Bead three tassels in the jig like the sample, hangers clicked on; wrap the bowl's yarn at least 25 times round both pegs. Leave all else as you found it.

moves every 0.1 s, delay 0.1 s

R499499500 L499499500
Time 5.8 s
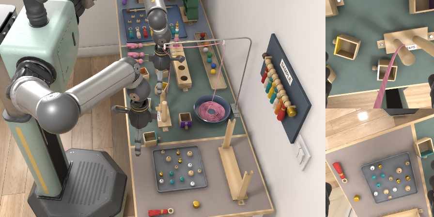C549 R488765452501600500510500599126t500425645i523574647m500574647r477574647e442671397 L505787545499600500490500400126t500576645i523426647m500426647r477426647e485687609

R502502500500496500500 L497499500500504500500t500496500i500504500m500504500r500504500
R507507500500489500500 L495499500500510500500t500493500i500507500m500507500r500507500
R513512500500482500500 L492499499500515500500t500490500i500510500m500510500r500510500
R517515499500477500500 L491499499500519500500t500489500i500511500m500511500r500511500
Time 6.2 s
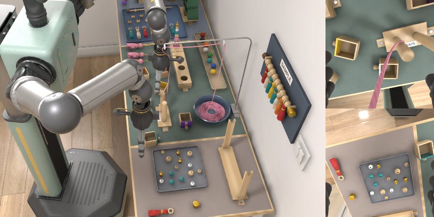C549 R490766452500600500502500600126t500425645i523574647m500574647r477574647e443672398 L504787544499600500483500401125t500572645i523430647m500430647r477430647e485686609

R518517499500475500500 L490499499500522500500t500490500i500511500m500511500r500511500
R519517499500474499500e516504511 L488499499500523500500t500492500i500511500m500511500r500511500
R519517500500474499500e516508509 L487499498500524499500t500494500i500511500m500511500r500511500
R518517499500474500500e517515506 L487499498499524499500t500494500i500511500m500511500r500511500
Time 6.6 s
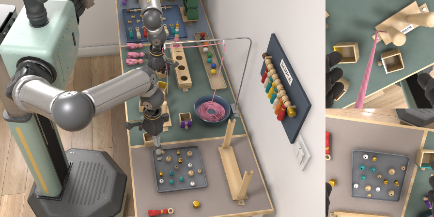C549 R498774451500600500466500594126t500425645i523574647m500574647r477574647e450674401 L500787544499600501453500412100t500561646i523443647m500443647r477443647e484685609

R518517499500474500500e517515507 L486498498500524500500t500494500i500504500m500504500r500504500
R519516499500474499500e516516506 L486498499500523500500t500492499i500504500m500504500r500504500
R519517499500474499500e516517506 L483499499500521500500t500491499i500503500m500503500r500503500
R518517499500474500500 L481499499500517500500t500501500i500501500m500501500r500501500
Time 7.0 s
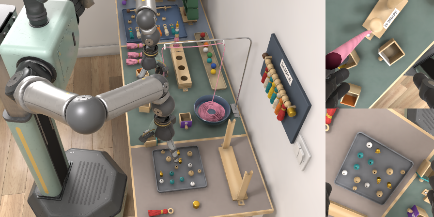C549 R507782451500600500433500574126t500425645i523574647m500574647r477574647e457680404 L494787543500600500425500434086t500555646i523451647m500451647r477451647e484683608

R518517499500474500500e515513510 L478498500500513500500t500498500i500504500m500504500r500504500
R518516499500474499500e514516509 L475497501500509500500i500501500m500501500r500501500
R518516500500474499500e514515510 L472497501500505500500t500495500
R519516499500474500500e515517511 L470497501500502501500t500495500i500502500m500502500r500502500
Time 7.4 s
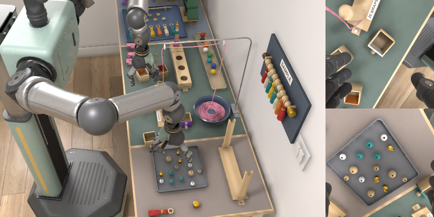C549 R516789450500600500409500542126t500425645i523574647m500574647r477574647e463686407 L485786543500600500413501452080t500552645i523455647m500455647r477455647e483682608

R517515499500477500500e513516509 L473497501t500491500i500504500m500504500r500504500
R514513499500481499500 L477498502t500498500i500500499m500500499r500500499
R509508500500487499500 L485499501500500500500i500499500m500499500r500499500
L493499501
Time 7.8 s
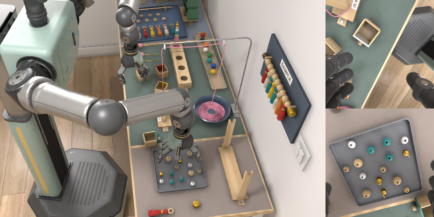C549 R524797449500600500400500506126t500425645i523574647m500574647r477574647e468692411 L473785543500600500412500453072t500546645i523456646m500456646r477456646e483680608

hold
hold
hold
hold
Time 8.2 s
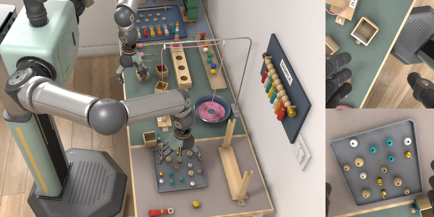C549 R524797449500600500400500504126t500425645i523574647m500574647r477574647e468693412 L473785543500600500412500453075t500547645i523455647m500455647r477455647e483680608

hold
R498498500 L498499500
hold
L498499500
hold
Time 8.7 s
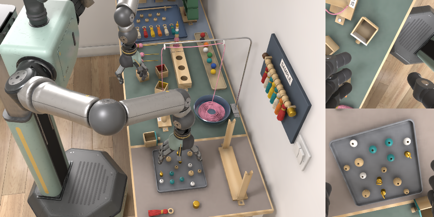C549 R524797449500600500400500504126t500425645i523574647m500574647r477574647e468692412 L472785543500600500412500453075t500547645i523455647m500455647r477455647e483680608

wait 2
R498500501 L499500500
hold
Re502499502 Le501497499
Re503497503 Le503496498
R499500500e504497503 L499500500e505497497
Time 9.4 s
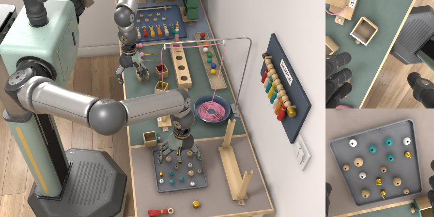C549 R524797450500600500400500504126t500425645i523574647m500574647r477574647e468692412 L472785543500600500412500453075t500547645i523455647m500455647r477455647e483679607

Re505496503 Le507497497
Re505495503 Le507496496
Re505494503 Le508496496
Re505494503 Le508496496
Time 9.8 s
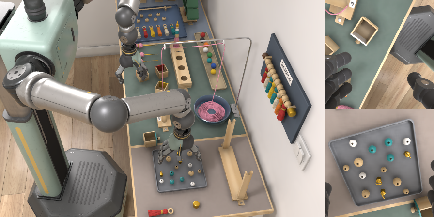C549 R524797450500600500400500504126t500425645i523574647m500574647r477574647e470689412 L472785543500600500412500453075t500547645i523455647m500455647r477455647e485677606

Re505493504 L499500500e507496496
Re505494504 Le506497497
Re505495503 Le506497497
Re505495504 Le506496497
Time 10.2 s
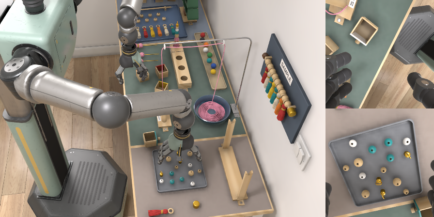C549 R524797449500600500400500504126t500425645i523574647m500574647r477574647e471686413 L472785543500600500412500453075t500547645i523455647m500455647r477455647e488675604

Re505494504 Le506496497
Re505494505 Le505496497
Re504494505 Le505497498
Re504495505 Le505496498
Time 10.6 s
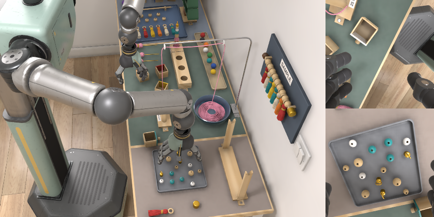C549 R524797449500600500400500504126t500425645i523574647m500574647r477574647e473683414 L472785543500600500412500453075t500547645i523455647m500455647r477455647e491673602

R499498500e504493505 L499499500e505495497
Re504495505 L499499500e503496498
Re503497504 Le502497499
R498499501
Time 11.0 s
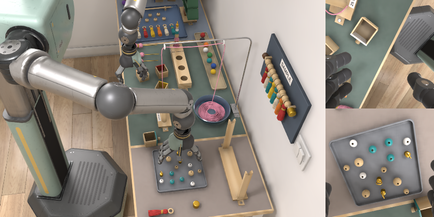C549 R524797449500600500400500504126t500425645i523574647m500574647r477574647e474680416 L472785543500600500412500453075t500547645i523455647m500455647r477455647e492672600

hold
hold
hold
hold
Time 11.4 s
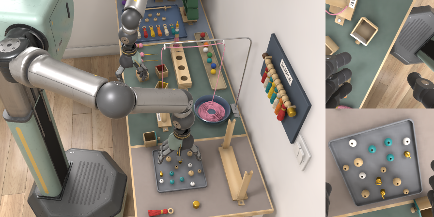C549 R524797450500600500400500504126t500425645i523574647m500574647r477574647e474680416 L472785543500600500412500453075t500547645i523455647m500455647r477455647e493671600

hold
R499499499
R498499497 B500501502
R497499494 B500502504
R496498492500501500500 B500503505
R495498490500502500500 B499504506
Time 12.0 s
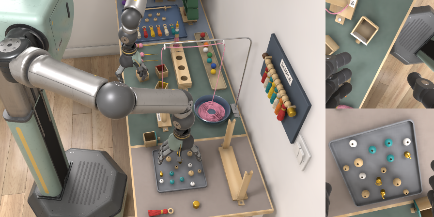C549 R524797449500600500400500504126t500425645i523574647m500574647r477574647e474680416 L472785544500600500412500453075t500547645i523455647m500455647r477455647e492671601

R494499488 B499505508
R494499486500502500500 B499506510
R493498483500503500500 B500507512
R492499480500503500500 B500508513
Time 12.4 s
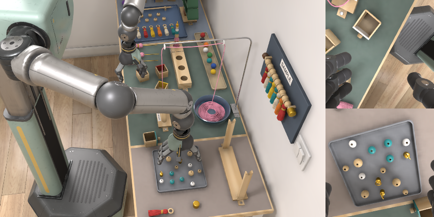C549 R524797449500600500400500504126t500425645i523574647m500574647r477574647e474679416 L471785548500600500413500451075t500547645i523455647m500455647r477455647e490671605

R492499478500503500500 B499509514
R491499477500503500500 B499509515
R490499475500503500500 B499510517
R489499473499503500500e490497486 B499511518
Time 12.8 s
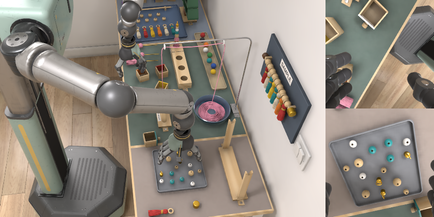C549 R524797449500600500400500505126t500425645i523574647m500574647r477574647e474679416 L470785556500600500415500447075t500547645i523455647m500455647r477455647e486671613

R489499471499504500500e489496485 B498511519
R489498470500504500500 B499511520
R488499468500504500500 B499512521
R488499467500504500500 B499513521
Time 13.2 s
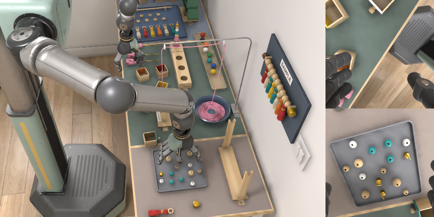C549 R524797449500600500400500504126t500425645i523574647m500574647r477574647e474677418 L468785565500600500418500442075t500547645i523455647m500455647r477455647e481671624

R487499466500505500500 B498514522
R486498465500505500500 B498514523
R486498465500505500500 B498514524
R486498464499505500500 B499514524
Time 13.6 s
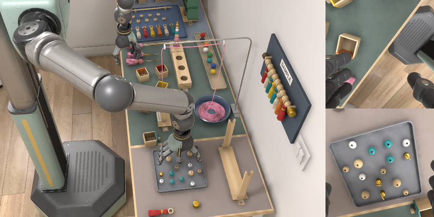C549 R524797449500600500400500504126t500425645i523574647m500574647r477574647e473677420 L464785576500600500422500437075t500547645i523455647m500455647r477455647e473671636

R487499463499505500500e483498483 B499515524
R487499463500505500500e483498484 B498515524
R486499464500505500500 B498514525
R485498464500504500500 B498514524
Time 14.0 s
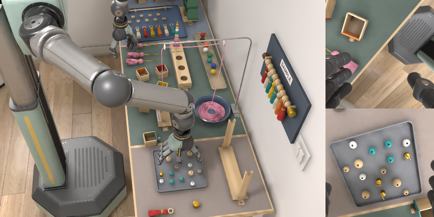C549 R524797449500600500400500505126t500425645i523574647m500574647r477574647e471677424 L460785588500600500427500431075t500547645i523455647m500455647r477455647e464671649

R486498463500505500500 B499514524
R487499464499505500500 B499514523
R487499466499504500500 B498514523
R487499466500504500500 B498514523
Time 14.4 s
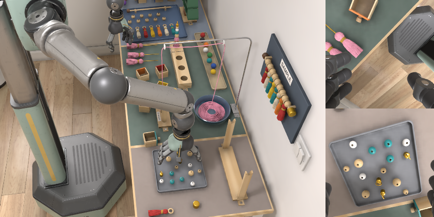C549 R524797449500600500400500504126t500425645i523574647m500574647r477574647e469678428 L454785600500600500433500426075t500547645i523455647m500455647r477455647e454671660

R487498467500505499500 L498499501 B499513523
R487498468500505500500 B499513521
R489499469500504500500 B499512520
R489499471499504500500 B499512519
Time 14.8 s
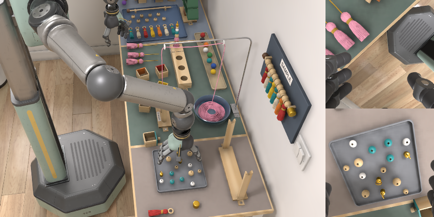C549 R524797449500600500400500504126t500425645i523574647m500574647r477574647e466680432 L448785610500600500438500422075t500547645i523455647m500455647r477455647e444671670

R489499473499504500500 B499511518
R490499474500503500500 B498510517
R491498476500503500500 B499509516
R491498478500503500500 B499509515
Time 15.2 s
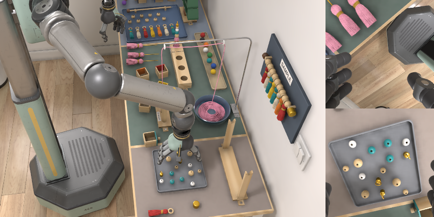C549 R524797449500600500400500504126t500425645i523574647m500574647r477574647e463683436 L443785619500600500442500418075t500547645i523455647m500455647r477455647e435671678

R492499480500503500500 B499508514
R493498483 B499507512
R494498485499502499500 B500506510
R494499486 B500505509
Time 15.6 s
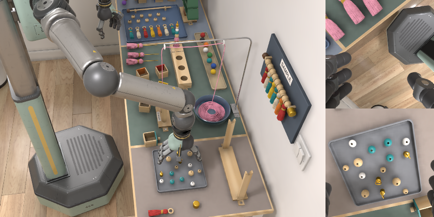C549 R524797449500600500400500504126t500425645i523574647m500574647r477574647e462685440 L439785624500600500446500416075t500547645i523455647m500455647r477455647e428671684

R495499489500502500500 B500504507
R496499492 B499504506
R497499495 B499503504
R497498498
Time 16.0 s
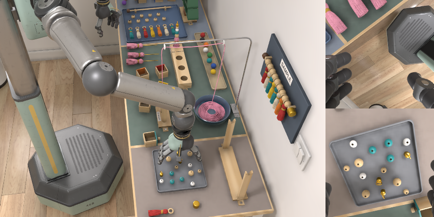C549 R524797449500600500400500504126t500425645i523574647m500574647r477574647e461686442 L437785627500600500448500415075t500547645i523455647m500455647r477455647e425671687

hold
hold
hold
hold
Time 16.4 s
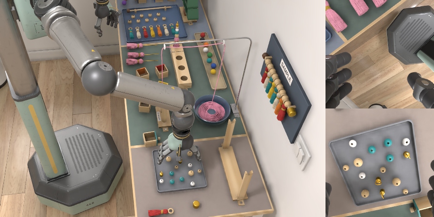C549 R524797449500600500400500504126t500425645i523574647m500574647r477574647e460686442 L436785628500600500448500415075t500547645i523455647m500455647r477455647e424671687

hold
L505503504500496501500
L514507509500492502500t500497500i500504500m500504500r500504500
L527512515501486503500t500493500i500507500m500507500r500507500
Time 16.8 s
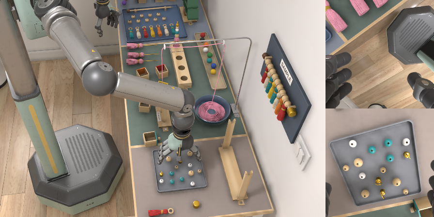C549 R524797449500600500400500504126t500425645i523574647m500574647r477574647e460686442 L437786628499600500450500413075t500547645i523455647m500455647r477455647e424672687

L535517519501481504500t500490500i500511500m500511500r500511500
L539519521501479505500t500489500i500512500m500512500r500512500
L540519522501479505500t500489500i500512500m500512500r500512500
L539519521501479505500t500488500i500512500m500512500r500512500
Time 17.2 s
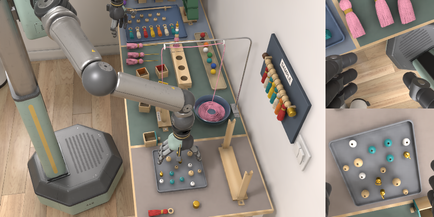C549 R524797449500600500400500504126t500425645i523574647m500574647r477574647e460686442 L451793636492600501474499403058t500539645i523464647m500464647r477464647e426677686

L538520520501480504500t500489500i500505500m500505500r500505500
L534522518501483503500t500494500i500506500m500506500r500506500
L528524515501486503500t500498500i500501500m500501500r500501500
L521524510501491502500t500496498i500504499m500504499r500504499
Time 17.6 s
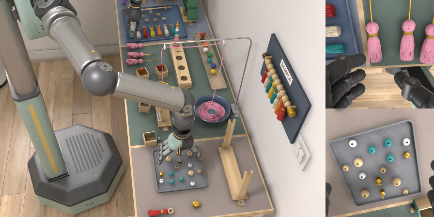C549 R524797449500600500400500504126t500425645i523574647m500574647r477574647e460686442 L468802645485599499503499400037t500528645i523474647m500474647r477474647e432685680

L516522507500494500500t500498500i500502500m500502500r500502500
L511519505t500496499
L506516503500499500500t500493498i500503499m500503499r500503499
L502509501t500499500i500499500m500499500r500499500
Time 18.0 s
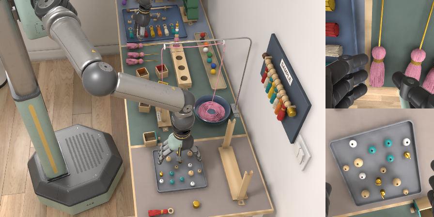C549 R524797449500600500400500504126t500425645i523574647m500574647r477574647e460686442 L476812648483598497514500401031t500525645i523477647m500477647r477477647e436693674

Lt500501500i500499500m500499500r500499500
Lt500503501
hold
hold
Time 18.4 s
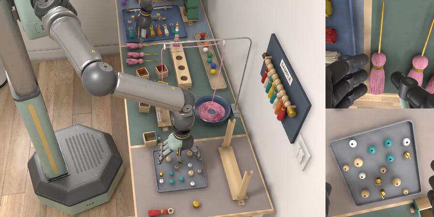C549 R524797449500600500400500504126t500425645i523574647m500574647r477574647e460686442 L477814648482598497514500401030t500524644i523476646m500476646r477476646e437695672

hold
L499499501
hold
L498499501
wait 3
L498505500505501500500
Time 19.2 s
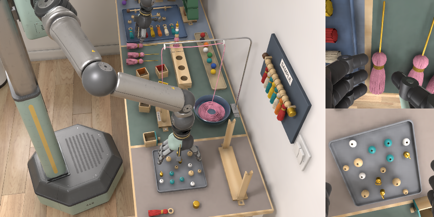C549 R524797449500600500400500504126t500425645i523574647m500574647r477574647e460686442 L477814648482598497514500401031t500525645i523476646m500476646r477476646e437695673

L497511500510501501500
L497517499512501501500
L497520499511502501500e511523474
L497520499506501501500
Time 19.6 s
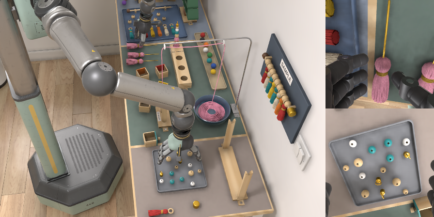C549 R524797449500600500400500504126t500425645i523574647m500574647r477574647e460686442 L476820648481598511512514402031t500525645i523476646m500476646r477476646e441698666

L497517500502500500500t500499500i500501500m500501500r500501500
L498509502t500495500i500505500m500505500r500505500
hold
Li500505500m500505500r500505500
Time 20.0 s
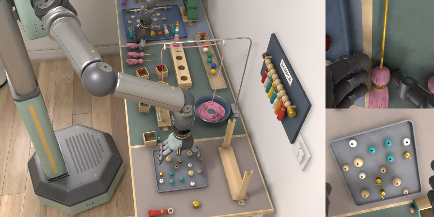C549 R524797449500600500400500504126t500425645i523574647m500574647r477574647e460687442 L476826648481597515512517402027t500523645i523478647m500478647r477478647e442705661

Lt500495500i500505500m500505500r500505500
Lt500501500i500505500m500500499r500505500
Lt500501500i500505500m500500499r500505500
Li500505500r500502500
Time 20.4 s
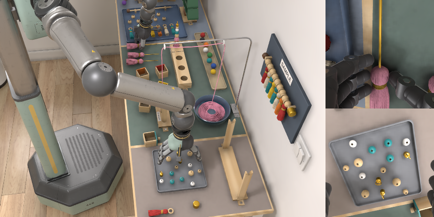C549 R524797449500600500400500504126t500425645i523574647m500574647r477574647e460687442 L476826648481597515512517402023t500521645i523484647m500480647r477483647e442705661

Li500505500r500499500
Li500505500m500499501r500499500
Li500505500
Li500505500
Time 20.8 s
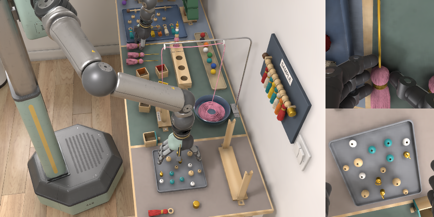C549 R524797449500600500400500504126t500425645i523574647m500574647r477574647e460687442 L476826648481597515512517402025t500522645i523489647m500479647r477484647e442705661

Li500505500
Lt500497499i500501499m500502499r500502499
Lt500492498i500502499m500505499r500505499
Lt500488496i500503498m500506498r500507498
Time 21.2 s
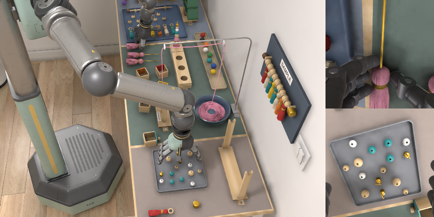C549 R524797449500600500400500504126t500425645i523574647m500574647r477574647e460687442 L476826648481597515512517402025t500522645i523492647m500479647r477483647e442705661

L499498500r500506498
L499491500500500498500i500506497m500505498r500506498
L499481500501500495500
L502468497502500490500e492480523
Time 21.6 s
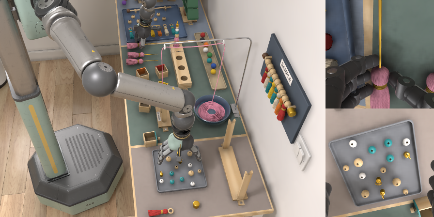C549 R524797449500600500400500504126t500425645i523574647m500574647r477574647e460687442 L476824648483597515512517402021t500520644i523491647m500481646r477485647e441704662

L508459492502501485500m500505499e489479526
L517460485503501481500e492479518
L524467478503500479500
L530475472504500479500
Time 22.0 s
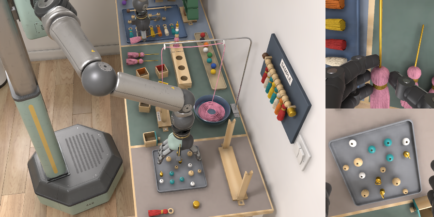C549 R524797449500600500400500504126t500425645i523574647m500574647r477574647e460687442 L482808643507598519515518403021t500520644i523492646m500481646r477485647e437694672

L534481470504500478500
L535485469503500478500
L533486471503501478500
L533486471504501477500
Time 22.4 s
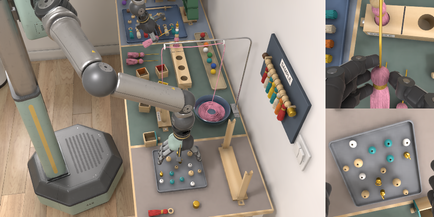C549 R524797449500600500400500504126t500425645i523574647m500574647r477574647e460687442 L498800630538590524521517404021t500520644i523492646m500481646r477485647e441692667

L533486472504500477500
L535490475504500475500
L535496482504501472500
L534504491505501470500
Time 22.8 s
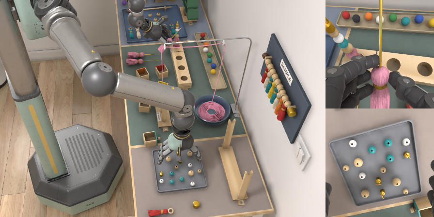C549 R524797449500600500400500504126t500425645i523574647m500574647r477574647e460687442 L515795619567569528526514404021t500520644i523492646m500481646r477485647e446695656

L529509501505501470500
L522509505504501475500
L515507506503501481500e501519476
L507504504502500489500e499514488
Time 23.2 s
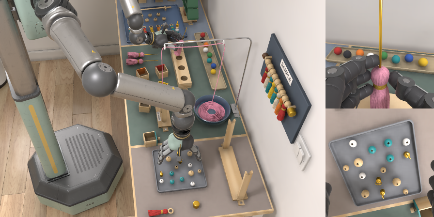C549 R524797449500600500400500504126t500425645i523574647m500574647r477574647e460687442 L528797618588536531530510405021t500520644i523492646m500481646r477485647e449702642

Le499507496
hold
hold
L497503500499501500500
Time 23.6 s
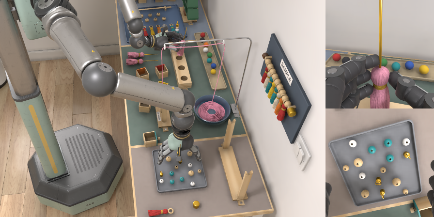C549 R524797449500600500400500504126t500425645i523574647m500574647r477574647e460687442 L529798619590530532530509405021t500520644i523492646m500481646r477485647e449706640

L495508500498500500500
L494510500498500499500e497510500
L495509500498500499500e497510501
L498507501e498508499
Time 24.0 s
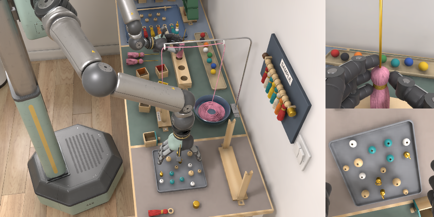C549 R524797449500600500400500504126t500425645i523574647m500574647r477574647e460686442 L528802619590530531530507405021t500520644i523492646m500481646r477485647e448708640

L501505502
L501504502
L500504501500500499500e497509499
L499505500501500498500e494514503
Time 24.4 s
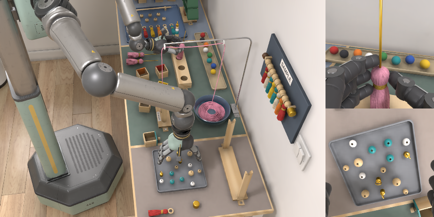C549 R524797449500600500400500504126t500425645i523574647m500574647r477574647e460687442 L528804619590530530530506405021t500520644i523492646m500481646r477485647e447710639

L497504501501500497500e493516505
L497502501e496510503
hold
hold
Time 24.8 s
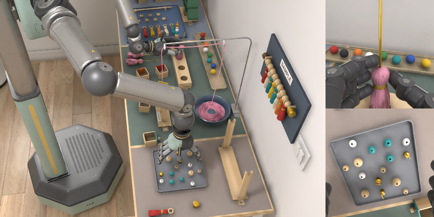C549 R524797449500600500400500504126t500425645i523574647m500574647r477574647e460686442 L528806619591527531530506405021t500520644i523491646m500481646r477485646e445715641

hold
hold
L498506496501501498500e491521501
L496510495502500495500e481539503
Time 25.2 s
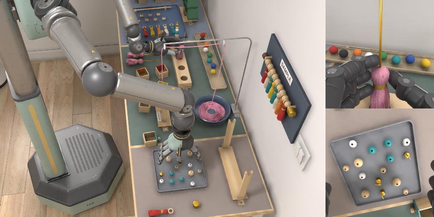C549 R524797449500600500400500504126t500425645i523574647m500574647r477574647e460686442 L528806619591527531530506405021t500520644i523491646m500481646r477485646e445715641

L493510501503499493500e475547499
L493509502503500491500e473547489
L492508501503500492500t500494498i500503499m500504499r500504499e475541483
L493504500503500495500t500499500i500501500m500501500r500501500e485523488
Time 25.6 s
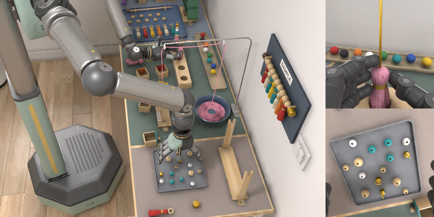C549 R524797449500600500400500504126t500425645i523574647m500574647r477574647e460686442 L526810618593518532531507405021t500520644i523491646m500481646r477485646e436732641

Lt500501500i500499500m500499500r500499500
Lr500498500
Lt500501500i500499500m500498500r500498500
Li500499500r500498500
L499499500t500504500i500496500m500496500r500495500
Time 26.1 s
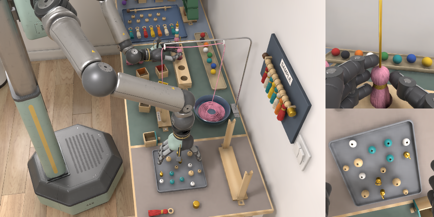C549 R524797449500600500400500504126t500425645i523574647m500574647r477574647e460686442 L525812618594513532531508405024t500521645i523490647m500480647r477483647e432738638

Lt500509500i500489500m500493500r500491500
Lt500511500i500483500m500491500r500489500
Lt500507500i500485500
Lm500497500
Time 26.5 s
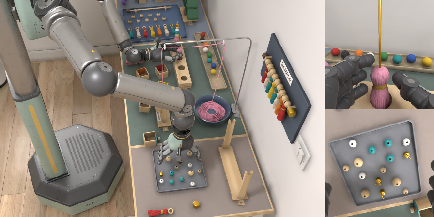C549 R524797449500600500400500504126t500425645i523574647m500574647r477574647e460686442 L525812618594513532531508405037t500528645i523481647m500474647r477476647e432738638

Li500495500
hold
hold
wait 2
L496497500499500501500
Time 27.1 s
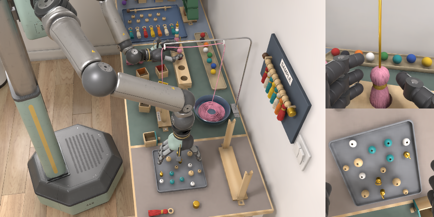C549 R524797449500600500400500504126t500425645i523574647m500574647r477574647e460686442 L525812618594513532531508405043t500531645i523471647m500470647r477471647e432738638

L489493497498501505500
L482488496497501511500
L474485497496500517500
L469482497494501520500t500499500i500501500m500501500r500501500
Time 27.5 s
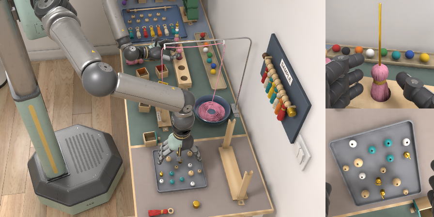C549 R524797449500600500400500504126t500425645i523574647m500574647r477574647e460686442 L521810617592522531530508405043t500531645i523471647m500470647r477471647e435732645

L470485500493501521500t500496500i500505500m500505500r500505500
L474490505494501522500t500495500
L477495508494501522500t500495500m500505500r500505500
L479497509494501521500m500502499r500502499e454528529
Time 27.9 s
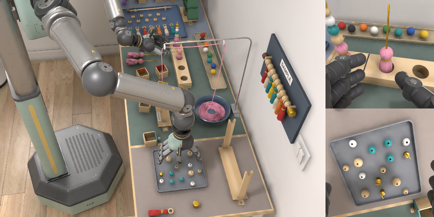C549 R524797449500600500400500504126t500425645i523574647m500574647r477574647e460686442 L509805616581552527527509404038t500529645i523474647m500474647r477474647e429724667

L480498510494501519500t500499500i500501500m500501500r500501500e458532514
L482498510495501518500t500499500m500501500e465534499
L482500510495501518500e473535486
L483499510495501518500e483533475
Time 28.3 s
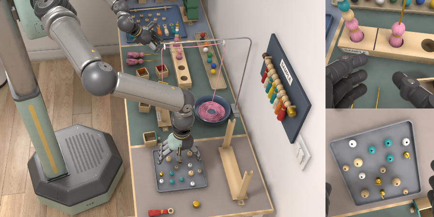C549 R524797449500600500400500504126t500425645i523574647m500574647r477574647e460686442 L501804619565573521523508403033t500526645i523476647m500476646r477476646e411738675

L482500511495501518500e494529466
L484500508495501517500e510514471
L492497497496502512500e532479498
L494497499498501509500e546445524
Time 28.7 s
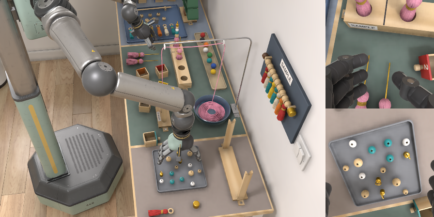C549 R524797449500600500400500504126t500425645i523574647m500574647r477574647e460686442 L492805623541590513519505402032t500526645i523476647m500476647r477476647e407749664

L491501511500499509500e536447526
L490502513499499508500e519470512
L492499506498500507500e510485503
L493498503498501507500e509489499
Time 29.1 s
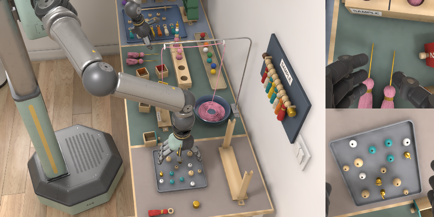C549 R524797449500600500400500504126t500425645i523574647m500574647r477574647e460687442 L489806625529595511519505402032t500525645i523476647m500476647r477476647e420731673

L494499503498501507500e509491498
L494500503498500507500e508492499
L493500504498500507500e508491499
L488506506496501514500e514484497
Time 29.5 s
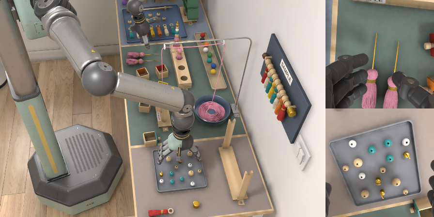C549 R524797449500600500400500504126t500425645i523574647m500574647r477574647e460686442 L486806626520598508517504402032t500525645i523476647m500476647r477476647e423727673

L482516509494502524500e523476491
L485519508493501523500e525479484
L492519505495500516500e521488480
L496513502497500509500e515495483
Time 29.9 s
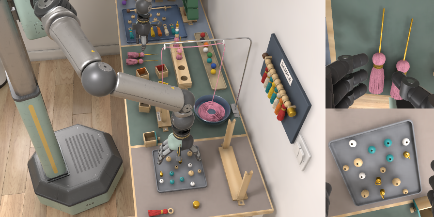C549 R524797449500600500400500504126t500425645i523574647m500574647r477574647e460686442 L480811629491600500515501401032t500525645i523476647m500476647r477476647e430719670

L498505501
hold
hold
L498505501500501500500
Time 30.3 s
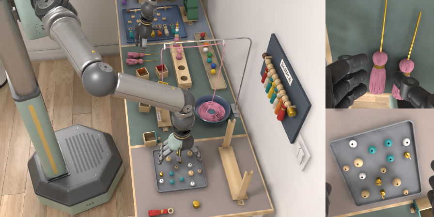C549 R524797449500600500400500504126t500425645i523574647m500574647r477574647e460687442 L479815630483599497515500401032t500525645i523476647m500476647r477476647e433718667

L499512501e504501493
L499518500e506500491
L499521500e506500490
L498518500e505502490
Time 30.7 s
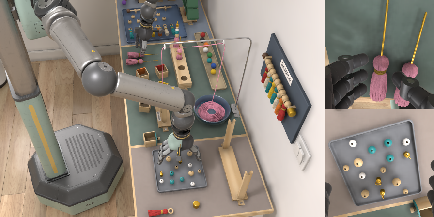C549 R524797449500600500400500504126t500425645i523574647m500574647r477574647e460687442 L479820630483598497515500401032t500525645i523476647m500476647r477476647e434718665

L498513501t500498500i500502500m500502500r500502500e504502492
L498507501t500495500i500505500m500505500r500505500
Li500505500r500505500
L499500500500501500500t500495500i500505500m500505500r500505500
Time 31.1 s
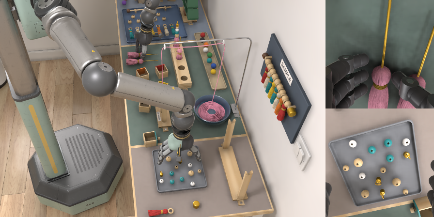C549 R524797449500600500400500504126t500425645i523574647m500574647r477574647e460686442 L479826630483598498515500401030t500525645i523477647m500477647r477477647e435719662

Lt500495500i500505500m500505500r500505500
Lt500501500i500505500m500501500r500505500
Lt500501500i500505500r500505500
Li500505500r500501500
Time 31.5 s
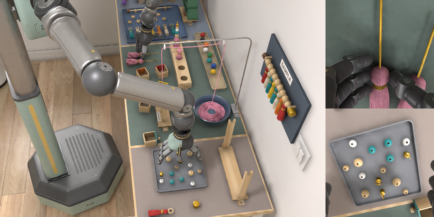C549 R524797449500600500400500504126t500425645i523574647m500574647r477574647e460686442 L479826630483598498514500401022t500521645i523481647m500481647r477483647e436719662

Li500505500
Li500505500
Li500505500
Li500505500
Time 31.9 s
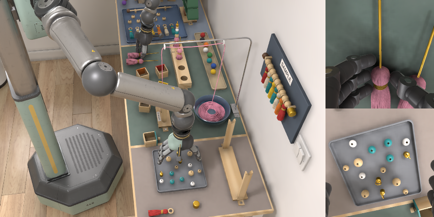C549 R524797449500600500400500504126t500425645i523574647m500574647r477574647e460686442 L479826630483598498514500401024t500522645i523486647m500481647r477484647e436719662

Li500506500
Li500506500
Li500506500
Lt500496499i500501499m500502499r500503499
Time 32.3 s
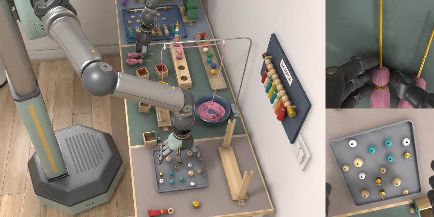C549 R524797449500600500400500504126t500425645i523574647m500574647r477574647e460686442 L479826630483599498514500401024t500522645i523491647m500481647r477484647e436719662

Lt500492497i500502498m500504498r500505498
Lt500488496i500503498m500506498r500507498
L498498500500500500500i500505498r500506498
L498491500500500498500
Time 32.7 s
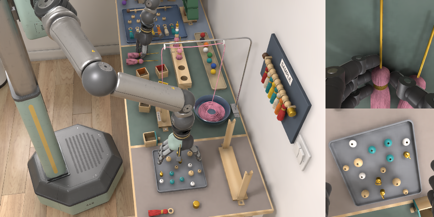C549 R524797449500600500400500504126t500425645i523574647m500574647r477574647e460686442 L479826630483598498514500401021t500521645i523492646m500482646r477485646e436719662

L499481499501500495500t500492498i500505498r500504499
L503467496502500490500t500493498i500504498m500504499r500503499e496480522
L509458492503500485500e498472522
L516460485504499482500i500503499e501475513
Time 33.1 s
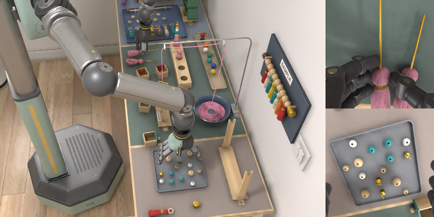C549 R524797449500600500400500504126t500425645i523574647m500574647r477574647e460687442 L480818629491600500514501401021t500521645i523492646m500482646r477485647e434714669

L524467478504499479500e504485502
L530476474505500478500e508494492
L533482471505500478500e510501485
L534484470505500478500e510507481
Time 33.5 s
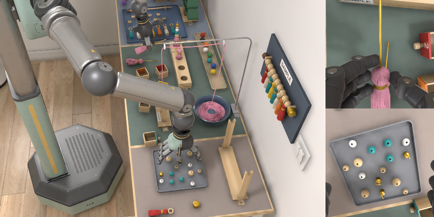C549 R524797449500600500400500504126t500425645i523574647m500574647r477574647e460686442 L488805622517598505515503401021t500521645i523492646m500482646r477485647e435707671

L534485471505500478500t500491497i500505498m500505498r500505498
L533486472505499478500t500490497m500506499
L534487472505499477500
L535491475505500474500
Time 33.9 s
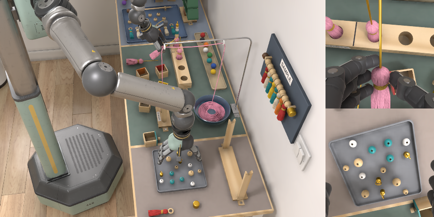C549 R524797449500600500400500504126t500425645i523574647m500574647r477574647e460686442 L507798608551585514517506402021t500521645i523492646m500482646r477485646e440709662

L535497482506500472500m500506498
L533504491507500470500
L530508499507500470500
L523508504505500475500
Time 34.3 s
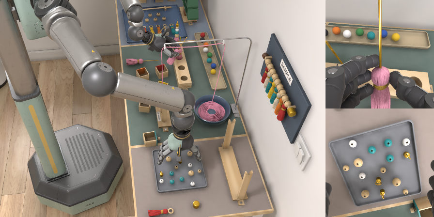C549 R524797449500600500400500504126t500425645i523574647m500574647r477574647e460686442 L523796599580557520520507402021t500520645i523492646m500482647r477485646e445708649

L517506504504500481500
L508503503502500489500
hold
Lt500493498i500504499m500504499r500503499
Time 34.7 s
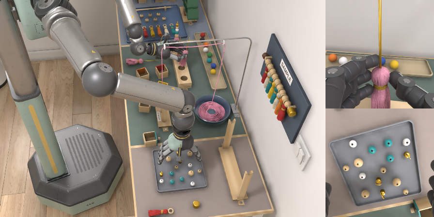C549 R524797449500600500400500504126t500425645i523574647m500574647r477574647e460686442 L532798600592530523522507403021t500520645i523492646m500482647r477485646e448710635

hold
L499500501
L497504500501501500500i500504498
L495508499
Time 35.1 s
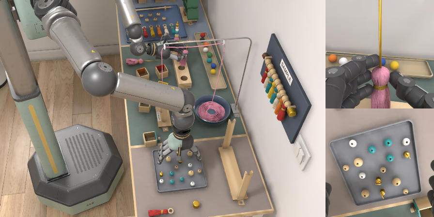C549 R524797449500600500400500504126t500425645i523574647m500574647r477574647e460686442 L532798601593530523522507403021t500521645i523492647m500482647r477485646e448710635

L495509499501500500500e496512498
L496508500502500500500
L498507501501500500500
L501504501e497508498
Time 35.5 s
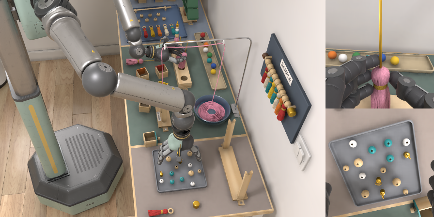C549 R524797449500600500400500504126t500425645i523574647m500574647r477574647e460686442 L530803600593530523521509403021t500521645i523492646m500482647r477485647e447713634

L502504501e497509499
L501504501500500499500e497509497
L499504501501500498500e497509495
L496504500501500497500e497509494
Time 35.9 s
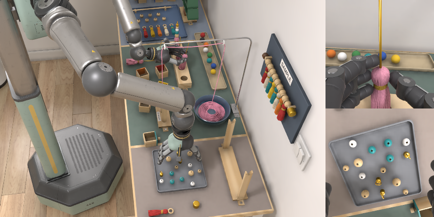C549 R524797449500600500400500504126t500425645i523574647m500574647r477574647e460686442 L531805600593529523522509403021t500521645i523492646m500482647r477485646e446716633

hold
L498500500
hold
hold
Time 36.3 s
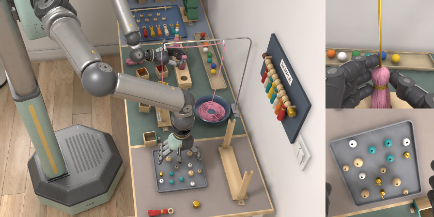C549 R524797449500600500400500504126t500425645i523574647m500574647r477574647e460687442 L531806600593527523522509403021t500521645i523491647m500482647r477485646e445718632

L498506498500500496500e489522499
L495511498502500493500e478542499
L492513501502500492500t500492497m500505498r500504499e471550492
L491510502502500491500t500493497e469548484
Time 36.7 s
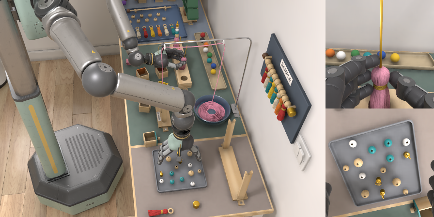C549 R524797449500600500400500504126t500425645i523574647m500574647r477574647e460687442 L530810599595521524523509403021t500521645i523492646m500482647r477485646e441727632

L492505501502500493500t500497499i500501499m500502499r500501499e477532485
L495502500t500501500i500499500m500499500r500499500
hold
Lt500501500i500499500m500499500r500499500
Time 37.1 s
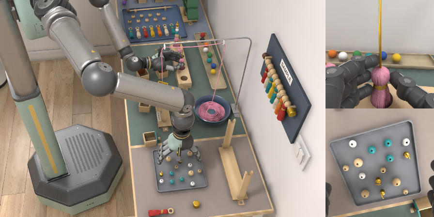C549 R524797449500600500400500504126t500425645i523574647m500574647r477574647e460686442 L528812599596514524523510403023t500521645i523491646m500481646r477484646e432740628

Lt500501500i500499500m500499500r500498500
Lt500503500i500497500m500497500r500496500
Lt500507500i500492500m500494500r500492500
Lt500510500i500486500m500491500r500490500
Li500484500m500492500r500490500
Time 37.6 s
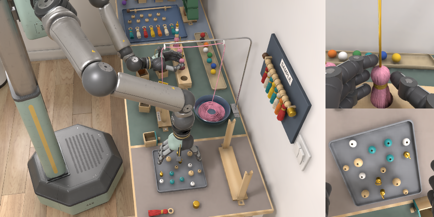C549 R524797449500600500400500504126t500425645i523574647m500574647r477574647e460686442 L528812599596514524523509403027t500523645i523489647m500479647r477482647e432740628

L499498501500500499500t500505500m500495500
Lt500501500m500498500r500497500
Lr500499500
Li500498500
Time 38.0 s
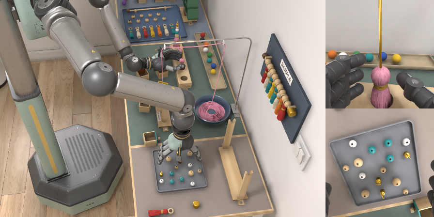C549 R524797449500600500400500504126t500425645i523574647m500574647r477574647e460686442 L528812600596513524523509403043t500532645i523473647m500471647r477472647e432740627

Li500499500
hold
L498499500500500501500
L492495499499500504500
L484489498498500508500
L477485498497500514500
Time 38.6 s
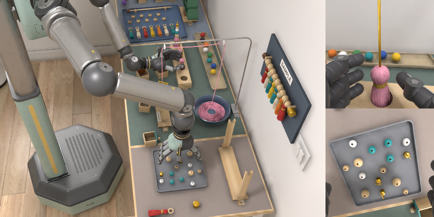C549 R524797449500600500400500504126t500425645i523574647m500574647r477574647e460686442 L527811599596516524523510403043t500531645i523471647m500471647r477471647e433738630

L472484499496500518500
L472483499495500518500e503476545
L482488499497500511500e503481526
L494494499e507485504
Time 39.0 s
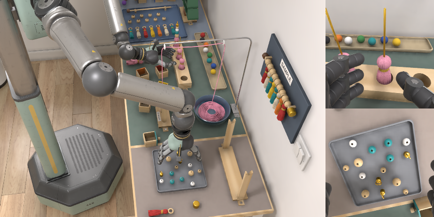C549 R524797449500600500400500504126t500425645i523574647m500574647r477574647e460686442 L516806599589539523521509403043t500531645i523471647m500471647r477471647e438726648

Le509486494
Le509487492
Le509488490
Le508489490
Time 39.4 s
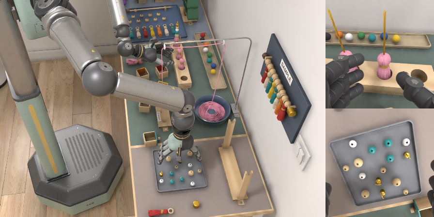C549 R524797449500600500400500504126t500425645i523574647m500574647r477574647e460686442 L515805598588542523520509403043t500531645i523471647m500471647r477471647e442718647

L498499500e507490488
Le507491486
Le507491484
Le507491483
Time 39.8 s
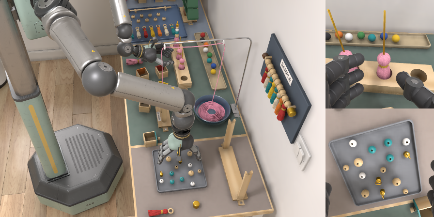C549 R524797449500600500400500504126t500425645i523574647m500574647r477574647e460686442 L514805598588542522520509403043t500531645i523471647m500471647r477471647e446713642

L499499500500500500500e507491480
L495499503499500504500t500498500i500502500m500503500r500502500e506489489
L482497509496499516500t500495500i500505500m500505500r500505500e502484518
L469497516493499527500m500505500e496481542
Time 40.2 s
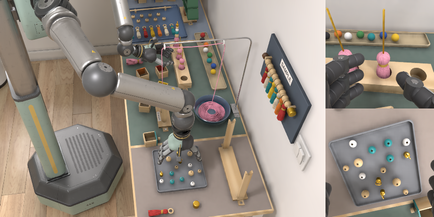C549 R524797449500600500400500504126t500425645i523574647m500574647r477574647e460687442 L514805598587544522520509402042t500531645i523471647m500471647r477471647e449708635

L466497519492500531500t500499500i500501500m500501500r500501500e491483547
L466498520492500532500t500496499i500502499m500502499r500502499e490484541
L466499519493500532500t500498500i500501500m500501500r500501500
L467500518493500532500t500497500i500502500m500502500r500502500
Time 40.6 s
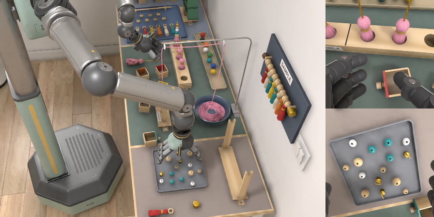C549 R524797450500600500400500504126t500425645i523574647m500574647r477574647e460686442 L500805606560578516517507402035t500527645i523475646m500475646r477475646e446700654

L468501518492500532500t500494499i500503500m500503500r500503500
L469504518492500532500t500501500i500500501m500500501r500500501
L471511517492500532500t500501500m500499500
L477518514492500529500i500499500m500499500r500499500
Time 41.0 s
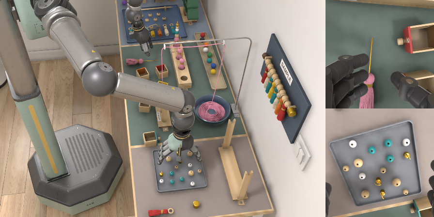C549 R524797449500600500400500504126t500425645i523574647m500574647r477574647e460686442 L485806614517598507515504401028t500523644i523477646m500477646r477477646e442696664

L486521508494500522500
L494519503496500514500
L498510500
hold
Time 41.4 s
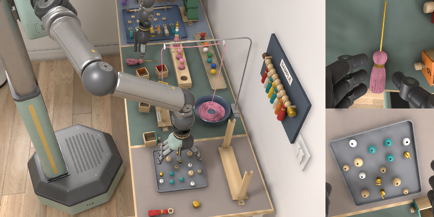C549 R524797449500600500400500504126t500425645i523574647m500574647r477574647e460686442 L478814617484599498515500401031t500525645i523477647m500476647r477477647e443702659

hold
hold
L498505501500501500500
L498512502
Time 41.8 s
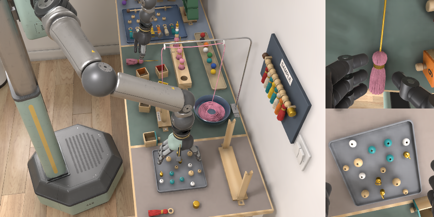C549 R524797449500600500400500504126t500425645i523574647m500574647r477574647e460686442 L478815617483599497515500401031t500525645i523476646m500476647r477477646e443702659

L498518501
L499521501
L498519501
L498514501t500499500i500501500m500502500r500501500
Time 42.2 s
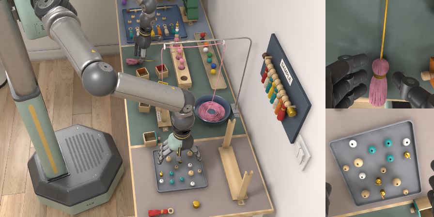C549 R524797449500600500400500504126t500425645i523574647m500574647r477574647e460686442 L478822618483598498514500401031t500525645i523476646m500476647r477477646e443707656

L499507500t500496500i500505500m500505500r500505500
hold
L499500500t500496500m500505500r500505500
Lt500496500i500505500m500505500r500505500
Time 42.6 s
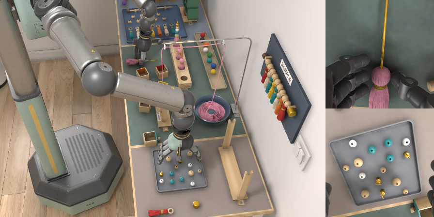C549 R524797449500600500400500504126t500425645i523574647m500574647r477574647e460686442 L478826618483599498514500401026t500523644i523479646m500480647r477480646e443710654

Lt500501500m500501500r500505500
Li500505500r500505500
Li500505500r500505500
Li500505500r500499500
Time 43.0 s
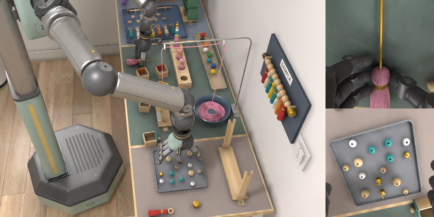C549 R524797449500600500400500504126t500425645i523574647m500574647r477574647e460686442 L478826618483599498514500401024t500523645i523482646m500481647r477484647e443709654

Li500505500r500499500
Li500505500r500498500
Li500505500
Li500505500
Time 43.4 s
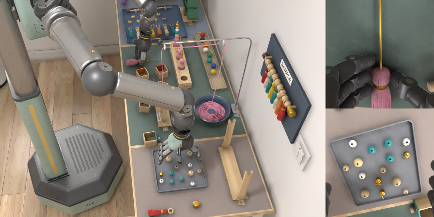C549 R524797449500600500400500504126t500425645i523574647m500574647r477574647e460686442 L478826618483599498514500401025t500523645i523485647m500481647r477485647e443709654

Li500505500
Li500505500
Li500505500
Li500505500
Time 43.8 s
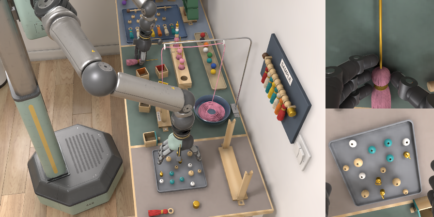C549 R524797449500600500400500504126t500425645i523574647m500574647r477574647e460686442 L478826618483599498514500401025t500523645i523489647m500481647r477484647e443709654

Li500505500
Lt500498499i500501499m500502499r500502499
Lt500493499i500502499m500504499r500504499
Lt500489497i500504498m500506498r500506498
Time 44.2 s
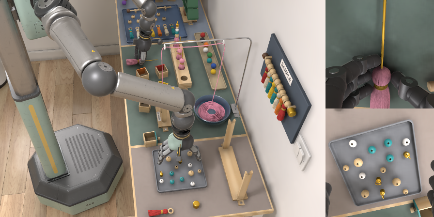C549 R524797449500600500400500504126t500425645i523574647m500574647r477574647e460686442 L478826618483599498514500401024t500523645i523493647m500482647r477484647e443709654

hold
L498498500i500506498m500506498r500506498
L498490500500500498500t500491497
L500479500501500495500t500492498i500505499r500505499
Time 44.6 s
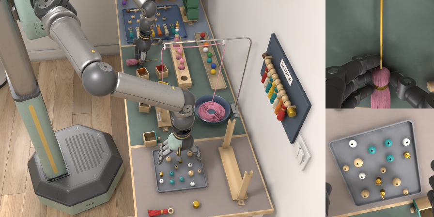C549 R524797449500600500400500504126t500425645i523574647m500574647r477574647e460686442 L478826618483599498514500401021t500521644i523492646m500483646r477486646e443709654

L504466496501501489500t500494498i500503499m500504499r500503499
L509457490502502484500
L518460482503502481500
L527469475503502479500i500504498
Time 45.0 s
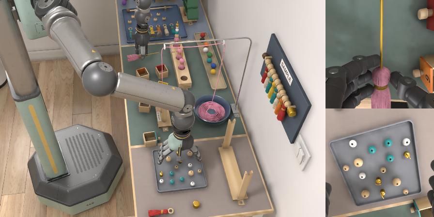C549 R524797449500600500400500504126t500425645i523574647m500574647r477574647e460686442 L480813615498600500513500401021t500522645i523493647m500483646r477486646e442700663

L533477470502502479500t500492498m500505499r500504499
L535483468502502479500t500494498
L535486468503502478500t500493498
L535486469503501478500t500492497
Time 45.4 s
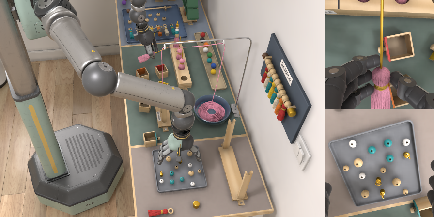C549 R524797449500600500400500504126t500425645i523574647m500574647r477574647e460686442 L495802603529595503509501400021t500522645i523493646m500483646r477486647e445696658

L535485469503501478500t500491497i500505498m500506498r500505498
L535486469503502477500t500490497
L536491472503503475500
L538496477503503473500e503516474
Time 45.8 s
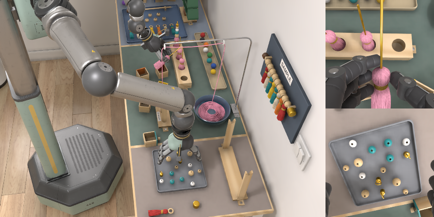C549 R524797449500600500400500504126t500425645i523574647m500574647r477574647e460686442 L510797591556583506508502400021t500521644i523493646m500483646r477486647e449696645

L536503485504502470500e499527477
L532509494504502469500e498527472
L525510500503502473500e498523468
L518507502503502479500e496520472
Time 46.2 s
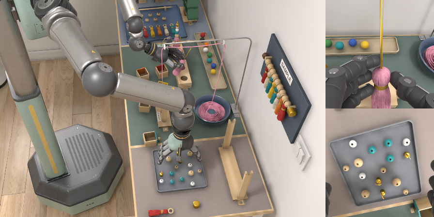C549 R524797449500600500400500504126t500425645i523574647m500574647r477574647e460686442 L529797582587548508506505400021t500521645i523493646m500483646r477486646e450705634

L508504501502502488500e497515482
hold
Lt500492498i500504499m500505499r500504499
Lt500494498i500503499m500504499r500503499
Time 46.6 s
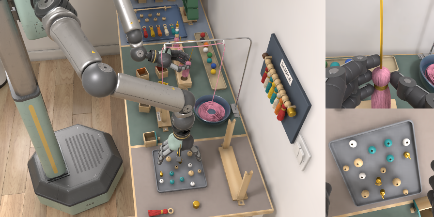C549 R524797449500600500400500504126t500425645i523574647m500574647r477574647e460687442 L534798581595530507505507400021t500521645i523493646m500483646r477486646e449711627

hold
hold
L497504500500500499500
L495508500e496511497
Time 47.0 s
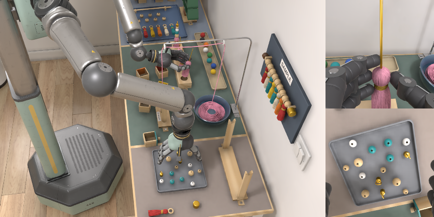C549 R524797449500600500400500504126t500425645i523574647m500574647r477574647e460687442 L534798582595530506504507400021t500522645i523492647m500483647r477486647e449711627

L494509500e496513497
L496509501501500500500e496512497
L499507501e496511497
L501505501e496510498
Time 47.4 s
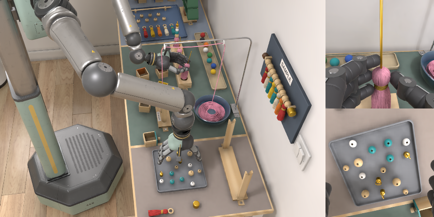C549 R524797449500600500400500504126t500425645i523574647m500574647r477574647e460687442 L533802582595530507505507400021t500522645i523492647m500483647r477486647e447715626

L502504502500500499500e496510498
L500504501500500498500e495512498
L498504500500500498500e493516500
L497503501500500497500e492517501
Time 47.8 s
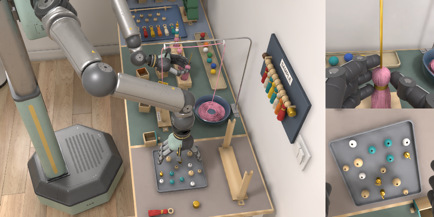C549 R524797449500600500400500504126t500425645i523574647m500574647r477574647e460687442 L534805582595529507505508400021t500522645i523492647m500483647r477486647e446719625

L497502501e494512499
hold
hold
hold
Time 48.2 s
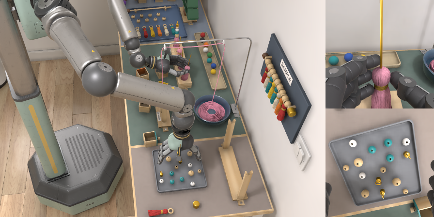C549 R524797449500600500400500504126t500425645i523574647m500574647r477574647e460686442 L533806582596526507505508400021t500522645i523492647m500483647r477486646e444723626

Ri500502499r500502499
Ri500510496r500510496
Ri500517491r500517491
Ri500516491r500516491
Ri500516490r500516490
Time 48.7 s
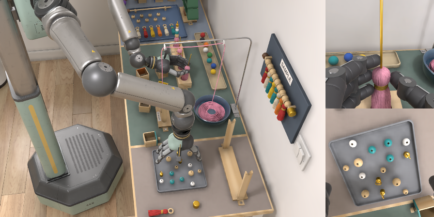C549 R524797449500600500400500504126t500425645i523585642m500574647r477585642e460686442 L533806582596526507505508400021t500522645i523492647m500483647r477486646e444723626

Ri500515489r500515489
hold
hold
hold
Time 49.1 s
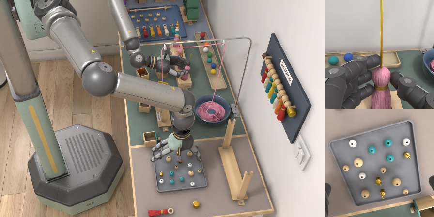C549 R524797449500600500400500504126t500424645i523601631m500574647r477601631e460686442 L533806582596526507505508400021t500522645i523492647m500483647r477486646e444723626

R499500502500501500500t500504500m500497500 L498503500500500498500e493513498
R500501504500503500500t500507500m500493500 L496506500500500496500e487524497
R501502505500504500500t500510500m500490500 L495508501500500495500e484527495
R501502506500503500500t500511500m500490500 L495507502500500495500t500495498r500502499e483526493
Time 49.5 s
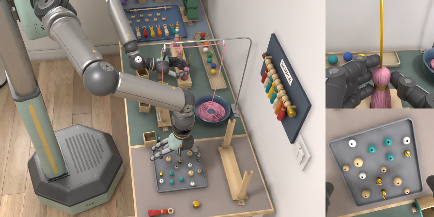C549 R524798450500600500400500507122t500429645i523602629m500569647r477602629e461686442 L533808581597523507505508400021t500522645i523492647m500483647r477486646e441728626

R501502505500503500500t500510500m500490500 L495507501501500495500e482525490
R501502505500504499500t500508500m500489500 L495506501501500496500t500496499i500502499m500503499e483522489
R501502506500504499500t500506499m500489499e507502505 L496504500t500498500i500501500m500501500r500501500
R501503507500504500500t500505499m500489499e508503506 L498501501500500498500t500500501i500499500m500499500r500500501
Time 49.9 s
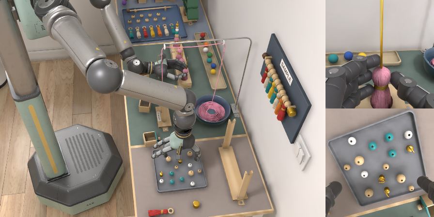C549 R525800452500600500401500512098t500440646i523602629m500556647r477602629e463685444 L531812582598517507505508401022t500522644i523492647m500483647r477486646e434738623

R502505508500506500500t500506500m500489500 Lt500501500r500499500
R505505510500507500500t500507500m500489500 L499500501500500500500i500499500m500499500r500499500
R505506511500507500500t500508500m500489500 Lt500501500i500499500m500499500r500498500
R504506511500508500500t500509500m500488500 Lt500503500i500497500m500497500r500496500
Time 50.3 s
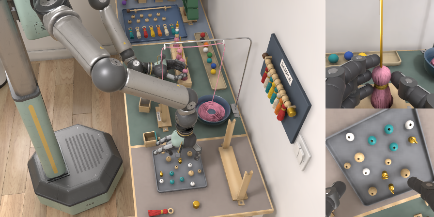C549 R527802456500600500402500521079t500446645i523602629m500543647r477602629e467686446 L531812582598516507505509401024t500523645i523491647m500482647r477485647e433739622

R504506510500508499500t500509499m500488500e509505508 Lt500507500i500491500m500493500r500491500
R503506510500507499500t500509499m500488500e509505507 L497497500t500510500i500485500m500490500r500488500
R502507510500507500500t500509500m500488500e510504509 L489493499499499503500i500483500
R505506512500508500500t500509500m500490500e511507510 L481489500498498508500t500505500i500487500r500493500
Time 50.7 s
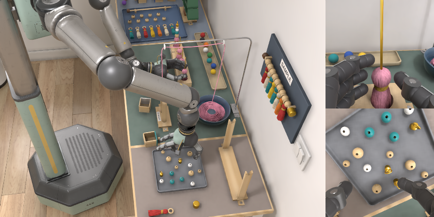C549 R529805460500600500405500531060t500454645i523602629m500531647r477602629e470687449 L531812582598517507505509401035t500528645i523484647m500476647r477478647e433739622

R504505511500507500500t500510500m500495500 L473485502496497512500t500501500
R503505509500506500500t500511500m500496500 L467481503495496514500t500499500
R503504509500506499500t500512500m500498500 L464481510495496516500t500498500e507474546
R503505509500507499500t500512500 L463485525495495519500e495481558
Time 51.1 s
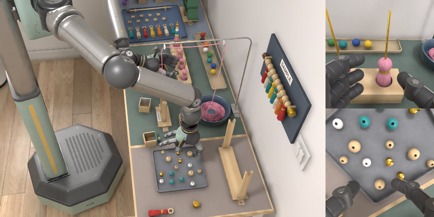C549 R532809465500600500409500542039t500466645i523602629m500522647r477602629e474689452 L518806583593536510510504401044t500532645i523472647m500471647r477471647e439729636

R503506510500508500500t500501500m500497500 L465487537494495521500e478494567
R504506511500508500500t500503499i500498502m500492498r500498502 L467489542493495521500e461510566
R504505511500507499500t500502500i500501500m500501500r500501500 L469491543494495520500e451523554
R501504507500505500500t500505500m500502500 L472493540495495518500e451528536
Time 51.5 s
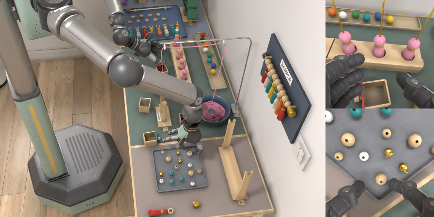C549 R534812469500600500415500553028t500472645i523602630m500518646r477602630e477691455 L503801598577563512516499401043t500531645i523471647m500471647r477471647e431725664

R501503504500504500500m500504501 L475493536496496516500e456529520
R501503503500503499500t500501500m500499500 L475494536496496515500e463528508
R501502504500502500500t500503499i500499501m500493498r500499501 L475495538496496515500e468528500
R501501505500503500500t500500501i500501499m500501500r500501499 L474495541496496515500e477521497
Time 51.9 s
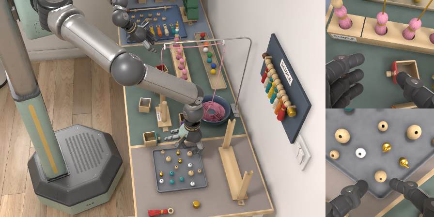C549 R535814471500600500418500557027t500475645i523601630m500520646r477601630e479692457 L492798613559580511522497403043t500531645i523471647m500471647r477471647e412736675

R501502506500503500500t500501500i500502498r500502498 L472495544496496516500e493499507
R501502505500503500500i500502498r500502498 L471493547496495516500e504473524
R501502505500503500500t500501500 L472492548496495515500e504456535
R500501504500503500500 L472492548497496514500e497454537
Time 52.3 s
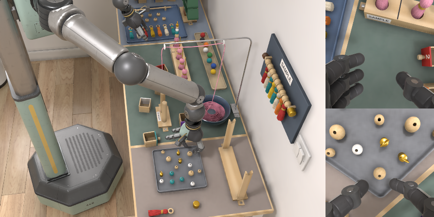C549 R536815473500600501421500561027t500476645i523601631m500521646r477601631e481693459 L481795632540591509529496404043t500531645i523471647m500471647r477471647e406736680

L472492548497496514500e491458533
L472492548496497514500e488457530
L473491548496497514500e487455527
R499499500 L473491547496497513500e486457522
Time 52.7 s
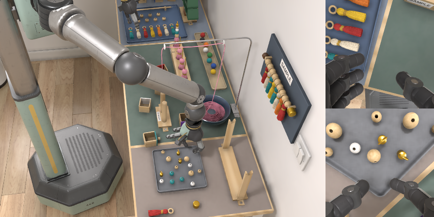C549 R536816474500600501422500563026t500477645i523601631m500521646r477601631e481693460 L469792653521598506534498406043t500531645i523471647m500471647r477471647e402717696

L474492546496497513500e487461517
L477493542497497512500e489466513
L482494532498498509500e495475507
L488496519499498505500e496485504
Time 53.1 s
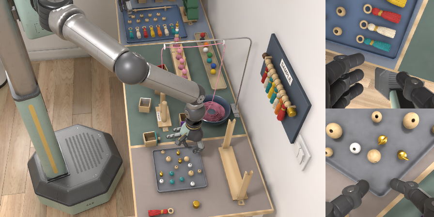C549 R537816474500600501422500563026t500477645i523601631m500521646r477601631e481694460 L458789671503600501539500408043t500531645i523471647m500471647r477471647e395700704

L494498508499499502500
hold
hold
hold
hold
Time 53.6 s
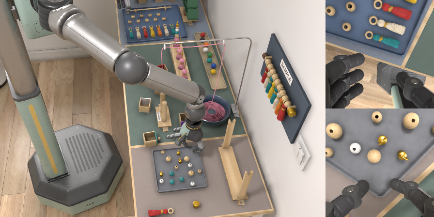C549 R537816474500600501422500563026t500477645i523601631m500521646r477601631e481693460 L456788675500600500540500408043t500531645i523471647m500471647r477471647e394696705

R499498501
hold
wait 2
R497499498500496501500
R495499494501491502500
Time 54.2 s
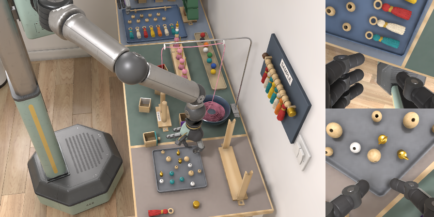C549 R537815474500600501422499562026t500477645i523601631m500521646r477601631e481693460 L456788675500600500540500408043t500531645i523471647m500471647r477471647e394696705

R494498489503485505500
R492498486504481506500e503506504
R493499488503484505500e503507505
R494499491502489504500
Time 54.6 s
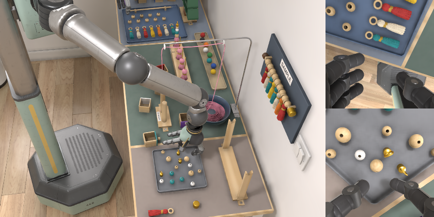C549 R534815470493600504411492545026t500477645i523601631m500521646r477601631e482694461 L456788675500600500540500408043t500531645i523471647m500471647r477471647e394696705

R497499497501494502500
hold
R499498500
hold
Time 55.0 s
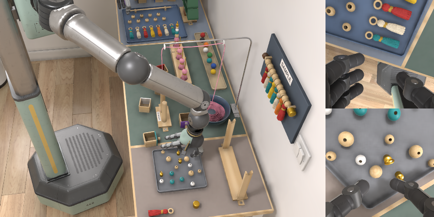C549 R533816467489599504407488535026t500477645i523601631m500521646r477601631e483695462 L456788675500600500540500408043t500531645i523471647m500471647r477471647e394696705

hold
hold
R498508500
R498518500
R499521500
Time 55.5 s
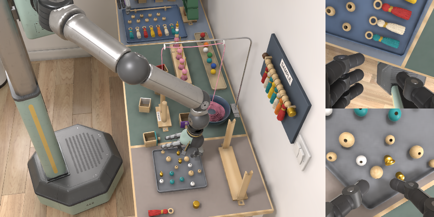C549 R533817467489599504407488535026t500477645i523601631m500521646r477601631e483696463 L456788674500600500540500408043t500531645i523471647m500471647r477471647e394696705

R499519501500500500500t500502500m500499500
R499511501t500505500m500496500
R499503500
Rt500505500m500496500
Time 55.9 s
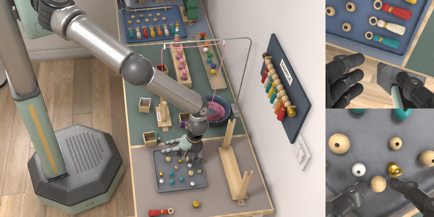C549 R533825467489599504407488535024t500478645i523601631m500520646r477601631e485701467 L456788675500600500540500408043t500531645i523471647m500471647r477471647e394696705

Rt500505500m500496500
Rt500501500m500499500
R499498500t500503499i500500499m500493498r500500499
R499492501501501499500t500504498i500497503m500491497r500497503
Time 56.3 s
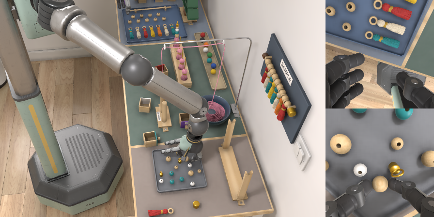C549 R533825467489599504407488535019t500481645i523601631m500518647r477601631e485701467 L456788675500600500540500408043t500531645i523471647m500471647r477471647e394696705

R499485502503504497500t500506498i500495504m500490497r500495504
R499484503506510493500i500495504r500495504
R500487506509515489500i500495504m500492497r500495504
R500493507513519486500i500495504r500495504
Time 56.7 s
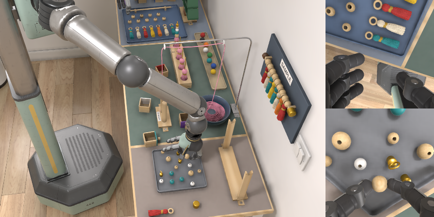C549 R534821468493599508408490539017t500481645i523596635m500517646r477596635e480698460 L456788675500600500540500408043t500531645i523471647m500471647r477471647e394696705

R501497508515522484500i500497502r500497502
R502500508515523483500
R501502508515523482500
R500505506515523482500
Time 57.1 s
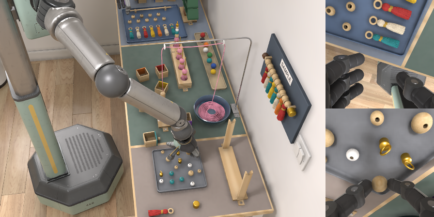C549 R535819471523594526426499567017t500482645i523590639m500517646r477590639e467695447 L456788674500600500540500408043t500531645i523471647m500471647r477471647e394696705

R499506505514522483500
R498506503512519485500
R497505502510514489500
R497503501506507494500
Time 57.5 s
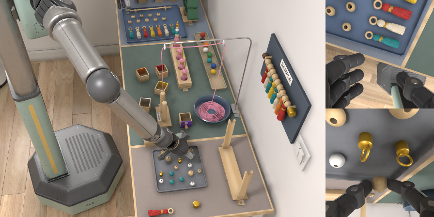C549 R536821473553579531451499587017t500482645i523588641m500517646r477588641e462697444 L456788675500600500540500408043t500531645i523471647m500471647r477471647e394696705

R498501501502502497500
hold
hold
R500502500t500507498i500503498m500490497r500503498
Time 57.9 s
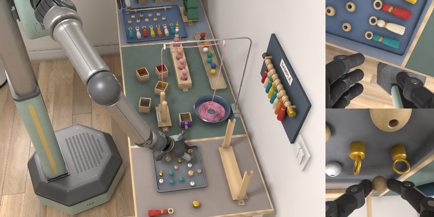C549 R536822474559574532456496590017t500482645i523588641m500517646r477588641e462699445 L456788675500600500540500408043t500531645i523471647m500471647r477471647e394696705

R500505500t500509497i500502498m500488496r500502498
R500506500i500502499r500502499
R500505499t500507498i500501499m500490497r500501499
R499503499t500502499i500501499m500497499r500501499
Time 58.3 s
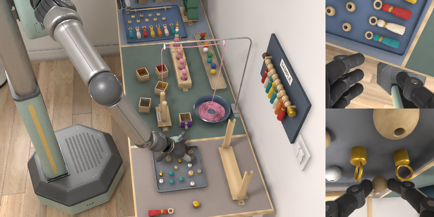C549 R536824473559574532456496590017t500482645i523587641m500517646r477587641e463701446 L456788674500600500540500408043t500531645i523471647m500471647r477471647e394696705

R499501500t500499500m500501500
hold
Rt500499500i500502499m500501500
Rt500498500
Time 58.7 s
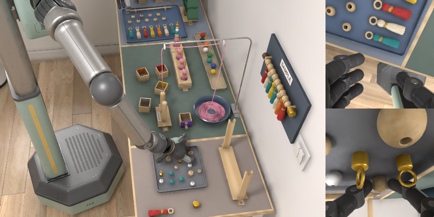C549 R536825473559574532456496590020t500481645i523585643m500518647r477584643e463702446 L456788675500600500540500408043t500531645i523471647m500471647r477471647e394696705

Rt500496500i500503498m500503500
R499494501t500495500i500504498m500504500
R498489501t500495500m500503500r500505497
R499486500t500497500i500507495r500507496
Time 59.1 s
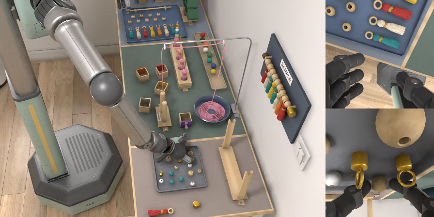C549 R536825473559574532456496590023t500479645i523586642m500520647r477584643e463702446 L456788675500600500540500408043t500531645i523471647m500471647r477471647e394696705

R499486500499500500500t500499500i500509493r500511492
R500487500497498503500i500510493r500513490
R500487500495495506500i500509493
R500490501492493509500i500507494r500509492
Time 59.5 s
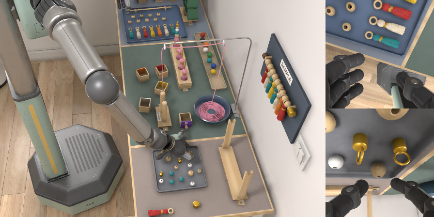C549 R536820473559575531456497590029t500476645i523593637m500522647r477590639e461697443 L456788674500600500540500408043t500531645i523471647m500471647r477471647e394696705

R501493502490491512500i500505496m500499500r500506495
R501495502487488516500t500501500i500503497
R501495502483485519500
R502495503481483521500e531505523
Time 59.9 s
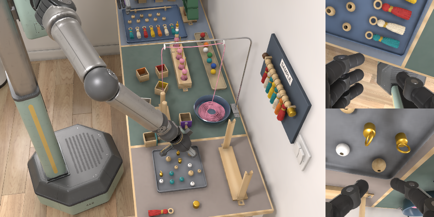C549 R537817473539588525443501582028t500476645i523602630m500522647r477602630e462693443 L456788674500600500540500408043t500531645i523471647m500471647r477471647e394696705

R502496503481484521500t500501500e541507533
R503495503484487518500
R501497502488490514500
R499498501493494508500
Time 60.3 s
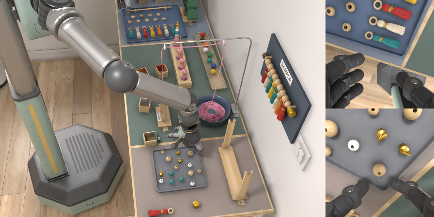C549 R537816474511599509427502568027t500477645i523602629m500521647r477602629e475696454 L456788675500600500540500408043t500531645i523471647m500471647r477471647e394696705

hold
hold
hold
hold
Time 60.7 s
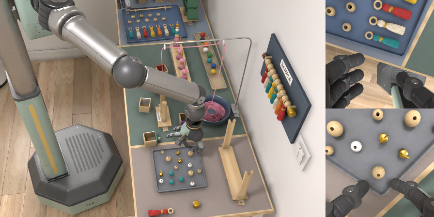C549 R537816474500600501422500562027t500477645i523602629m500521647r477602629e480696459 L456788675500600500540500408043t500531645i523471647m500471647r477471647e394696705

hold
hold
R499500501
hold
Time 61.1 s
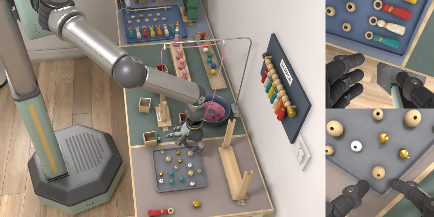C549 R537816474500600501422500562027t500477645i523602629m500521647r477602629e480696459 L456788675500600500540500408043t500531645i523471647m500471647r477471647e394696705

hold
hold
R500507500
R500516500
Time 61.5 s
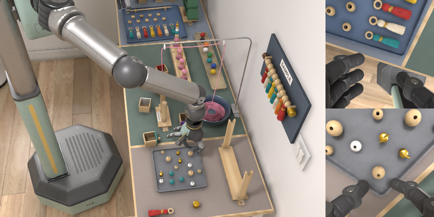C549 R537816474501600501422500563027t500477645i523602629m500521647r477602629e480697459 L456788675500600500540500408043t500531645i523471647m500471647r477471647e394696705

R499520500
R499518500499500500500t500502500m500498500
R499511500t500505500m500494500
R499504501
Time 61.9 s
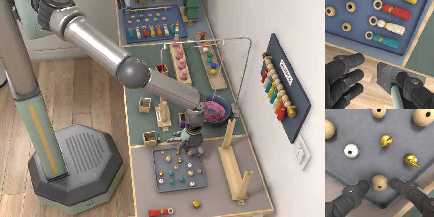C549 R538825474500600500422500562025t500478645i523602629m500520647r477602629e482701463 L456788675500600500540500408043t500531645i523471647m500471647r477471647e394696705

Rt500505500m500494500
Rt500501500m500498499
Rt500504498i500498502m500493497r500498502
R499497500t500505498i500495505m500491496r500494505
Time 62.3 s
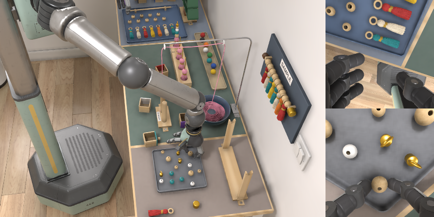C549 R537825474500600500422500563019t500480645i523602629m500517647r477602629e483702464 L456788675500600500540500408043t500531645i523471647m500471647r477471647e394696705

R497489501i500494505
R493481503t500506498i500494505m500491497r500494505
R479476511500498500500i500494505r500494505
R463475520500497500500i500493505r500493505
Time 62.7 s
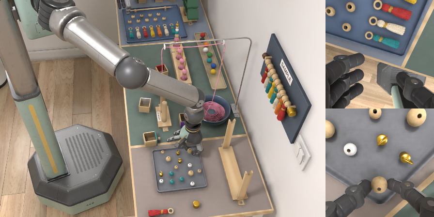C549 R536820475500600500422500562018t500481645i523596634m500516646r477596634e481699461 L456788675500600500540500408043t500531645i523471647m500471647r477471647e394696705

R454477526500497500500
R451480527500497500500
R451481528501496501500i500496502r500496502
R452481528501496501500i500496502r500495503
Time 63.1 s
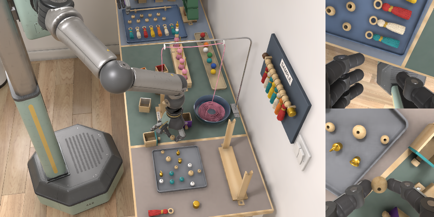C549 R516811486501600500419501558018t500481645i523590639m500516646r477590639e471693450 L456788675500600500540500408043t500531645i523471647m500471647r477471647e394696705

R452481529500496500500i500496503r500495503
R453481530500496500500i500495503r500495503
R455479532500496501500
R457478535500496501500i500500499
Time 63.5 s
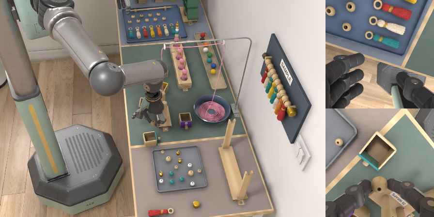C549 R498804497501600500416501554018t500481645i523586642m500516646r477585642e465690445 L456788675500600500540500408043t500531645i523471647m500471647r477471647e394696705

R462478539500496501500i500500499e516499510
R468476542500496500500i500499500e524501518
R478475546500496500500e534501528
R486476549500496501500
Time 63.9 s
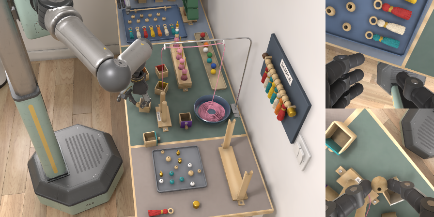C549 R480793516501600500412501548018t500481645i523583642m500516646r477583643e470690449 L456788675500600500540500408043t500531645i523471647m500471647r477471647e394696705

R498479552500496501500e544498547
R507483554500496501500e545485557
R515486554500497500500e540478560
R520488552500497500500e531477559 Le500500500
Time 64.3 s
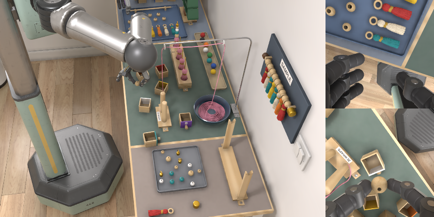C549 R481784540500600500409500542017t500481645i523582643m500516646r477583643e489688469 L456788675500600500540500408043t500531645i523471647m500471647r477471647e394696705

R523491551500496500500e523484555
R526493550500496500500e517491552
R527495549501496500500e512495548
R529495550501496500500e509497548
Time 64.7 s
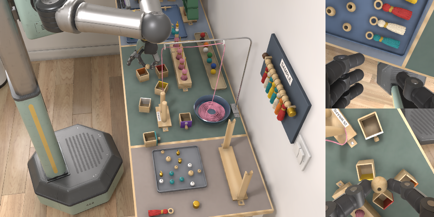C549 R492781562500600499407500538017t500481645i523582643m500516646r477583643e500681493 L456788675500600500540500408043t500531645i523471647m500471647r477471647e394696705

R530496549501496500500e506498548
R530497548501496499500e503499549
R530496548501497499500
R530497548500497500500
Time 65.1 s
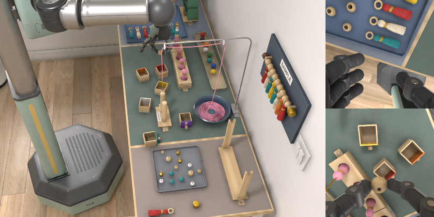C549 R504779581500600500405500533017t500481645i523582643m500516646r477583643e503679514 L456788675500600500540500408043t500531645i523471647m500471647r477471647e394696705

R530497547500497500500
R530497548501497499500
R529498547
R528498544500499499500e481502561
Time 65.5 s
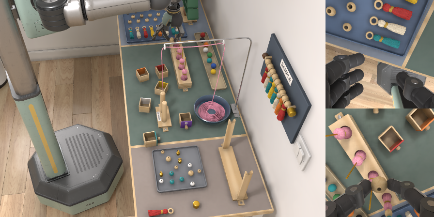C549 R519778606499600500404499528017t500481645i523582643m500516646r477583643e500680537 L456788675500600500540500408043t500531645i523471647m500471647r477471647e394696705

R522498533e480499552
R515497522e484502537
R507498509e492504519
R502499500501500499500
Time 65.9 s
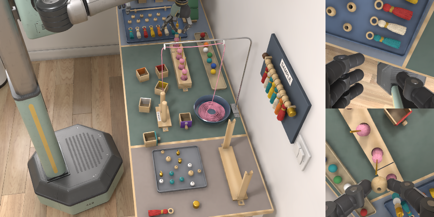C549 R527778620500600499404500527017t500481645i523582643m500516646r477583643e492680558 L456788675500600500540499408043t500531645i523471647m500471647r477471647e394696705

hold
hold
hold
hold
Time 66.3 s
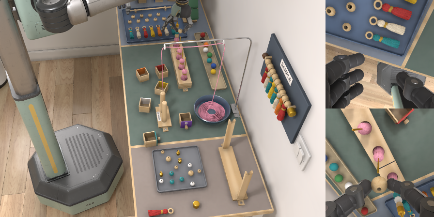C549 R528778619500600500404500527017t500481645i523582643m500516646r477583643e492680558 L456788675500600500540500408043t500531645i523471647m500471647r477471647e394696705

R498499497
hold
R499499496
R499499497
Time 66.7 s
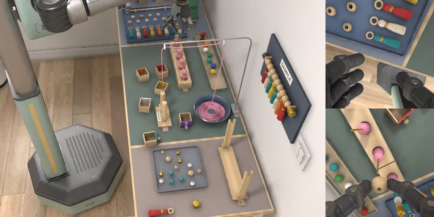C549 R528778619500600500404500527017t500481645i523582643m500516646r477583643e492680558 L456788675500600500540500408043t500531645i523471647m500471647r477471647e394696705

hold
hold
R499504497m500492498
R499509495
R500509496
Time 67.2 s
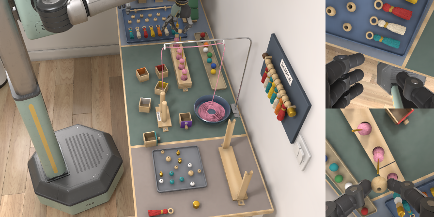C549 R528779619500600500404500527018t500481645i523582643m500516646r477583643e493681557 L456788675500600500540500408043t500531645i523471647m500471647r477471647e394696705

R500507498
R500506500
R500505500
R500505500
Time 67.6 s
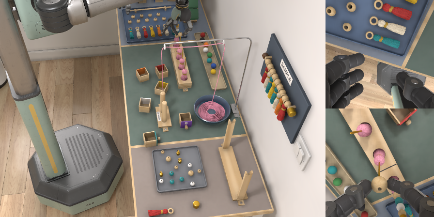C549 R528783618500600500404500527018t500481645i523582643m500516647r477583643e492683558 L456788675500600500540500408043t500531645i523471647m500471647r477471647e394696705

R500507499
R499510498
R498515498
R498524498
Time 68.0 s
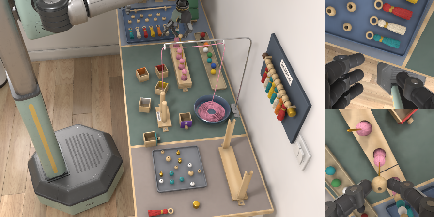C549 R529785619500600500404500527018t500481645i523582643m500516647r477583643e491686560 L456788675500600500540500408043t500531645i523471647m500471647r477471647e394696705

R499531498
R499530498
R499522498
R499511498
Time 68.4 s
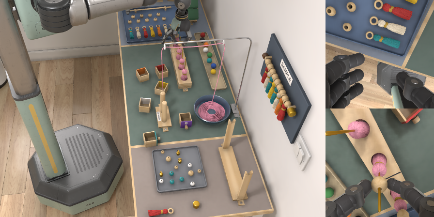C549 R528798619500600500404500527018t500481645i523582643m500516647r477583643e489695563 L456788675500600500540500408043t500531645i523471647m500471647r477471647e394696705

hold
R498499497
hold
R499499498
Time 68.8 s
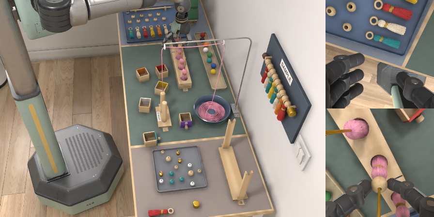C549 R528802619500600500404500527018t500481645i523582643m500516647r477583643e488697563 L456788675500600500540500408043t500531645i523471647m500471647r477471647e394696705

hold
hold
hold
hold
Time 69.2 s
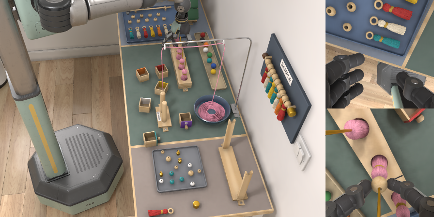C549 R529802619500600500404500527018t500481645i523582643m500516647r477583643e488697564 L456788675500600500540500408043t500531645i523471647m500471647r477471647e394696705

R498499497
R499499496
hold
hold
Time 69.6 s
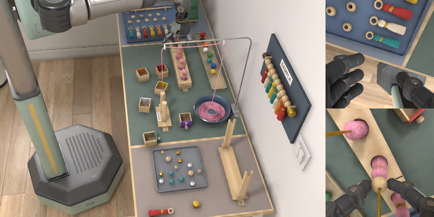C549 R528802619500600500404500527018t500481645i523582643m500516647r477583643e488697563 L456788675500600500540500408043t500531645i523471647m500471647r477471647e394696705

hold
R498500498t500508497i500499501m500488495r500499500
R498501498t500506498m500490497
R498501498t500502499m500497499
R499501498t500499500i500500499m500501500r500501500
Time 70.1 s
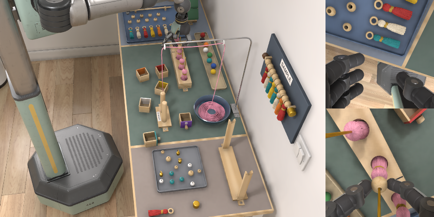C549 R528802618500600500404500527017t500481645i523582643m500516647r477582643e488697563 L456788675500600500540500408043t500531645i523471647m500471647r477471647e394696705

hold
R498498497t500499500i500501499m500501500
R496490495t500498500m500501500
R492484489500501500500t500496500m500503500
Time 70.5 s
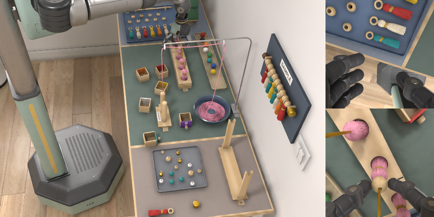C549 R528803618500600500404500527020t500480645i523581643m500518647r477583643e488697563 L456788675500600500540500408043t500531645i523471647m500471647r477471647e394696705

R483484477500502500500t500495500m500504500
R474487467500502500500t500499500i500507497m500501500r500506496
R467488460500502500500t500502500i500511494r500512493
R463488456500502501500i500513492r500515490
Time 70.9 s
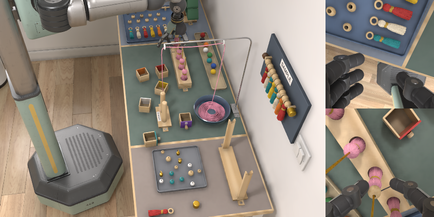C549 R523797612501600500404501529027t500477645i523583642m500521647r477583643e497690548 L456788675500600500540500408043t500531645i523471647m500471647r477471647e394696705

R461488455500503501500t500502500i500512491r500512491
R461488455500503501500i500510492r500508493
R461489455500502501500r500506495
R461489454500502501500i500504497e502493459
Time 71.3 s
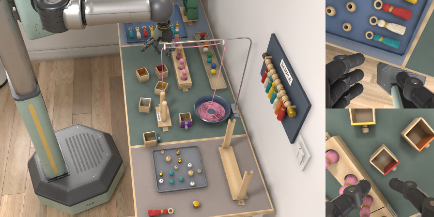C549 R506792591501600500406501533024t500479645i523598633m500520647r477598633e502686525 L456788675500600500540500408043t500531645i523471647m500471647r477471647e394696705

R462489454500503501500i500502498e500492461
R464490453500503501500i500501499
R467493450499503501500
R470494449499503500500
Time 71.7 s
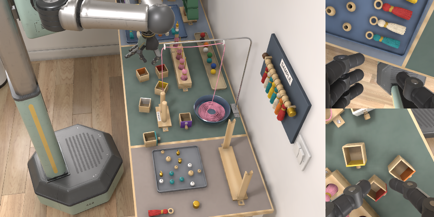C549 R489787571500600501407500537023t500479645i523601631m500520647r477603629e502684506 L456788675500600500540500408043t500531645i523471647m500471647r477471647e394696705

R474498446499503500500
R479501444500503501500i500503498
R486505442500503501500e475503442
R493510442500503500500i500504496e469503440
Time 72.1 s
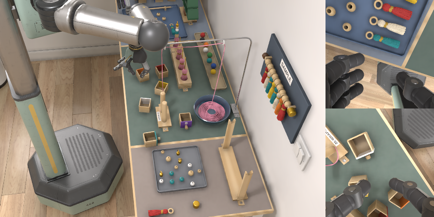C549 R478786548500600500409500542023t500479645i523599632m500520647r477602629e496684484 L456788675500600500540500408043t500531645i523471647m500471647r477471647e394696705

R500513444500503500500i500502498
R506516444499503500500
R511518445499503500500
R514517447500503500500
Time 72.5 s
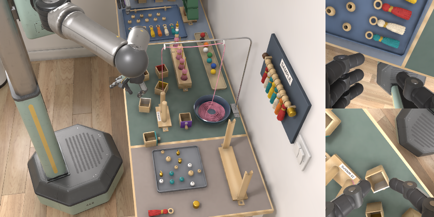C549 R478792523500600500411500546023t500479645i523602629m500520647r477602629e480687458 L456788675500600500540500408043t500531645i523471647m500471647r477471647e394696705

R517517447500503500500
R520517447500502500500
R523516449500502500500
R526516450500503499500
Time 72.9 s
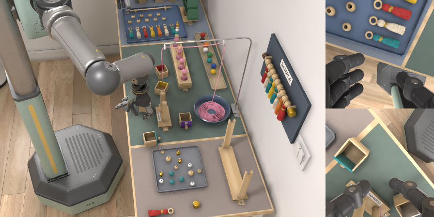C549 R486800500500600500413499549023t500479645i523603629m500520647r477602629e461688442 L456788675500600500540500408043t500531645i523471647m500471647r477471647e394696705

R528516452500503499500
R529515452
R530514454499502499500
R530514453
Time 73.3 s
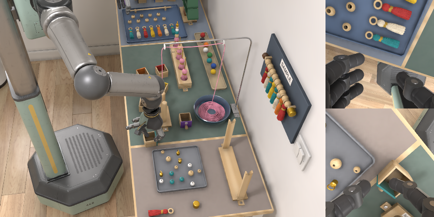C549 R497807480500600501415499552023t500479645i523603629m500520647r477602629e455688439 L456788675500600500540500408043t500531645i523471647m500471647r477471647e394696705

R530513453500501500500
R530513453
R525510462
R517507473
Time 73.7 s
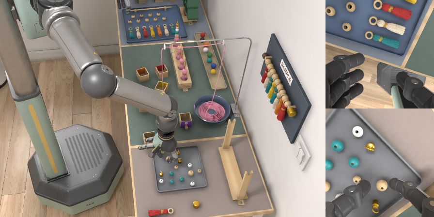C549 R512814457499600501416499554023t500479645i523603629m500520647r477602629e460689442 L456788674500600500540500408043t500531645i523471647m500471647r477471647e394696705

R509503485499500499500
R503500495
hold
hold
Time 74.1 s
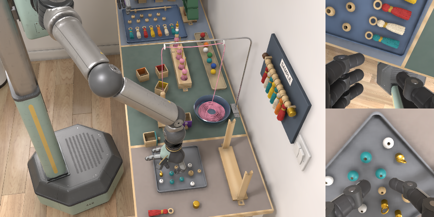C549 R517816449500600500416500554023t500479645i523603629m500520647r477602629e464691444 L456788674500600500540500408043t500531645i523471647m500471647r477471647e394696705

hold
hold
hold
R498499503
hold
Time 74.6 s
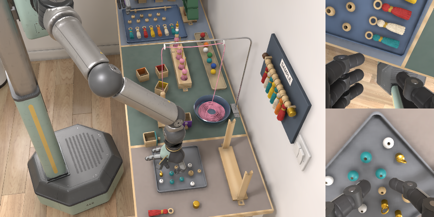C549 R517816449500600500416500554023t500479645i523603629m500520647r477602629e464691444 L456788674500600500540500408043t500531645i523471647m500471647r477471647e394696705

R499498502
hold
hold
R499501500
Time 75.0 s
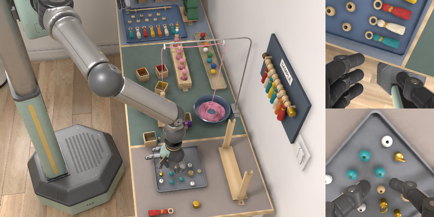C549 R517816450500600500416500554023t500479645i523603629m500520647r477602629e464691444 L456788675500600500540500408043t500531645i523471647m500471647r477471647e394696705

R498508500
R498516501
R499520501
R498518500t500501500m500497499
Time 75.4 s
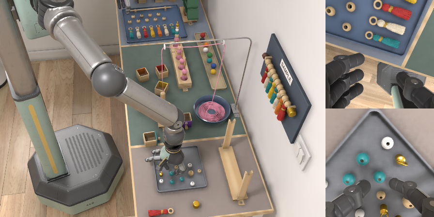C549 R517821450500600500416500554023t500479645i523603629m500520647r477602629e466692446 L456788674500600500540500408043t500531645i523471647m500471647r477471647e394696705

R498511500t500504500m500494499
hold
R499499500t500504500m500495500
Rt500499500m500501500
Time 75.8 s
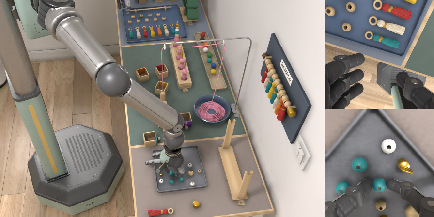C549 R517826450500600500416500554017t500481645i523603629m500516646r477602629e469695448 L456788674500600500540500408043t500531645i523471647m500471647r477471647e394696705

Rt500502499i500498501m500495498r500499501
R499497501t500504498i500494505m500492496r500496504
R498489502t500505498i500494505m500492497r500493506
R495480506i500494505r500492506
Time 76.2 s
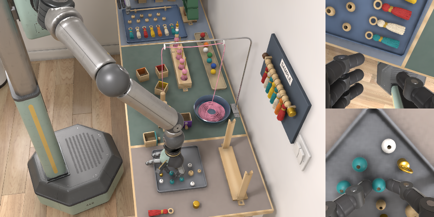C549 R517825450500600500416500554015t500482644i523599632m500514646r477600631e469695448 L456788675500600500540500408043t500531645i523471647m500471647r477471647e394696705

R485476520500499500500i500494505r500493505
R475476536500498500500i500493505r500495504
R470478545500497500500i500493504r500493504
R469480547500497500500i500493504r500494504
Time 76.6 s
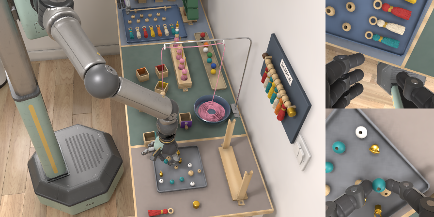C549 R510815461500600500415500552015t500482644i523592637m500514646r477593637e461690443 L456788674500600500540500408043t500531645i523471647m500471647r477471647e394696705

R469481547500498500500i500493504r500497502
R469481547500498500500i500495503r500496502
R469481547500497501500t500505499i500495503
R469481548501497501500
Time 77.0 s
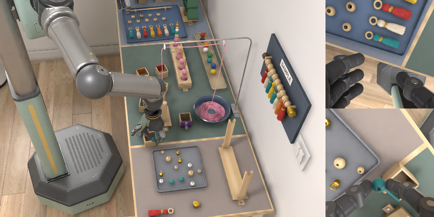C549 R498808479501600500413501549015t500482644i523585641m500514646r477588640e456688440 L456788675500600500540500408043t500531645i523471647m500471647r477471647e394696705

R471480548501497500500r500497501
R473479549500497500500
R475479550500497501500
R478478550500497501500e535504525
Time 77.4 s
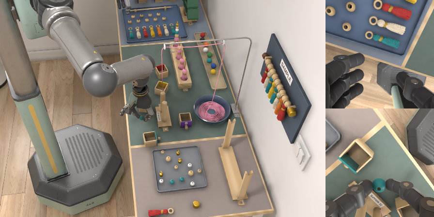C549 R484798503501600500411501545015t500482645i523582643m500515646r477583643e461689442 L456788675500600500540500408043t500531645i523471647m500471647r477471647e394696705

R483476551500497500500e541501532
R489475552500498500500e545499540
R497478553500498501500e546498548
R505481555500497500500e546491558
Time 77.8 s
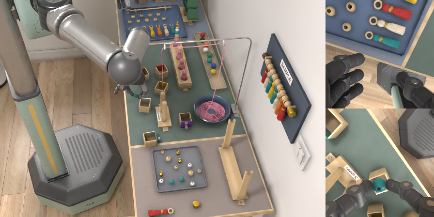C549 R478788525500600500409500541015t500482645i523582643m500515646r477582643e477689455 L456788675500600500540500408043t500531645i523471647m500471647r477471647e394696705

R513485555500497500500e541484561
R519488554500497500500e534480561
R523491553500497500500e525484557
R526493552501497500500e518489554
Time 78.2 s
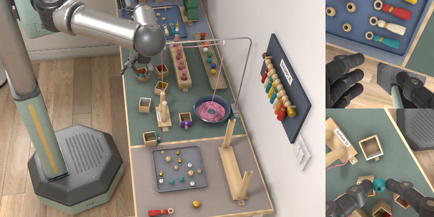C549 R485782550500600500407500537015t500482645i523582643m500515646r477582643e495683480 L456788675500600500540500408043t500531645i523471647m500471647r477471647e394696705

R528494550501498500500
R530494550501498500500
R530497549500497500500
R531497548500497500500
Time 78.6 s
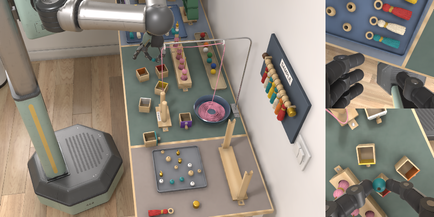C549 R498780572500600500406500533015t500482645i523582643m500515646r477582643e502680502 L456788675500600500540500408043t500531645i523471647m500471647r477471647e394696705

R531496549501497500500
R531496549501497499500
R530497548500498499500e495498554
R530497548500498499500
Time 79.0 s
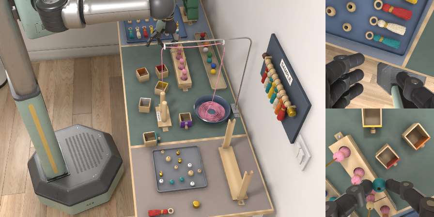C549 R511779591500600500404500529015t500482645i523582643m500515646r477582643e502680524 L456788675500600500540500408043t500531645i523471647m500471647r477471647e394696705

R531497548
R530498546501499499500
R523499535
R515499521
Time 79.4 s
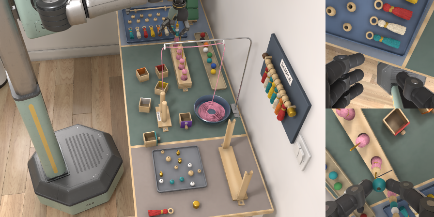C549 R525778615499600500404500527015t500482645i523582643m500515646r477582643e496681549 L456788675500600500540500408043t500531645i523471647m500471647r477471647e394696705

R508498509t500505498m500494499
hold
hold
hold
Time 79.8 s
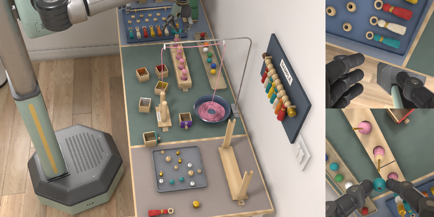C549 R528778619500600500404500527015t500483644i523582643m500515647r477582643e492683558 L456788675500600500540500408043t500531645i523471647m500471647r477471647e394696705

Rm500492497
hold
hold
R499499496
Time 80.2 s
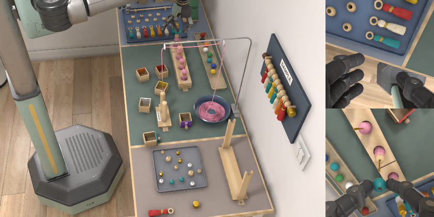C549 R528778619500600500404500527015t500483644i523582643m500515646r477582643e492683558 L456788675500600500540500408043t500531645i523471647m500471647r477471647e394696705

hold
hold
hold
hold
R498504498
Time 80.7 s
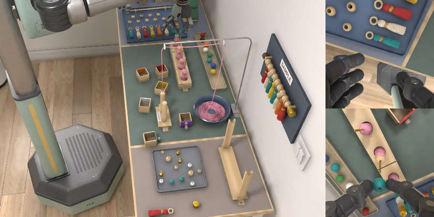C549 R529778619500600500404500527015t500483644i523582643m500515646r477582643e493683557 L456788675500600500540500408043t500531645i523471647m500471647r477471647e394696705

R497508497
R498510496
R498509497
R498507497
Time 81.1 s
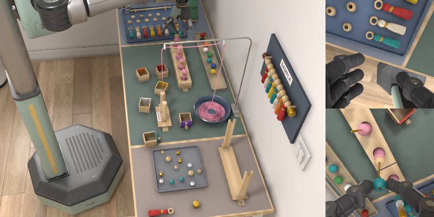C549 R528781618500600500404500527015t500483644i523582643m500515646r477582643e493684557 L456788675500600500540500408043t500531645i523471647m500471647r477471647e394696705

R499506498
R499507498
R498509498
R499517498
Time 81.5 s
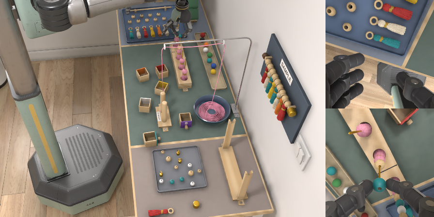C549 R528785618500600500404500527015t500483644i523582643m500515646r477582643e492687558 L456788675500600500540500408043t500531645i523471647m500471647r477471647e394696705

R499525498
R499525498
R499518499
R498510498
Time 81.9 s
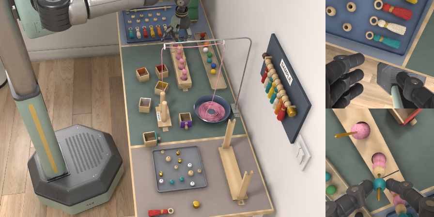C549 R528794618500600500404500527015t500483644i523582643m500515646r477582643e490693560 L456788675500600500540500408043t500531645i523471647m500471647r477471647e394696705

hold
hold
hold
hold
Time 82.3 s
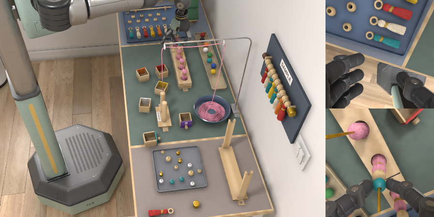C549 R528797618500600500404500527015t500483644i523582643m500515646r477582643e490695561 L456788675500600500540500408043t500531645i523471647m500471647r477471647e394696705

hold
R499499498
hold
Rt500502500m500496499
R499501498t500499500m500499500
Rm500501500
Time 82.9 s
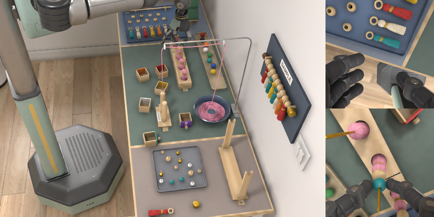C549 R528797618500600500404500527015t500482645i523582643m500515647r477582643e490695561 L456788675500600500540500408043t500531645i523471647m500471647r477471647e394696705

R498500498
R497495495t500499500m500501500
R495487491m500501500
R489484480500498500500t500496500m500504500
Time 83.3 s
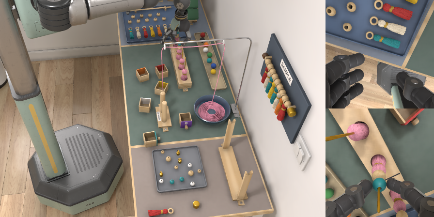C549 R528797618500600500404500527018t500481645i523582643m500517647r477582643e490695560 L456788675500600500540500408043t500531645i523471647m500471647r477471647e394696705

R479488466500496500500t500497500m500503500
R472492455500495500500i500508496m500503500r500508496
R469492450500495501500i500513492m500502500r500514492
R466492448500495501500i500513491r500515490
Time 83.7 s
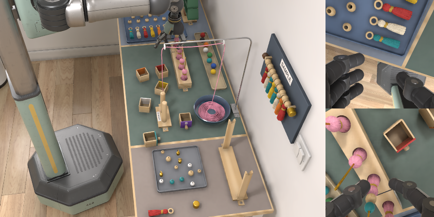C549 R520792605501600500403501522024t500478645i523584642m500519647r477584642e499689541 L456788675500600500540500408043t500531645i523471647m500471647r477471647e394696705

R465492448500494501500i500511492r500512491
R465492448500494501500i500509493r500508494e504492450
R466492448500494501500r500505496e501492452
R466493447499494501500i500503497e497495453
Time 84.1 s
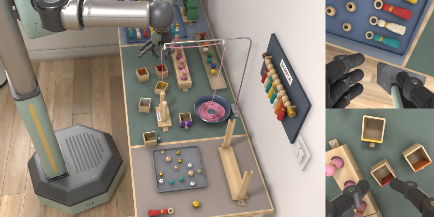C549 R504788580501600501401501513025t500478645i523600632m500521647r477601631e503685517 L456788675500600500540500408043t500531645i523471647m500471647r477471647e394696705

R467493447499494501500i500502498r500501499e494496453
R467493447500494500500e490496453
R468495446500494500500e487498452
R470497445500494501500e483500450
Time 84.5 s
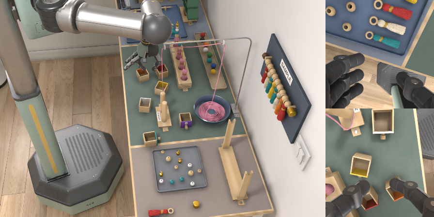C549 R490785557501600501400501504025t500478645i523602630m500521647r477601631e500683494 L456788675500600500540500408043t500531645i523471647m500471647r477471647e394696705

R474500444499494501500
R478504444500494501500
R485510443500494501500
R493516443500494500500
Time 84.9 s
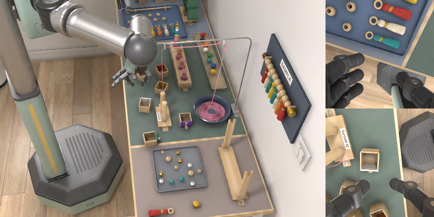C549 R479787533500600501400500495025t500478645i523602629m500521647r477601631e489684470 L456788675500600500540500408043t500531645i523471647m500471647r477471647e394696705

R503521444499494500500
R512523446499494500500
R519523447500494500500
R525522449500494500500
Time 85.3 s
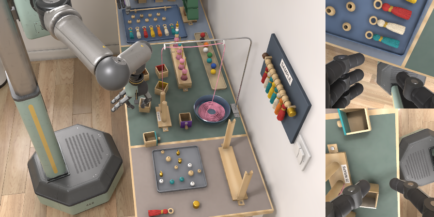C549 R481795512500600500401500487025t500478645i523602629m500521647r477601631e469687448 L456788675500600500540500408043t500531645i523471647m500471647r477471647e394696705

R530520452500494500500
R533518454500494499500
R535518456500495499500
R536519456500496499500
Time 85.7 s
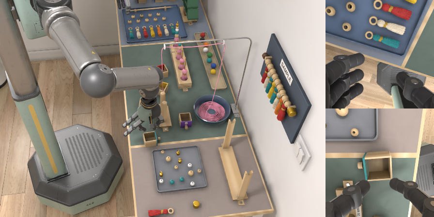C549 R496805487500600500403500478025t500478645i523602629m500521647r477601631e459688441 L456788675500600500540500408043t500531645i523471647m500471647r477471647e394696705

R537520458500497499500
R533519462
R524515471
R515509482
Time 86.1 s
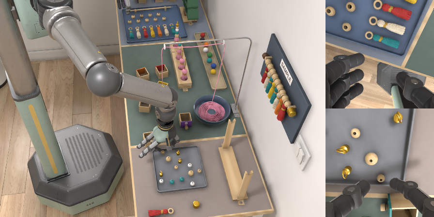C549 R510813471500600501403500474025t500478645i523602629m500521647r477601631e463689444 L456788674500600500540500408043t500531645i523471647m500471647r477471647e394696705

R505503493
R500500499 L498499501
R498499500
R498499500500499500500
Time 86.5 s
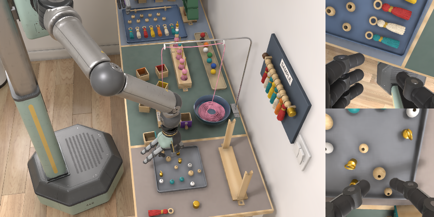C549 R514816466500600500403500474025t500478645i523602629m500521647r477601631e465690445 L456788675500600500540500408043t500531645i523471647m500471647r477471647e394696705

hold
hold
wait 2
R499498502
hold
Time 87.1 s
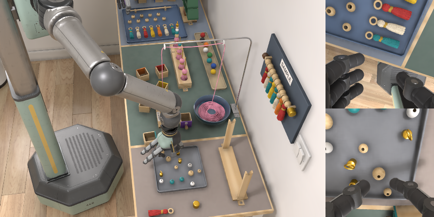C549 R514816466500600501404500473025t500478645i523602629m500521647r477601631e465690445 L456788675500600500540500408043t500531645i523471647m500471647r477471647e394696705

hold
hold
R499508501
R499517501
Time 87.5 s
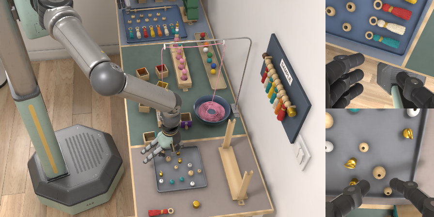C549 R514816467500600501404500473025t500478645i523602629m500521647r477601631e465690445 L456788675500600500540500408043t500531645i523471647m500471647r477471647e394696705

R499520500
R499518500t500501500m500498500
R499511501t500504500m500494500
R499504500
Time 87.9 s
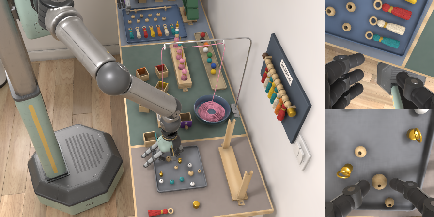C549 R514824467500600501404500473025t500478645i523602629m500521647r477601631e470694449 L456788675500600500540500408043t500531645i523471647m500471647r477471647e394696705

Rt500504500m500494500
Rt500501500m500497499
Rt500504499i500497502m500493497r500499500
R499497501t500505498i500494505m500491496r500496503
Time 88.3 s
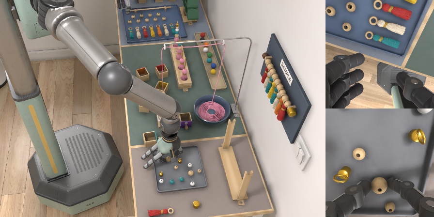C549 R514825467500600501404500473019t500480645i523602629m500517647r477601631e470694449 L456788675500600500540500408043t500531645i523471647m500471647r477471647e394696705

R498489502t500506498i500494505m500490497r500494505
R495481505499501500500i500494505m500491497r500495504
R484475517499503500500t500506498i500494505
R473472531500504500500i500493505r500498501
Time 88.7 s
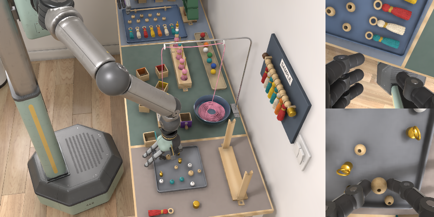C549 R513821467500600500403500474018t500480645i523596634m500516647r477594637e468692447 L456788675500600500540500408043t500531645i523471647m500471647r477471647e394696705

R467473538500504500500i500493504
R464476540500504500500i500494504
R465477541500505500500i500494504
R467477543500505500500i500494503
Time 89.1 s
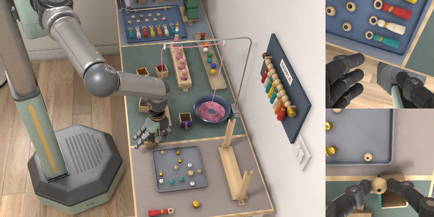C549 R500810483500600500402500480018t500481645i523588640m500516647r477588641e461689442 L456788675500600500540500408043t500531645i523471647m500471647r477471647e394696705

R468477544500505500500i500496502r500504497
R470476544500505501500
R472475545500505501500i500499500
R475476547500505500500
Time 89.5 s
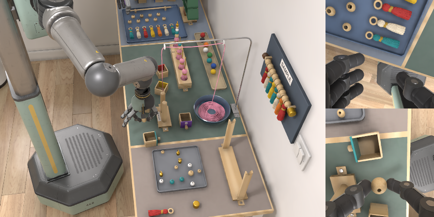C549 R487800502501600500401501488017t500481645i523583643m500516647r477586642e463689444 L456788675500600500540500408043t500531645i523471647m500471647r477471647e394696705

R481475549500505500500e538501530
R488475550500505501500e543499539
R499477551500505501500e544496547
R508481553500506500500e544489554
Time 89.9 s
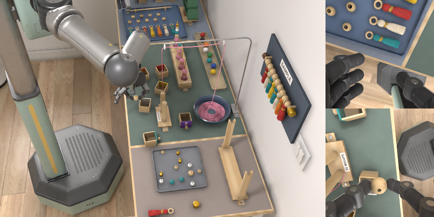C549 R479789523501600500400501495017t500481645i523582643m500516647r477586642e478689456 L456788675500600500540500408043t500531645i523471647m500471647r477471647e394696705

R518485553500506500500e539484556
R524488550500506500500e530480554 Le502500499
R529490548500505500500e524483549
R532492546500505500500e518490545
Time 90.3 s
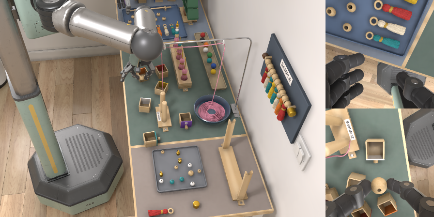C549 R484783543500600500400500502017t500481645i523582643m500516647r477586642e495683480 L456788675500600500540500408043t500531645i523471647m500471647r477471647e394696705

R534494545501505500500e513495544
R536495544501505500500
R537495544501505500500
R536496544500505499500e506490550
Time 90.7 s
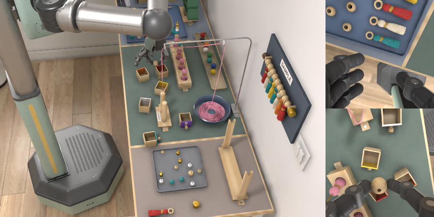C549 R501780566500600500401500511017t500481645i523582643m500516647r477586642e501680499 L456788675500600500540500408043t500531645i523471647m500471647r477471647e394696705

R536496543500504499500e503488552
R538496544500503499500e500494552
R536498542501502499500
R534498539501502499500
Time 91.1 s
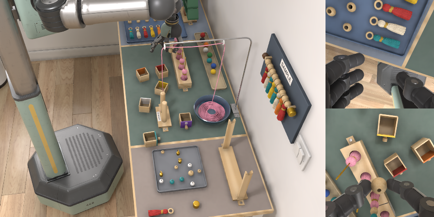C549 R516778583500600499401500517017t500481645i523582643m500516647r477586642e502677521 L456788675500600500540500408043t500531645i523471647m500471647r477471647e394696705

R526498530
R517498519
R509499508
hold
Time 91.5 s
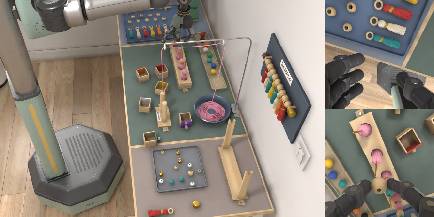C549 R530778600500600500402500519017t500481645i523582643m500516647r477586642e500678537 L456788675500600500540500408043t500531645i523471647m500471647r477471647e394696705

hold
R499499498
hold
hold
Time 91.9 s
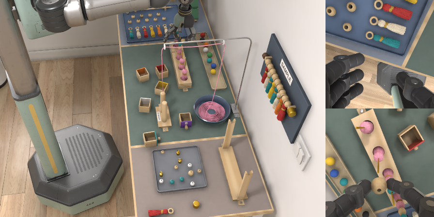C549 R530778600500600500402500519017t500481645i523582643m500516647r477586642e500679538 L456788675500600500540500408043t500531645i523471647m500471647r477471647e394696705

R499500498
R500500497
hold
hold
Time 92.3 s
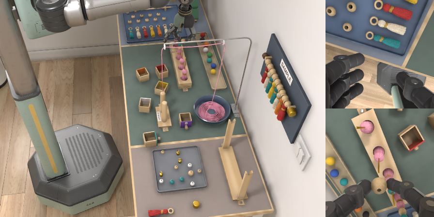C549 R531778600500600500402500519017t500481645i523582643m500516647r477586642e500679538 L456788675500600500540500408043t500531645i523471647m500471647r477471647e394696705

hold
R499504498
R498509497
R498511497
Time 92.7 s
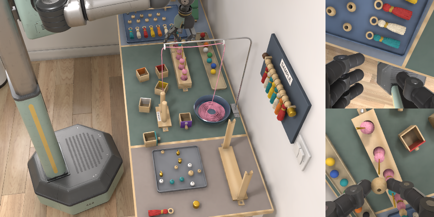C549 R531780600500600500402500519017t500481645i523582643m500516647r477586642e500679538 L456788675500600500540500408043t500531645i523471647m500471647r477471647e394696705

R499509498
R499507499
R499507498
R499511498
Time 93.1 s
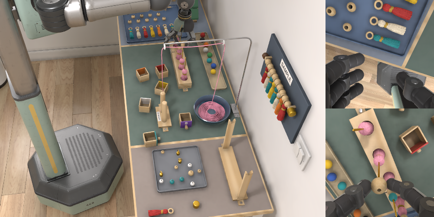C549 R530784600500600500402500519017t500481645i523582643m500516647r477586642e500682538 L456788675500600500540500408043t500531645i523471647m500471647r477471647e394696705

R499517499
R499527499
R499533499m500492498
R499531499
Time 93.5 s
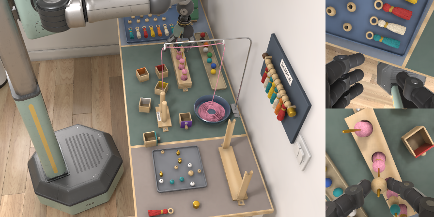C549 R530794600500600500402500519017t500481645i523582643m500516647r477586642e500687540 L456788675500600500540500408043t500531645i523471647m500471647r477471647e394696705

R500523499
R499512498
hold
hold
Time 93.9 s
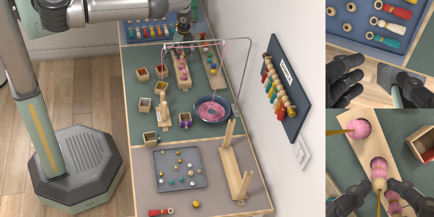C549 R531802600500600500402500519018t500481645i523582643m500516647r477586642e498694543 L456788675500600500540500408043t500531645i523471647m500471647r477471647e394696705

hold
hold
hold
R499500499t500503499m500496498r500503498
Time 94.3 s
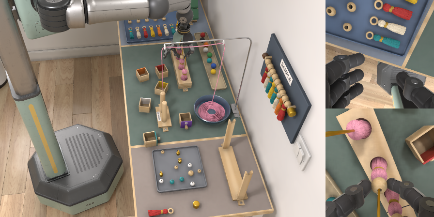C549 R531802600500600500402500519018t500481645i523582643m500516647r477586642e498694542 L456788675500600500540500408043t500531645i523471647m500471647r477471647e394696705

R499501499t500499500m500499500r500501500
Rm500501500
R499498498t500499500
R496491495t500499500m500501500
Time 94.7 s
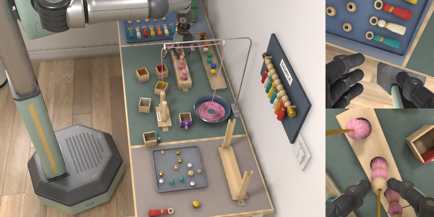C549 R531803600500600500402500519020t500479645i523582643m500517648r477586642e498694543 L456788675500600500540500408043t500531645i523471647m500471647r477471647e394696705

R491483489500501500500t500498500i500501499m500502500
R479482475500503500500t500495500i500504498m500506500r500502499e509484468
R467486460500505500500t500499500i500509495m500502499r500507495e510486452
R461488453500506500500i500513492r500510493e507490446
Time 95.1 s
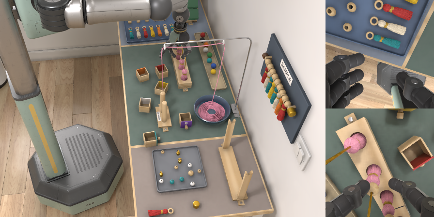C549 R524797593501600500402501522026t500477645i523584642m500521648r477588641e501690534 L456788675500600500540500408043t500531645i523471647m500471647r477471647e394696705

R460488453500506501500t500502500i500514491r500510492e503493449
R460488454500506501500i500511492r500507495e500492453
R460488454500506501500i500507495
R460488454500506500500i500504496r500504497
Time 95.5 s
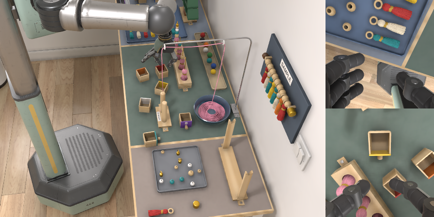C549 R507792572501600500405501531024t500478645i523599632m500520647r477596635e503685510 L456788675500600500540500408043t500531645i523471647m500471647r477471647e394696705

R460489454499506500500i500503498r500505496
R462490453499506501500r500505496
R463491451500506501500
R466495449500506501500r500502498e480499452
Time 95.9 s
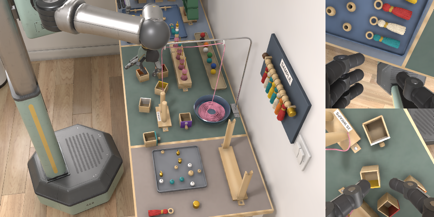C549 R490787552501600500408501540024t500478645i523603629m500520647r477601631e498684489 L456788675500600500540500408043t500531645i523471647m500471647r477471647e394696705

R470499446499507501500e475501449
R478504445500507500500r500502498e467503445
R486511443500507500500
R498518444500506501500r500503497
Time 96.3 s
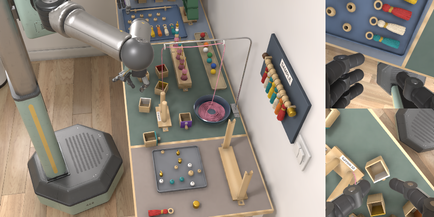C549 R480787531501600500412500548024t500478645i523602629m500520647r477600631e486684465 L456788675500600500540500408043t500531645i523471647m500471647r477471647e394696705

R509522446500506500500
R517522447499506500500
R523519448499506500500
R527517450500506500500
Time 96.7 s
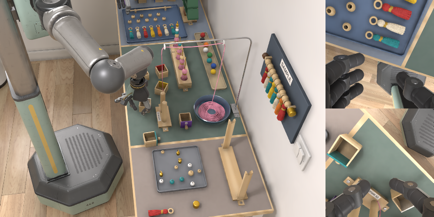C549 R484797504500600500418500557024t500478645i523602629m500520647r477600631e466688445 L456788675500600500540500408043t500531645i523471647m500471647r477471647e394696705

R530516451500506500500
R532515451500506499500
R533514452500507499500
R533513452499506500500
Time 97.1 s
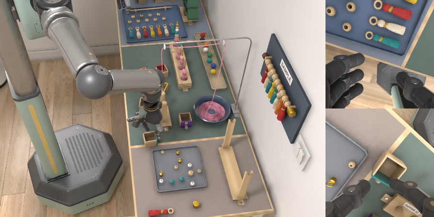C549 R498805483500600501424499564024t500478645i523602629m500520647r477600631e457688440 L456788675500600500540500408043t500531645i523471647m500471647r477471647e394696705

R535512453499505500500
R535512453500504499500
R535512454500503499500
R534512454
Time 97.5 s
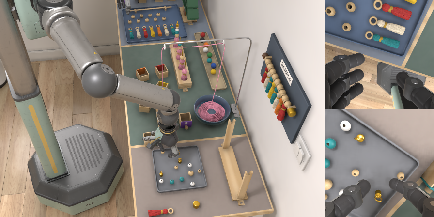C549 R513811461499600501428499570024t500478645i523602629m500520647r477600631e460689442 L456788675500600500540500408043t500531645i523471647m500471647r477471647e394696705

R532512456
R525509465
R516505478
R507502489
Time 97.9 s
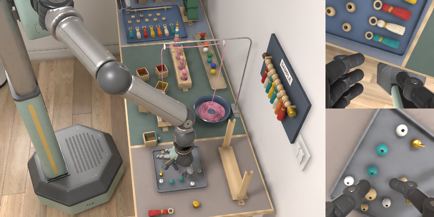C549 R526816445499600501429499570024t500478645i523602629m500520647r477600631e469692449 L456788675500600500540500408043t500531645i523471647m500471647r477471647e394696705

hold
hold
hold
hold
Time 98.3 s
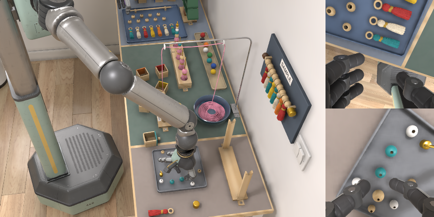C549 R528816443500600500429500570024t500478645i523602629m500520647r477600631e471694450 L456788675500600500540500408043t500531645i523471647m500471647r477471647e394696705

hold
hold
R498499502
hold
hold
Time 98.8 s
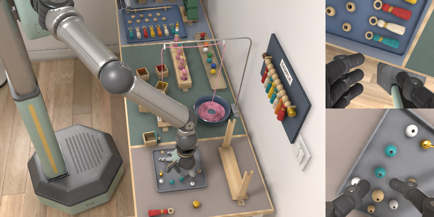C549 R528816443500600500429500570024t500478645i523602629m500520647r477600631e471694450 L456788675500600500540500408043t500531645i523471647m500471647r477471647e394696705

hold
R498507500
R498516500
R498520501
R499518501t500502500m500498500r500502498
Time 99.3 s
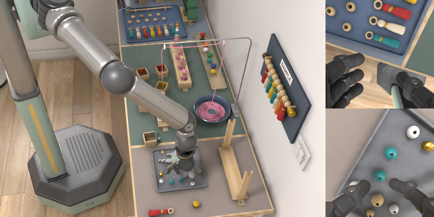C549 R527820443500600500429500570024t500478645i523602629m500520647r477600631e472695452 L456788675500600500540500408043t500531645i523471647m500471647r477471647e394696705

R499511500t500505500m500495500
hold
Rt500505500m500495500
R498499501t500505500m500495500
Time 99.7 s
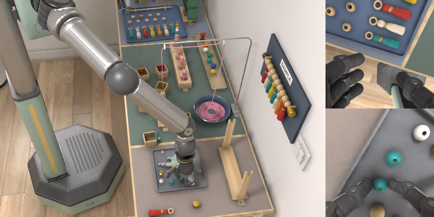C549 R527826443500600500429500570018t500481645i523602629m500517647r477600632e474699454 L456788675500600500540500408043t500531645i523471647m500471647r477471647e394696705

Rt500502499m500496498
R499497501t500504498i500497503m500491496r500499500
R498490502i500494505r500497503
R495481505t500506498i500494505m500491497r500495504
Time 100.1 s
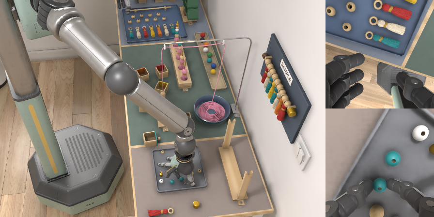C549 R527826443500600500429500570016t500483645i523602629m500516647r477599632e474699454 L456788675500600500540500408043t500531645i523471647m500471647r477471647e394696705

R485477519500498499500i500494505r500496503
R473477534500496500500i500494505
R467479542500496500500i500494505r500497502
R466482545500496500500t500506498i500496503r500496502
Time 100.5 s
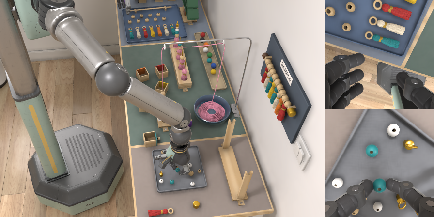C549 R523818449501600500427500569015t500483645i523596635m500515646r477594637e467692447 L456788675500600500540500408043t500531645i523471647m500471647r477471647e394696705

R466484546500495500500
R466484546500495500500r500496503
R465484545500495501500r500494503
R465484545501495501500
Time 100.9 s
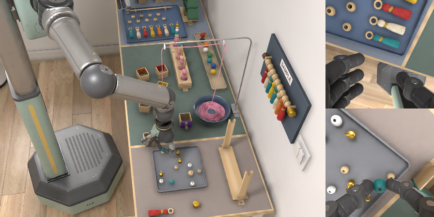C549 R507810471501600499422501563014t500483645i523591639m500515646r477590639e458689441 L456788675500600500540500408043t500531645i523471647m500471647r477471647e394696705

R466484546501495500500r500499501
R467483546500496500500r500497501
R469482547500496501500
R471482548500495501500r500500499
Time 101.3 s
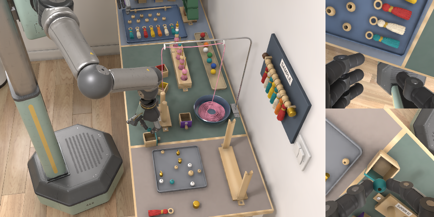C549 R492803491501600500418501557014t500483645i523591639m500515646r477586642e458688440 L456788675500600500540500408043t500531645i523471647m500471647r477471647e394696705

R474480549500495500500r500499500e529502519
R477479549500495500500e536499525
R483477550500495500500
R489477550500495501500
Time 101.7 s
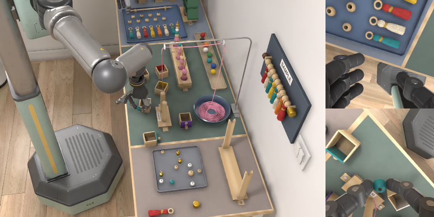C549 R482796509501600500415501552014t500483645i523591639m500515646r477583642e469689448 L456788675500600500540500408043t500531645i523471647m500471647r477471647e394696705

R499478553500495501500
R509481553500495500500
R518485551500496500500e536486553
R525488550500496501500e530481553 Le501499500
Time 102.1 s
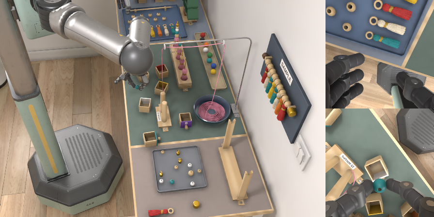C549 R480786532501600500411501545014t500483645i523591639m500515646r477582643e488688468 L456788675500600500540500408043t500531645i523471647m500471647r477471647e394696705

R530490548501495500500e522486549
R532492546501495500500e516493545
R534494545501495500500e514495544
R536496543500495500500
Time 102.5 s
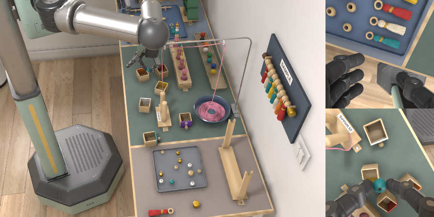C549 R492781554500600500408500539014t500483645i523591639m500515646r477582643e498682490 L456788675500600500540500408043t500531645i523471647m500471647r477471647e394696705

R537496543500495499500
R536497543500496499500e506490548
R537495544501496499500e503487549
R537496543501497500500e500494549
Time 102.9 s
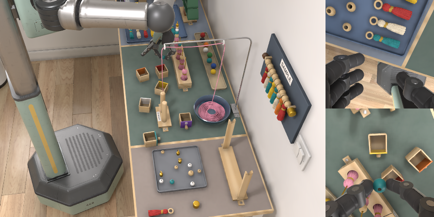C549 R510780576500600499405500531014t500483645i523591639m500515646r477582643e502679510 L456788675500600500540500408043t500531645i523471647m500471647r477471647e394695705

R536497542501498500500
R535498539500498499500
R527498530
R517499520
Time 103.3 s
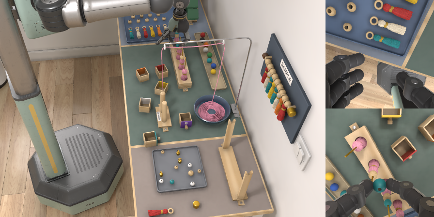C549 R526778595499600500404500527014t500483645i523591639m500515646r477582643e501678531 L456788675500600500540500408043t500531645i523471647m500471647r477471647e394696705

R508499508
hold
hold
hold
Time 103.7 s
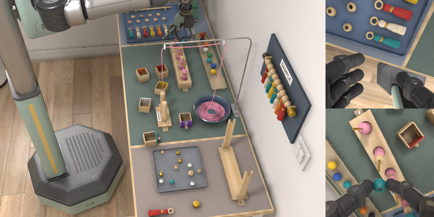C549 R531778601500600499404500527014t500483645i523591639m500515646r477582643e500679539 L456788675500600500540500408043t500531645i523471647m500471647r477471647e394696705

hold
hold
R499500498
R500500497
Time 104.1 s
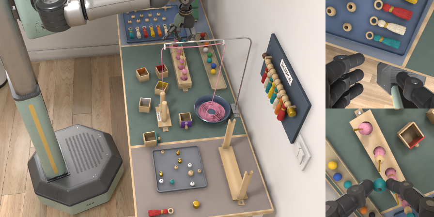C549 R531778600500600500404500527014t500483645i523591639m500515646r477582643e500679539 L456788675500600500540500408043t500531645i523471647m500471647r477471647e394696705

hold
hold
hold
R498504497
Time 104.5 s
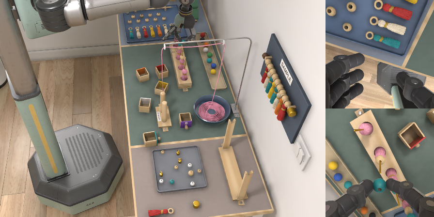C549 R531778600500600500404500527014t500483645i523591639m500515646r477582643e500679538 L456788675500600500540500408043t500531645i523471647m500471647r477471647e394696705

R497508496
R498508496
R499507497
R498507498
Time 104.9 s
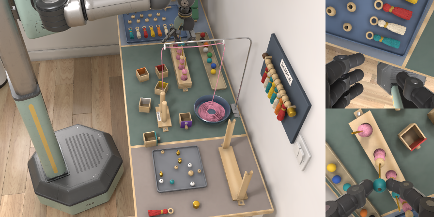C549 R531781599500600500404500527014t500483645i523591639m500515646r477582643e500681538 L456788675500600500540500408043t500531645i523471647m500471647r477471647e394696705

R498507498
R499507499
R500509499
R499517499
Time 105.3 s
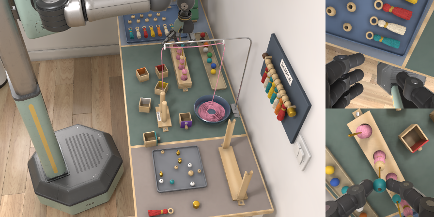C549 R531785599500600500404500527014t500483645i523591639m500515646r477582643e500683538 L456788675500600500540500408043t500531645i523471647m500471647r477471647e394696705

R499525498
R499525498
R499519499
R499509499
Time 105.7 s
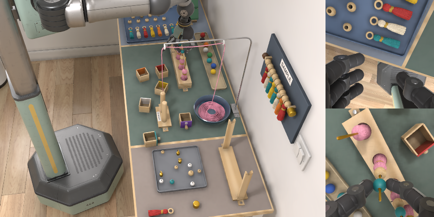C549 R531794599500600499404500527014t500483645i523591639m500515646r477582643e499689540 L456788675500600500540500408043t500531645i523471647m500471647r477471647e394696705

hold
hold
hold
hold
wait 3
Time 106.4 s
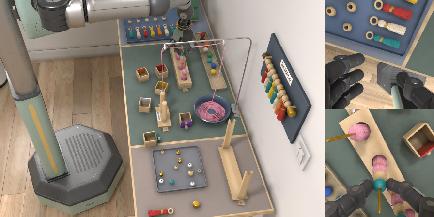C549 R531797599500600500404500527014t500483645i523591639m500515646r477582643e499690541 L456788675500600500540500408043t500531645i523471647m500471647r477471647e394696705

Rt500503499m500496499
R499500498t500500499m500499500
Rt500499500m500501500
R499499498t500499500
R496491495t500499500m500501499
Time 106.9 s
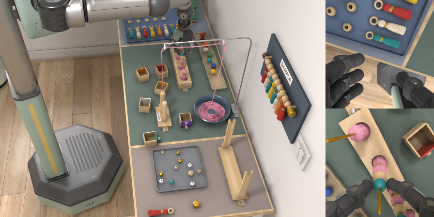C549 R531797599500600500404500527017t500482645i523591639m500516647r477582643e499691541 L456788675500600500540500408043t500531645i523471647m500471647r477471647e394696705

R491484489t500498500m500501500
R479485475t500495500m500504500e508485470
R466489461t500496500
R460491453i500505496r500509495
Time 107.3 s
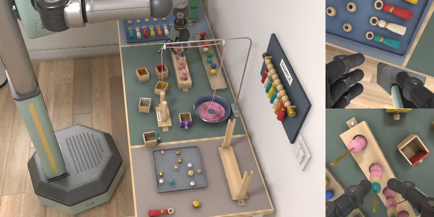C549 R524792592501600499404501527022t500479645i523591639m500519647r477582643e501686533 L456788675500600500540499408043t500531645i523471647m500471647r477471647e394695705

R460491453t500499500i500508493r500515491
R459492453500501501500r500516490
R459492454r500511492e496494455 Le503500499
R460492454i500505496r500507494
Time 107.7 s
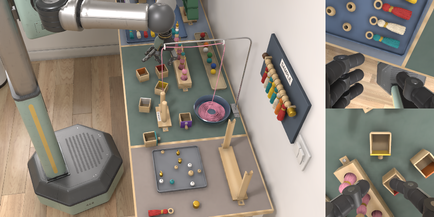C549 R507788571501600500404501528026t500477645i523594637m500521647r477597634e502683509 L456788675500600500540500408043t500531645i523471647m500471647r477471647e394695705

R460492454
R461494453i500504497r500503497
R463496451i500504497r500502498
R466499448i500504497e480502453
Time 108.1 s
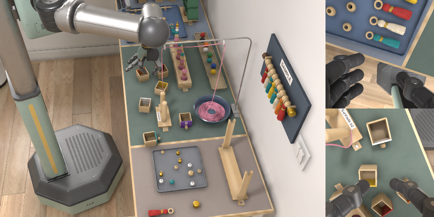C549 R490786551501600500404501528026t500477645i523596635m500521647r477601630e498681488 L456788675500600500540500408043t500531645i523471647m500471647r477471647e394695705

R471502446500501500500i500504496e474502449
R479508445i500504496
R487514444
R499519445
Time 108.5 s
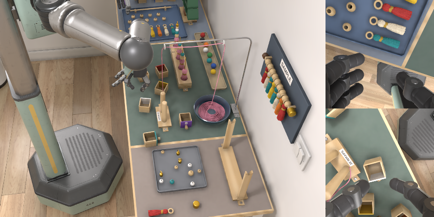C549 R479788528501600501404501529026t500477645i523598633m500521647r477602629e486683465 L456788675500600500540500408043t500531645i523471647m500471647r477471647e394695705

R511522446i500507494
R522522449
R528520451i500504496
R532516454500501500500
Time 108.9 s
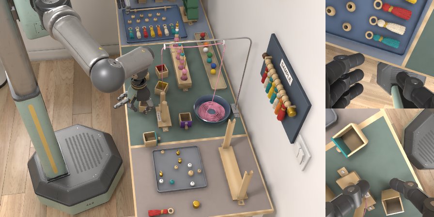C549 R486798504500600500404500529026t500477645i523602629m500521647r477602629e466687446 L456788675500600500540500408043t500531645i523471647m500471647r477471647e394695705

R535515455
R538514457
R540513457
R541512458
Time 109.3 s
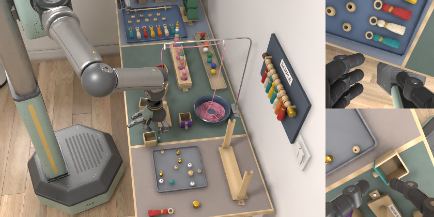C549 R502805485500600500405500530026t500477645i523602629m500521647r477602629e460688442 L456788675500600500540500408043t500531645i523471647m500471647r477471647e394695705

R541512459
R541512459
R541512459
R540512460
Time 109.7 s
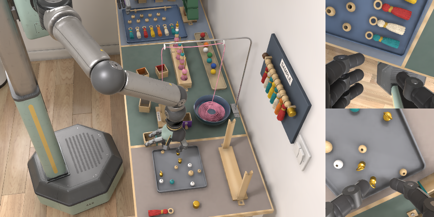C549 R520810466500600501405500530026t500477645i523602629m500521647r477602629e466689446 L456788675500600500540500408043t500531645i523471647m500471647r477471647e394695705

R538512461499501499500
R530509470
R520505480
R509501490
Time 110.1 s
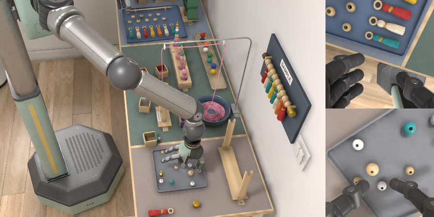C549 R536816451500600500405500530026t500477645i523602629m500521647r477602629e476694455 L456788675500600500540500408043t500531645i523471647m500471647r477471647e394695705

hold
hold
hold
hold
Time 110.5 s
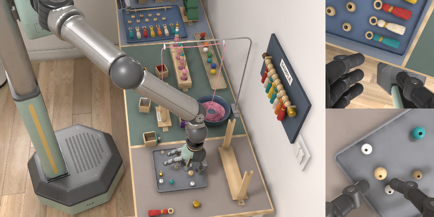C549 R537816450500600500405500531026t500477645i523602629m500521647r477602629e478695457 L456788675500600500540500408043t500531645i523471647m500471647r477471647e394695705

hold
hold
R498499502
hold
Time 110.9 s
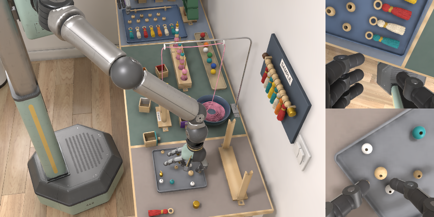C549 R537816450501600500405501531026t500477645i523602629m500521647r477602629e478695457 L456788675500600500540500408043t500531645i523471647m500471647r477471647e394695705

hold
hold
R498508500
R498517500
R498520501
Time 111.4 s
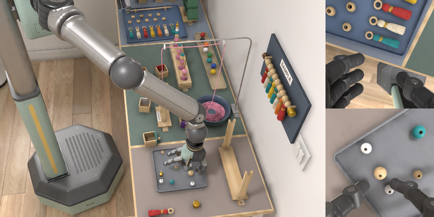C549 R537817450501600500405501531026t500477645i523602629m500521647r477602629e478696458 L456788675500600500540500408043t500531645i523471647m500471647r477471647e394695705

R499518501t500502500m500498500
R499511500500500500500t500505500m500495500
hold
R498499500t500505500m500495500
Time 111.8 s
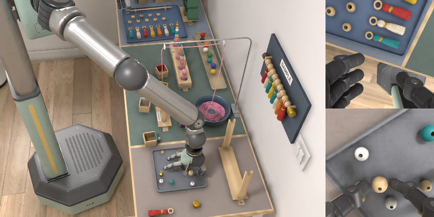C549 R537825450500600500405500531023t500479645i523602629m500519647r477602629e481701461 L456788675500600500540500408043t500531645i523471647m500471647r477471647e394695705

Rt500501499m500498499
Rt500504498i500498502m500493497r500498502
R499497500t500505498i500495504m500491496r500496504
R497489502i500494505m500491497r500494505
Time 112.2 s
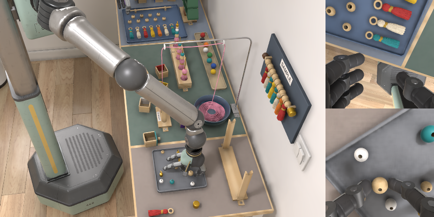C549 R537826450500600500405500531019t500481645i523602629m500517647r477602629e481702461 L456788675500600500540500408043t500531645i523471647m500471647r477471647e394695705

R493480505i500494505r500494505
R481477517i500494505m500492498r500494505
R467478530i500493505r500494505
R459480537i500493504r500493505
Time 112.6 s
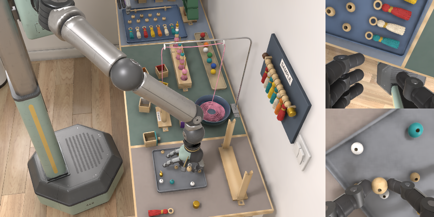C549 R533819453500600500405500531018t500481645i523596635m500516646r477596635e476696455 L456788675500600500540500408043t500531645i523471647m500471647r477471647e394695705

R457482540500499500500i500493504r500494504
R457484541i500493504
R457484541r500496502
R458484540
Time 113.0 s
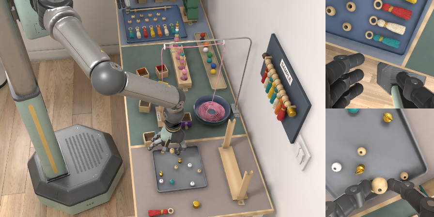C549 R515811470501600499405501530018t500481645i523587640m500516647r477589639e465690445 L456788675500600500540500408043t500531645i523471647m500471647r477471647e394695705

R457484540i500497502r500496502
R458484540r500496502
R459483541501499501500
R461482542
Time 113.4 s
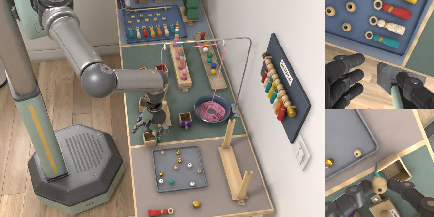C549 R497805488501600500405501530018t500481645i523583642m500516647r477585642e459688441 L456788675500600500540500408043t500531645i523471647m500471647r477471647e394695705

R463482544
R467480547e527500517
R472478548e535498525
R482476549e541499534
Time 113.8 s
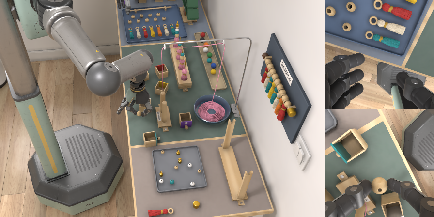C549 R481797507500600500404500529018t500481645i523583643m500516647r477583642e465689445 L456788675500600500540500408043t500531645i523471647m500471647r477471647e394695705

R488476551500499501500e546499545
R502478551
R516480552500500500500
R527484549
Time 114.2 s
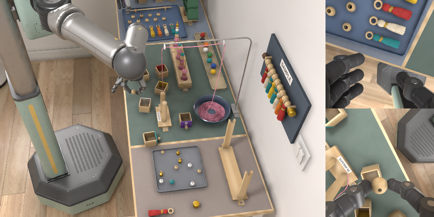C549 R476788526500600500404500528018t500481645i523583643m500516647r477583643e483687462 L456788675500600500540500408043t500531645i523471647m500471647r477471647e394696705

R533488545e527483548 Le502500499
R539490542e522480544
R542492539500499500500e517488539
R544494537e513496538
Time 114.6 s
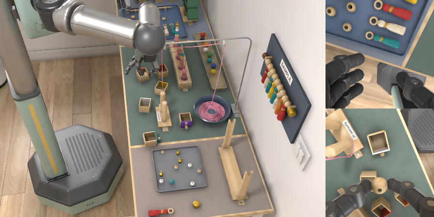C549 R492781550500600500404500528018t500481645i523583643m500516647r477583643e496681483 L456788675500600500540500408043t500531645i523471647m500471647r477471647e394695705

R546495536e511497539
R547494535e509497540
R546495535e508497541
R544498534e506499545
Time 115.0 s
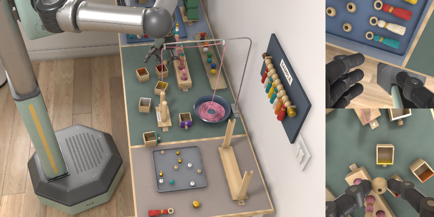C549 R512779566499600500404499527018t500481645i523583643m500516647r477583643e501679500 L456788675500600500540500408043t500531645i523471647m500471647r477471647e394696705

R543498533
R533499525
R522499516
R510499506
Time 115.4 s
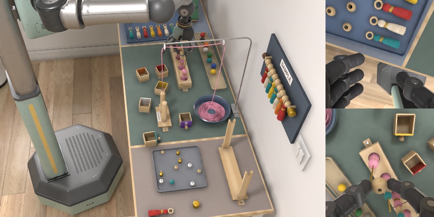C549 R530778580499600500404499527018t500481645i523583643m500516647r477583643e503679517 L456788675500600500540500408043t500531645i523471647m500471647r477471647e394696705

R502499500
R499499498501500499500
hold
hold
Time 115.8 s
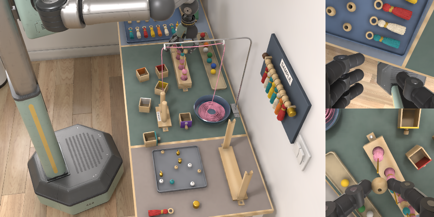C549 R533778582500600500404500527018t500481645i523583643m500516647r477583643e503679520 L456788675500600500540500408043t500531645i523471647m500471647r477471647e394695705

hold
hold
R499499498
R499500497
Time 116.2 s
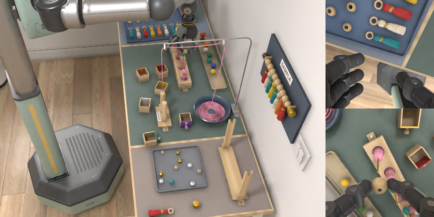C549 R533778582500600500404500527018t500481645i523583643m500516647r477583643e503679520 L456788675500600500540500408043t500531645i523471647m500471647r477471647e394695705

hold
hold
hold
R500504498
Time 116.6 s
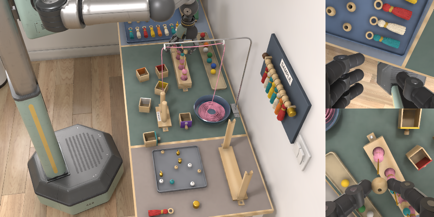C549 R533778581500600500404500527018t500481645i523583643m500516647r477583643e503679519 L456788675500600500540500408043t500531645i523471647m500471647r477471647e394695705

R501509498
R500510498
R500508498
R499507499
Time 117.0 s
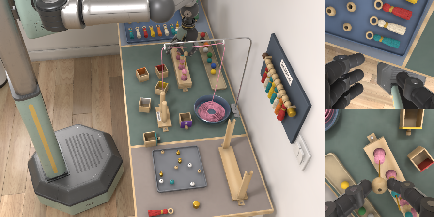C549 R534781581500600500404500527018t500481645i523583643m500516647r477583643e503681520 L456788675500600500540500408043t500531645i523471647m500471647r477471647e394695705

R499508499
R499511499
R499517499
R498527499
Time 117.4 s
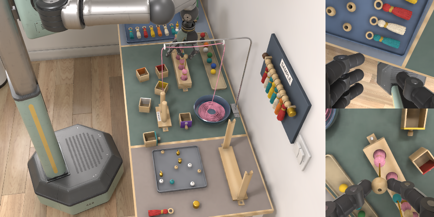C549 R534786581500600500404500527018t500481645i523583643m500516647r477583643e503684521 L456788675500600500540500408043t500531645i523471647m500471647r477471647e394695705

R498534499
R499531499
R500523499
R499512499
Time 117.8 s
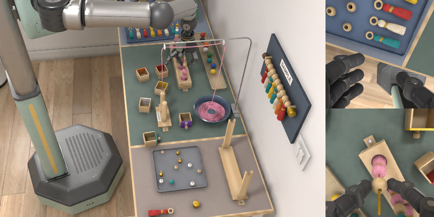C549 R534799581500600500404500527018t500481645i523583643m500516647r477583643e502691524 L456788675500600500540500408043t500531645i523471647m500471647r477471647e394696705

hold
hold
hold
hold
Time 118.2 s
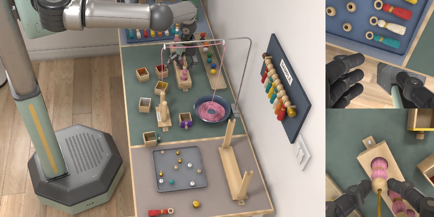C549 R534802581500600500404500527018t500481645i523583643m500516647r477583643e502693524 L456788675500600500540500408043t500531645i523471647m500471647r477471647e394695705

hold
R499500499t500503499m500496498
Rt500501500m500499500
R499500499t500499500m500501500
R499498499
R498490499t500498500m500501500
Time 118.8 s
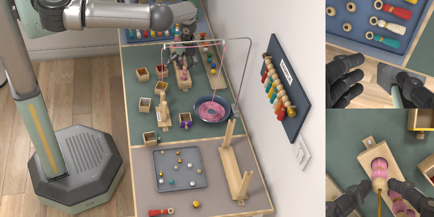C549 R534802581500600500404500527019t500481645i523583643m500518647r477583643e502694524 L456788675500600500540500408043t500531645i523471647m500471647r477471647e394695705

R495481497500499500500t500498500m500501500
R480477487500497500500t500496500m500504500e503482481
R464478477500495500500t500499500i500504498m500501500r500504498
R455482471500494500500t500501500i500511493r500511493
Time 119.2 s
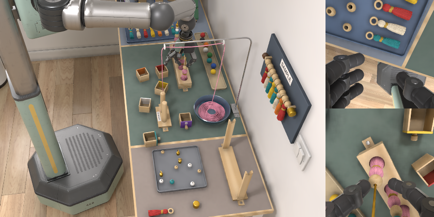C549 R530796579500600500403500525023t500478645i523583643m500519647r477583643e503689519 L456788675500600500540500408043t500531645i523471647m500471647r477471647e394696705

R452486469500494500500i500513491r500513491
R451489469500493501500t500501500i500513491r500513491
R451490469500493501500i500510493r500509493
R451491468499493501500r500506496e493494469
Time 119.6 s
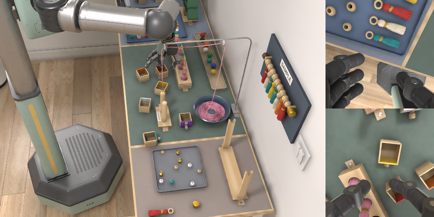C549 R512790568501600500402501517023t500479645i523593637m500520647r477593636e501684501 L456788675500600500540500408043t500531645i523471647m500471647r477471647e394696705

R452491466499493501500i500504497r500504497e492494470 Le503500499
R455493462500493500500i500502498r500503498e489498467
R459497458500492500500e486501463
R466501453500492501500
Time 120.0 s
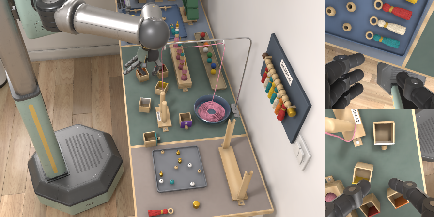C549 R489786551501600500400501505023t500479645i523602630m500520647r477602630e497683486 L456788675500600500540500408043t500531645i523471647m500471647r477471647e394695705

R473506449500492501500i500503498
R485512447500492501500
R497516446500493500500i500502498
R506518446500493500500
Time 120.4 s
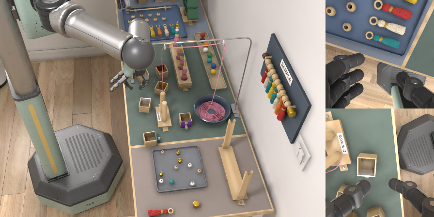C549 R478789530500600501400500493023t500479645i523602630m500520647r477602629e485685464 L456788675500600500540500408043t500531645i523471647m500471647r477471647e394695705

R511518447499493500500
R516518447499493500500
R519517448500493500500
R521515449500493500500
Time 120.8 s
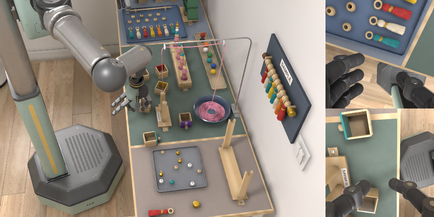C549 R482796509500600500401500484023t500479645i523602629m500520647r477602629e465688445 L456788675500600500540500408043t500531645i523471647m500471647r477471647e394695705

R523514450500493499500
R524514451500493500500
R525513451500493500500
R526513451500494499500
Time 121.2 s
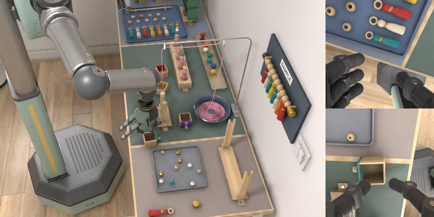C549 R493804483500600500404500473023t500479645i523602629m500520647r477602629e454688438 L456788675500600500540500408043t500531645i523471647m500471647r477471647e394695705

R527512452500495499500
R527512451499496500500
R527512452499497499500
R527513452500498499500
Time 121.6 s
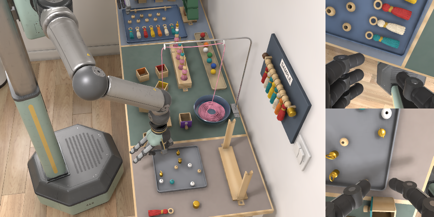C549 R505810462499600500406500465023t500479645i523602629m500520647r477602629e455688439 L456788675500600500540500408043t500531645i523471647m500471647r477471647e394695705

R524512455
R519508465
R512504477
R505501489
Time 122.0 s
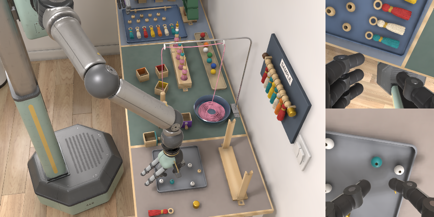C549 R516816442500600501407500463023t500479645i523602629m500520647r477602629e462690443 L456788675500600500540500408043t500531645i523471647m500471647r477471647e394695705

hold
hold
hold
hold
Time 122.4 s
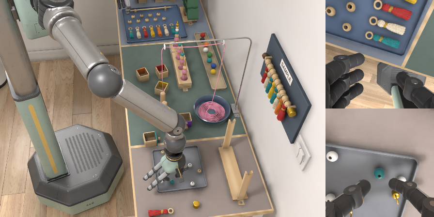C549 R518816440500600500407500463023t500479645i523602629m500520647r477602629e463691444 L456788675500600500540500408043t500531645i523471647m500471647r477471647e394695705

hold
R498499501
R498499502
hold
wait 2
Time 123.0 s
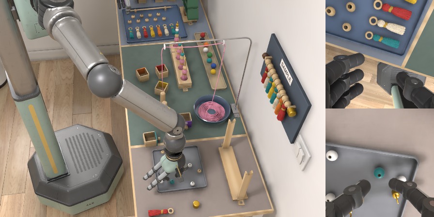C549 R518816440500600500407500463023t500479645i523602629m500520647r477602629e463691444 L456788675500600500540500408043t500531645i523471647m500471647r477471647e394695705

R499507501
R499516501
R499520501
R498519500t500502500m500498500
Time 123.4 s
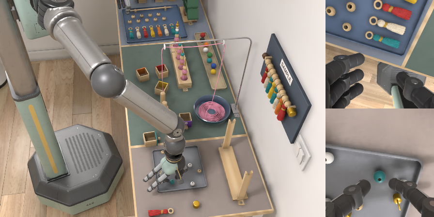C549 R518821440500600500407500463023t500479645i523602629m500520647r477602629e466693446 L456788675500600500540500408043t500531645i523471647m500471647r477471647e394695705

R499511500t500505500m500494500
R499503501
R498499501t500505500m500494500
Rt500501500m500498499
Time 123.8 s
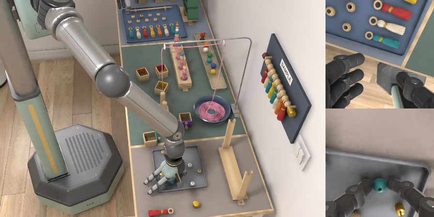C549 R518826440500600500407500464016t500482645i523602629m500516647r477602629e468695448 L456788675500600500540500408043t500531645i523471647m500471647r477471647e394695705

Rt500503498i500498502m500494497r500499501
R499498501t500505498i500494505m500491496r500496504
R498490502r500493506
R496481506500501500500t500506498i500494505r500492506
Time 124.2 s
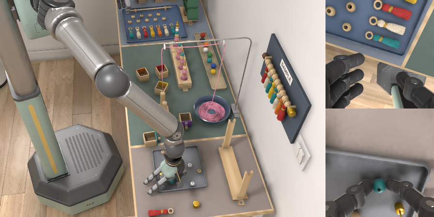C549 R517825440500600500407500463015t500482645i523599632m500515646r477600631e468695448 L456788675500600500540500408043t500531645i523471647m500471647r477471647e394695705

R487476520500502500500i500494505r500493505
R478476537500503500500i500494505r500495504
R473479546500504500500i500494504r500493504
R472482549500505500500i500497502r500494504
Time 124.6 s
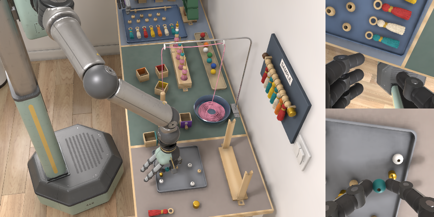C549 R513817449500600500406500466015t500482645i523594636m500514646r477593637e461690442 L456788674500600500540500408043t500531645i523471647m500471647r477471647e394695705

R472483550500505500500r500497502
R472483549500505500500i500498501r500496502
R471484549500504501500
R471484549500504501500i500497502m500492498r500498501
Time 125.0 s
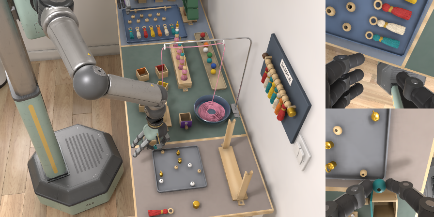C549 R499809473501600500403501474015t500482645i523589639m500514646r477587641e454687439 L456788675500600500540500408043t500531645i523471647m500471647r477471647e394695705

R472483549500505500500i500497502r500497501
R473482550501505500500
R475482551501504500500
R478482551500504500500
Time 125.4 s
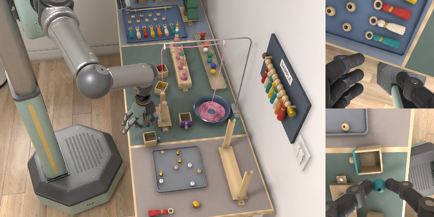C549 R488801495501600500402501481015t500482645i523587641m500515647r477583643e457688440 L456788675500600500540500408043t500531645i523471647m500471647r477471647e394695705

R480481552500505501500e536505523
R482480553500505501500
R485479553500505500500
R489479553500505500500
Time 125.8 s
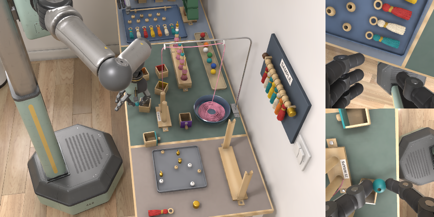C549 R479793518500600500401500487015t500482645i523586642m500515647r477582643e471690449 L456788675500600500540500408043t500531645i523471647m500471647r477471647e394695705

R499480553500505500500
R509482553500506500500e542487556
R520484550500506501500e535476557
R530486546500505500500e526476550 Le501500500
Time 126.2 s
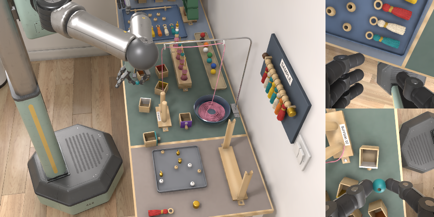C549 R481785541501600500400501495015t500482645i523586642m500515647r477582643e490689471 L456788675500600500540500408043t500531645i523471647m500471647r477471647e394695705

R536489541500505500500e518485540
R541491538500505500500e514492535
R545493534500505500500e510495533 Le501503499
R547495532500505500500e509497534
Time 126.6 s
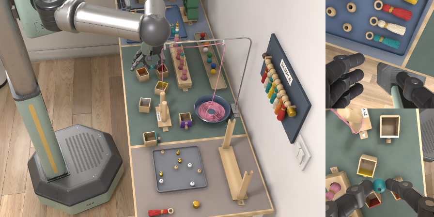C549 R498780559500600500400500503015t500482645i523586642m500515647r477582643e499681490 L456788675500600500540500408043t500531645i523471647m500471647r477471647e394694705

R547495531501504500500e507490535
R548495531501503499500e506488538
R548496529500503499500e504494542
R545498528500502499500
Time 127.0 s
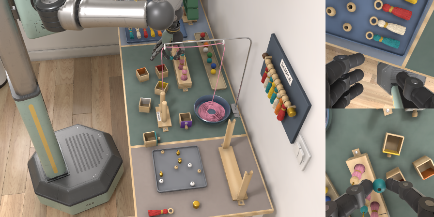C549 R519779573499600500400499509015t500482645i523586642m500515647r477582643e502677506 L456788675500600500540500408043t500531645i523471647m500471647r477471647e394695705

R535498521
R523498513
R511500505
hold
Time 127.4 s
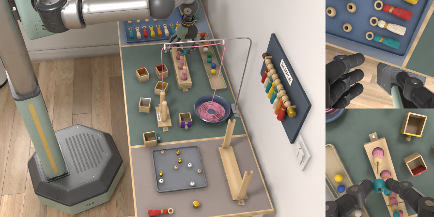C549 R533778582500600500400500510015t500482645i523586642m500515647r477582643e502678520 L456788675500600500540500408043t500531645i523471647m500471647r477471647e394696705

hold
hold
R499499499
hold
hold
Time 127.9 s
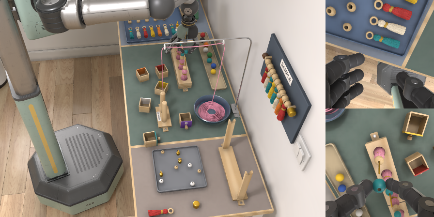C549 R533778582500600500400500510015t500482645i523586642m500515647r477582643e502678520 L456788675500600500540500408043t500531645i523471647m500471647r477471647e394696705

R499499498
hold
hold
hold
R499504498
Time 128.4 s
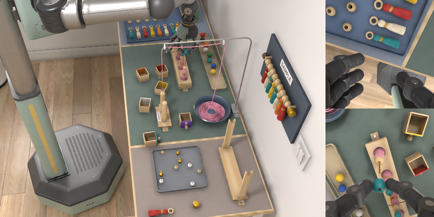C549 R533778581500600500400500510015t500482645i523586642m500515647r477582643e502678520 L456788675500600500540500408043t500531645i523471647m500471647r477471647e394696705

R499508497
R499510497
R499509498
R498507498
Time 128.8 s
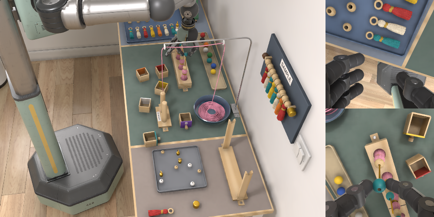C549 R533782581500600500400500510015t500482645i523586642m500515647r477582643e503680520 L456788675500600500540500408043t500531645i523471647m500471647r477471647e394696705

R499506499
R499507499
R499509499
R499517499
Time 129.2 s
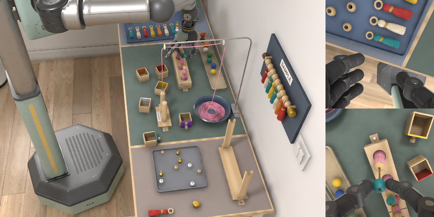C549 R533785580500600500400500510015t500482645i523586642m500515647r477582643e503682521 L456788675500600500540500408043t500531645i523471647m500471647r477471647e394696705

R499525499
R499525499
R499520499
R499510499
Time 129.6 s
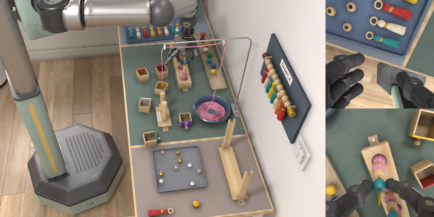C549 R534795581500600500400500510015t500482645i523586642m500515647r477582643e503687523 L456788675500600500540500408043t500531645i523471647m500471647r477471647e394696705

R498502499
hold
hold
R499500499t500504499m500494498
R499501499t500501499m500498499
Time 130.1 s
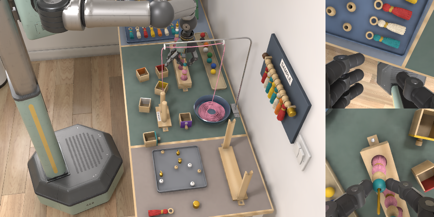C549 R533797581500600500400500510015t500482645i523586642m500515647r477582643e502689523 L456788675500600500540500408043t500531645i523471647m500471647r477471647e394696705

Rt500499500m500501500
R499498499
R496491497t500499500m500501500
R489484493t500499500m500501500
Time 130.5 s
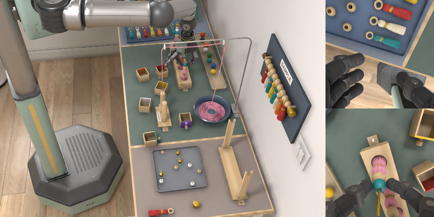C549 R533797581500600500400500510017t500481645i523586642m500516647r477582643e502689523 L456788675500600500540500408043t500531645i523471647m500471647r477471647e394696705

R473484483500498500500t500496500m500503500
R458487473500497500500t500498500m500501500e500488464
R451489468500497500500t500499500i500505496m500502500r500507496e499490460
R448490467500497500500t500501500i500510493r500512493e496492462
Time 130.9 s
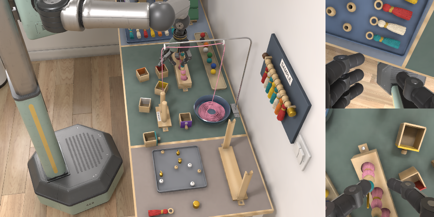C549 R523791574501600500400501508021t500479645i523586642m500518647r477582643e503684512 L456788675500600500540500408043t500531645i523471647m500471647r477471647e394696705

R449490468500496501500i500511492r500513492
R450490468500496501500i500511491r500511493
R451492466500496501500i500508494r500509493
R452494462500496501500i500506495r500507494
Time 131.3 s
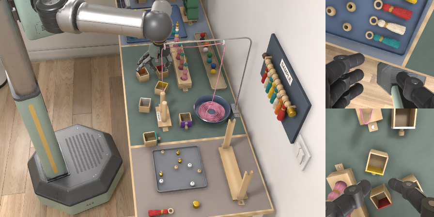C549 R501787560501600500400501502022t500480645i523596634m500519647r477595635e500682495 L456788675500600500540500408043t500531645i523471647m500471647r477471647e394696705

R457497458500496501500e486500463
R463500454499496501500e483502461
R472505449499496500500i500503498e475507452
R483511446500496500500i500503498e467509445
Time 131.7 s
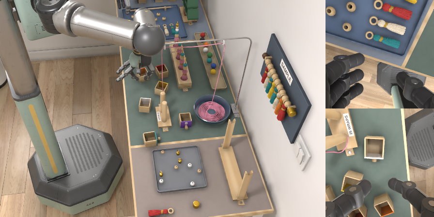C549 R482786542500600500400500496021t500480645i523600632m500519647r477602630e493682477 L456788675500600500540500408043t500531645i523471647m500471647r477471647e394697705

R496517445500496501500i500503497e458513443
R507520445500496501500e453513447
R517520447500497500500i500501499
R524520450500497500500i500503497
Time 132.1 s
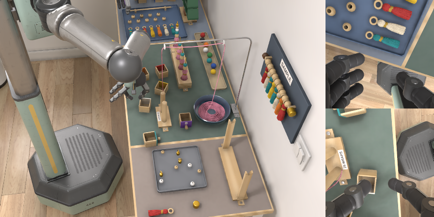C549 R480793518500600500400500490021t500480645i523601631m500519647r477602629e475687453 L456788675500600500540500408043t500531645i523471647m500471647r477471647e394696705

R530519453499496500500
R534517456499496499500i500503497
R538516458500496499500
R540515460500496500500
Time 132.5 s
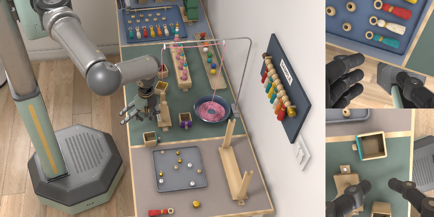C549 R492801497500600500401500485021t500480645i523601631m500519647r477602629e463689443 L456788675500600500540500408043t500531645i523471647m500471647r477471647e394696705

R542514462500497500500
R543514464500497499500
R543514464
R544513463500499499500
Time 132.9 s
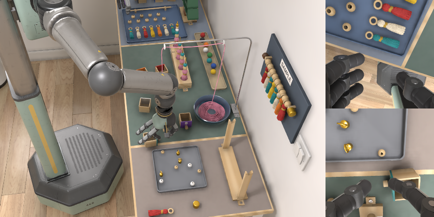C549 R511808480499600500402499480021t500480645i523601631m500519647r477602629e465690445 L456788675500600500540500408043t500531645i523471647m500471647r477471647e394696705

R543512464
R540512466
R532509473
R520505482499500499500
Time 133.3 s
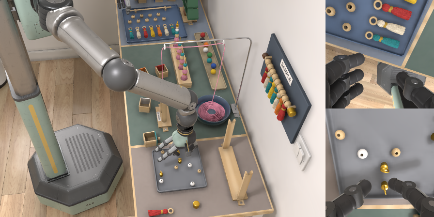C549 R530815464499600501402500479021t500480645i523601631m500519647r477602629e475693453 L456788675500600500540500408043t500531645i523471647m500471647r477471647e394696705

R509501491
hold
hold
hold
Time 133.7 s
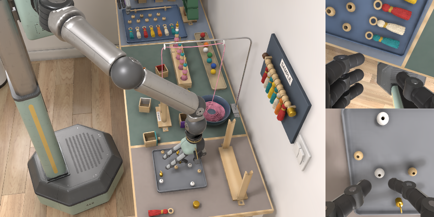C549 R536816459500600500402500479021t500480645i523601631m500519647r477602629e478695457 L456788675500600500540500408043t500531645i523471647m500471647r477471647e394696705

hold
hold
R499499501
R498499502
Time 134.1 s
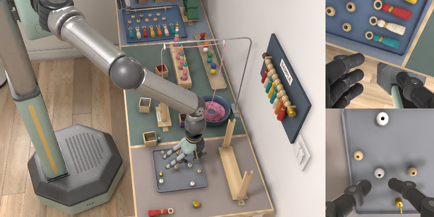C549 R536816459500600500402500479021t500480645i523601631m500519647r477602629e478695457 L456788675500600500540500408043t500531645i523471647m500471647r477471647e394696705

hold
hold
hold
R499508500
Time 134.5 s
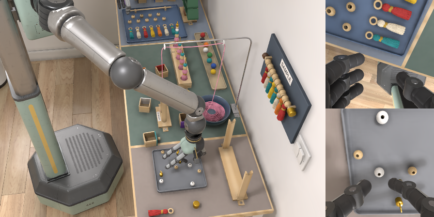C549 R536816460500600500402500479021t500480645i523601631m500519647r477602629e478695457 L456788675500600500540500408043t500531645i523471647m500471647r477471647e394696705

R499517500
R499520500
R499518500t500501500i500502498m500497499
R498510501t500505500m500494499
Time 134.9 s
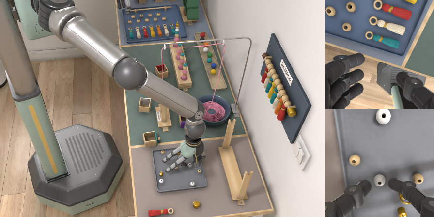C549 R536824460500600500402500479021t500480645i523601631m500519647r477602629e480699460 L456788675500600500540500408043t500531645i523471647m500471647r477471647e394696705

R498503501
Rm500495500
Rt500501500m500500501
Rt500503499i500502498m500495498r500499501
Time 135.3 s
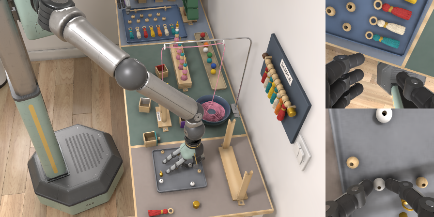C549 R536826460500600500402500479014t500482645i523600632m500515647r477602629e481701461 L456788675500600500540500408043t500531645i523471647m500471647r477471647e394696705

R498498500t500505498i500498501m500492496r500496504
R498489500i500496503r500494505
R496478503t500506498i500495504m500492497r500494505
R483470513500501500500i500497502m500493498r500494505
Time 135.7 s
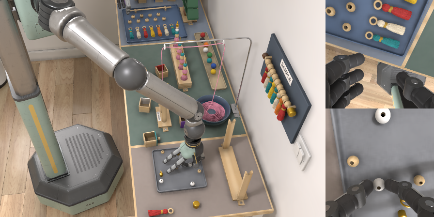C549 R536823460500600500402500479013t500483645i523594636m500513646r477598633e480700460 L456788675500600500540500408043t500531645i523471647m500471647r477471647e394696705

R469468524500503500500i500499501r500494505
R460473532500504500500r500493505
R456481536500504500500
R454485539500504501500i500501499m500492497r500498501
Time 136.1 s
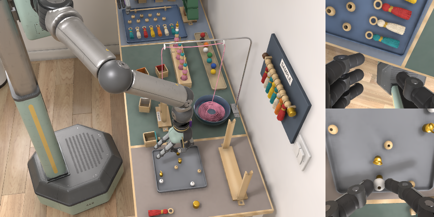C549 R522811471501600500401501483012t500483645i523591639m500514646r477591638e470692449 L456788675500600500540500408043t500531645i523471647m500471647r477471647e394696705

R454485539500504501500r500497502
R454484539501504500500
R454484539501505500500i500498501r500496502
R456483540500505501500i500496502r500498501
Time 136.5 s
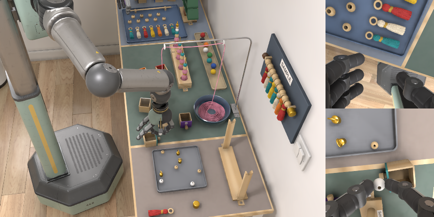C549 R503805488501600500401501490012t500483645i523591638m500514646r477588640e462689443 L456788675500600500540500408043t500531645i523471647m500471647r477471647e394696705

R458483541500504501500
R461481544500504501500i500496502r500498501
R465480545500505501500i500495502e525499516
R472478548500505500500e534498524
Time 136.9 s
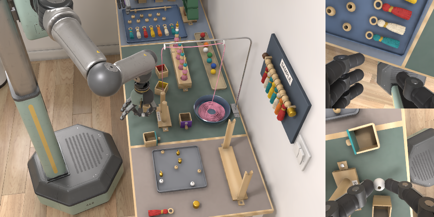C549 R485797506500600500400500497012t500483645i523586641m500514646r477585642e464690444 L456788675500600500540500408043t500531645i523471647m500471647r477471647e394696705

R480476550500505500500i500497502r500498501e542496536
R489477553500505501500
R500478555500505501500
R510482556500505500500
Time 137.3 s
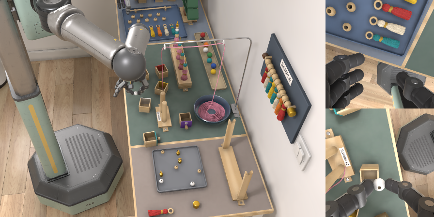C549 R479787529500600500400500504012t500483645i523583643m500514646r477584643e481688459 L456788675500600500540500408043t500531645i523471647m500471647r477471647e394696705

R517486556500505500500e536484560 Le500500500
R522490555500505500500e529482560
R526492553500505500500e521489555
R528493552501505500500e515495549
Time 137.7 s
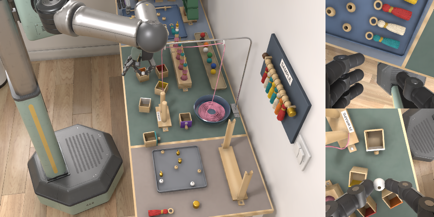C549 R487782553500600499401500512012t500483645i523583643m500514646r477583643e497682484 L456788675500600500540500408043t500531645i523471647m500471647r477471647e394697705

R530495551501505500500e512495547
R531498550500505500500
R531497551500504499500e506494550
R531496551501504499500e502490551
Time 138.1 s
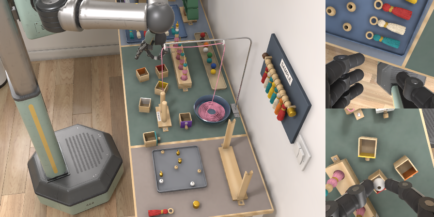C549 R499780573499600499402500518012t500483645i523583643m500514646r477583643e502680506 L456788675500600500540500408043t500531645i523471647m500471647r477471647e394696705

R532495550501504499500e498493553
R532496550500504499500
R531497549501504499500
R532497549501503500500
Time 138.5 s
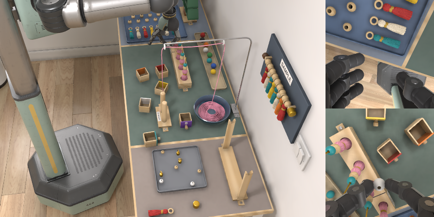C549 R515779599500600499403500525012t500483645i523583643m500514646r477583643e502678529 L456788675500600500540500408043t500531645i523471647m500471647r477471647e394696705

R530498546
R523499536
R515499523
R508499510
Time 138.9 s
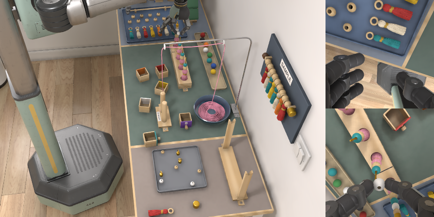C549 R526778617499600500404499526012t500483645i523583643m500514646r477583643e495681553 L456788675500600500540500408043t500531645i523471647m500471647r477471647e394696705

hold
R500499497501501499500
hold
hold
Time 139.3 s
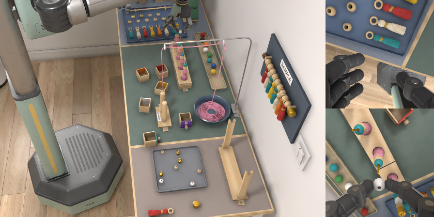C549 R528778619500600500404500527012t500483645i523583643m500514646r477583643e493682557 L456788675500600500540500408043t500531645i523471647m500471647r477471647e394696705

hold
hold
R498499496
hold
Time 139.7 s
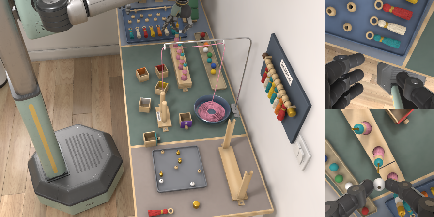C549 R528778619500600500404500527012t500483645i523583643m500514646r477583643e493682557 L456788675500600500540500408043t500531645i523471647m500471647r477471647e394696705

R499499496
hold
hold
hold
R499505498
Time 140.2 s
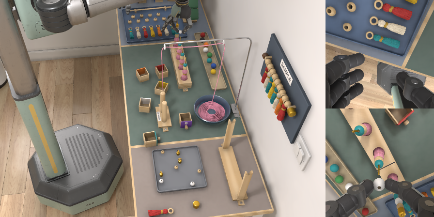C549 R528778618500600500404500527012t500483645i523583643m500514646r477583643e493682556 L456788675500600500540500408043t500531645i523471647m500471647r477471647e394696705

R500509498
R500510498
R499508499
R498508499
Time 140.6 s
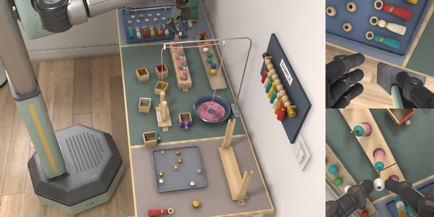C549 R528781618500600500404500527012t500483645i523583643m500514646r477583643e493684557 L456788675500600500540500408043t500531645i523471647m500471647r477471647e394696705

R499508498
R499510498
R499513498
R499517498
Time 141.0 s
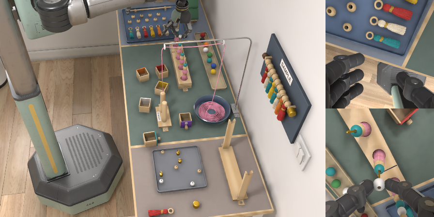C549 R528786618500600500404500527012t500483645i523583643m500514646r477583643e492687558 L456788675500600500540500408043t500531645i523471647m500471647r477471647e394696705

R499518498
R499511498
hold
hold
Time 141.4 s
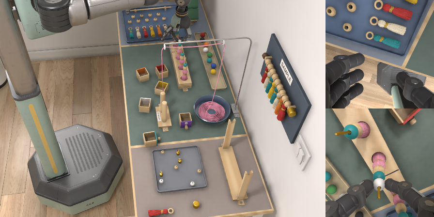C549 R528793618500600500404500527012t500483645i523583643m500514646r477583643e491691560 L456788675500600500540500408043t500531645i523471647m500471647r477471647e394696705

hold
hold
R499500498t500504499m500494498r500499500
Rt500501499m500498499
R499500498t500499500m500501500r500501500
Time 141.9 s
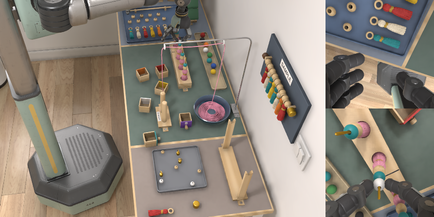C549 R528793618500600500404500527013t500483645i523583643m500514646r477582643e491691559 L456788675500600500540500408043t500531645i523471647m500471647r477471647e394696705

R498498498r500501500
R496491494500499500500t500499500m500501500
R493485488t500499500m500501500
R483488472500498500500t500496500m500503500
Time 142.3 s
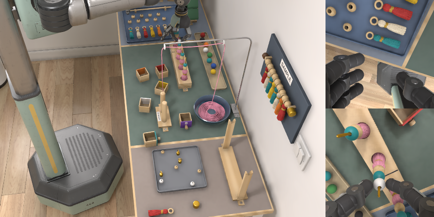C549 R527791617500600500404500526016t500482645i523583643m500515647r477584643e492690558 L456788675500600500540500408043t500531645i523471647m500471647r477471647e394696705

R473492457500497500500t500499500m500501500
R469494449500496500500t500499500i500508495m500502500r500508495
R467495447500496501500i500513492r500512492
R466495448500496501500t500499500i500513491m500502500r500513491
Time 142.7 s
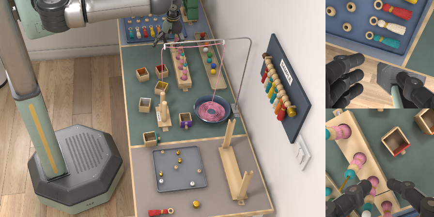C549 R516787599501600500402501522019t500480645i523586641m500517647r477587641e500685537 L456788675500600500540500408043t500531645i523471647m500471647r477471647e394696705

R466495450500495501500i500513491r500512491e504493452 Le503501499
R466495449499495501500i500509493r500509493e501494454
R467495449499496501500e498496455
R467496449500496501500e495497454
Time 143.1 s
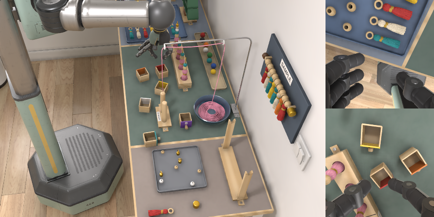C549 R502785577501600500401501516022t500479645i523601631m500519647r477600631e503682513 L456788675500600500540500408043t500531645i523471647m500471647r477471647e394696705

R467496448500496501500i500501499e492497454
R468496447500496500500r500501499
R470498447499496500500
R473501446499495501500
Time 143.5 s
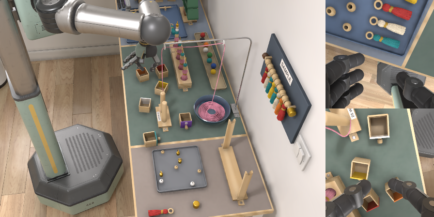C549 R490784557501600501401501510022t500479645i523602630m500519647r477602630e499681491 L456788675500600500540500408043t500531645i523471647m500471647r477471647e394696705

R476503446500495501500i500502498
R481508444500496500500
R487513443500496500500
R497518445500496500500
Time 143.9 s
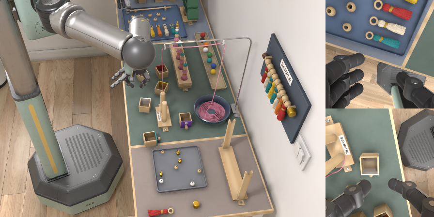C549 R479787530500600501400500503022t500479645i523601631m500519647r477602629e487684467 L456788675500600500540500408043t500531645i523471647m500471647r477471647e394696705

R506522447500496500500
R515522448499495500500
R522520449499495500500
R528517451500496500500
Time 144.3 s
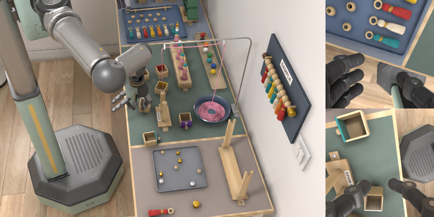C549 R483796507500600500400500496022t500479645i523601631m500519647r477603629e467688446 L456788675500600500540500408043t500531645i523471647m500471647r477471647e394696705

R531515452500496500500
R533514453500495500500
R535514454500495499500
R536513455500496499500
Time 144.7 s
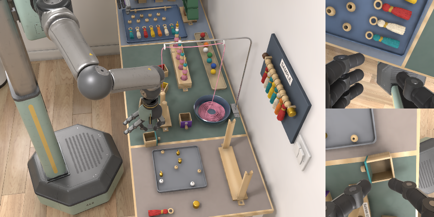C549 R495803488499600501400499490022t500479645i523601631m500519647r477603629e457689440 L456788675500600500540500408043t500531645i523471647m500471647r477471647e394696705

R537512456499496499500
R537511457499496499500
R537511457500496500500
R536511456500496500500
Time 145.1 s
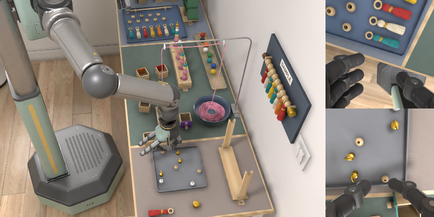C549 R514809466500600500401500483022t500479645i523601631m500519647r477603629e460689442 L456788675500600500540500408043t500531645i523471647m500471647r477471647e394696705

R537511455500497499500
R537510456499498499500
R536508458
R528506466
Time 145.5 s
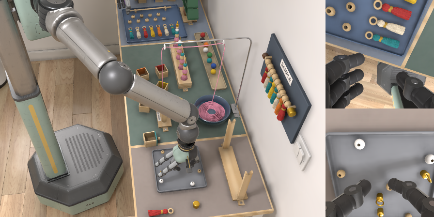C549 R531814447499600501402500479022t500479645i523601631m500519647r477603629e471693450 L456788674500600500540500408043t500531645i523471647m500471647r477471647e394696705

R518504477499500499500
R508501488
hold
hold
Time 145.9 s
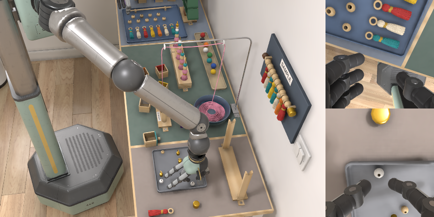C549 R538816438500600500402500479022t500479645i523601631m500519647r477603629e479699458 L456788675500600500540500408043t500531645i523471647m500471647r477471647e394696705

R499498501
R500500501
R499507501
R498515502
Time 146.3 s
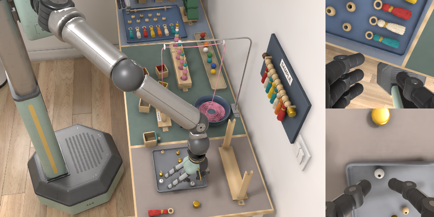C549 R538817438500600500402500479022t500479645i523601631m500519647r477603629e479699458 L456788675500600500540500408043t500531645i523471647m500471647r477471647e394696705

R498519502
R499518500t500501500i500502498m500498500
R499512500t500505500m500495500
Rm500495500
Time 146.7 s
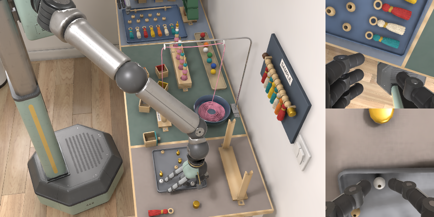C549 R538825438500600500402500479021t500480645i523601631m500518647r477603629e481705462 L456788675500600500540500408043t500531645i523471647m500471647r477471647e394696705

Rt500505500m500495500
R498499500t500505500m500495500
Rt500502499i500502498m500496498
R498498501t500505498i500499500m500492497r500496504
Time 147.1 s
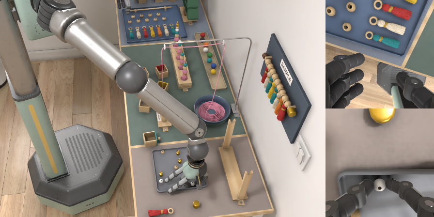C549 R538826438500600500402500479014t500483645i523600631m500515647r477603629e481706463 L456788675500600500540500408043t500531645i523471647m500471647r477471647e394696705

R497491502i500496503m500491496r500494505
R495481505t500506498i500495504m500491497r500494505
R483477518500502500500i500497503r500494505
R471478532500503500500i500498501r500494505
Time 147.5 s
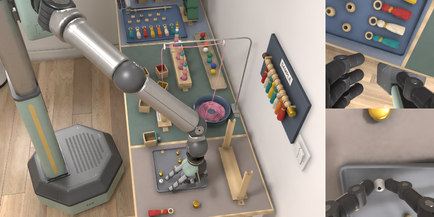C549 R537821440500600500402500479012t500484645i523593637m500514647r477597634e479702460 L456788675500600500540500408043t500531645i523471647m500471647r477471647e394696705

R464480540500504500500r500493505
R461483545501504500500i500498501r500496503
R461485546501504500500i500495503
R461485546501504500500i500494504r500498501
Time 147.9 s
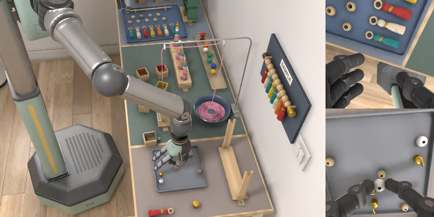C549 R521813458501600500401501485012t500484645i523591638m500514647r477591638e467692446 L456788675500600500540500408043t500531645i523471647m500471647r477471647e394696705

R461485546500504501500r500499501
R460485546500504501500
R460485546501504500500r500498501
R460484546501505500500r500500499
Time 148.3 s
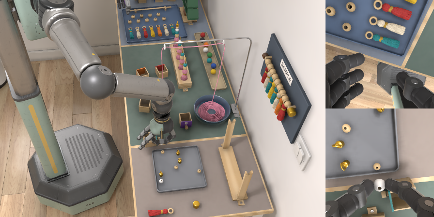C549 R504807477501600500400501492012t500484645i523586642m500514647r477591639e459689441 L456788675500600500540500408043t500531645i523471647m500471647r477471647e394696705

R463484546500504501500
R464483547500504501500r500498501
R466482549500505501500r500494503
R469481549501505500500
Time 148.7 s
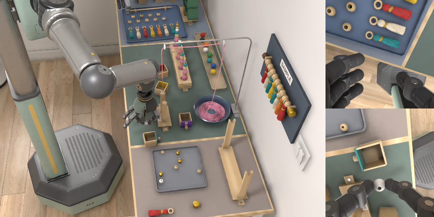C549 R489800498501600500400501499012t500484645i523585642m500514647r477589639e459689441 L456788675500600500540500408043t500531645i523471647m500471647r477471647e394696705

R474479550501504500500
R479477551500504501500e542502533
R490476553500505501500
R500477555500505500500
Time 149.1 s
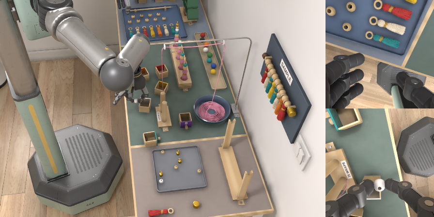C549 R479792517500600500400500504012t500484645i523585642m500514647r477583642e472691450 L456788675500600500540500408043t500531645i523471647m500471647r477471647e394696705

R510481555500505500500e546488557
R519484553500506500500e542474561
R527488551500506500500e532478555
R531491549500505500500e523487551
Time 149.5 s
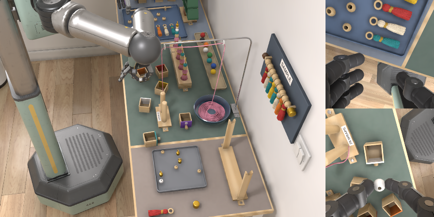C549 R485783544501600500401501513012t500484645i523585642m500514647r477583642e492685474 L456788675500600500540500408043t500531645i523471647m500471647r477471647e394696705

R534493548500504501500e518486551
R537494546500504500500e514487550
R539494546501504499500e510493547
R538496545501505500500e508497544
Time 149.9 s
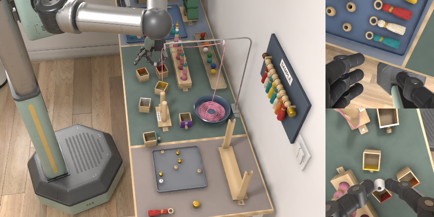C549 R501780565500600500402500520012t500484645i523585642m500514647r477583642e500679496 L456788675500600500540500408043t500531645i523471647m500471647r477471647e394696705

R537497544500504500500
R538496545500503499500
R538498544501503499500
R538498543501502499500
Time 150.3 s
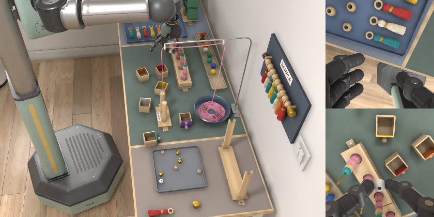C549 R518779585500600500403500525012t500484645i523585642m500514647r477583642e503678517 L456788675500600500540500408043t500531645i523471647m500471647r477471647e394696705

R530498534
R520498523
R511499511
hold
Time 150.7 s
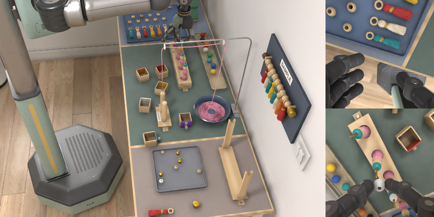C549 R530778599500600500404500526012t500484645i523585642m500514647r477583642e501680535 L456788675500600500540500408043t500531645i523471647m500471647r477471647e394696705

hold
hold
R500499499
hold
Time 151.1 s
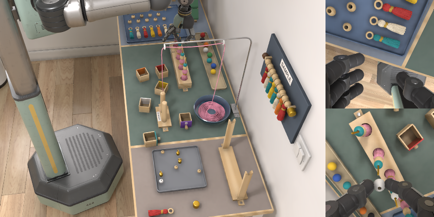C549 R530778599500600500404500526012t500484645i523585642m500514647r477583642e500680537 L456788675500600500540500408043t500531645i523471647m500471647r477471647e394696705

R499501499
R499505498
R500509497
R500510497
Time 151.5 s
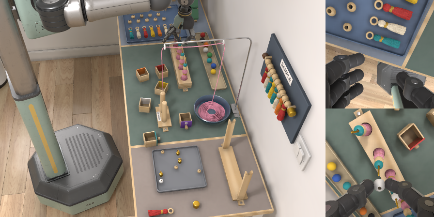C549 R530780599500600500404500527012t500484645i523585642m500514647r477583642e500681537 L456788675500600500540500408043t500531645i523471647m500471647r477471647e394696705

R500509498
R500507499
R499508499
R498511499
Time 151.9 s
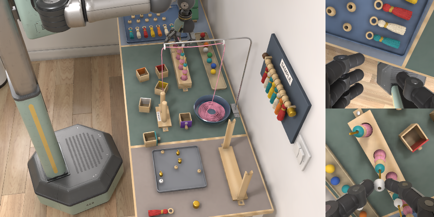C549 R531784599500600500404500527012t500484645i523585642m500514647r477583642e500684537 L456788675500600500540500408043t500531645i523471647m500471647r477471647e394696705

R499514499
R499517498
R499516498
R499510498
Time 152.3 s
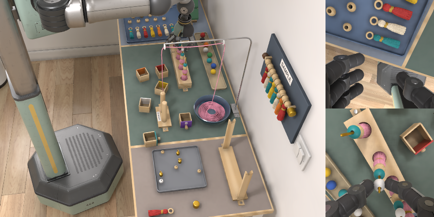C549 R531791599500600500404500527012t500484645i523585642m500514647r477583642e500687539 L456788675500600500540500408043t500531645i523471647m500471647r477471647e394696705

hold
hold
R499499499t500505498m500493497r500499501
R499500499t500502499m500497499
Rt500499500m500501500r500500499
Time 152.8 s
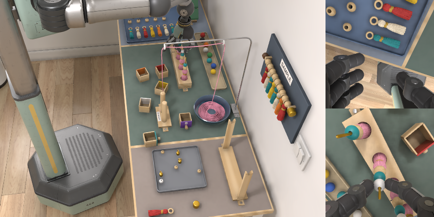C549 R531793599500600500404500527012t500484645i523585642m500514647r477583642e500689539 L456788675500600500540500408043t500531645i523471647m500471647r477471647e394696705

R499498498r500500499
R496491496500501500500t500499500m500501500r500501499e500492498
R492485490500502500500t500499500r500501500
R480486476500503500500t500497500m500502500
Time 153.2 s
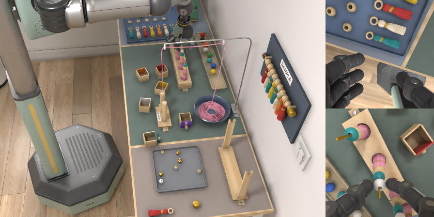C549 R530791599500600500404500527015t500482645i523585642m500516647r477583642e500688538 L456788675500600500540500408043t500531645i523471647m500471647r477471647e394696705

R468491462500505500500t500498500m500501500
R462494454500506500500t500498500i500507495m500503500r500508496
R461495454500506500500i500511493r500513492
R460495455500506501500i500512492r500515490e499496454
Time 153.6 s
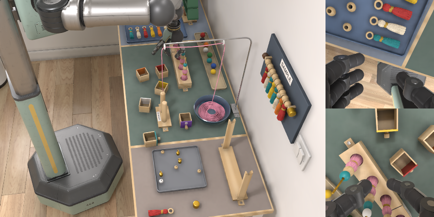C549 R516787582501600500406501535019t500480645i523588640m500517647r477587640e503684520 L456788675500600500540500408043t500531645i523471647m500471647r477471647e394696705

R461495456500506501500i500511492r500511492
R461495456500506501500i500507494r500507494
R460495455500507501500r500504496
R462496455500507500500i500503497
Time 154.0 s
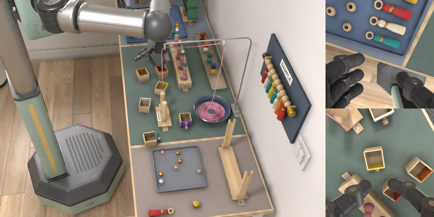C549 R499785563501600501410500544021t500480645i523600632m500519647r477600631e501683498 L456788675500600500540500408043t500531645i523471647m500471647r477471647e394696705

R463497453499506500500i500504497r500502498e486500459 Le502501499
R467500451499506501500e482502457
R470503450500507501500e477503452
R475507448500507501500i500501499
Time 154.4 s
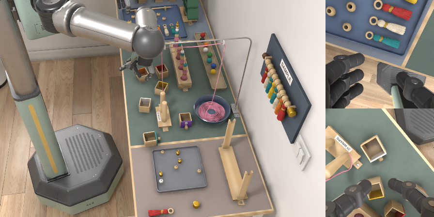C549 R484785542501600500415500553021t500480645i523602630m500519647r477602629e494684479 L456788675500600500540500408043t500531645i523471647m500471647r477471647e394696705

R482511446500507500500
R492517446499507500500
R502522447499507500500
R509522448500506500500
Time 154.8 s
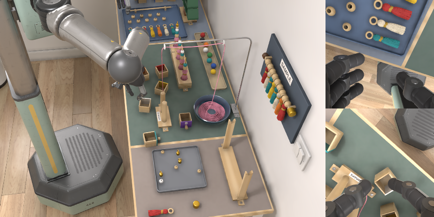C549 R479791519500600500421500562021t500480645i523603629m500519647r477602629e477687455 L456788675500600500540500408043t500531645i523471647m500471647r477471647e394696705

R513521448500506500500
R515520447500506500500
R517518448500506500500
R519516448500507499500
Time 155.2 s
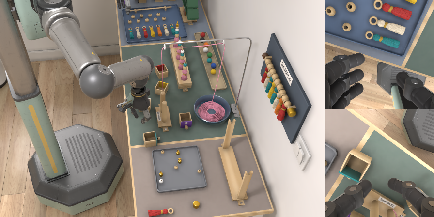C549 R485800496500600500427500569021t500480645i523603629m500519647r477602629e459689441 L456788675500600500540500408043t500531645i523471647m500471647r477471647e394696705

R519515448500507499500
R519515448500506500500
R520514449500505500500
R521514449
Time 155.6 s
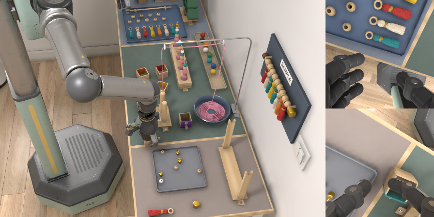C549 R494808473500600501434499575021t500480645i523603629m500519647r477602629e450688436 L456788675500600500540500408043t500531645i523471647m500471647r477471647e394696705

R521513448499502499500
R520513448
R520512451
R515509463
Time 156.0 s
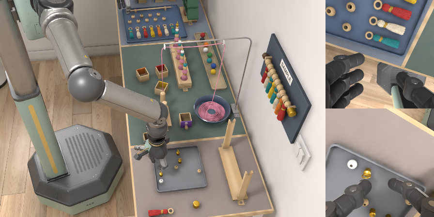C549 R502813452500600500436500577021t500480645i523603629m500519647r477602629e451688437 L456788675500600500540500408043t500531645i523471647m500471647r477471647e394696705

R509505477
R503501489
hold
hold
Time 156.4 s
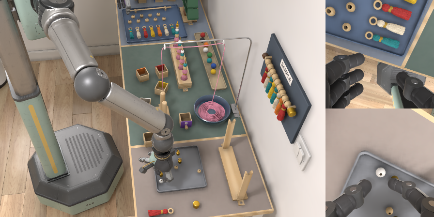C549 R507816440500600500436500577021t500480645i523602629m500519647r477602629e455689439 L456788675500600500540500408043t500531645i523471647m500471647r477471647e394696705

R499499501
R499501501
R499509502500501500500
R498516502
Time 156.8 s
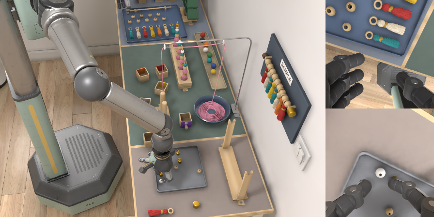C549 R507817441500600500436500577021t500480645i523602629m500519647r477602629e455689439 L456788675500600500540500408043t500531645i523471647m500471647r477471647e394696705

R499519501
R498518501t500502500m500497500
R498511501t500505500m500494500
R498503500
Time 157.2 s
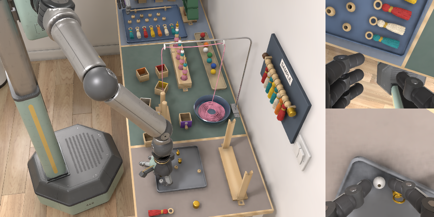C549 R507825441500600500437500577019t500480645i523602629m500518647r477602629e460692442 L456788675500600500540500408043t500531645i523471647m500471647r477471647e394696705

R499500500t500505500m500494500
Rt500501499m500497499
Rt500504498i500498502m500492497r500498502
R499498500t500506498i500494505m500491496r500496504
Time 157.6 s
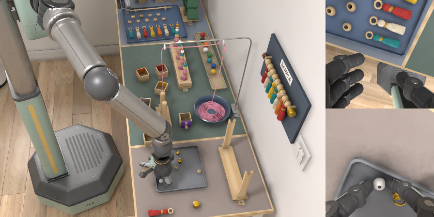C549 R507826441500600500437500578014t500483645i523602629m500514647r477602629e461693443 L456788675500600500540500408043t500531645i523471647m500471647r477471647e394696705

R498490502m500491496r500494505
R496480507500499500500t500506498i500494505r500494505
R488475524500497500500i500494505r500494505
R480475541500496500500i500494505m500492497r500493505
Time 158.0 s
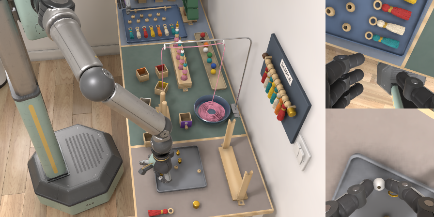C549 R506821443500600500436500577012t500483645i523597634m500513646r477596634e458691441 L456788674500600500540500408043t500531645i523471647m500471647r477471647e394696705

R476477551500495500500
R476480553500495500500r500494504
R476482553500495500500r500494504
R476482553500494500500
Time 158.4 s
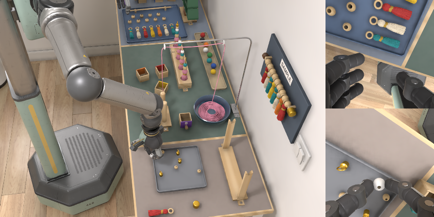C549 R496811465501600500430501572012t500484645i523591638m500513646r477590639e450687437 L456788675500600500540500408043t500531645i523471647m500471647r477471647e394696705

R475481553501494501500
R476481553501495501500
R477480554500494500500
R478480554500494500500
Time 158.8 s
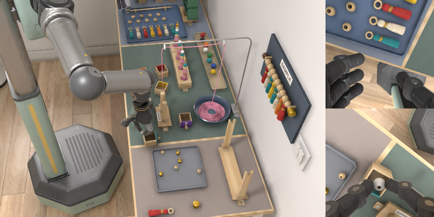C549 R486803489500600500425500566012t500484645i523591639m500513646r477586642e452687438 L456788675500600500540500408043t500531645i523471647m500471647r477471647e394696705

R480479553500495500500
R482478554500495501500
R485476554500494501500e546506533
R489475554500494500500e549503540
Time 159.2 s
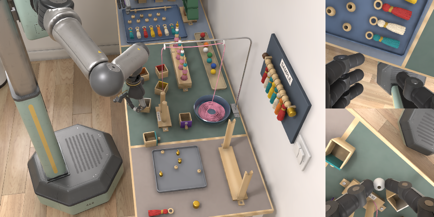C549 R478794512500600500419500559012t500484645i523591639m500513646r477586642e465691445 L456788675500600500540500408043t500531645i523471647m500471647r477471647e394696705

R501476553500494500500e548500548
R512479553500494501500e547488553
R524483551500494500500e541478555 Le500501500
R533487547500494500500e532475552 Le500501500
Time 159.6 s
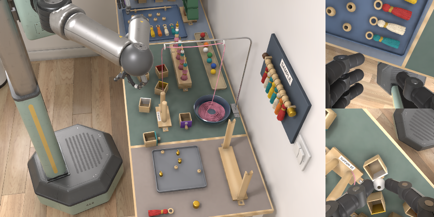C549 R480784536500600500414500551012t500484645i523591639m500513646r477586642e486689465 L456788675500600500540500408043t500531645i523471647m500471647r477471647e394696705

R539490543500494500500e523479546
R544491540501494500500e518485541 Le502499500
R545493537501495500500e513493538
R547495537501495500500e512496540
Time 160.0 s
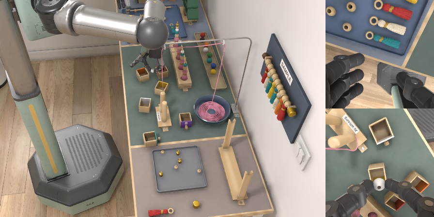C549 R499780555500600500410500543012t500484645i523591639m500513646r477586642e497680486 L456788675500600500540500408043t500531645i523471647m500471647r477471647e394697705

R547497536500495500500e511497541
R548496536500496499500e509497543
R547497535500497499500e507500543
R544497533501498499500e504501544
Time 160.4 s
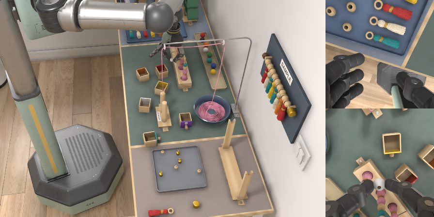C549 R520779571500600500407500537012t500484645i523591639m500513646r477585642e502678503 L456788675500600500540500408043t500531645i523471647m500471647r477471647e394696705

R535498525
R523499516
R510499507500500499500
R502499500
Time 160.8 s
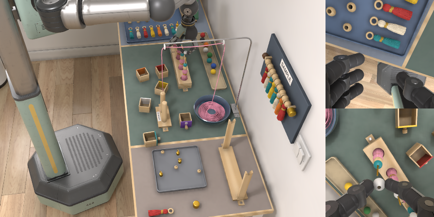C549 R533778581500600500407500536012t500484645i523591639m500513646r477585642e503679519 L456788675500600500540500408043t500531645i523471647m500471647r477471647e394696705

hold
hold
hold
hold
hold
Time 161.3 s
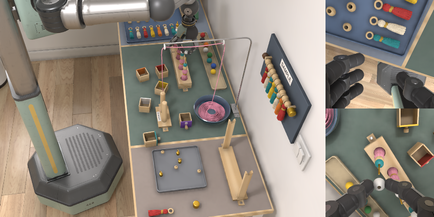C549 R534778581500600500407500535012t500484645i523591639m500513646r477585642e503679520 L456788675500600500540500408043t500531645i523471647m500471647r477471647e394696705

R499500500
hold
R499499499
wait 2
R499504498
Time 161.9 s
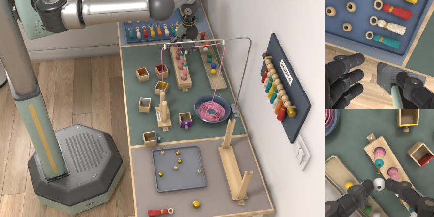C549 R534778581500600500407500536012t500484645i523591639m500513646r477585642e503679520 L456788675500600500540500408043t500531645i523471647m500471647r477471647e394696705

R499509498
R499510498
R499509499
R499507499
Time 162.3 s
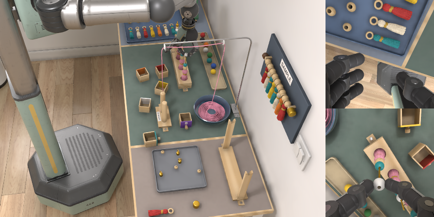C549 R534782581500600500407500536012t500484645i523591639m500513646r477585642e503681520 L456788675500600500540500408043t500531645i523471647m500471647r477471647e394696705

R499507499
R499510499
R499514499
R499517499
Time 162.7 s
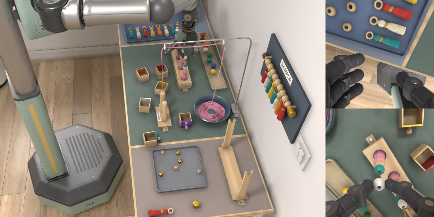C549 R534786581500600500407500536012t500484645i523591639m500513646r477585642e503683521 L456788675500600500540500408043t500531645i523471647m500471647r477471647e394696705

R499518499
R499511499
hold
hold
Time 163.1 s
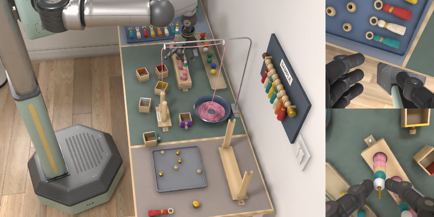C549 R534792581500600500407500536012t500484645i523591639m500513646r477585642e503687522 L456788675500600500540500408043t500531645i523471647m500471647r477471647e394696705

hold
R499499499
R499500499t500503499m500496499
R499501499t500499500m500499500
Rm500501500
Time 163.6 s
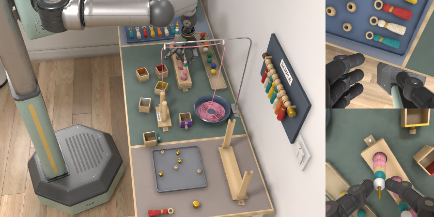C549 R534793581500600500407500536013t500483645i523591639m500514647r477585642e503687522 L456788675500600500540500408043t500531645i523471647m500471647r477471647e394696705

Rt500499500
R499497497t500499500m500501500
R500492492t500499500m500501500
R500490487t500495500m500504500
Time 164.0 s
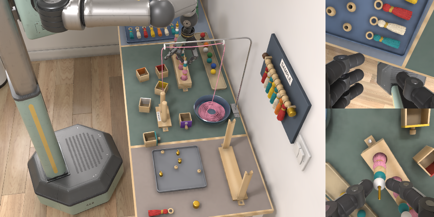C549 R534792580500600500407500536016t500482645i523591639m500515647r477585642e503687522 L456788675500600500540500408043t500531645i523471647m500471647r477471647e394696705

R500493484t500496500
R501497486t500497500i500505496m500504500r500508495
Ri500506496r500511493
R499499498r500513490
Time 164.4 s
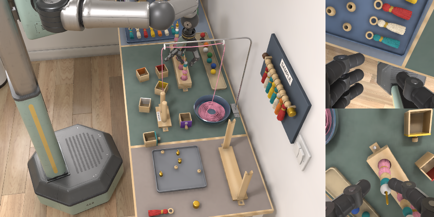C549 R534790575500600500407500536023t500478645i523592638m500519647r477587641e503685516 L456788675500600500540500408043t500531645i523471647m500471647r477471647e394696705

Rr500510492
Ri500506495r500507494
Ri500507494
hold
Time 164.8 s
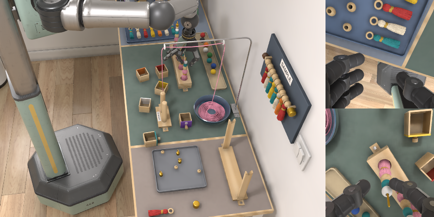C549 R534790575500600500407500536024t500478645i523598633m500520647r477599632e503685516 L456788675500600500540500408043t500531645i523471647m500471647r477471647e394696705

Rt500492503i500503497m500508502
Rt500475505m500525504r500503497
Rt500461503m500543502r500504497
Rt500455499m500546498
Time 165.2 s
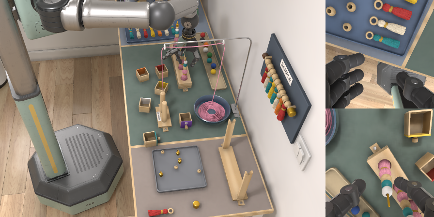C549 R534790575500600500407500536049t500467649i523602630m500533650r477599632e503685516 L456788675500600500540500408043t500531645i523471647m500471647r477471647e394696705

Rt500466496m500533495
Rt500478495
Rt500488496
hold
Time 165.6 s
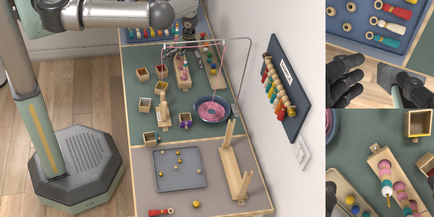C549 R534790575500600500407500536123t500430647i523602629m500572647r477602629e503685516 L456788675500600500540500408043t500531645i523471647m500471647r477471647e394696705

R498499498t500498499m500499500
R490497496500502500500t500504499m500495500
R479495492500504500500t500508499m500491500
R462494487500506500500t500510499m500489500e499496478
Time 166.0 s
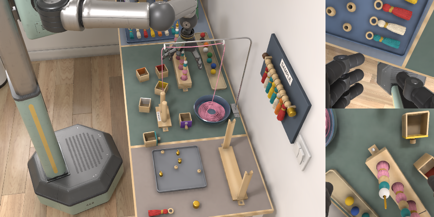C549 R533790574500600500407500537126t500427646i523602629m500572647r477603629e503685514 L456788675500600500540500408043t500531645i523471647m500471647r477471647e394696705

R449493482500509500500t500510500m500489500e498496471
R442493479500510500500t500509500m500489500e496499470
R441493479500511500500t500507500m500489500e496500473
R442493480500511501500t500506500m500489500e496500478
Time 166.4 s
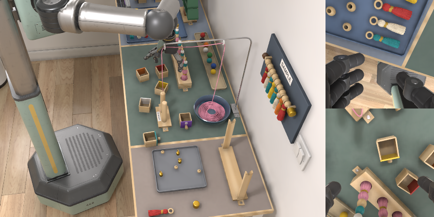C549 R510787566501600500413501550100t500439645i523602629m500557647r477603629e501684502 L456788675500600500540500408043t500531645i523471647m500471647r477471647e394696705

R443495478500511501500t500506499m500489499e496503480
R444496473500511501500t500507499m500489495e495504479
R448499467500512501500t500508500m500488491e492505477
R454502459500513501500t500509500m500489487
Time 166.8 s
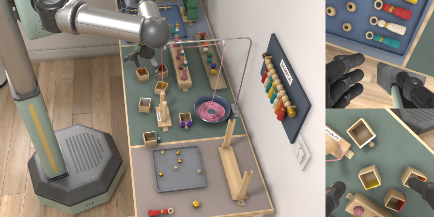C549 R485785556501600500423500564079t500446645i523602629m500543644r477603629e499684491 L456788675500600500540500408043t500531645i523471647m500471647r477471647e394696705

R463506453500514500500t500509498m500489488
R476511446500514501500t500509495m500490492
R490514442500512501500t500509491m500490496
R503517442500511501500t500509489m500490499
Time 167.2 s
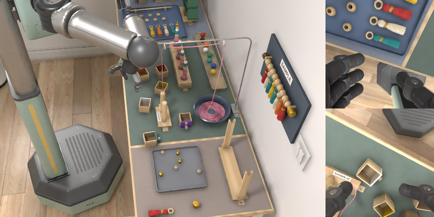C549 R472789535500600501438499578056t500456643i523602629m500529631r477603629e491688473 L456788675500600500540500408043t500531645i523471647m500471647r477471647e394696705

R512519443500511500500t500510488m500495500
R520519446500511500500t500510491m500495500
R526518449500511500500t500509495m500495500
R533517453501512500500t500507498
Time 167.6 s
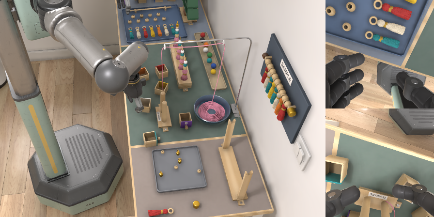C549 R478797510500600501452499588036t500468630i523602629m500522631r477603629e469690448 L456788675500600500540500408043t500531645i523471647m500471647r477471647e394696705

R537517455501512500500t500506500
R540517459500511500500t500507501
R543517461500511500500
R545516463500511500500
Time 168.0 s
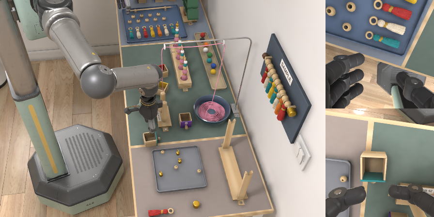C549 R495805491499600502468497595025t500475629i523602629m500518631r477603629e459689441 L456788675500600500540500408043t500531645i523471647m500471647r477471647e394696705

R546515464500510499500t500504500
R547514466501510499500t500500499i500499501m500497499r500499501e523502514
R547514466500509499500i500501500m500499500r500499500
R549513465500507499500t500500499r500499500
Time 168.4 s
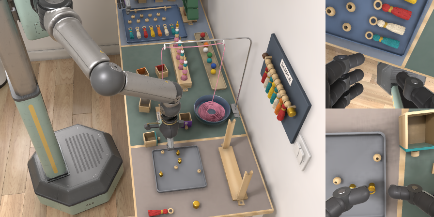C549 R516812475499600504483496598021t500479629i523602629m500517630r477603629e465690445 L456788675500600500540500408043t500531645i523471647m500471647r477471647e394696705

R546515465500505500500t500502500m500501500r500501500
R544512468
R541511469499501499500m500501500
R533509474499501499500
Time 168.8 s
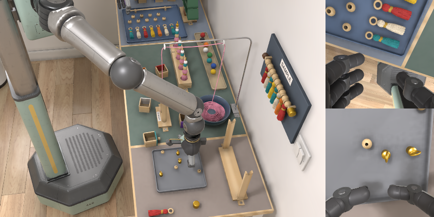C549 R537818461499600505488495599020t500479629i523601630m500517630r477603629e478695457 L456788675500600500540500408043t500531645i523471647m500471647r477471647e394696705

R524506481t500501500
R514502489
R504500496
hold
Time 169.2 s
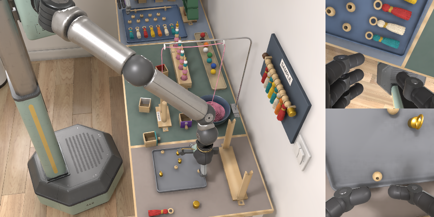C549 R546821454499600504489496599019t500480629i523601630m500517630r477603629e486703468 L456788675500600500540500408043t500531645i523471647m500471647r477471647e394696705

hold
R499498500
hold
R499501501
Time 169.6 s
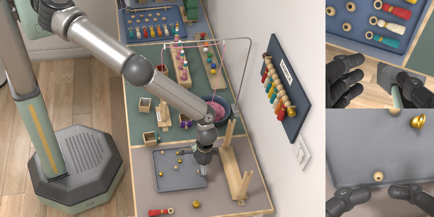C549 R546821453500600504489496599019t500480629i523601630m500517630r477603629e486704468 L456788675500600500540500408043t500531645i523471647m500471647r477471647e394696705

R497509501
R496517501
R497520500
R498517500t500502500m500498500
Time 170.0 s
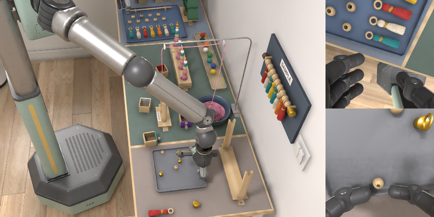C549 R546827453499600504489496599019t500480629i523601630m500517630r477603629e486707470 L456788675500600500540500408043t500531645i523471647m500471647r477471647e394696705

R499509501t500505500m500495500
R499502501
Rm500495500
Rt500500501m500499500
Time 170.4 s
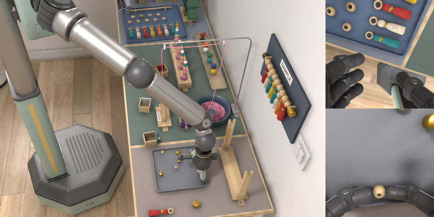C549 R546830453500600503489497599013t500484628i523601630m500514631r477603629e486712474 L456788675500600500540500408043t500531645i523471647m500471647r477471647e394696705

Rt500499500i500501499m500497499r500499501
R498497502t500501499i500497502m500495497r500495504
R497488502i500494505r500494505
R493478504t500504499i500494505m500495498r500494505
R482473512500498500500i500496503m500496499r500494505e486471468
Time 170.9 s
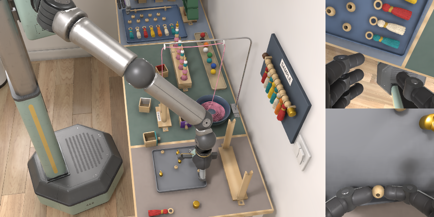C549 R546829454500600504489496599011t500483628i523597634m500512630r477599632e486710472 L456788675500600500540500408043t500531645i523471647m500471647r477471647e394696705

R471471520500496500500i500498502r500494505e478472461
R462473528500495500500r500493505e471476461
R456478534500494500500i500499501m500495498r500493504
R453482537500494500500
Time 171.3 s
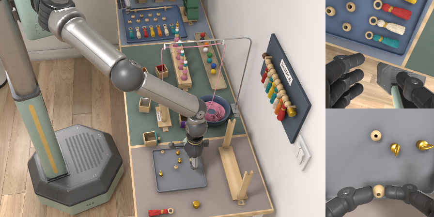C549 R537818460500600503486497599011t500484629i523593637m500512631r477594637e476697455 L456788675500600500540500408043t500531645i523471647m500471647r477471647e394696705

R452484538500494500500r500495503
R452484538500494501500r500494503
R451483538500494501500
R452484537500494500500
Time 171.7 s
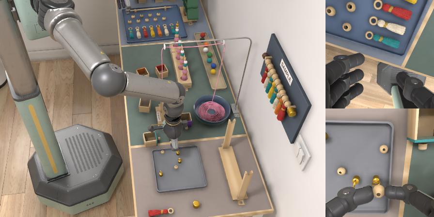C549 R515810477500600502476498597010t500484629i523592638m500512631r477586641e465691445 L456788675500600500540500408043t500531645i523471647m500471647r477471647e394696705

R452484537500494500500
R454483538500493501500
R457481541500493501500
R460480543500494500500
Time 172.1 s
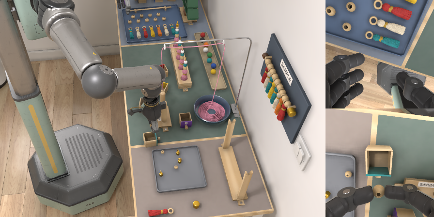C549 R494803494500600501466499594010t500484629i523592638m500512631r477582643e460689442 L456788675500600500540500408043t500531645i523471647m500471647r477471647e394696705

R463479545499494500500
R470477548500494501500e533504524
R478475551500493501500e543502534
R490476553500493500500e548501544
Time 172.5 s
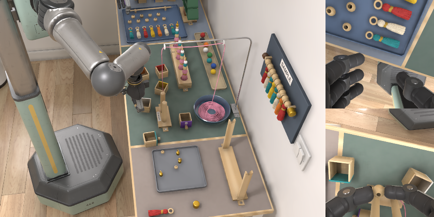C549 R479794513500600501458499591010t500484629i523592638m500512631r477582643e468691447 L456788675500600500540500408043t500531645i523471647m500471647r477471647e394696705

R499479555500494501500e549498553
R510483556500494501500e547486560
R518486556500494501500e541476563
R523490555501494501500e530480557
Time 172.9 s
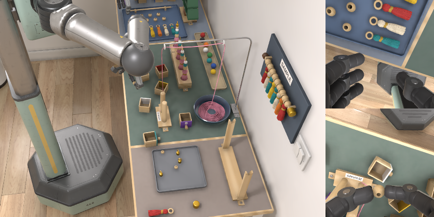C549 R478785537500600501449499586010t500484629i523592638m500512631r477582643e489689469 L456788675500600500540500408043t500531645i523471647m500471647r477471647e394696705

R526492553501494500500e522489551
R529494552501494500500e517494549
R531496551501494500500
R533497550501494500500
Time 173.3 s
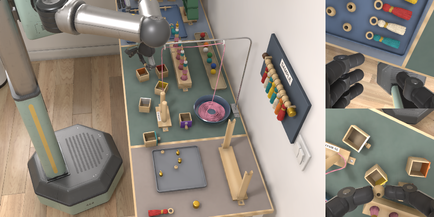C549 R488781558499600501442498582010t500484629i523592638m500512631r477582643e500682493 L456788675500600500540500408043t500531645i523471647m500471647r477471647e394696705

R533497550501494500500
R533497550501494500500
R533498550501494500500e502498550
R533500550501496500500e497499555
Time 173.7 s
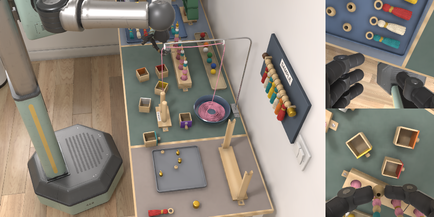C549 R505780584498600502434497575010t500484629i523592638m500512631r477582643e503682514 L456788675500600500540500408043t500531645i523471647m500471647r477471647e394696705

R533502550501497499500
R532504549
R532506547e482507564
R526505537e480504557
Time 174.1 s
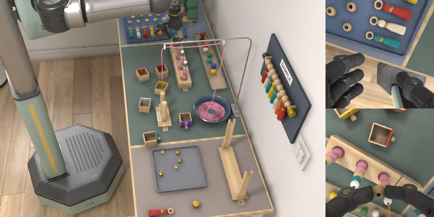C549 R518781603497600502430496572010t500484629i523592638m500512631r477582643e500683539 L456788675500600500540500408043t500531645i523471647m500471647r477471647e394696705

R518502526e481505543
R510500512
R503500502
hold
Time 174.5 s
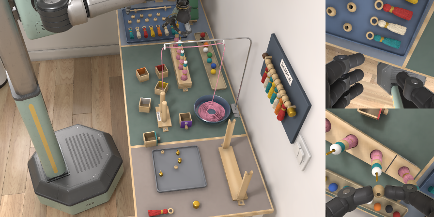C549 R528783619497600502430497572010t500484629i523592638m500512631r477582643e493685557 L456788675500600500540500408043t500531645i523471647m500471647r477471647e394696705

hold
hold
R499499499
R499501499
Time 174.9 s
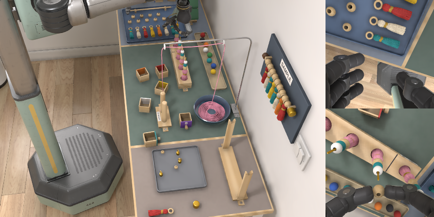C549 R528783619498600502430497572010t500484629i523592638m500512631r477582643e493685557 L456788675500600500540500408043t500531645i523471647m500471647r477471647e394696705

R499506498
R499509497
R499509497
R499508498
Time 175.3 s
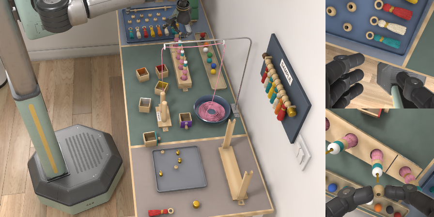C549 R528786619498600502430497572010t500484629i523592638m500512631r477582643e493686558 L456788675500600500540500408043t500531645i523471647m500471647r477471647e394696705

R499507498
R499508498
R499511498
R499511498
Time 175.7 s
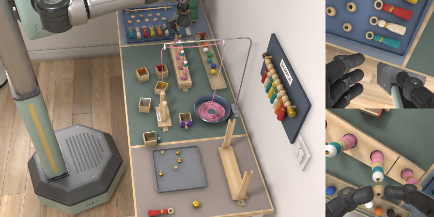C549 R528790619498600502430497572010t500484629i523592638m500512631r477582643e492689558 L456788675500600500540500408043t500531645i523471647m500471647r477471647e394696705

R499506498
hold
hold
hold
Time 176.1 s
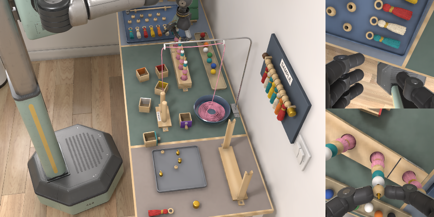C549 R528793619498600502430497572010t500484629i523592638m500512631r477582643e491691559 L456788675500600500540500408043t500531645i523471647m500471647r477471647e394696705

hold
hold
R498498497
hold
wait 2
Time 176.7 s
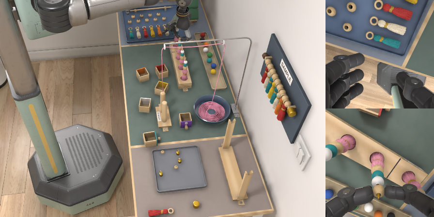C549 R528793619498600502430497572010t500484629i523592638m500512631r477582643e492691559 L456788675500600500540500408043t500531645i523471647m500471647r477471647e394696705

R499500498t500502499m500497499
R499501498t500501500m500499500
Rt500499500m500501500
R498498497
R496491494t500498500m500501499
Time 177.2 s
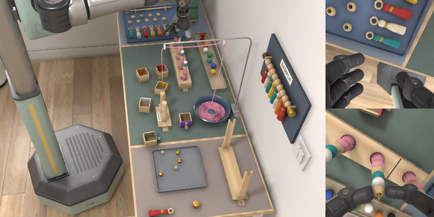C549 R528793619498600502430497572012t500484629i523592638m500513631r477582643e492691559 L456788675500600500540500408043t500531645i523471647m500471647r477471647e394696705

R492485488500501500500
R482487474500504500500t500495500m500504500
R472492462500506500500t500499500m500501500
R466495454500508500500t500501500i500504497r500507496
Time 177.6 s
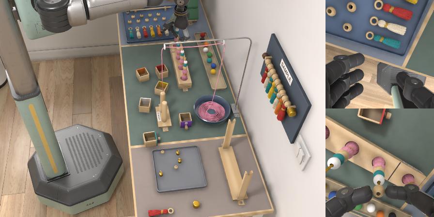C549 R526789615498600502431497573014t500482629i523592638m500514631r477582643e496687549 L456788675500600500540500408043t500531645i523471647m500471647r477471647e394696705

R464495451500508500500t500503500i500506495r500511493
R463495451500508501500i500508493r500513492
R462495452500508501500i500506495r500510493
R462496451500508501500i500506495r500508495e501499453 Le503500499
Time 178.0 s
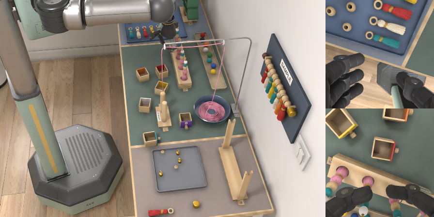C549 R510787593499600503442497581015t500483629i523596635m500515631r477591637e502686524 L456788675500600500540500408043t500531645i523471647m500471647r477471647e394696705

R462496451500507500500r500506496e499497456
R463495452500507500500i500502498r500505496
R463496451500508501500i500501499r500504497
R463496451499508501500
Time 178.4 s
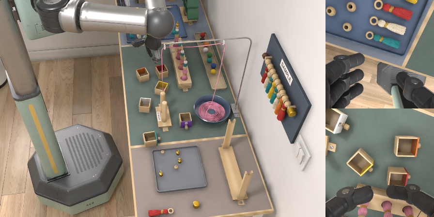C549 R493785572500600504452497588014t500483629i523602630m500515631r477600632e502685503 L456788675500600500540500408043t500531645i523471647m500471647r477471647e394696705

R464497450499508501500
R466498450500508500500e484502454
R468500448500509500500e479502451
R472503447501509501500e470503445
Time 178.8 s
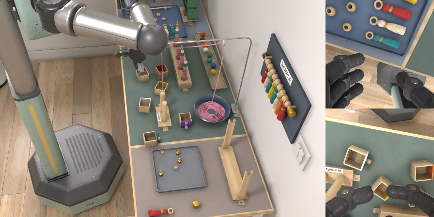C549 R478784551500600504463496593014t500483629i523602629m500515631r477603629e496686482 L456788675500600500540500408043t500531645i523471647m500471647r477471647e394696705

R476507445501508501500e459508438
R484513444502508501500
R493518444503509501500
R505522446503509500500
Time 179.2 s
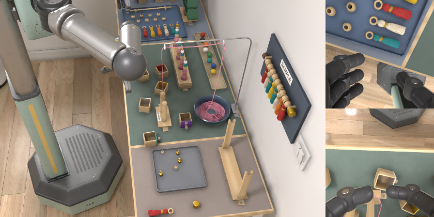C549 R468787527500600506476494597014t500483629i523602629m500515631r477603629e477689455 L456788675500600500540500408043t500531645i523471647m500471647r477471647e394696705

R517523450504509500500
R526523453504509501500
R533522457504508500500
R539521460504508500500
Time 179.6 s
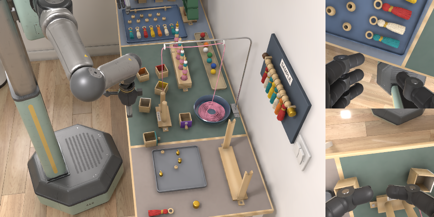C549 R474798505500599512489488599014t500483629i523602629m500515631r477603629e451688437 L456788675500600500540500408043t500531645i523471647m500471647r477471647e394696705

R542519462504508500500
R545518465504508500500
R545517467503507500500
R546515468502506500500
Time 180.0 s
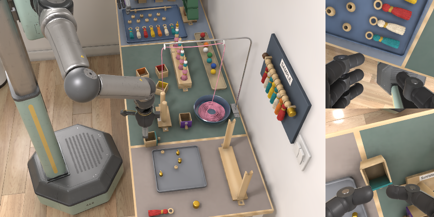C549 R493807488501598518501482598014t500483629i523602629m500515631r477603629e450688436 L456788675500600500540500408043t500531645i523471647m500471647r477471647e394696705

R546514467502504500500
R546514468
R545513469500501499500
R536510474499501499500
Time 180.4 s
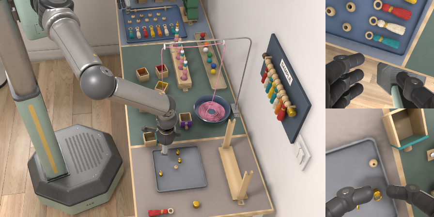C549 R514814473501598522507478597014t500483629i523602629m500515631r477603629e461691442 L456788675500600500540500408043t500531645i523471647m500471647r477471647e394696705

R525506482
R512502491
hold
R499498500
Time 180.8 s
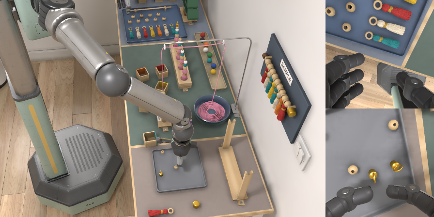C549 R526817465502598521508479597014t500483629i523602629m500515631r477603629e469694448 L456788675500600500540500408043t500531645i523471647m500471647r477471647e394696705

hold
R499499500
hold
R499499501
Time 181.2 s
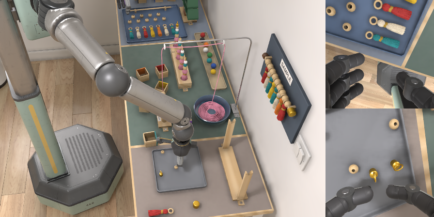C549 R526817465502598521508479597014t500483629i523602629m500515631r477603629e469694448 L456788675500600500540500408043t500531645i523471647m500471647r477471647e394696705

R499500502
hold
R498499501
hold
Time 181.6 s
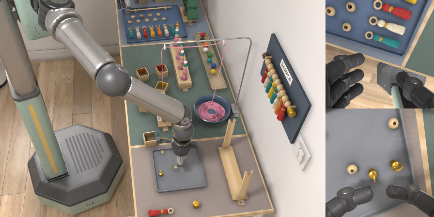C549 R526817466502598521508479597014t500483629i523602629m500515631r477603629e469694448 L456788675500600500540500408043t500531645i523471647m500471647r477471647e394696705

hold
R499507500
R499516500
R498520501
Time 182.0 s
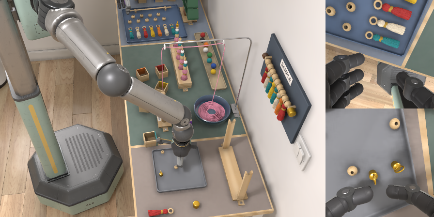C549 R526820465502598521508479597014t500483629i523602629m500515631r477603629e469695449 L456788675500600500540500408043t500531645i523471647m500471647r477471647e394696705

R498519501
R499511500
R499502500
Re498505499
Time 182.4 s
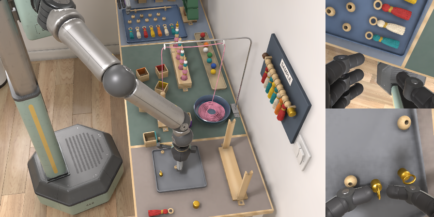C549 R526827465502598521508479597014t500483629i523602629m500515631r477603629e472699452 L456788675500600500540500408043t500531645i523471647m500471647r477471647e394696705

hold
Re497507499
Re497508499
Re496508499
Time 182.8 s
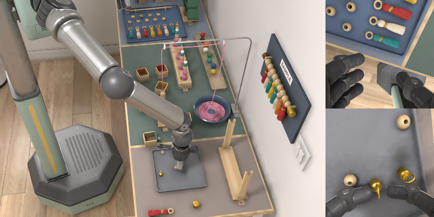C549 R526826466502598521508479597014t500483629i523602629m500515631r477603629e471701451 L456788675500600500540500408043t500531645i523471647m500471647r477471647e394696705

hold
Rt500503500m500496500e498506500
R499500501t500505500m500495500
Rm500495500
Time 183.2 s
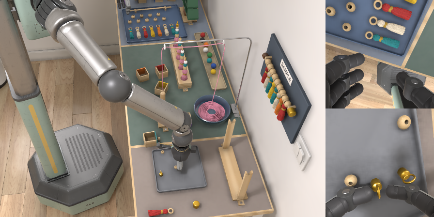C549 R526826465502598521508479597012t500484629i523602629m500514631r477603629e469703450 L456788675500600500540500408043t500531645i523471647m500471647r477471647e394696705

Rt500504500m500495500
Rt500504500m500495500
Rm500495500
Rt500500499m500497498
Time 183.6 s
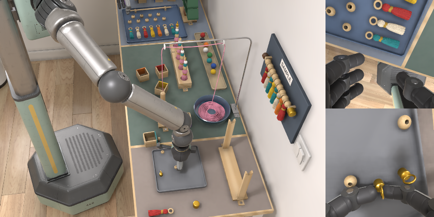C549 R526827466502598521508479597004t500488630i523602629m500509631r477603629e469704450 L456788675500600500540500408043t500531645i523471647m500471647r477471647e394696705

Rt500502497i500495504m500495496r500497503
R498494500i500494505m500494495r500494505
R498485500t500504497i500494505m500494497r500494505
R495471503t500503499i500494505r500494505
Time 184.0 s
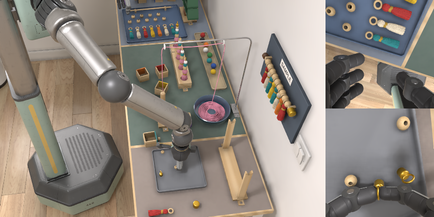C549 R526825465502598521508479598000t500489628i523598633m500505628r477599632e469703450 L456788675500600500540500408043t500531645i523471647m500471647r477471647e394696705

R488457509499501500500i500494505r500494505
R477455516i500493505r500494505
R464466525498502501500t500503499i500493504m500496498r500494505
R455478530497503501500
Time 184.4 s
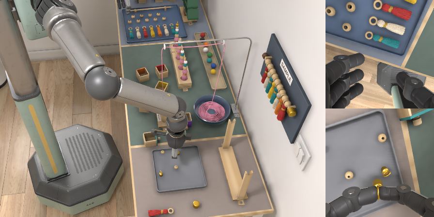C549 R521811469502598519509480598000t500490628i523593637m500505629r477594637e461692443 L456788675500600500540500408043t500531645i523471647m500471647r477471647e394696705

R452485533496503501500i500495503r500497502
R451489535497503501500i500493504
R451491535497503501500
R451490536497503501500
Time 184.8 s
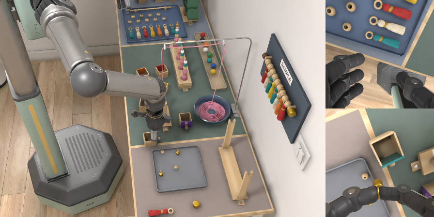C549 R499803485502599513515487598000t500490628i523584642m500505629r477587641e453684438 L456788675500600500540500408043t500531645i523471647m500471647r477471647e394696705

R453488537497503501500i500497501m500495498
R456487538497503501500
R459486541497503501500i500497501
R463483545497503501500
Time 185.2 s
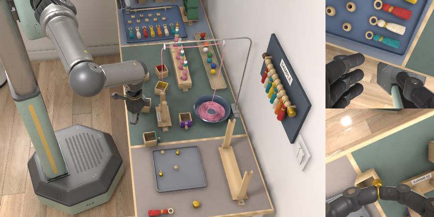C549 R479798501502600508520492598000t500490628i523580644m500505629r477587641e453684438 L456788675500600500540500408043t500531645i523471647m500471647r477471647e394696705

R470480547497504501500
R480480545497504501500e543532532
R492483539498503500500e541528535
R499485536499502500500e536526536
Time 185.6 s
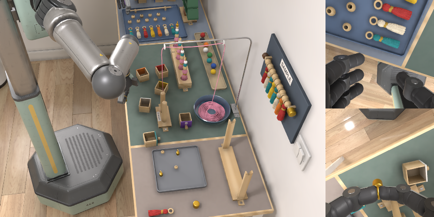C549 R468790521502600504524496597000t500490628i523578645m500505629r477587641e466695446 L456788675500600500540500408043t500531645i523471647m500471647r477471647e394696705

R501488536500503501500e536515539
R508488538500503500500e539502543
R513489539500503499500e537494544
R518491542501503500500e532488544
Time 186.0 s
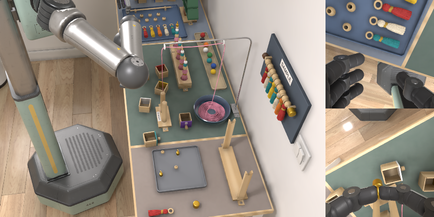C549 R471784537502600504528496596000t500490628i523578645m500505629r477587641e482701463 L456788675500600500540500408043t500531645i523471647m500471647r477471647e394696705

R524492548502503500500e531478546
R529494549503503499500e527469544
R532495548504503498500e521465543
R533496546504503498500e515475539
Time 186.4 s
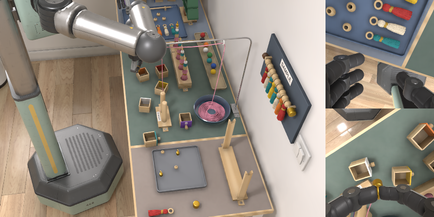C549 R482782558503600507532492594000t500490628i523578645m500505629r477587641e496692483 L456788675500600500540500408043t500531645i523471647m500471647r477471647e394696705

R534497546504504498500e511490535
R534498545504504499500e508499534
R535497546504503498500
R535497546504503498500
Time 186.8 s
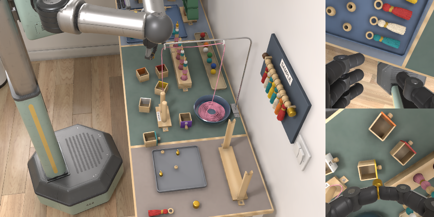C549 R496781576505599511537488592000t500490628i523578645m500505629r477587641e501685499 L456788675500600500540500408043t500531645i523471647m500471647r477471647e394696705

R534498546504503498500
R534498546504503498500t500503499m500494497
R534498546504503499500e501501542
R534498545503502499500
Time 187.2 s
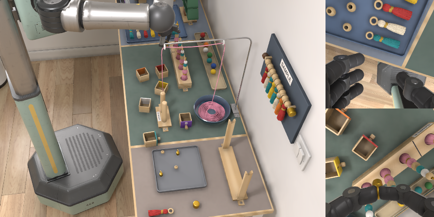C549 R513780599508598517541482589000t500490628i523578645m500505630r477587641e503687515 L456788675500600500540500408043t500531645i523471647m500471647r477471647e394696705

R533497545
R526499536501501499500
R518499525
R510499511
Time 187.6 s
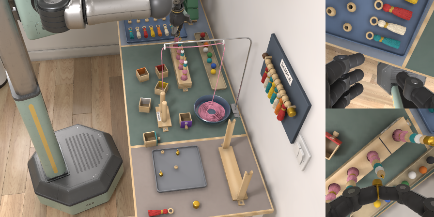C549 R527780617508598518543480588000t500490629i523578645m500505630r477587641e501687534 L456788675500600500540500408043t500531645i523471647m500471647r477471647e394696705

R504498502
R500499498501500499500
hold
Rm500494496
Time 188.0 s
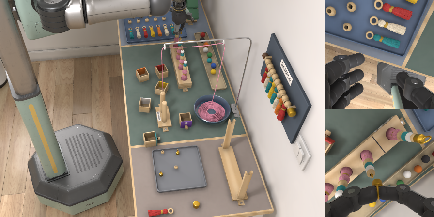C549 R529779619509598519542479588000t500490629i523578645m500505630r477587641e500687538 L456788675500600500540500408043t500531645i523471647m500471647r477471647e394696705

R499502498498500501500t500506497i500502499m500490493r500503498
R499507497494500502500t500508496i500501500m500487491
R499509498494500503500m500487490r500502498
R499508499495500502500i500499500
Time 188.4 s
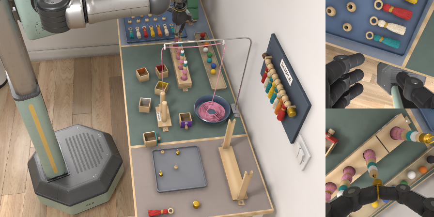C549 R528782619507599514543485589000t500490629i523580644m500505630r477588641e499688541 L456788675500600500540500408043t500531645i523471647m500471647r477471647e394696705

R499507498m500486490r500501499
R499506497i500499500
R499507497
R499508498
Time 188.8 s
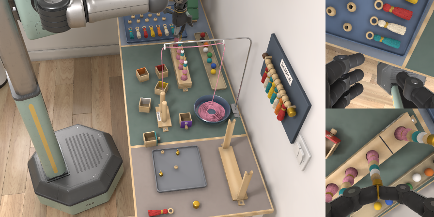C549 R529785618506599510543488590000t500490629i523578645m500505630r477584643e498690546 L456788675500600500540500408043t500531645i523471647m500471647r477471647e394696705

R499509498
R499512498
R499512498
Rt500508496i500499501m500487493
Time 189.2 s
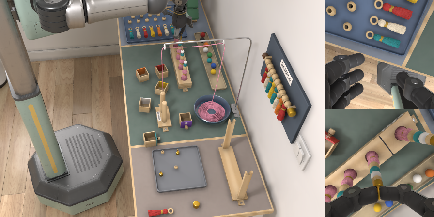C549 R528787619506599511543487589000t500491627i523578645m500506629r477584643e497691547 L456788675500600500540500408043t500531645i523471647m500471647r477471647e394696705

hold
hold
R499507497
R498504497
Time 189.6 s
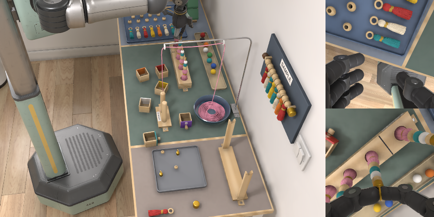C549 R529787619506599511543487589000t500491627i523578645m500507629r477584643e497691547 L456788675500600500540500408043t500531645i523471647m500471647r477471647e394696705

R498500497
R499496497
R499494497e500494502
R499492498
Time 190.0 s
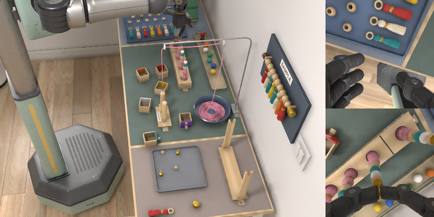C549 R529786618506599510543488590000t500491628i523577645m500506630r477584643e497691546 L456788675500600500540500408043t500531645i523471647m500471647r477471647e394696705

hold
hold
hold
hold
hold
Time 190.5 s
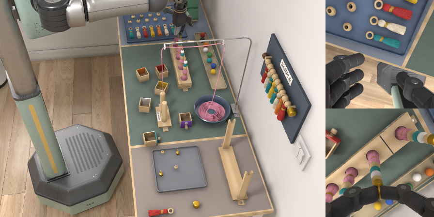C549 R528785618506599510543488589000t500491628i523577645m500505630r477584643e498689546 L456788675500600500540500408043t500531645i523471647m500471647r477471647e394696705

hold
R499499497
hold
hold
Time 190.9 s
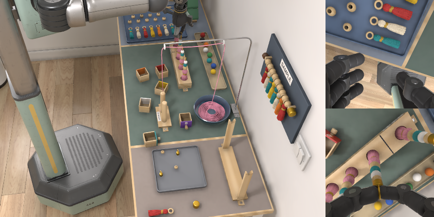C549 R529785618506599510543488589000t500491628i523577645m500505630r477584643e498689546 L456788675500600500540500408043t500531645i523471647m500471647r477471647e394696705

hold
R499500498
R499502498t500506496m500489493
R499503498m500490493
R499503499t500504497m500493495r500504498
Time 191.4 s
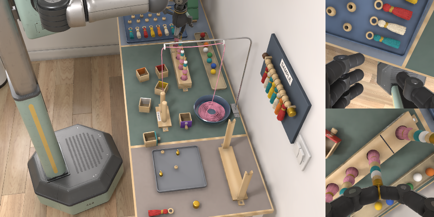C549 R529785618506599510543488589000t500491628i523577645m500505630r477584643e498689546 L456788675500600500540500408043t500531645i523471647m500471647r477471647e394696705

R499502499t500502499m500497498r500501499
R499501498t500499500m500501500r500501500
Rr500499501
R499498498t500498500m500501500r500496502
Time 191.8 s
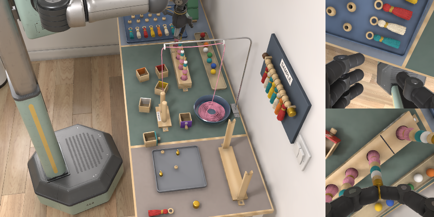C549 R529786618506599510543488589000t500491628i523577645m500506630r477585642e497690546 L456788675500600500540500408043t500531645i523471647m500471647r477471647e394695705

R499491498m500502500r500497502
R496482494t500496500i500505498m500505500r500503498
R485481480499501501500t500492500i500511494m500508500
R473486464499502501500t500498500i500514492m500503500r500513491
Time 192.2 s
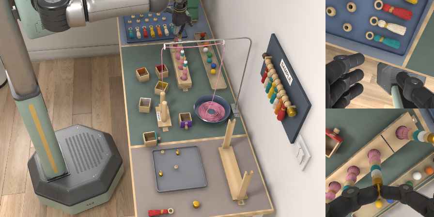C549 R528783617506599510543488589001t500489628i523578645m500508630r477581645e498688544 L456788675500600500540500408043t500531645i523471647m500471647r477471647e394696705

R467493455499502501500t500496500i500513492m500504500r500509494e511495456
R465499452498502501500t500495500i500513491m500505500r500513490
R464502452498503502500t500495501i500511492r500510492
R464502453498503502500i500508493m500504500r500508494e502495462
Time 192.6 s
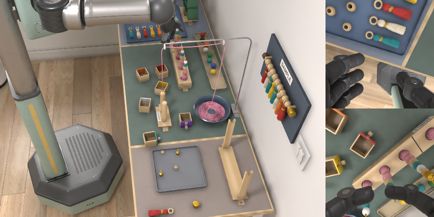C549 R513780597505600508546491588014t500483628i523595635m500515630r477591638e502685525 L456788675500600500540500408043t500531645i523471647m500471647r477471647e394696705

R464501453498502502500i500505496r500505496e500490463
R464501454498502501500r500505496e499494464
R463502453498503502500r500505496e497500464
R464501453498503502500r500506495e495501464
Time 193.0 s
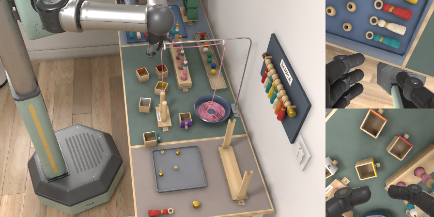C549 R497780577504600506550493586019t500480629i523602629m500517630r477597634e502683507 L456788675500600500540500408043t500531645i523471647m500471647r477471647e394696705

R464502452498502501500e493503465
R465502452498502501500e491497467 Le503500499
R466503452498502501500i500500499e490493467 Le504499499
R468504452498503501500e487497464
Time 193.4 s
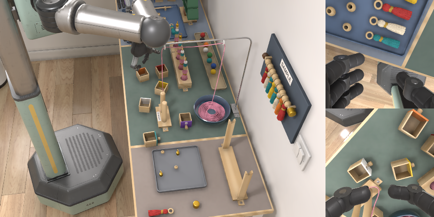C549 R482782556503600503553496585020t500480629i523602630m500517630r477602630e499683491 L456788675500600500540500408043t500531645i523471647m500471647r477471647e394695705

R470506450498503502500i500501499 Le502503499
R474507451i500504496
R483506466499502501500i500504496
R493503484
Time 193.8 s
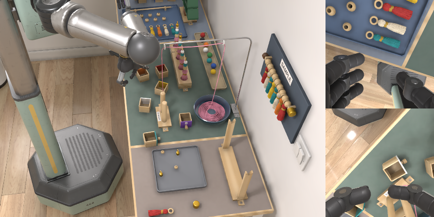C549 R470784536501600502556498583020t500480629i523600631m500517630r477602630e491685473 L456788675500600500540500408043t500531645i523471647m500471647r477471647e394696705

R497503492i500502498
R498502493
R498502493
R497502492
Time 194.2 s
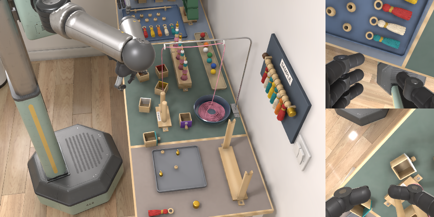C549 R469786532501600501557499582020t500480629i523599632m500517630r477602630e487686467 L456788675500600500540500408043t500531645i523471647m500471647r477471647e394696705

R497502491
R497502491500501500500
R497502492e492507489
R498502493e490513488
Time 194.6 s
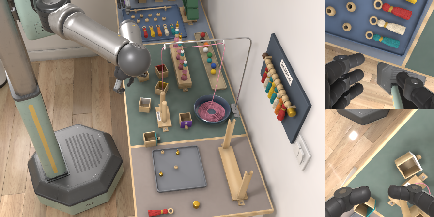C549 R468787528501600501558499582020t500480629i523599632m500517630r477602630e484687463 L456788675500600500540500408043t500531645i523471647m500471647r477471647e394696705

R498502493e489514488
R496502494e488519487
R496502493e485522486
R500506482500501500500e475514478
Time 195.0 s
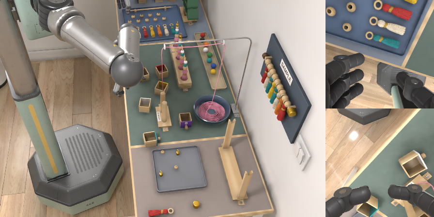C549 R467788525500600501558499582020t500480629i523599632m500517630r477602630e479693457 L456788675500600500540500408043t500531645i523471647m500471647r477471647e394696705

R505515465500502499500
R511522453500503499500
R519524451501503500500
R526524454501503500500
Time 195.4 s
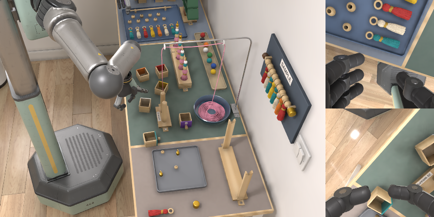C549 R471795509501600501561499579020t500480629i523599632m500517630r477602630e464693445 L456788675500600500540500408043t500531645i523471647m500471647r477471647e394696705

R531523457501503499500
R534522460501502499500
R536521462501502499500
R537520463501502499500
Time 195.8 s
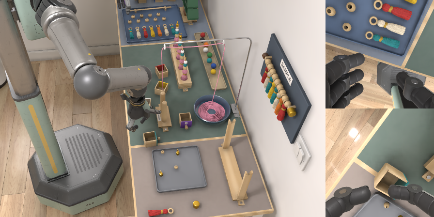C549 R486806491501600502564498577020t500480629i523599632m500517630r477602630e455687439 L456788675500600500540500408043t500531645i523471647m500471647r477471647e394696705

R539519463500502499500
R539518464500502499500
R540516465
R541514464500501499500
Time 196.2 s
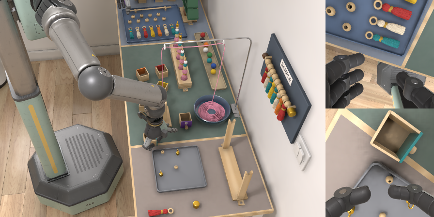C549 R503815474502600503566497575020t500480629i523599632m500517630r477602630e457690440 L456788675500600500540500408043t500531645i523471647m500471647r477471647e394696705

R540513464
R535511468
R525508476
R514504486
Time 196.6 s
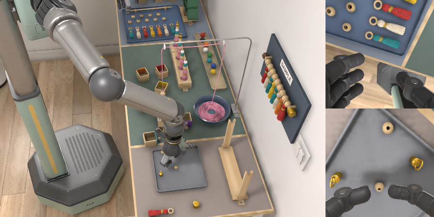C549 R520820460502600503566496575020t500480629i523599632m500517630r477602630e464696445 L456788675500600500540500408043t500531645i523471647m500471647r477471647e394696705

R505500495
hold
hold
hold
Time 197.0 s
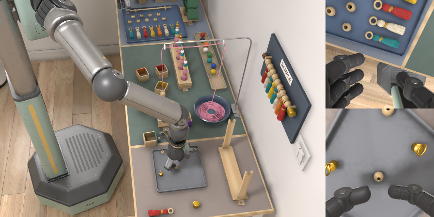C549 R522821457502600503566496575020t500480629i523599632m500517630r477602630e466698447 L456788675500600500540500408043t500531645i523471647m500471647r477471647e394696705

hold
hold
R499499502
hold
hold
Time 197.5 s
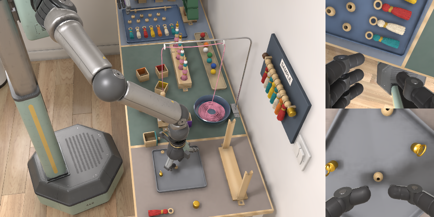C549 R523821458503600503566496575020t500480629i523599632m500517630r477602630e466698447 L456788675500600500540500408043t500531645i523471647m500471647r477471647e394696705

hold
R498508501
R498517501e510507509
R498520501e510510510
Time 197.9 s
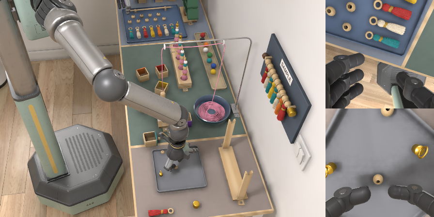C549 R522824458502600503566497575020t500480629i523599632m500517630r477602630e466699447 L456788675500600500540500408043t500531645i523471647m500471647r477471647e394696705

R500517500t500502500m500498500
R498511500t500505500m500495500
R498503501t500505500
R499501501m500495500
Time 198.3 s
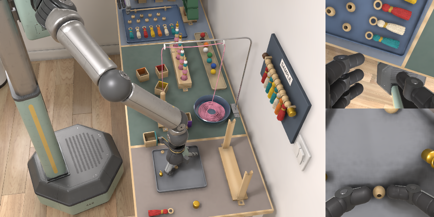C549 R522830458502600502566497575015t500482629i523599632m500515630r477602630e469702450 L456788675500600500540500408043t500531645i523471647m500471647r477471647e394696705

Rt500503500m500495500
Rt500499500m500498499
R499499502t500501499i500499500m500496497r500497503
R498491502i500496503m500496497r500494505
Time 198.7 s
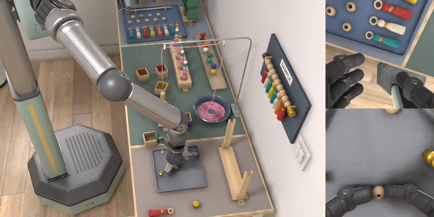C549 R522830458502600502566497575012t500483629i523599632m500513631r477602630e469703450 L456788675500600500540500408043t500531645i523471647m500471647r477471647e394696705

R494482504t500504499i500495504m500495498r500492506
R481475516i500497502r500493505
R468472528i500499501r500494505
R460473534500499501500r500493504
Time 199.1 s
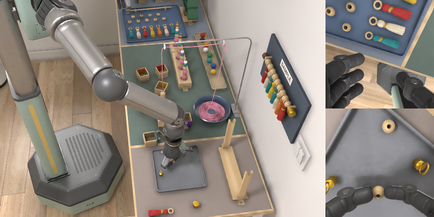C549 R517823463503600502566496575011t500484629i523591639m500512630r477594636e466698447 L456788674500600500540500408043t500531645i523471647m500471647r477471647e394696705

R459477536i500501499r500493504
R459479537499499501500
R458479537r500494503
R458479537500499501500i500498501
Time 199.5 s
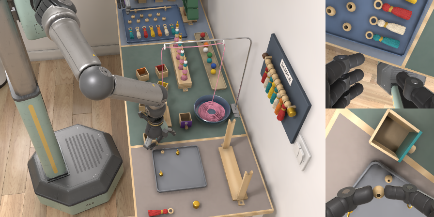C549 R499813478502600501565498576011t500484629i523591639m500512631r477587640e458690441 L456788675500600500540500408043t500531645i523471647m500471647r477471647e394696705

R458478537i500496502
R460478539500499501500
R462477541i500496502r500499501
R466477542500499500500i500495503
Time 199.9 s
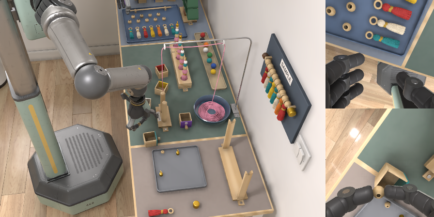C549 R482803495501600501564498576011t500484629i523587640m500512631r477583642e456687439 L456788675500600500540500408043t500531645i523471647m500471647r477471647e394696705

R469477543499498500500
R474475546
R480475548500499501500e541523534
R491476551e550519545
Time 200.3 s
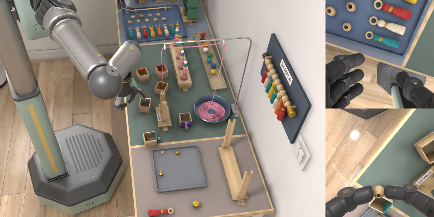C549 R469793515501600501563499578011t500484629i523583643m500512631r477582643e464694445 L456788675500600500540500408043t500531645i523471647m500471647r477471647e394696705

R503477553e555507555
R514481552500499501500e550493558
R523485550500499500500e543477558
R529488548500499500500e535469554
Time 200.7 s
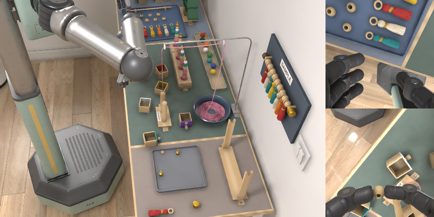C549 R473784538500600501562499579011t500484629i523583643m500512631r477582643e486696466 L456788675500600500540500408043t500531645i523471647m500471647r477471647e394696705

R534490546e527464549
R537492544501499500500e519463546
R539493541501499499500e513473543
R541494541e510486539
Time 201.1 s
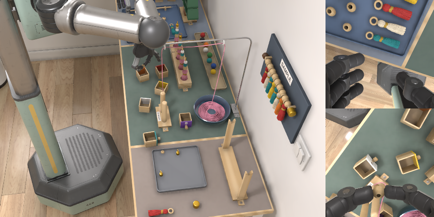C549 R486780555500600501561499579011t500484629i523583643m500512631r477582643e498682488 L456788675500600500540500408043t500531645i523471647m500471647r477471647e394696705

R541494541501499499500e508495536
R541494541e507497536
R540496540501499499500e505498537
R541496540e503499540
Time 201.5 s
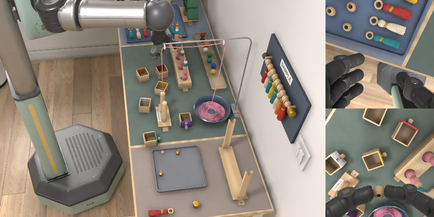C549 R507777576501600501560498580011t500484629i523583643m500512631r477582643e502677505 L456788675500600500540500408043t500531645i523471647m500471647r477471647e394696705

R541498540501499499500e501504543
R539504539e499507545
R536512535e496511548
R527514526501500499500e495511539
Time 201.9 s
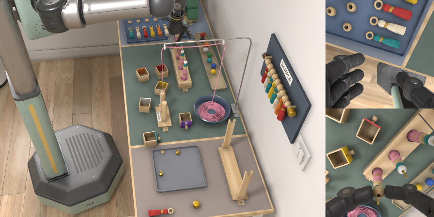C549 R524779593501600502558497581011t500484629i523583643m500512631r477582643e502678524 L456788675500600500540500408043t500531645i523471647m500471647r477471647e394696705

R517512516
R507507506
R501502500
hold
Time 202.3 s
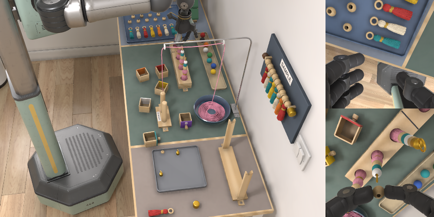C549 R531783600502600503558497581011t500484629i523583643m500512631r477582643e501682536 L456788675500600500540500408043t500531645i523471647m500471647r477471647e394696705

hold
hold
hold
R500499498
R500499497
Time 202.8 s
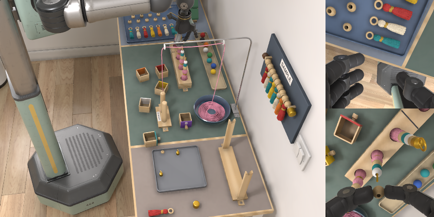C549 R531783600502600503558496581011t500484629i523583643m500512631r477582643e501682536 L456788675500600500540500408043t500531645i523471647m500471647r477471647e394696705

hold
hold
hold
R498504498
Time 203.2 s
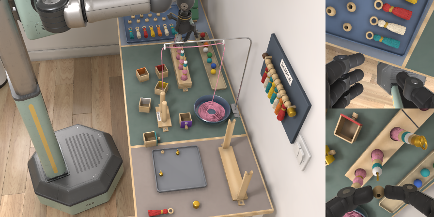C549 R531783600502600503558496581011t500484629i523583643m500512631r477582643e501682535 L456788675500600500540500408043t500531645i523471647m500471647r477471647e394696705

R498508498
R499508498
R499507498
R499506498
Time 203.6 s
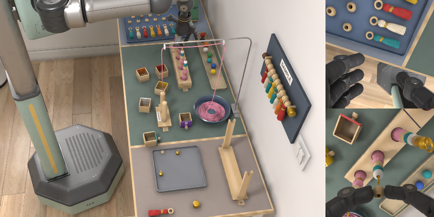C549 R531786600502600503558496581011t500484629i523583643m500512631r477582643e501684536 L456788675500600500540500408043t500531645i523471647m500471647r477471647e394696705

R499506498
R499506499
R499507499
R499509499
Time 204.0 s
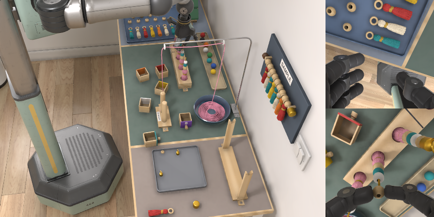C549 R531789599502600503558496581011t500484629i523583643m500512631r477582643e501686536 L456788675500600500540500408043t500531645i523471647m500471647r477471647e394696705

R499510499
R499507499
hold
hold
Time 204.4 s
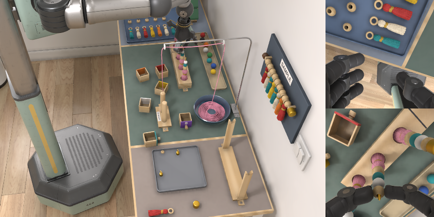C549 R531793599502600503558496581011t500484629i523583643m500512631r477582643e500688537 L456788675500600500540500408043t500531645i523471647m500471647r477471647e394696705

hold
hold
Rm500496499
R499500498t500501500m500499500
Rt500499500m500501500
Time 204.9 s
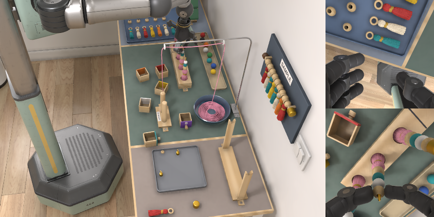C549 R531793599502600503558496581011t500484629i523583643m500512631r477582643e500688537 L456788675500600500540500408043t500531645i523471647m500471647r477471647e394696705

R499498498
R499490498500499500500t500498500m500501499
R496482495500497500500
R484480482500489500500t500496500m500503500
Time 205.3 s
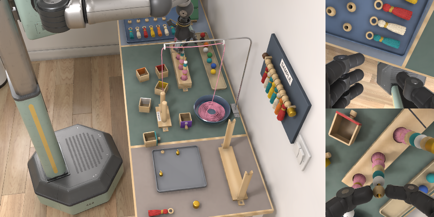C549 R531791599502600503557496582014t500482629i523583643m500514631r477582643e500687536 L456788675500600500540500408043t500531645i523471647m500471647r477471647e394696705

R472483467500481500500t500499500m500500499e506480462
R464489457499476500500t500501500i500506497m500501500r500506497
R461494454499473501500i500512492r500512493
R461497455499473501500t500502500i500513492r500513491
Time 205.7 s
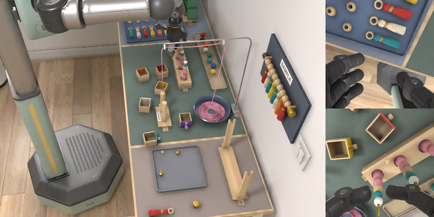C549 R518785585502600503531497595016t500481629i523585642m500515630r477585642e503679521 L456788675500600500540500408043t500531645i523471647m500471647r477471647e394696705

R462498456499473501500i500513490r500511492e497491462
R461498456499473501500t500501500i500510492r500510492e495491463
R461497456499473501500e493492464
R462498454499472500500i500504497r500505496
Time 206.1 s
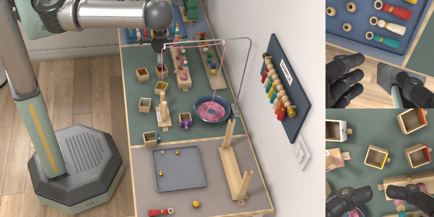C549 R504784568501600502495498600015t500483629i523598633m500515630r477597633e501675503 L456788675500600500540500408043t500531645i523471647m500471647r477471647e394696705

R463499454499472500500e489506458
R465501452499472501500i500501499e486511455
R469503451499472501500e482510453
R473506450500471501500e475516449
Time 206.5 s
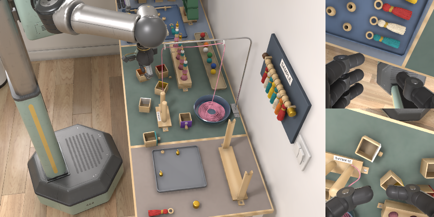C549 R486784545500600501449499586014t500483629i523602630m500515630r477602629e496677483 L456788675500600500540500408043t500531645i523471647m500471647r477471647e394696705

R478510448500470501500i500503498e468520446
R488516447500470502500e462518447
R498521447500470502500i500503497e458518452 Le502502499
R510523450500471501500i500501499e460515462
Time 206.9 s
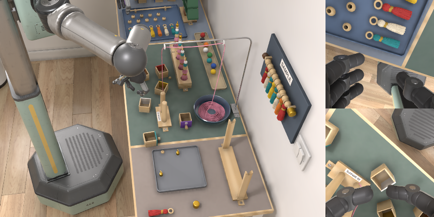C549 R479790523498600501417497556014t500483629i523602629m500515630r477602629e481684459 L456788675500600500540500408043t500531645i523471647m500471647r477471647e394696705

R519523452500471501500e467510473
R528522456500470502500
R534521459500470502500
R539519464501471501500
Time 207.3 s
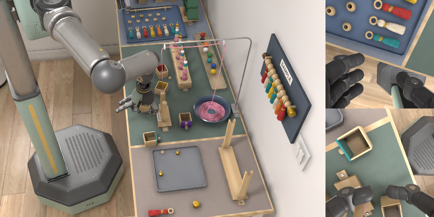C549 R489800502495600500401495515014t500483629i523603629m500515630r477602629e467689446 L456788675500600500540500408043t500531645i523471647m500471647r477471647e394696705

R540518466501473501500
R542518467501476500500
R543519468500480500500
R542520469500487500500
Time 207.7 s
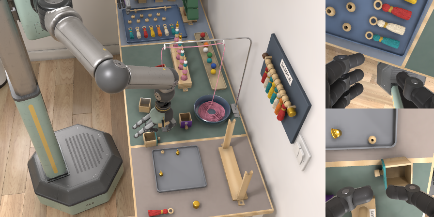C549 R507809487493600499403493477014t500483629i523603629m500515630r477602629e469690448 L456788675500600500540500408043t500531645i523471647m500471647r477471647e394696705

R539519472500493500500
R530515478
R519509486500499499500
R508504493
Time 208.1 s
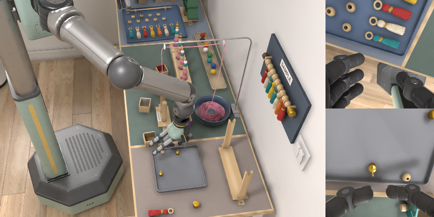C549 R523817476492600498406492468014t500483629i523603629m500515630r477602629e477693455 L456788675500600500540500408043t500531645i523471647m500471647r477471647e394696705

hold
hold
hold
hold
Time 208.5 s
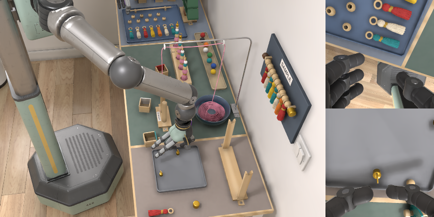C549 R524818474493600498406493467014t500483629i523603629m500515630r477602629e478694456 L456788675500600500540500408043t500531645i523471647m500471647r477471647e394696705

hold
R499498501
R499498502
hold
hold
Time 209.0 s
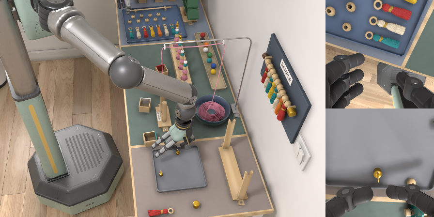C549 R524817475493600498406493467014t500483629i523603629m500515630r477602629e478694456 L456788675500600500540500408043t500531645i523471647m500471647r477471647e394696705

hold
R498508500
R497517500
R497520500
R499518500t500502500m500498500
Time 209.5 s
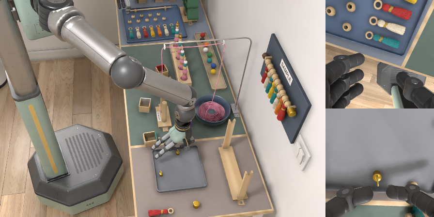C549 R524821475493600498406493467014t500483629i523603629m500515630r477602629e479696458 L456788675500600500540500408043t500531645i523471647m500471647r477471647e394696705

R499511500t500505500m500495500
R499504501
Rt500505500m500495500
Rt500504500m500495500
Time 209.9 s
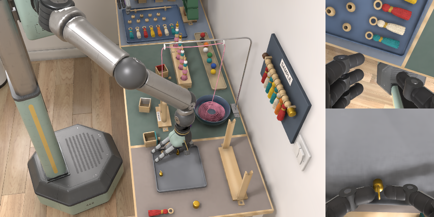C549 R524827475493600498406493467008t500486629i523603629m500512631r477602629e480699460 L456788675500600500540500408043t500531645i523471647m500471647r477471647e394696705

Rt500503500m500495500
Rt500504500m500501500
Rt500504500m500502500
R498498500t500504500m500502500
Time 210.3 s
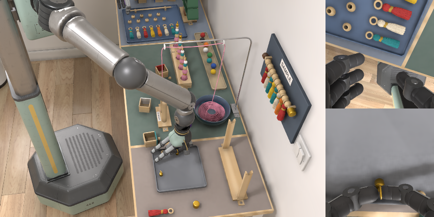C549 R524827475493600498406493467001t500489629i523603629m500508631r477602629e480699460 L456788675500600500540500408043t500531645i523471647m500471647r477471647e394696705

R497490501t500500499m500497499
R494481503t500501498i500496503m500493497r500497503
R481474513499502499500t500501498i500494505m500492497r500494505
R466471523500504499500t500502498i500494505r500494505
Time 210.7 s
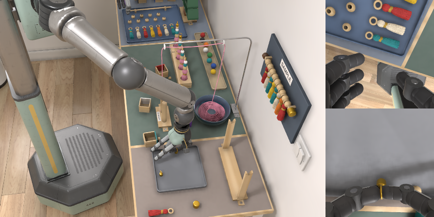C549 R523823476493600498406493467000t500492629i523602629m500508630r477602630e479697458 L456788675500600500540500408043t500531645i523471647m500471647r477471647e394696705

R458472529500505499500i500494505r500494505
R456475531500506499500t500503498i500494505r500494505
R457477533500506499500i500493505r500494505
R458476534501505499500i500493504r500494504
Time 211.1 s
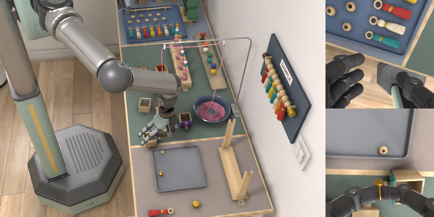C549 R506811487495600498403495474000t500491628i523595635m500506630r477595635e469692448 L456788675500600500540500408043t500531645i523471647m500471647r477471647e394696705

R459475535501505499500i500493504r500496503
R461475537500506499500i500493504r500497502
R464475540500506499500i500493504r500496502
R469474543501506499500i500493504r500499501e521496515
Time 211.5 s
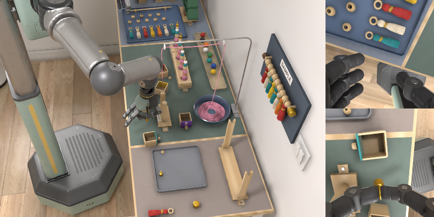C549 R489801503498600499402498483000t500491628i523587640m500506630r477590640e466690446 L456788675500600500540500408043t500531645i523471647m500471647r477471647e394696705

R476474546501506500500i500494503r500498501e531496527
R485474548500506500500i500495502r500497501
R496478551500506501500r500498501
R508481553500506501500r500497501
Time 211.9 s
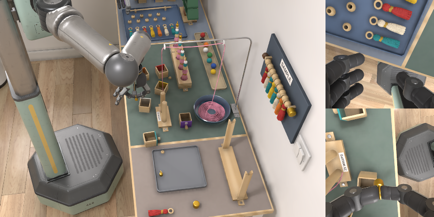C549 R479790522499600500400499491000t500491628i523579644m500506630r477586642e478689456 L456788675500600500540500408043t500531645i523471647m500471647r477471647e394696705

R517485553500506501500r500496502e538488555
R524488551500506501500e531482554
R529491548500506501500r500496502e524485549
R532493547501506501500
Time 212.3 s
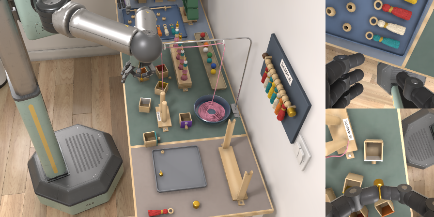C549 R486783545498600500400498500000t500491628i523577645m500506630r477582643e494684478 L456788675500600500540500408043t500531645i523471647m500471647r477471647e394696705

R534495545501506501500
R536496544500506501500r500498501e512491547
R537497544500506501500e510487549
R538496544501505501500e506494548
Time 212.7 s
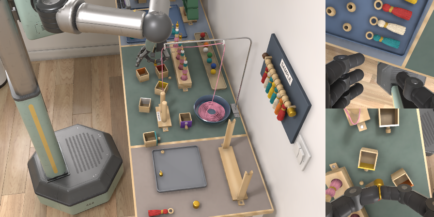C549 R501781566495600500401495510000t500491628i523577645m500506630r477580644e501681498 L456788675500600500540500408043t500531645i523471647m500471647r477471647e394696705

R538497544501504501500e504500547
R537498543500504500500
R536497542500503500500
R534499540501502500500
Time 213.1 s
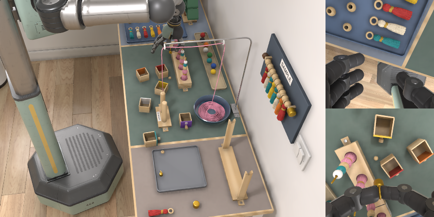C549 R518780585493600501402493516000t500491628i523577645m500506630r477579645e503679520 L456788675500600500540500408043t500531645i523471647m500471647r477471647e394696705

R527499531
R518498519
R508498507
R502499500
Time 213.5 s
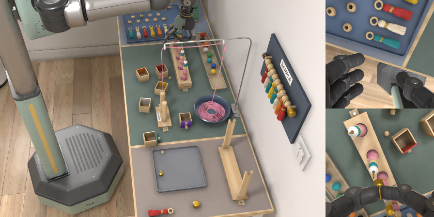C549 R530779600492600501402492518000t500491628i523577645m500506630r477579645e500681538 L456788675500600500540500408043t500531645i523471647m500471647r477471647e394696705

hold
hold
hold
hold
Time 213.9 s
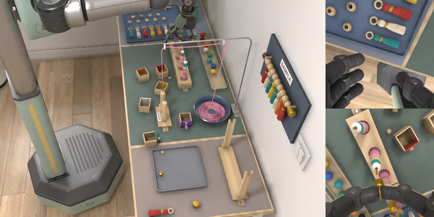C549 R531779600493600501402493518000t500491628i523577645m500506630r477579645e500681539 L456788675500600500540500408043t500531645i523471647m500471647r477471647e394696705

R499500498
R499500497
hold
hold
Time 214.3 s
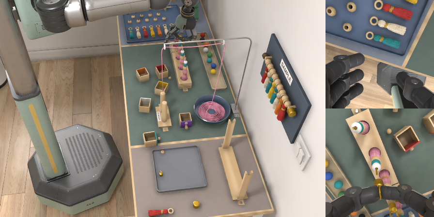C549 R531780600493600501402493518000t500491628i523577645m500506630r477579645e500681539 L456788675500600500540500408043t500531645i523471647m500471647r477471647e394696705

hold
R499504498t500505497i500502499m500491494r500501499
R499508497t500507496m500487492
R499509497t500508496i500501500r500500499
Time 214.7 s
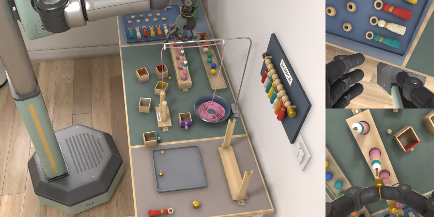C549 R531780600493600501402493518000t500491628i523578645m500506630r477579645e500682539 L456788675500600500540500408043t500531645i523471647m500471647r477471647e394696705

R499508497m500487491r500499500
R499507498t500508495i500499501
R499506499
R499507499
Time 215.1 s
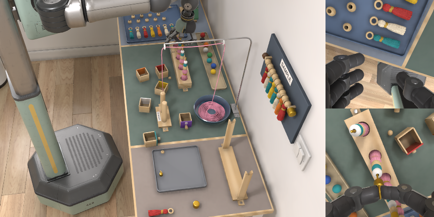C549 R531784599493600501402493518000t500492629i523579645m500506630r477578644e500684539 L456788675500600500540500408043t500531645i523471647m500471647r477471647e394696705

R499508498
R499509498
R499512498
hold
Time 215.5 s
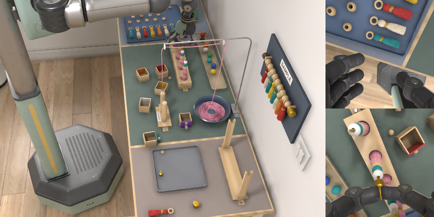C549 R531786599493600502402493518000t500492628i523578645m500507630r477578644e500686540 L456788675500600500540500408043t500531645i523471647m500471647r477471647e394696705

R498510498
hold
hold
R498507497
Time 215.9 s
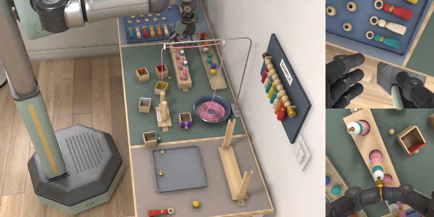C549 R531787600494600502402493518000t500492626i523578645m500508628r477578644e499686540 L456788675500600500540500408043t500531645i523471647m500471647r477471647e394696705

R498504497
R498500497
R498496497
R499493498
R499492498
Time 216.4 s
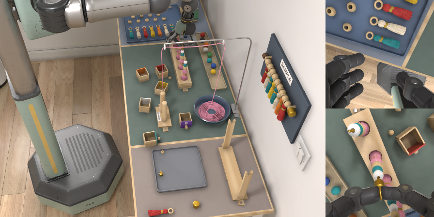C549 R531787599493600501402493518000t500492628i523578645m500507630r477578644e500686540 L456788675500600500540500408043t500531645i523471647m500471647r477471647e394696705

hold
hold
hold
R499499499
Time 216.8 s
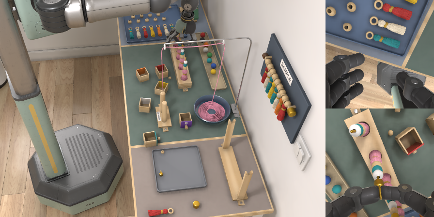C549 R531785599493600501402493518000t500492628i523578645m500507630r477578644e500685539 L456788675500600500540500408043t500531645i523471647m500471647r477471647e394696705

hold
R499494499
R499489499
R499487498
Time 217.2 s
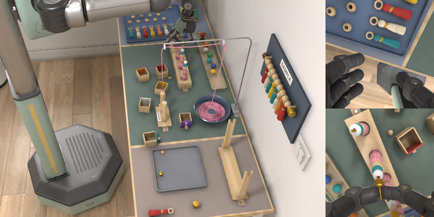C549 R531783599493600501402493518000t500492628i523578645m500507630r477578645e500684539 L456788675500600500540500408043t500531645i523471647m500471647r477471647e394696705

R499488498
R499492498
hold
hold
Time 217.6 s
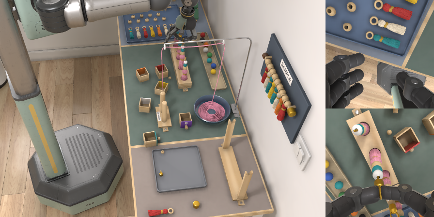C549 R531779599493600501402493518000t500492628i523578645m500507630r477578645e500682538 L456788675500600500540500408043t500531645i523471647m500471647r477471647e394696705

hold
hold
R500500503
R501500506
R500499504
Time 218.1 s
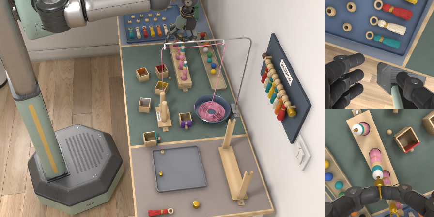C549 R531780600493600501402493518000t500492628i523578645m500507630r477578645e500682539 L456788675500600500540500408043t500531645i523471647m500471647r477471647e394696705

R499499501
hold
hold
hold
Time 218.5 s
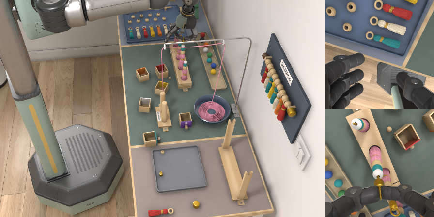C549 R531780602493600501402493518000t500492628i523578645m500507630r477578645e499682541 L456788675500600500540500408043t500531645i523471647m500471647r477471647e394696705

hold
R500499501
R500498504
hold
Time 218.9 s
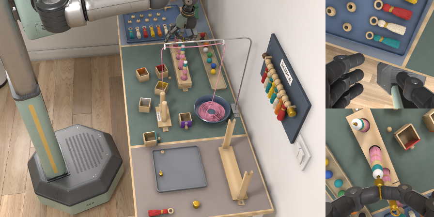C549 R531780602493600501402493518000t500492628i523578645m500507630r477578645e499682541 L456788675500600500540500408043t500531645i523471647m500471647r477471647e394696705

R499499500
hold
hold
R500499502
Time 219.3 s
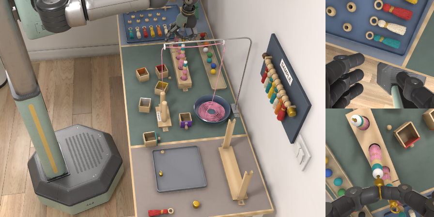C549 R531779603493600501402493518000t500492628i523578645m500507630r477578645e499682543 L456788675500600500540500408043t500531645i523471647m500471647r477471647e394696705

R501499506
hold
hold
hold
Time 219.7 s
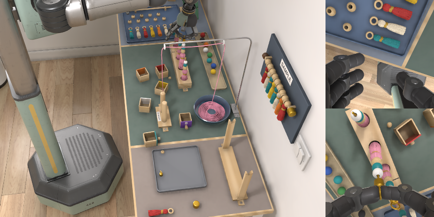C549 R532779605493600501402493518000t500492628i523578645m500507630r477578645e498683545 L456788675500600500540500408043t500531645i523471647m500471647r477471647e394696705

hold
R499499499
hold
hold
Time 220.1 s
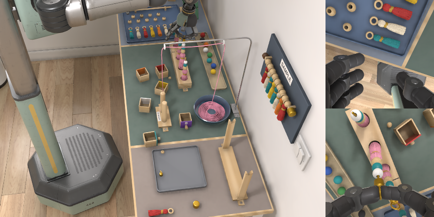C549 R532779605493600501402493518000t500492628i523578645m500507630r477578645e498683545 L456788675500600500540500408043t500531645i523471647m500471647r477471647e394696705

R499500502
R499500504
R499499503
hold
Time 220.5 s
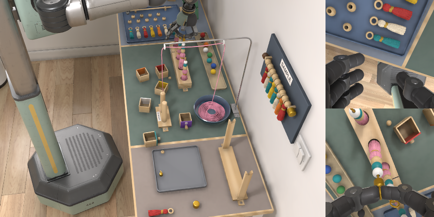C549 R532780606493600501402493518000t500492628i523578645m500507630r477578645e497683547 L456788675500600500540500408043t500531645i523471647m500471647r477471647e394696705

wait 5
R499499498
hold
hold
hold
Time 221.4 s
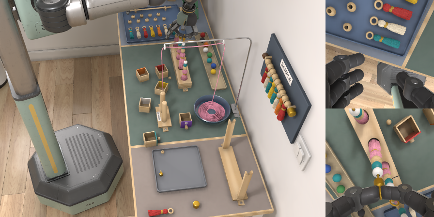C549 R532779606493600501402493518000t500492628i523578645m500507630r477578645e497683547 L456788675500600500540500408043t500531645i523471647m500471647r477471647e394696705

R499501498 L504500489501501497500t500498500i500501500m500501500r500501500e507497498
R499503497 L510501478503501494500t500495499i500503499m500503499r500503499e512493497
R498505494 L517502464504502490500t500499500i500501500m500501500r500501500e520491494
R498505492 L522503453505503486500t500496499i500503499m500503499r500503499e526497490
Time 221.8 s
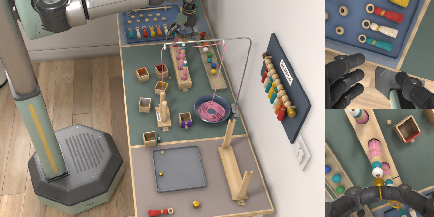C549 R532780606493600501402493518000t500492628i523578645m500507630r477578645e497683547 L458789671505600501539500408041t500530645i523472647m500472647r477471647e396695705

R498505491e501500497 L525503446505504484500t500501500i500500501m500501500r500501500e530508485
R497504490 L524503446505504484500t500501500i500500501
R497504490 L524504446505503483500t500501500i500499500
R497505490500501500500 L524505446505503483500
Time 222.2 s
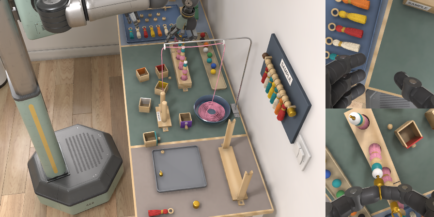C549 R531783603493600501402493518000t500492628i523578645m500507630r477578645e498683544 L471791647530595509533499406038t500529645i523473647m500473646r477473646e408697699

R497504491500503500500 L525504447506504484500
R497503493500506500500 L525504447506504483500
R498503495500513500500 L526505447505503483500
R498502497500520500500 L527506450505502482500e527526458
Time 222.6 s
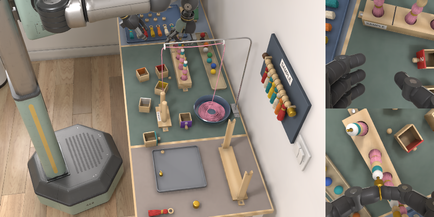C549 R531785600493600502404493525000t500492628i523578645m500507630r477578645e500684540 L483793624553584514527499404038t500529645i523473646m500473646r477473646e425705684

R498501499500525500500 L529508455506501481500
R499501499500526500500 L530511461507500480500
R498501500500523500500 L532512469507499479500
R498501499500517500500 L534513476507497478500
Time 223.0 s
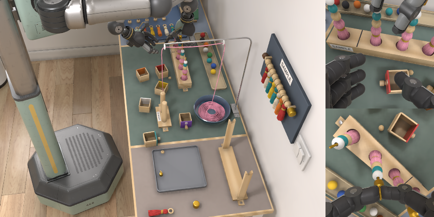C549 R531786599494600504419493558000t500492628i523578645m500507630r477578645e500687536 L497797605574564520526500403038t500529645i523473646m500473646r477473646e437715664

R499500499500509500500 L536514481507496477500
L536515484507496477500
L530512489506497481500
R498499501 L522508492504498486500
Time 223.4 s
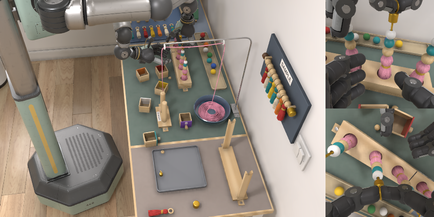C549 R531786599495600505427492568000t500492628i523578645m500507630r477578645e501689535 L513803596589534530531501405038t500529645i523473646m500473646r477473646e446716637

L512504498502499492500
hold
hold
L499499501
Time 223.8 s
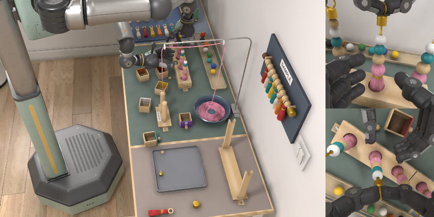C549 R531786599495600505426492567000t500492628i523578645m500507630r477578645e501689535 L518804595592524532533500406038t500529645i523473646m500473646r477473646e445720626

hold
hold
R498499500
hold
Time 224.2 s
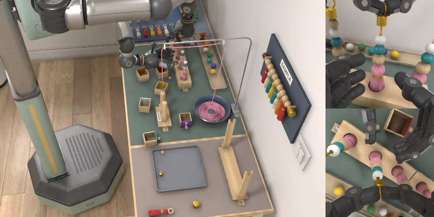C549 R531786599495600505426492567000t500492628i523578645m500507630r477578645e501689535 L518804595592524532533500405038t500529645i523473646m500473646r477473646e445720626

R498499501
hold
hold
R498499500
L502500502
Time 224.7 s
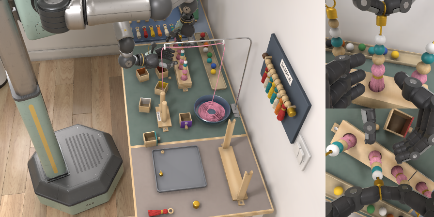C549 R531786600495600505426492567000t500492628i523578645m500507630r477578645e501689535 L518804595592524532533500405038t500529645i523473646m500473646r477473646e445720626

L507502505
L513504507e500500498
L516505508e499502499
L516505509e498504499
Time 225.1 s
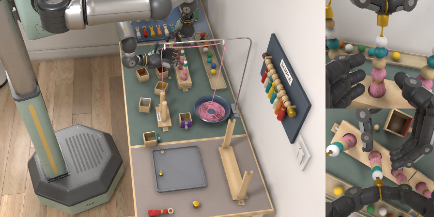C549 R531786599495600505426492567000t500492628i523578645m500507630r477578645e501689535 L523806597592524532533500406038t500529645i523473646m500473646r477473646e445720625

L514504507e498505499
L509503505e498504499
L503501502
hold
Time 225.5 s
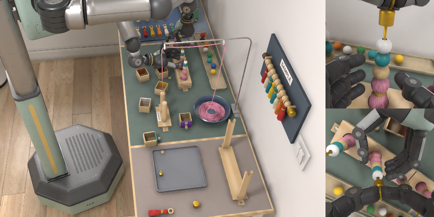C549 R531786600495600505426492567000t500492628i523578645m500507630r477578645e501689535 L528808600592524532533501406038t500529645i523473646m500473646r477473646e445722625

hold
Lt500497500i500503500m500503500r500503500
Lt500496500i500505500m500505500r500505500
L499499501t500496500
Lt500496500i500505500m500505500r500504500
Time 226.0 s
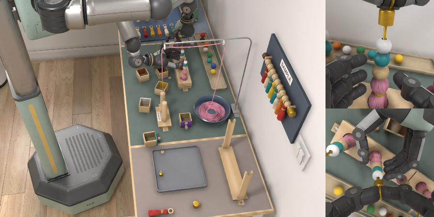C549 R531786600495600505426492567000t500492628i523578645m500507630r477578645e501689535 L528808600592524532533500405033t500526645i523476646m500476646r477476646e445722625

Lt500496500i500505500m500504500r500504500
Lt500496500i500505500m500504500r500504500
Lt500496500i500505500m500504500r500504500
Lt500496500i500505500m500504500r500504500
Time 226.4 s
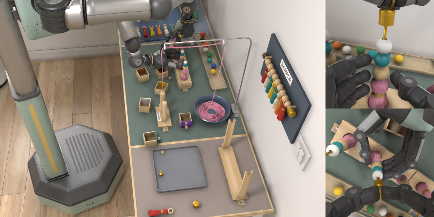C549 R531786600495600505426492567000t500492628i523578645m500507630r477578645e501689535 L528808600592524532533500405024t500522645i523481646m500481646r477481646e445722625

Lt500496500i500505500m500504500r500504500
Lt500496500i500505500m500504500r500504500
Lt500496500i500505500m500505500r500505500
Lt500501500i500505500m500505500r500499500
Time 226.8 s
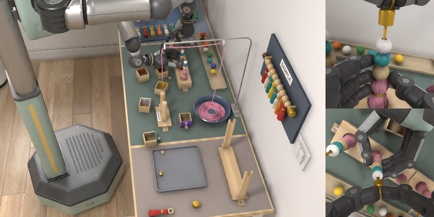C549 R531786600495600505426492567000t500492628i523578645m500507630r477578645e501689535 L528808600592524532533500405017t500519645i523487647m500485647r477484647e445722625

Li500505500m500499500r500499500
Li500505500
Lt500499500i500501500m500502500r500501500
Lt500490497i500504498m500507498r500506498
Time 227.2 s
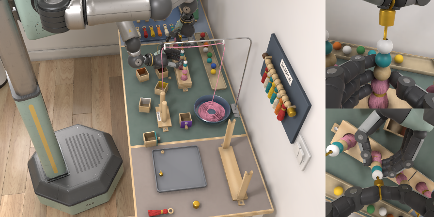C549 R531786599495600505426492567000t500492628i523578645m500507630r477578645e501689535 L528808600592524532533500406018t500520645i523490647m500485647r477483647e445722625

Lt500482493i500508496m500511496r500510497
Lt500482493i500509496
Lt500483493i500509496m500510496r500509497
hold
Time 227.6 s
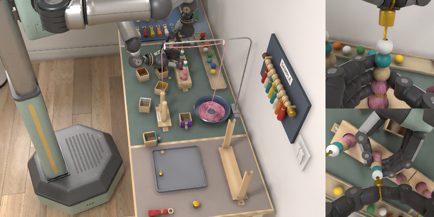C549 R531786599495600505426492567000t500492628i523578645m500507630r477578645e501689535 L529808600592524532533500406012t500517644i523491646m500487646r477486646e445722625

Lt500482492i500510495m500511496r500511496
Lt500480491i500511495m500513496r500512496
Lt500477489i500512494m500514495r500513495
R498498501t500512491i500501499m500480485r500501500
R498497501t500516488m500475480
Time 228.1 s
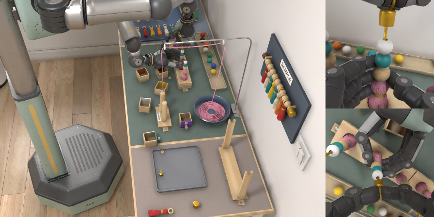C549 R531786599495600505426492567000t500492628i523578645m500507630r477578645e501689535 L529808600592524532533500406012t500517644i523492646m500488647r477486646e445722625

R499495500m500474479 Lt500478489
R499492500t500517487i500499500m500474478r500499501
R498490501
R498489501t500517486
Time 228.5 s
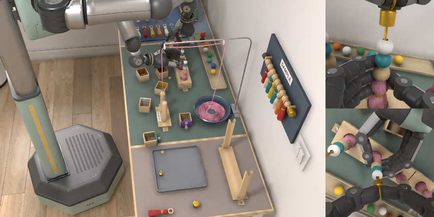C549 R531786599494600505426492567000t500492629i523579645m500506631r477579645e501688535 L529808600592524532533500406011t500516644i523492646m500488647r477486646e445722625

R499488501
R499487501t500519484m500472475
R499487501
R498493499 Lt500480491i500509497m500512495r500511496
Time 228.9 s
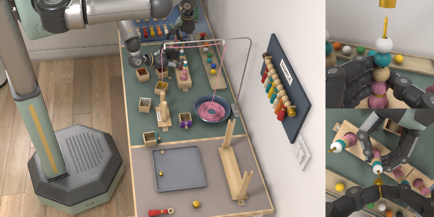C549 R531781600495600506426492567000t500492630i523577645m500506632r477578645e501687534 L528808600592524532533500406011t500516644i523493645m500488647r477486646e445722625

Lt500479490i500509496m500513494r500512495
Lt500478489i500510496m500514494r500513495
R498500500
hold
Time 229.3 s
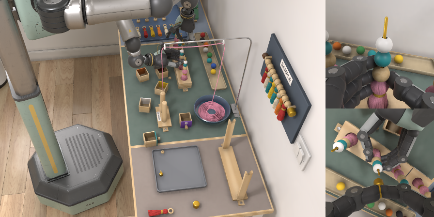C549 R531780600495600505426492567000t500492630i523577645m500506632r477578645e501686534 L528808600592524532533500405011t500516644i523493646m500488647r477486646e445722625

hold
hold
hold
hold
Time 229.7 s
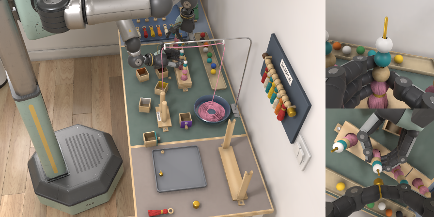C549 R531780600495600505426492567000t500492630i523577645m500506632r477578645e501686534 L528808599592524532533500405011t500516644i523493646m500488647r477486646e445722625

Rt500518487m500473477r500499500 Lt500483493i500507497m500510496r500510496
Rt500515489m500476481 Lt500494498i500503499m500504499r500503499
Rt500514491m500478484 Lt500501500i500499500m500499500r500499500
Rt500512491m500480485
Rt500512492m500482487 Li500499500m500499500r500499500
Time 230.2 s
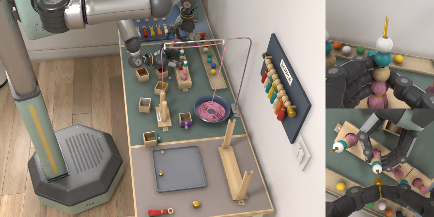C549 R531780600495600505426492567000t500492630i523577645m500506632r477577645e501686534 L528808599592524532533500405013t500517644i523493646m500487647r477485647e445722625

Rt500511492 Lt500500499m500499500r500499500
Rt500510493m500483488 Lt500502500i500497500m500497500r500497500
Rm500484488 Lt500508500i500490500m500491500r500493500
Rm500484489 Lt500513500i500481499m500485499r500489499
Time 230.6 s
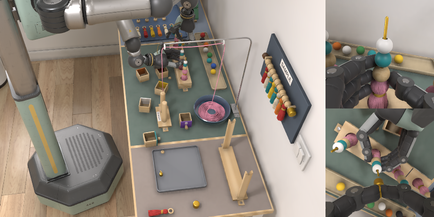C549 R531780600495600505426492567000t500492630i523577645m500506632r477577645e501686534 L528808600592524532533500405016t500519644i523491646m500486647r477483647e445722625

Lt500514500i500484500m500489499r500492500
Rm500485489 L499498501t500508501i500490501m500494500
Rt500509494 Lt500501501i500497501
Lt500497500m500501500
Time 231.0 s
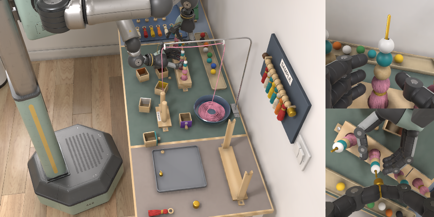C549 R531780600494600505426492567000t500492630i523577645m500506632r477577645e501686534 L528808600592524532533500405040t500531644i523475646m500473646r477474646e445722625

Lt500496500m500501500
hold
hold
hold
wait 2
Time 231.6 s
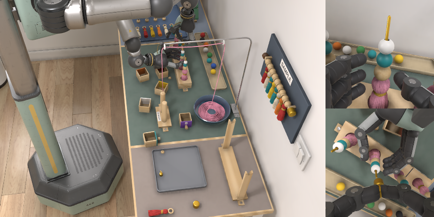C549 R531780600495600505426492567000t500492630i523577645m500506632r477577645e501686534 L528808600592524532533500405036t500528645i523474647m500474646r477474647e445722625

hold
L497498500
L490496497
L482493495e500499512
L473490495499500502500
R498497500 L466488498498501506500t500502500i500498500m500498500r500498500
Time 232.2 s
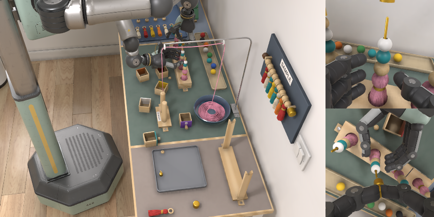C549 R531780599494600505426492567000t500492630i523577645m500506632r477577645e501686534 L525807598592524532533500405036t500528645i523474647m500474646r477474647e445721627

R497490500e500491502 L460485505496503514500t500503500i500497500m500497500r500497500
R496483497499500499500m500485490e501483499 L455482513494504521500
R486484486499498499500e503483483 L456480519493504524500
R475490474500495499500e504487466 L459481523492504524500
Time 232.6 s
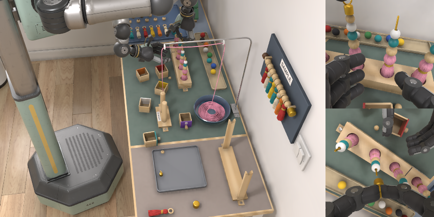C549 R530777599495600505426493567000t500492630i523577645m500506632r477577645e501682533 L508801600586544527529501404040t500530645i523472647m500472646r477472647e443716648

R468496464500493499500e503487460 L461483528492503523500e451526560
R464502459499492499500e501491460 L463486535493501522500e453528542
R463505458499492500500e499496460 L467489543494499520500e461518531
R462506457499492500500 L470493549495498518500e473494531
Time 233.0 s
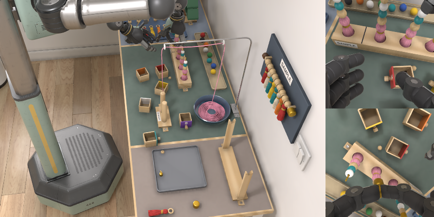C549 R520775587497600504421495561000t500492630i523577645m500506632r477577645e502676516 L493795609569570517525499403042t500530645i523471647m500471646r477471647e424725674

R462506457499492499500 L472494552495497517500e483468534
R461506456499492499500 L473495552495496517500e487453536
R461506456499492500500 L473495552495496517500e484449534
R462506455499492500500 L473495552495496517500e478456530
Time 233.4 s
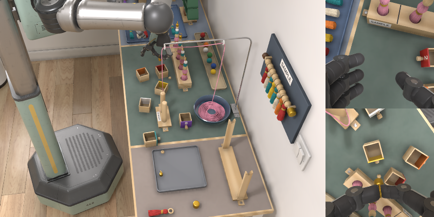C549 R501778566498600502414497550000t500492630i523577645m500506632r477577645e500676498 L478792632546588512529498404042t500530645i523471647m500471646r477471647e414715689

R465507455499491499500 L474495552495496517500e473469525
R467509453499491499500 L474495552495496517500e474473520
R470511452499491500500e480516455 L474494552495496517500e477474516
R474514450499491501500e474518452 L475495551495497516500e481474512
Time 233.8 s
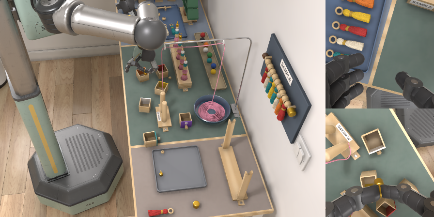C549 R486782546499600501408499539000t500492630i523577645m500506632r477577645e494678480 L467790655522597507535499406042t500530645i523471647m500471646r477471647e403699701

R482517448499491501500e468514451 L478496542495497514500e487479508
R491520448500492501500e462512452 L484496530497498510500e493486504
R502523450500492501500e459514455 L490497517499499506500e499493501
R513524451500491501500 L496498507e503497499
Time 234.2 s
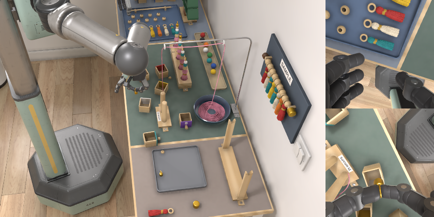C549 R478789524498600500403498526000t500492630i523577645m500506632r477577645e480685458 L457788673502600500539499408042t500530645i523471647m500471646r477471647e396690705

R521524452500491502500 L499500501
R527523456500491502500
R532522459500491501500
R535520462501492501500
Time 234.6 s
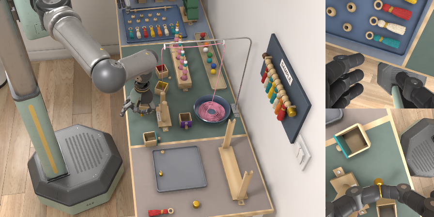C549 R485799505496600500401496515000t500492630i523577645m500506632r477577645e466688446 L456788675500600500539500408042t500530645i523471647m500471646r477471647e396689705

R537520462501492501500
R538519463500491501500
R539520464500492501500
R540520466500494501500
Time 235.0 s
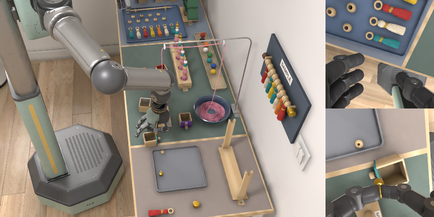C549 R503809486493600500400493500000t500492630i523577645m500506632r477577645e467690447 L456788675500600500539500408042t500530645i523471647m500471646r477471647e396689705

R539520466499495501500
R538520467499497500500
R532518471
R523512479
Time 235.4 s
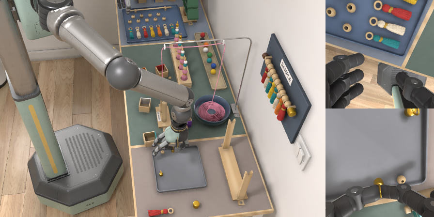C549 R521819471490600500401490493000t500492630i523577645m500506632r477577645e477694455 L456788675500600500539500408042t500530645i523471647m500471646r477471647e396689705

R512506489500500499500
R504501496
hold
hold
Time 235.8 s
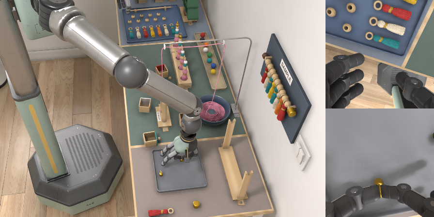C549 R528823465491600500401491492000t500492630i523577645m500506632r477577645e481698460 L456788675500600500539500408042t500530645i523471647m500471646r477471647e396689705

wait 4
R499499501
hold
hold
hold
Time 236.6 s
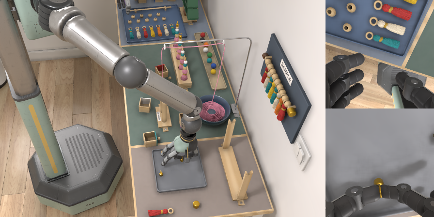C549 R528823465491600500401491493000t500492630i523577645m500506632r477577645e481698460 L456788675500600500539500408042t500530645i523471647m500471646r477471647e396689705

R498501501m500486491
R498504501t500508494m500487491
R499505500t500508495m500488492
R499505500
Rt500507495
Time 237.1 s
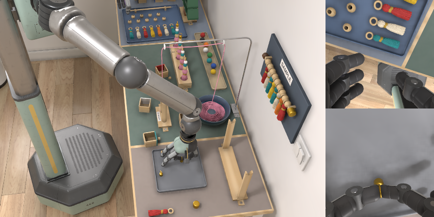C549 R528825465491600500401491493000t500492630i523577645m500506632r477577645e481699461 L456788675500600500539500408042t500530645i523471647m500471646r477471647e396689705

Rm500489492
hold
Rm500489493
Rt500505497m500491495
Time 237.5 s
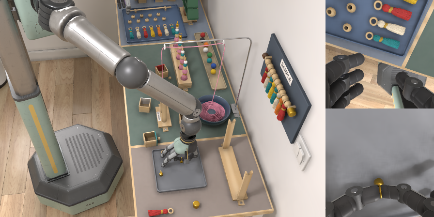C549 R528826465491600500401491493000t500492630i523577645m500506632r477577645e481699461 L456788675500600500539500408042t500530645i523471647m500471646r477471647e396689705

R499499501t500502499m500497498
Rt500499500m500501500
hold
R499499500t500498500
Rm500501500
Rt500496500i500502499m500504500r500502499
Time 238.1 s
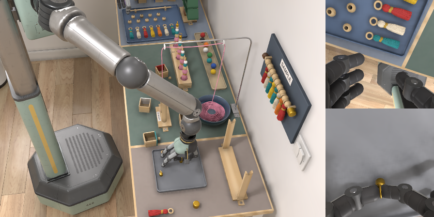C549 R528826465491600500401491493000t500491630i523577645m500507632r477577645e481699462 L456788675500600500539500408042t500530645i523471647m500471646r477471647e396689705

Rt500493499i500509495m500508499r500510495
Rt500491499i500514493m500511498r500514492
Rt500494499i500518490m500507499r500514492
Ri500513492m500503499r500513491
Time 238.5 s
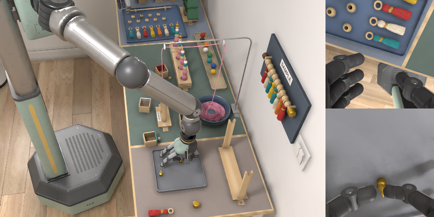C549 R528826465491600500401491493010t500486629i523584641m500514631r477584642e481699462 L456788675500600500539500408042t500530645i523471647m500471646r477471647e396689705

Ri500511492r500511493
Ri500507494m500499500r500509494
Rr500507495
Ri500503497
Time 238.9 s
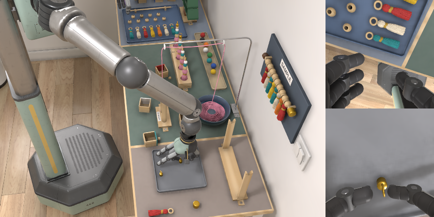C549 R528826465491600500401491493016t500482629i523599632m500517631r477599632e481699462 L456788675500600500539500408042t500530645i523471647m500471646r477471647e396689705

hold
hold
hold
R498498500
R498493500
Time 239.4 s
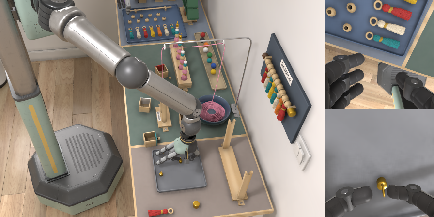C549 R528826465491600500401491493016t500482629i523602629m500516631r477602629e481699462 L456788675500600500539500408042t500530645i523471647m500471646r477471647e396689705

R499487501
R499485501
R498485501
R497484501
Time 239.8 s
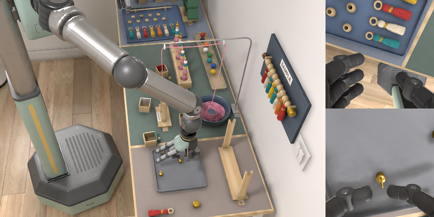C549 R528822465491600500401491493016t500482629i523602629m500516631r477602629e480697459 L456788675500600500539500408042t500530645i523471647m500471646r477471647e396689705

R494485504
R480494510
R468503517500501499500t500498500m500502500
R462507519
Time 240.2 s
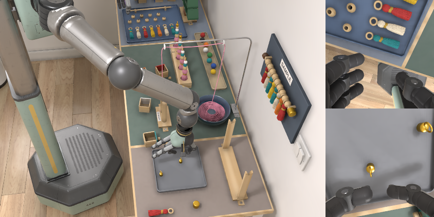C549 R522818468491600499401491493016t500482629i523602629m500516631r477602629e477694455 L456788675500600500539500408042t500530645i523471647m500471646r477471647e396689705

R463508519500501499500
R472506515
R482504510
R491501505
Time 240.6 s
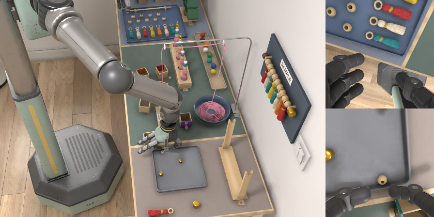C549 R509821475493600499400493494020t500480629i523602629m500518631r477602629e471694450 L456788675500600500539500408042t500530645i523471647m500471646r477471647e396689705

hold
hold
hold
R499508500500500499500
R499517501
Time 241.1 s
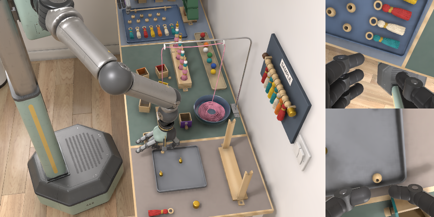C549 R508821476493600500400493494020t500480629i523602629m500518631r477602629e470694449 L456788675500600500539500408042t500530645i523471647m500471646r477471647e396689705

R499520501
R500518500t500503500m500498500
R500511500t500506500m500495500
R499504500m500495500
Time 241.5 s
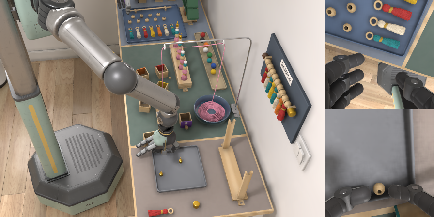C549 R508829476493600499400493494020t500481629i523602629m500518631r477602629e474697453 L456788675500600500539500408042t500530645i523471647m500471646r477471647e396689705

R497501500m500495500
Rt500498501m500499500
Rt500499500i500498502m500496498r500499501
R496499500t500501499i500495504m500495496r500495504
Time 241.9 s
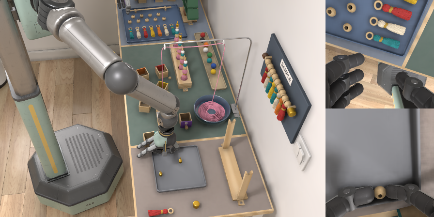C549 R509830476494600500400494494012t500484628i523602629m500514631r477602629e474698453 L456788675500600500539500408042t500530645i523471647m500471646r477471647e396689705

R496491501i500494505m500495497r500494505
R494480504t500503499i500494505r500494505
R485470516500502499500i500494505r500494505
R473464528500503499500i500493505r500494505
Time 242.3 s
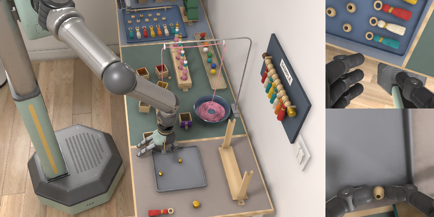C549 R507826477493600500400493494011t500483628i523597633m500512630r477597634e472696451 L457788675500600500539500408042t500530645i523471647m500471646r477471647e396689705

R467464535500503499500i500493505m500496499r500494504
R467466538500504499500t500503499i500493504r500497502
R468467540500504499500i500493504
R470468542500504499500i500494503r500497502
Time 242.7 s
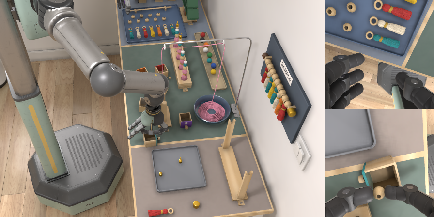C549 R494811491496600500400496499011t500484628i523590639m500513630r477590639e465691445 L456788675500600500539500408042t500530645i523471647m500471646r477471647e396689705

R471469544500504499500i500495503
R474471546500504499500
R478472548500504499500e532498525
R483473551500504500500
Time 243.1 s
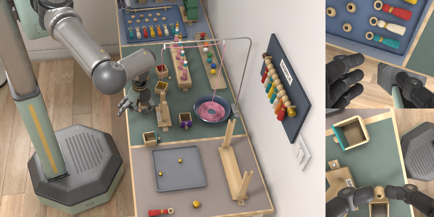C549 R482798510498600500400498505011t500484628i523583642m500513630r477588640e468691447 L456788675500600500539500408042t500530645i523471647m500471646r477471647e396689705

R491476553500504500500
R497480555500504500500
R507484556500504501500e541490557
R517487555500505501500e535483559
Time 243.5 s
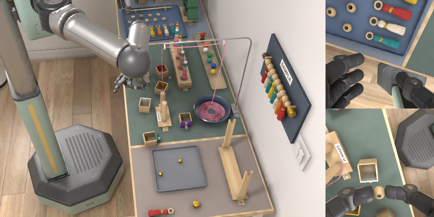C549 R478788533499600500401499511011t500484628i523582643m500513630r477588641e486689466 L456788675500600500539500408042t500530645i523471647m500471646r477471647e396690705

R525490553500505501500e527486555
R530493550501504501500e518494546
R535496547501504501500e514496543
R538498544501504501500
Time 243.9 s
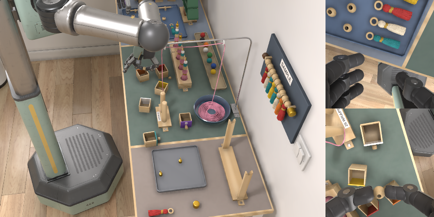C549 R489783557497600501402497518011t500484628i523582643m500513630r477588641e498684489 L456788675500600500539500408042t500530645i523471647m500471646r477471647e396690705

R541499543501504501500
R542500541501504501500
R543500541501503501500
R542500541500503501500
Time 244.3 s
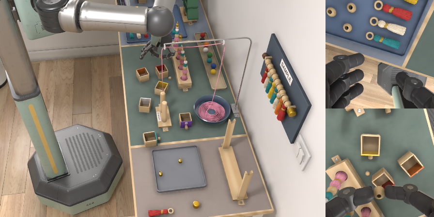C549 R507783576495600501403494524011t500484628i523582643m500513630r477588641e502684508 L456788675500600500539500408042t500530645i523471647m500471646r477471647e396689705

R541500541t500504498
R539499538501501499500
R531499528501501499500
R520499518
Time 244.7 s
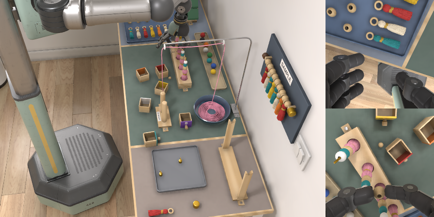C549 R525783595493600502404493526010t500485628i523582643m500513631r477588641e502685530 L456788675500600500539500408042t500530645i523471647m500471646r477471647e396689705

R510499508
hold
hold
hold
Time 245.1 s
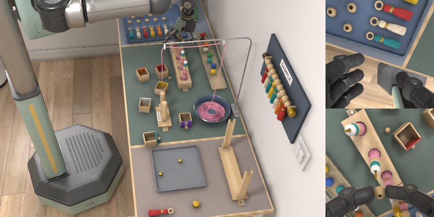C549 R531783600493600502404493527010t500485628i523582643m500513631r477588641e500686538 L456788675500600500539500408042t500530645i523471647m500471646r477471647e396689705

hold
hold
R499500498
R499500497
hold
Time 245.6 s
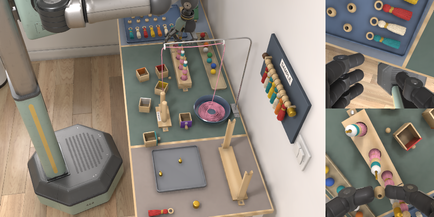C549 R531783600493600502404493527010t500485628i523582643m500513631r477588641e500686538 L456788675500600500539500408042t500530645i523471647m500471646r477471647e396689705

hold
R499499498
hold
R499502498
R500507498
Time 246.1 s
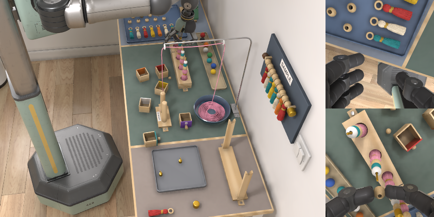C549 R531783599493600502404493527010t500485628i523582643m500513631r477588641e500686538 L456788675500600500539500408042t500530645i523471647m500471646r477471647e396689705

R500510497
R499509498e498504505
R499507499e498502506
R499506499
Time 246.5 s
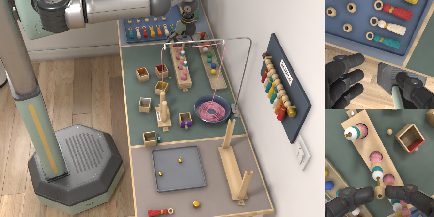C549 R531787599493600502404493527010t500485628i523582643m500513631r477588641e500688538 L456788675500600500539500408042t500530645i523471647m500471646r477471647e396690705

R499509498
R499512498
R499510499
R499505499
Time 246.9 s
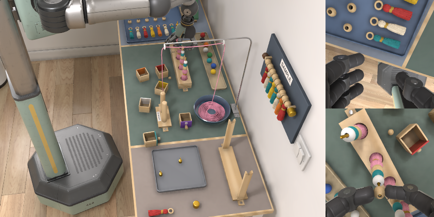C549 R531791599493600502404493527010t500485628i523582643m500513631r477588641e500690539 L456788675500600500539500408042t500530645i523471647m500471646r477471647e396690705

hold
hold
hold
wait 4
Rt500502499m500498499
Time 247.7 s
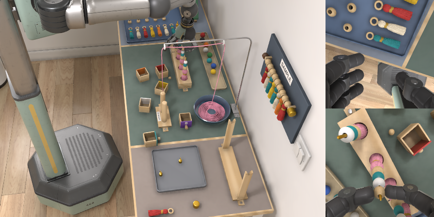C549 R531793599493600502404493527010t500485628i523582643m500513631r477588641e499691540 L456788675500600500539500408042t500530645i523471647m500471646r477471647e396690705

Rt500499500m500499500
R498500499m500501500
Rm500500499
hold
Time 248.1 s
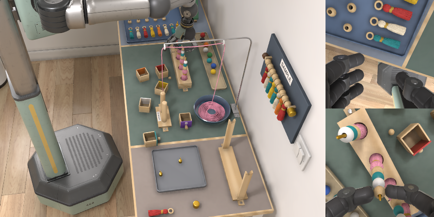C549 R531793599493600502404493527012t500484628i523582643m500514631r477588641e499691540 L456788675500600500539500408042t500530645i523471647m500471646r477471647e396690705

Rt500499500m500501500
Rt500495500m500504500
Rt500493501i500509495m500507500r500507495
Ri500513492m500506500r500509493
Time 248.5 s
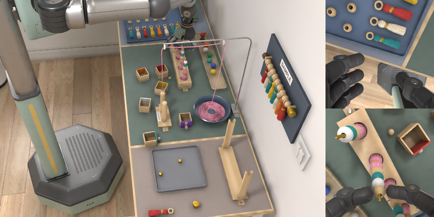C549 R531793599493600502404493527016t500482628i523583643m500516631r477588641e499691540 L456788675500600500539500408042t500530645i523471647m500471646r477471647e396690705

Rt500497501i500513491m500503500r500509493
Ri500511492r500509493
Ri500509493r500507494
R499497498t500501500r500505496
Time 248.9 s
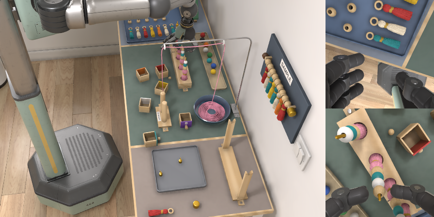C549 R531793599493600502404493527025t500478629i523597633m500520631r477599632e499691540 L456788675500600500539500408042t500530645i523471647m500471646r477471647e396690705

R499494498i500503497
R500491498
R499488498i500501499
R496486496
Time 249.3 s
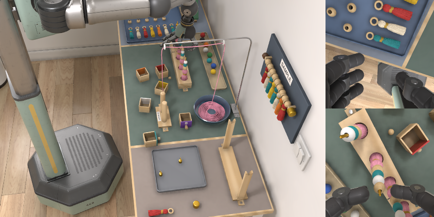C549 R531790599494600502404493527024t500478629i523601630m500520631r477602629e500690539 L456788675500600500539500408042t500530645i523471647m500471646r477471647e396690705

R492486494
R488489490
R486494488
R491497492
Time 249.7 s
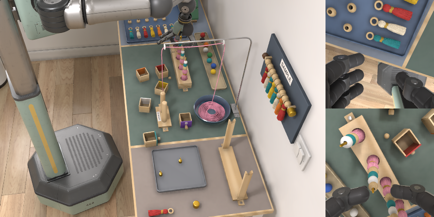C549 R527786596494600502404493527024t500478629i523602629m500520631r477602630e501687534 L456788675500600500539500408042t500530645i523471647m500471646r477471647e396690705

hold
hold
R499500499
hold
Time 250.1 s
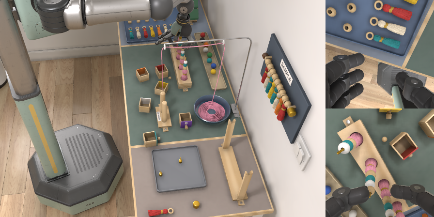C549 R526785595494600502404493527024t500478629i523602629m500520631r477602630e502686531 L456788675500600500539500408042t500530645i523471647m500471646r477471647e396690705

hold
hold
R499500498
hold
hold
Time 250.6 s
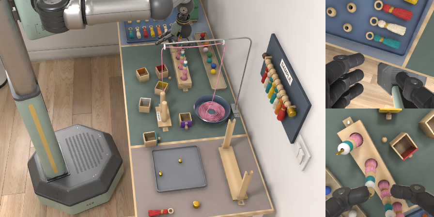C549 R526786595494600502404493527024t500478629i523602629m500520631r477602630e502686531 L456788675500600500539500408042t500530645i523471647m500471646r477471647e396690705

hold
Rt500498503i500499501m500502502r500499501
Rt500487512i500492506m500513511r500492506
Rt500469517i500482512m500532517r500482512
Rt500456514i500475515m500542514r500476515
Rt500457506i500479512m500537506r500479511
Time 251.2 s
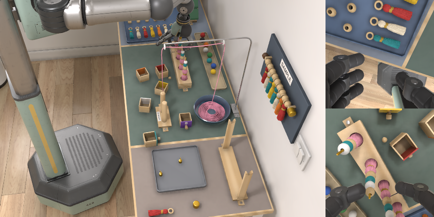C549 R526786595494600502404493527036t500473635i523599632m500527637r477598633e502686531 L456788675500600500539500408042t500530645i523471647m500471646r477471647e396690705

Rt500471500
Rt500484498m500514498r500493503
Ri500497501
Rt500497499
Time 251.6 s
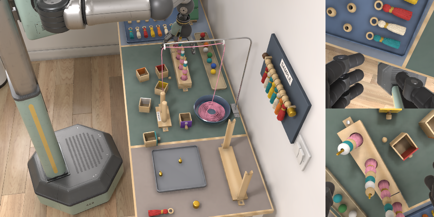C549 R526786595493600502404493527125t500427646i523575646m500569648r477575646e502686531 L456788675500600500539500408042t500530645i523471647m500471646r477471647e396690705

R497496498500498500500t500503499i500496500m500496499r500495500
R494492496500495499500t500507499i500493500m500491500r500492500
R492489494501491499500t500510500i500490500m500488500r500490500
R491489493501488499500t500511500i500489500m500489500r500490500
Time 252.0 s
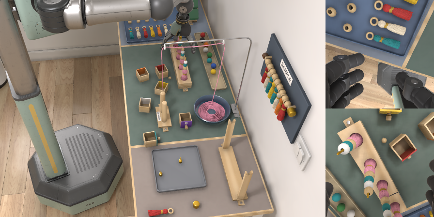C549 R525784595494600502403494523123t500428645i523571647m500569647r477570647e502685530 L456788675500600500539500408042t500530645i523471647m500471646r477471647e396690705

R489490492500485498500t500509500i500489500m500489500r500489500
R488491492500483498500t500508500i500489500m500489500r500489500
R488493492501482498500t500506500i500489500m500489500r500489500
R489496492501481498500t500506500i500489500m500488500r500489500
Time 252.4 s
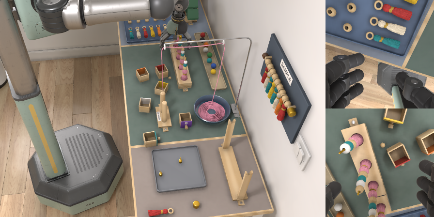C549 R521780592496600501400496502098t500439645i523557647m500555647r477557647e502681525 L456788675500600500539500408042t500530645i523471647m500471646r477471647e396690705

R490498492501481498500t500507500i500489500m500488500r500488500
R490500492501481499500t500508499i500488500m500488500r500488500e500494495
R490502492501482499500t500509499i500488500m500488500r500488500
R491502492501482498500t500509500i500488500m500488500r500488500
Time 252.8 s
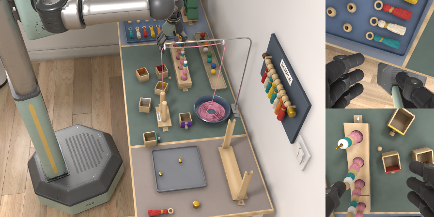C549 R516779589499600502404499473078t500446645i523544647m500542647r477543647e502678521 L456788675500600500539500408042t500530645i523471647m500471646r477471647e396690705

R491504492501481498500t500510500i500488500m500488500r500488500
R491505492501481498500t500510500i500488500m500488500r500488500
R492507494501483498500t500510500i500488500m500488500r500488500
R493508494501485498500t500510500i500488500m500489500r500488500
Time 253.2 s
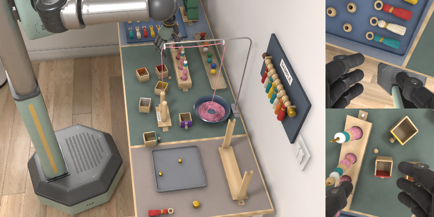C549 R513781586501600503415503447055t500456645i523531647m500528647r477530647e503677517 L456788675500600500539500408042t500530645i523471647m500471646r477471647e396689705

R494511494500486499500t500511500i500494500m500495500r500494500
R496513496500488499500t500512500i500494500m500496500r500495500
R497515497501489499500t500512500
R498515497501491499500t500513500
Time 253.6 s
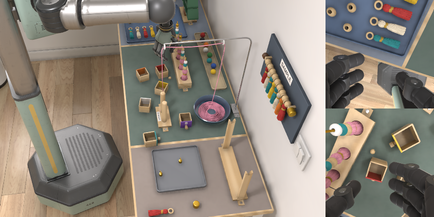C549 R511786584503600504429505430034t500467645i523521647m500519647r477520647e503679516 L456788675500600500539500408042t500530645i523471647m500471646r477471647e396689705

R499515497500492499500t500502499i500497499m500498499r500497499
R499516498500494499500t500504498i500497499m500497499r500496499
R500516498501495499500t500502500i500500499m500500499r500499500e501507505
R500517499501495499500t500501500
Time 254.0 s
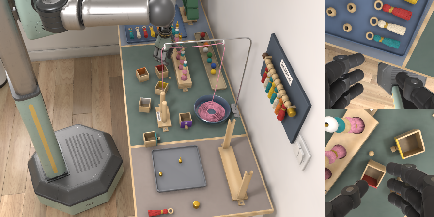C549 R511793583503600505438506422024t500475645i523517646m500517646r477517646e503683517 L456788675500600500539500408042t500530645i523471647m500471646r477471647e396689705

R501516500500495499500t500503500i500499500m500499500r500499500
R501516499500496500500t500506498i500497500m500497500r500497499
R501514501501497500500t500508498i500496500m500496500
R501514501501497499500t500500501i500502501m500502501r500502501
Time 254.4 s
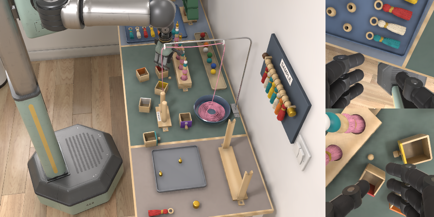C549 R511801583504600505444506418020t500478644i523516646m500516646r477516646e503686519 L456788675500600500539500408042t500530645i523471647m500471646r477471647e396689705

R501512500i500503501m500503501r500503501
R502510501500498500500t500498502
R502510501
R502510501t500501500
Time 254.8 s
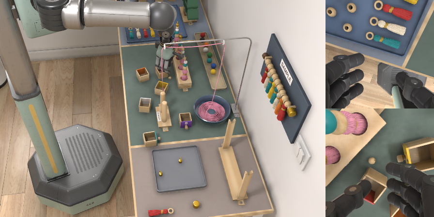C549 R512806584504600506446507416019t500480645i523517647m500517647r477517647e502690521 L456788675500600500539500408042t500530645i523471647m500471646r477471647e396689705

R502509502
R503509503
R502509502
R502508502
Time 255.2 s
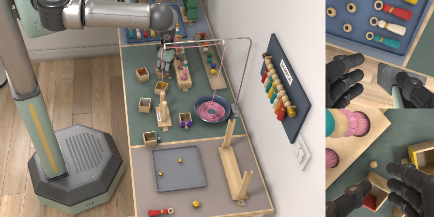C549 R514811585504600506447507415020t500480645i523517647m500517647r477517647e502693523 L456788675500600500539500408042t500530645i523471647m500471646r477471647e396689705

R503508502
R503507502
R501505501
R500502500
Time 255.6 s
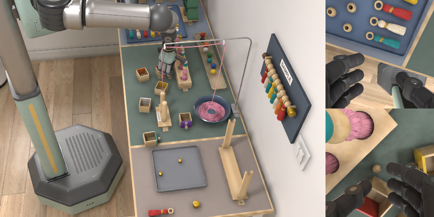C549 R515815586503600506447507415019t500480645i523517647m500517647r477517647e501696526 L456788675500600500539500408042t500530645i523471647m500471646r477471647e396689705

hold
hold
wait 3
R500499500
hold
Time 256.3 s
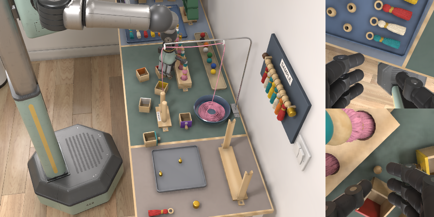C549 R515816587504600506447507415019t500480645i523517647m500517647r477517647e501696526 L456788675500600500539500408042t500530645i523471647m500471646r477471647e396689705

hold
hold
R501506500
R502514501
R501517501
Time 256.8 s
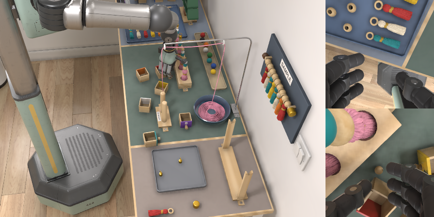C549 R516817587504600506447507415019t500480645i523517647m500517647r477517647e501697527 L456788675500600500539500408042t500530645i523471647m500471646r477471647e396689705

R501516500
R500515499
R499513498501499499500t500502500i500498500m500498500r500498500
R499507499t500505500i500495500m500495500r500495500
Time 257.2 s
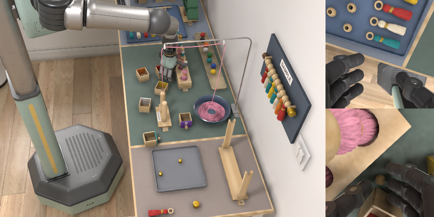C549 R517824588504600506447507415020t500480645i523518647m500517647r477517647e500702529 L456788675500600500539500408042t500530645i523471647m500471646r477471647e396689705

R499502499500500500500t500505500
Rt500503499i500498499m500498499r500498499e498506500
Rt500506498i500497499m500497499r500497499
R500500499t500505498
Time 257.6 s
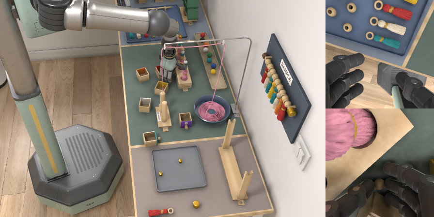C549 R516826588504600506448507415012t500484645i523513647m500514647r477513647e499704529 L456788675500600500539500408042t500530645i523471647m500471646r477471647e396689705

Rt500502500i500499500r500499500
Rt500501500
hold
Rr500499500
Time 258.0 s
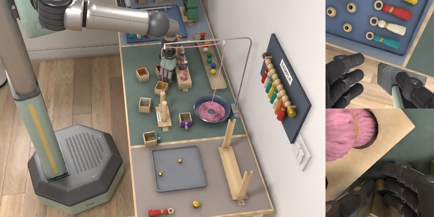C549 R517826588504600506448507415011t500486645i523512646m500514646r477512646e499705529 L456788675500600500539500408042t500530645i523471647m500471646r477471647e396689705

hold
R499499499
R499496499
R499492498
R498487497i500499500
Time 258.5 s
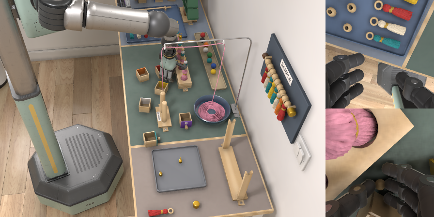C549 R516826588504600506448507415011t500485645i523512646m500514647r477511646e499704529 L456788675500600500539500408042t500530645i523471647m500471646r477471647e396689705

R498484497
R498480498
R497476497t500502499
R496470495499501500500
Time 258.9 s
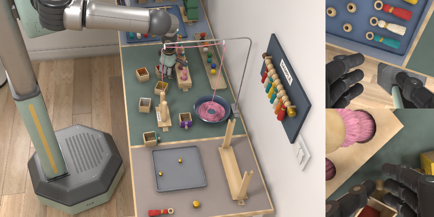C549 R516818587504600506448507415011t500485645i523511646m500514647r477511646e500700526 L456788675500600500539500408042t500530645i523471647m500471646r477471647e396688705

R493466494499502501500
R490458493498503502500m500497499
R487453491497503502500e503469492
R481454485497503502500e502470488 Le503501499
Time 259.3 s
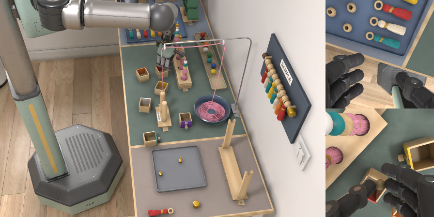C549 R512802584503600504445505417010t500486644i523511646m500514647r477511646e502691520 L456788675500600500539500408042t500530645i523471647m500471646r477471647e396688705

R474459478497503502500
R466471470m500496499
R460482462499501501500t500503500
R456490457t500503499i500499500r500499500
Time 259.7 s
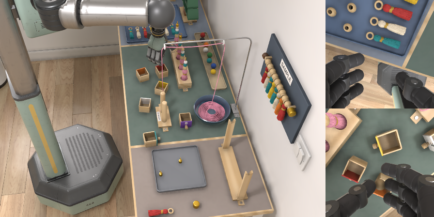C549 R500787574501600501442501418010t500486644i523511646m500514647r477511646e503680511 L456788675500600500539500408042t500530645i523471647m500471646r477471647e396689705

R457493456t500504499
R458496454m500495499e492498465
R461498452i500499500r500499500
R466500450t500502500
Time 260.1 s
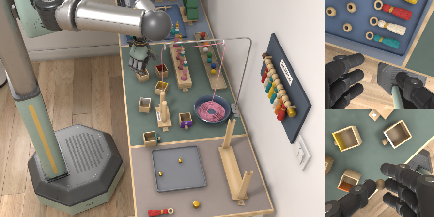C549 R482784554501600501442501419009t500486644i523510646m500514647r477510646e500679494 L456788675500600500539500408042t500530645i523471647m500471646r477471647e396688705

R471504447t500501500m500496498
R480508443
R490513442t500503499e456517433
R501516443m500496499e448515435
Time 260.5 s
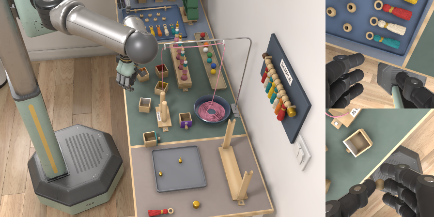C549 R471787531501600501442501419010t500486645i523510646m500513647r477510646e489682470 L456788675500600500539500408042t500530645i523471647m500471646r477471647e396688705

R511518445e444512445
R520518447499500501500
R526518449498500501500
R532517452498500501500
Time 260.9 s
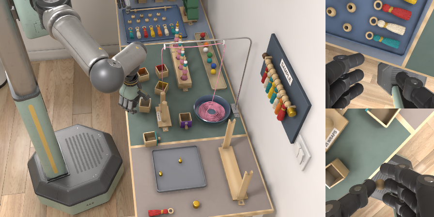C549 R477795507499600500442499419010t500486645i523510646m500513647r477510646e466687445 L456788675500600500539500408042t500530645i523471647m500471646r477471647e396689705

R536517455498500501500
R538516457498500501500
R540515458497499501500
R541514460497499501500
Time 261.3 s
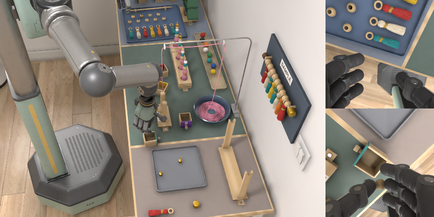C549 R494803486497600497442496419010t500486645i523510646m500513647r477510646e459687441 L456788675500600500539500408042t500530645i523471647m500471646r477471647e396689705

R542514461498500501500
R543514462498500501500
R542515462497500500500
R537517466498500500500t500504499
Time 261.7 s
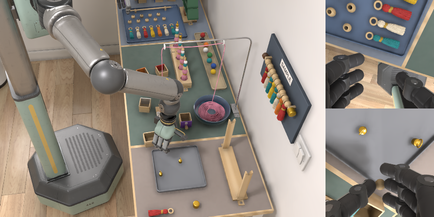C549 R513809469495600494442492419010t500486645i523510646m500513647r477510646e466689445 L456788675500600500539500408042t500530645i523471647m500471646r477471647e396689705

R532518470i500499500m500495499r500499500
R529519473t500505498m500494498
R526519476499501499500
R521516480
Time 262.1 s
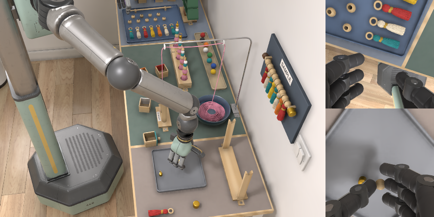C549 R527818456494600493442491419009t500487645i523509646m500513647r477509646e476694454 L456788675500600500539500408042t500530645i523471647m500471646r477471647e396689705

R515511486t500503499m500495498
R507505493t500502499
hold
hold
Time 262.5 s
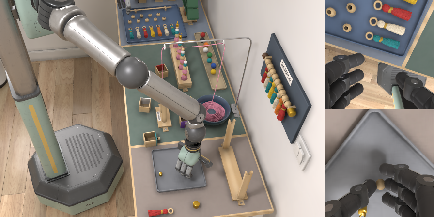C549 R533823451494600493442491419009t500487645i523509646m500513647r477509646e481699462 L456788675500600500539500408042t500530645i523471647m500471646r477471647e396689705

hold
hold
hold
hold
R498498501
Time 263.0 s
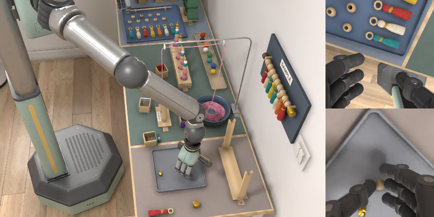C549 R533823451495600492442491419009t500486645i523509646m500513647r477509646e481699462 L456788675500600500539500408042t500530645i523471647m500471646r477471647e396689705

hold
R498499501
hold
hold
R499501501
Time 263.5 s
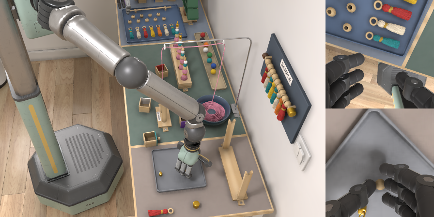C549 R533823451495600492442491419009t500486645i523509646m500513647r477509646e481699461 L456788675500600500539500408042t500530645i523471647m500471646r477471647e396689705

R499503501
R498504500
R498504500t500502500m500496499
R499502500t500501500m500499500
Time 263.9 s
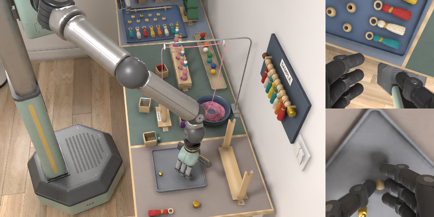C549 R533824451494600492442491419009t500486645i523509646m500513647r477509646e481700462 L456788675500600500539500408042t500530645i523471647m500471646r477471647e396689705

Rt500499500m500501500
Ri500501500r500501500
Rt500499500i500502500m500501500r500502500
Rt500498500m500501500
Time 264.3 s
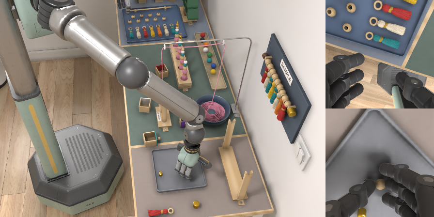C549 R533825451494600492442491419011t500485645i523509646m500515647r477509646e482701463 L456788675500600500539500408042t500530645i523471647m500471646r477471647e396689705

Rt500496500i500504500m500503500r500504500
Rt500493499i500508500m500505499r500508500
Rt500494500
Ri500506501m500502500r500506501
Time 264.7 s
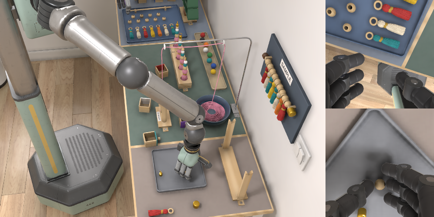C549 R533825451495600492442491419017t500482645i523513646m500517647r477513646e482701463 L456788675500600500539500408042t500530645i523471647m500471646r477471647e396689705

Rt500499500m500501500
hold
Rr500501500
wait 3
R498494501
R498489501
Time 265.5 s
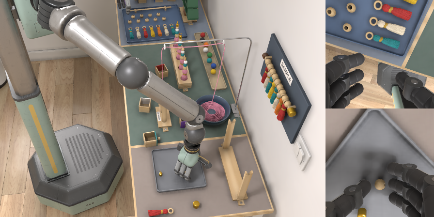C549 R533825451495600492442491419022t500479645i523518647m500519647r477519647e482701463 L456788675500600500539500408042t500530645i523471647m500471646r477471647e396689705

R495486501
R490485501
R485489501
R482493502
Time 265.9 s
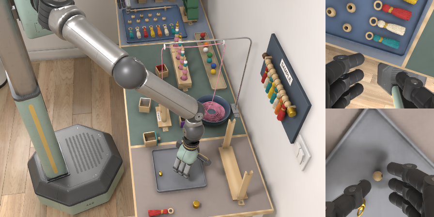C549 R531820451495600492442491419022t500479645i523518647m500519647r477519647e479697459 L456788675500600500539500408042t500530645i523471647m500471646r477471647e396689705

R487496501
hold
hold
hold
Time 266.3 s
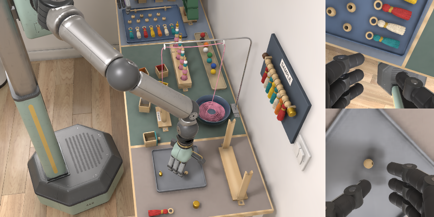C549 R526819452495600492442491419022t500479645i523518647m500519647r477519647e476695455 L456788675500600500539500408042t500530645i523471647m500471646r477471647e396689705

Ri500501500r500501500
Rt500492503i500513503m500508502r500512503
Rt500475506i500539504m500525505r500539504
Rt500459504i500563494m500543503r500563495
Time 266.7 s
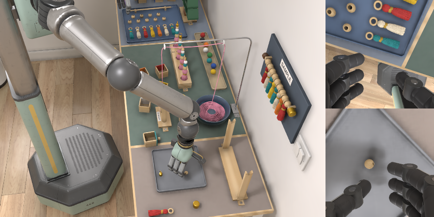C549 R526819452495600492442491419024t500479645i523521647m500520647r477521647e476695455 L456788675500600500539500408042t500530645i523471647m500471646r477471647e396689705

R499499501t500454499i500569482m500546498r500569482
Rt500465496i500550479m500534495r500550479
Rt500477494
Rt500488496i500511491r500511491
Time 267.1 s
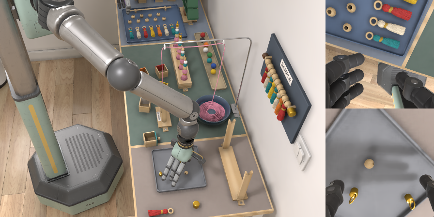C549 R526819452495600492442491419113t500436649i523592638m500567649r477592638e476695455 L456788675500600500539500408042t500530645i523471647m500471646r477471647e396689705

Rr500504496
Rt500499499m500499500
R499497500500501500500t500504499m500495500
R500494500500503500500t500508500m500492500
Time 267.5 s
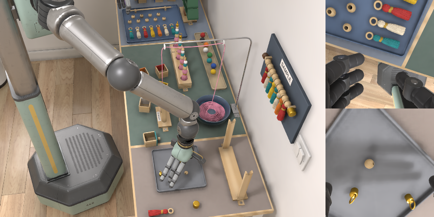C549 R526819452495600492442491419126t500425645i523602630m500574647r477601631e476695455 L456788675500600500539500408042t500530645i523471647m500471646r477471647e396689705

R500493500501505500500t500509499m500490499
R500494500501505500500t500510499m500490499
R500495500501507500500t500509500m500489500
R501496500502510500500t500507500m500489500
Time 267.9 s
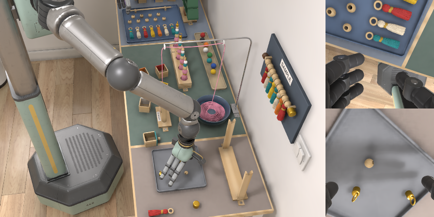C549 R527817452494600494438491422112t500434645i523603629m500564647r477599633e475694454 L456788675500600500539500408042t500530645i523471647m500471646r477471647e396689705

R502497500502512500500t500506500m500489500
R502498501502514500500t500506500m500488500
R502499501502514500500t500507500m500488496
R501499500503514501500t500508499m500488491
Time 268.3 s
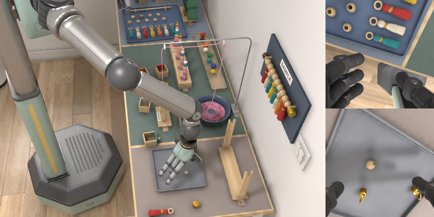C549 R528816452493600498424493435089t500443645i523603629m500549647r477599633e476695455 L456788675500600500539500408042t500530645i523471647m500471646r477471647e396689705

R501499500503514500500t500508499m500489487
R501500500503514500500t500509498m500490487
R501500500502514500500t500509496m500490492
R501500500502514500500t500509492m500490496
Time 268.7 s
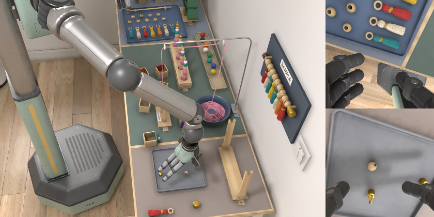C549 R529816452492600504412495452065t500451645i523603629m500534634r477599633e476696455 L456788675500600500539500408042t500530645i523471647m500471646r477471647e396689705

R500501500503514500500t500510489m500490499
R500501500503515500500t500510487m500489499
R501500500502514500500t500510491m500495500
R501500500502514500500t500509495m500495500
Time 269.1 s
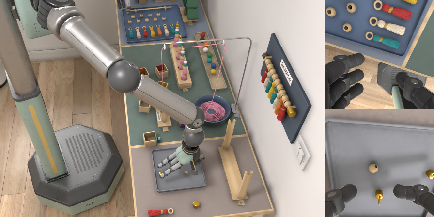C549 R530817452493599510404496473041t500464634i523603629m500522631r477599633e476698455 L456788675500600500539500408042t500530645i523471647m500471646r477471647e396689705

R500501500503514500500t500507498
R500502500503514500500t500506500m500498500
R500502500503514500500t500507500
R500501501503515500500
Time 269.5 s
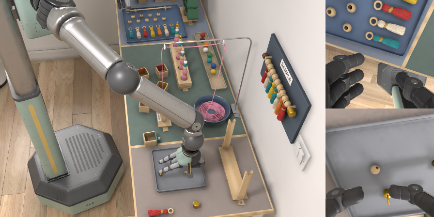C549 R531818451496599515400496494028t500473628i523603629m500518631r477599633e475699455 L456788675500600500539500408042t500530645i523471647m500471646r477471647e396689705

R500501500502515500500t500505500
R500501500502514500500t500504500
R500501500503514500500t500500499i500500501m500498499
R499502500503514500500t500501499i500497503m500495498r500502498
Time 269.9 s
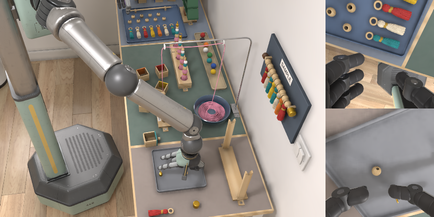C549 R532819452499598519401496516022t500478629i523603629m500518631r477599633e474700454 L456788675500600500539500408042t500530645i523471647m500471646r477471647e396689705

R500501501502513500500t500502500i500500501m500500501r500504496
R499501501502512500500t500502500m500499500r500504497
R499501500502510500500t500502501m500503501
R499500500502509500500
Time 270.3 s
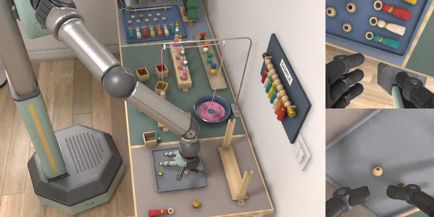C549 R532820452503597523407494535019t500480629i523601630m500516630r477598633e472701453 L456788675500600500539500408042t500530645i523471647m500471646r477471647e396689705

R500500500501508500500r500502498
R500500500501507500500
Rr500501499
hold
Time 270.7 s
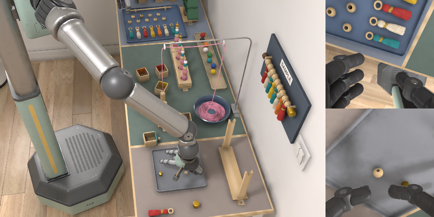C549 R533821452505597525412493547020t500481629i523602629m500518631r477602630e471702452 L456788675500600500539500408042t500530645i523471647m500471646r477471647e396689705

R498499501500501499500
hold
R499499500500500500500
hold
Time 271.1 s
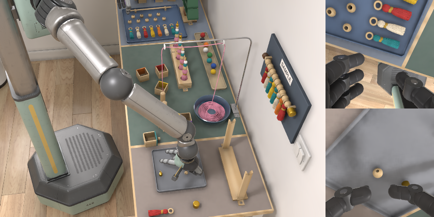C549 R532821451507597525413494548020t500481629i523602629m500518631r477602629e470702451 L456788675500600500539500408042t500530645i523471647m500471646r477471647e396689705

hold
R498507501
R497516501
R497520501e507513512
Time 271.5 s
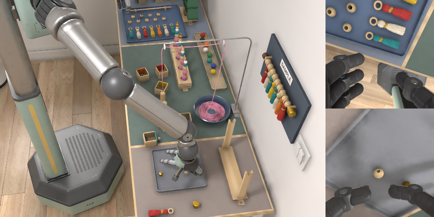C549 R533823452506597525413493548020t500481629i523602629m500518631r477602629e471703452 L456788675500600500539500408042t500530645i523471647m500471646r477471647e396689705

R498518501
R499510501
Re498511503
Rt500499501
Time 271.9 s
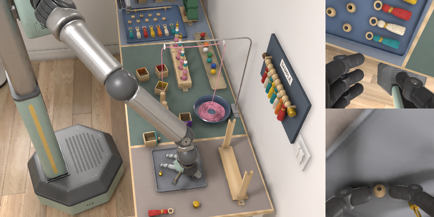C549 R533830452506597525412493548019t500481628i523602629m500518631r477602629e473707456 L456788675500600500539500408042t500530645i523471647m500471646r477471647e396689705

Re498512503
hold
Re498512504
Rt500498502e499514506
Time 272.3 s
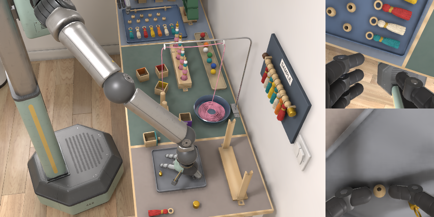C549 R533830452507597525413494548019t500481628i523602629m500518631r477602629e471711456 L456788675500600500539500408042t500530645i523471647m500471646r477471647e396689705

Re499513506
Re500512507
Re501512508
Rt500497503e502512509
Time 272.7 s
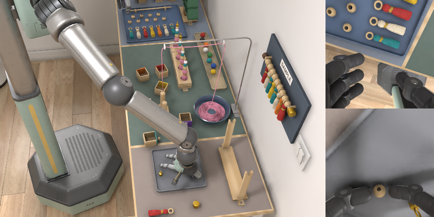C549 R533830452507597524412494548019t500481628i523602629m500518631r477602629e470716457 L456788675500600500539500408042t500530645i523471647m500471646r477471647e396689705

Re502512509
Re503511509
Re504510510
Re504509511
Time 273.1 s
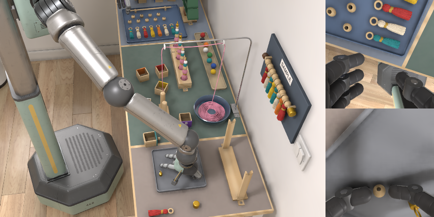C549 R533830452507597524413494548019t500481628i523602629m500518631r477602629e470720460 L456788675500600500539500408042t500530645i523471647m500471646r477471647e396689705

Re505508511
Rt500496503
Rt500496504e505506510
R498501501
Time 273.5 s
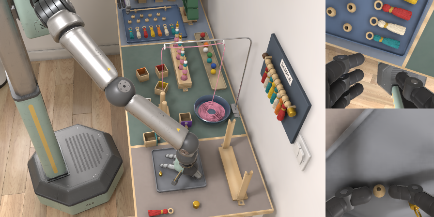C549 R533830452507597524413494548019t500482628i523602629m500518631r477602629e471722462 L456788675500600500539500408042t500530645i523471647m500471646r477471647e396689705

Rt500495504e505503509
Re503503507
hold
Rt500494504e500505505
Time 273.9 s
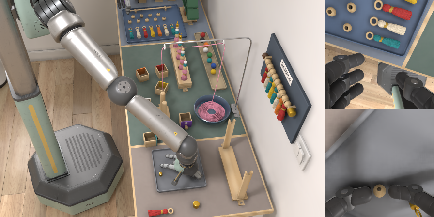C549 R533830451507597524413494548018t500482628i523602629m500518631r477602629e473724465 L456788675500600500539500408042t500530645i523471647m500471646r477471647e396689705

hold
Rt500494504
R496501502t500494504e494505500
Re492509500
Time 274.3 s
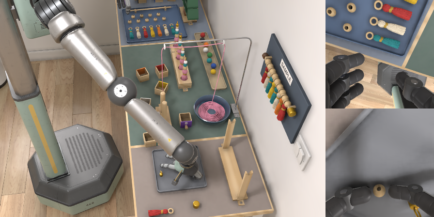C549 R533830451507597524413494548019t500481629i523602629m500518631r477602629e472725466 L456788675500600500539500408042t500530645i523471647m500471646r477471647e396689705

R497501502501499500500
Rt500499502m500498500e496507502
R497502502t500504500m500495500
hold
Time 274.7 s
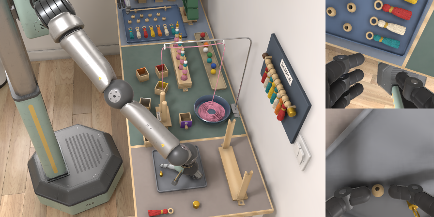C549 R533830451507597524412494548020t500480629i523602629m500518631r477602629e469729465 L456788675500600500539500408042t500530645i523471647m500471646r477471647e396689705

R497503502t500504500m500495500
Rt500504500m500495500
Rm500495500
R496500502t500499500i500499501m500498498r500499500
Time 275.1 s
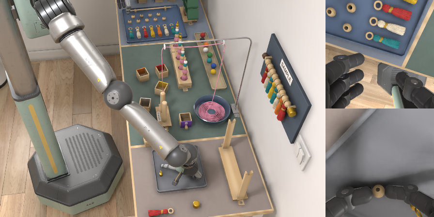C549 R533830451507597524412494548012t500483628i523602629m500513631r477602629e468729465 L456788675500600500539500408042t500530645i523471647m500471646r477471647e396689705

R496492502500500501500t500501500i500496504m500496497r500495504
R496483501498500502500t500501499i500494505r500494505
R494477499491499505500t500504499i500494505m500495498r500494505
R490478499484497509500i500494505r500494505
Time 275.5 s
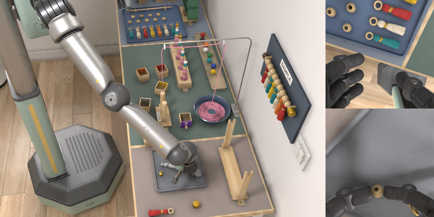C549 R532827452505597523413493548011t500482629i523600632m500511630r477599632e465731464 L456788675500600500539500408042t500530645i523471647m500471646r477471647e396689705

R488486499478496513500i500494505m500496499r500493505
R488494498474497515500i500493505r500493504
R490500499472497516500i500496503m500495498r500493504
R491504499472496516500r500493504
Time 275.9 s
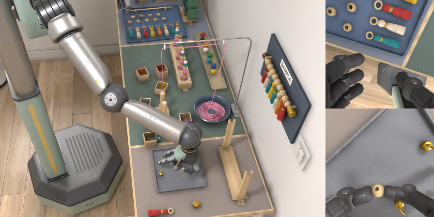C549 R527821450488599492412493546010t500483629i523593637m500511630r477591638e466732465 L456788675500600500539500408042t500530645i523471647m500471646r477471647e396689705

R494507500471496516500t500503498i500499501
R495510501471496515500i500499500r500495503e525505544
R497509502476496513500e519505540
R497507501482497510500
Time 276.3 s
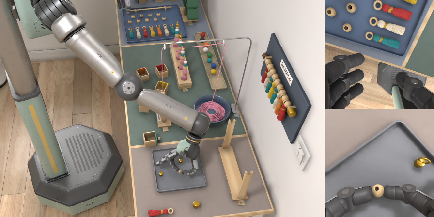C549 R525825449468582452411491545010t500483629i523590639m500511630r477585642e477733481 L456788675500600500539500408042t500530645i523471647m500471646r477471647e396689705

R498502500490499505500
hold
hold
hold
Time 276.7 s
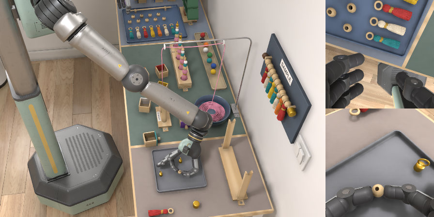C549 R524826449461569439411490545010t500483628i523586642m500511630r477584642e481734490 L456788675500600500539500408042t500530645i523471647m500471646r477471647e396689705

R497503500t500505498m500493497r500497502
R497507501i500504497r500496502
R497509501t500506497m500492496r500494503
R496511501t500504498i500503498m500494497r500496502
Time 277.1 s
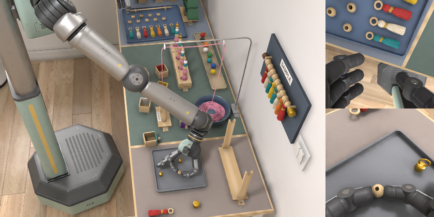C549 R524826449461569439411489545010t500484628i523585642m500511631r477585642e481734490 L456788675500600500539500408042t500530645i523471647m500471646r477471647e396689705

R496512501t500501499i500502499m500498499r500499501
Rt500499500i500501500m500501500r500501500
Rt500499500
Rt500499500
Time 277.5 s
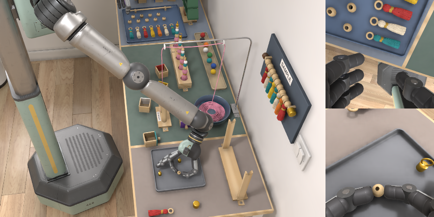C549 R524828449459569440412486545010t500484628i523585643m500512631r477587641e482733492 L456788675500600500539500408042t500530645i523471647m500471646r477471647e396689705

Rt500498500m500501500
Rt500496500i500502499m500504500r500498501
R498503501t500494500i500507495m500507499r500503498
R498498501t500496500i500510493m500505499r500508494
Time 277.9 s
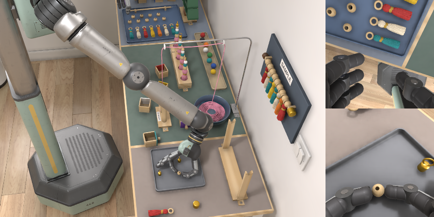C549 R524828449459569441412486544014t500481628i523586642m500514631r477589640e482734492 L456788675500600500539500408042t500530645i523471647m500471646r477471647e396689705

R498493500t500499501i500510493r500510493
R498489499t500501500m500501500
R499487499501502497500i500505496r500509493
R499488500504503495500t500501500i500506495
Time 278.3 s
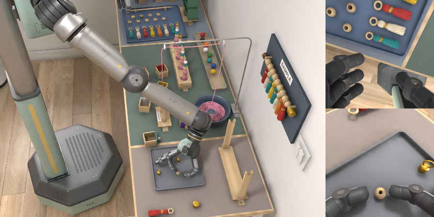C549 R524826449461569439411489545022t500478629i523595636m500519630r477597634e480734489 L456788675500600500539500408042t500530645i523471647m500471646r477471647e396689705

R499491500507505493500i500506495r500504497
R498494500510507491500t500502500m500499500
R498495499513509489500i500502498m500497499r500499501
R499496500514509488500t500501500i500501499m500499500r500499500
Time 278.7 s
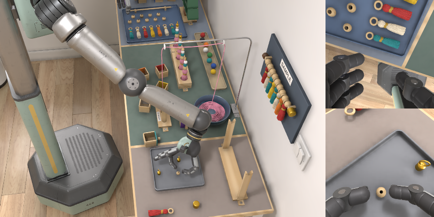C549 R524822449465579449414493550021t500479629i523601630m500519630r477603629e478733483 L456788675500600500539500408042t500530645i523471647m500471646r477471647e396689705

R499496500514509488500t500501499m500498499r500499500
R499497501513508489500t500500501i500501499m500501501r500501499e482506483
R499498502512507490500e479514490
R499498501513508489500t500500501e475521496
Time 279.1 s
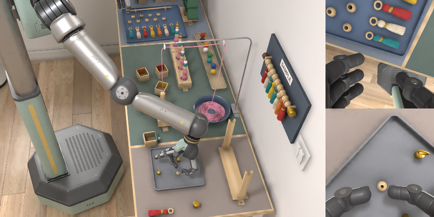C549 R525821450475592471420497560018t500481628i523602630m500517630r477602630e471734473 L456788675500600500539500408042t500530645i523471647m500471646r477471647e396689705

R498498500514510487500e473524500
R498498499515510487500e475521502
R498499499513509488500
R499499499510507491500e487511502
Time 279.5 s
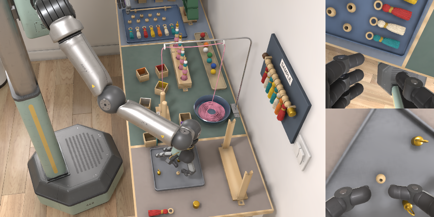C549 R525821450490599493428497569019t500480629i523602629m500518631r477603629e460743472 L456788675500600500539500408042t500530645i523471647m500471646r477471647e396689705

R499499499505504495500
R499499501
hold
hold
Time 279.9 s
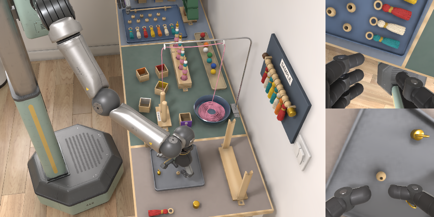C549 R525821450498600503433497574019t500480629i523602629m500518631r477603629e456746473 L456788675500600500539500408042t500530645i523471647m500471646r477471647e396689705

hold
hold
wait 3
R497508501
R495516501
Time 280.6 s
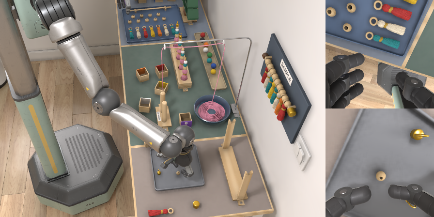C549 R525821450498600503433497574019t500480629i523602629m500518631r477603629e456746473 L456788675500600500539500408042t500530645i523471647m500471646r477471647e396689705

R495520501
R498518501t500502500m500498500
R498511501t500505500m500495500
R499503500t500505500
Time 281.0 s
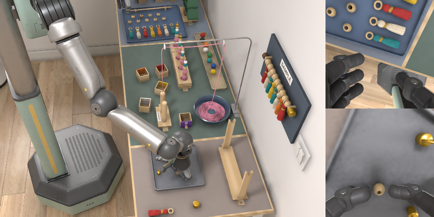C549 R524829450498600503433496574019t500481629i523602629m500518631r477603629e453748472 L456788675500600500539500408042t500530645i523471647m500471646r477471647e396689705

Rt500504500m500495500
Rt500501500m500498500
Rt500500499i500499501m500497498r500498501
Rt500501499i500494505m500495497r500494505
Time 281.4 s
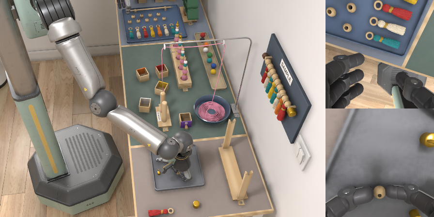C549 R524830450498600502433497574012t500484629i523602629m500514631r477603629e453748472 L456788675500600500539500408042t500530645i523471647m500471646r477471647e396689705

R498497502r500494505
R498492501t500503499i500494505m500495498r500494505
R499489500i500494505r500494505
R499489500i500494505r500493505
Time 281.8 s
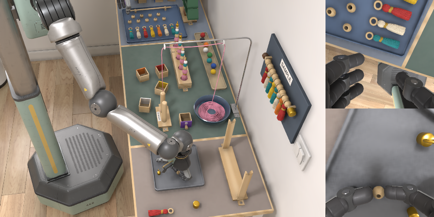C549 R524829450498600503433497574011t500483628i523597634m500512630r477597634e453748472 L456788675500600500539500408042t500530645i523471647m500471646r477471647e396689705

R499493501i500493505r500493504
Ri500497502r500493504
R499498500t500503499r500493504
Ri500499501r500495503
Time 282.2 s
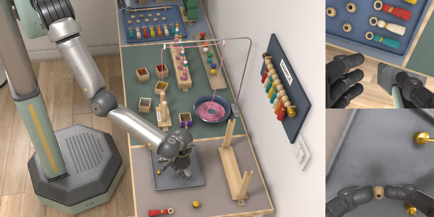C549 R524826450498600503433497574011t500484628i523590639m500512630r477588639e453747472 L456788675500600500539500408042t500530645i523471647m500471646r477471647e396689705

Ri500498501m500495498r500495503
Re502495495
R499499501i500500499e503489488
Ri500498501e503486484
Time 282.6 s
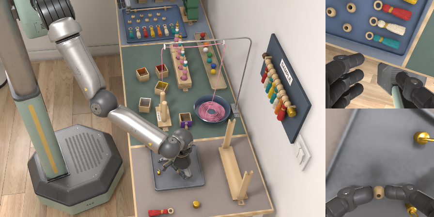C549 R524826450498600503433497574011t500484629i523588640m500512630r477583642e454747471 L456788675500600500539500408042t500530645i523471647m500471646r477471647e396689705

R498499500i500496502e503486484
Ri500494503e503485485
Re504485486
Re505484487
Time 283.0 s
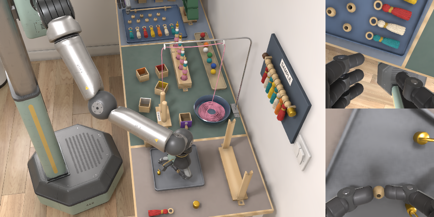C549 R524826450498600502433497574011t500484629i523584642m500512630r477583643e454741464 L456788675500600500539500408042t500530645i523471647m500471646r477471647e396689705

Re505484488
Re506484489
Re506484490
R498498500e506484490
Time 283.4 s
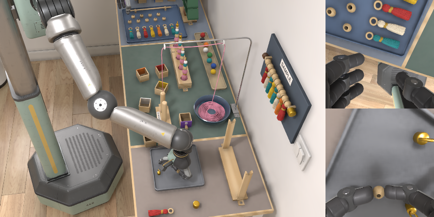C549 R524826450498600502433497574011t500484629i523583643m500512630r477583643e455734458 L456788675500600500539500408042t500530645i523471647m500471646r477471647e396689705

Re507484491
Re508484493
Re510479491
Re513471488
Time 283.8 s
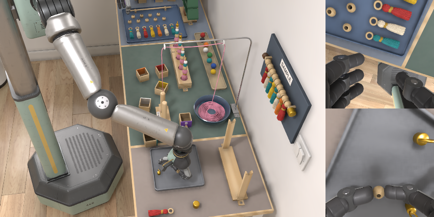C549 R524827451498600503433497574011t500484629i523583643m500512630r477583643e456730456 L456788675500600500539500408042t500530645i523471647m500471646r477471647e396689705

Re511477492
Re508485496
Re509485497
Re509487499
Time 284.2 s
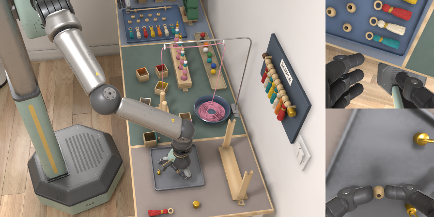C549 R524826450498600503433497574011t500484629i523583643m500512630r477583643e460719451 L456788675500600500539500408042t500530645i523471647m500471646r477471647e396689705

Re509487499
Re509489500
R499499500500500500500e509489501
Re509489502
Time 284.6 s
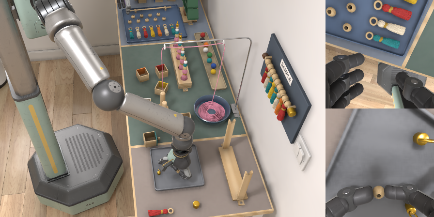C549 R524826451498600503433497574011t500484629i523583643m500512630r477583643e463713450 L456788675500600500539500408042t500530645i523471647m500471646r477471647e396689705

R498498500e507490501
Re506491501
Re507492502
Re508492503
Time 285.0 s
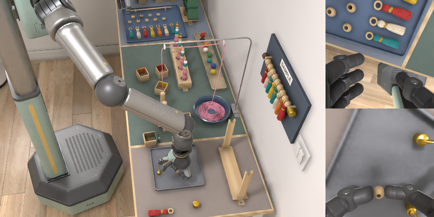C549 R524826450498600503433497574011t500484629i523583643m500512630r477583643e466708450 L456788675500600500539500408042t500530645i523471647m500471646r477471647e396689705

hold
hold
hold
hold
Re504497502
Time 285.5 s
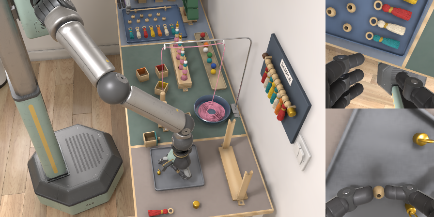C549 R524826450498600503433497574011t500484629i523583643m500512630r477583643e468706451 L456788675500600500539500408042t500530645i523471647m500471646r477471647e396689705

Re507494503
hold
Re506496503
Re508493504
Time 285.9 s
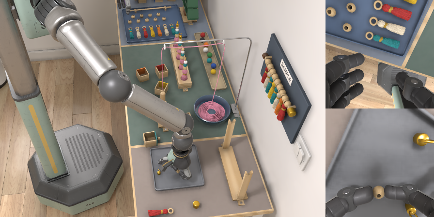C549 R524826450498600503433497574011t500484629i523583643m500512630r477583643e469704451 L456788675500600500539500408042t500530645i523471647m500471646r477471647e396689705

hold
Re505496503
Re507495504
hold
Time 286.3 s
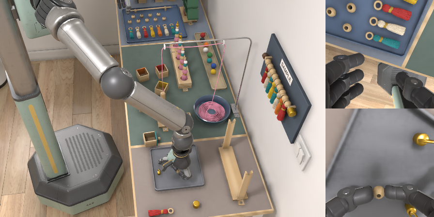C549 R524826450498600503433497574011t500484629i523583643m500512630r477583643e471701452 L456788675500600500539500408042t500530645i523471647m500471646r477471647e396689705

hold
Re504499503
hold
hold
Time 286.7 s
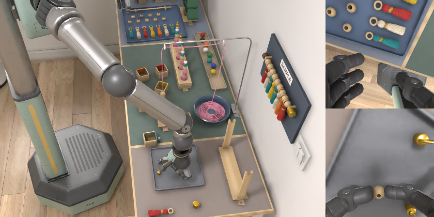C549 R524826450498600503433496574011t500484629i523583643m500512630r477583643e472699453 L456788675500600500539500408042t500530645i523471647m500471646r477471647e396689705

hold
R498488501
R495478505500499500500
R484473519500498500500
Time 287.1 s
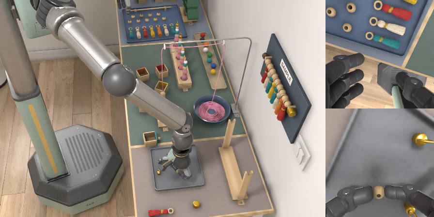C549 R524825451498600503433496574011t500484629i523583643m500512630r477583643e472698452 L456788675500600500539500408042t500530645i523471647m500471646r477471647e396689705

R472474534500497500500
R466476542499495499500
R464479545499495499500
R462482547500495500500
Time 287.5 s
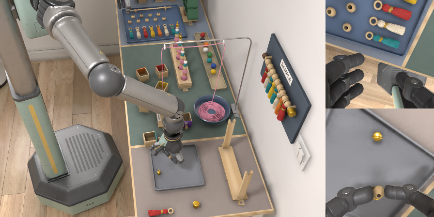C549 R516815461498600502430497571011t500484629i523583643m500512630r477583643e463690444 L456788675500600500539500408042t500530645i523471647m500471646r477471647e396689705

R463482547500495500500
R464482546500495500500
R465482547500495500500
R466482548500495500500
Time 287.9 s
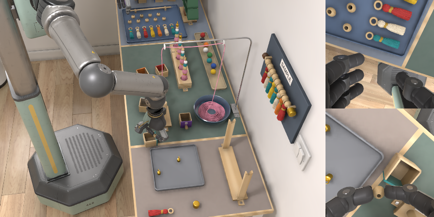C549 R498806483500600501424499565011t500484629i523583643m500512630r477583643e458687441 L456788675500600500539500408042t500530645i523471647m500471646r477471647e396689705

R468481550500495500500
R471480550500495501500
R474479552500495501500e531508521
R479479553500495500500e538508530
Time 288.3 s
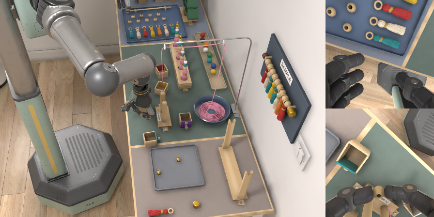C549 R485798505500600501419499559011t500484629i523583643m500512630r477583643e463689444 L456788675500600500539500408042t500530645i523471647m500471646r477471647e396689705

R485478554500495500500e543508539
R492480555500495501500e546505547
R501481556500494501500e547495555
R514484554500494501500e542482557
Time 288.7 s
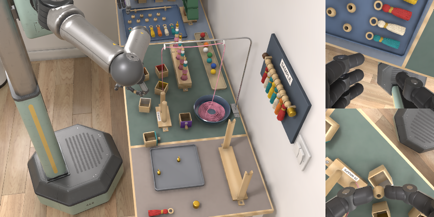C549 R478790526500600501415499553011t500484629i523583643m500512630r477583643e481692460 L456788675500600500539500408042t500530645i523471647m500471646r477471647e396689705

R526487550500495501500e534475556
R536491546500495501500e524480547
R542494541501494500500
R546497537501494500500
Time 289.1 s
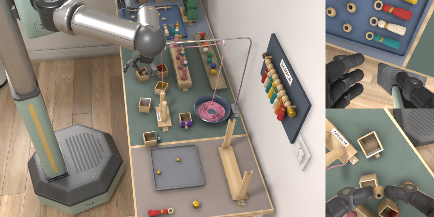C549 R489784551498600500411498545011t500484629i523583643m500512630r477583643e496684484 L456788675500600500539500408042t500530645i523471647m500471646r477471647e396689705

R547500533501495501500
R550500532501496500500
R550500532501497500500e509498540
R550499532501497500500e507497544
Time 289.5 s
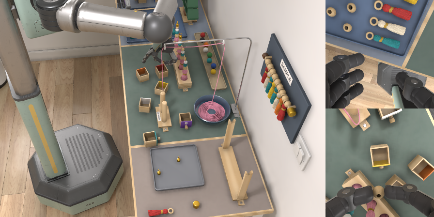C549 R510783567497600501408497538011t500484629i523583643m500512630r477583643e501684499 L456788675500600500539500408042t500530645i523471647m500471646r477471647e396689705

R548499529e505498545
R536499522e502502537
R524499514e500503527
R512499506
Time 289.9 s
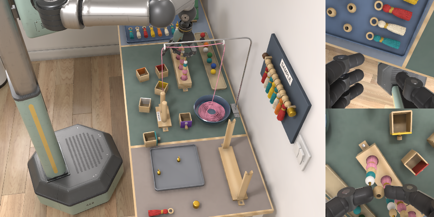C549 R530783579496600501406496535011t500484629i523583643m500512630r477583643e503683517 L456788675500600500539500408042t500530645i523471647m500471646r477471647e396689705

R503499500500500499500
hold
hold
hold
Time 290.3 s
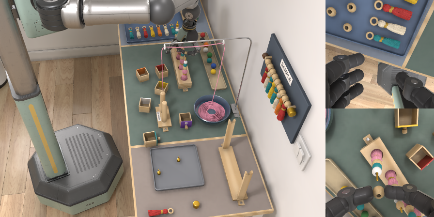C549 R533783581497600501406496535011t500484629i523583643m500512630r477583643e503683520 L456788675500600500539500408042t500530645i523471647m500471646r477471647e396689705

hold
hold
R499500498
hold
hold
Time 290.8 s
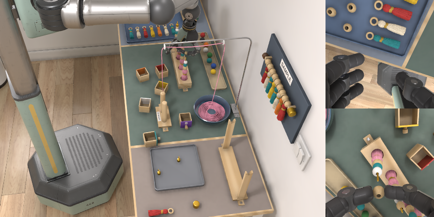C549 R533783581497600501406497535011t500484629i523583643m500512630r477583643e503683520 L456788675500600500539500408042t500530645i523471647m500471646r477471647e396689705

hold
R499504499
R499509499
R499510499
R500508499
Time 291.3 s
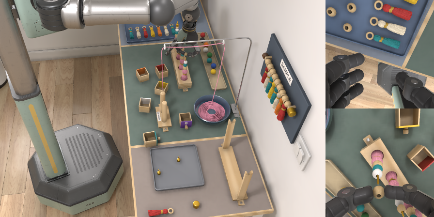C549 R533785581497600501406497535011t500484629i523583643m500512630r477583643e503684520 L456788675500600500539500408042t500530645i523471647m500471646r477471647e396689705

R499507499
R499508499
R499510499
R499512499
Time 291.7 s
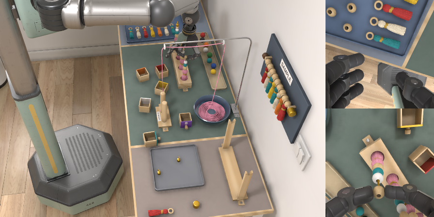C549 R534789581497600501406497535011t500484629i523583643m500512630r477583643e503687521 L456788675500600500539500408042t500530645i523471647m500471646r477471647e396689705

R499508499t500504498m500496499
hold
hold
hold
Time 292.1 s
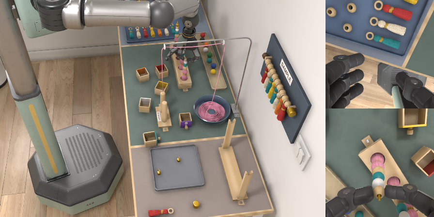C549 R534793581497600501406497535011t500484628i523583643m500513631r477583643e502689522 L456788675500600500539500408042t500530645i523471647m500471646r477471647e396689705

hold
R499500499t500502499m500496498
Rt500501499m500499499
Rt500499500m500501500
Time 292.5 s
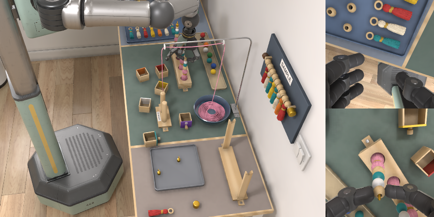C549 R534793581497600501406497535010t500485628i523583643m500513631r477583643e502689522 L456788675500600500539500408042t500530645i523471647m500471646r477471647e396689705

Rm500500499
Rm500500499
Rt500499500m500501500
Rt500497500m500503500
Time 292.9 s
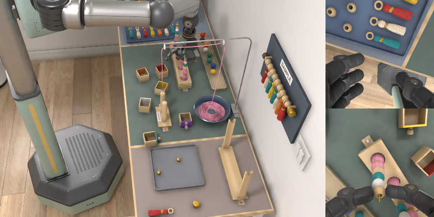C549 R534793581497600501406497535013t500484628i523583643m500514631r477583643e502689522 L456788675500600500539500408042t500530645i523471647m500471646r477471647e396689705

Rt500493501i500505498m500508500r500505497
Rt500494500i500511493m500506499r500512493
Rt500496500i500513492m500504499r500513491
Rt500499500i500513491r500512491
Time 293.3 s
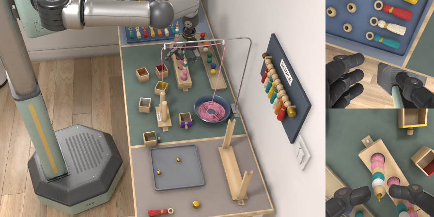C549 R534793581497600501406497535023t500479629i523587641m500520631r477587641e502689522 L456788675500600500539500408042t500530645i523471647m500471646r477471647e396689705

Ri500510493r500510493
R499497499i500507495m500499500r500506496
R499495499r500504497
R499491499r500502498
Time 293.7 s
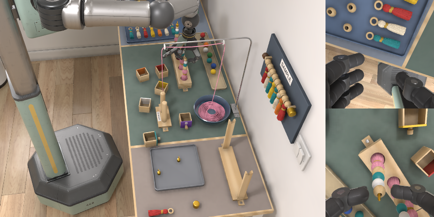C549 R534793581497600501406497535025t500478628i523601631m500521630r477601631e502689522 L456788675500600500539500408042t500530645i523471647m500471646r477471647e396689705

R498488499i500502498
R494485497500499500500
R488484492
R472487482500497499500
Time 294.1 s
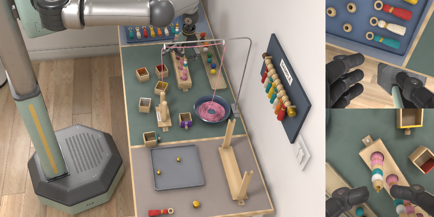C549 R533788581497600501406497535024t500478629i523601631m500520630r477602629e503686520 L456788675500600500539500408042t500530645i523471647m500471646r477471647e396689705

R455493472500495499500t500501500i500502498m500499500
R447496468500495500500t500505500m500495500e496495460
R447497467500495500500
R447497468500494500500t500500501m500499500
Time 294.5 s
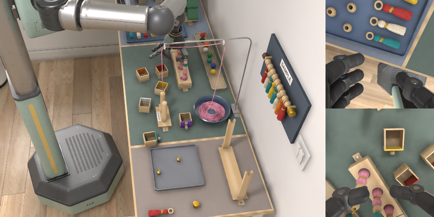C549 R516785570498600501404498529022t500479629i523600631m500519630r477603629e502683504 L456788675500600500539500408042t500530645i523471647m500471646r477471647e396689705

R446498468500494500500t500501499i500501499m500497498r500498502
R448498465499494500500t500499500i500502498m500499500r500500501
R451500461499494500500m500499500e490500470
R455503457500494500500t500502499i500502498m500497499r500499501
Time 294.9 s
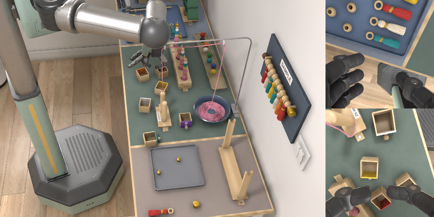C549 R493784556500600501402499521016t500481629i523599632m500515629r477602630e498684488 L456788675500600500539500408042t500530645i523471647m500471646r477471647e396689705

R461506454500493501500t500501501i500503497m500500501r500500499
R471510448500493501500t500501500m500499500r500501499
R483515444500494501500t500503499i500502498m500497499r500501499
R496519444499494502500t500501500i500504496m500501500r500504496
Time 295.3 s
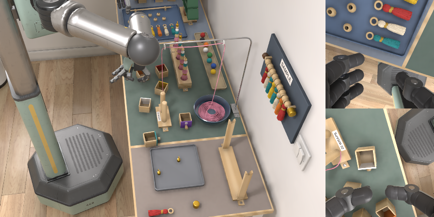C549 R477787536499600501401499511014t500482629i523599633m500514630r477600632e489686469 L456788675500600500539500408042t500530645i523471647m500471646r477471647e396689705

R507521445499494502500i500504496m500501501r500504496
R517523447500494502500i500504496
R523523450500494501500r500503498
R529522453500494501500
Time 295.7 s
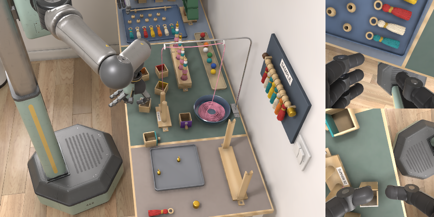C549 R479796512497600500400497502014t500483629i523598633m500514630r477600632e470688448 L456788675500600500539500408042t500530645i523471647m500471646r477471647e396689705

R535522456500494501500r500503497
R539521459500494501500r500501499e504499502
R542520461500495501500i500506494r500501499
R544518464500496501500
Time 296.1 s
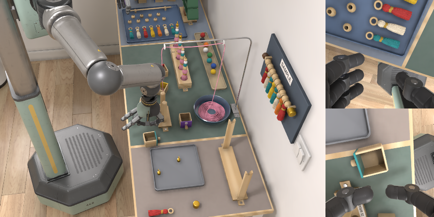C549 R494806491494600500400494493014t500483629i523598633m500515631r477602629e464688445 L456788675500600500539500408042t500530645i523471647m500471646r477471647e396689705

R543517463
R544515463i500504496
R542513465
R533509472
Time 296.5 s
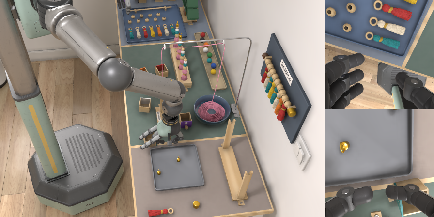C549 R514814475492600500401492490014t500483629i523599632m500515631r477603629e472690450 L456788675500600500539500408042t500530645i523471647m500471646r477471647e396689705

R521505482499499499500
R509501492
R502499497i500504496
R499499500
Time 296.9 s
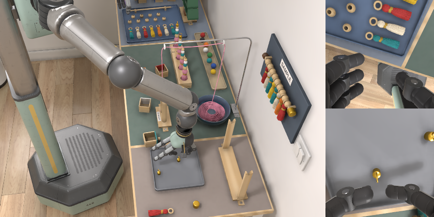C549 R525818466493600500401493489014t500483629i523598633m500515631r477603629e477693455 L457788675500600500539500408042t500530645i523471647m500471646r477471647e396689705

hold
hold
Ri500504496
R498498501
hold
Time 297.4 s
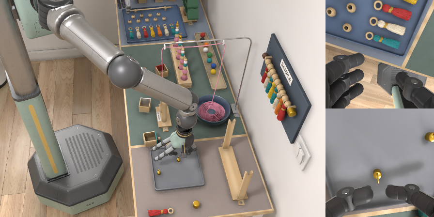C549 R525818466493600499401493489014t500483629i523598633m500515631r477603629e477693455 L456788675500600500539500408042t500530645i523471647m500471646r477471647e396689705

hold
R499499501i500504496
Ri500506494
hold
R499503501
R499512501i500504496
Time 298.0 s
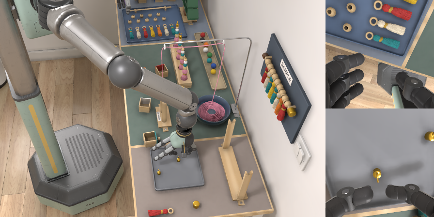C549 R525818466493600499401493489014t500483629i523598633m500515631r477603629e477693455 L456788675500600500539500408042t500530645i523471647m500471646r477471647e396689705

R499518500
R499520500
R499515500t500504500m500496500
R499506500t500505500m500495500
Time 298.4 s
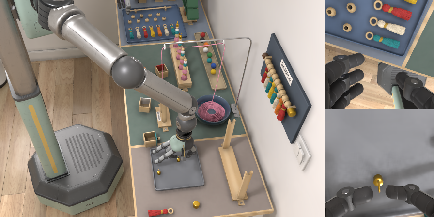C549 R525825466493600499401493489014t500483629i523599633m500515631r477603629e479697459 L456788675500600500539500408042t500530645i523471647m500471646r477471647e396689705

R499500500i500504496m500495500
Rt500504500m500495500
R498499500500501500500t500504500m500495500
Rm500495500
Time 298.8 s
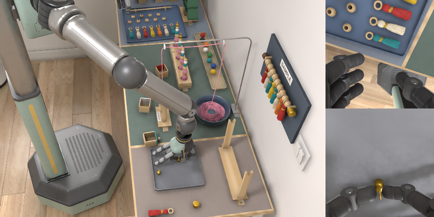C549 R525827466493600499401493489004t500487629i523598633m500510631r477603629e480698460 L456788675500600500539500408042t500530645i523471647m500471646r477471647e396689705

Rt500504500m500499500
Rt500504500m500500499
R498495501t500502500
R497485502t500500499i500504497m500496498r500499501
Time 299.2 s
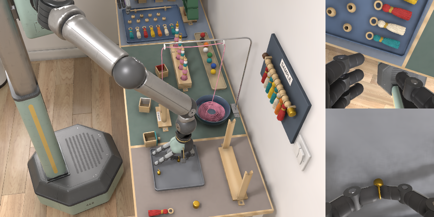C549 R525827466493600499401493490000t500490629i523598633m500507631r477603629e480698460 L456788675500600500539500408042t500530645i523471647m500471646r477471647e396689705

R488476510500501499500t500501498i500501499m500492496r500494505
R473473523500502499500i500496503
R462473533500503499500i500493505r500494505
R457475537500504498500i500494505m500494497r500494505
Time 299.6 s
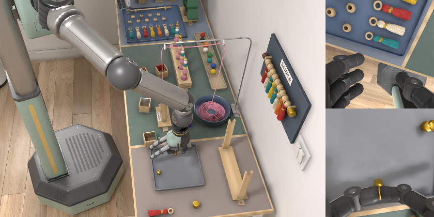C549 R519819471494600499401494491000t500491628i523599633m500506630r477599632e474693453 L457788675500600500539500408042t500530645i523471647m500471646r477471647e396689705

R457477538500504499500i500493505r500494505
R457477539501504499500i500493504r500493505
R459478539501504499500t500503498i500494504r500493504
R460477540500504499500i500494503m500495497r500495503
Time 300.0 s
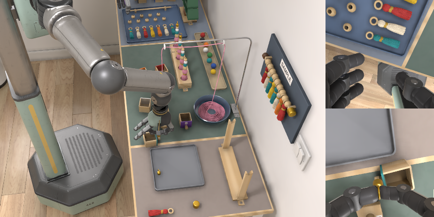C549 R501808488497600500400497497000t500490628i523590639m500505630r477593637e465689445 L456788675500600500539500408042t500530645i523471647m500471646r477471647e396689705

R463476541500504499500i500493504r500494503
R465475544500504500500i500495503r500493504
R470475547500504500500i500495502e525500517
R476474549500504500500r500494503e535497527
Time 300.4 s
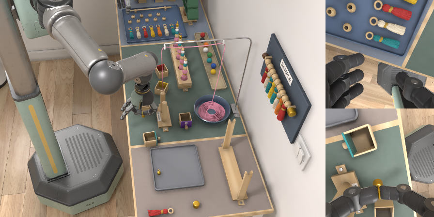C549 R487799503499600500400499503000t500491628i523584643m500505630r477586641e466689446 L456788675500600500539500408042t500530645i523471647m500471646r477471647e396689705

R486475551500504500500
R497477553500505501500i500497501
R508480554500505501500r500498501
R518484553500505501500
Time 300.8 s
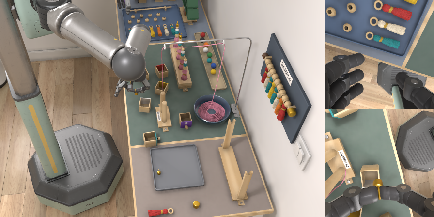C549 R479787528499600500400499510000t500491628i523579644m500505630r477579644e483687461 L456788675500600500539500408042t500530645i523471647m500471646r477471647e396689705

R525488552501505501500e531487553
R530491550501504501500e525483550
R534493548501504501500e519489547
R536495546500504501500e516495545
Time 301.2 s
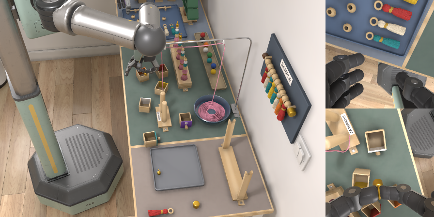C549 R490782552497600501401497516000t500491628i523578645m500505630r477578645e496682484 L456788675500600500539500408042t500530645i523471647m500471646r477471647e396689705

R538496545500504501500e513499545
R539496545501504501500e509501545
R538498544501504501500e507500546
R538497545501503501500e504493552
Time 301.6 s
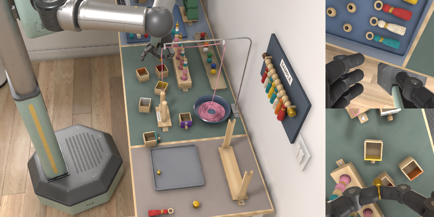C549 R506780572495600501403495523000t500491628i523578645m500505630r477578645e502681503 L456788675500600500539500408042t500530645i523471647m500471646r477471647e396689705

R539497545501503500500e500491557
R539497543
R533498537500501499500
R523499526
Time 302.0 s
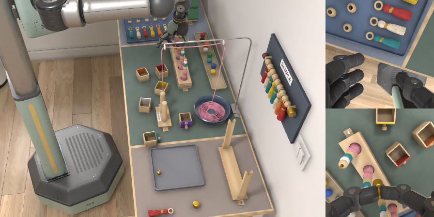C549 R522779589493600502404493526000t500491628i523578645m500505630r477578645e502679527 L456788675500600500539500408042t500530645i523471647m500471646r477471647e396689705

R513499514
R505499504
hold
hold
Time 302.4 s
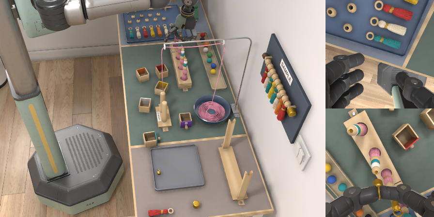C549 R531779600494600502404493527000t500491628i523578645m500505630r477578645e500680539 L456788675500600500539500408042t500530645i523471647m500471646r477471647e396689705

hold
hold
R499500498
R499500497
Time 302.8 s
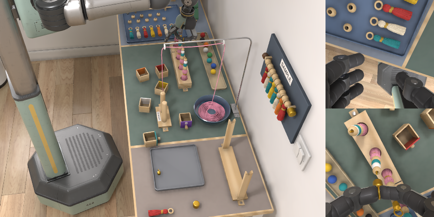C549 R531779600494600502404494527000t500491628i523578645m500505630r477578645e500680538 L456788675500600500539500408042t500530645i523471647m500471646r477471647e396689705

R499500497
hold
hold
R499499498
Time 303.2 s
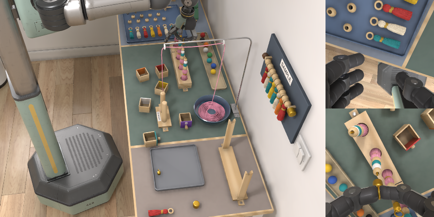C549 R531779599494600502404494527000t500491628i523578645m500505630r477578645e500680538 L456788675500600500539500408042t500530645i523471647m500471646r477471647e396689705

R499500498t500504498i500501500m500493496r500501499
R499504498t500506496i500502499m500489493r500502499
R498508498t500508496m500487492r500501499
R498509498t500508495i500501500
R499508498i500499501r500499500
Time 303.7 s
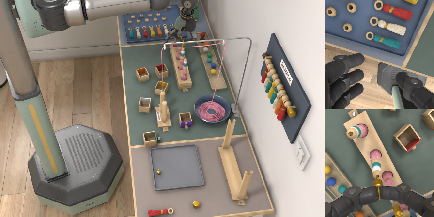C549 R531782599494600502404494527000t500491628i523579644m500505631r477579644e500682538 L456788675500600500539500408042t500530645i523471647m500471646r477471647e396689705

R499507499m500487491
R499507499r500499501
R499507498
R499508498
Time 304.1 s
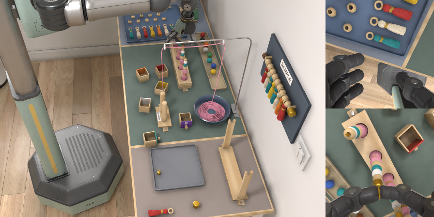C549 R531786599494600502404494527000t500491628i523578645m500505631r477578645e500684539 L456788675500600500539500408042t500530645i523471647m500471646r477471647e396689705

R499509499
R498511498
R499511497500500501500
R499510497
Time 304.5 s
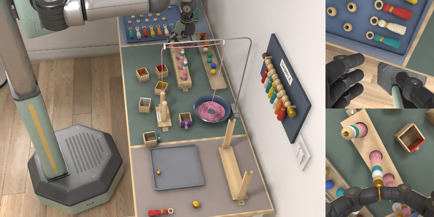C549 R531787599494600502404494527000t500491627i523578645m500506629r477578645e500685539 L456788675500600500539500408042t500530645i523471647m500471646r477471647e396689705

hold
hold
R498507497
R497504497
R498500497
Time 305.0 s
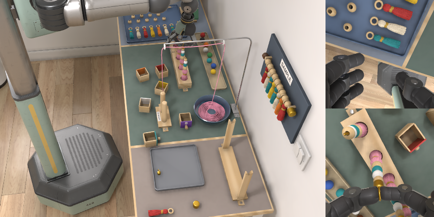C549 R531787599494600503404493527000t500491627i523578645m500506629r477578645e500685539 L456788675500600500539500408042t500530645i523471647m500471646r477471647e396689705

R498496498
R498493498
R498492498
hold
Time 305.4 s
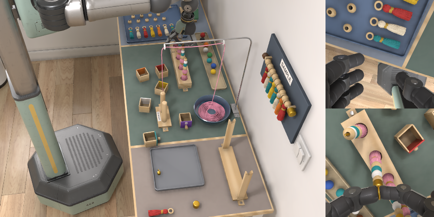C549 R531786599493600502404493527000t500491628i523578645m500505630r477578645e500685539 L456788675500600500539500408042t500530645i523471647m500471646r477471647e396689705

hold
hold
hold
R499501499
R499502499t500506496m500489493
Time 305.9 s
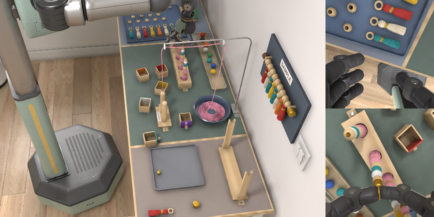C549 R531785599493600502404493527000t500491628i523578645m500505630r477578645e500684538 L456788675500600500539500408042t500530645i523471647m500471646r477471647e396689705

R499503498t500506497m500490494
R499503498t500504498m500492496
R499502499t500502499m500497498
R499501499t500499500m500501500
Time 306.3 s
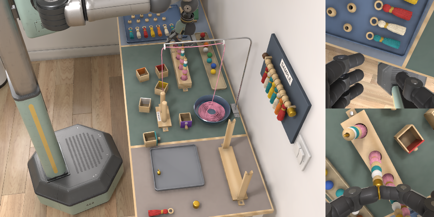C549 R531786599493600502404493527000t500491628i523578645m500505630r477578645e500685539 L456788675500600500539500408042t500530645i523471647m500471646r477471647e396689705

hold
R498499498t500498500m500501500
R496492495500499500500t500498500m500502500
R491486489500498499500t500496500m500504500
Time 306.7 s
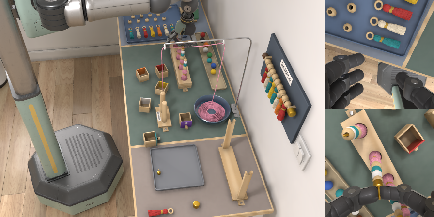C549 R530786599493600502404493527000t500490628i523578645m500506630r477578645e500685539 L456788675500600500539500408042t500530645i523471647m500471646r477471647e396689705

R479489475500495499500t500492500i500508496m500508500r500508496e507488469
R467495460500492499500t500498500i500513493m500503500r500513493e507489454
R461498453500491499500t500496500i500514492m500504500r500514492e505493448
R459499453500491499500i500513491m500503500r500513491e501494452
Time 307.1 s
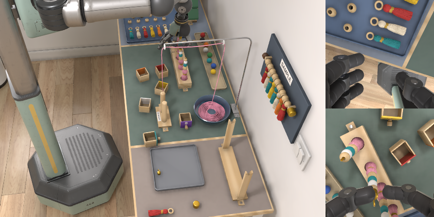C549 R522783589495600501402495520009t500485628i523584643m500512630r477584643e502680525 L456788675500600500539500408042t500530645i523471647m500471646r477471647e396689705

R459500454500490499500i500511492r500512491
R460499455500490500500t500499501i500510492r500510492
R460500455499490500500
R460500454499490499500r500504497
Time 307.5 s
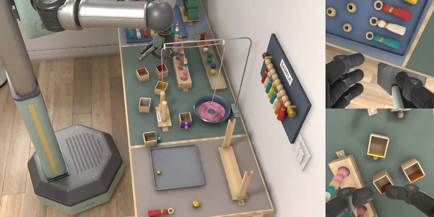C549 R505783569497600501400497506013t500483628i523598633m500514630r477598633e502678503 L456788675500600500539500408042t500530645i523471647m500471646r477471647e396689705

R462500453500491499500i500502498
R463502451500490500500r500501499e485502456
R466505449499490500500i500501499e482504456
R471507449499490500500e478505455
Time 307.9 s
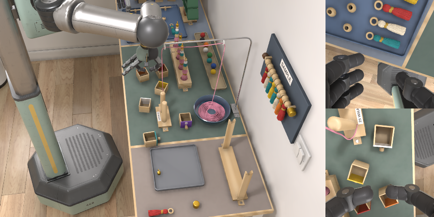C549 R488783549498600501400499491014t500483629i523602630m500515630r477603629e496679483 L456788675500600500539500408042t500530645i523471647m500471646r477471647e396689705

R478511447500490500500
R485516446500489501500
R495522445499490501500r500503498e458517451
R504524447499490501500e457517458
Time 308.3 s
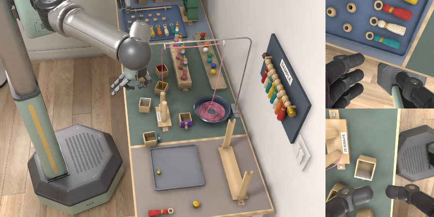C549 R479788526498600500403499475014t500483629i523602629m500515630r477599633e482683461 L456788675500600500539500408042t500530645i523471647m500471646r477471647e396689705

R510525447499490502500r500504496
R514523448499490501500r500502498
R517522449499490501500
R518522448499490501500
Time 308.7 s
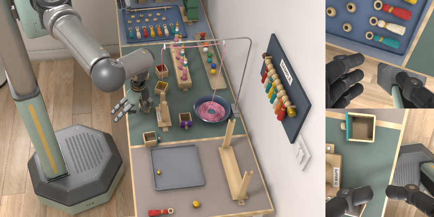C549 R483799502496600499408496461014t500483629i523602629m500515630r477602630e465687445 L456788675500600500539500408042t500530645i523471647m500471646r477471647e396689705

R520522449500491501500
R521520449500492501500
R521517449499494500500
R521516448499496500500
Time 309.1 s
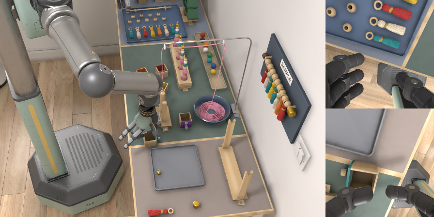C549 R492809480494600497414494449014t500483629i523602629m500515630r477602629e458688441 L456788675500600500539500408042t500530645i523471647m500471646r477471647e396689705

R521515448500498500500
R520513451
R516509462
R510505475
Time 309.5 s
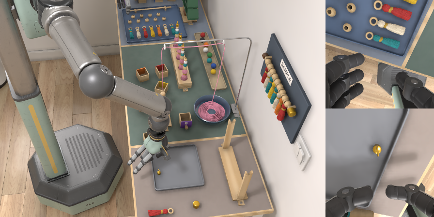C549 R501816457494600497416493446014t500483629i523602629m500515630r477602629e459688441 L456788675500600500539500408042t500530645i523471647m500471646r477471647e396689705

R504501489
R500499498
hold
hold
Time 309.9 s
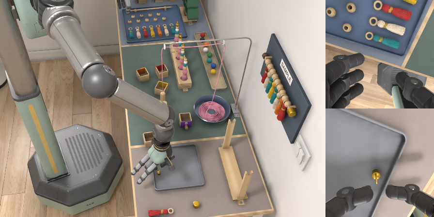C549 R504818450494600497416493446014t500483629i523602629m500515630r477602629e460689442 L456788675500600500539500408042t500530645i523471647m500471646r477471647e396689705

hold
hold
hold
R498498502
hold
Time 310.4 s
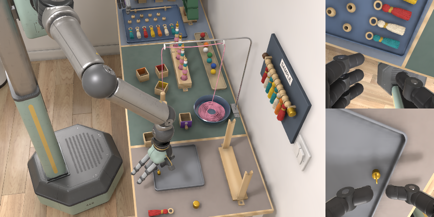C549 R504818450494600497416493446014t500483629i523602629m500515630r477602629e460689442 L456788675500600500539500408042t500530645i523471647m500471646r477471647e396689705

hold
hold
R500508501500499500500
R501517501
R500520501
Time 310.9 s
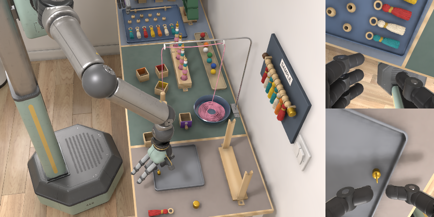C549 R504819450494600497416493446014t500483629i523602629m500515630r477602629e461690442 L456788675500600500539500408042t500530645i523471647m500471646r477471647e396689705

R499518501t500502500m500498500
R499511500t500505500m500495500
R499504500t500505500
Rt500505500m500495500
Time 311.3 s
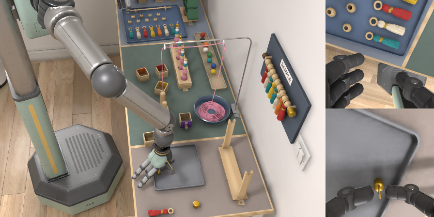C549 R505827451494600497417493445011t500484629i523602629m500513630r477602629e466693446 L457788675500600500539500408042t500530645i523471647m500471646r477471647e396689705

Rt500504500m500495500
Rt500500499m500499499
Rt500501498i500497503m500496498r500497503
Rt500502497i500495504m500496497r500494505
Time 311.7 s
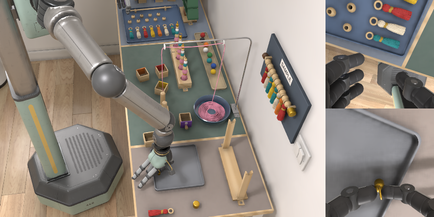C549 R505827451494600497416493445004t500487630i523602629m500510631r477602629e466693446 L456788675500600500539500408042t500530645i523471647m500471646r477471647e396689705

R499497500t500503498i500494505m500495498
R498489502i500494505m500496498r500494505
R496480507t500503499i500494505r500494505
R489475522500500499500i500493505m500497499r500493505
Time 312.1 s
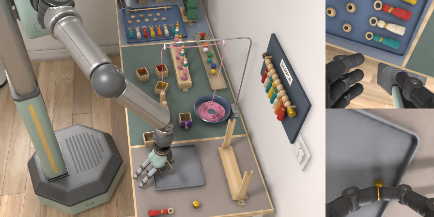C549 R505825451494600497416493445000t500489627i523597634m500506628r477597634e465692445 L456788675500600500539500408042t500530645i523471647m500471646r477471647e396689705

R481473538500501499500i500493505r500493505
R477474548501501499500i500493504m500496499r500496503
R477477550501501499500i500493504r500495503
R477479551501501499500t500503499i500493504r500497502
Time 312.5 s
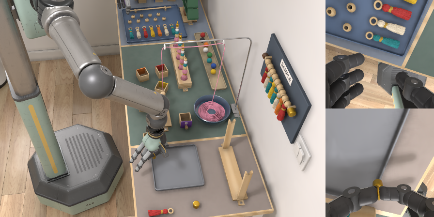C549 R498815465496600497416495446000t500490628i523589639m500505629r477590639e457688440 L456788675500600500539500408042t500530645i523471647m500471646r477471647e396689705

R478479551501500499500i500493504m500496498r500499501
R478479552501500499500i500494503r500499501
R479479552501501499500m500495497r500499500
R480479553r500501499
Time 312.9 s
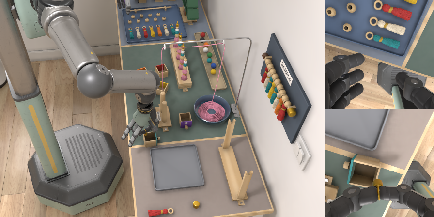C549 R489805488498600498415497447000t500490628i523581644m500505629r477588641e458687440 L456788675500600500539500408042t500530645i523471647m500471646r477471647e396689705

R481480553i500498501
R483480554500501500500e538505528
R485480554e542504534
R487480554e545502543
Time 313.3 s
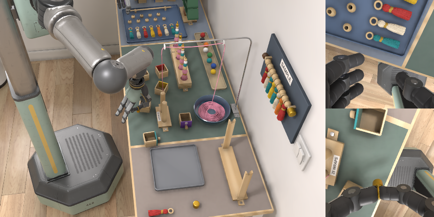C549 R481797511499600499415498448000t500490628i523579645m500505629r477584643e470690449 L456788675500600500539500408042t500530645i523471647m500471646r477471647e396689705

R489481555
R495481556500501501500e543497558
R501481556e539485563
R513481553499501501500e533474562
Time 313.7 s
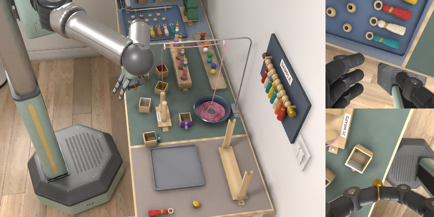C549 R477788536498600499414498448000t500490628i523578645m500505629r477584643e489690470 L456788675500600500539500408042t500530645i523471647m500471646r477471647e396689705

R524482549499502501500e522477554
R534484543499502502500e514478545
R541485537e509479537
R548488530500500501500e506485530
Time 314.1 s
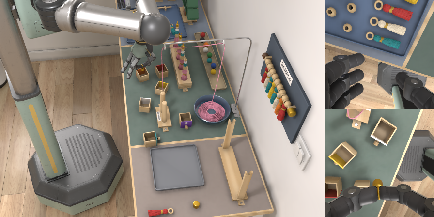C549 R487781557496600497413495450000t500490628i523578645m500505629r477584643e500679494 L456788675500600500539500408042t500530645i523471647m500471646r477471647e396689705

R551491526500500501500e505493527
R553495524e504497530
R553500524e503499535
R552504524500501500500
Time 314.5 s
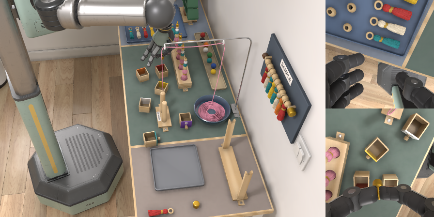C549 R506777569494600497413493450000t500490628i523578645m500505629r477584643e502675507 L456788675500600500539500408042t500530645i523471647m500471646r477471647e396689705

R550504523
R538504517
R525503510
R512502503
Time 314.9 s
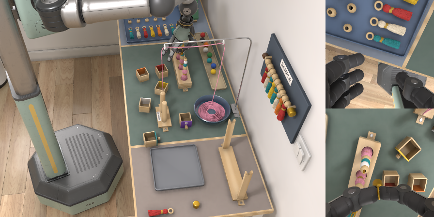C549 R530779580493600496413492451000t500490628i523578645m500505629r477584643e502677523 L456788675500600500539500408042t500530645i523471647m500471646r477471647e396689705

hold
R499499499
R499499499501500499500
hold
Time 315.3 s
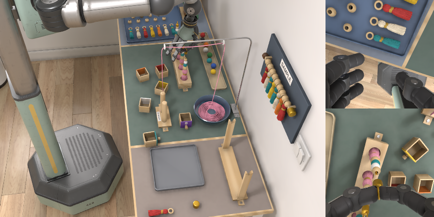C549 R533779581494600496413493451000t500490628i523578645m500505629r477584643e502677525 L456788675500600500539500408042t500530645i523471647m500471646r477471647e396689705

hold
R499499499
hold
R499499498
R499499497
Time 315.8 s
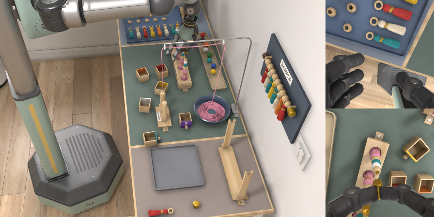C549 R533779581494600497413494451000t500490628i523578645m500505629r477584643e502677525 L456788675500600500539500408042t500530645i523471647m500471646r477471647e396689705

hold
hold
hold
R500504498t500505498i500502499m500491494r500506496
R500509498t500507496m500488491
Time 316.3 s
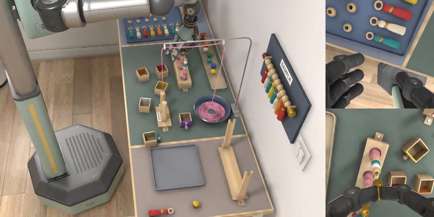C549 R533779581494600497413494451000t500490628i523578645m500505629r477584643e502677524 L456788675500600500539500408042t500530645i523471647m500471646r477471647e396689705

R499510498i500501499m500487491r500505497
R499508498i500499500
R499508499t500507496r500502498
R499507499
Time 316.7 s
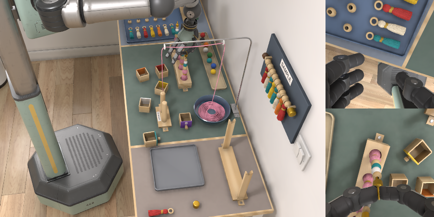C549 R533783580494600497413494451000t500490628i523579645m500505629r477588641e502680525 L456788675500600500539500408042t500530645i523471647m500471646r477471647e396689705

R499507499
R499508499r500496502
R499509499r500494504
R498511498
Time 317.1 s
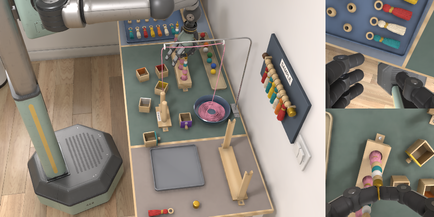C549 R534786581495600497413494451000t500490628i523578645m500505629r477587640e502682526 L456788675500600500539500408042t500530645i523471647m500471646r477471647e396689705

R498511498
Rt500508497m500487493r500499500
R499509497m500487494r500502499
hold
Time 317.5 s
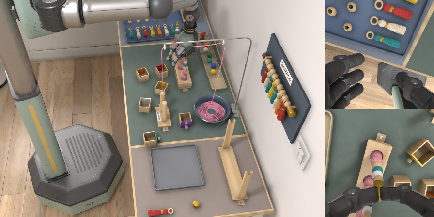C549 R534787581495600498413495451000t500491626i523578645m500506628r477582644e502683526 L456788675500600500539500408042t500530645i523471647m500471646r477471647e396689705

Rr500499500
Rr500501499
R498507497
R498504497499500501500r500499500
R498500497
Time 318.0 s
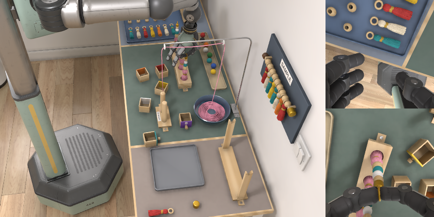C549 R534787581495600498413494451000t500491626i523578645m500506628r477584643e502683526 L456788675500600500539500408042t500530645i523471647m500471646r477471647e396689705

R498496497
R498494498m500487492r500496502
R498493499
R498494499
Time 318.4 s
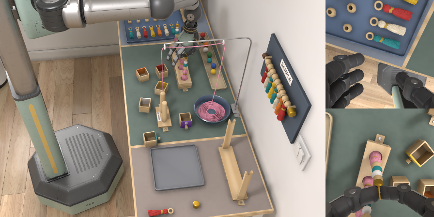C549 R534786580494600497413493451000t500491628i523578645m500506630r477581644e502682526 L456788675500600500539500408042t500530645i523471647m500471646r477471647e396689705

hold
hold
hold
R499501499
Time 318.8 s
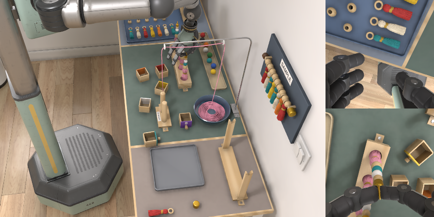C549 R533785580494600497413493451000t500491628i523578645m500506630r477579645e502681525 L456788675500600500539500408042t500530645i523471647m500471646r477471647e396689705

R499503499t500506496m500489493r500499500
R499503499m500490493
R498503499t500504497m500493495
R499502499t500501499m500497498r500501500
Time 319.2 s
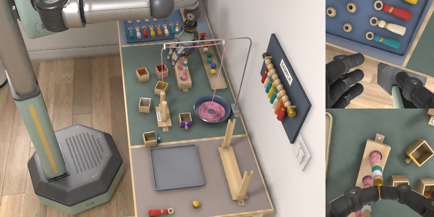C549 R534786580494600497413493451000t500491628i523578645m500506630r477577645e502681526 L456788675500600500539500408042t500530645i523471647m500471646r477471647e396689705

R499502499t500499500m500501500
hold
R499499499t500499500
R499494498t500498500m500502500
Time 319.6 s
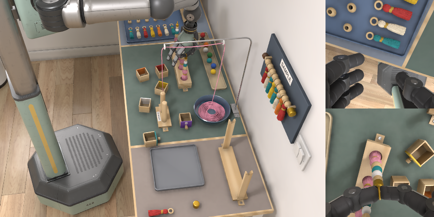C549 R533787580494600497413493451000t500491628i523578645m500506630r477579645e502682526 L456788675500600500539500408042t500530645i523471647m500471646r477471647e396689705

R497486498t500496500m500504500
R492477498t500492500i500508496m500509500r500508496
R486472498t500492501i500514492r500513492
R485478497t500495501i500514492r500517489
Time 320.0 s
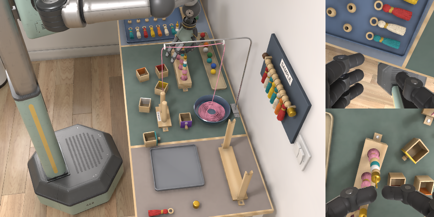C549 R532780580494600497413493451008t500486628i523581643m500512630r477582644e502679524 L456788675500600500539500408042t500530645i523471647m500471646r477471647e396689705

R487486498i500513491r500516489
R492495498i500510493r500511492
Ri500508494r500507494
Rr500504497
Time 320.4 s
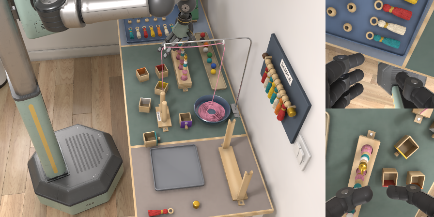C549 R527775580494600497413493451016t500482629i523596634m500516630r477599632e502675520 L456788675500600500539500408042t500530645i523471647m500471646r477471647e396689705

Ri500504497
Rm500501501
Rt500494507i500498502m500507507r500496503
Rt500476517i500488509m500524516r500487510
Rt500457518i500479514m500539517r500478514
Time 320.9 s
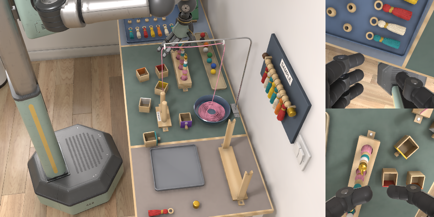C549 R527775580494600497413493451018t500481630i523601630m500517632r477602630e502675520 L456788675500600500539500408042t500530645i523471647m500471646r477471647e396689705

Rt500451511i500476514m500546510r500476514
Rt500461502
Rt500476497
Rm500511498
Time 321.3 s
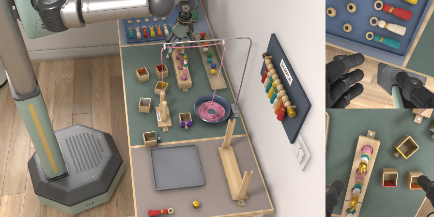C549 R527775580494600497413493451110t500436648i523578645m500563649r477578645e502675520 L456788675500600500539500408042t500530645i523471647m500471646r477471647e396689705

hold
R498498499t500500499i500497500m500500499r500497500
R490497498501502500500t500504499i500494500m500494499r500494500
R481495497502506499500t500507500i500491500m500490500r500491500e500496488
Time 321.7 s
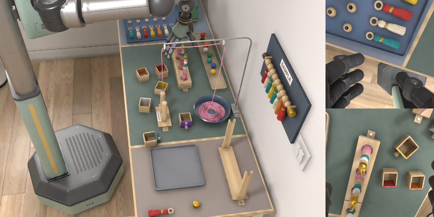C549 R527775580494600497413493451126t500426646i523574647m500573647r477575646e502675520 L456788675500600500539500408042t500530645i523471647m500471646r477471647e396689705

R470494496504511499500t500509500i500490500m500490500r500490500
R462493495506516498500t500510500i500490500m500489500r500490500
R461496493508521498500t500509500i500490500m500489500r500489500
R463498494510526498500t500507500i500489500m500489500r500489500
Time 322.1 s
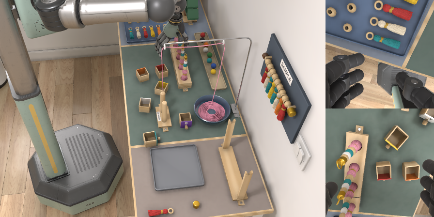C549 R515773579496600503406498465108t500435646i523562647m500560647r477562647e502674509 L456788675500600500539500408042t500530645i523471647m500471646r477471647e396689705

R467500495511529498500t500506500i500489500m500489500r500489500
R471502496511530498500t500506499i500489500m500489500r500489500
R475503497511529498500t500507499i500489500m500489500r500488500
R476504497511529498500t500508499i500489500m500488500r500488500e495512480
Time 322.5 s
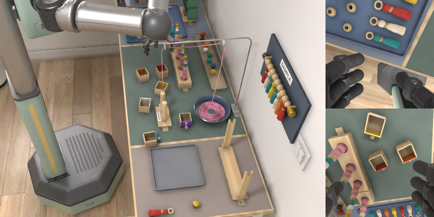C549 R501773577505598519400504507087t500443646i523550647m500547647r477550647e500680494 L456788675500600500539500408042t500530645i523471647m500471646r477471647e396689705

R476504497511529497500t500509500i500489500m500488500r500488500e496509488
R476504497511529497500t500510500i500488500m500489500r500489500
R480504497509524498500t500511500i500490500m500495500r500495500
R487502498507517499500t500510500i500495500m500496500r500495500
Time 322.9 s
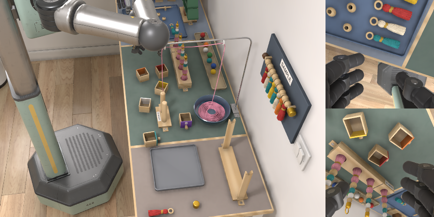C549 R491775576520593530413503549065t500451645i523537647m500534647r477536647e498685488 L456788675500600500539500408042t500530645i523471647m500471646r477471647e396689705

R493501499504509500500t500510500i500496500r500496500
R497500499501503500500t500510500
Rt500502500m500498500r500498500
Rt500505499i500496499m500496499r500496499
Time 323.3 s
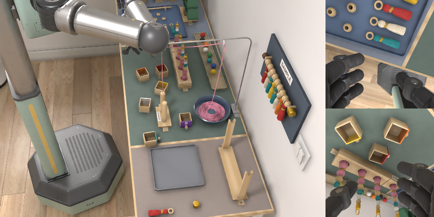C549 R488775576526591532422500563051t500462645i523531647m500531647r477531647e498687488 L456788675500600500539500408042t500530645i523471647m500471646r477471647e396689705

Rt500502500i500500499m500499500r500499500 B500500499
Rt500501500 B499500493
Rt500505500i500499500m500499500r500499500 B496501481
Rt500501500i500501500m500501500r500501500 B493502467
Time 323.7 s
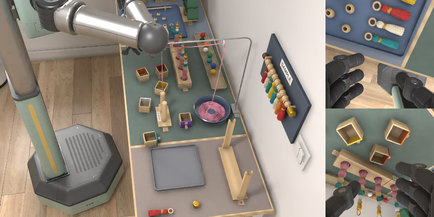C549 R488775574526591532423500564046t500465645i523529646m500529647r477529647e497687487 L458788674500600500538500407042t500530645i523471647m500471646r477471647e397689705

Rt500502500i500500501r500500499 B491502454
Rt500501500i500501500r500501500 B490502444
B488503435
B487504429
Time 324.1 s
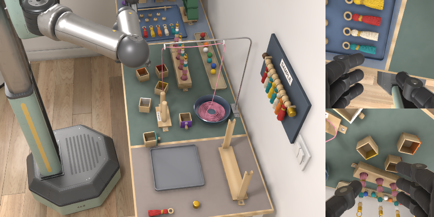C549 R484775557531591527433500574044t500467645i523530647m500529647r477530646e483687471 L469788659500600500524500403042t500530645i523471647m500471646r477471647e411689700

Rt500501500 B487504427
B487504428
B487504429
B488503434
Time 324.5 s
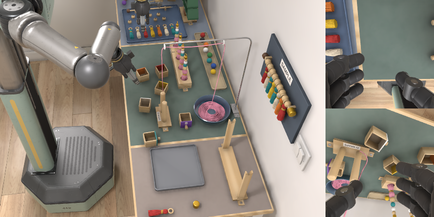C549 R474775532536591520451500587044t500468645i523530646m500530647r477530647e454687449 L482788636500600500502500400042t500530645i523471647m500471646r477471647e435689688

B489503442
B491502452
B493502464
B496501477
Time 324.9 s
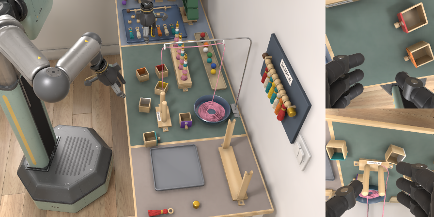C549 R463775515539591514466500594044t500468645i523530646m500530647r477530647e427687436 L488788616500600500485500401042t500530645i523471647m500471646r477471647e452689674

hold
hold
hold
hold
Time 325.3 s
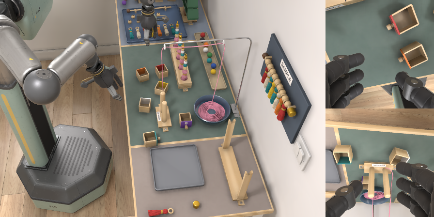C549 R461775513539591513469500595044t500468645i523530646m500530647r477530647e421687434 L489788613500600500483500402042t500530645i523471647m500471646r477471647e455689671

hold
hold
R507502503501500497500
R517505507502500494500
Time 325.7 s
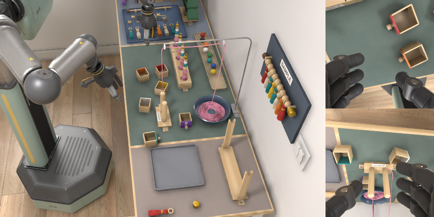C549 R462775513540591513469500595044t500468645i523530646m500530647r477530647e421687434 L489788613500600500483500402042t500530645i523471647m500471646r477471647e455689671

R528509513503500490500
R536512517505500487500
R539513517505500485500e499522503
R540513517505500485500
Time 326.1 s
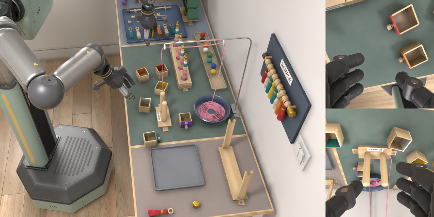C549 R473779518551585517469500595044t500468645i523530646m500530647r477530647e422694435 L489788613500600500483500402042t500530645i523471647m500471646r477471647e455689671

R539512517505500485500
R538512516505501485500
R531510512504501487500
R522506508503500491500
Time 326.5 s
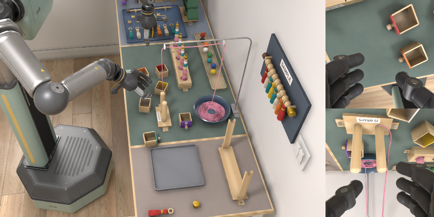C549 R491785525567571521470500595044t500468645i523530646m500530647r477530647e423704438 L489788613500600500483500402042t500530645i523471647m500471646r477471647e455689671

R511502504502499495500
hold
R499499500500500499500
hold
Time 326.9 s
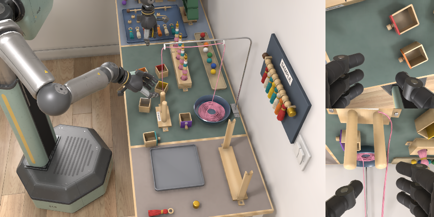C549 R498786528573564523470500595044t500468645i523530646m500530647r477530647e424707440 L489788613500600500483500402042t500530645i523471647m500471646r477471647e455689671

hold
R499500500
hold
R503499501e505498504
R510499504e509498508
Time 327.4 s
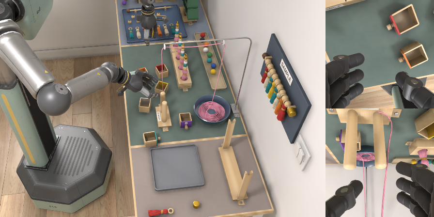C549 R498787528573564523470500595044t500468645i523530646m500530647r477530647e424707440 L489788613500600500483500402042t500530645i523471647m500471646r477471647e455689671

R518499507e512500512
R525499509e515500515
R526499509
R522499508
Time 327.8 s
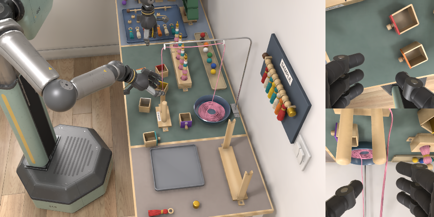C549 R505787530573564523470500595044t500468645i523530646m500530647r477530647e429707445 L489788613500600500483500402042t500530645i523471647m500471646r477471647e455689671

R514499505
hold
hold
hold
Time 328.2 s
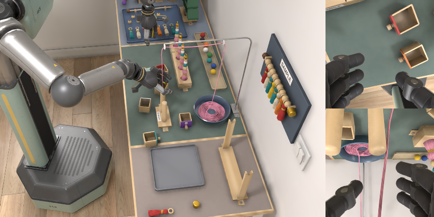C549 R512787533573564523470500595044t500468645i523530646m500530647r477530647e432707449 L489788613500600500483500402042t500530645i523471647m500471646r477471647e455689671

R499499499t500504500i500497500m500496500r500497500
Rt500505500i500496500m500495500r500495500
Rt500505500i500496500m500495500
Rt500505500i500496500m500495500r500495500
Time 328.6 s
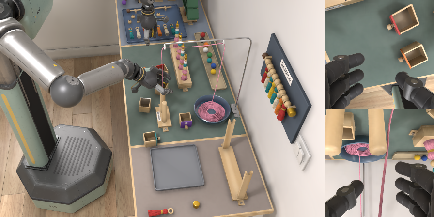C549 R512786533573564523470500595039t500470645i523528646m500527647r477528647e432707449 L489788613500600500483500402042t500530645i523471647m500471646r477471647e455689671

Rt500505500i500496500m500495500r500495500
Rt500505500i500496500m500495500r500495500
Rt500505500i500496500m500495500r500495500
Rt500505500i500496500m500495500r500495500
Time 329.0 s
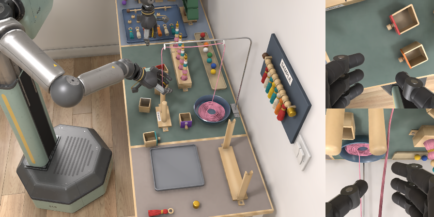C549 R512786533573564523470500595028t500476645i523523646m500522647r477522647e432707449 L489788613500600500483500402042t500530645i523471647m500471646r477471647e455689671

Rt500505500i500496500m500495500r500495500
Rt500505500i500496500m500495500r500495500
Rt500505500i500496500m500495500r500495500
Rt500505500i500496500m500495500r500495500
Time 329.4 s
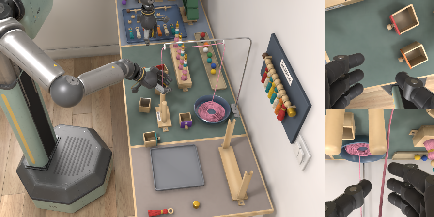C549 R512786533573564523470500595018t500481645i523519646m500516647r477517647e432707449 L489788613500600500483500402042t500530645i523471647m500471646r477471647e455689671

Rt500505500i500496500m500495500r500495500
Rt500505500i500496500m500495500r500495500
Rt500505500i500496500m500495500r500495500
Rt500505500i500496500m500495500r500495500
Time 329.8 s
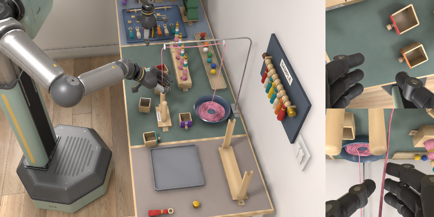C549 R512786533573564523470500595007t500486645i523515646m500511647r477511647e432707449 L489788613500600500483500402042t500530645i523471647m500471646r477471647e455689671

Rt500505500i500496500m500495500r500495500
Rt500505500i500496500r500495500
R495499498t500504500i500496500
R488500495i500496501
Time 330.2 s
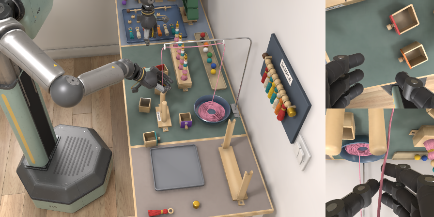C549 R512786533573564523470500595000t500491645i523510646m500506647r477506647e432707449 L489788613500600500483500402042t500530645i523471647m500471646r477471647e455689671

R479501491i500496500
R470501487t500503499i500500499m500497499
R466504485t500505498i500499499m500496498r500498499
R466509485501500499500e483502485
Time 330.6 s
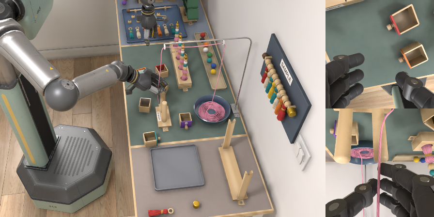C549 R506787530573564523470500595000t500492646i523507647m500507648r477504647e427707444 L489788613500600500483500402042t500530645i523471647m500471646r477471647e455689671

R472520488501500498500m500495498r500498499
R484532493501500497500t500508497i500498500m500493498r500497499
R492535497501500497500t500511494i500496498m500491496r500495498
R497526499501500497500
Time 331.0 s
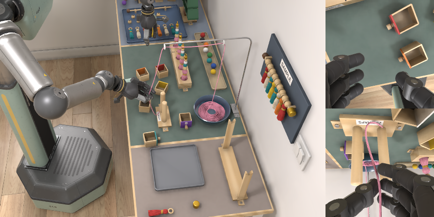C549 R493796524574562524470500595000t500493645i523506646m500507648r477502646e421712440 L489788613500600500483500402042t500530645i523471647m500471646r477471647e455689671

R498516500t500510495m500490496
R499506500500500499500
hold
hold
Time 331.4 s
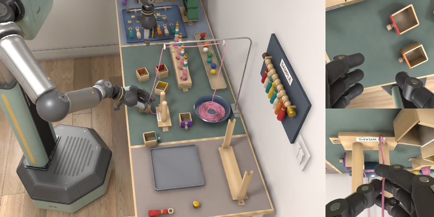C549 R493804524576560524470500595000t500495644i523503644m500508648r477498644e421717442 L489788613500600500483500402042t500530645i523471647m500471646r477471647e455689671

hold
hold
Rm500490496r500501500
R500499500
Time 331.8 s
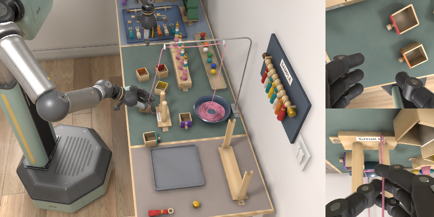C549 R493804524576560524470500595000t500496644i523503644m500508648r477498644e421717442 L489788613500600500483500402042t500530645i523471647m500471646r477471647e455689671

hold
hold
hold
hold
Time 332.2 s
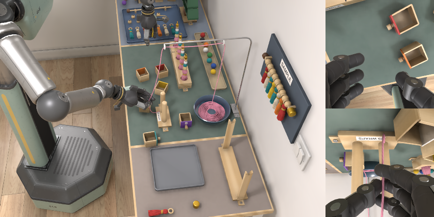C549 R493804524576560524470500595000t500496644i523503644m500508648r477499644e421717442 L489788613500600500483500402042t500530645i523471647m500471646r477471647e455689671

hold
hold
hold
hold
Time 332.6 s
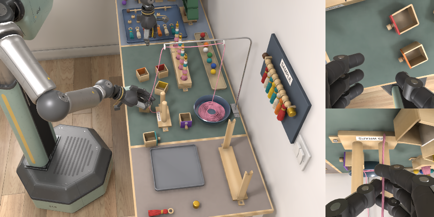C549 R493804524576560524470500595000t500496644i523503644m500508648r477499644e421717442 L489788613500600500483500402042t500530645i523471647m500471646r477471647e455689671

hold
hold
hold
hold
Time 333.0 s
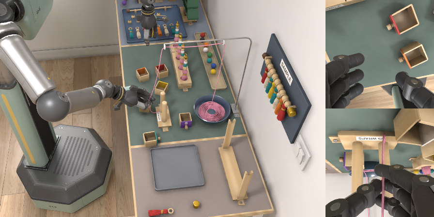C549 R493804524576560524470500595000t500496644i523503644m500508648r477499644e421717442 L489788613500600500483500402042t500530645i523471647m500471646r477471647e455689671

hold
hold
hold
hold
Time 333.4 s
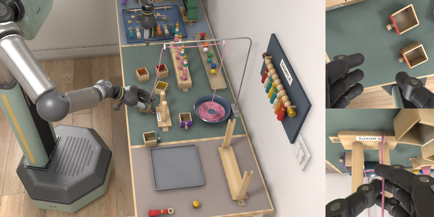C549 R493804524576560524470500595000t500496644i523503644m500508648r477499644e421717442 L489788613500600500483500402042t500530645i523471647m500471646r477471647e455689671

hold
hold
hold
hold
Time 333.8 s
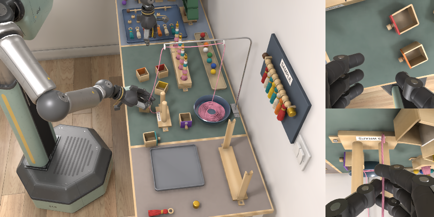C549 R493804524576560524470500595000t500496644i523503644m500508648r477499644e421717442 L489788613500600500483500402042t500530645i523471647m500471646r477471647e455689671

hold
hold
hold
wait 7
R505502527499500503500e518504520
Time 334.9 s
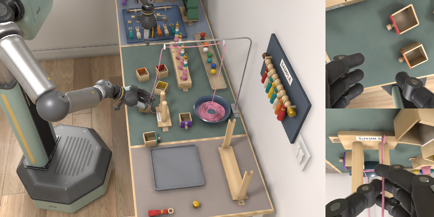C549 R493804524576560524470500595000t500496644i523503644m500508648r477499644e421717442 L489788613500600500483500402042t500530645i523471647m500471646r477471647e455689671

R511504555498500506500e531511539
R520505565497500508500r500499500e532516549
R528506561496500510500e528518553
R539505547496500512500e525513554
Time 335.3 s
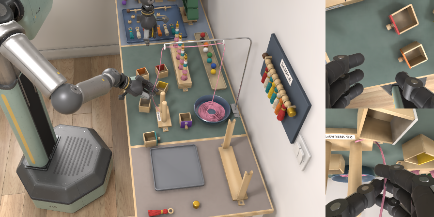C549 R498806542571566523469500595000t500496644i523503644m500508648r477499644e431721456 L489788613500600500483500402042t500530645i523471647m500471646r477471647e455689671

R546503528496500513500
R547497496496500512500
R543492467497500510500
R536489445
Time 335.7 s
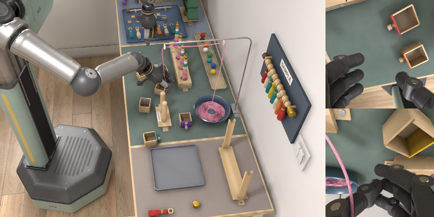C549 R517807555559579518470500595000t500496644i523503644m500508648r477498644e440724476 L489788613500600500483500402042t500530645i523471647m500471646r477471647e455689671

R528488434
R522489430500500500500e495482470
R518493431e494485474
R515503431
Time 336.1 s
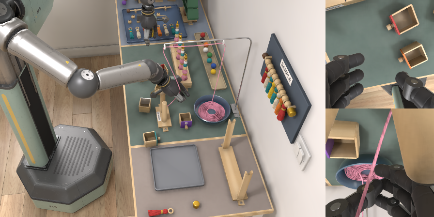C549 R531803528555582518470500595000t500496644i523503644m500508648r477498644e440717466 L489788613500600500483500402042t500530645i523471647m500471646r477471647e455689671

R508514434
R489522444
R468523458500500499500
R450513478502500494500
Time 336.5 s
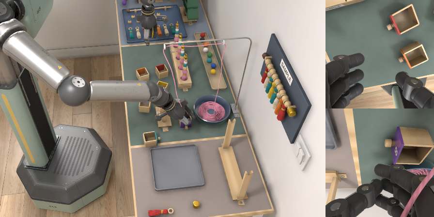C549 R535807503555582517470500595000t500496644i523503644m500508648r477498644e433716455 L489788613500600500483500402042t500530645i523471647m500471646r477471647e455689671

R439500495503500489500e451504455
R437488513505500485500e451503462
R442480527506500483500e458506474
R452481538505500486500
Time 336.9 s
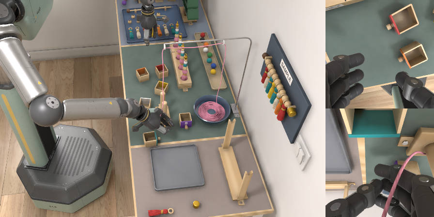C549 R510810497566573521470500595000t500496644i523503644m500508648r477498644e413718437 L489788613500600500483500402042t500530645i523471647m500471646r477471647e455689671

R463487545503500490500
R477493552502500494500
R489499558
R501502562499500502500e530522535
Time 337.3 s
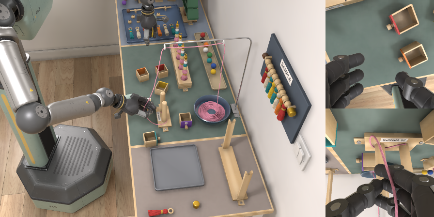C549 R494804515576561524470500595000t500496644i523503644m500508648r477498644e406724436 L489788613500600500483500402042t500530645i523471647m500471646r477471647e455689671

R510504563498500505500e536518542
R519504563497500508500
R528505559497500510500r500501500
R539505546496500512500r500499500
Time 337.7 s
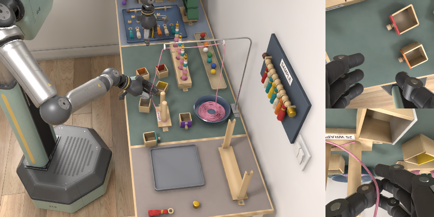C549 R498806542572566523470500595000t500496644i523503644m500508648r477498644e420733454 L489788613500600500483500402042t500530645i523471647m500471646r477471647e455689671

R547503527496500513500
R548497497497500512500r500499500
R544492468497500510500
R535489446
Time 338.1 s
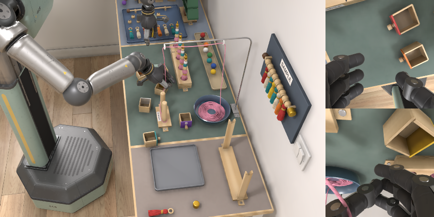C549 R518807555559579518470500595000t500496644i523503644m500508648r477497644e432736476 L489788613500600500483500402042t500530645i523471647m500471646r477471647e455689671

R527488435
R522490429
R519492430
R514503432e496487478
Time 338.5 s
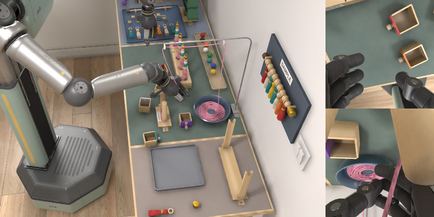C549 R531803528555581517470500595000t500496644i523503644m500508648r477497644e433729467 L489788613500600500483500402042t500530645i523471647m500471646r477471647e455689671

R508514434
R489522445500500500500
R469523458
R451513477502500495500
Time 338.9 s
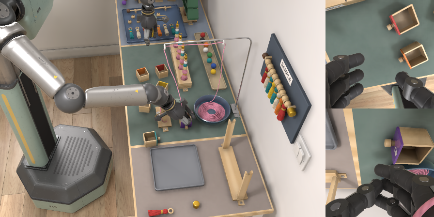C549 R534808501555582517470500595000t500496644i523503644m500508648r477497644e428726456 L489788613500600500483500402042t500530645i523471647m500471646r477471647e455689671

R441500494503500489500
R438489512504500485500
R442481526506500483500
R451481537505500486500
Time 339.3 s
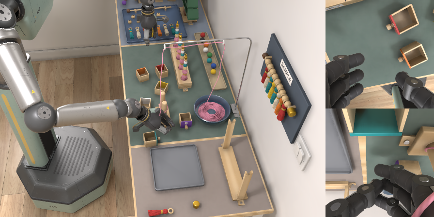C549 R510810496565573520470501595000t500496644i523503644m500508648r477497644e405729439 L489788613500600500483500402042t500530645i523471647m500471646r477471647e455689671

R462486544504500489500e482512500
R476493552
R488498557
R500501562499500501500
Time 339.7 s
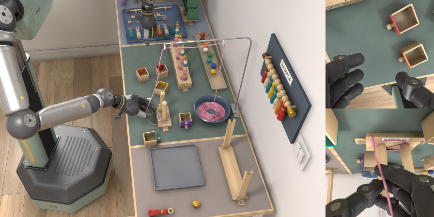C549 R494804514576561524470500595000t500496644i523503644m500508648r477497644e395734437 L489788613500600500483500402042t500530645i523471647m500471646r477471647e455689671

R509504563498500505500
R518505564498500508500
R526506559497500510500
R538505548496500511500
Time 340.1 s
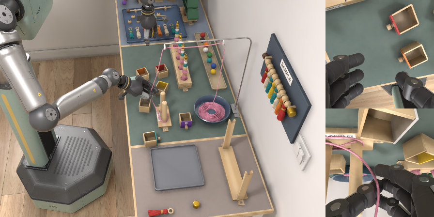C549 R498806542572566523470500595000t500496644i523503644m500508648r477497644e407745456 L489788613500600500483500402042t500530645i523471647m500471646r477471647e455689671

R547502530496500512500
R548497500496500512500
R544492471497499510500
R537489448499499506500m500489496
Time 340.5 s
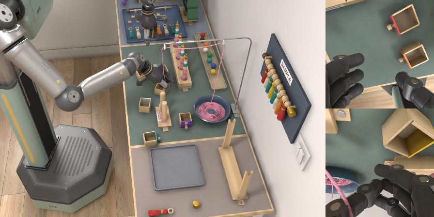C549 R517807555559578518470501595000t500496644i523503644m500508648r477497644e423747479 L489788613500600500483500402042t500530645i523471647m500471646r477471647e455689671

R529488435
R522490430
R519492431
R515502433t500506498i500501501m500492497r500503501
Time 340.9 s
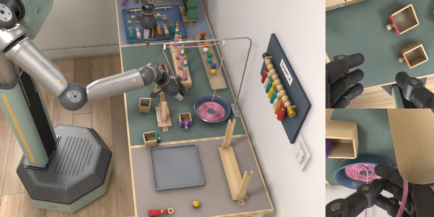C549 R531803529555582518470500595000t500496644i523503644m500508648r477497644e426740472 L489788613500600500483500402042t500530645i523471647m500471646r477471647e455689671

R509513434t500503498i500502501
R491521444t500507496i500500501m500490496r500501500
R471522455t500509496i500499500m500489496r500498500
R452514475501500495500r500498499
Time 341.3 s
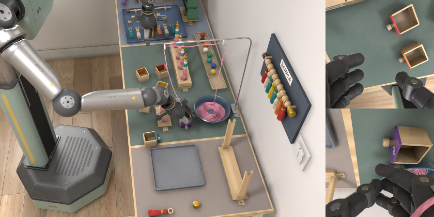C549 R534808501555582518470500595000t500495644i523504645m500508648r477499645e423737461 L489788613500600500483500402042t500530645i523471647m500471646r477471647e455689671

R442502492503501490500t500509496
R438490510505500486500
R441481525505500483500
R450481537505500485500
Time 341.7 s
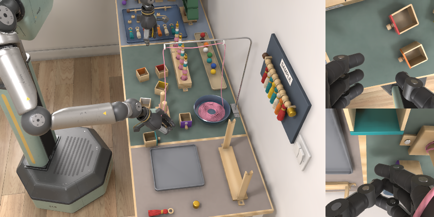C549 R511810496565573521470500595000t500496644i523503645m500509649r477497644e398741445 L489788613500600500483500402042t500530645i523471647m500471646r477471647e455689671

R460486545504500489500
R475492551502500493500e490515513
R486497555
R494498539
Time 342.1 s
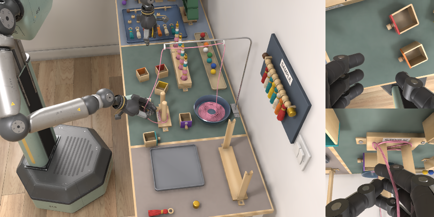C549 R494804514576561524470500595000t500496644i523503645m500509649r477497644e383745443 L489788613500600500483500402042t500530645i523471647m500471646r477471647e455689671

R497500516
Rt500503499i500502501m500492497r500504502
hold
R499499499t500504498
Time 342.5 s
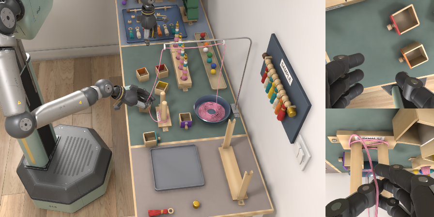C549 R493804524576560524470500595000t500496644i523503645m500509649r477498644e385749449 L489788613500600500483500402042t500530645i523471647m500471646r477471647e455689671

Rt500504498m500493497
Rr500501500
hold
Rm500492497
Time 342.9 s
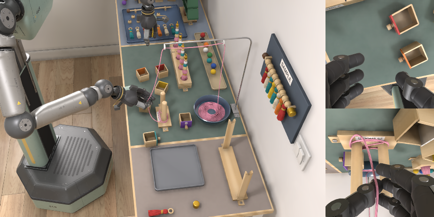C549 R493804524576560524470500595000t500495645i523504646m500509648r477501646e385749449 L489788613500600500483500402042t500530645i523471647m500471646r477471647e455689671

Rt500505498
hold
Rt500501500i500502501m500494498r500502501
Rt500500499m500495498
Rt500500499
Ri500501500
Rt500502499
Ri500500499r500500499
Rt500503499
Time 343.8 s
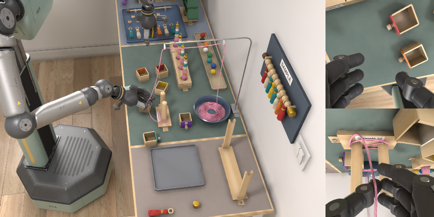C549 R493804524576560524470500595000t500494645i523506646m500508648r477503646e385749449 L489788613500600500483500402042t500530645i523471647m500471646r477471647e455689671

hold
hold
hold
hold
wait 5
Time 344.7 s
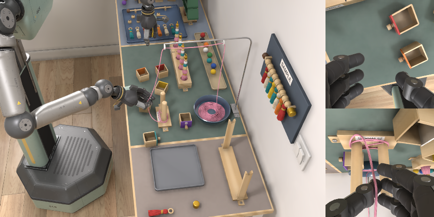C549 R493804524576560524470500595000t500494645i523506646m500508648r477503645e385749449 L489788613500600500483500402042t500530645i523471647m500471646r477471647e455689671

R500500504t500502499
R505501527500500503500
R511503551498500506500
R520505562497500508500m500496498
R527506561496500510500m500494498r500498501
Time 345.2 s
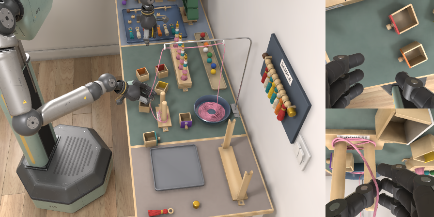C549 R495805535574563524470500595000t500494645i523506646m500508648r477503645e391753457 L489788613500600500483500402042t500530645i523471647m500471646r477471647e455689671

R539505547496500512500t500506497i500498500m500492497r500496500
R548502529496500512500t500510495i500496499m500490496r500494499
R548497497497500511500m500490496r500495498
R544491468498500510500t500510495
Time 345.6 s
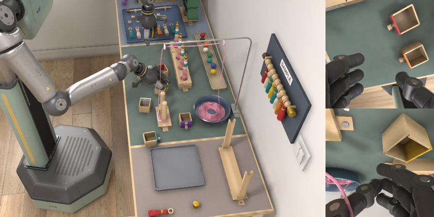C549 R509808555564574520470501595000t500494644i523505646m500508648r477501646e410757483 L489788613500600500483500402042t500530645i523471647m500471646r477471647e455689671

R536489446499500506500t500510496m500489496
R527488436
R521490430t500509496e507489478
R519492429e506488477
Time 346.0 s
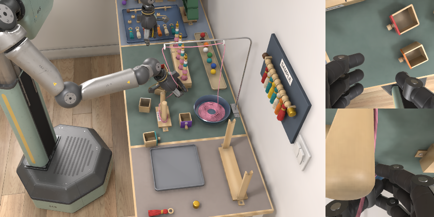C549 R529804536555582517470500595000t500497644i523502645m500509649r477497644e419751484 L489788613500600500483500402042t500530645i523471647m500471646r477471647e455689671

R515504432e505488477
R509514434
R489521444
R469522457500500499500
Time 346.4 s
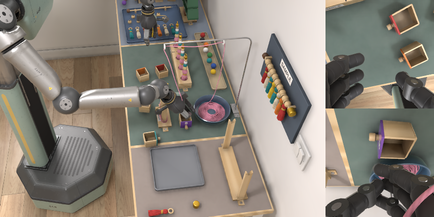C549 R535805510555582518470500595000t500497644i523502645m500509649r477497644e420746473 L489788613500600500483500402042t500530645i523471647m500471646r477471647e455689671

R450514476501500495500
R440500493503500489500
R438488512505500485500e422517477
R441481526506500483500
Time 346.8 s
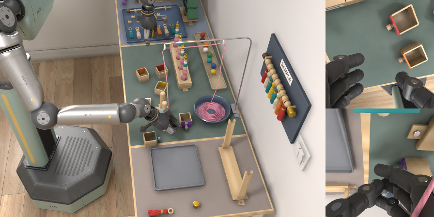C549 R517811494561577519470500595000t500497644i523502645m500509649r477497644e398753460 L489788613500600500483500402042t500530645i523471647m500471646r477471647e455689671

R452481537505500486500
R462486545504500489500
R476493552
R488498557
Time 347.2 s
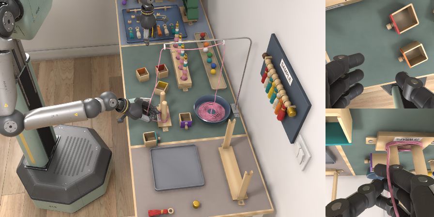C549 R496804509575562524469500595000t500497644i523502645m500509649r477497644e371757457 L489788613500600500483500402042t500530645i523471647m500471646r477471647e455689671

R501501561499501501500
R509503563498500504500
R518505563498500508500
R526506560497500510500
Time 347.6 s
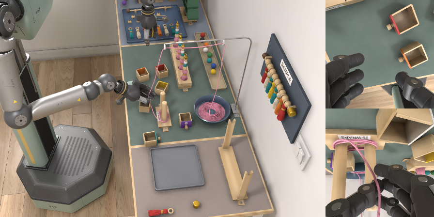C549 R495805535574563523470500595000t500497644i523502645m500509649r477497644e376764472 L489788613500600500483500402042t500530645i523471647m500471646r477471647e455689671

R538505547496500512500e554500556
R547503530496500513500e556492554
R548497501496500511500e549486539
R546491471497500509500
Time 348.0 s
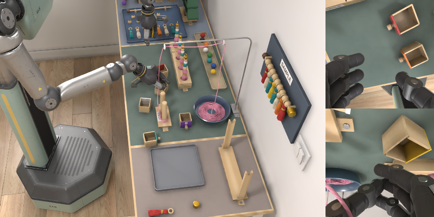C549 R511808556562576519470500595000t500497644i523502645m500509649r477497644e399764495 L489788613500600500483500402042t500530645i523471647m500471646r477471647e455689671

R537489447499500506500
R528488435
R522490430
R519492431
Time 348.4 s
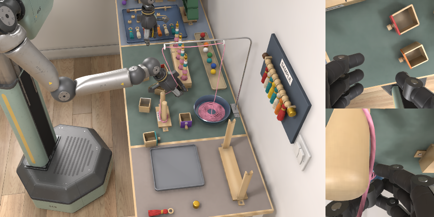C549 R528804536555582517470500595000t500497644i523502645m500509649r477497644e411759498 L489788613500600500483500402042t500530645i523471647m500471646r477471647e455689671

R515502433e512490480
R510512433e509490478
R491521442e494499477
R470522456500500499500e475511480
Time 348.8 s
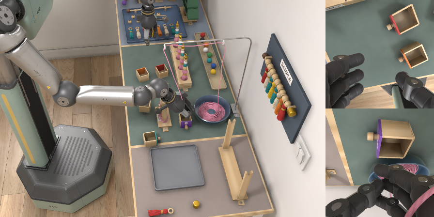C549 R535805507555582518470500595000t500497644i523502645m500509649r477497644e415755489 L489788613500600500483500402042t500530645i523471647m500471646r477471647e455689671

R450515475501500495500e448524485
R439500493503500489500e428528492
R436489511505500485500e418525500
R442481525506500483500e420516507
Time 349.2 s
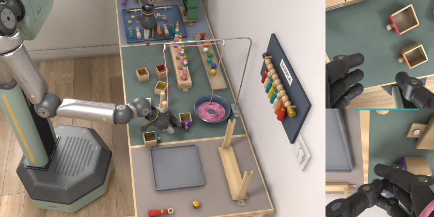C549 R521812495559579519470500595000t500497644i523502645m500509649r477497644e394764482 L489788613500600500483500402042t500530645i523471647m500471646r477471647e455689671

R451482537505500486500e432509514
R462486545504500489500e447505521
R476492552e467503526
R489497556e486503529
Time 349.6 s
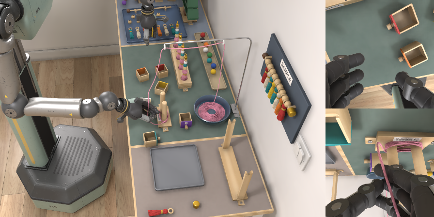C549 R496804509575562524469500595000t500497644i523502645m500509649r477497644e363769488 L489788613500600500483500402042t500530645i523471647m500471646r477471647e455689671

R500501561499500501500e505504532
R509504563498500505500e520504532
R518505562498500508500e538501531
R526506560497500510500e551498531
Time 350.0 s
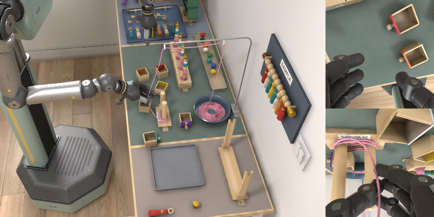C549 R495805535574563524470500595000t500497644i523502645m500509649r477497644e364770501 L489788613500600500483500402042t500530645i523471647m500471646r477471647e455689671

R537505547496500511500e563492529
R547503531496500512500e573485523
R550498500496500512500e569481509
R546492470497500510500e557481495
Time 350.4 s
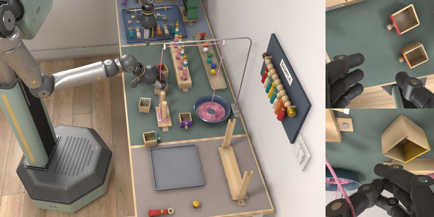C549 R511808556562576520470500595000t500497644i523502645m500509649r477497644e390767513 L489788613500600500483500402042t500530645i523471647m500471646r477471647e455689671

R537488447499500506500e539485487
R528487435e524489486
R522489431e518491486
R519492430e518491484
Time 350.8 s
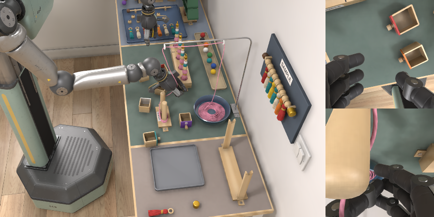C549 R527805540555582517470500595000t500497644i523502645m500509649r477497644e407760509 L489788613500600500483500402042t500530645i523471647m500471646r477471647e455689671

R515503431t500502499i500503501m500493497r500505501e517491480
R510513433t500503499i500502501m500491497r500502501e514492477
R491520443t500505497i500501500m500490496e498500479
R470522457500500499500t500509495i500498499m500488495r500497499e478511486
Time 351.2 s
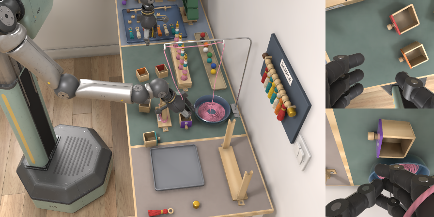C549 R535806507555582518469500595000t500496644i523504645m500509649r477499645e414757500 L489788613500600500483500402042t500530645i523471647m500471646r477471647e455689671

R451514476501500494500e453523500
R439501493503500489500t500509496e435527513
R437488511505501486500e428523524
R442481525506501484500e428514530
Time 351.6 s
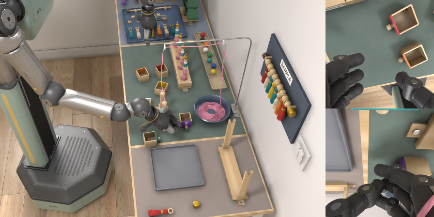C549 R517811495561577520469500595000t500497644i523502644m500509649r477497644e394766500 L489788613500600500483500402042t500530645i523471647m500471646r477471647e455689671

R451482536505500485500e435506533
R462486544503499489500e447499533
R477492551502500494500e461497521
R488497553e474497512
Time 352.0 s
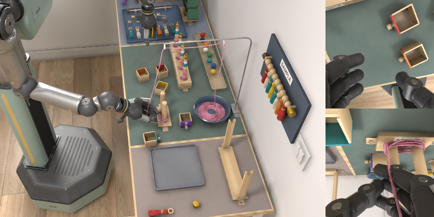C549 R496804509575562524470501595000t500497644i523502644m500509649r477497644e366769514 L489788613500600500483500402042t500530645i523471647m500471646r477471647e455689671

R494499536
hold
R499499501
hold
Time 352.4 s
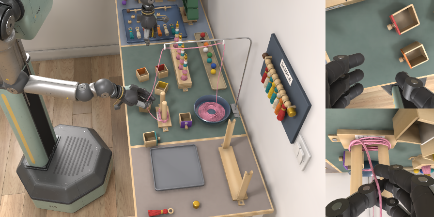C549 R493804524576560524470500595000t500497644i523502644m500509649r477497644e359768518 L489788613500600500483500402042t500530645i523471647m500471646r477471647e455689671

Rt500501500i500503502m500493497r500505502
hold
Rt500501499r500505502
Rt500501499r500503501
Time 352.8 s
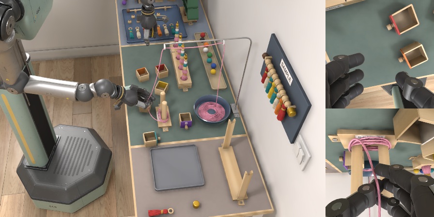C549 R493804524576560524470500595000t500496645i523504646m500509649r477499645e359768518 L489788613500600500483500402042t500530645i523471647m500471646r477471647e455689671

hold
Rt500504498m500492497r500500499
Rt500505497i500499499r500499499
Rt500506497
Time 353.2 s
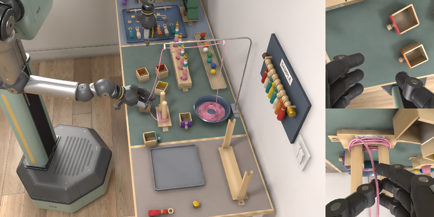C549 R493804524576560524470500595000t500495644i523505646m500508649r477502646e359768518 L489788613500600500483500402042t500530645i523471647m500471646r477471647e455689671

Rt500507497i500498499m500491496r500499500
R500500506t500507497r500498499e502500497
R505502529499500503500e507501495
R512504552498500506500t500506497r500499500e519502499
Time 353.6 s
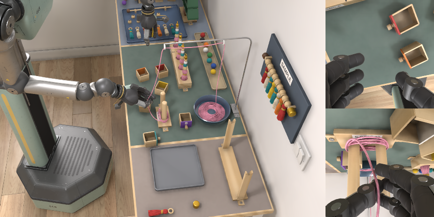C549 R493804527576561524470500595000t500497644i523503645m500509649r477500645e359768517 L489788613500600500483500402042t500530645i523471647m500471646r477471647e455689671

R520506561497500508500e536502500
R528506559497500510500t500509496i500499499m500487495r500497499e555500497
R539505544496500512500e571494495
R548503525496500513500r500497499e580487492
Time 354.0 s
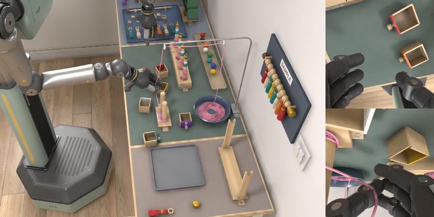C549 R504807552567571521470500595000t500497644i523502645m500509649r477499645e373769516 L489788613500600500483500402042t500530645i523471647m500471646r477471647e455689671

R549497493497500511500m500487495e571482489
R544491464498500509500e554481488
R535487445e535486489
R527487435e523490489
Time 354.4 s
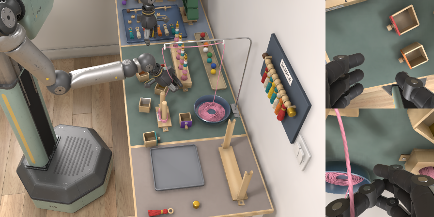C549 R525806546555582517470500595000t500498644i523502644m500510649r477497644e403762511 L489788613500600500483500402042t500530645i523471647m500471646r477471647e455689671

R521489430500500500500e518492487
R518493430
R514505431t500499500i500504502m500493497r500506502
R507515434t500497500i500505502m500494497r500507502
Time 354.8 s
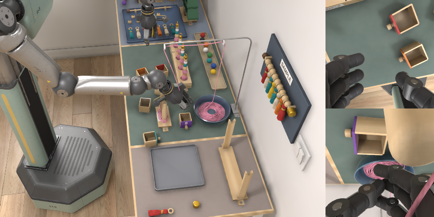C549 R534803516555582517470500595000t500498644i523502644m500510649r477497644e411759506 L489788613500600500483500402042t500530645i523471647m500471646r477471647e455689671

R487522446t500504498i500501501m500489496r500501501
R466521460500500498500t500510495i500497499m500487495r500496499e474514492
R447511479502500494500e450524507
R438498497504500489500e434526518
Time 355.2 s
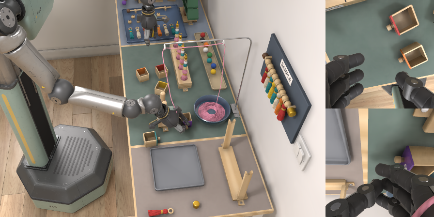C549 R526812495557581518470500595000t500497644i523503645m500509649r477498645e408760498 L489788613500600500483500402042t500530645i523471647m500471646r477471647e455689671

R438487515505500485500e429521527
R444481527505500484500t500508496e430512532
R454482538504500486500e438504534
R465487545504500490500e449498529
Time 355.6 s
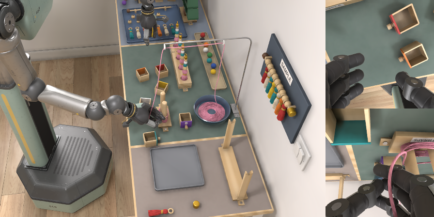C549 R503807501570568522470500595000t500497644i523501645m500509649r477496644e377769509 L489788613500600500483500402042t500530645i523471647m500471646r477471647e455689671

R479493552503500494500e463497516
R491498557501500498500e477498504
R502502561499500503500e496499502
R511504563498500506500e516501498
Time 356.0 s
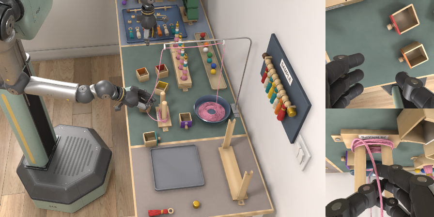C549 R494804526576561524470500595000t500497644i523501645m500509649r477496644e360769517 L489788613500600500483500402042t500530645i523471647m500471646r477471647e455689671

R519506562497500508500e535502500
R527507557497500510500e553500499
R539505545497500512500e572494494
R548502524496500513500e581487489
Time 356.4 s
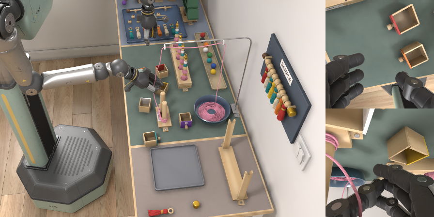C549 R504807552567571521470500595000t500497644i523501645m500509649r477496644e373769517 L489788613500600500483500402042t500530645i523471647m500471646r477471647e455689671

R549496492496500511500e572482488
R545491464497500509500e554481492
R535488445
R526487436
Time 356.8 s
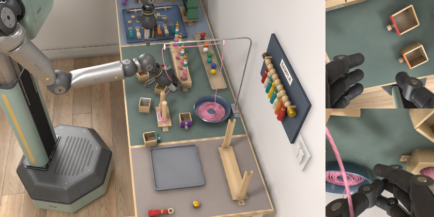C549 R523807549556581517470501595000t500497644i523501645m500509649r477496644e403762512 L489788613500600500483500402042t500530645i523471647m500471646r477471647e455689671

R521489431
R519494431
R515505430e519490483
R507515434
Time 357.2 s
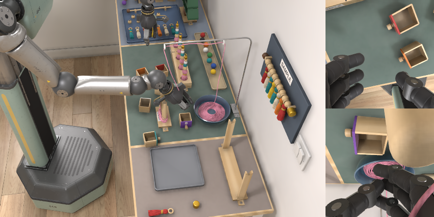C549 R534803516555582517470500595000t500497644i523501645m500509649r477496644e411759506 L489788613500600500483500402042t500530645i523471647m500471646r477471647e455689671

R487521447500500500500
R466521460500500499500
R447511478502500494500e450525506
R438498497504500488500e435526521
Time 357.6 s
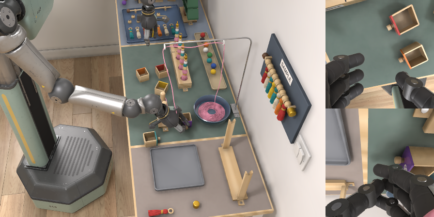C549 R526812495556581518470500595000t500497644i523501645m500509649r477496644e408760499 L489788613500600500483500402042t500530645i523471647m500471646r477471647e455689671

R437487514505500485500e429520530
R444480528505500484500e432511534
R454482537505500486500e438504528
R465488545504500490500e446500518
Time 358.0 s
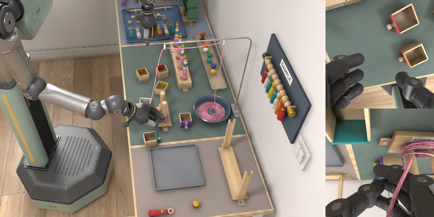C549 R501806503572566523470500595000t500497644i523501645m500509649r477496644e378769511 L489788613500600500483500402042t500530645i523471647m500471646r477471647e455689671

R479493552e461498512
R491498558e477497509
R502501562500500502500e496499501
R511504563498500505500e514501502
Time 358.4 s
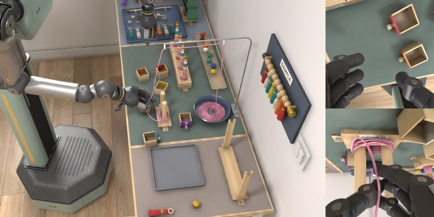C549 R494804526576561524470500595000t500497644i523501645m500509649r477496644e360768517 L489788613500600500483500402042t500530645i523471647m500471646r477471647e455689671

R520506562497500508500t500501500i500503502m500493497r500506502e535502499
R528506558497500511500t500508496i500500499m500487495r500501500e554500498
R539506544496500512500i500500499r500499500e572494493
R547503525496500512500i500499499r500497499e580487489
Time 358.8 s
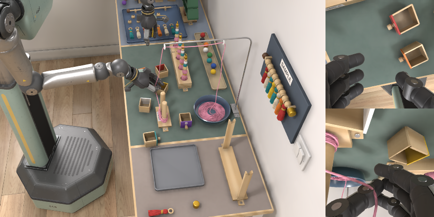C549 R504807552567571521470500595000t500497644i523502645m500509649r477499645e374769517 L489788613500600500483500402042t500530645i523471647m500471646r477471647e455689671

R549497492497500511500e572482487
R545490464498500509500m500487495e556481488
R535487445499500505500e536486489
R526487435e523490489
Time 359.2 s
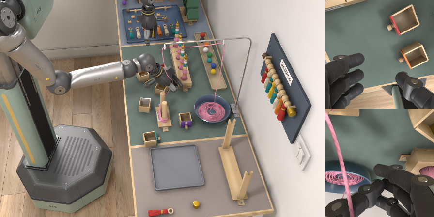C549 R525806546556581517470500595000t500497644i523502644m500509649r477496644e403762511 L489788613500600500483500402042t500530645i523471647m500471646r477471647e455689671

R521490431e519492487
R518494431t500499500i500504502m500493497r500506502e519491484
R514505431t500497501i500505502m500495497r500507502e518491480
R507514434500500500500t500502499i500502501m500491496r500502501e513492477
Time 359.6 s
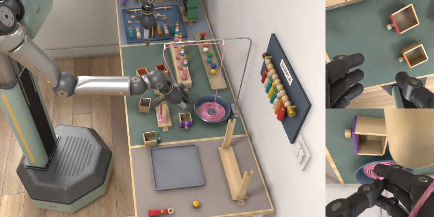C549 R534803516555582517470500595000t500496644i523503645m500509649r477498645e411759505 L489788613500600500483500402042t500530645i523471647m500471646r477471647e455689671

R487522444t500508496i500498499m500489495r500497499e496502480
R466521460501500498500t500511495i500496498m500488495r500495498e474514489
R447512479502500494500e450525503
R438498497503500489500t500509496e434526517
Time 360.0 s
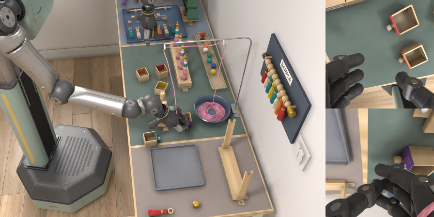C549 R526812495556580518470500595000t500497644i523502645m500509649r477498645e408760498 L489788613500600500483500402042t500530645i523471647m500471646r477471647e455689671

R438486515505500485500e428520527
R443480528505500483500m500487495e429512532
R454483537504500486500e439504533
R465488545504500490500e449499528
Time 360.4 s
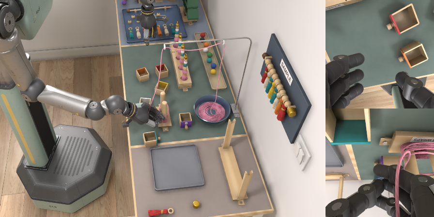C549 R503807501570567522470500595000t500498643i523501644m500509649r477497644e377769508 L489788613500600500483500402042t500530645i523471647m500471646r477471647e455689671

R480493552m500487495e463497516
R490498551501500498500e477498506
R495499531e489499501
R497499509
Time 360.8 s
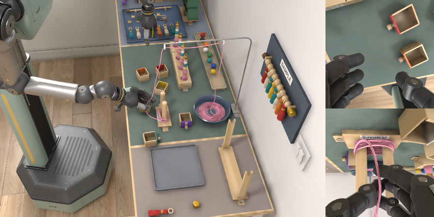C549 R493804524576560524470500595000t500498643i523501644m500509649r477497644e360768517 L489788613500600500483500402042t500530645i523471647m500471646r477471647e455689671

hold
Rt500502499i500503501m500492496r500505501
hold
hold
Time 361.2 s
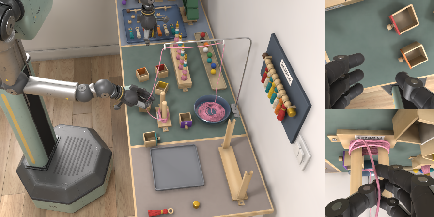C549 R493804524576560524470500595000t500497644i523502644m500510649r477498644e358768517 L489788613500600500483500402042t500530645i523471647m500471646r477471647e455689671

Rt500506497i500499500m500490496r500500501
Rt500507497m500489496r500498500
hold
Rt500505497m500490496r500500499
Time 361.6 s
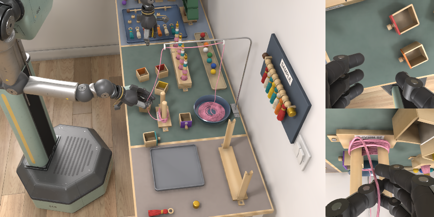C549 R493804524576560524470500595000t500497644i523503645m500510649r477500645e359768517 L489788613500600500483500402042t500530645i523471647m500471646r477471647e455689671

Rt500503498i500501500m500491496r500501500
hold
Rt500505497i500500501m500490496r500500501
Rt500507497i500499500m500489496r500499500
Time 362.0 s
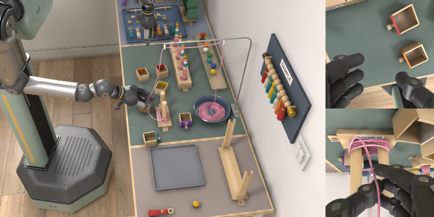C549 R493804524576560524470500595000t500497644i523503645m500509648r477500645e359768517 L489788613500600500483500402042t500530645i523471647m500471646r477471647e455689671

hold
Rt500506497m500490496
Rt500504498i500501500r500501500
Rm500491496
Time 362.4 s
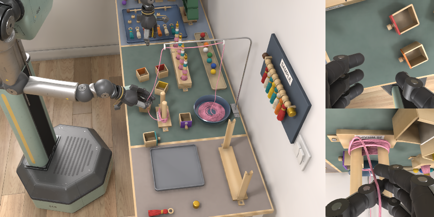C549 R493804524576560524470500595000t500498643i523502645m500510649r477499645e359768517 L489788613500600500483500402042t500530645i523471647m500471646r477471647e455689671

hold
Rt500505498m500490496r500499500
Rt500506497i500499500
hold
Rt500505498
Ri500501500r500501500
Rt500504498i500501500
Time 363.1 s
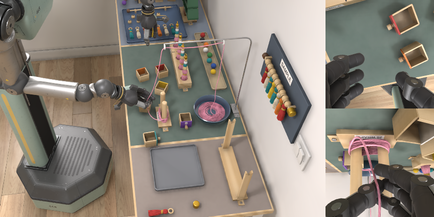C549 R493804524576560524470500595000t500497643i523502645m500509649r477499645e359768517 L489788613500600500483500402042t500530645i523471647m500471646r477471647e455689671

Rm500491496
hold
Rt500505498m500490496
Rt500506497i500499500r500499500
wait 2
Rt500505498
Rt500504498i500501500r500501500
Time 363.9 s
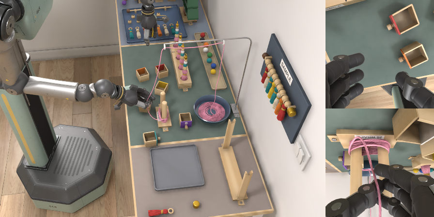C549 R493804524576560524470500595000t500497643i523503645m500510648r477500645e359768517 L489788613500600500483500402042t500530645i523471647m500471646r477471647e455689671

hold
Rm500491496
Rt500505498m500490496
Rt500506497i500499500r500499499
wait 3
R505501526499500503500e508500503
R512504553498500506500e519501503
R520506564497500508500r500500501e535502496
R527507560497500510500e552501496
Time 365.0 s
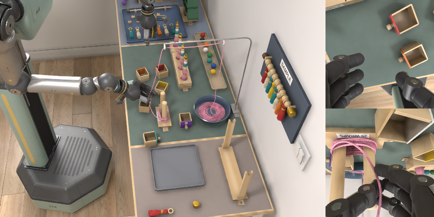C549 R495805535574563524470500595000t500497643i523502645m500510648r477499644e362768517 L489788613500600500483500402042t500530645i523471647m500471646r477471647e455689671

R538505547496500512500t500508497i500499500m500487496r500497500e571495494
R546503528496500513500t500508496m500487495e581487490
R549497495496500511500e572482491
R545492467497500509500e556481490
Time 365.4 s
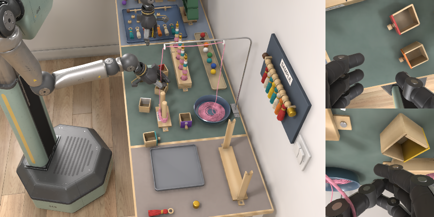C549 R512808556562576519470500595000t500498643i523502645m500510649r477498645e390766514 L489788613500600500483500402042t500530645i523471647m500471646r477471647e455689671

R536488448e538486488
R528487435501500502500
R521489430
R518492431
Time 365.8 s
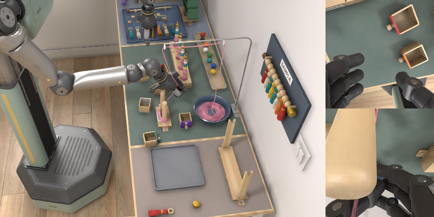C549 R529804536555582517470500595000t500498643i523501645m500510649r477496644e407760508 L489788613500600500483500402042t500530645i523471647m500471646r477471647e455689671

R515504431t500498501i500504501m500493497r500507502
R508514434t500507497i500500499m500487495r500500499e513492478
R489521443r500499500e496502482
R468522458500500499500t500509496i500498499m500487495r500497499e476513489
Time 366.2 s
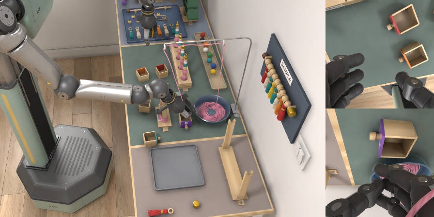C549 R535806506555582518470499595000t500497644i523503645m500509649r477500645e414757500 L489788613500600500483500402042t500530645i523471647m500471646r477471647e455689671

R450513478501500494500i500499500e452523501
R438500495503500489500e434527514
R437487513505500485500e427522525
R442480526505500483500e428514531
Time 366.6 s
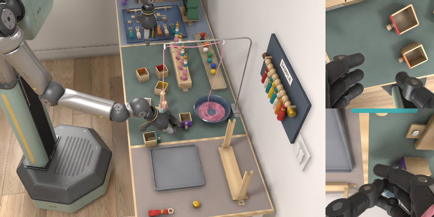C549 R516811495561577519470500595000t500498644i523501644m500510649r477497644e394766501 L489788613500600500483500402042t500530645i523471647m500471646r477471647e455689671

R452482537505500486500e437505533
R463487545504500490500e448498533
R478492552502500494500e462496520
R490498557e476497509
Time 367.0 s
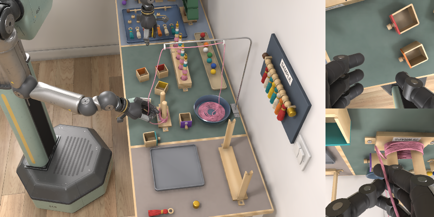C549 R495804510575562524470500595000t500498644i523501644m500510649r477497644e366769515 L489788613500600500483500402042t500530645i523471647m500471646r477471647e455689671

R501502560500500502500e495500502
R510503562499500505500e513501503
R519505562497500508500e534502500
R527506560497500510500e553500496
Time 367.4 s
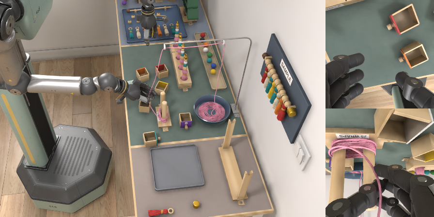C549 R495805536574563523470500595000t500498644i523501644m500510649r477497644e362769517 L489788613500600500483500402042t500530645i523471647m500471646r477471647e455689671

R538506546496500512500e570495495
R547504527496500513500e580487493
R549497496497500512500e572483490
R545491466497500509500e556481488
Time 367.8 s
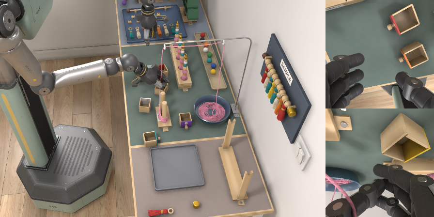C549 R509808555564574520470500595000t500498644i523501644m500510649r477497644e390766515 L489788613500600500483500402042t500530645i523471647m500471646r477471647e455689671

R536488446499500505500e537485488
R527487435e524490488
R521489431e519492487
R519493432t500497501i500505502m500494497r500507502e519491485
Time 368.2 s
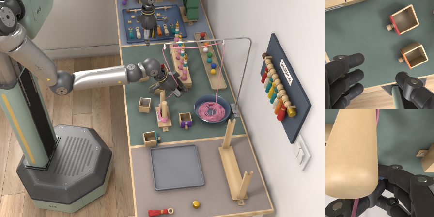C549 R527805539555582517470500595000t500498644i523501644m500510649r477497644e407760509 L489788613500600500483500402042t500530645i523471647m500471646r477471647e455689671

R515504431t500496501m500495497e519490480
R508514433t500501499i500502501m500490496r500502501e514492477
R489520443t500508496i500498499m500488495r500496499e497501480
R468522459500500499500t500510495i500496498m500487495r500494498e477513489
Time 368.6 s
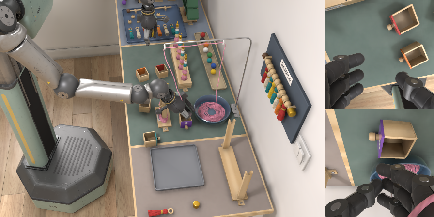C549 R535806506555582517470500595000t500495644i523505646m500509648r477502646e414757501 L489788613500600500483500402042t500530645i523471647m500471646r477471647e455689671

R449513477502500494500e453524502
R438499495503500489500t500509496e435527516
R437487513504500485500i500499500m500487495e428521527
R443481526505500484500e431512532
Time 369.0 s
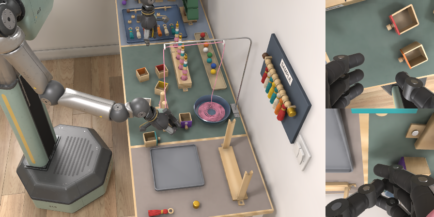C549 R516811495561577519470500595000t500497643i523502644m500509649r477497644e394766502 L489788613500600500483500402042t500530645i523471647m500471646r477471647e455689671

R452483537505500486500e438505534
R464487544504500490500e447500523
R478492552503500494500e460497514
R490497557e475497504
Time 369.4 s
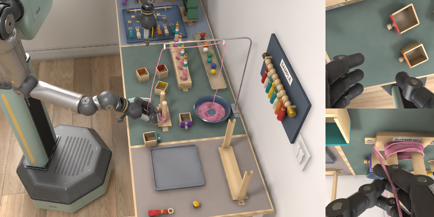C549 R496804510575562523470500595000t500498643i523501644m500510649r477496644e366769515 L489788613500600500483500402042t500530645i523471647m500471646r477471647e455689671

R501502560500500502500e495499506
R509504562498500505500e514501502
R519505563497500508500e533501503
R527506558497500510500e552500499
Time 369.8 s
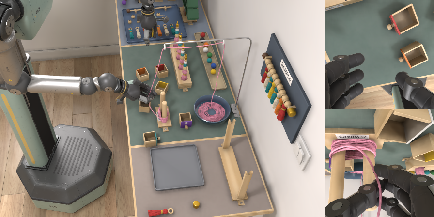C549 R495805536574563523470500595000t500498643i523501644m500510649r477496644e362769517 L489788613500600500483500402042t500530645i523471647m500471646r477471647e455689671

R538505546497500512500e570495494
R547504528496500513500e582488489
R549497496496500511500e574483488
R546491466497500509500e556481492
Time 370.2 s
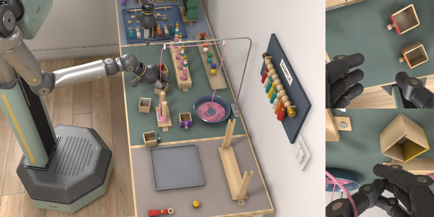C549 R509808555564574520470500595000t500498643i523501644m500510649r477496644e390766514 L489788613500600500483500402042t500530645i523471647m500471646r477471647e455689671

R536488446499500506500e536485494
R527487436
R521489432
R519492430t500497501i500505502m500494497r500507502
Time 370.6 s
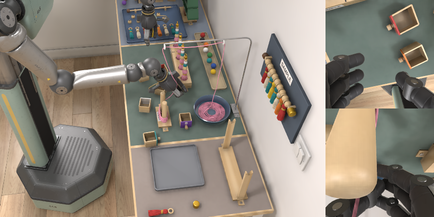C549 R529804536555582517470500595000t500498643i523501644m500510649r477496644e407760510 L489788613500600500483500402042t500530645i523471647m500471646r477471647e455689671

R515504431t500496501m500495497
R509514432t500502499i500503501m500490496r500502501e514492479
R489521444t500508496i500498499m500488496r500497499
R468522459500500498500t500511495i500496498m500488495r500494498
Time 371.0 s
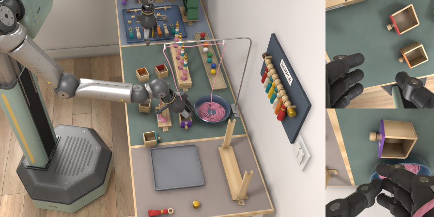C549 R535805510555582517470500595000t500495644i523505646m500509648r477502646e414757502 L489788613500600500483500402042t500530645i523471647m500471646r477471647e455689671

R449513477502500494500
R439499495504500489500t500509496e437525519
R437488513505500485500m500487495r500499500e431520532
R442481526505500484500e431512536
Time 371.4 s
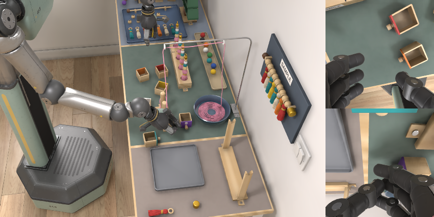C549 R517811495561576520470500595000t500498643i523502644m500509649r477496644e394766503 L489788613500600500483500402042t500530645i523471647m500471646r477471647e455689671

R452481537504500486500e437505529
R464487544504500489500e445500518
R478493551e459499507
R488497552e475498506
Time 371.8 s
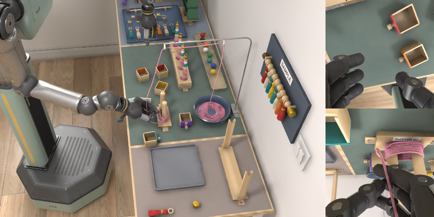C549 R496804510575561523470501595000t500498644i523501644m500510649r477496644e366769515 L489788613500600500483500402042t500530645i523471647m500471646r477471647e455689671

R495499534
R498499512
R499500501
Rt500499500i500504502m500493497r500506502
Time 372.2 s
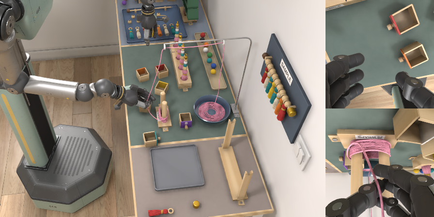C549 R493804524576560524470500595000t500498643i523501644m500510649r477496644e359768517 L489788613500600500483500402042t500530645i523471647m500471646r477471647e455689671

hold
hold
Rt500504498i500501500m500492496r500502500
R499499500t500506497i500498499m500491496r500499499
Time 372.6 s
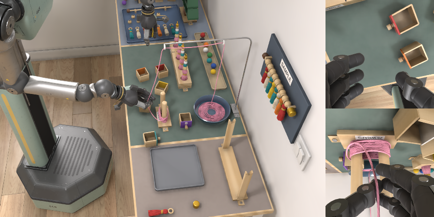C549 R493804524576560524470500595000t500496644i523504646m500509649r477500646e359768517 L489788613500600500483500402042t500530645i523471647m500471646r477471647e455689671

Rt500507497
Rt500508497i500497499m500490496r500498499
hold
Rt500506497i500499500m500490496
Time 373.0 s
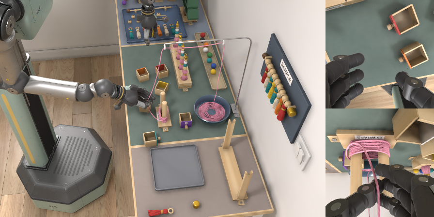C549 R493804524576560524470500595000t500497644i523503645m500509648r477500645e359768517 L489788613500600500483500402042t500530645i523471647m500471646r477471647e455689671

Rt500503498i500501500m500491496r500501500
Rt500503499i500502501
Rt500504498
Rt500506497i500499500m500490496r500499500
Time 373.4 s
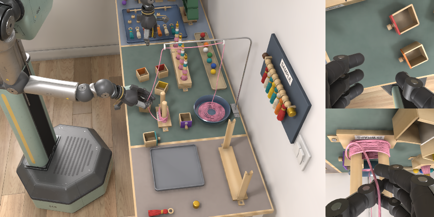C549 R493804524576560524470500595000t500497644i523503645m500509649r477500645e359768517 L489788613500600500483500402042t500530645i523471647m500471646r477471647e455689671

Rt500505497i500499499m500491496r500499500
hold
hold
Rt500506497m500490496
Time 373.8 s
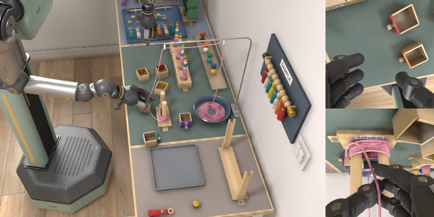C549 R493804524576560524470500595000t500497643i523502645m500509649r477500645e359768517 L489788613500600500483500402042t500530645i523471647m500471646r477471647e455689671

Rt500507497m500489496r500499500
hold
hold
Rt500505498m500490496r500501500
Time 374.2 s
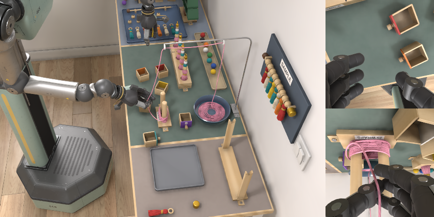C549 R493804524576560524470500595000t500498643i523502644m500510649r477499645e359768517 L489788613500600500483500402042t500530645i523471647m500471646r477471647e455689671

Rt500504498i500501501
R503500516500500501500e504500500
R508503543499500504500e512501500
R516505559497500507500e527502495
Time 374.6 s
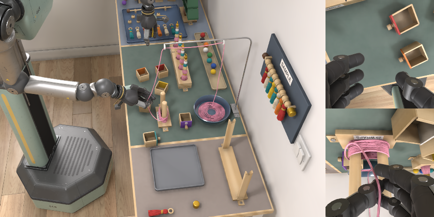C549 R493804527576561524470500595000t500497644i523503645m500510649r477500645e359768517 L489788613500600500483500402042t500530645i523471647m500471646r477471647e455689671

R523506562496500509500t500508496i500498499m500487495r500496499e545502496
R533506552496500511500e563498496
R544505538496500513500e579490495
R549500508497500512500e577484491
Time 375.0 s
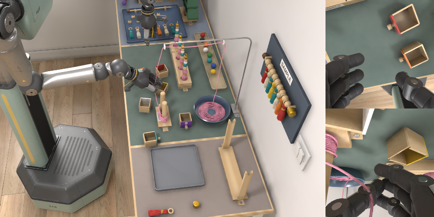C549 R504807552567571521469500595000t500498643i523502645m500509649r477498644e377769516 L489788613500600500483500402042t500530645i523471647m500471646r477471647e455689671

R548493477497500510500e564481488
R540489453498500507500e545484488
R531486439e528488489
R523488432e519491488
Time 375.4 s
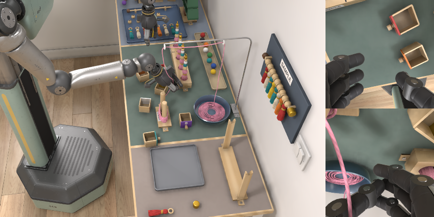C549 R523806549556581517470501595000t500498643i523501644m500510649r477496644e405762511 L489788613500600500483500402042t500530645i523471647m500471646r477471647e455689671

R519491431e518491486
R517499430e519491482
R513511432e518490478
R497519440e504497478
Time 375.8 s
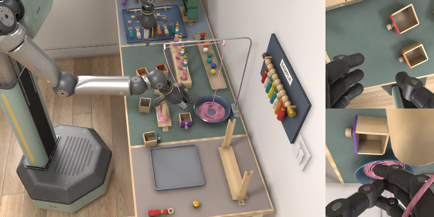C549 R534803516555582517470500595000t500498643i523501644m500510649r477496644e412758504 L489788613500600500483500402042t500530645i523471647m500471646r477471647e455689671

R476522452e485508484
R456517470501500496500e462520496
R441505488503500491500e440527510
R436492506504500487500e430525523
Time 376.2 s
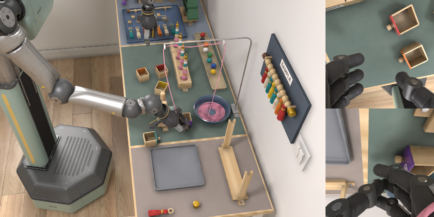C549 R526812495556581518470500595000t500498643i523501644m500510649r477496644e405762499 L489788613500600500483500402042t500530645i523471647m500471646r477471647e455689671

R439482521505500484500e428516531
R448481533505500485500e434507533
R459484542505500488500e443501533
R472490549503500492500e455498521
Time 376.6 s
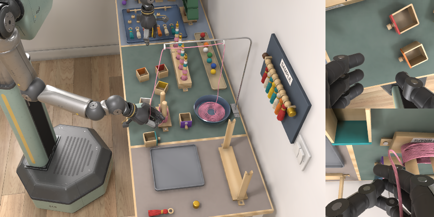C549 R501806502572566522470501595000t500498643i523501644m500510649r477496644e374769511 L489788613500600500483500402042t500530645i523471647m500471646r477471647e455689671

R485496554e469497511
R497500559500500500500e486498503
R507502562499500504500e506501498
R515505563498500507500e526502499
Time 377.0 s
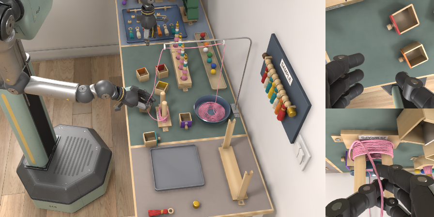C549 R494804526576561524470500595000t500498643i523501644m500510649r477496644e360768517 L489788613500600500483500402042t500530645i523471647m500471646r477471647e455689671

R523507561497500509500e544501500
R534506552497500511500e564497497
R544505537496500513500e579490492
R548500509496500512500e578484488
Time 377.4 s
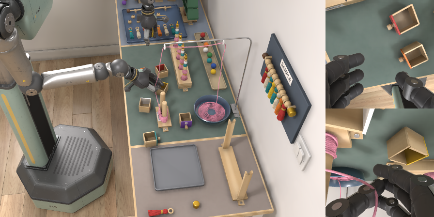C549 R504807552567571521469500595000t500498643i523501644m500510649r477496644e378768516 L489788613500600500483500402042t500530645i523471647m500471646r477471647e455689671

R547493477497500510500e563481491
R541488452499500507500e544484494
R531487439500500503500e528488493
R523489433e520491489
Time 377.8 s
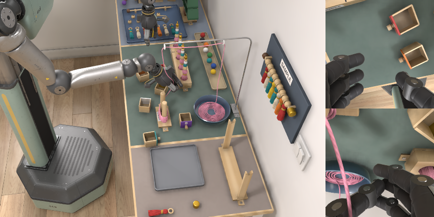C549 R525806546556581517470500595000t500498643i523501644m500510649r477496644e404762511 L489788613500600500483500402042t500530645i523471647m500471646r477471647e455689671

R520490431e519491486
R516499431
R512510430
R497519439
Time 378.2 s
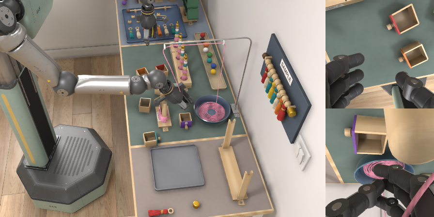C549 R534803516555582517470500595000t500498643i523501644m500510649r477496644e412758505 L489788613500600500483500402042t500530645i523471647m500471646r477471647e455689671

R477523451
R456517470501500496500e462520500
R442504488503500491500e442526516
R436492507504500487500e431523526
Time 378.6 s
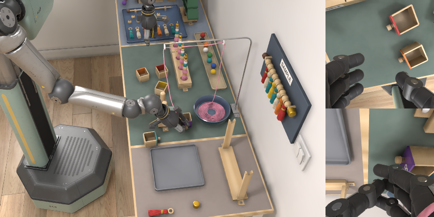C549 R526812495557580518470500595000t500498643i523501644m500510649r477496644e405762499 L489788613500600500483500402042t500530645i523471647m500471646r477471647e455689671

R439482521505500484500e428516532
R448481533505500485500e435507535
R459485541504500488500e442502525
R473490549503500492500e453498516
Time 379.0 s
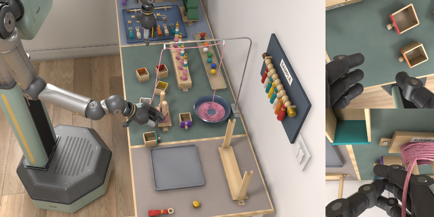C549 R501806503572566523470500595000t500498643i523501644m500510649r477496644e374769513 L489788613500600500483500402042t500530645i523471647m500471646r477471647e455689671

R484496555e467498506
R497500559500500500500e487499502
R506503563499500504500e505500501
R515505563498500507500e526501501
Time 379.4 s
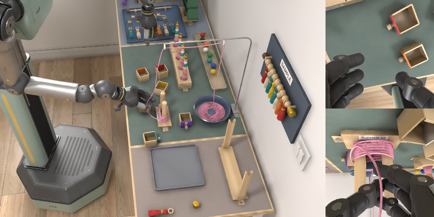C549 R494804526576561524470500595000t500498643i523501644m500510649r477496644e360769517 L489788613500600500483500402042t500530645i523471647m500471646r477471647e455689671

R523506561497500509500e544501500
R533506551497500511500e563498496
R544504536497500513500e579491491
R549500508496500512500e578484488
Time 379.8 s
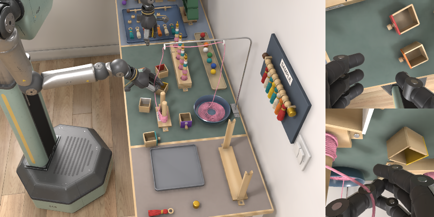C549 R504807552567571521470500595000t500498643i523501644m500510649r477496644e377769516 L489788613500600500483500402042t500530645i523471647m500471646r477471647e455689671

R548494478496500510500e565480487
R540489454498500507500e545483489
R531486439
R523488432
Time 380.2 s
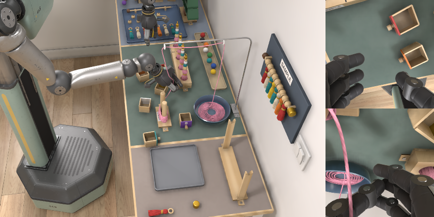C549 R525806546556581517470501595000t500498643i523501644m500510649r477496644e405762510 L489788613500600500483500402042t500530645i523471647m500471646r477471647e455689671

R520491430
R517499431t500498501i500504502m500493497r500507502
R512510432t500497501i500505502m500494498e517491480
R497519439t500502499i500502501m500490496r500502501e504498481
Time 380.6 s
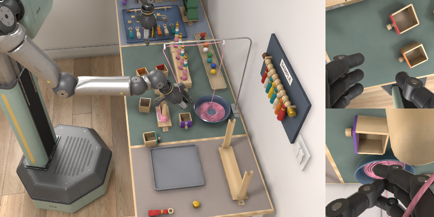C549 R534803516555582517470500595000t500498643i523502645m500510649r477497644e412758503 L489788613500600500483500402042t500530645i523471647m500471646r477471647e455689671

R476523452t500508496i500498499m500488495r500497499e486508485
R456517470501500497500t500510495i500496498m500487495r500495498e462519496
R442504488503500491500r500496499e441526510
R437492506505500486500t500509496e429525522
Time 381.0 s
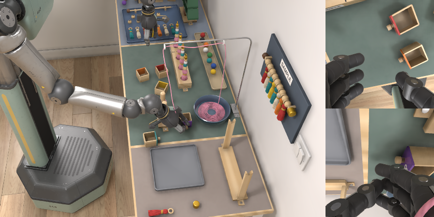C549 R529811496555581518470500595000t500496644i523503645m500509649r477499645e405762498 L489788613500600500483500402042t500530645i523471647m500471646r477471647e455689671

R439482522505500484500m500487495e427517530
R448481533505500485500e433508533
R459484541504500488500e443500533
R473490549503500492500e455498520
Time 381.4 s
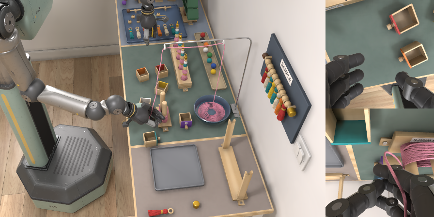C549 R501806503572566523470500595000t500498643i523501644m500509649r477496644e374770510 L489788613500600500483500402042t500530645i523471647m500471646r477471647e455689671

R485496555e469497514
R492500542
R497499519
hold
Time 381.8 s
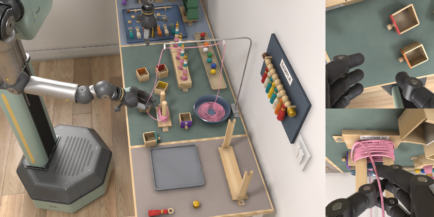C549 R493804523576560524470500595000t500498643i523501644m500509649r477496644e359768518 L489788613500600500483500402042t500530645i523471647m500471646r477471647e455689671

R499499499
hold
Rt500499500i500504502m500493497r500506502
hold
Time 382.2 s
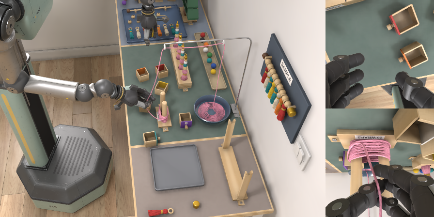C549 R493804524576560524470500595000t500498643i523501644m500509649r477496644e359768518 L489788613500600500483500402042t500530645i523471647m500471646r477471647e455689671

hold
Rt500504498i500501500m500492496r500502500
Rt500506497i500499499m500491496r500499499
Rt500507497i500498499
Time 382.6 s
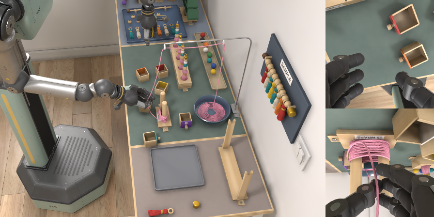C549 R493804524576560524470500595000t500496644i523505646m500509649r477502646e359768518 L489788613500600500483500402042t500530645i523471647m500471646r477471647e455689671

Rt500508497i500498499m500490496r500498499
hold
Rt500506497m500490496
Rt500504498i500500501m500491496r500501500
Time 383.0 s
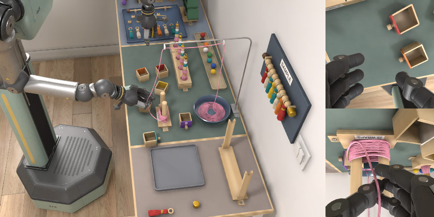C549 R493804524576560524470500595000t500497644i523503645m500509649r477500645e359768518 L489788613500600500483500402042t500530645i523471647m500471646r477471647e455689671

Rt500503498
Rt500504498
hold
Ri500500499
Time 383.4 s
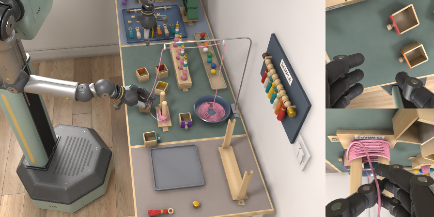C549 R493804524576560524470500595000t500497644i523503646m500509649r477501645e359768518 L489788613500600500483500402042t500530645i523471647m500471646r477471647e455689671

hold
Rt500505498r500499500
Rt500506497m500490496
Ri500499500
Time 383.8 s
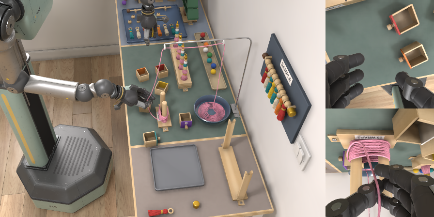C549 R493804524576560524470500595000t500497644i523503645m500509649r477501645e359768518 L489788613500600500483500402042t500530645i523471647m500471646r477471647e455689671

hold
hold
Rt500505498i500501500
Ri500501500e501502489
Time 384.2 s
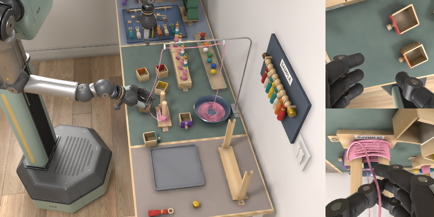C549 R493804524576560524470500595000t500497643i523502645m500509649r477500645e359768518 L489788613500600500483500402042t500530645i523471647m500471646r477471647e455689671

Re500504470
Re500504458
Re502502455
R499500499e505500455
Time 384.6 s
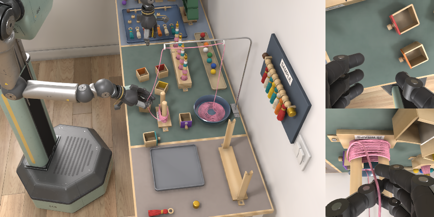C549 R493804524576560524470500595000t500497644i523503645m500509649r477500645e358769508 L489788613500600500483500402042t500530645i523471647m500471646r477471647e455689671

Re507498456
Re509496457
Re511494459
Re513492460
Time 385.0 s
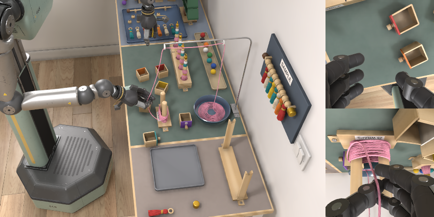C549 R493804524576560524470500595000t500497644i523503645m500509649r477500645e360768489 L489788613500600500483500402042t500530645i523471647m500471646r477471647e455689671

Re516490461
Re517488463
R498500500e519486465
Re520485467
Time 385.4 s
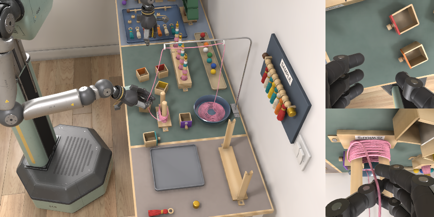C549 R493804524576560524470500595000t500497644i523503645m500509649r477500645e366764472 L489788613500600500483500402042t500530645i523471647m500471646r477471647e455689671

Re521485470
Re522484473
Re522483476
Re523482478
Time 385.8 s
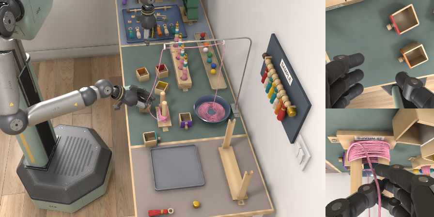C549 R493804524576560524470500595000t500497644i523503645m500509649r477500645e375757458 L489788613500600500483500402042t500530645i523471647m500471646r477471647e455689671

Re523482480
Re523482482
Re523481484
Re523481486
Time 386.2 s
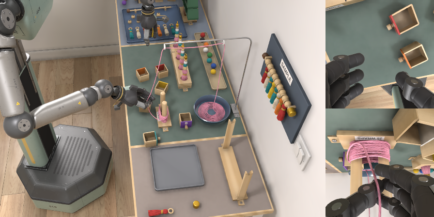C549 R493804524577560524470500595000t500497644i523503645m500509649r477500645e384749449 L489788613500600500483500402042t500530645i523471647m500471646r477471647e455689671

R500500505500500501500e524486493
R505502529499500503500e527502515
R512504554498499506500
R520505564497499509500
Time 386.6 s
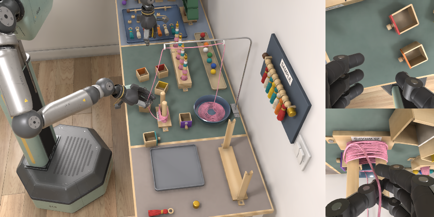C549 R494804529575561524470500595000t500497644i523503645m500509649r477500645e395745448 L489788613500600500483500402042t500530645i523471647m500471646r477471647e455689671

R529505560496500511500t500509496i500498499m500487495r500496499
R540505545496500512500
R548502525496500512500t500508496
R548496494497500511500i500499500
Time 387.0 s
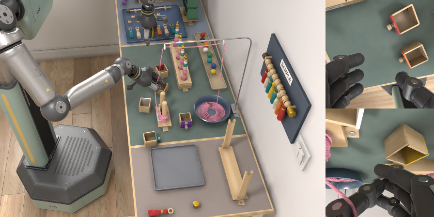C549 R507808554565573520470500595000t500498643i523502644m500510649r477498644e412752473 L489788613500600500483500402042t500530645i523471647m500471646r477471647e455689671

R543491466498500509500
R535489444499500505500
R527488434
R521490430
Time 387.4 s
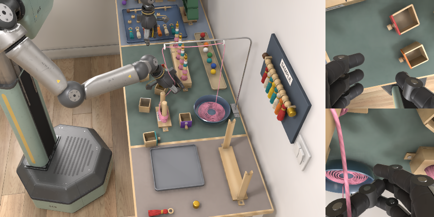C549 R526805543555581517470500595000t500498643i523501644m500510649r477496644e423747481 L489788613500600500483500402042t500530645i523471647m500471646r477471647e455689671

R518493431
R514504432
R507514435
R487522445
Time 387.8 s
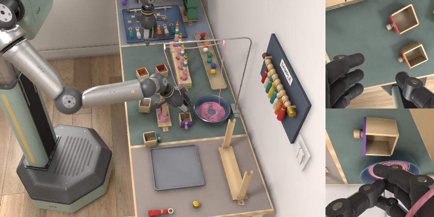C549 R535804513555581518470500595000t500498643i523501644m500510649r477496644e423741469 L489788613500600500483500402042t500530645i523471647m500471646r477471647e455689671

R467522460500500499500e467511474
R449513478502500494500
R440499496503500489500
R439487513504500486500
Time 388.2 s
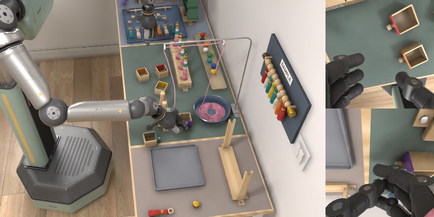C549 R523812495558579519470500595000t500498643i523501644m500510649r477496644e408744456 L489788613500600500483500402042t500530645i523471647m500471646r477471647e455689671

R443480527506500484500
R453482538505500486500
R462487545504500489500
R477493553502500493500
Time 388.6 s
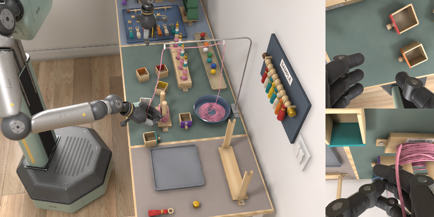C549 R499805504573565523470500595000t500498643i523501644m500510649r477496644e381747446 L489788613500600500483500402042t500530645i523471647m500471646r477471647e455689671

R489498557
R501501563499500502500
R510504564498500506500
R519505564498500508500
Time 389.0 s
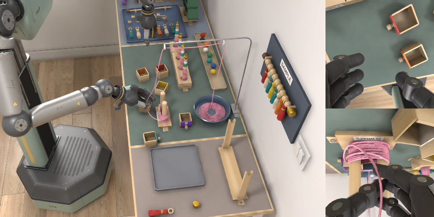C549 R494804528575561524470500595000t500498643i523501644m500510649r477496644e381756457 L489788613500600500483500402042t500530645i523471647m500471646r477471647e455689671

R527506559497500510500
R539505546496500512500
R548503528496500513500
R548497497496500511500e541489543
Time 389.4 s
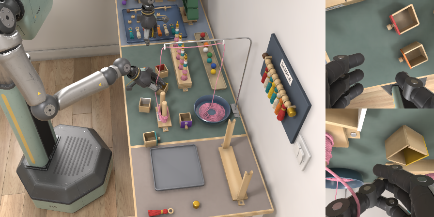C549 R506808553566573521470500595000t500498643i523501644m500510649r477496644e400761482 L489788613500600500483500402042t500530645i523471647m500471646r477471647e455689671

R544491469497500509500e532486523
R536488446499500506500e525485498
R527487435
R522490430
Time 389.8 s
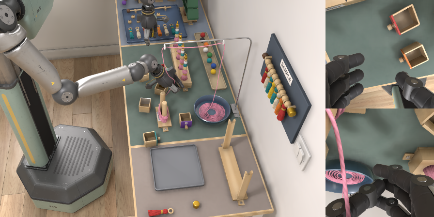C549 R524806547556581517470500595000t500498643i523501644m500510649r477496644e414756492 L489788613500600500483500402042t500530645i523471647m500471646r477471647e455689671

R519493430t500499500i500504502m500492497r500507502
R515503431t500497500i500505502m500494497
R508514434t500501499i500503501m500490496r500502501
R489521444t500507497i500499500m500488496r500497500
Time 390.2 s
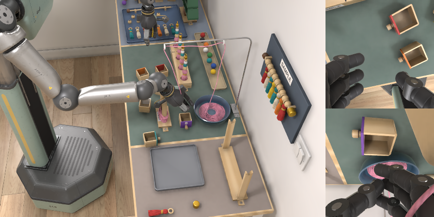C549 R535804513555582517470500595000t500496644i523503645m500509649r477500645e418751481 L489788613500600500483500402042t500530645i523471647m500471646r477471647e455689671

R469521458500500498500t500510496i500496499m500487496r500495499
R449513476502500494500e443523476
R438500494504500489500i500498499m500487495e425525479
R436489513505500485500e418520484
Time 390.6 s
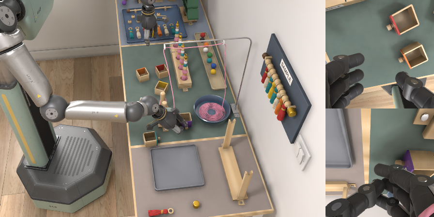C549 R524812495558580518470500595000t500498644i523502645m500509650r477497645e404755469 L489788613500600500483500402042t500530645i523471647m500471646r477471647e455689671

R443480527505500483500t500508496e423513491
R453482538504500486500e439509502
R464487545503500490500e456508512
R478493552502500494500e477510523
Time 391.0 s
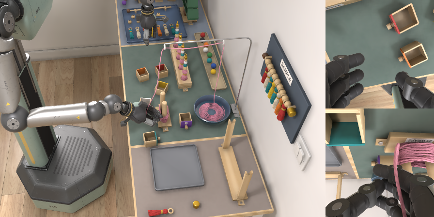C549 R499805504573564523470500595000t500498644i523501644m500509650r477497645e371761465 L488788613500600500483500402042t500530645i523471647m500471646r477471647e455689671

R489498557
R500501561500500502500
R510503563499500505500
R519505562497500508500t500497501i500505502m500494497r500507502
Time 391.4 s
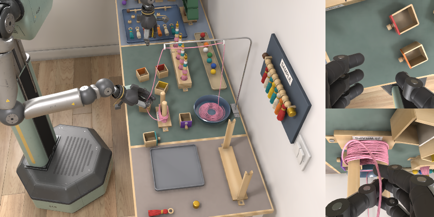C549 R494804529575561524469500595000t500498644i523501644m500509650r477496645e367766477 L489788613500600500483500402042t500530645i523471647m500471646r477471647e455689671

R527507559496500511500
R539506546496500512500t500509496i500499500m500487494r500499499e559495550
R548503528496500512500r500495498e561487547
R548496497497500511500e554483532
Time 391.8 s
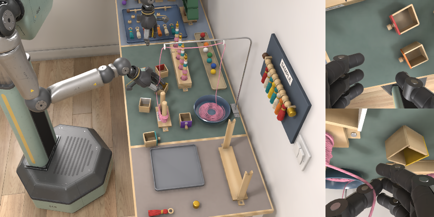C549 R506808553565573520470500595000t500495644i523505646m500508649r477501646e389767497 L489788613500600500483500402042t500530645i523471647m500471646r477471647e455689671

R544491468498500509500t500509496i500498499e543482515
R536488446499500505500t500508496r500499500e530486501
R527487435e520490491
R522490429e517492485
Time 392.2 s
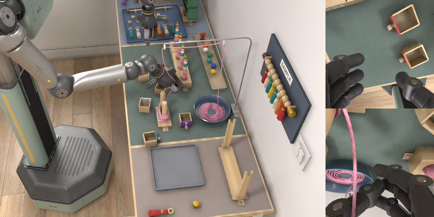C549 R526805544555582518470500595000t500498644i523501645m500510649r477496644e407761505 L489788613500600500483500402042t500530645i523471647m500471646r477471647e455689671

R519493431500500500500t500496501i500506502m500494497r500508502e517491483
R515503431t500495501m500495497e516490479
R508514434t500502499i500503501m500490496r500502501e511491476
R489521443t500508496i500498499m500488496r500496499e494501478
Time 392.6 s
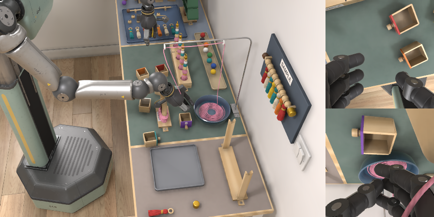C549 R535803514555582518470500595000t500495644i523504646m500509649r477501645e413757497 L489788613500600500483500402042t500530645i523471647m500471646r477471647e455689671

R468521458500500499500t500511495i500495498m500487495r500494498e474513484
R449512477502500494500m500488495e449524494
R438500495503500489500i500498499e429528504
R437488513504500485500m500487495e422524513
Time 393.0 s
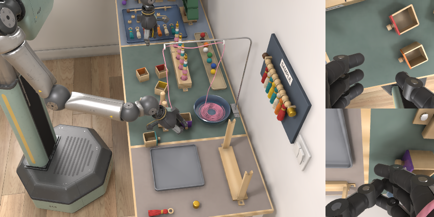C549 R523812495557580519470500595000t500497644i523502645m500509649r477497644e402762491 L489788613500600500483500402042t500530645i523471647m500471646r477471647e455689671

R443481527505500483500e424516519
R453482537505500486500e435507524
R464487545504500490500e448501527
R478493552502500494500e466499529
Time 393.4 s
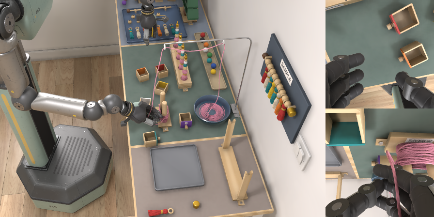C549 R499805504573564523470500595000t500498644i523501644m500509649r477496644e369770499 L489788613500600500483500402042t500530645i523471647m500471646r477471647e455689671

R488498552e482498528
R495499533
R498499512
R499499500501500500500
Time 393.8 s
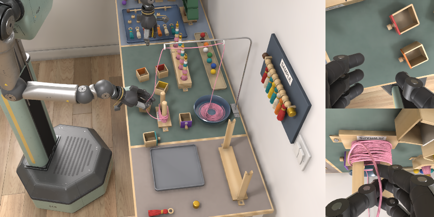C549 R493804524576560524470501595000t500498643i523501644m500509649r477496644e358769509 L489788613500600500483500402042t500530645i523471647m500471646r477471647e455689671

Rt500501500i500503502m500493497r500505502
Rr500506502
hold
Rt500501500i500502501
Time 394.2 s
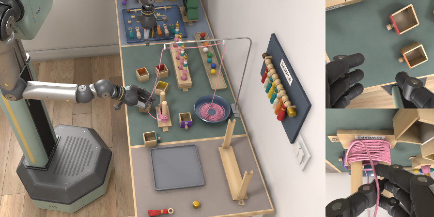C549 R493804524576560524470500595000t500497644i523503645m500509649r477499645e358769509 L489788613500600500483500402042t500530645i523471647m500471646r477471647e455689671

Rt500501499
Ri500501500
hold
Rt500504498i500499499m500492496r500499499
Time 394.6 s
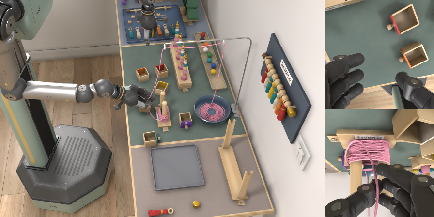C549 R493804524576560524470500595000t500496644i523504646m500509649r477502646e358769509 L489788613500600500483500402042t500530645i523471647m500471646r477471647e455689671

Rt500505498r500498499
Rt500506497i500498499m500491496
Rt500507497
Rt500506497
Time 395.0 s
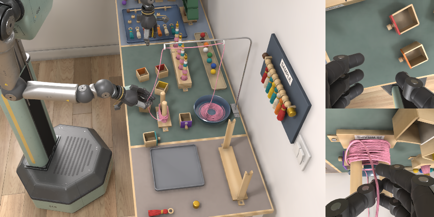C549 R493804524576560524470500595000t500496644i523504645m500509649r477501645e358769509 L489788613500600500483500402042t500530645i523471647m500471646r477471647e455689671

hold
hold
hold
hold
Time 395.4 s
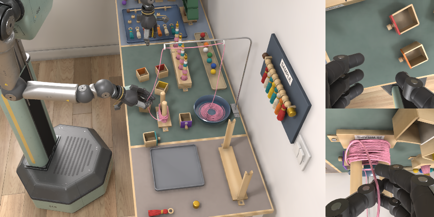C549 R493804524576560524470500595000t500497644i523503645m500509649r477501645e358769509 L489788613500600500483500402042t500530645i523471647m500471646r477471647e455689671

hold
hold
hold
hold
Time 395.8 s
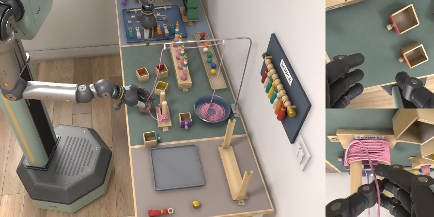C549 R493804524576560524470500595000t500497644i523503645m500509649r477501645e358769509 L489788613500600500483500402042t500530645i523471647m500471646r477471647e455689671

hold
hold
hold
hold
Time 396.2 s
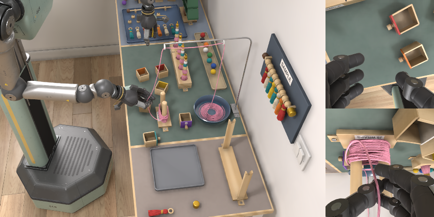C549 R493804524576560524470500595000t500497644i523503645m500509649r477501645e358769509 L489788613500600500483500402042t500530645i523471647m500471646r477471647e455689671

hold
hold
hold
hold
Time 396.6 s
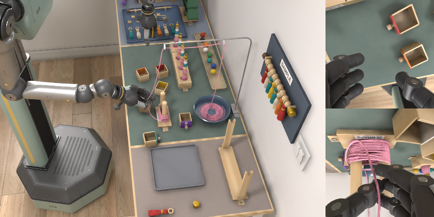C549 R493804524576560524470500595000t500497644i523503645m500509649r477501645e358769509 L489788613500600500483500402042t500530645i523471647m500471646r477471647e455689671

hold
Re501501481
Re503501462
R499500499e505500455
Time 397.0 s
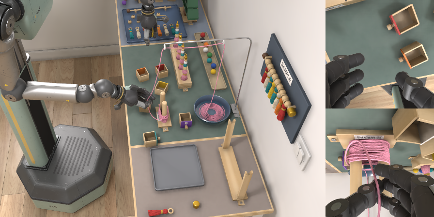C549 R493804524576560524470500595000t500497644i523503645m500509649r477501645e358769506 L489788613500600500483500402042t500530645i523471647m500471646r477471647e455689671

Re508497455
Re510495457
Re512493459
Re514491460
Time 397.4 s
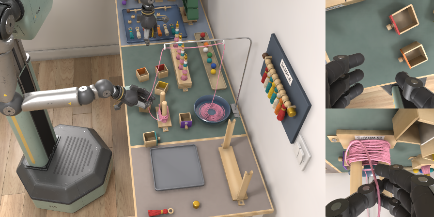C549 R493804524576560524470500595000t500497644i523503645m500509649r477500645e361768487 L489788613500600500483500402042t500530645i523471647m500471646r477471647e455689671

Re516489461
Re518488464
Re519486466
R498500500e520485468
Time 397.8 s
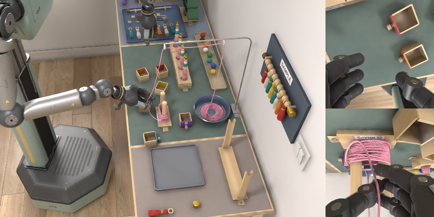C549 R493804524576560524470500595000t500497644i523503645m500509649r477500645e367764470 L489788613500600500483500402042t500530645i523471647m500471646r477471647e455689671

Re521484471
Re522483473
R499499499e523482476
Re523482479
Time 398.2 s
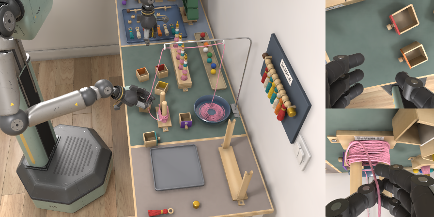C549 R493804524576560524470500595000t500497644i523503645m500509649r477500645e376757457 L489788613500600500483500402042t500530645i523471647m500471646r477471647e455689671

Re523482481
Re524482483
Re524481485
Re524481487
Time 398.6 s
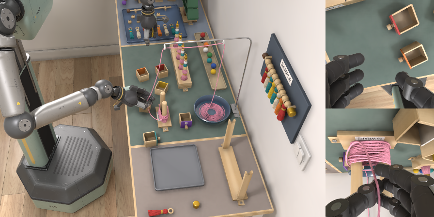C549 R493804524576560524470500595000t500497644i523503645m500509649r477500645e385749448 L489788613500600500483500402042t500530645i523471647m500471646r477471647e455689671

Re523481489
Re523482492
R503501519499500502500e527494508
R509503545498500505500e532512531
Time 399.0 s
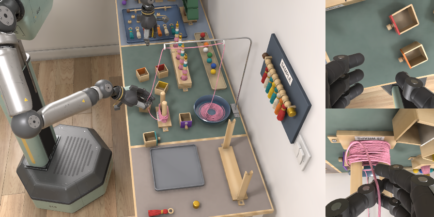C549 R493804524577560524470500595000t500497644i523503645m500509649r477500645e395740443 L489788613500600500483500402042t500530645i523471647m500471646r477471647e455689671

R517505562497500508500
R524506563497500510500
R535505552496500511500t500509496i500498499m500487495r500495499
R546503536496500512500
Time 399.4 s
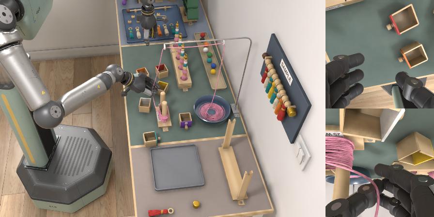C549 R500807547570568522470500595000t500497644i523503645m500509649r477500645e410747461 L489788613500600500483500402042t500530645i523471647m500471646r477471647e455689671

R549498507497500512500r500496499
R545494476497500511500
R537490451498499507500
R530487437
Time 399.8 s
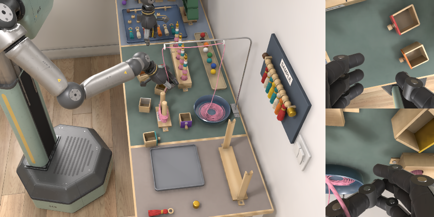C549 R521807551557580517470500596000t500498643i523501644m500510649r477496644e424746480 L489788613500600500483500402042t500530645i523471647m500471646r477471647e455689671

R523489431500500501500
R520491431
R516500433
R511511433
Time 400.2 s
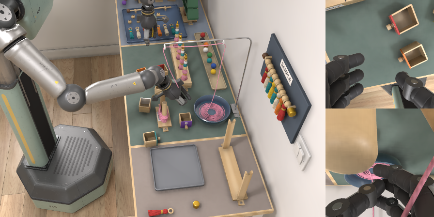C549 R532803523555582517470500595000t500498643i523501644m500510649r477496644e426739470 L489788613500600500483500402042t500530645i523471647m500471646r477471647e455689671

R495520440
R475523453
R456516471501500496500
R443504488503500490500
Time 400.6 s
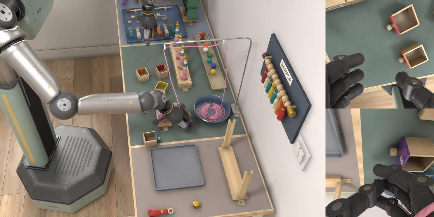C549 R531810498555582517470500595000t500498643i523501644m500510649r477496644e420738459 L489788613500600500483500402042t500530645i523471647m500471646r477471647e455689671

R438492507504500486500
R439483523505500484500
R448481535505500485500
R458485542505500488500
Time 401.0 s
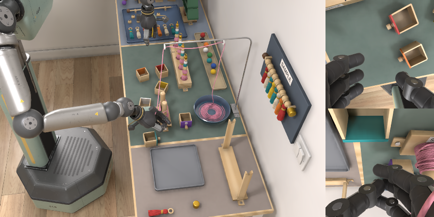C549 R506808498568570521470501595000t500498643i523501644m500510649r477496644e392742443 L489788613500600500483500402042t500530645i523471647m500471646r477471647e455689671

R472491549503500492500
R484496556
R496500562500500501500
R507503563499500504500
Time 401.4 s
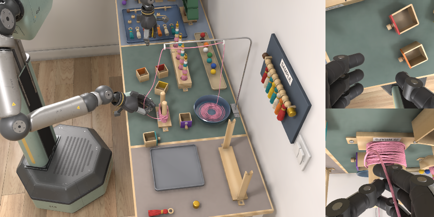C549 R493804519576560524470500595000t500498643i523501644m500510649r477496644e383748447 L489788613500600500483500402042t500530645i523471647m500471646r477471647e455689671

R516504564498500507500
R523506562497500509500
R534506551496500511500
R545504537495500512500
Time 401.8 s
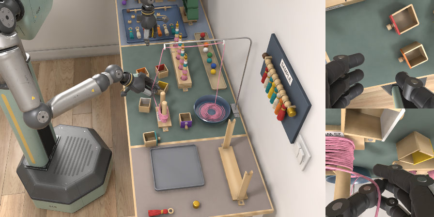C549 R500806546570568522470500595000t500498643i523501644m500510649r477496644e396758468 L489788613500600500483500402042t500530645i523471647m500471646r477471647e455689671

R549499510496500512500
R546493479497500511500
R539490453498500507500
R530488438500500503500
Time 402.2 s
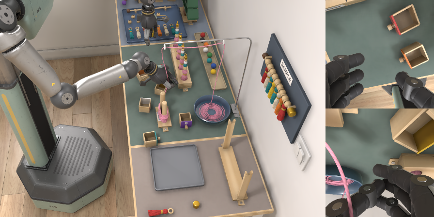C549 R518808554559579518470501595000t500498643i523501644m500510649r477496644e415755489 L489788613500600500483500402042t500530645i523471647m500471646r477471647e455689671

R524489431
R521490430
R516499431e506488478
R512510432e504489479
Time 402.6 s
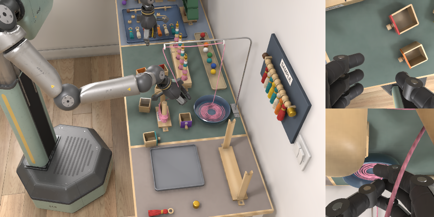C549 R532803524555582517470500595000t500498643i523501644m500510649r477496644e419750480 L489788613500600500483500402042t500530645i523471647m500471646r477471647e455689671

R497519440e494496477
R477522451e478505475
R457517469501500496500e455516473
R444505486503500491500e435521471
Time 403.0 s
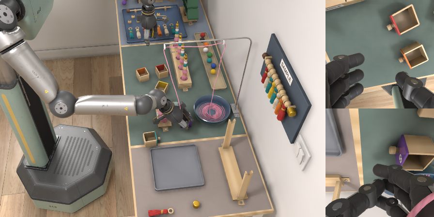C549 R531810498555582517470500595000t500498643i523501644m500510649r477496644e415749470 L489788613500600500483500402042t500530645i523471647m500471646r477471647e455689671

R439494505504500487500
R440484521505500484500
R447480533505500485500
R457483542504500488500
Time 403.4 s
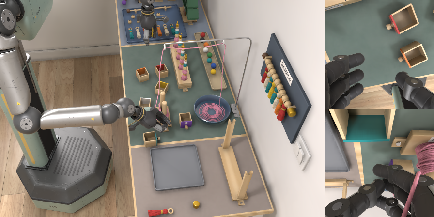C549 R507808498568570521470500595000t500498643i523501644m500510649r477496644e383756458 L489788613500600500483500402042t500530645i523471647m500471646r477471647e455689671

R470490549503500491500
R483496555
R496500559500500500500e506518538
R506502563499500504500
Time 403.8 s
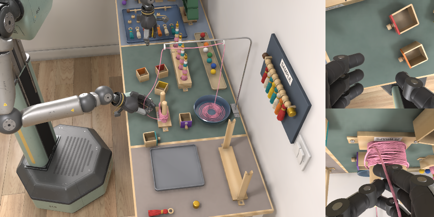C549 R493804518576560524469500595000t500498643i523501644m500510649r477496644e369760463 L489788613500600500483500402042t500530645i523471647m500471646r477471647e455689671

R515504564498500507500
R523506563497500509500
R533506553496500511500
R544504538496500512500
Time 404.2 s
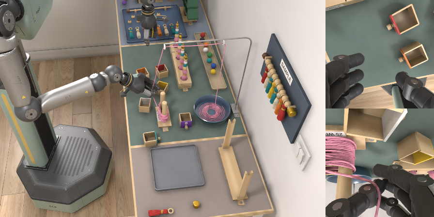C549 R500806546570568522470500595000t500498643i523501644m500510649r477496644e383766483 L489788613500600500483500402042t500530645i523471647m500471646r477471647e455689671

R549500513496500512500
R547494482497500511500
R540489456498500507500
R531488439499500503500
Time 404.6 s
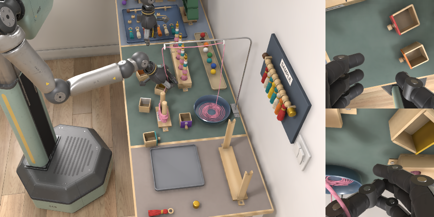C549 R520807552557580518470500595000t500498643i523501644m500510649r477496644e406761500 L489788613500600500483500402042t500530645i523471647m500471646r477471647e455689671

R524489432
R521490430
R517498431e513491482
R513509431
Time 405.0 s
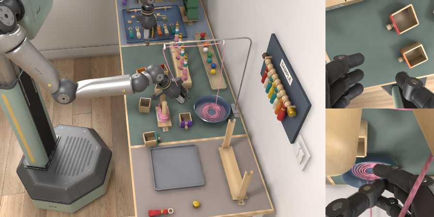C549 R531803528555582517470500595000t500498643i523501644m500510649r477496644e413757494 L489788613500600500483500402042t500530645i523471647m500471646r477471647e455689671

R498518439
R479522450
R458519467501500497500
R442506486503500492500e435527492
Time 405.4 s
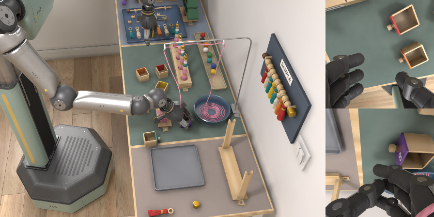C549 R532810498555582517470500595000t500498643i523501644m500510649r477496644e412756484 L489788613500600500483500402042t500530645i523471647m500471646r477471647e455689671

R437493505505500487500e421527501
R439483520505500484500e417521506
R448480532505500484500e426512512
R457484541504500487500e440506518
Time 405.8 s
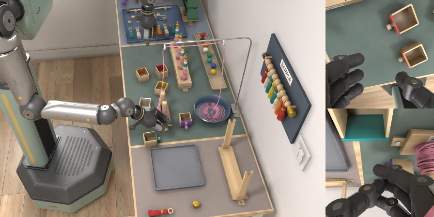C549 R507808498568570522470500595000t500498643i523501644m500510649r477496644e379767483 L489788613500600500483500402042t500530645i523471647m500471646r477471647e455689671

R471490548503500492500e459503524
R484496555e479503528
R493499545e492502523
R497500521
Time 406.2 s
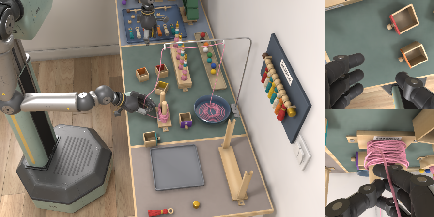C549 R493804519576560524469500595000t500498643i523501644m500510649r477496644e360769493 L489788613500600500483500402042t500530645i523471647m500471646r477471647e455689671

R498499504
hold
Rt500499500i500504502m500493497r500506502
hold
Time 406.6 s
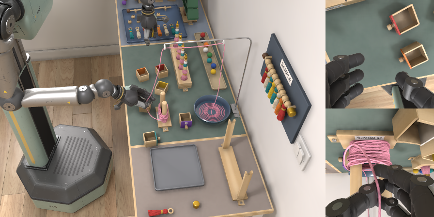C549 R493804524576560524470500595000t500498643i523501644m500510649r477496644e359769496 L489788613500600500483500402042t500530645i523471647m500471646r477471647e455689671

hold
Rt500503498i500501500m500491496r500502500
Rt500505497i500499499m500491496r500499499
Rt500506497i500498499
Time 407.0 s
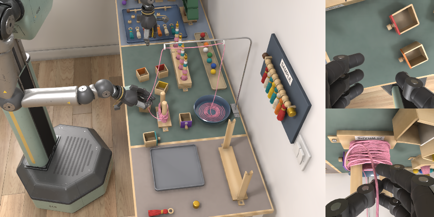C549 R493804524576560524470500595000t500496644i523504646m500509649r477501646e359769496 L489788613500600500483500402042t500530645i523471647m500471646r477471647e455689671

Rt500508497i500497499m500490496r500498499
R499499500t500508496m500489495r500498499
Rt500507497m500489496
Rt500505498i500501500m500490496r500500501e503500491
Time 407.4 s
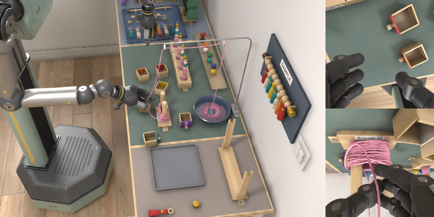C549 R493804524576560524470500595000t500497643i523502645m500509649r477500645e359769496 L489788613500600500483500402042t500530645i523471647m500471646r477471647e455689671

Ri500501500e506498473
Rt500504498m500490496r500501500e510495460
Rt500503499i500501501r500501500e513492458
R499500499e515490460
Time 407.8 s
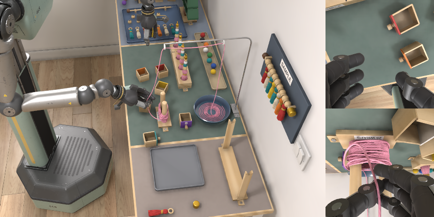C549 R493804524576560524470500595000t500497643i523502645m500510649r477500645e361768486 L489788613500600500483500402042t500530645i523471647m500471646r477471647e455689671

Rt500504498e517488461
Rt500504498m500491496e518487464
Rt500503498e520485466
Re521484468
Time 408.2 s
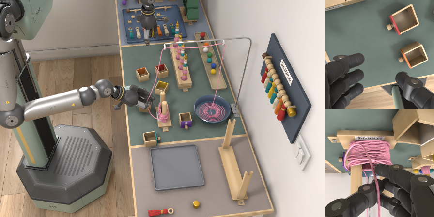C549 R493804524576560524470500595000t500497644i523503646m500510649r477500645e368763469 L489788613500600500483500402042t500530645i523471647m500471646r477471647e455689671

Rt500504498e522483472
Rt500505498i500499499m500490496r500499500e522483474
R498500500t500506497e523482476
Re523482479
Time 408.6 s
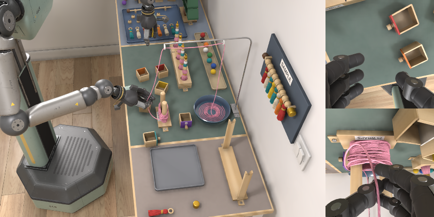C549 R493804524576560524470500595000t500497643i523503646m500509649r477500645e377756456 L489788613500600500483500402042t500530645i523471647m500471646r477471647e455689671

R499499500t500505498e524481482
Re524481484
Re524481486
Re524481488
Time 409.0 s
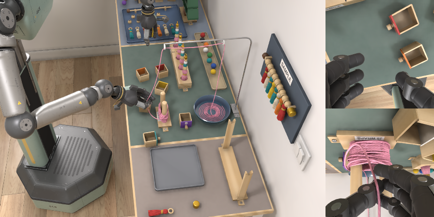C549 R493804524576560524470500595000t500497643i523502645m500509649r477500645e387748447 L489788613500600500483500402042t500530645i523471647m500471646r477471647e455689671

R500500504t500504498m500491496r500501500e524484493
R505501527499500503500e528500513
R511503551498500506500e533516536
R519505564497500508500t500505498m500490496
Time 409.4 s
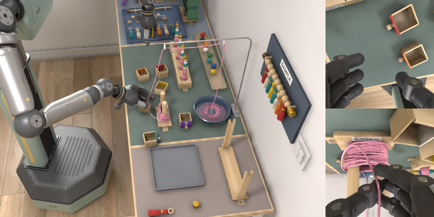C549 R494804528575561524470500595000t500497643i523502645m500509649r477500645e397743446 L489788613500600500483500402042t500530645i523471647m500471646r477471647e455689671

R527506560496500510500r500499500
R539504547496500512500t500509496i500499500m500486495r500495499
R548503529496500513500
R547498497497500512500
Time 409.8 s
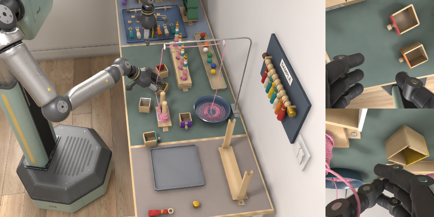C549 R504807551567571521470500595000t500497644i523502645m500510649r477500645e414750471 L489788613500600500483500402042t500530645i523471647m500471646r477471647e455689671

R543491468498500509500m500486495
R535488445499499505500
R527488435
R522490431
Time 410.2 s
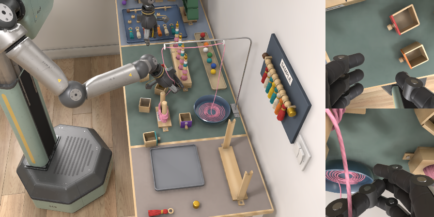C549 R526805543555581518470500595000t500499643i523501645m500510649r477496644e424745479 L489788613500600500483500402042t500530645i523471647m500471646r477471647e455689671

R520493431t500496501i500505502m500494497r500508502
R515504433t500495501m500495497
R508514435t500505497i500501500m500488495r500501500
R488521445t500510496i500497499m500487495r500496499
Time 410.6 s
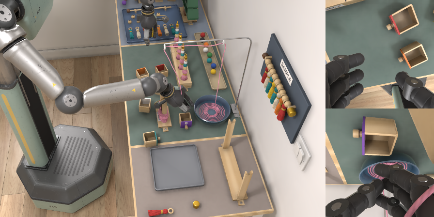C549 R535804513555582518469500595000t500496644i523504646m500509649r477500645e425739468 L489788613500600500483500402042t500530645i523471647m500471646r477471647e455689671

R468522457500501499500i500496498
R451514476501501495500
R442500494503500489500
R439488512505500485500t500508496
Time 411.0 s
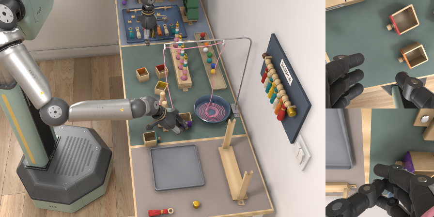C549 R524812495557580518470500595000t500498644i523501644m500509649r477497644e411742454 L489788613500600500483500402042t500530645i523471647m500471646r477471647e455689671

R441481526506500484500
R451481538505500486500
R462486544503500489500
R476493551502500493500
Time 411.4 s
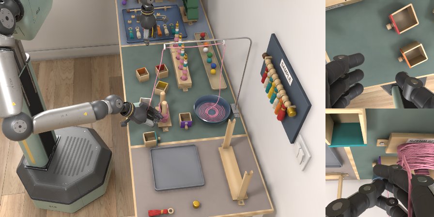C549 R499805504573565523470500595000t500498644i523501644m500510649r477496644e384744443 L488788613500600500483500402042t500530645i523471647m500471646r477471647e455689671

R488498557
R500501562500500502500
R509503564498500505500
R519504563497500508500
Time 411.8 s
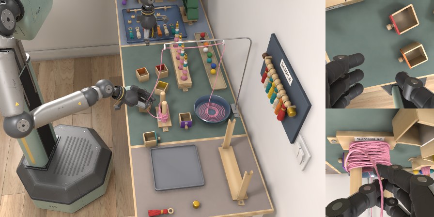C549 R494804528575561524470500595000t500498644i523501644m500510649r477496644e384754454 L489788613500600500483500402042t500530645i523471647m500471646r477471647e455689671

R526506559497500510500
R538505547496500511500
R547504530496500512500
R548497501497500512500
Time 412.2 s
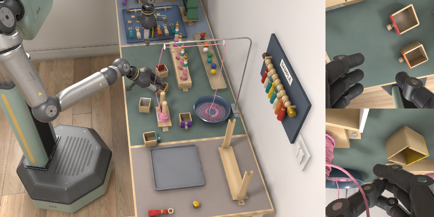C549 R506807553566572520470501595000t500498644i523501644m500510649r477496644e402760478 L489788613500600500483500402042t500530645i523471647m500471646r477471647e455689671

R545492472497500510500e532486527
R536489447498500506500
R528488436
R523489430e513486474
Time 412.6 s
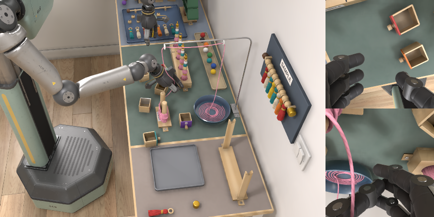C549 R525806544555582517470500595000t500498644i523501644m500510649r477496644e416755490 L489788613500600500483500402042t500530645i523471647m500471646r477471647e455689671

R519492431
R515502431
R509513433
R491520442
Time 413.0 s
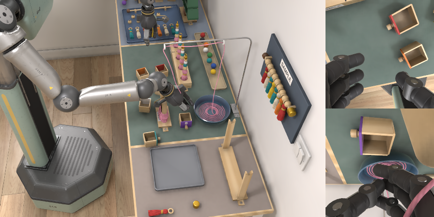C549 R534803514555582517470500595000t500498644i523501644m500510649r477496644e419749478 L489788613500600500483500402042t500530645i523471647m500471646r477471647e455689671

R471522457501500499500
R451514475502500495500
R439502492503500490500e427523474
R437489511504500485500e419520480
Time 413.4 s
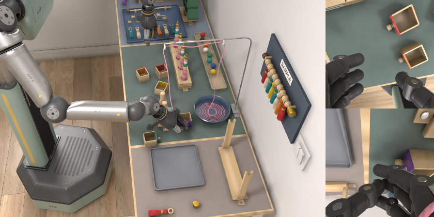C549 R524812495557580518470500595000t500498644i523501644m500510649r477496644e406752466 L489788613500600500483500402042t500530645i523471647m500471646r477471647e455689671

R441481526505500483500e423513487
R451481537505500486500e439509498
R462486545504500489500
R477492551502500493500
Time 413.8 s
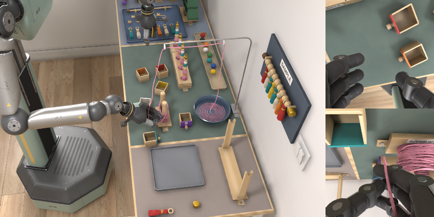C549 R499806504573565523470500595000t500498644i523501644m500510649r477496644e373759460 L488788613500600500483500402042t500530645i523471647m500471646r477471647e455689671

R488498557
R500501561500500502500
R509503563499500505500
R518504563497500508500
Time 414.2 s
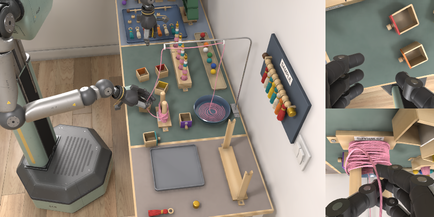C549 R494804528575561524470500595000t500498644i523501644m500510649r477496644e370764471 L489788613500600500483500402042t500530645i523471647m500471646r477471647e455689671

R526506559496500510500e549506552
R538506548496500511500e556498554
R547504531496500512500e560489551
R549497500497500512500
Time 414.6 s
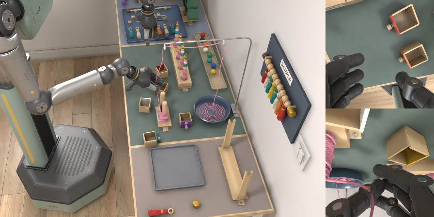C549 R506808553566572521470500595000t500498644i523501644m500510649r477496644e390767493 L489788613500600500483500402042t500530645i523471647m500471646r477471647e455689671

R546491471498500510500
R537488447499500506500
R527488436
R522490430
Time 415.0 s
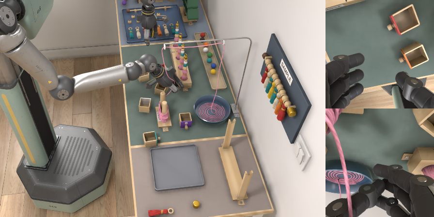C549 R526805544555582518470500595000t500498644i523501644m500510649r477496644e409760502 L489788613500600500483500402042t500530645i523471647m500471646r477471647e455689671

R519492430t500497501i500505502m500494497r500507502e514491484
R515501432t500508496i500500501m500486495r500499500e513490482
R509513434i500499500e510491477
R492520443
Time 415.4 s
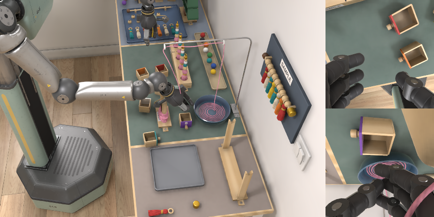C549 R534804514555582518470499595000t500497644i523503645m500509649r477499645e414756494 L489788613500600500483500402042t500530645i523471647m500471646r477471647e455689671

R471523456500500499500r500498499
R451514475501500495500m500486494
R439500493503500489500e428528498
R436489512505500485500e419525507
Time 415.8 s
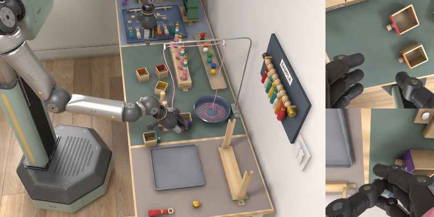C549 R524812495557580518470500595000t500498644i523501645m500509650r477495644e403761486 L489788613500600500483500402042t500530645i523471647m500471646r477471647e455689671

R440481526505500484500e419517513
R452481536505500486500e432509519
R463486544504500489500e446504523
R476493551502500493500e465502527
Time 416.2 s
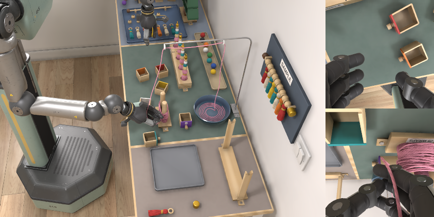C549 R499805504573565523469500595000t500498644i523501645m500509650r477495644e369769491 L488788613500600500483500402042t500530645i523471647m500471646r477471647e455689671

R488497553
R494499537
Rt500496501i500505502m500495497r500509503
R499500501501500500500
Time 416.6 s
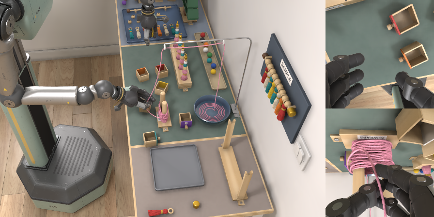C549 R493804524576560524470501595000t500498644i523501645m500509650r477495644e359769501 L489788613500600500483500402042t500530645i523471647m500471646r477471647e455689671

Rm500494497r500507502
R499499499t500504499i500499500m500492497r500501500
Rt500508497i500497499m500491496r500497498
hold
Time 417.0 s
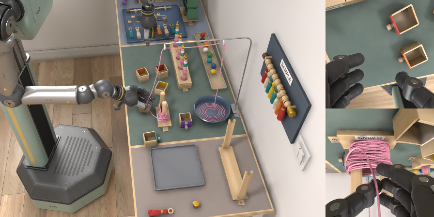C549 R493804524576560524470500595000t500495644i523505646m500508649r477503646e358769501 L489788613500600500483500402042t500530645i523471647m500471646r477471647e455689671

Rt500504498i500499499m500492496r500499499
Rt500502499i500501500m500492497
Rt500503499i500501500r500501501
Rt500504498m500491496r500500501
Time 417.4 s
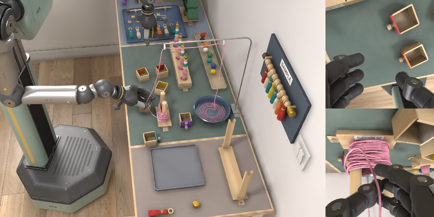C549 R493804524576560525470500595000t500497644i523503645m500509649r477501645e358769501 L489788613500600500483500402042t500530645i523471647m500471646r477471647e455689671

Re503500490
Re505499472
Re508497460
Re511494457
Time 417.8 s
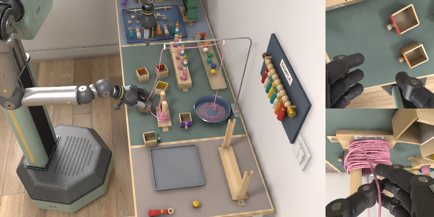C549 R493804524576560524470500595000t500497644i523503645m500509649r477501646e359769495 L489788613500600500483500402042t500530645i523471647m500471646r477471647e455689671

Re513492458
Re515491460
Re517489463
Re518487464
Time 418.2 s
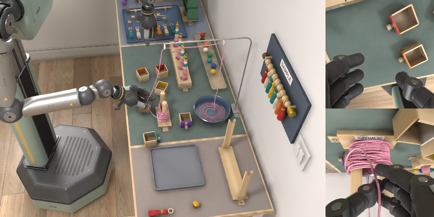C549 R493804524576560524470500595000t500497644i523503645m500509649r477501646e364766477 L489788613500600500483500402042t500530645i523471647m500471646r477471647e455689671

Re520486467
Re521485469
Re522484472
R499500500e522483474
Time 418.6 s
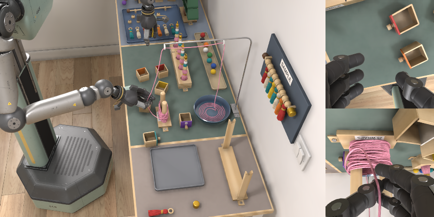C549 R493804524576560524470500595000t500497644i523503645m500509649r477501646e372760462 L489788613500600500483500402042t500530645i523471647m500471646r477471647e455689671

Re523482477
Re524482479
Re523482481
R498499500e523481483
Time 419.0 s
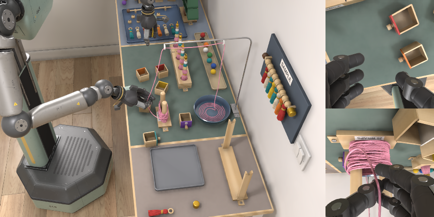C549 R493804524576560524470500595000t500497644i523503645m500509649r477501646e381752452 L489788613500600500483500402042t500530645i523471647m500471646r477471647e455689671

Re523481485
R499500501e524483489
R504501521499500503500e527497508
R510503547498500505500e532514533
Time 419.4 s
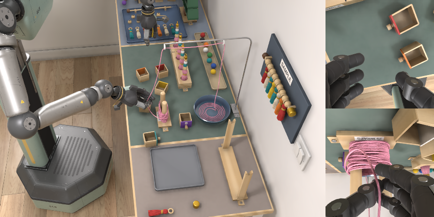C549 R493804524577560524470500595000t500497644i523503645m500509649r477501646e391744445 L489788613500600500483500402042t500530645i523471647m500471646r477471647e455689671

R517505563497500508500
R525506563496500510500t500510496i500497499m500486495r500495498
R537504550496500511500
R547503533496500513500t500509496
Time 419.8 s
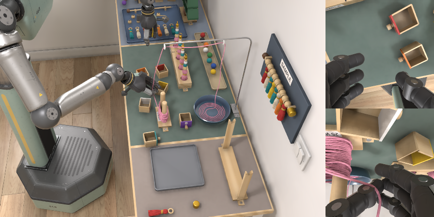C549 R501807548570569522470500595000t500497644i523503645m500509649r477500646e406751464 L489788613500600500483500402042t500530645i523471647m500471646r477471647e455689671

R549498503497500512500
R545493474498500510500
R536490449499499506500r500499500
R529487436499499503500
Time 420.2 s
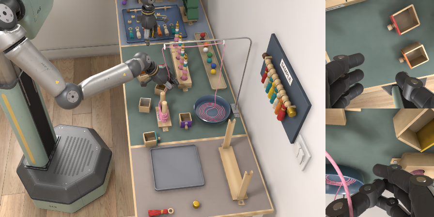C549 R521807551557580517470500596000t500498644i523501645m500510649r477496644e421749483 L489788613500600500483500402042t500530645i523471647m500471646r477471647e455689671

R523489431
R520492431
R515501431
R510511433
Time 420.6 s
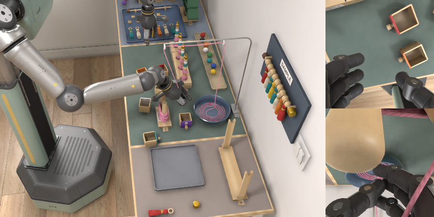C549 R533803522555582517470500595000t500498644i523501645m500510649r477496644e424743473 L489788613500600500483500402042t500530645i523471647m500471646r477471647e455689671

R493520441
R473523454
R454516473502500495500
R442503490503501490500
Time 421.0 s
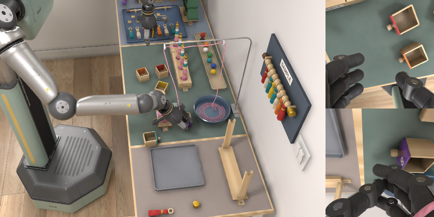C549 R532809499554582517469500595000t500498644i523501645m500510649r477496644e417742462 L489788613500600500483500402042t500530645i523471647m500471646r477471647e455689671

R437492508504500486500
R440482524506500483500e430509476
R449480536506500485500
R459484543504500488500
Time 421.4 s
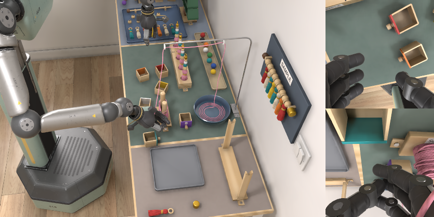C549 R505808499569569522470500595000t500498644i523501645m500510649r477496644e388747447 L489788613500600500483500402042t500530645i523471647m500471646r477471647e455689671

R474491550502500493500
R486497556
R498501562500500501500
R507504563499500504500
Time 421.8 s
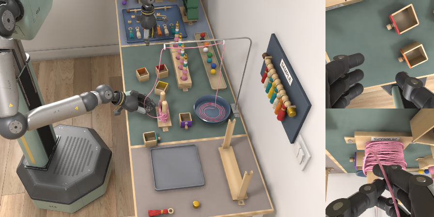C549 R494804517576561524469500595000t500498644i523501645m500510649r477496644e378753452 L489788613500600500483500402042t500530645i523471647m500471646r477471647e455689671

R516504564498500507500
R524505561496500509500
R536505551496500511500
R546504535496500513500
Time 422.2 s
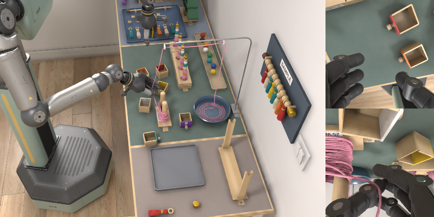C549 R500806547570568522470500595000t500498644i523501645m500510649r477496644e392761473 L489788613500600500483500402042t500530645i523471647m500471646r477471647e455689671

R549499507496500512500e544490549
R547493477497500510500
R538490452499500507500e528484503
R529488437
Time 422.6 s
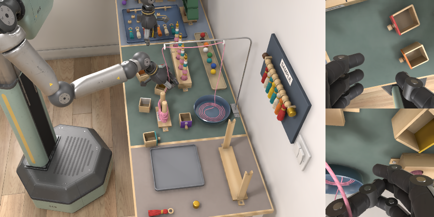C549 R521807551557580517470501595000t500498644i523501645m500510649r477496644e411758493 L489788614500600500483500402042t500530645i523471647m500471646r477471647e455689671

R524488430
R520491430t500496501i500506502m500494497r500508502
R516500431t500495501m500495497
R511511432t500501499i500503501m500490496r500503501
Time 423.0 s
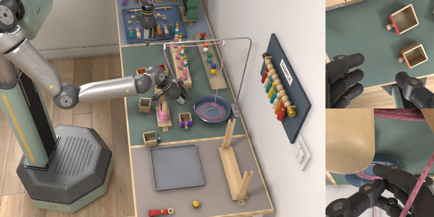C549 R532803523555582518470500595000t500498644i523501645m500510649r477496644e417753484 L489788613500600500483500402042t500530645i523471647m500471646r477471647e455689671

R495519440t500508497i500498500m500488496r500497500
R475522454t500512495i500495498m500487495r500494498e476508478
R455516471501500496500m500487495e451521478
R441504489503500490500e429525477
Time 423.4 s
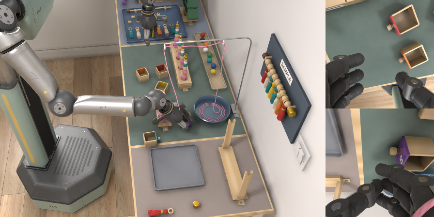C549 R533809500555582518470500595000t500496644i523504646m500509649r477500646e413752473 L489788613500600500483500402042t500530645i523471647m500471646r477471647e455689671

R436492508504500486500t500509496e418522480
R439482524505500483500r500499500e419515489
R449480535505500485500
R459484543504500488500
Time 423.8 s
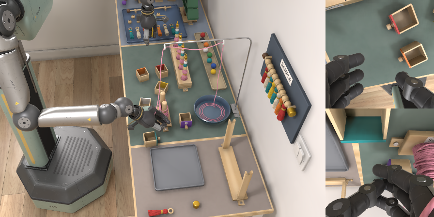C549 R505808499569569522470500595000t500498644i523500644m500509649r477496644e380761465 L489788613500600500483500402042t500530645i523471647m500471646r477471647e455689671

R473491550503500493500
R485497557
R498501560500500501500e508514537
R507503564498500504500e522514544
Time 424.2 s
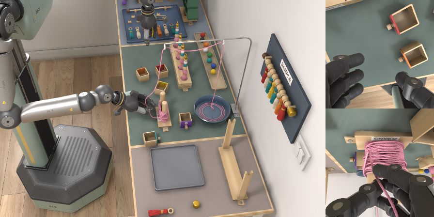C549 R493804520576560524470500595000t500498644i523500644m500509649r477495644e365764472 L489788613500600500483500402042t500530645i523471647m500471646r477471647e455689671

R517504564497500507500
R524506561497500509500
R535506550497500511500
R546504535496500513500
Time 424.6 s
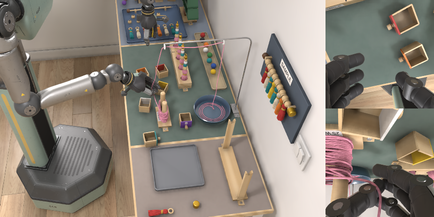C549 R500807547570568522470500595000t500498644i523500644m500509649r477495644e380768491 L489788613500600500483500402042t500530645i523471647m500471646r477471647e455689671

R550498507496500512500e558483538
R547492476497500510500e546482523
R538489451498500506500e533485506
R529488438
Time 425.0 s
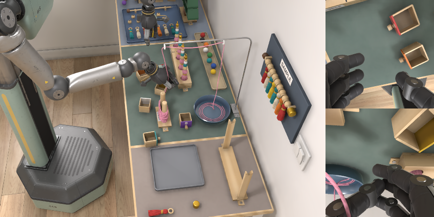C549 R521807551557580518470500595000t500498644i523500644m500509649r477495644e404762505 L489788613500600500483500402042t500530645i523471647m500471646r477471647e455689671

R523489431
R520491430500500500500t500496501i500506502m500495497r500509502
R516500431t500495501r500509503
R512511432t500503498i500502501m500489496r500502501e514490479
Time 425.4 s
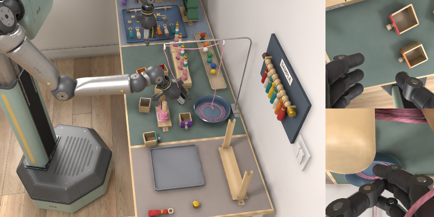C549 R532803523555582517470500595000t500498644i523501644m500510649r477496644e411758500 L489788613500600500483500402042t500530645i523471647m500471646r477471647e455689671

R495519440t500509495i500497499m500487495r500495499
R475523453t500512495m500487496r500493498
R454517472502500496500m500487495
R441503489504500490500e435528502
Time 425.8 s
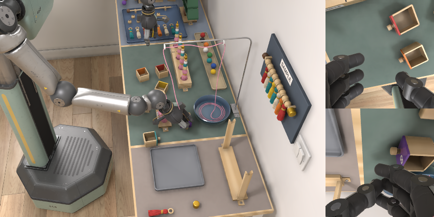C549 R531811498555582517470500595000t500497644i523502645m500509649r477497645e410758491 L489788613500600500483500402042t500530645i523471647m500471646r477471647e455689671

R437491507504500486500e423527513
R440482523505500484500e421519519
R449480535505500485500e430510524
R460484542504500488500e443503527
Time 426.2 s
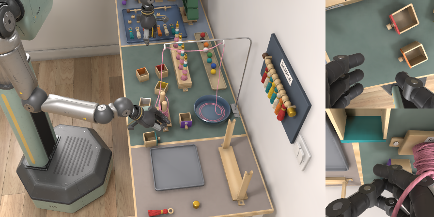C549 R505808499569569522469500595000t500498644i523501645m500509649r477495644e378769495 L489788613500600500483500402042t500530645i523471647m500471646r477471647e455689671

R473491550503500493500e460499529
R486497555e477497529
R494499541t500496501i500505502m500495497r500508502e490498521
R497499517t500508496i500499500m500487495r500501500
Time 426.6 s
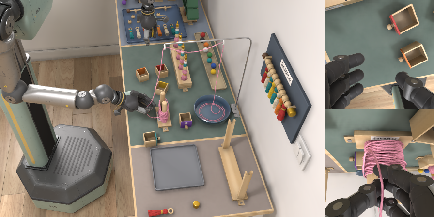C549 R493804520576560524469500595000t500498644i523501645m500509649r477495644e359769508 L489788613500600500483500402042t500530645i523471647m500471646r477471647e455689671

Rt500509495m500486494r500499499
Rr500496499
Rt500498500i500504501m500494497r500506501
Rt500497501m500495497r500507502
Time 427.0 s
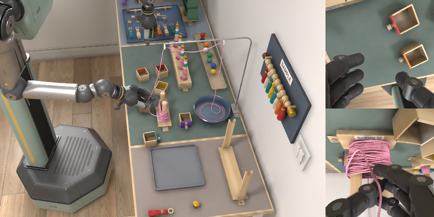C549 R493804524576560524470500595000t500498644i523501645m500509649r477497644e358769510 L489788613500600500483500402042t500530645i523471647m500471646r477471647e455689671

Rt500498501m500494497
Rt500506497i500499499m500491496r500500499
Rt500508496i500496499m500491496r500497499
Rt500508496
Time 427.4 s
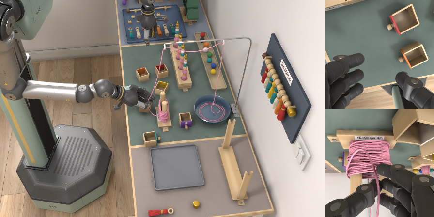C549 R493804524576560524470500595000t500495645i523505646m500509648r477502646e358769510 L489788613500600500483500402042t500530645i523471647m500471646r477471647e455689671

Rm500490496
Ri500499500m500490496
Rt500505498i500501500m500491496
Rr500501500
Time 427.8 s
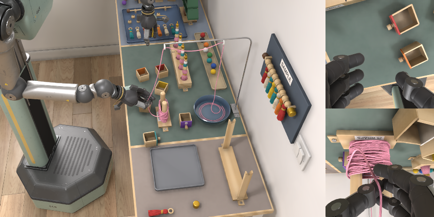C549 R493804524576560524470500595000t500497644i523501645m500509649r477500645e358769510 L489788613500600500483500402042t500530645i523471647m500471646r477471647e455689671

hold
hold
hold
hold
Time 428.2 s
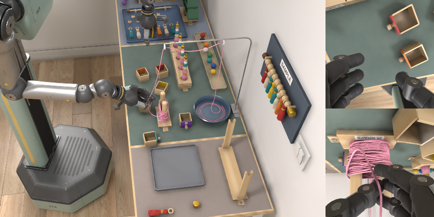C549 R493804524576560524470500595000t500497644i523502645m500509648r477500645e358769510 L489788613500600500483500402042t500530645i523471647m500471646r477471647e455689671

Ri500499500r500499500
hold
hold
Rr500501500
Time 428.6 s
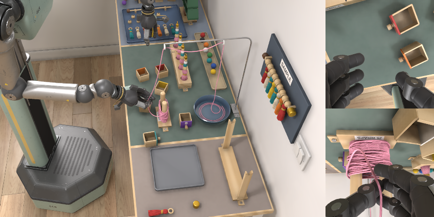C549 R493804524576560524470500595000t500497644i523502645m500509648r477500645e358769510 L489788613500600500483500402042t500530645i523471647m500471646r477471647e455689671

Rt500504498i500501500
hold
Rt500505498
Ri500499500r500499500
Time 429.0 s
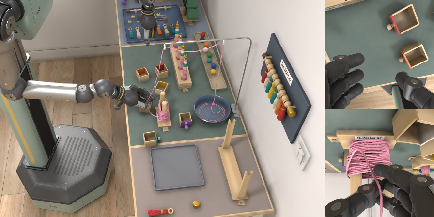C549 R493804524576560524470500595000t500497644i523502645m500509648r477501645e358769510 L489788613500600500483500402042t500530645i523471647m500471646r477471647e455689671

Rt500506497i500499500m500490496
hold
Rt500504498i500501500m500491496
Rr500501500
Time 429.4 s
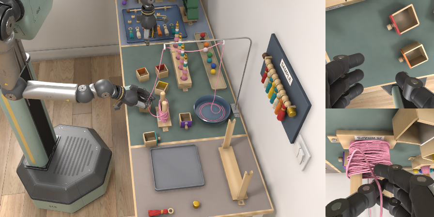C549 R493804524576560524470500595000t500497644i523502645m500509648r477500645e358769510 L489788613500600500483500402042t500530645i523471647m500471646r477471647e455689671

Ri500501500
Rt500505498
Rt500506497i500499500m500490496r500499500
hold
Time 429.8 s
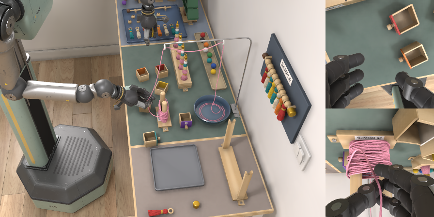C549 R493804524576560524470500595000t500497644i523502645m500509648r477501645e358769510 L489788613500600500483500402042t500530645i523471647m500471646r477471647e455689671

Rr500499500
R499499500t500505498
R503501519499500501500m500491496
R509503545498500504500t500504498i500501500r500501500
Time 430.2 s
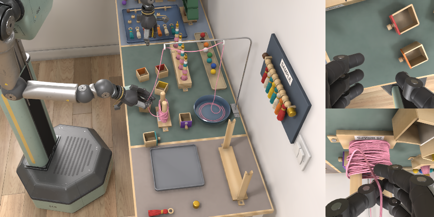C549 R493804524576560524470500595000t500497644i523502645m500509648r477500645e358769510 L489788613500600500483500402042t500530645i523471647m500471646r477471647e455689671

R517504560498500507500t500509496i500499499m500486495r500496499
R525506562497500510500e547499514
R536506553496500512500e566496503
R545504535496500513500m500486495e579489493
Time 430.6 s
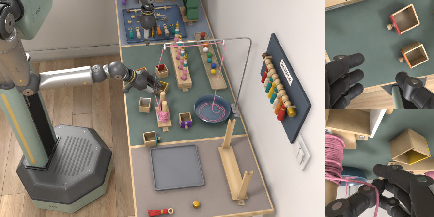C549 R502807551568570522469500595000t500498643i523501644m500510649r477497644e370769516 L489788613500600500483500402042t500530645i523471647m500471646r477471647e455689671

R549499504496500512500r500499500e576484486
R547493474497500510500e562481490
R539489451498500506500e541484494
R530487438
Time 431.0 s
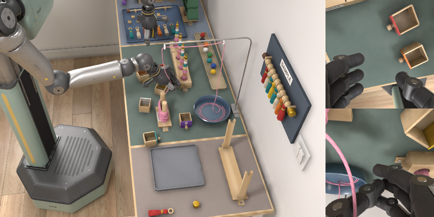C549 R523806548556581517470500595000t500498644i523501644m500510649r477496644e401763512 L489788613500600500483500402042t500530645i523471647m500471646r477471647e455689671

R522489433
R519491431
R517500430
R512512431e518490480
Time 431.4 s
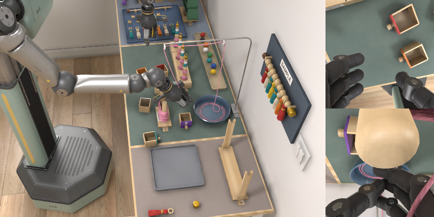C549 R533803519555582517470500595000t500498644i523501644m500510649r477496644e410759507 L489788613500600500483500402042t500530645i523471647m500471646r477471647e455689671

R495519441e503498483
R474522453e484509486
R454516472502500496500e460521498
R441503490503500490500e441526514
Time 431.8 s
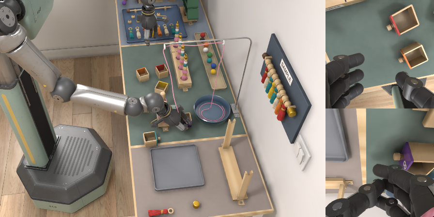C549 R531810497555582518469500595000t500498644i523501644m500510649r477496644e410759499 L489788613500600500483500402042t500530645i523471647m500471646r477471647e455689671

R437491508504500486500t500501499i500506502m500493497r500507502e431523527
R440482523505500484500t500481503i500523504m500512499r500526505e429515533
R449481534505500485500t500467502i500534503m500527498r500539503
R460485541504500489500t500463501i500536501m500532498r500540501e441501520
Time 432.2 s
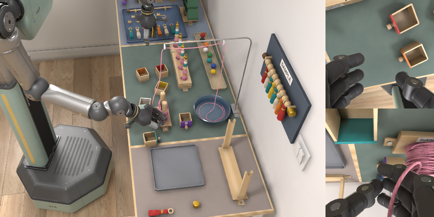C549 R502807501571567522470501595003t500492645i523512647m500513648r477508647e381769510 L489788613500600500483500402042t500530645i523471647m500471646r477471647e455689671

R473490545503500493500t500469499i500524499e455499511
R483493544i500514499m500514499r500515499e469498504
R488494531m500506499e481498501
R490494511
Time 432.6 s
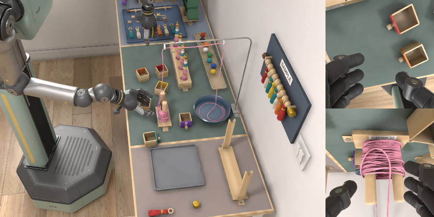C549 R492803520576560524470500595065t500458645i523541647m500541647r477541647e360769516 L489788613500600500483500402042t500530645i523471647m500471646r477471647e455689671

R490493499
R490492496
R489491496
R488491496
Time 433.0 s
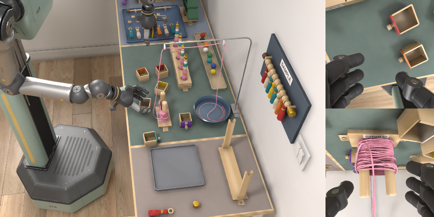C549 R488800520576560524470500595070t500455645i523543647m500543647r477542647e356768516 L489788613500600500483500402042t500530645i523471647m500471646r477471647e455689671

R489491496
R489491496
R485485495
R479476493e487498501
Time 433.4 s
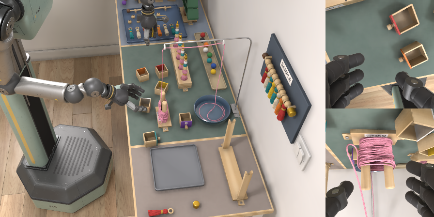C549 R483796518576560524470500595070t500455645i523543647m500543647r477542647e352767515 L489788613500600500483500402042t500530645i523471647m500471646r477471647e455689671

R471468490e484497498
R467463489e484497490
R470467490e488498485
R478476492
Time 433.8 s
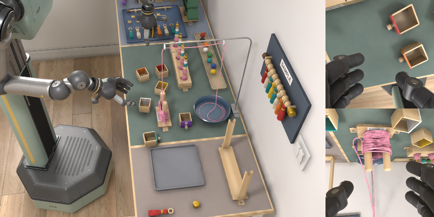C549 R471782515576560524470501595070t500455645i523543647m500543647r477542647e344766514 L489788613500600500483500402042t500530645i523471647m500471646r477471647e455689671

R488486495
R495495498
hold
hold
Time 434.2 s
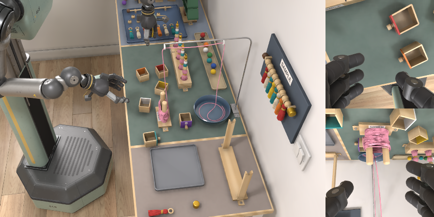C549 R467777513576560524470500595070t500455645i523543647m500543647r477542647e342766509 L489788613500600500483500402042t500530645i523471647m500471646r477471647e455689671

R499499500
hold
hold
hold
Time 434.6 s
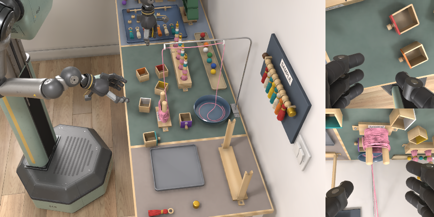C549 R467777513576560524470500595070t500455645i523543647m500543647r477542647e342766509 L489788613500600500483500402042t500530645i523471647m500471646r477471647e455689671

hold
hold
hold
hold
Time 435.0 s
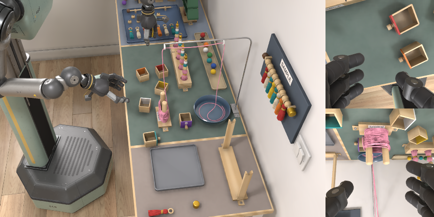C549 R467777513576560524469500595070t500455645i523543647m500543647r477542647e342766509 L489788613500600500483500402042t500530645i523471647m500471646r477471647e455689671

hold
hold
hold
hold
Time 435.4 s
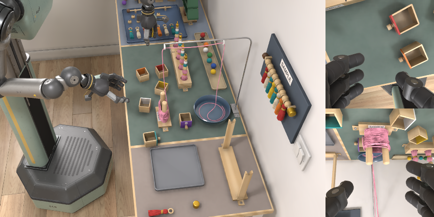C549 R467777513576560524469500595070t500455645i523543647m500543647r477542647e342766509 L489788613500600500483500402042t500530645i523471647m500471646r477471647e455689671

done
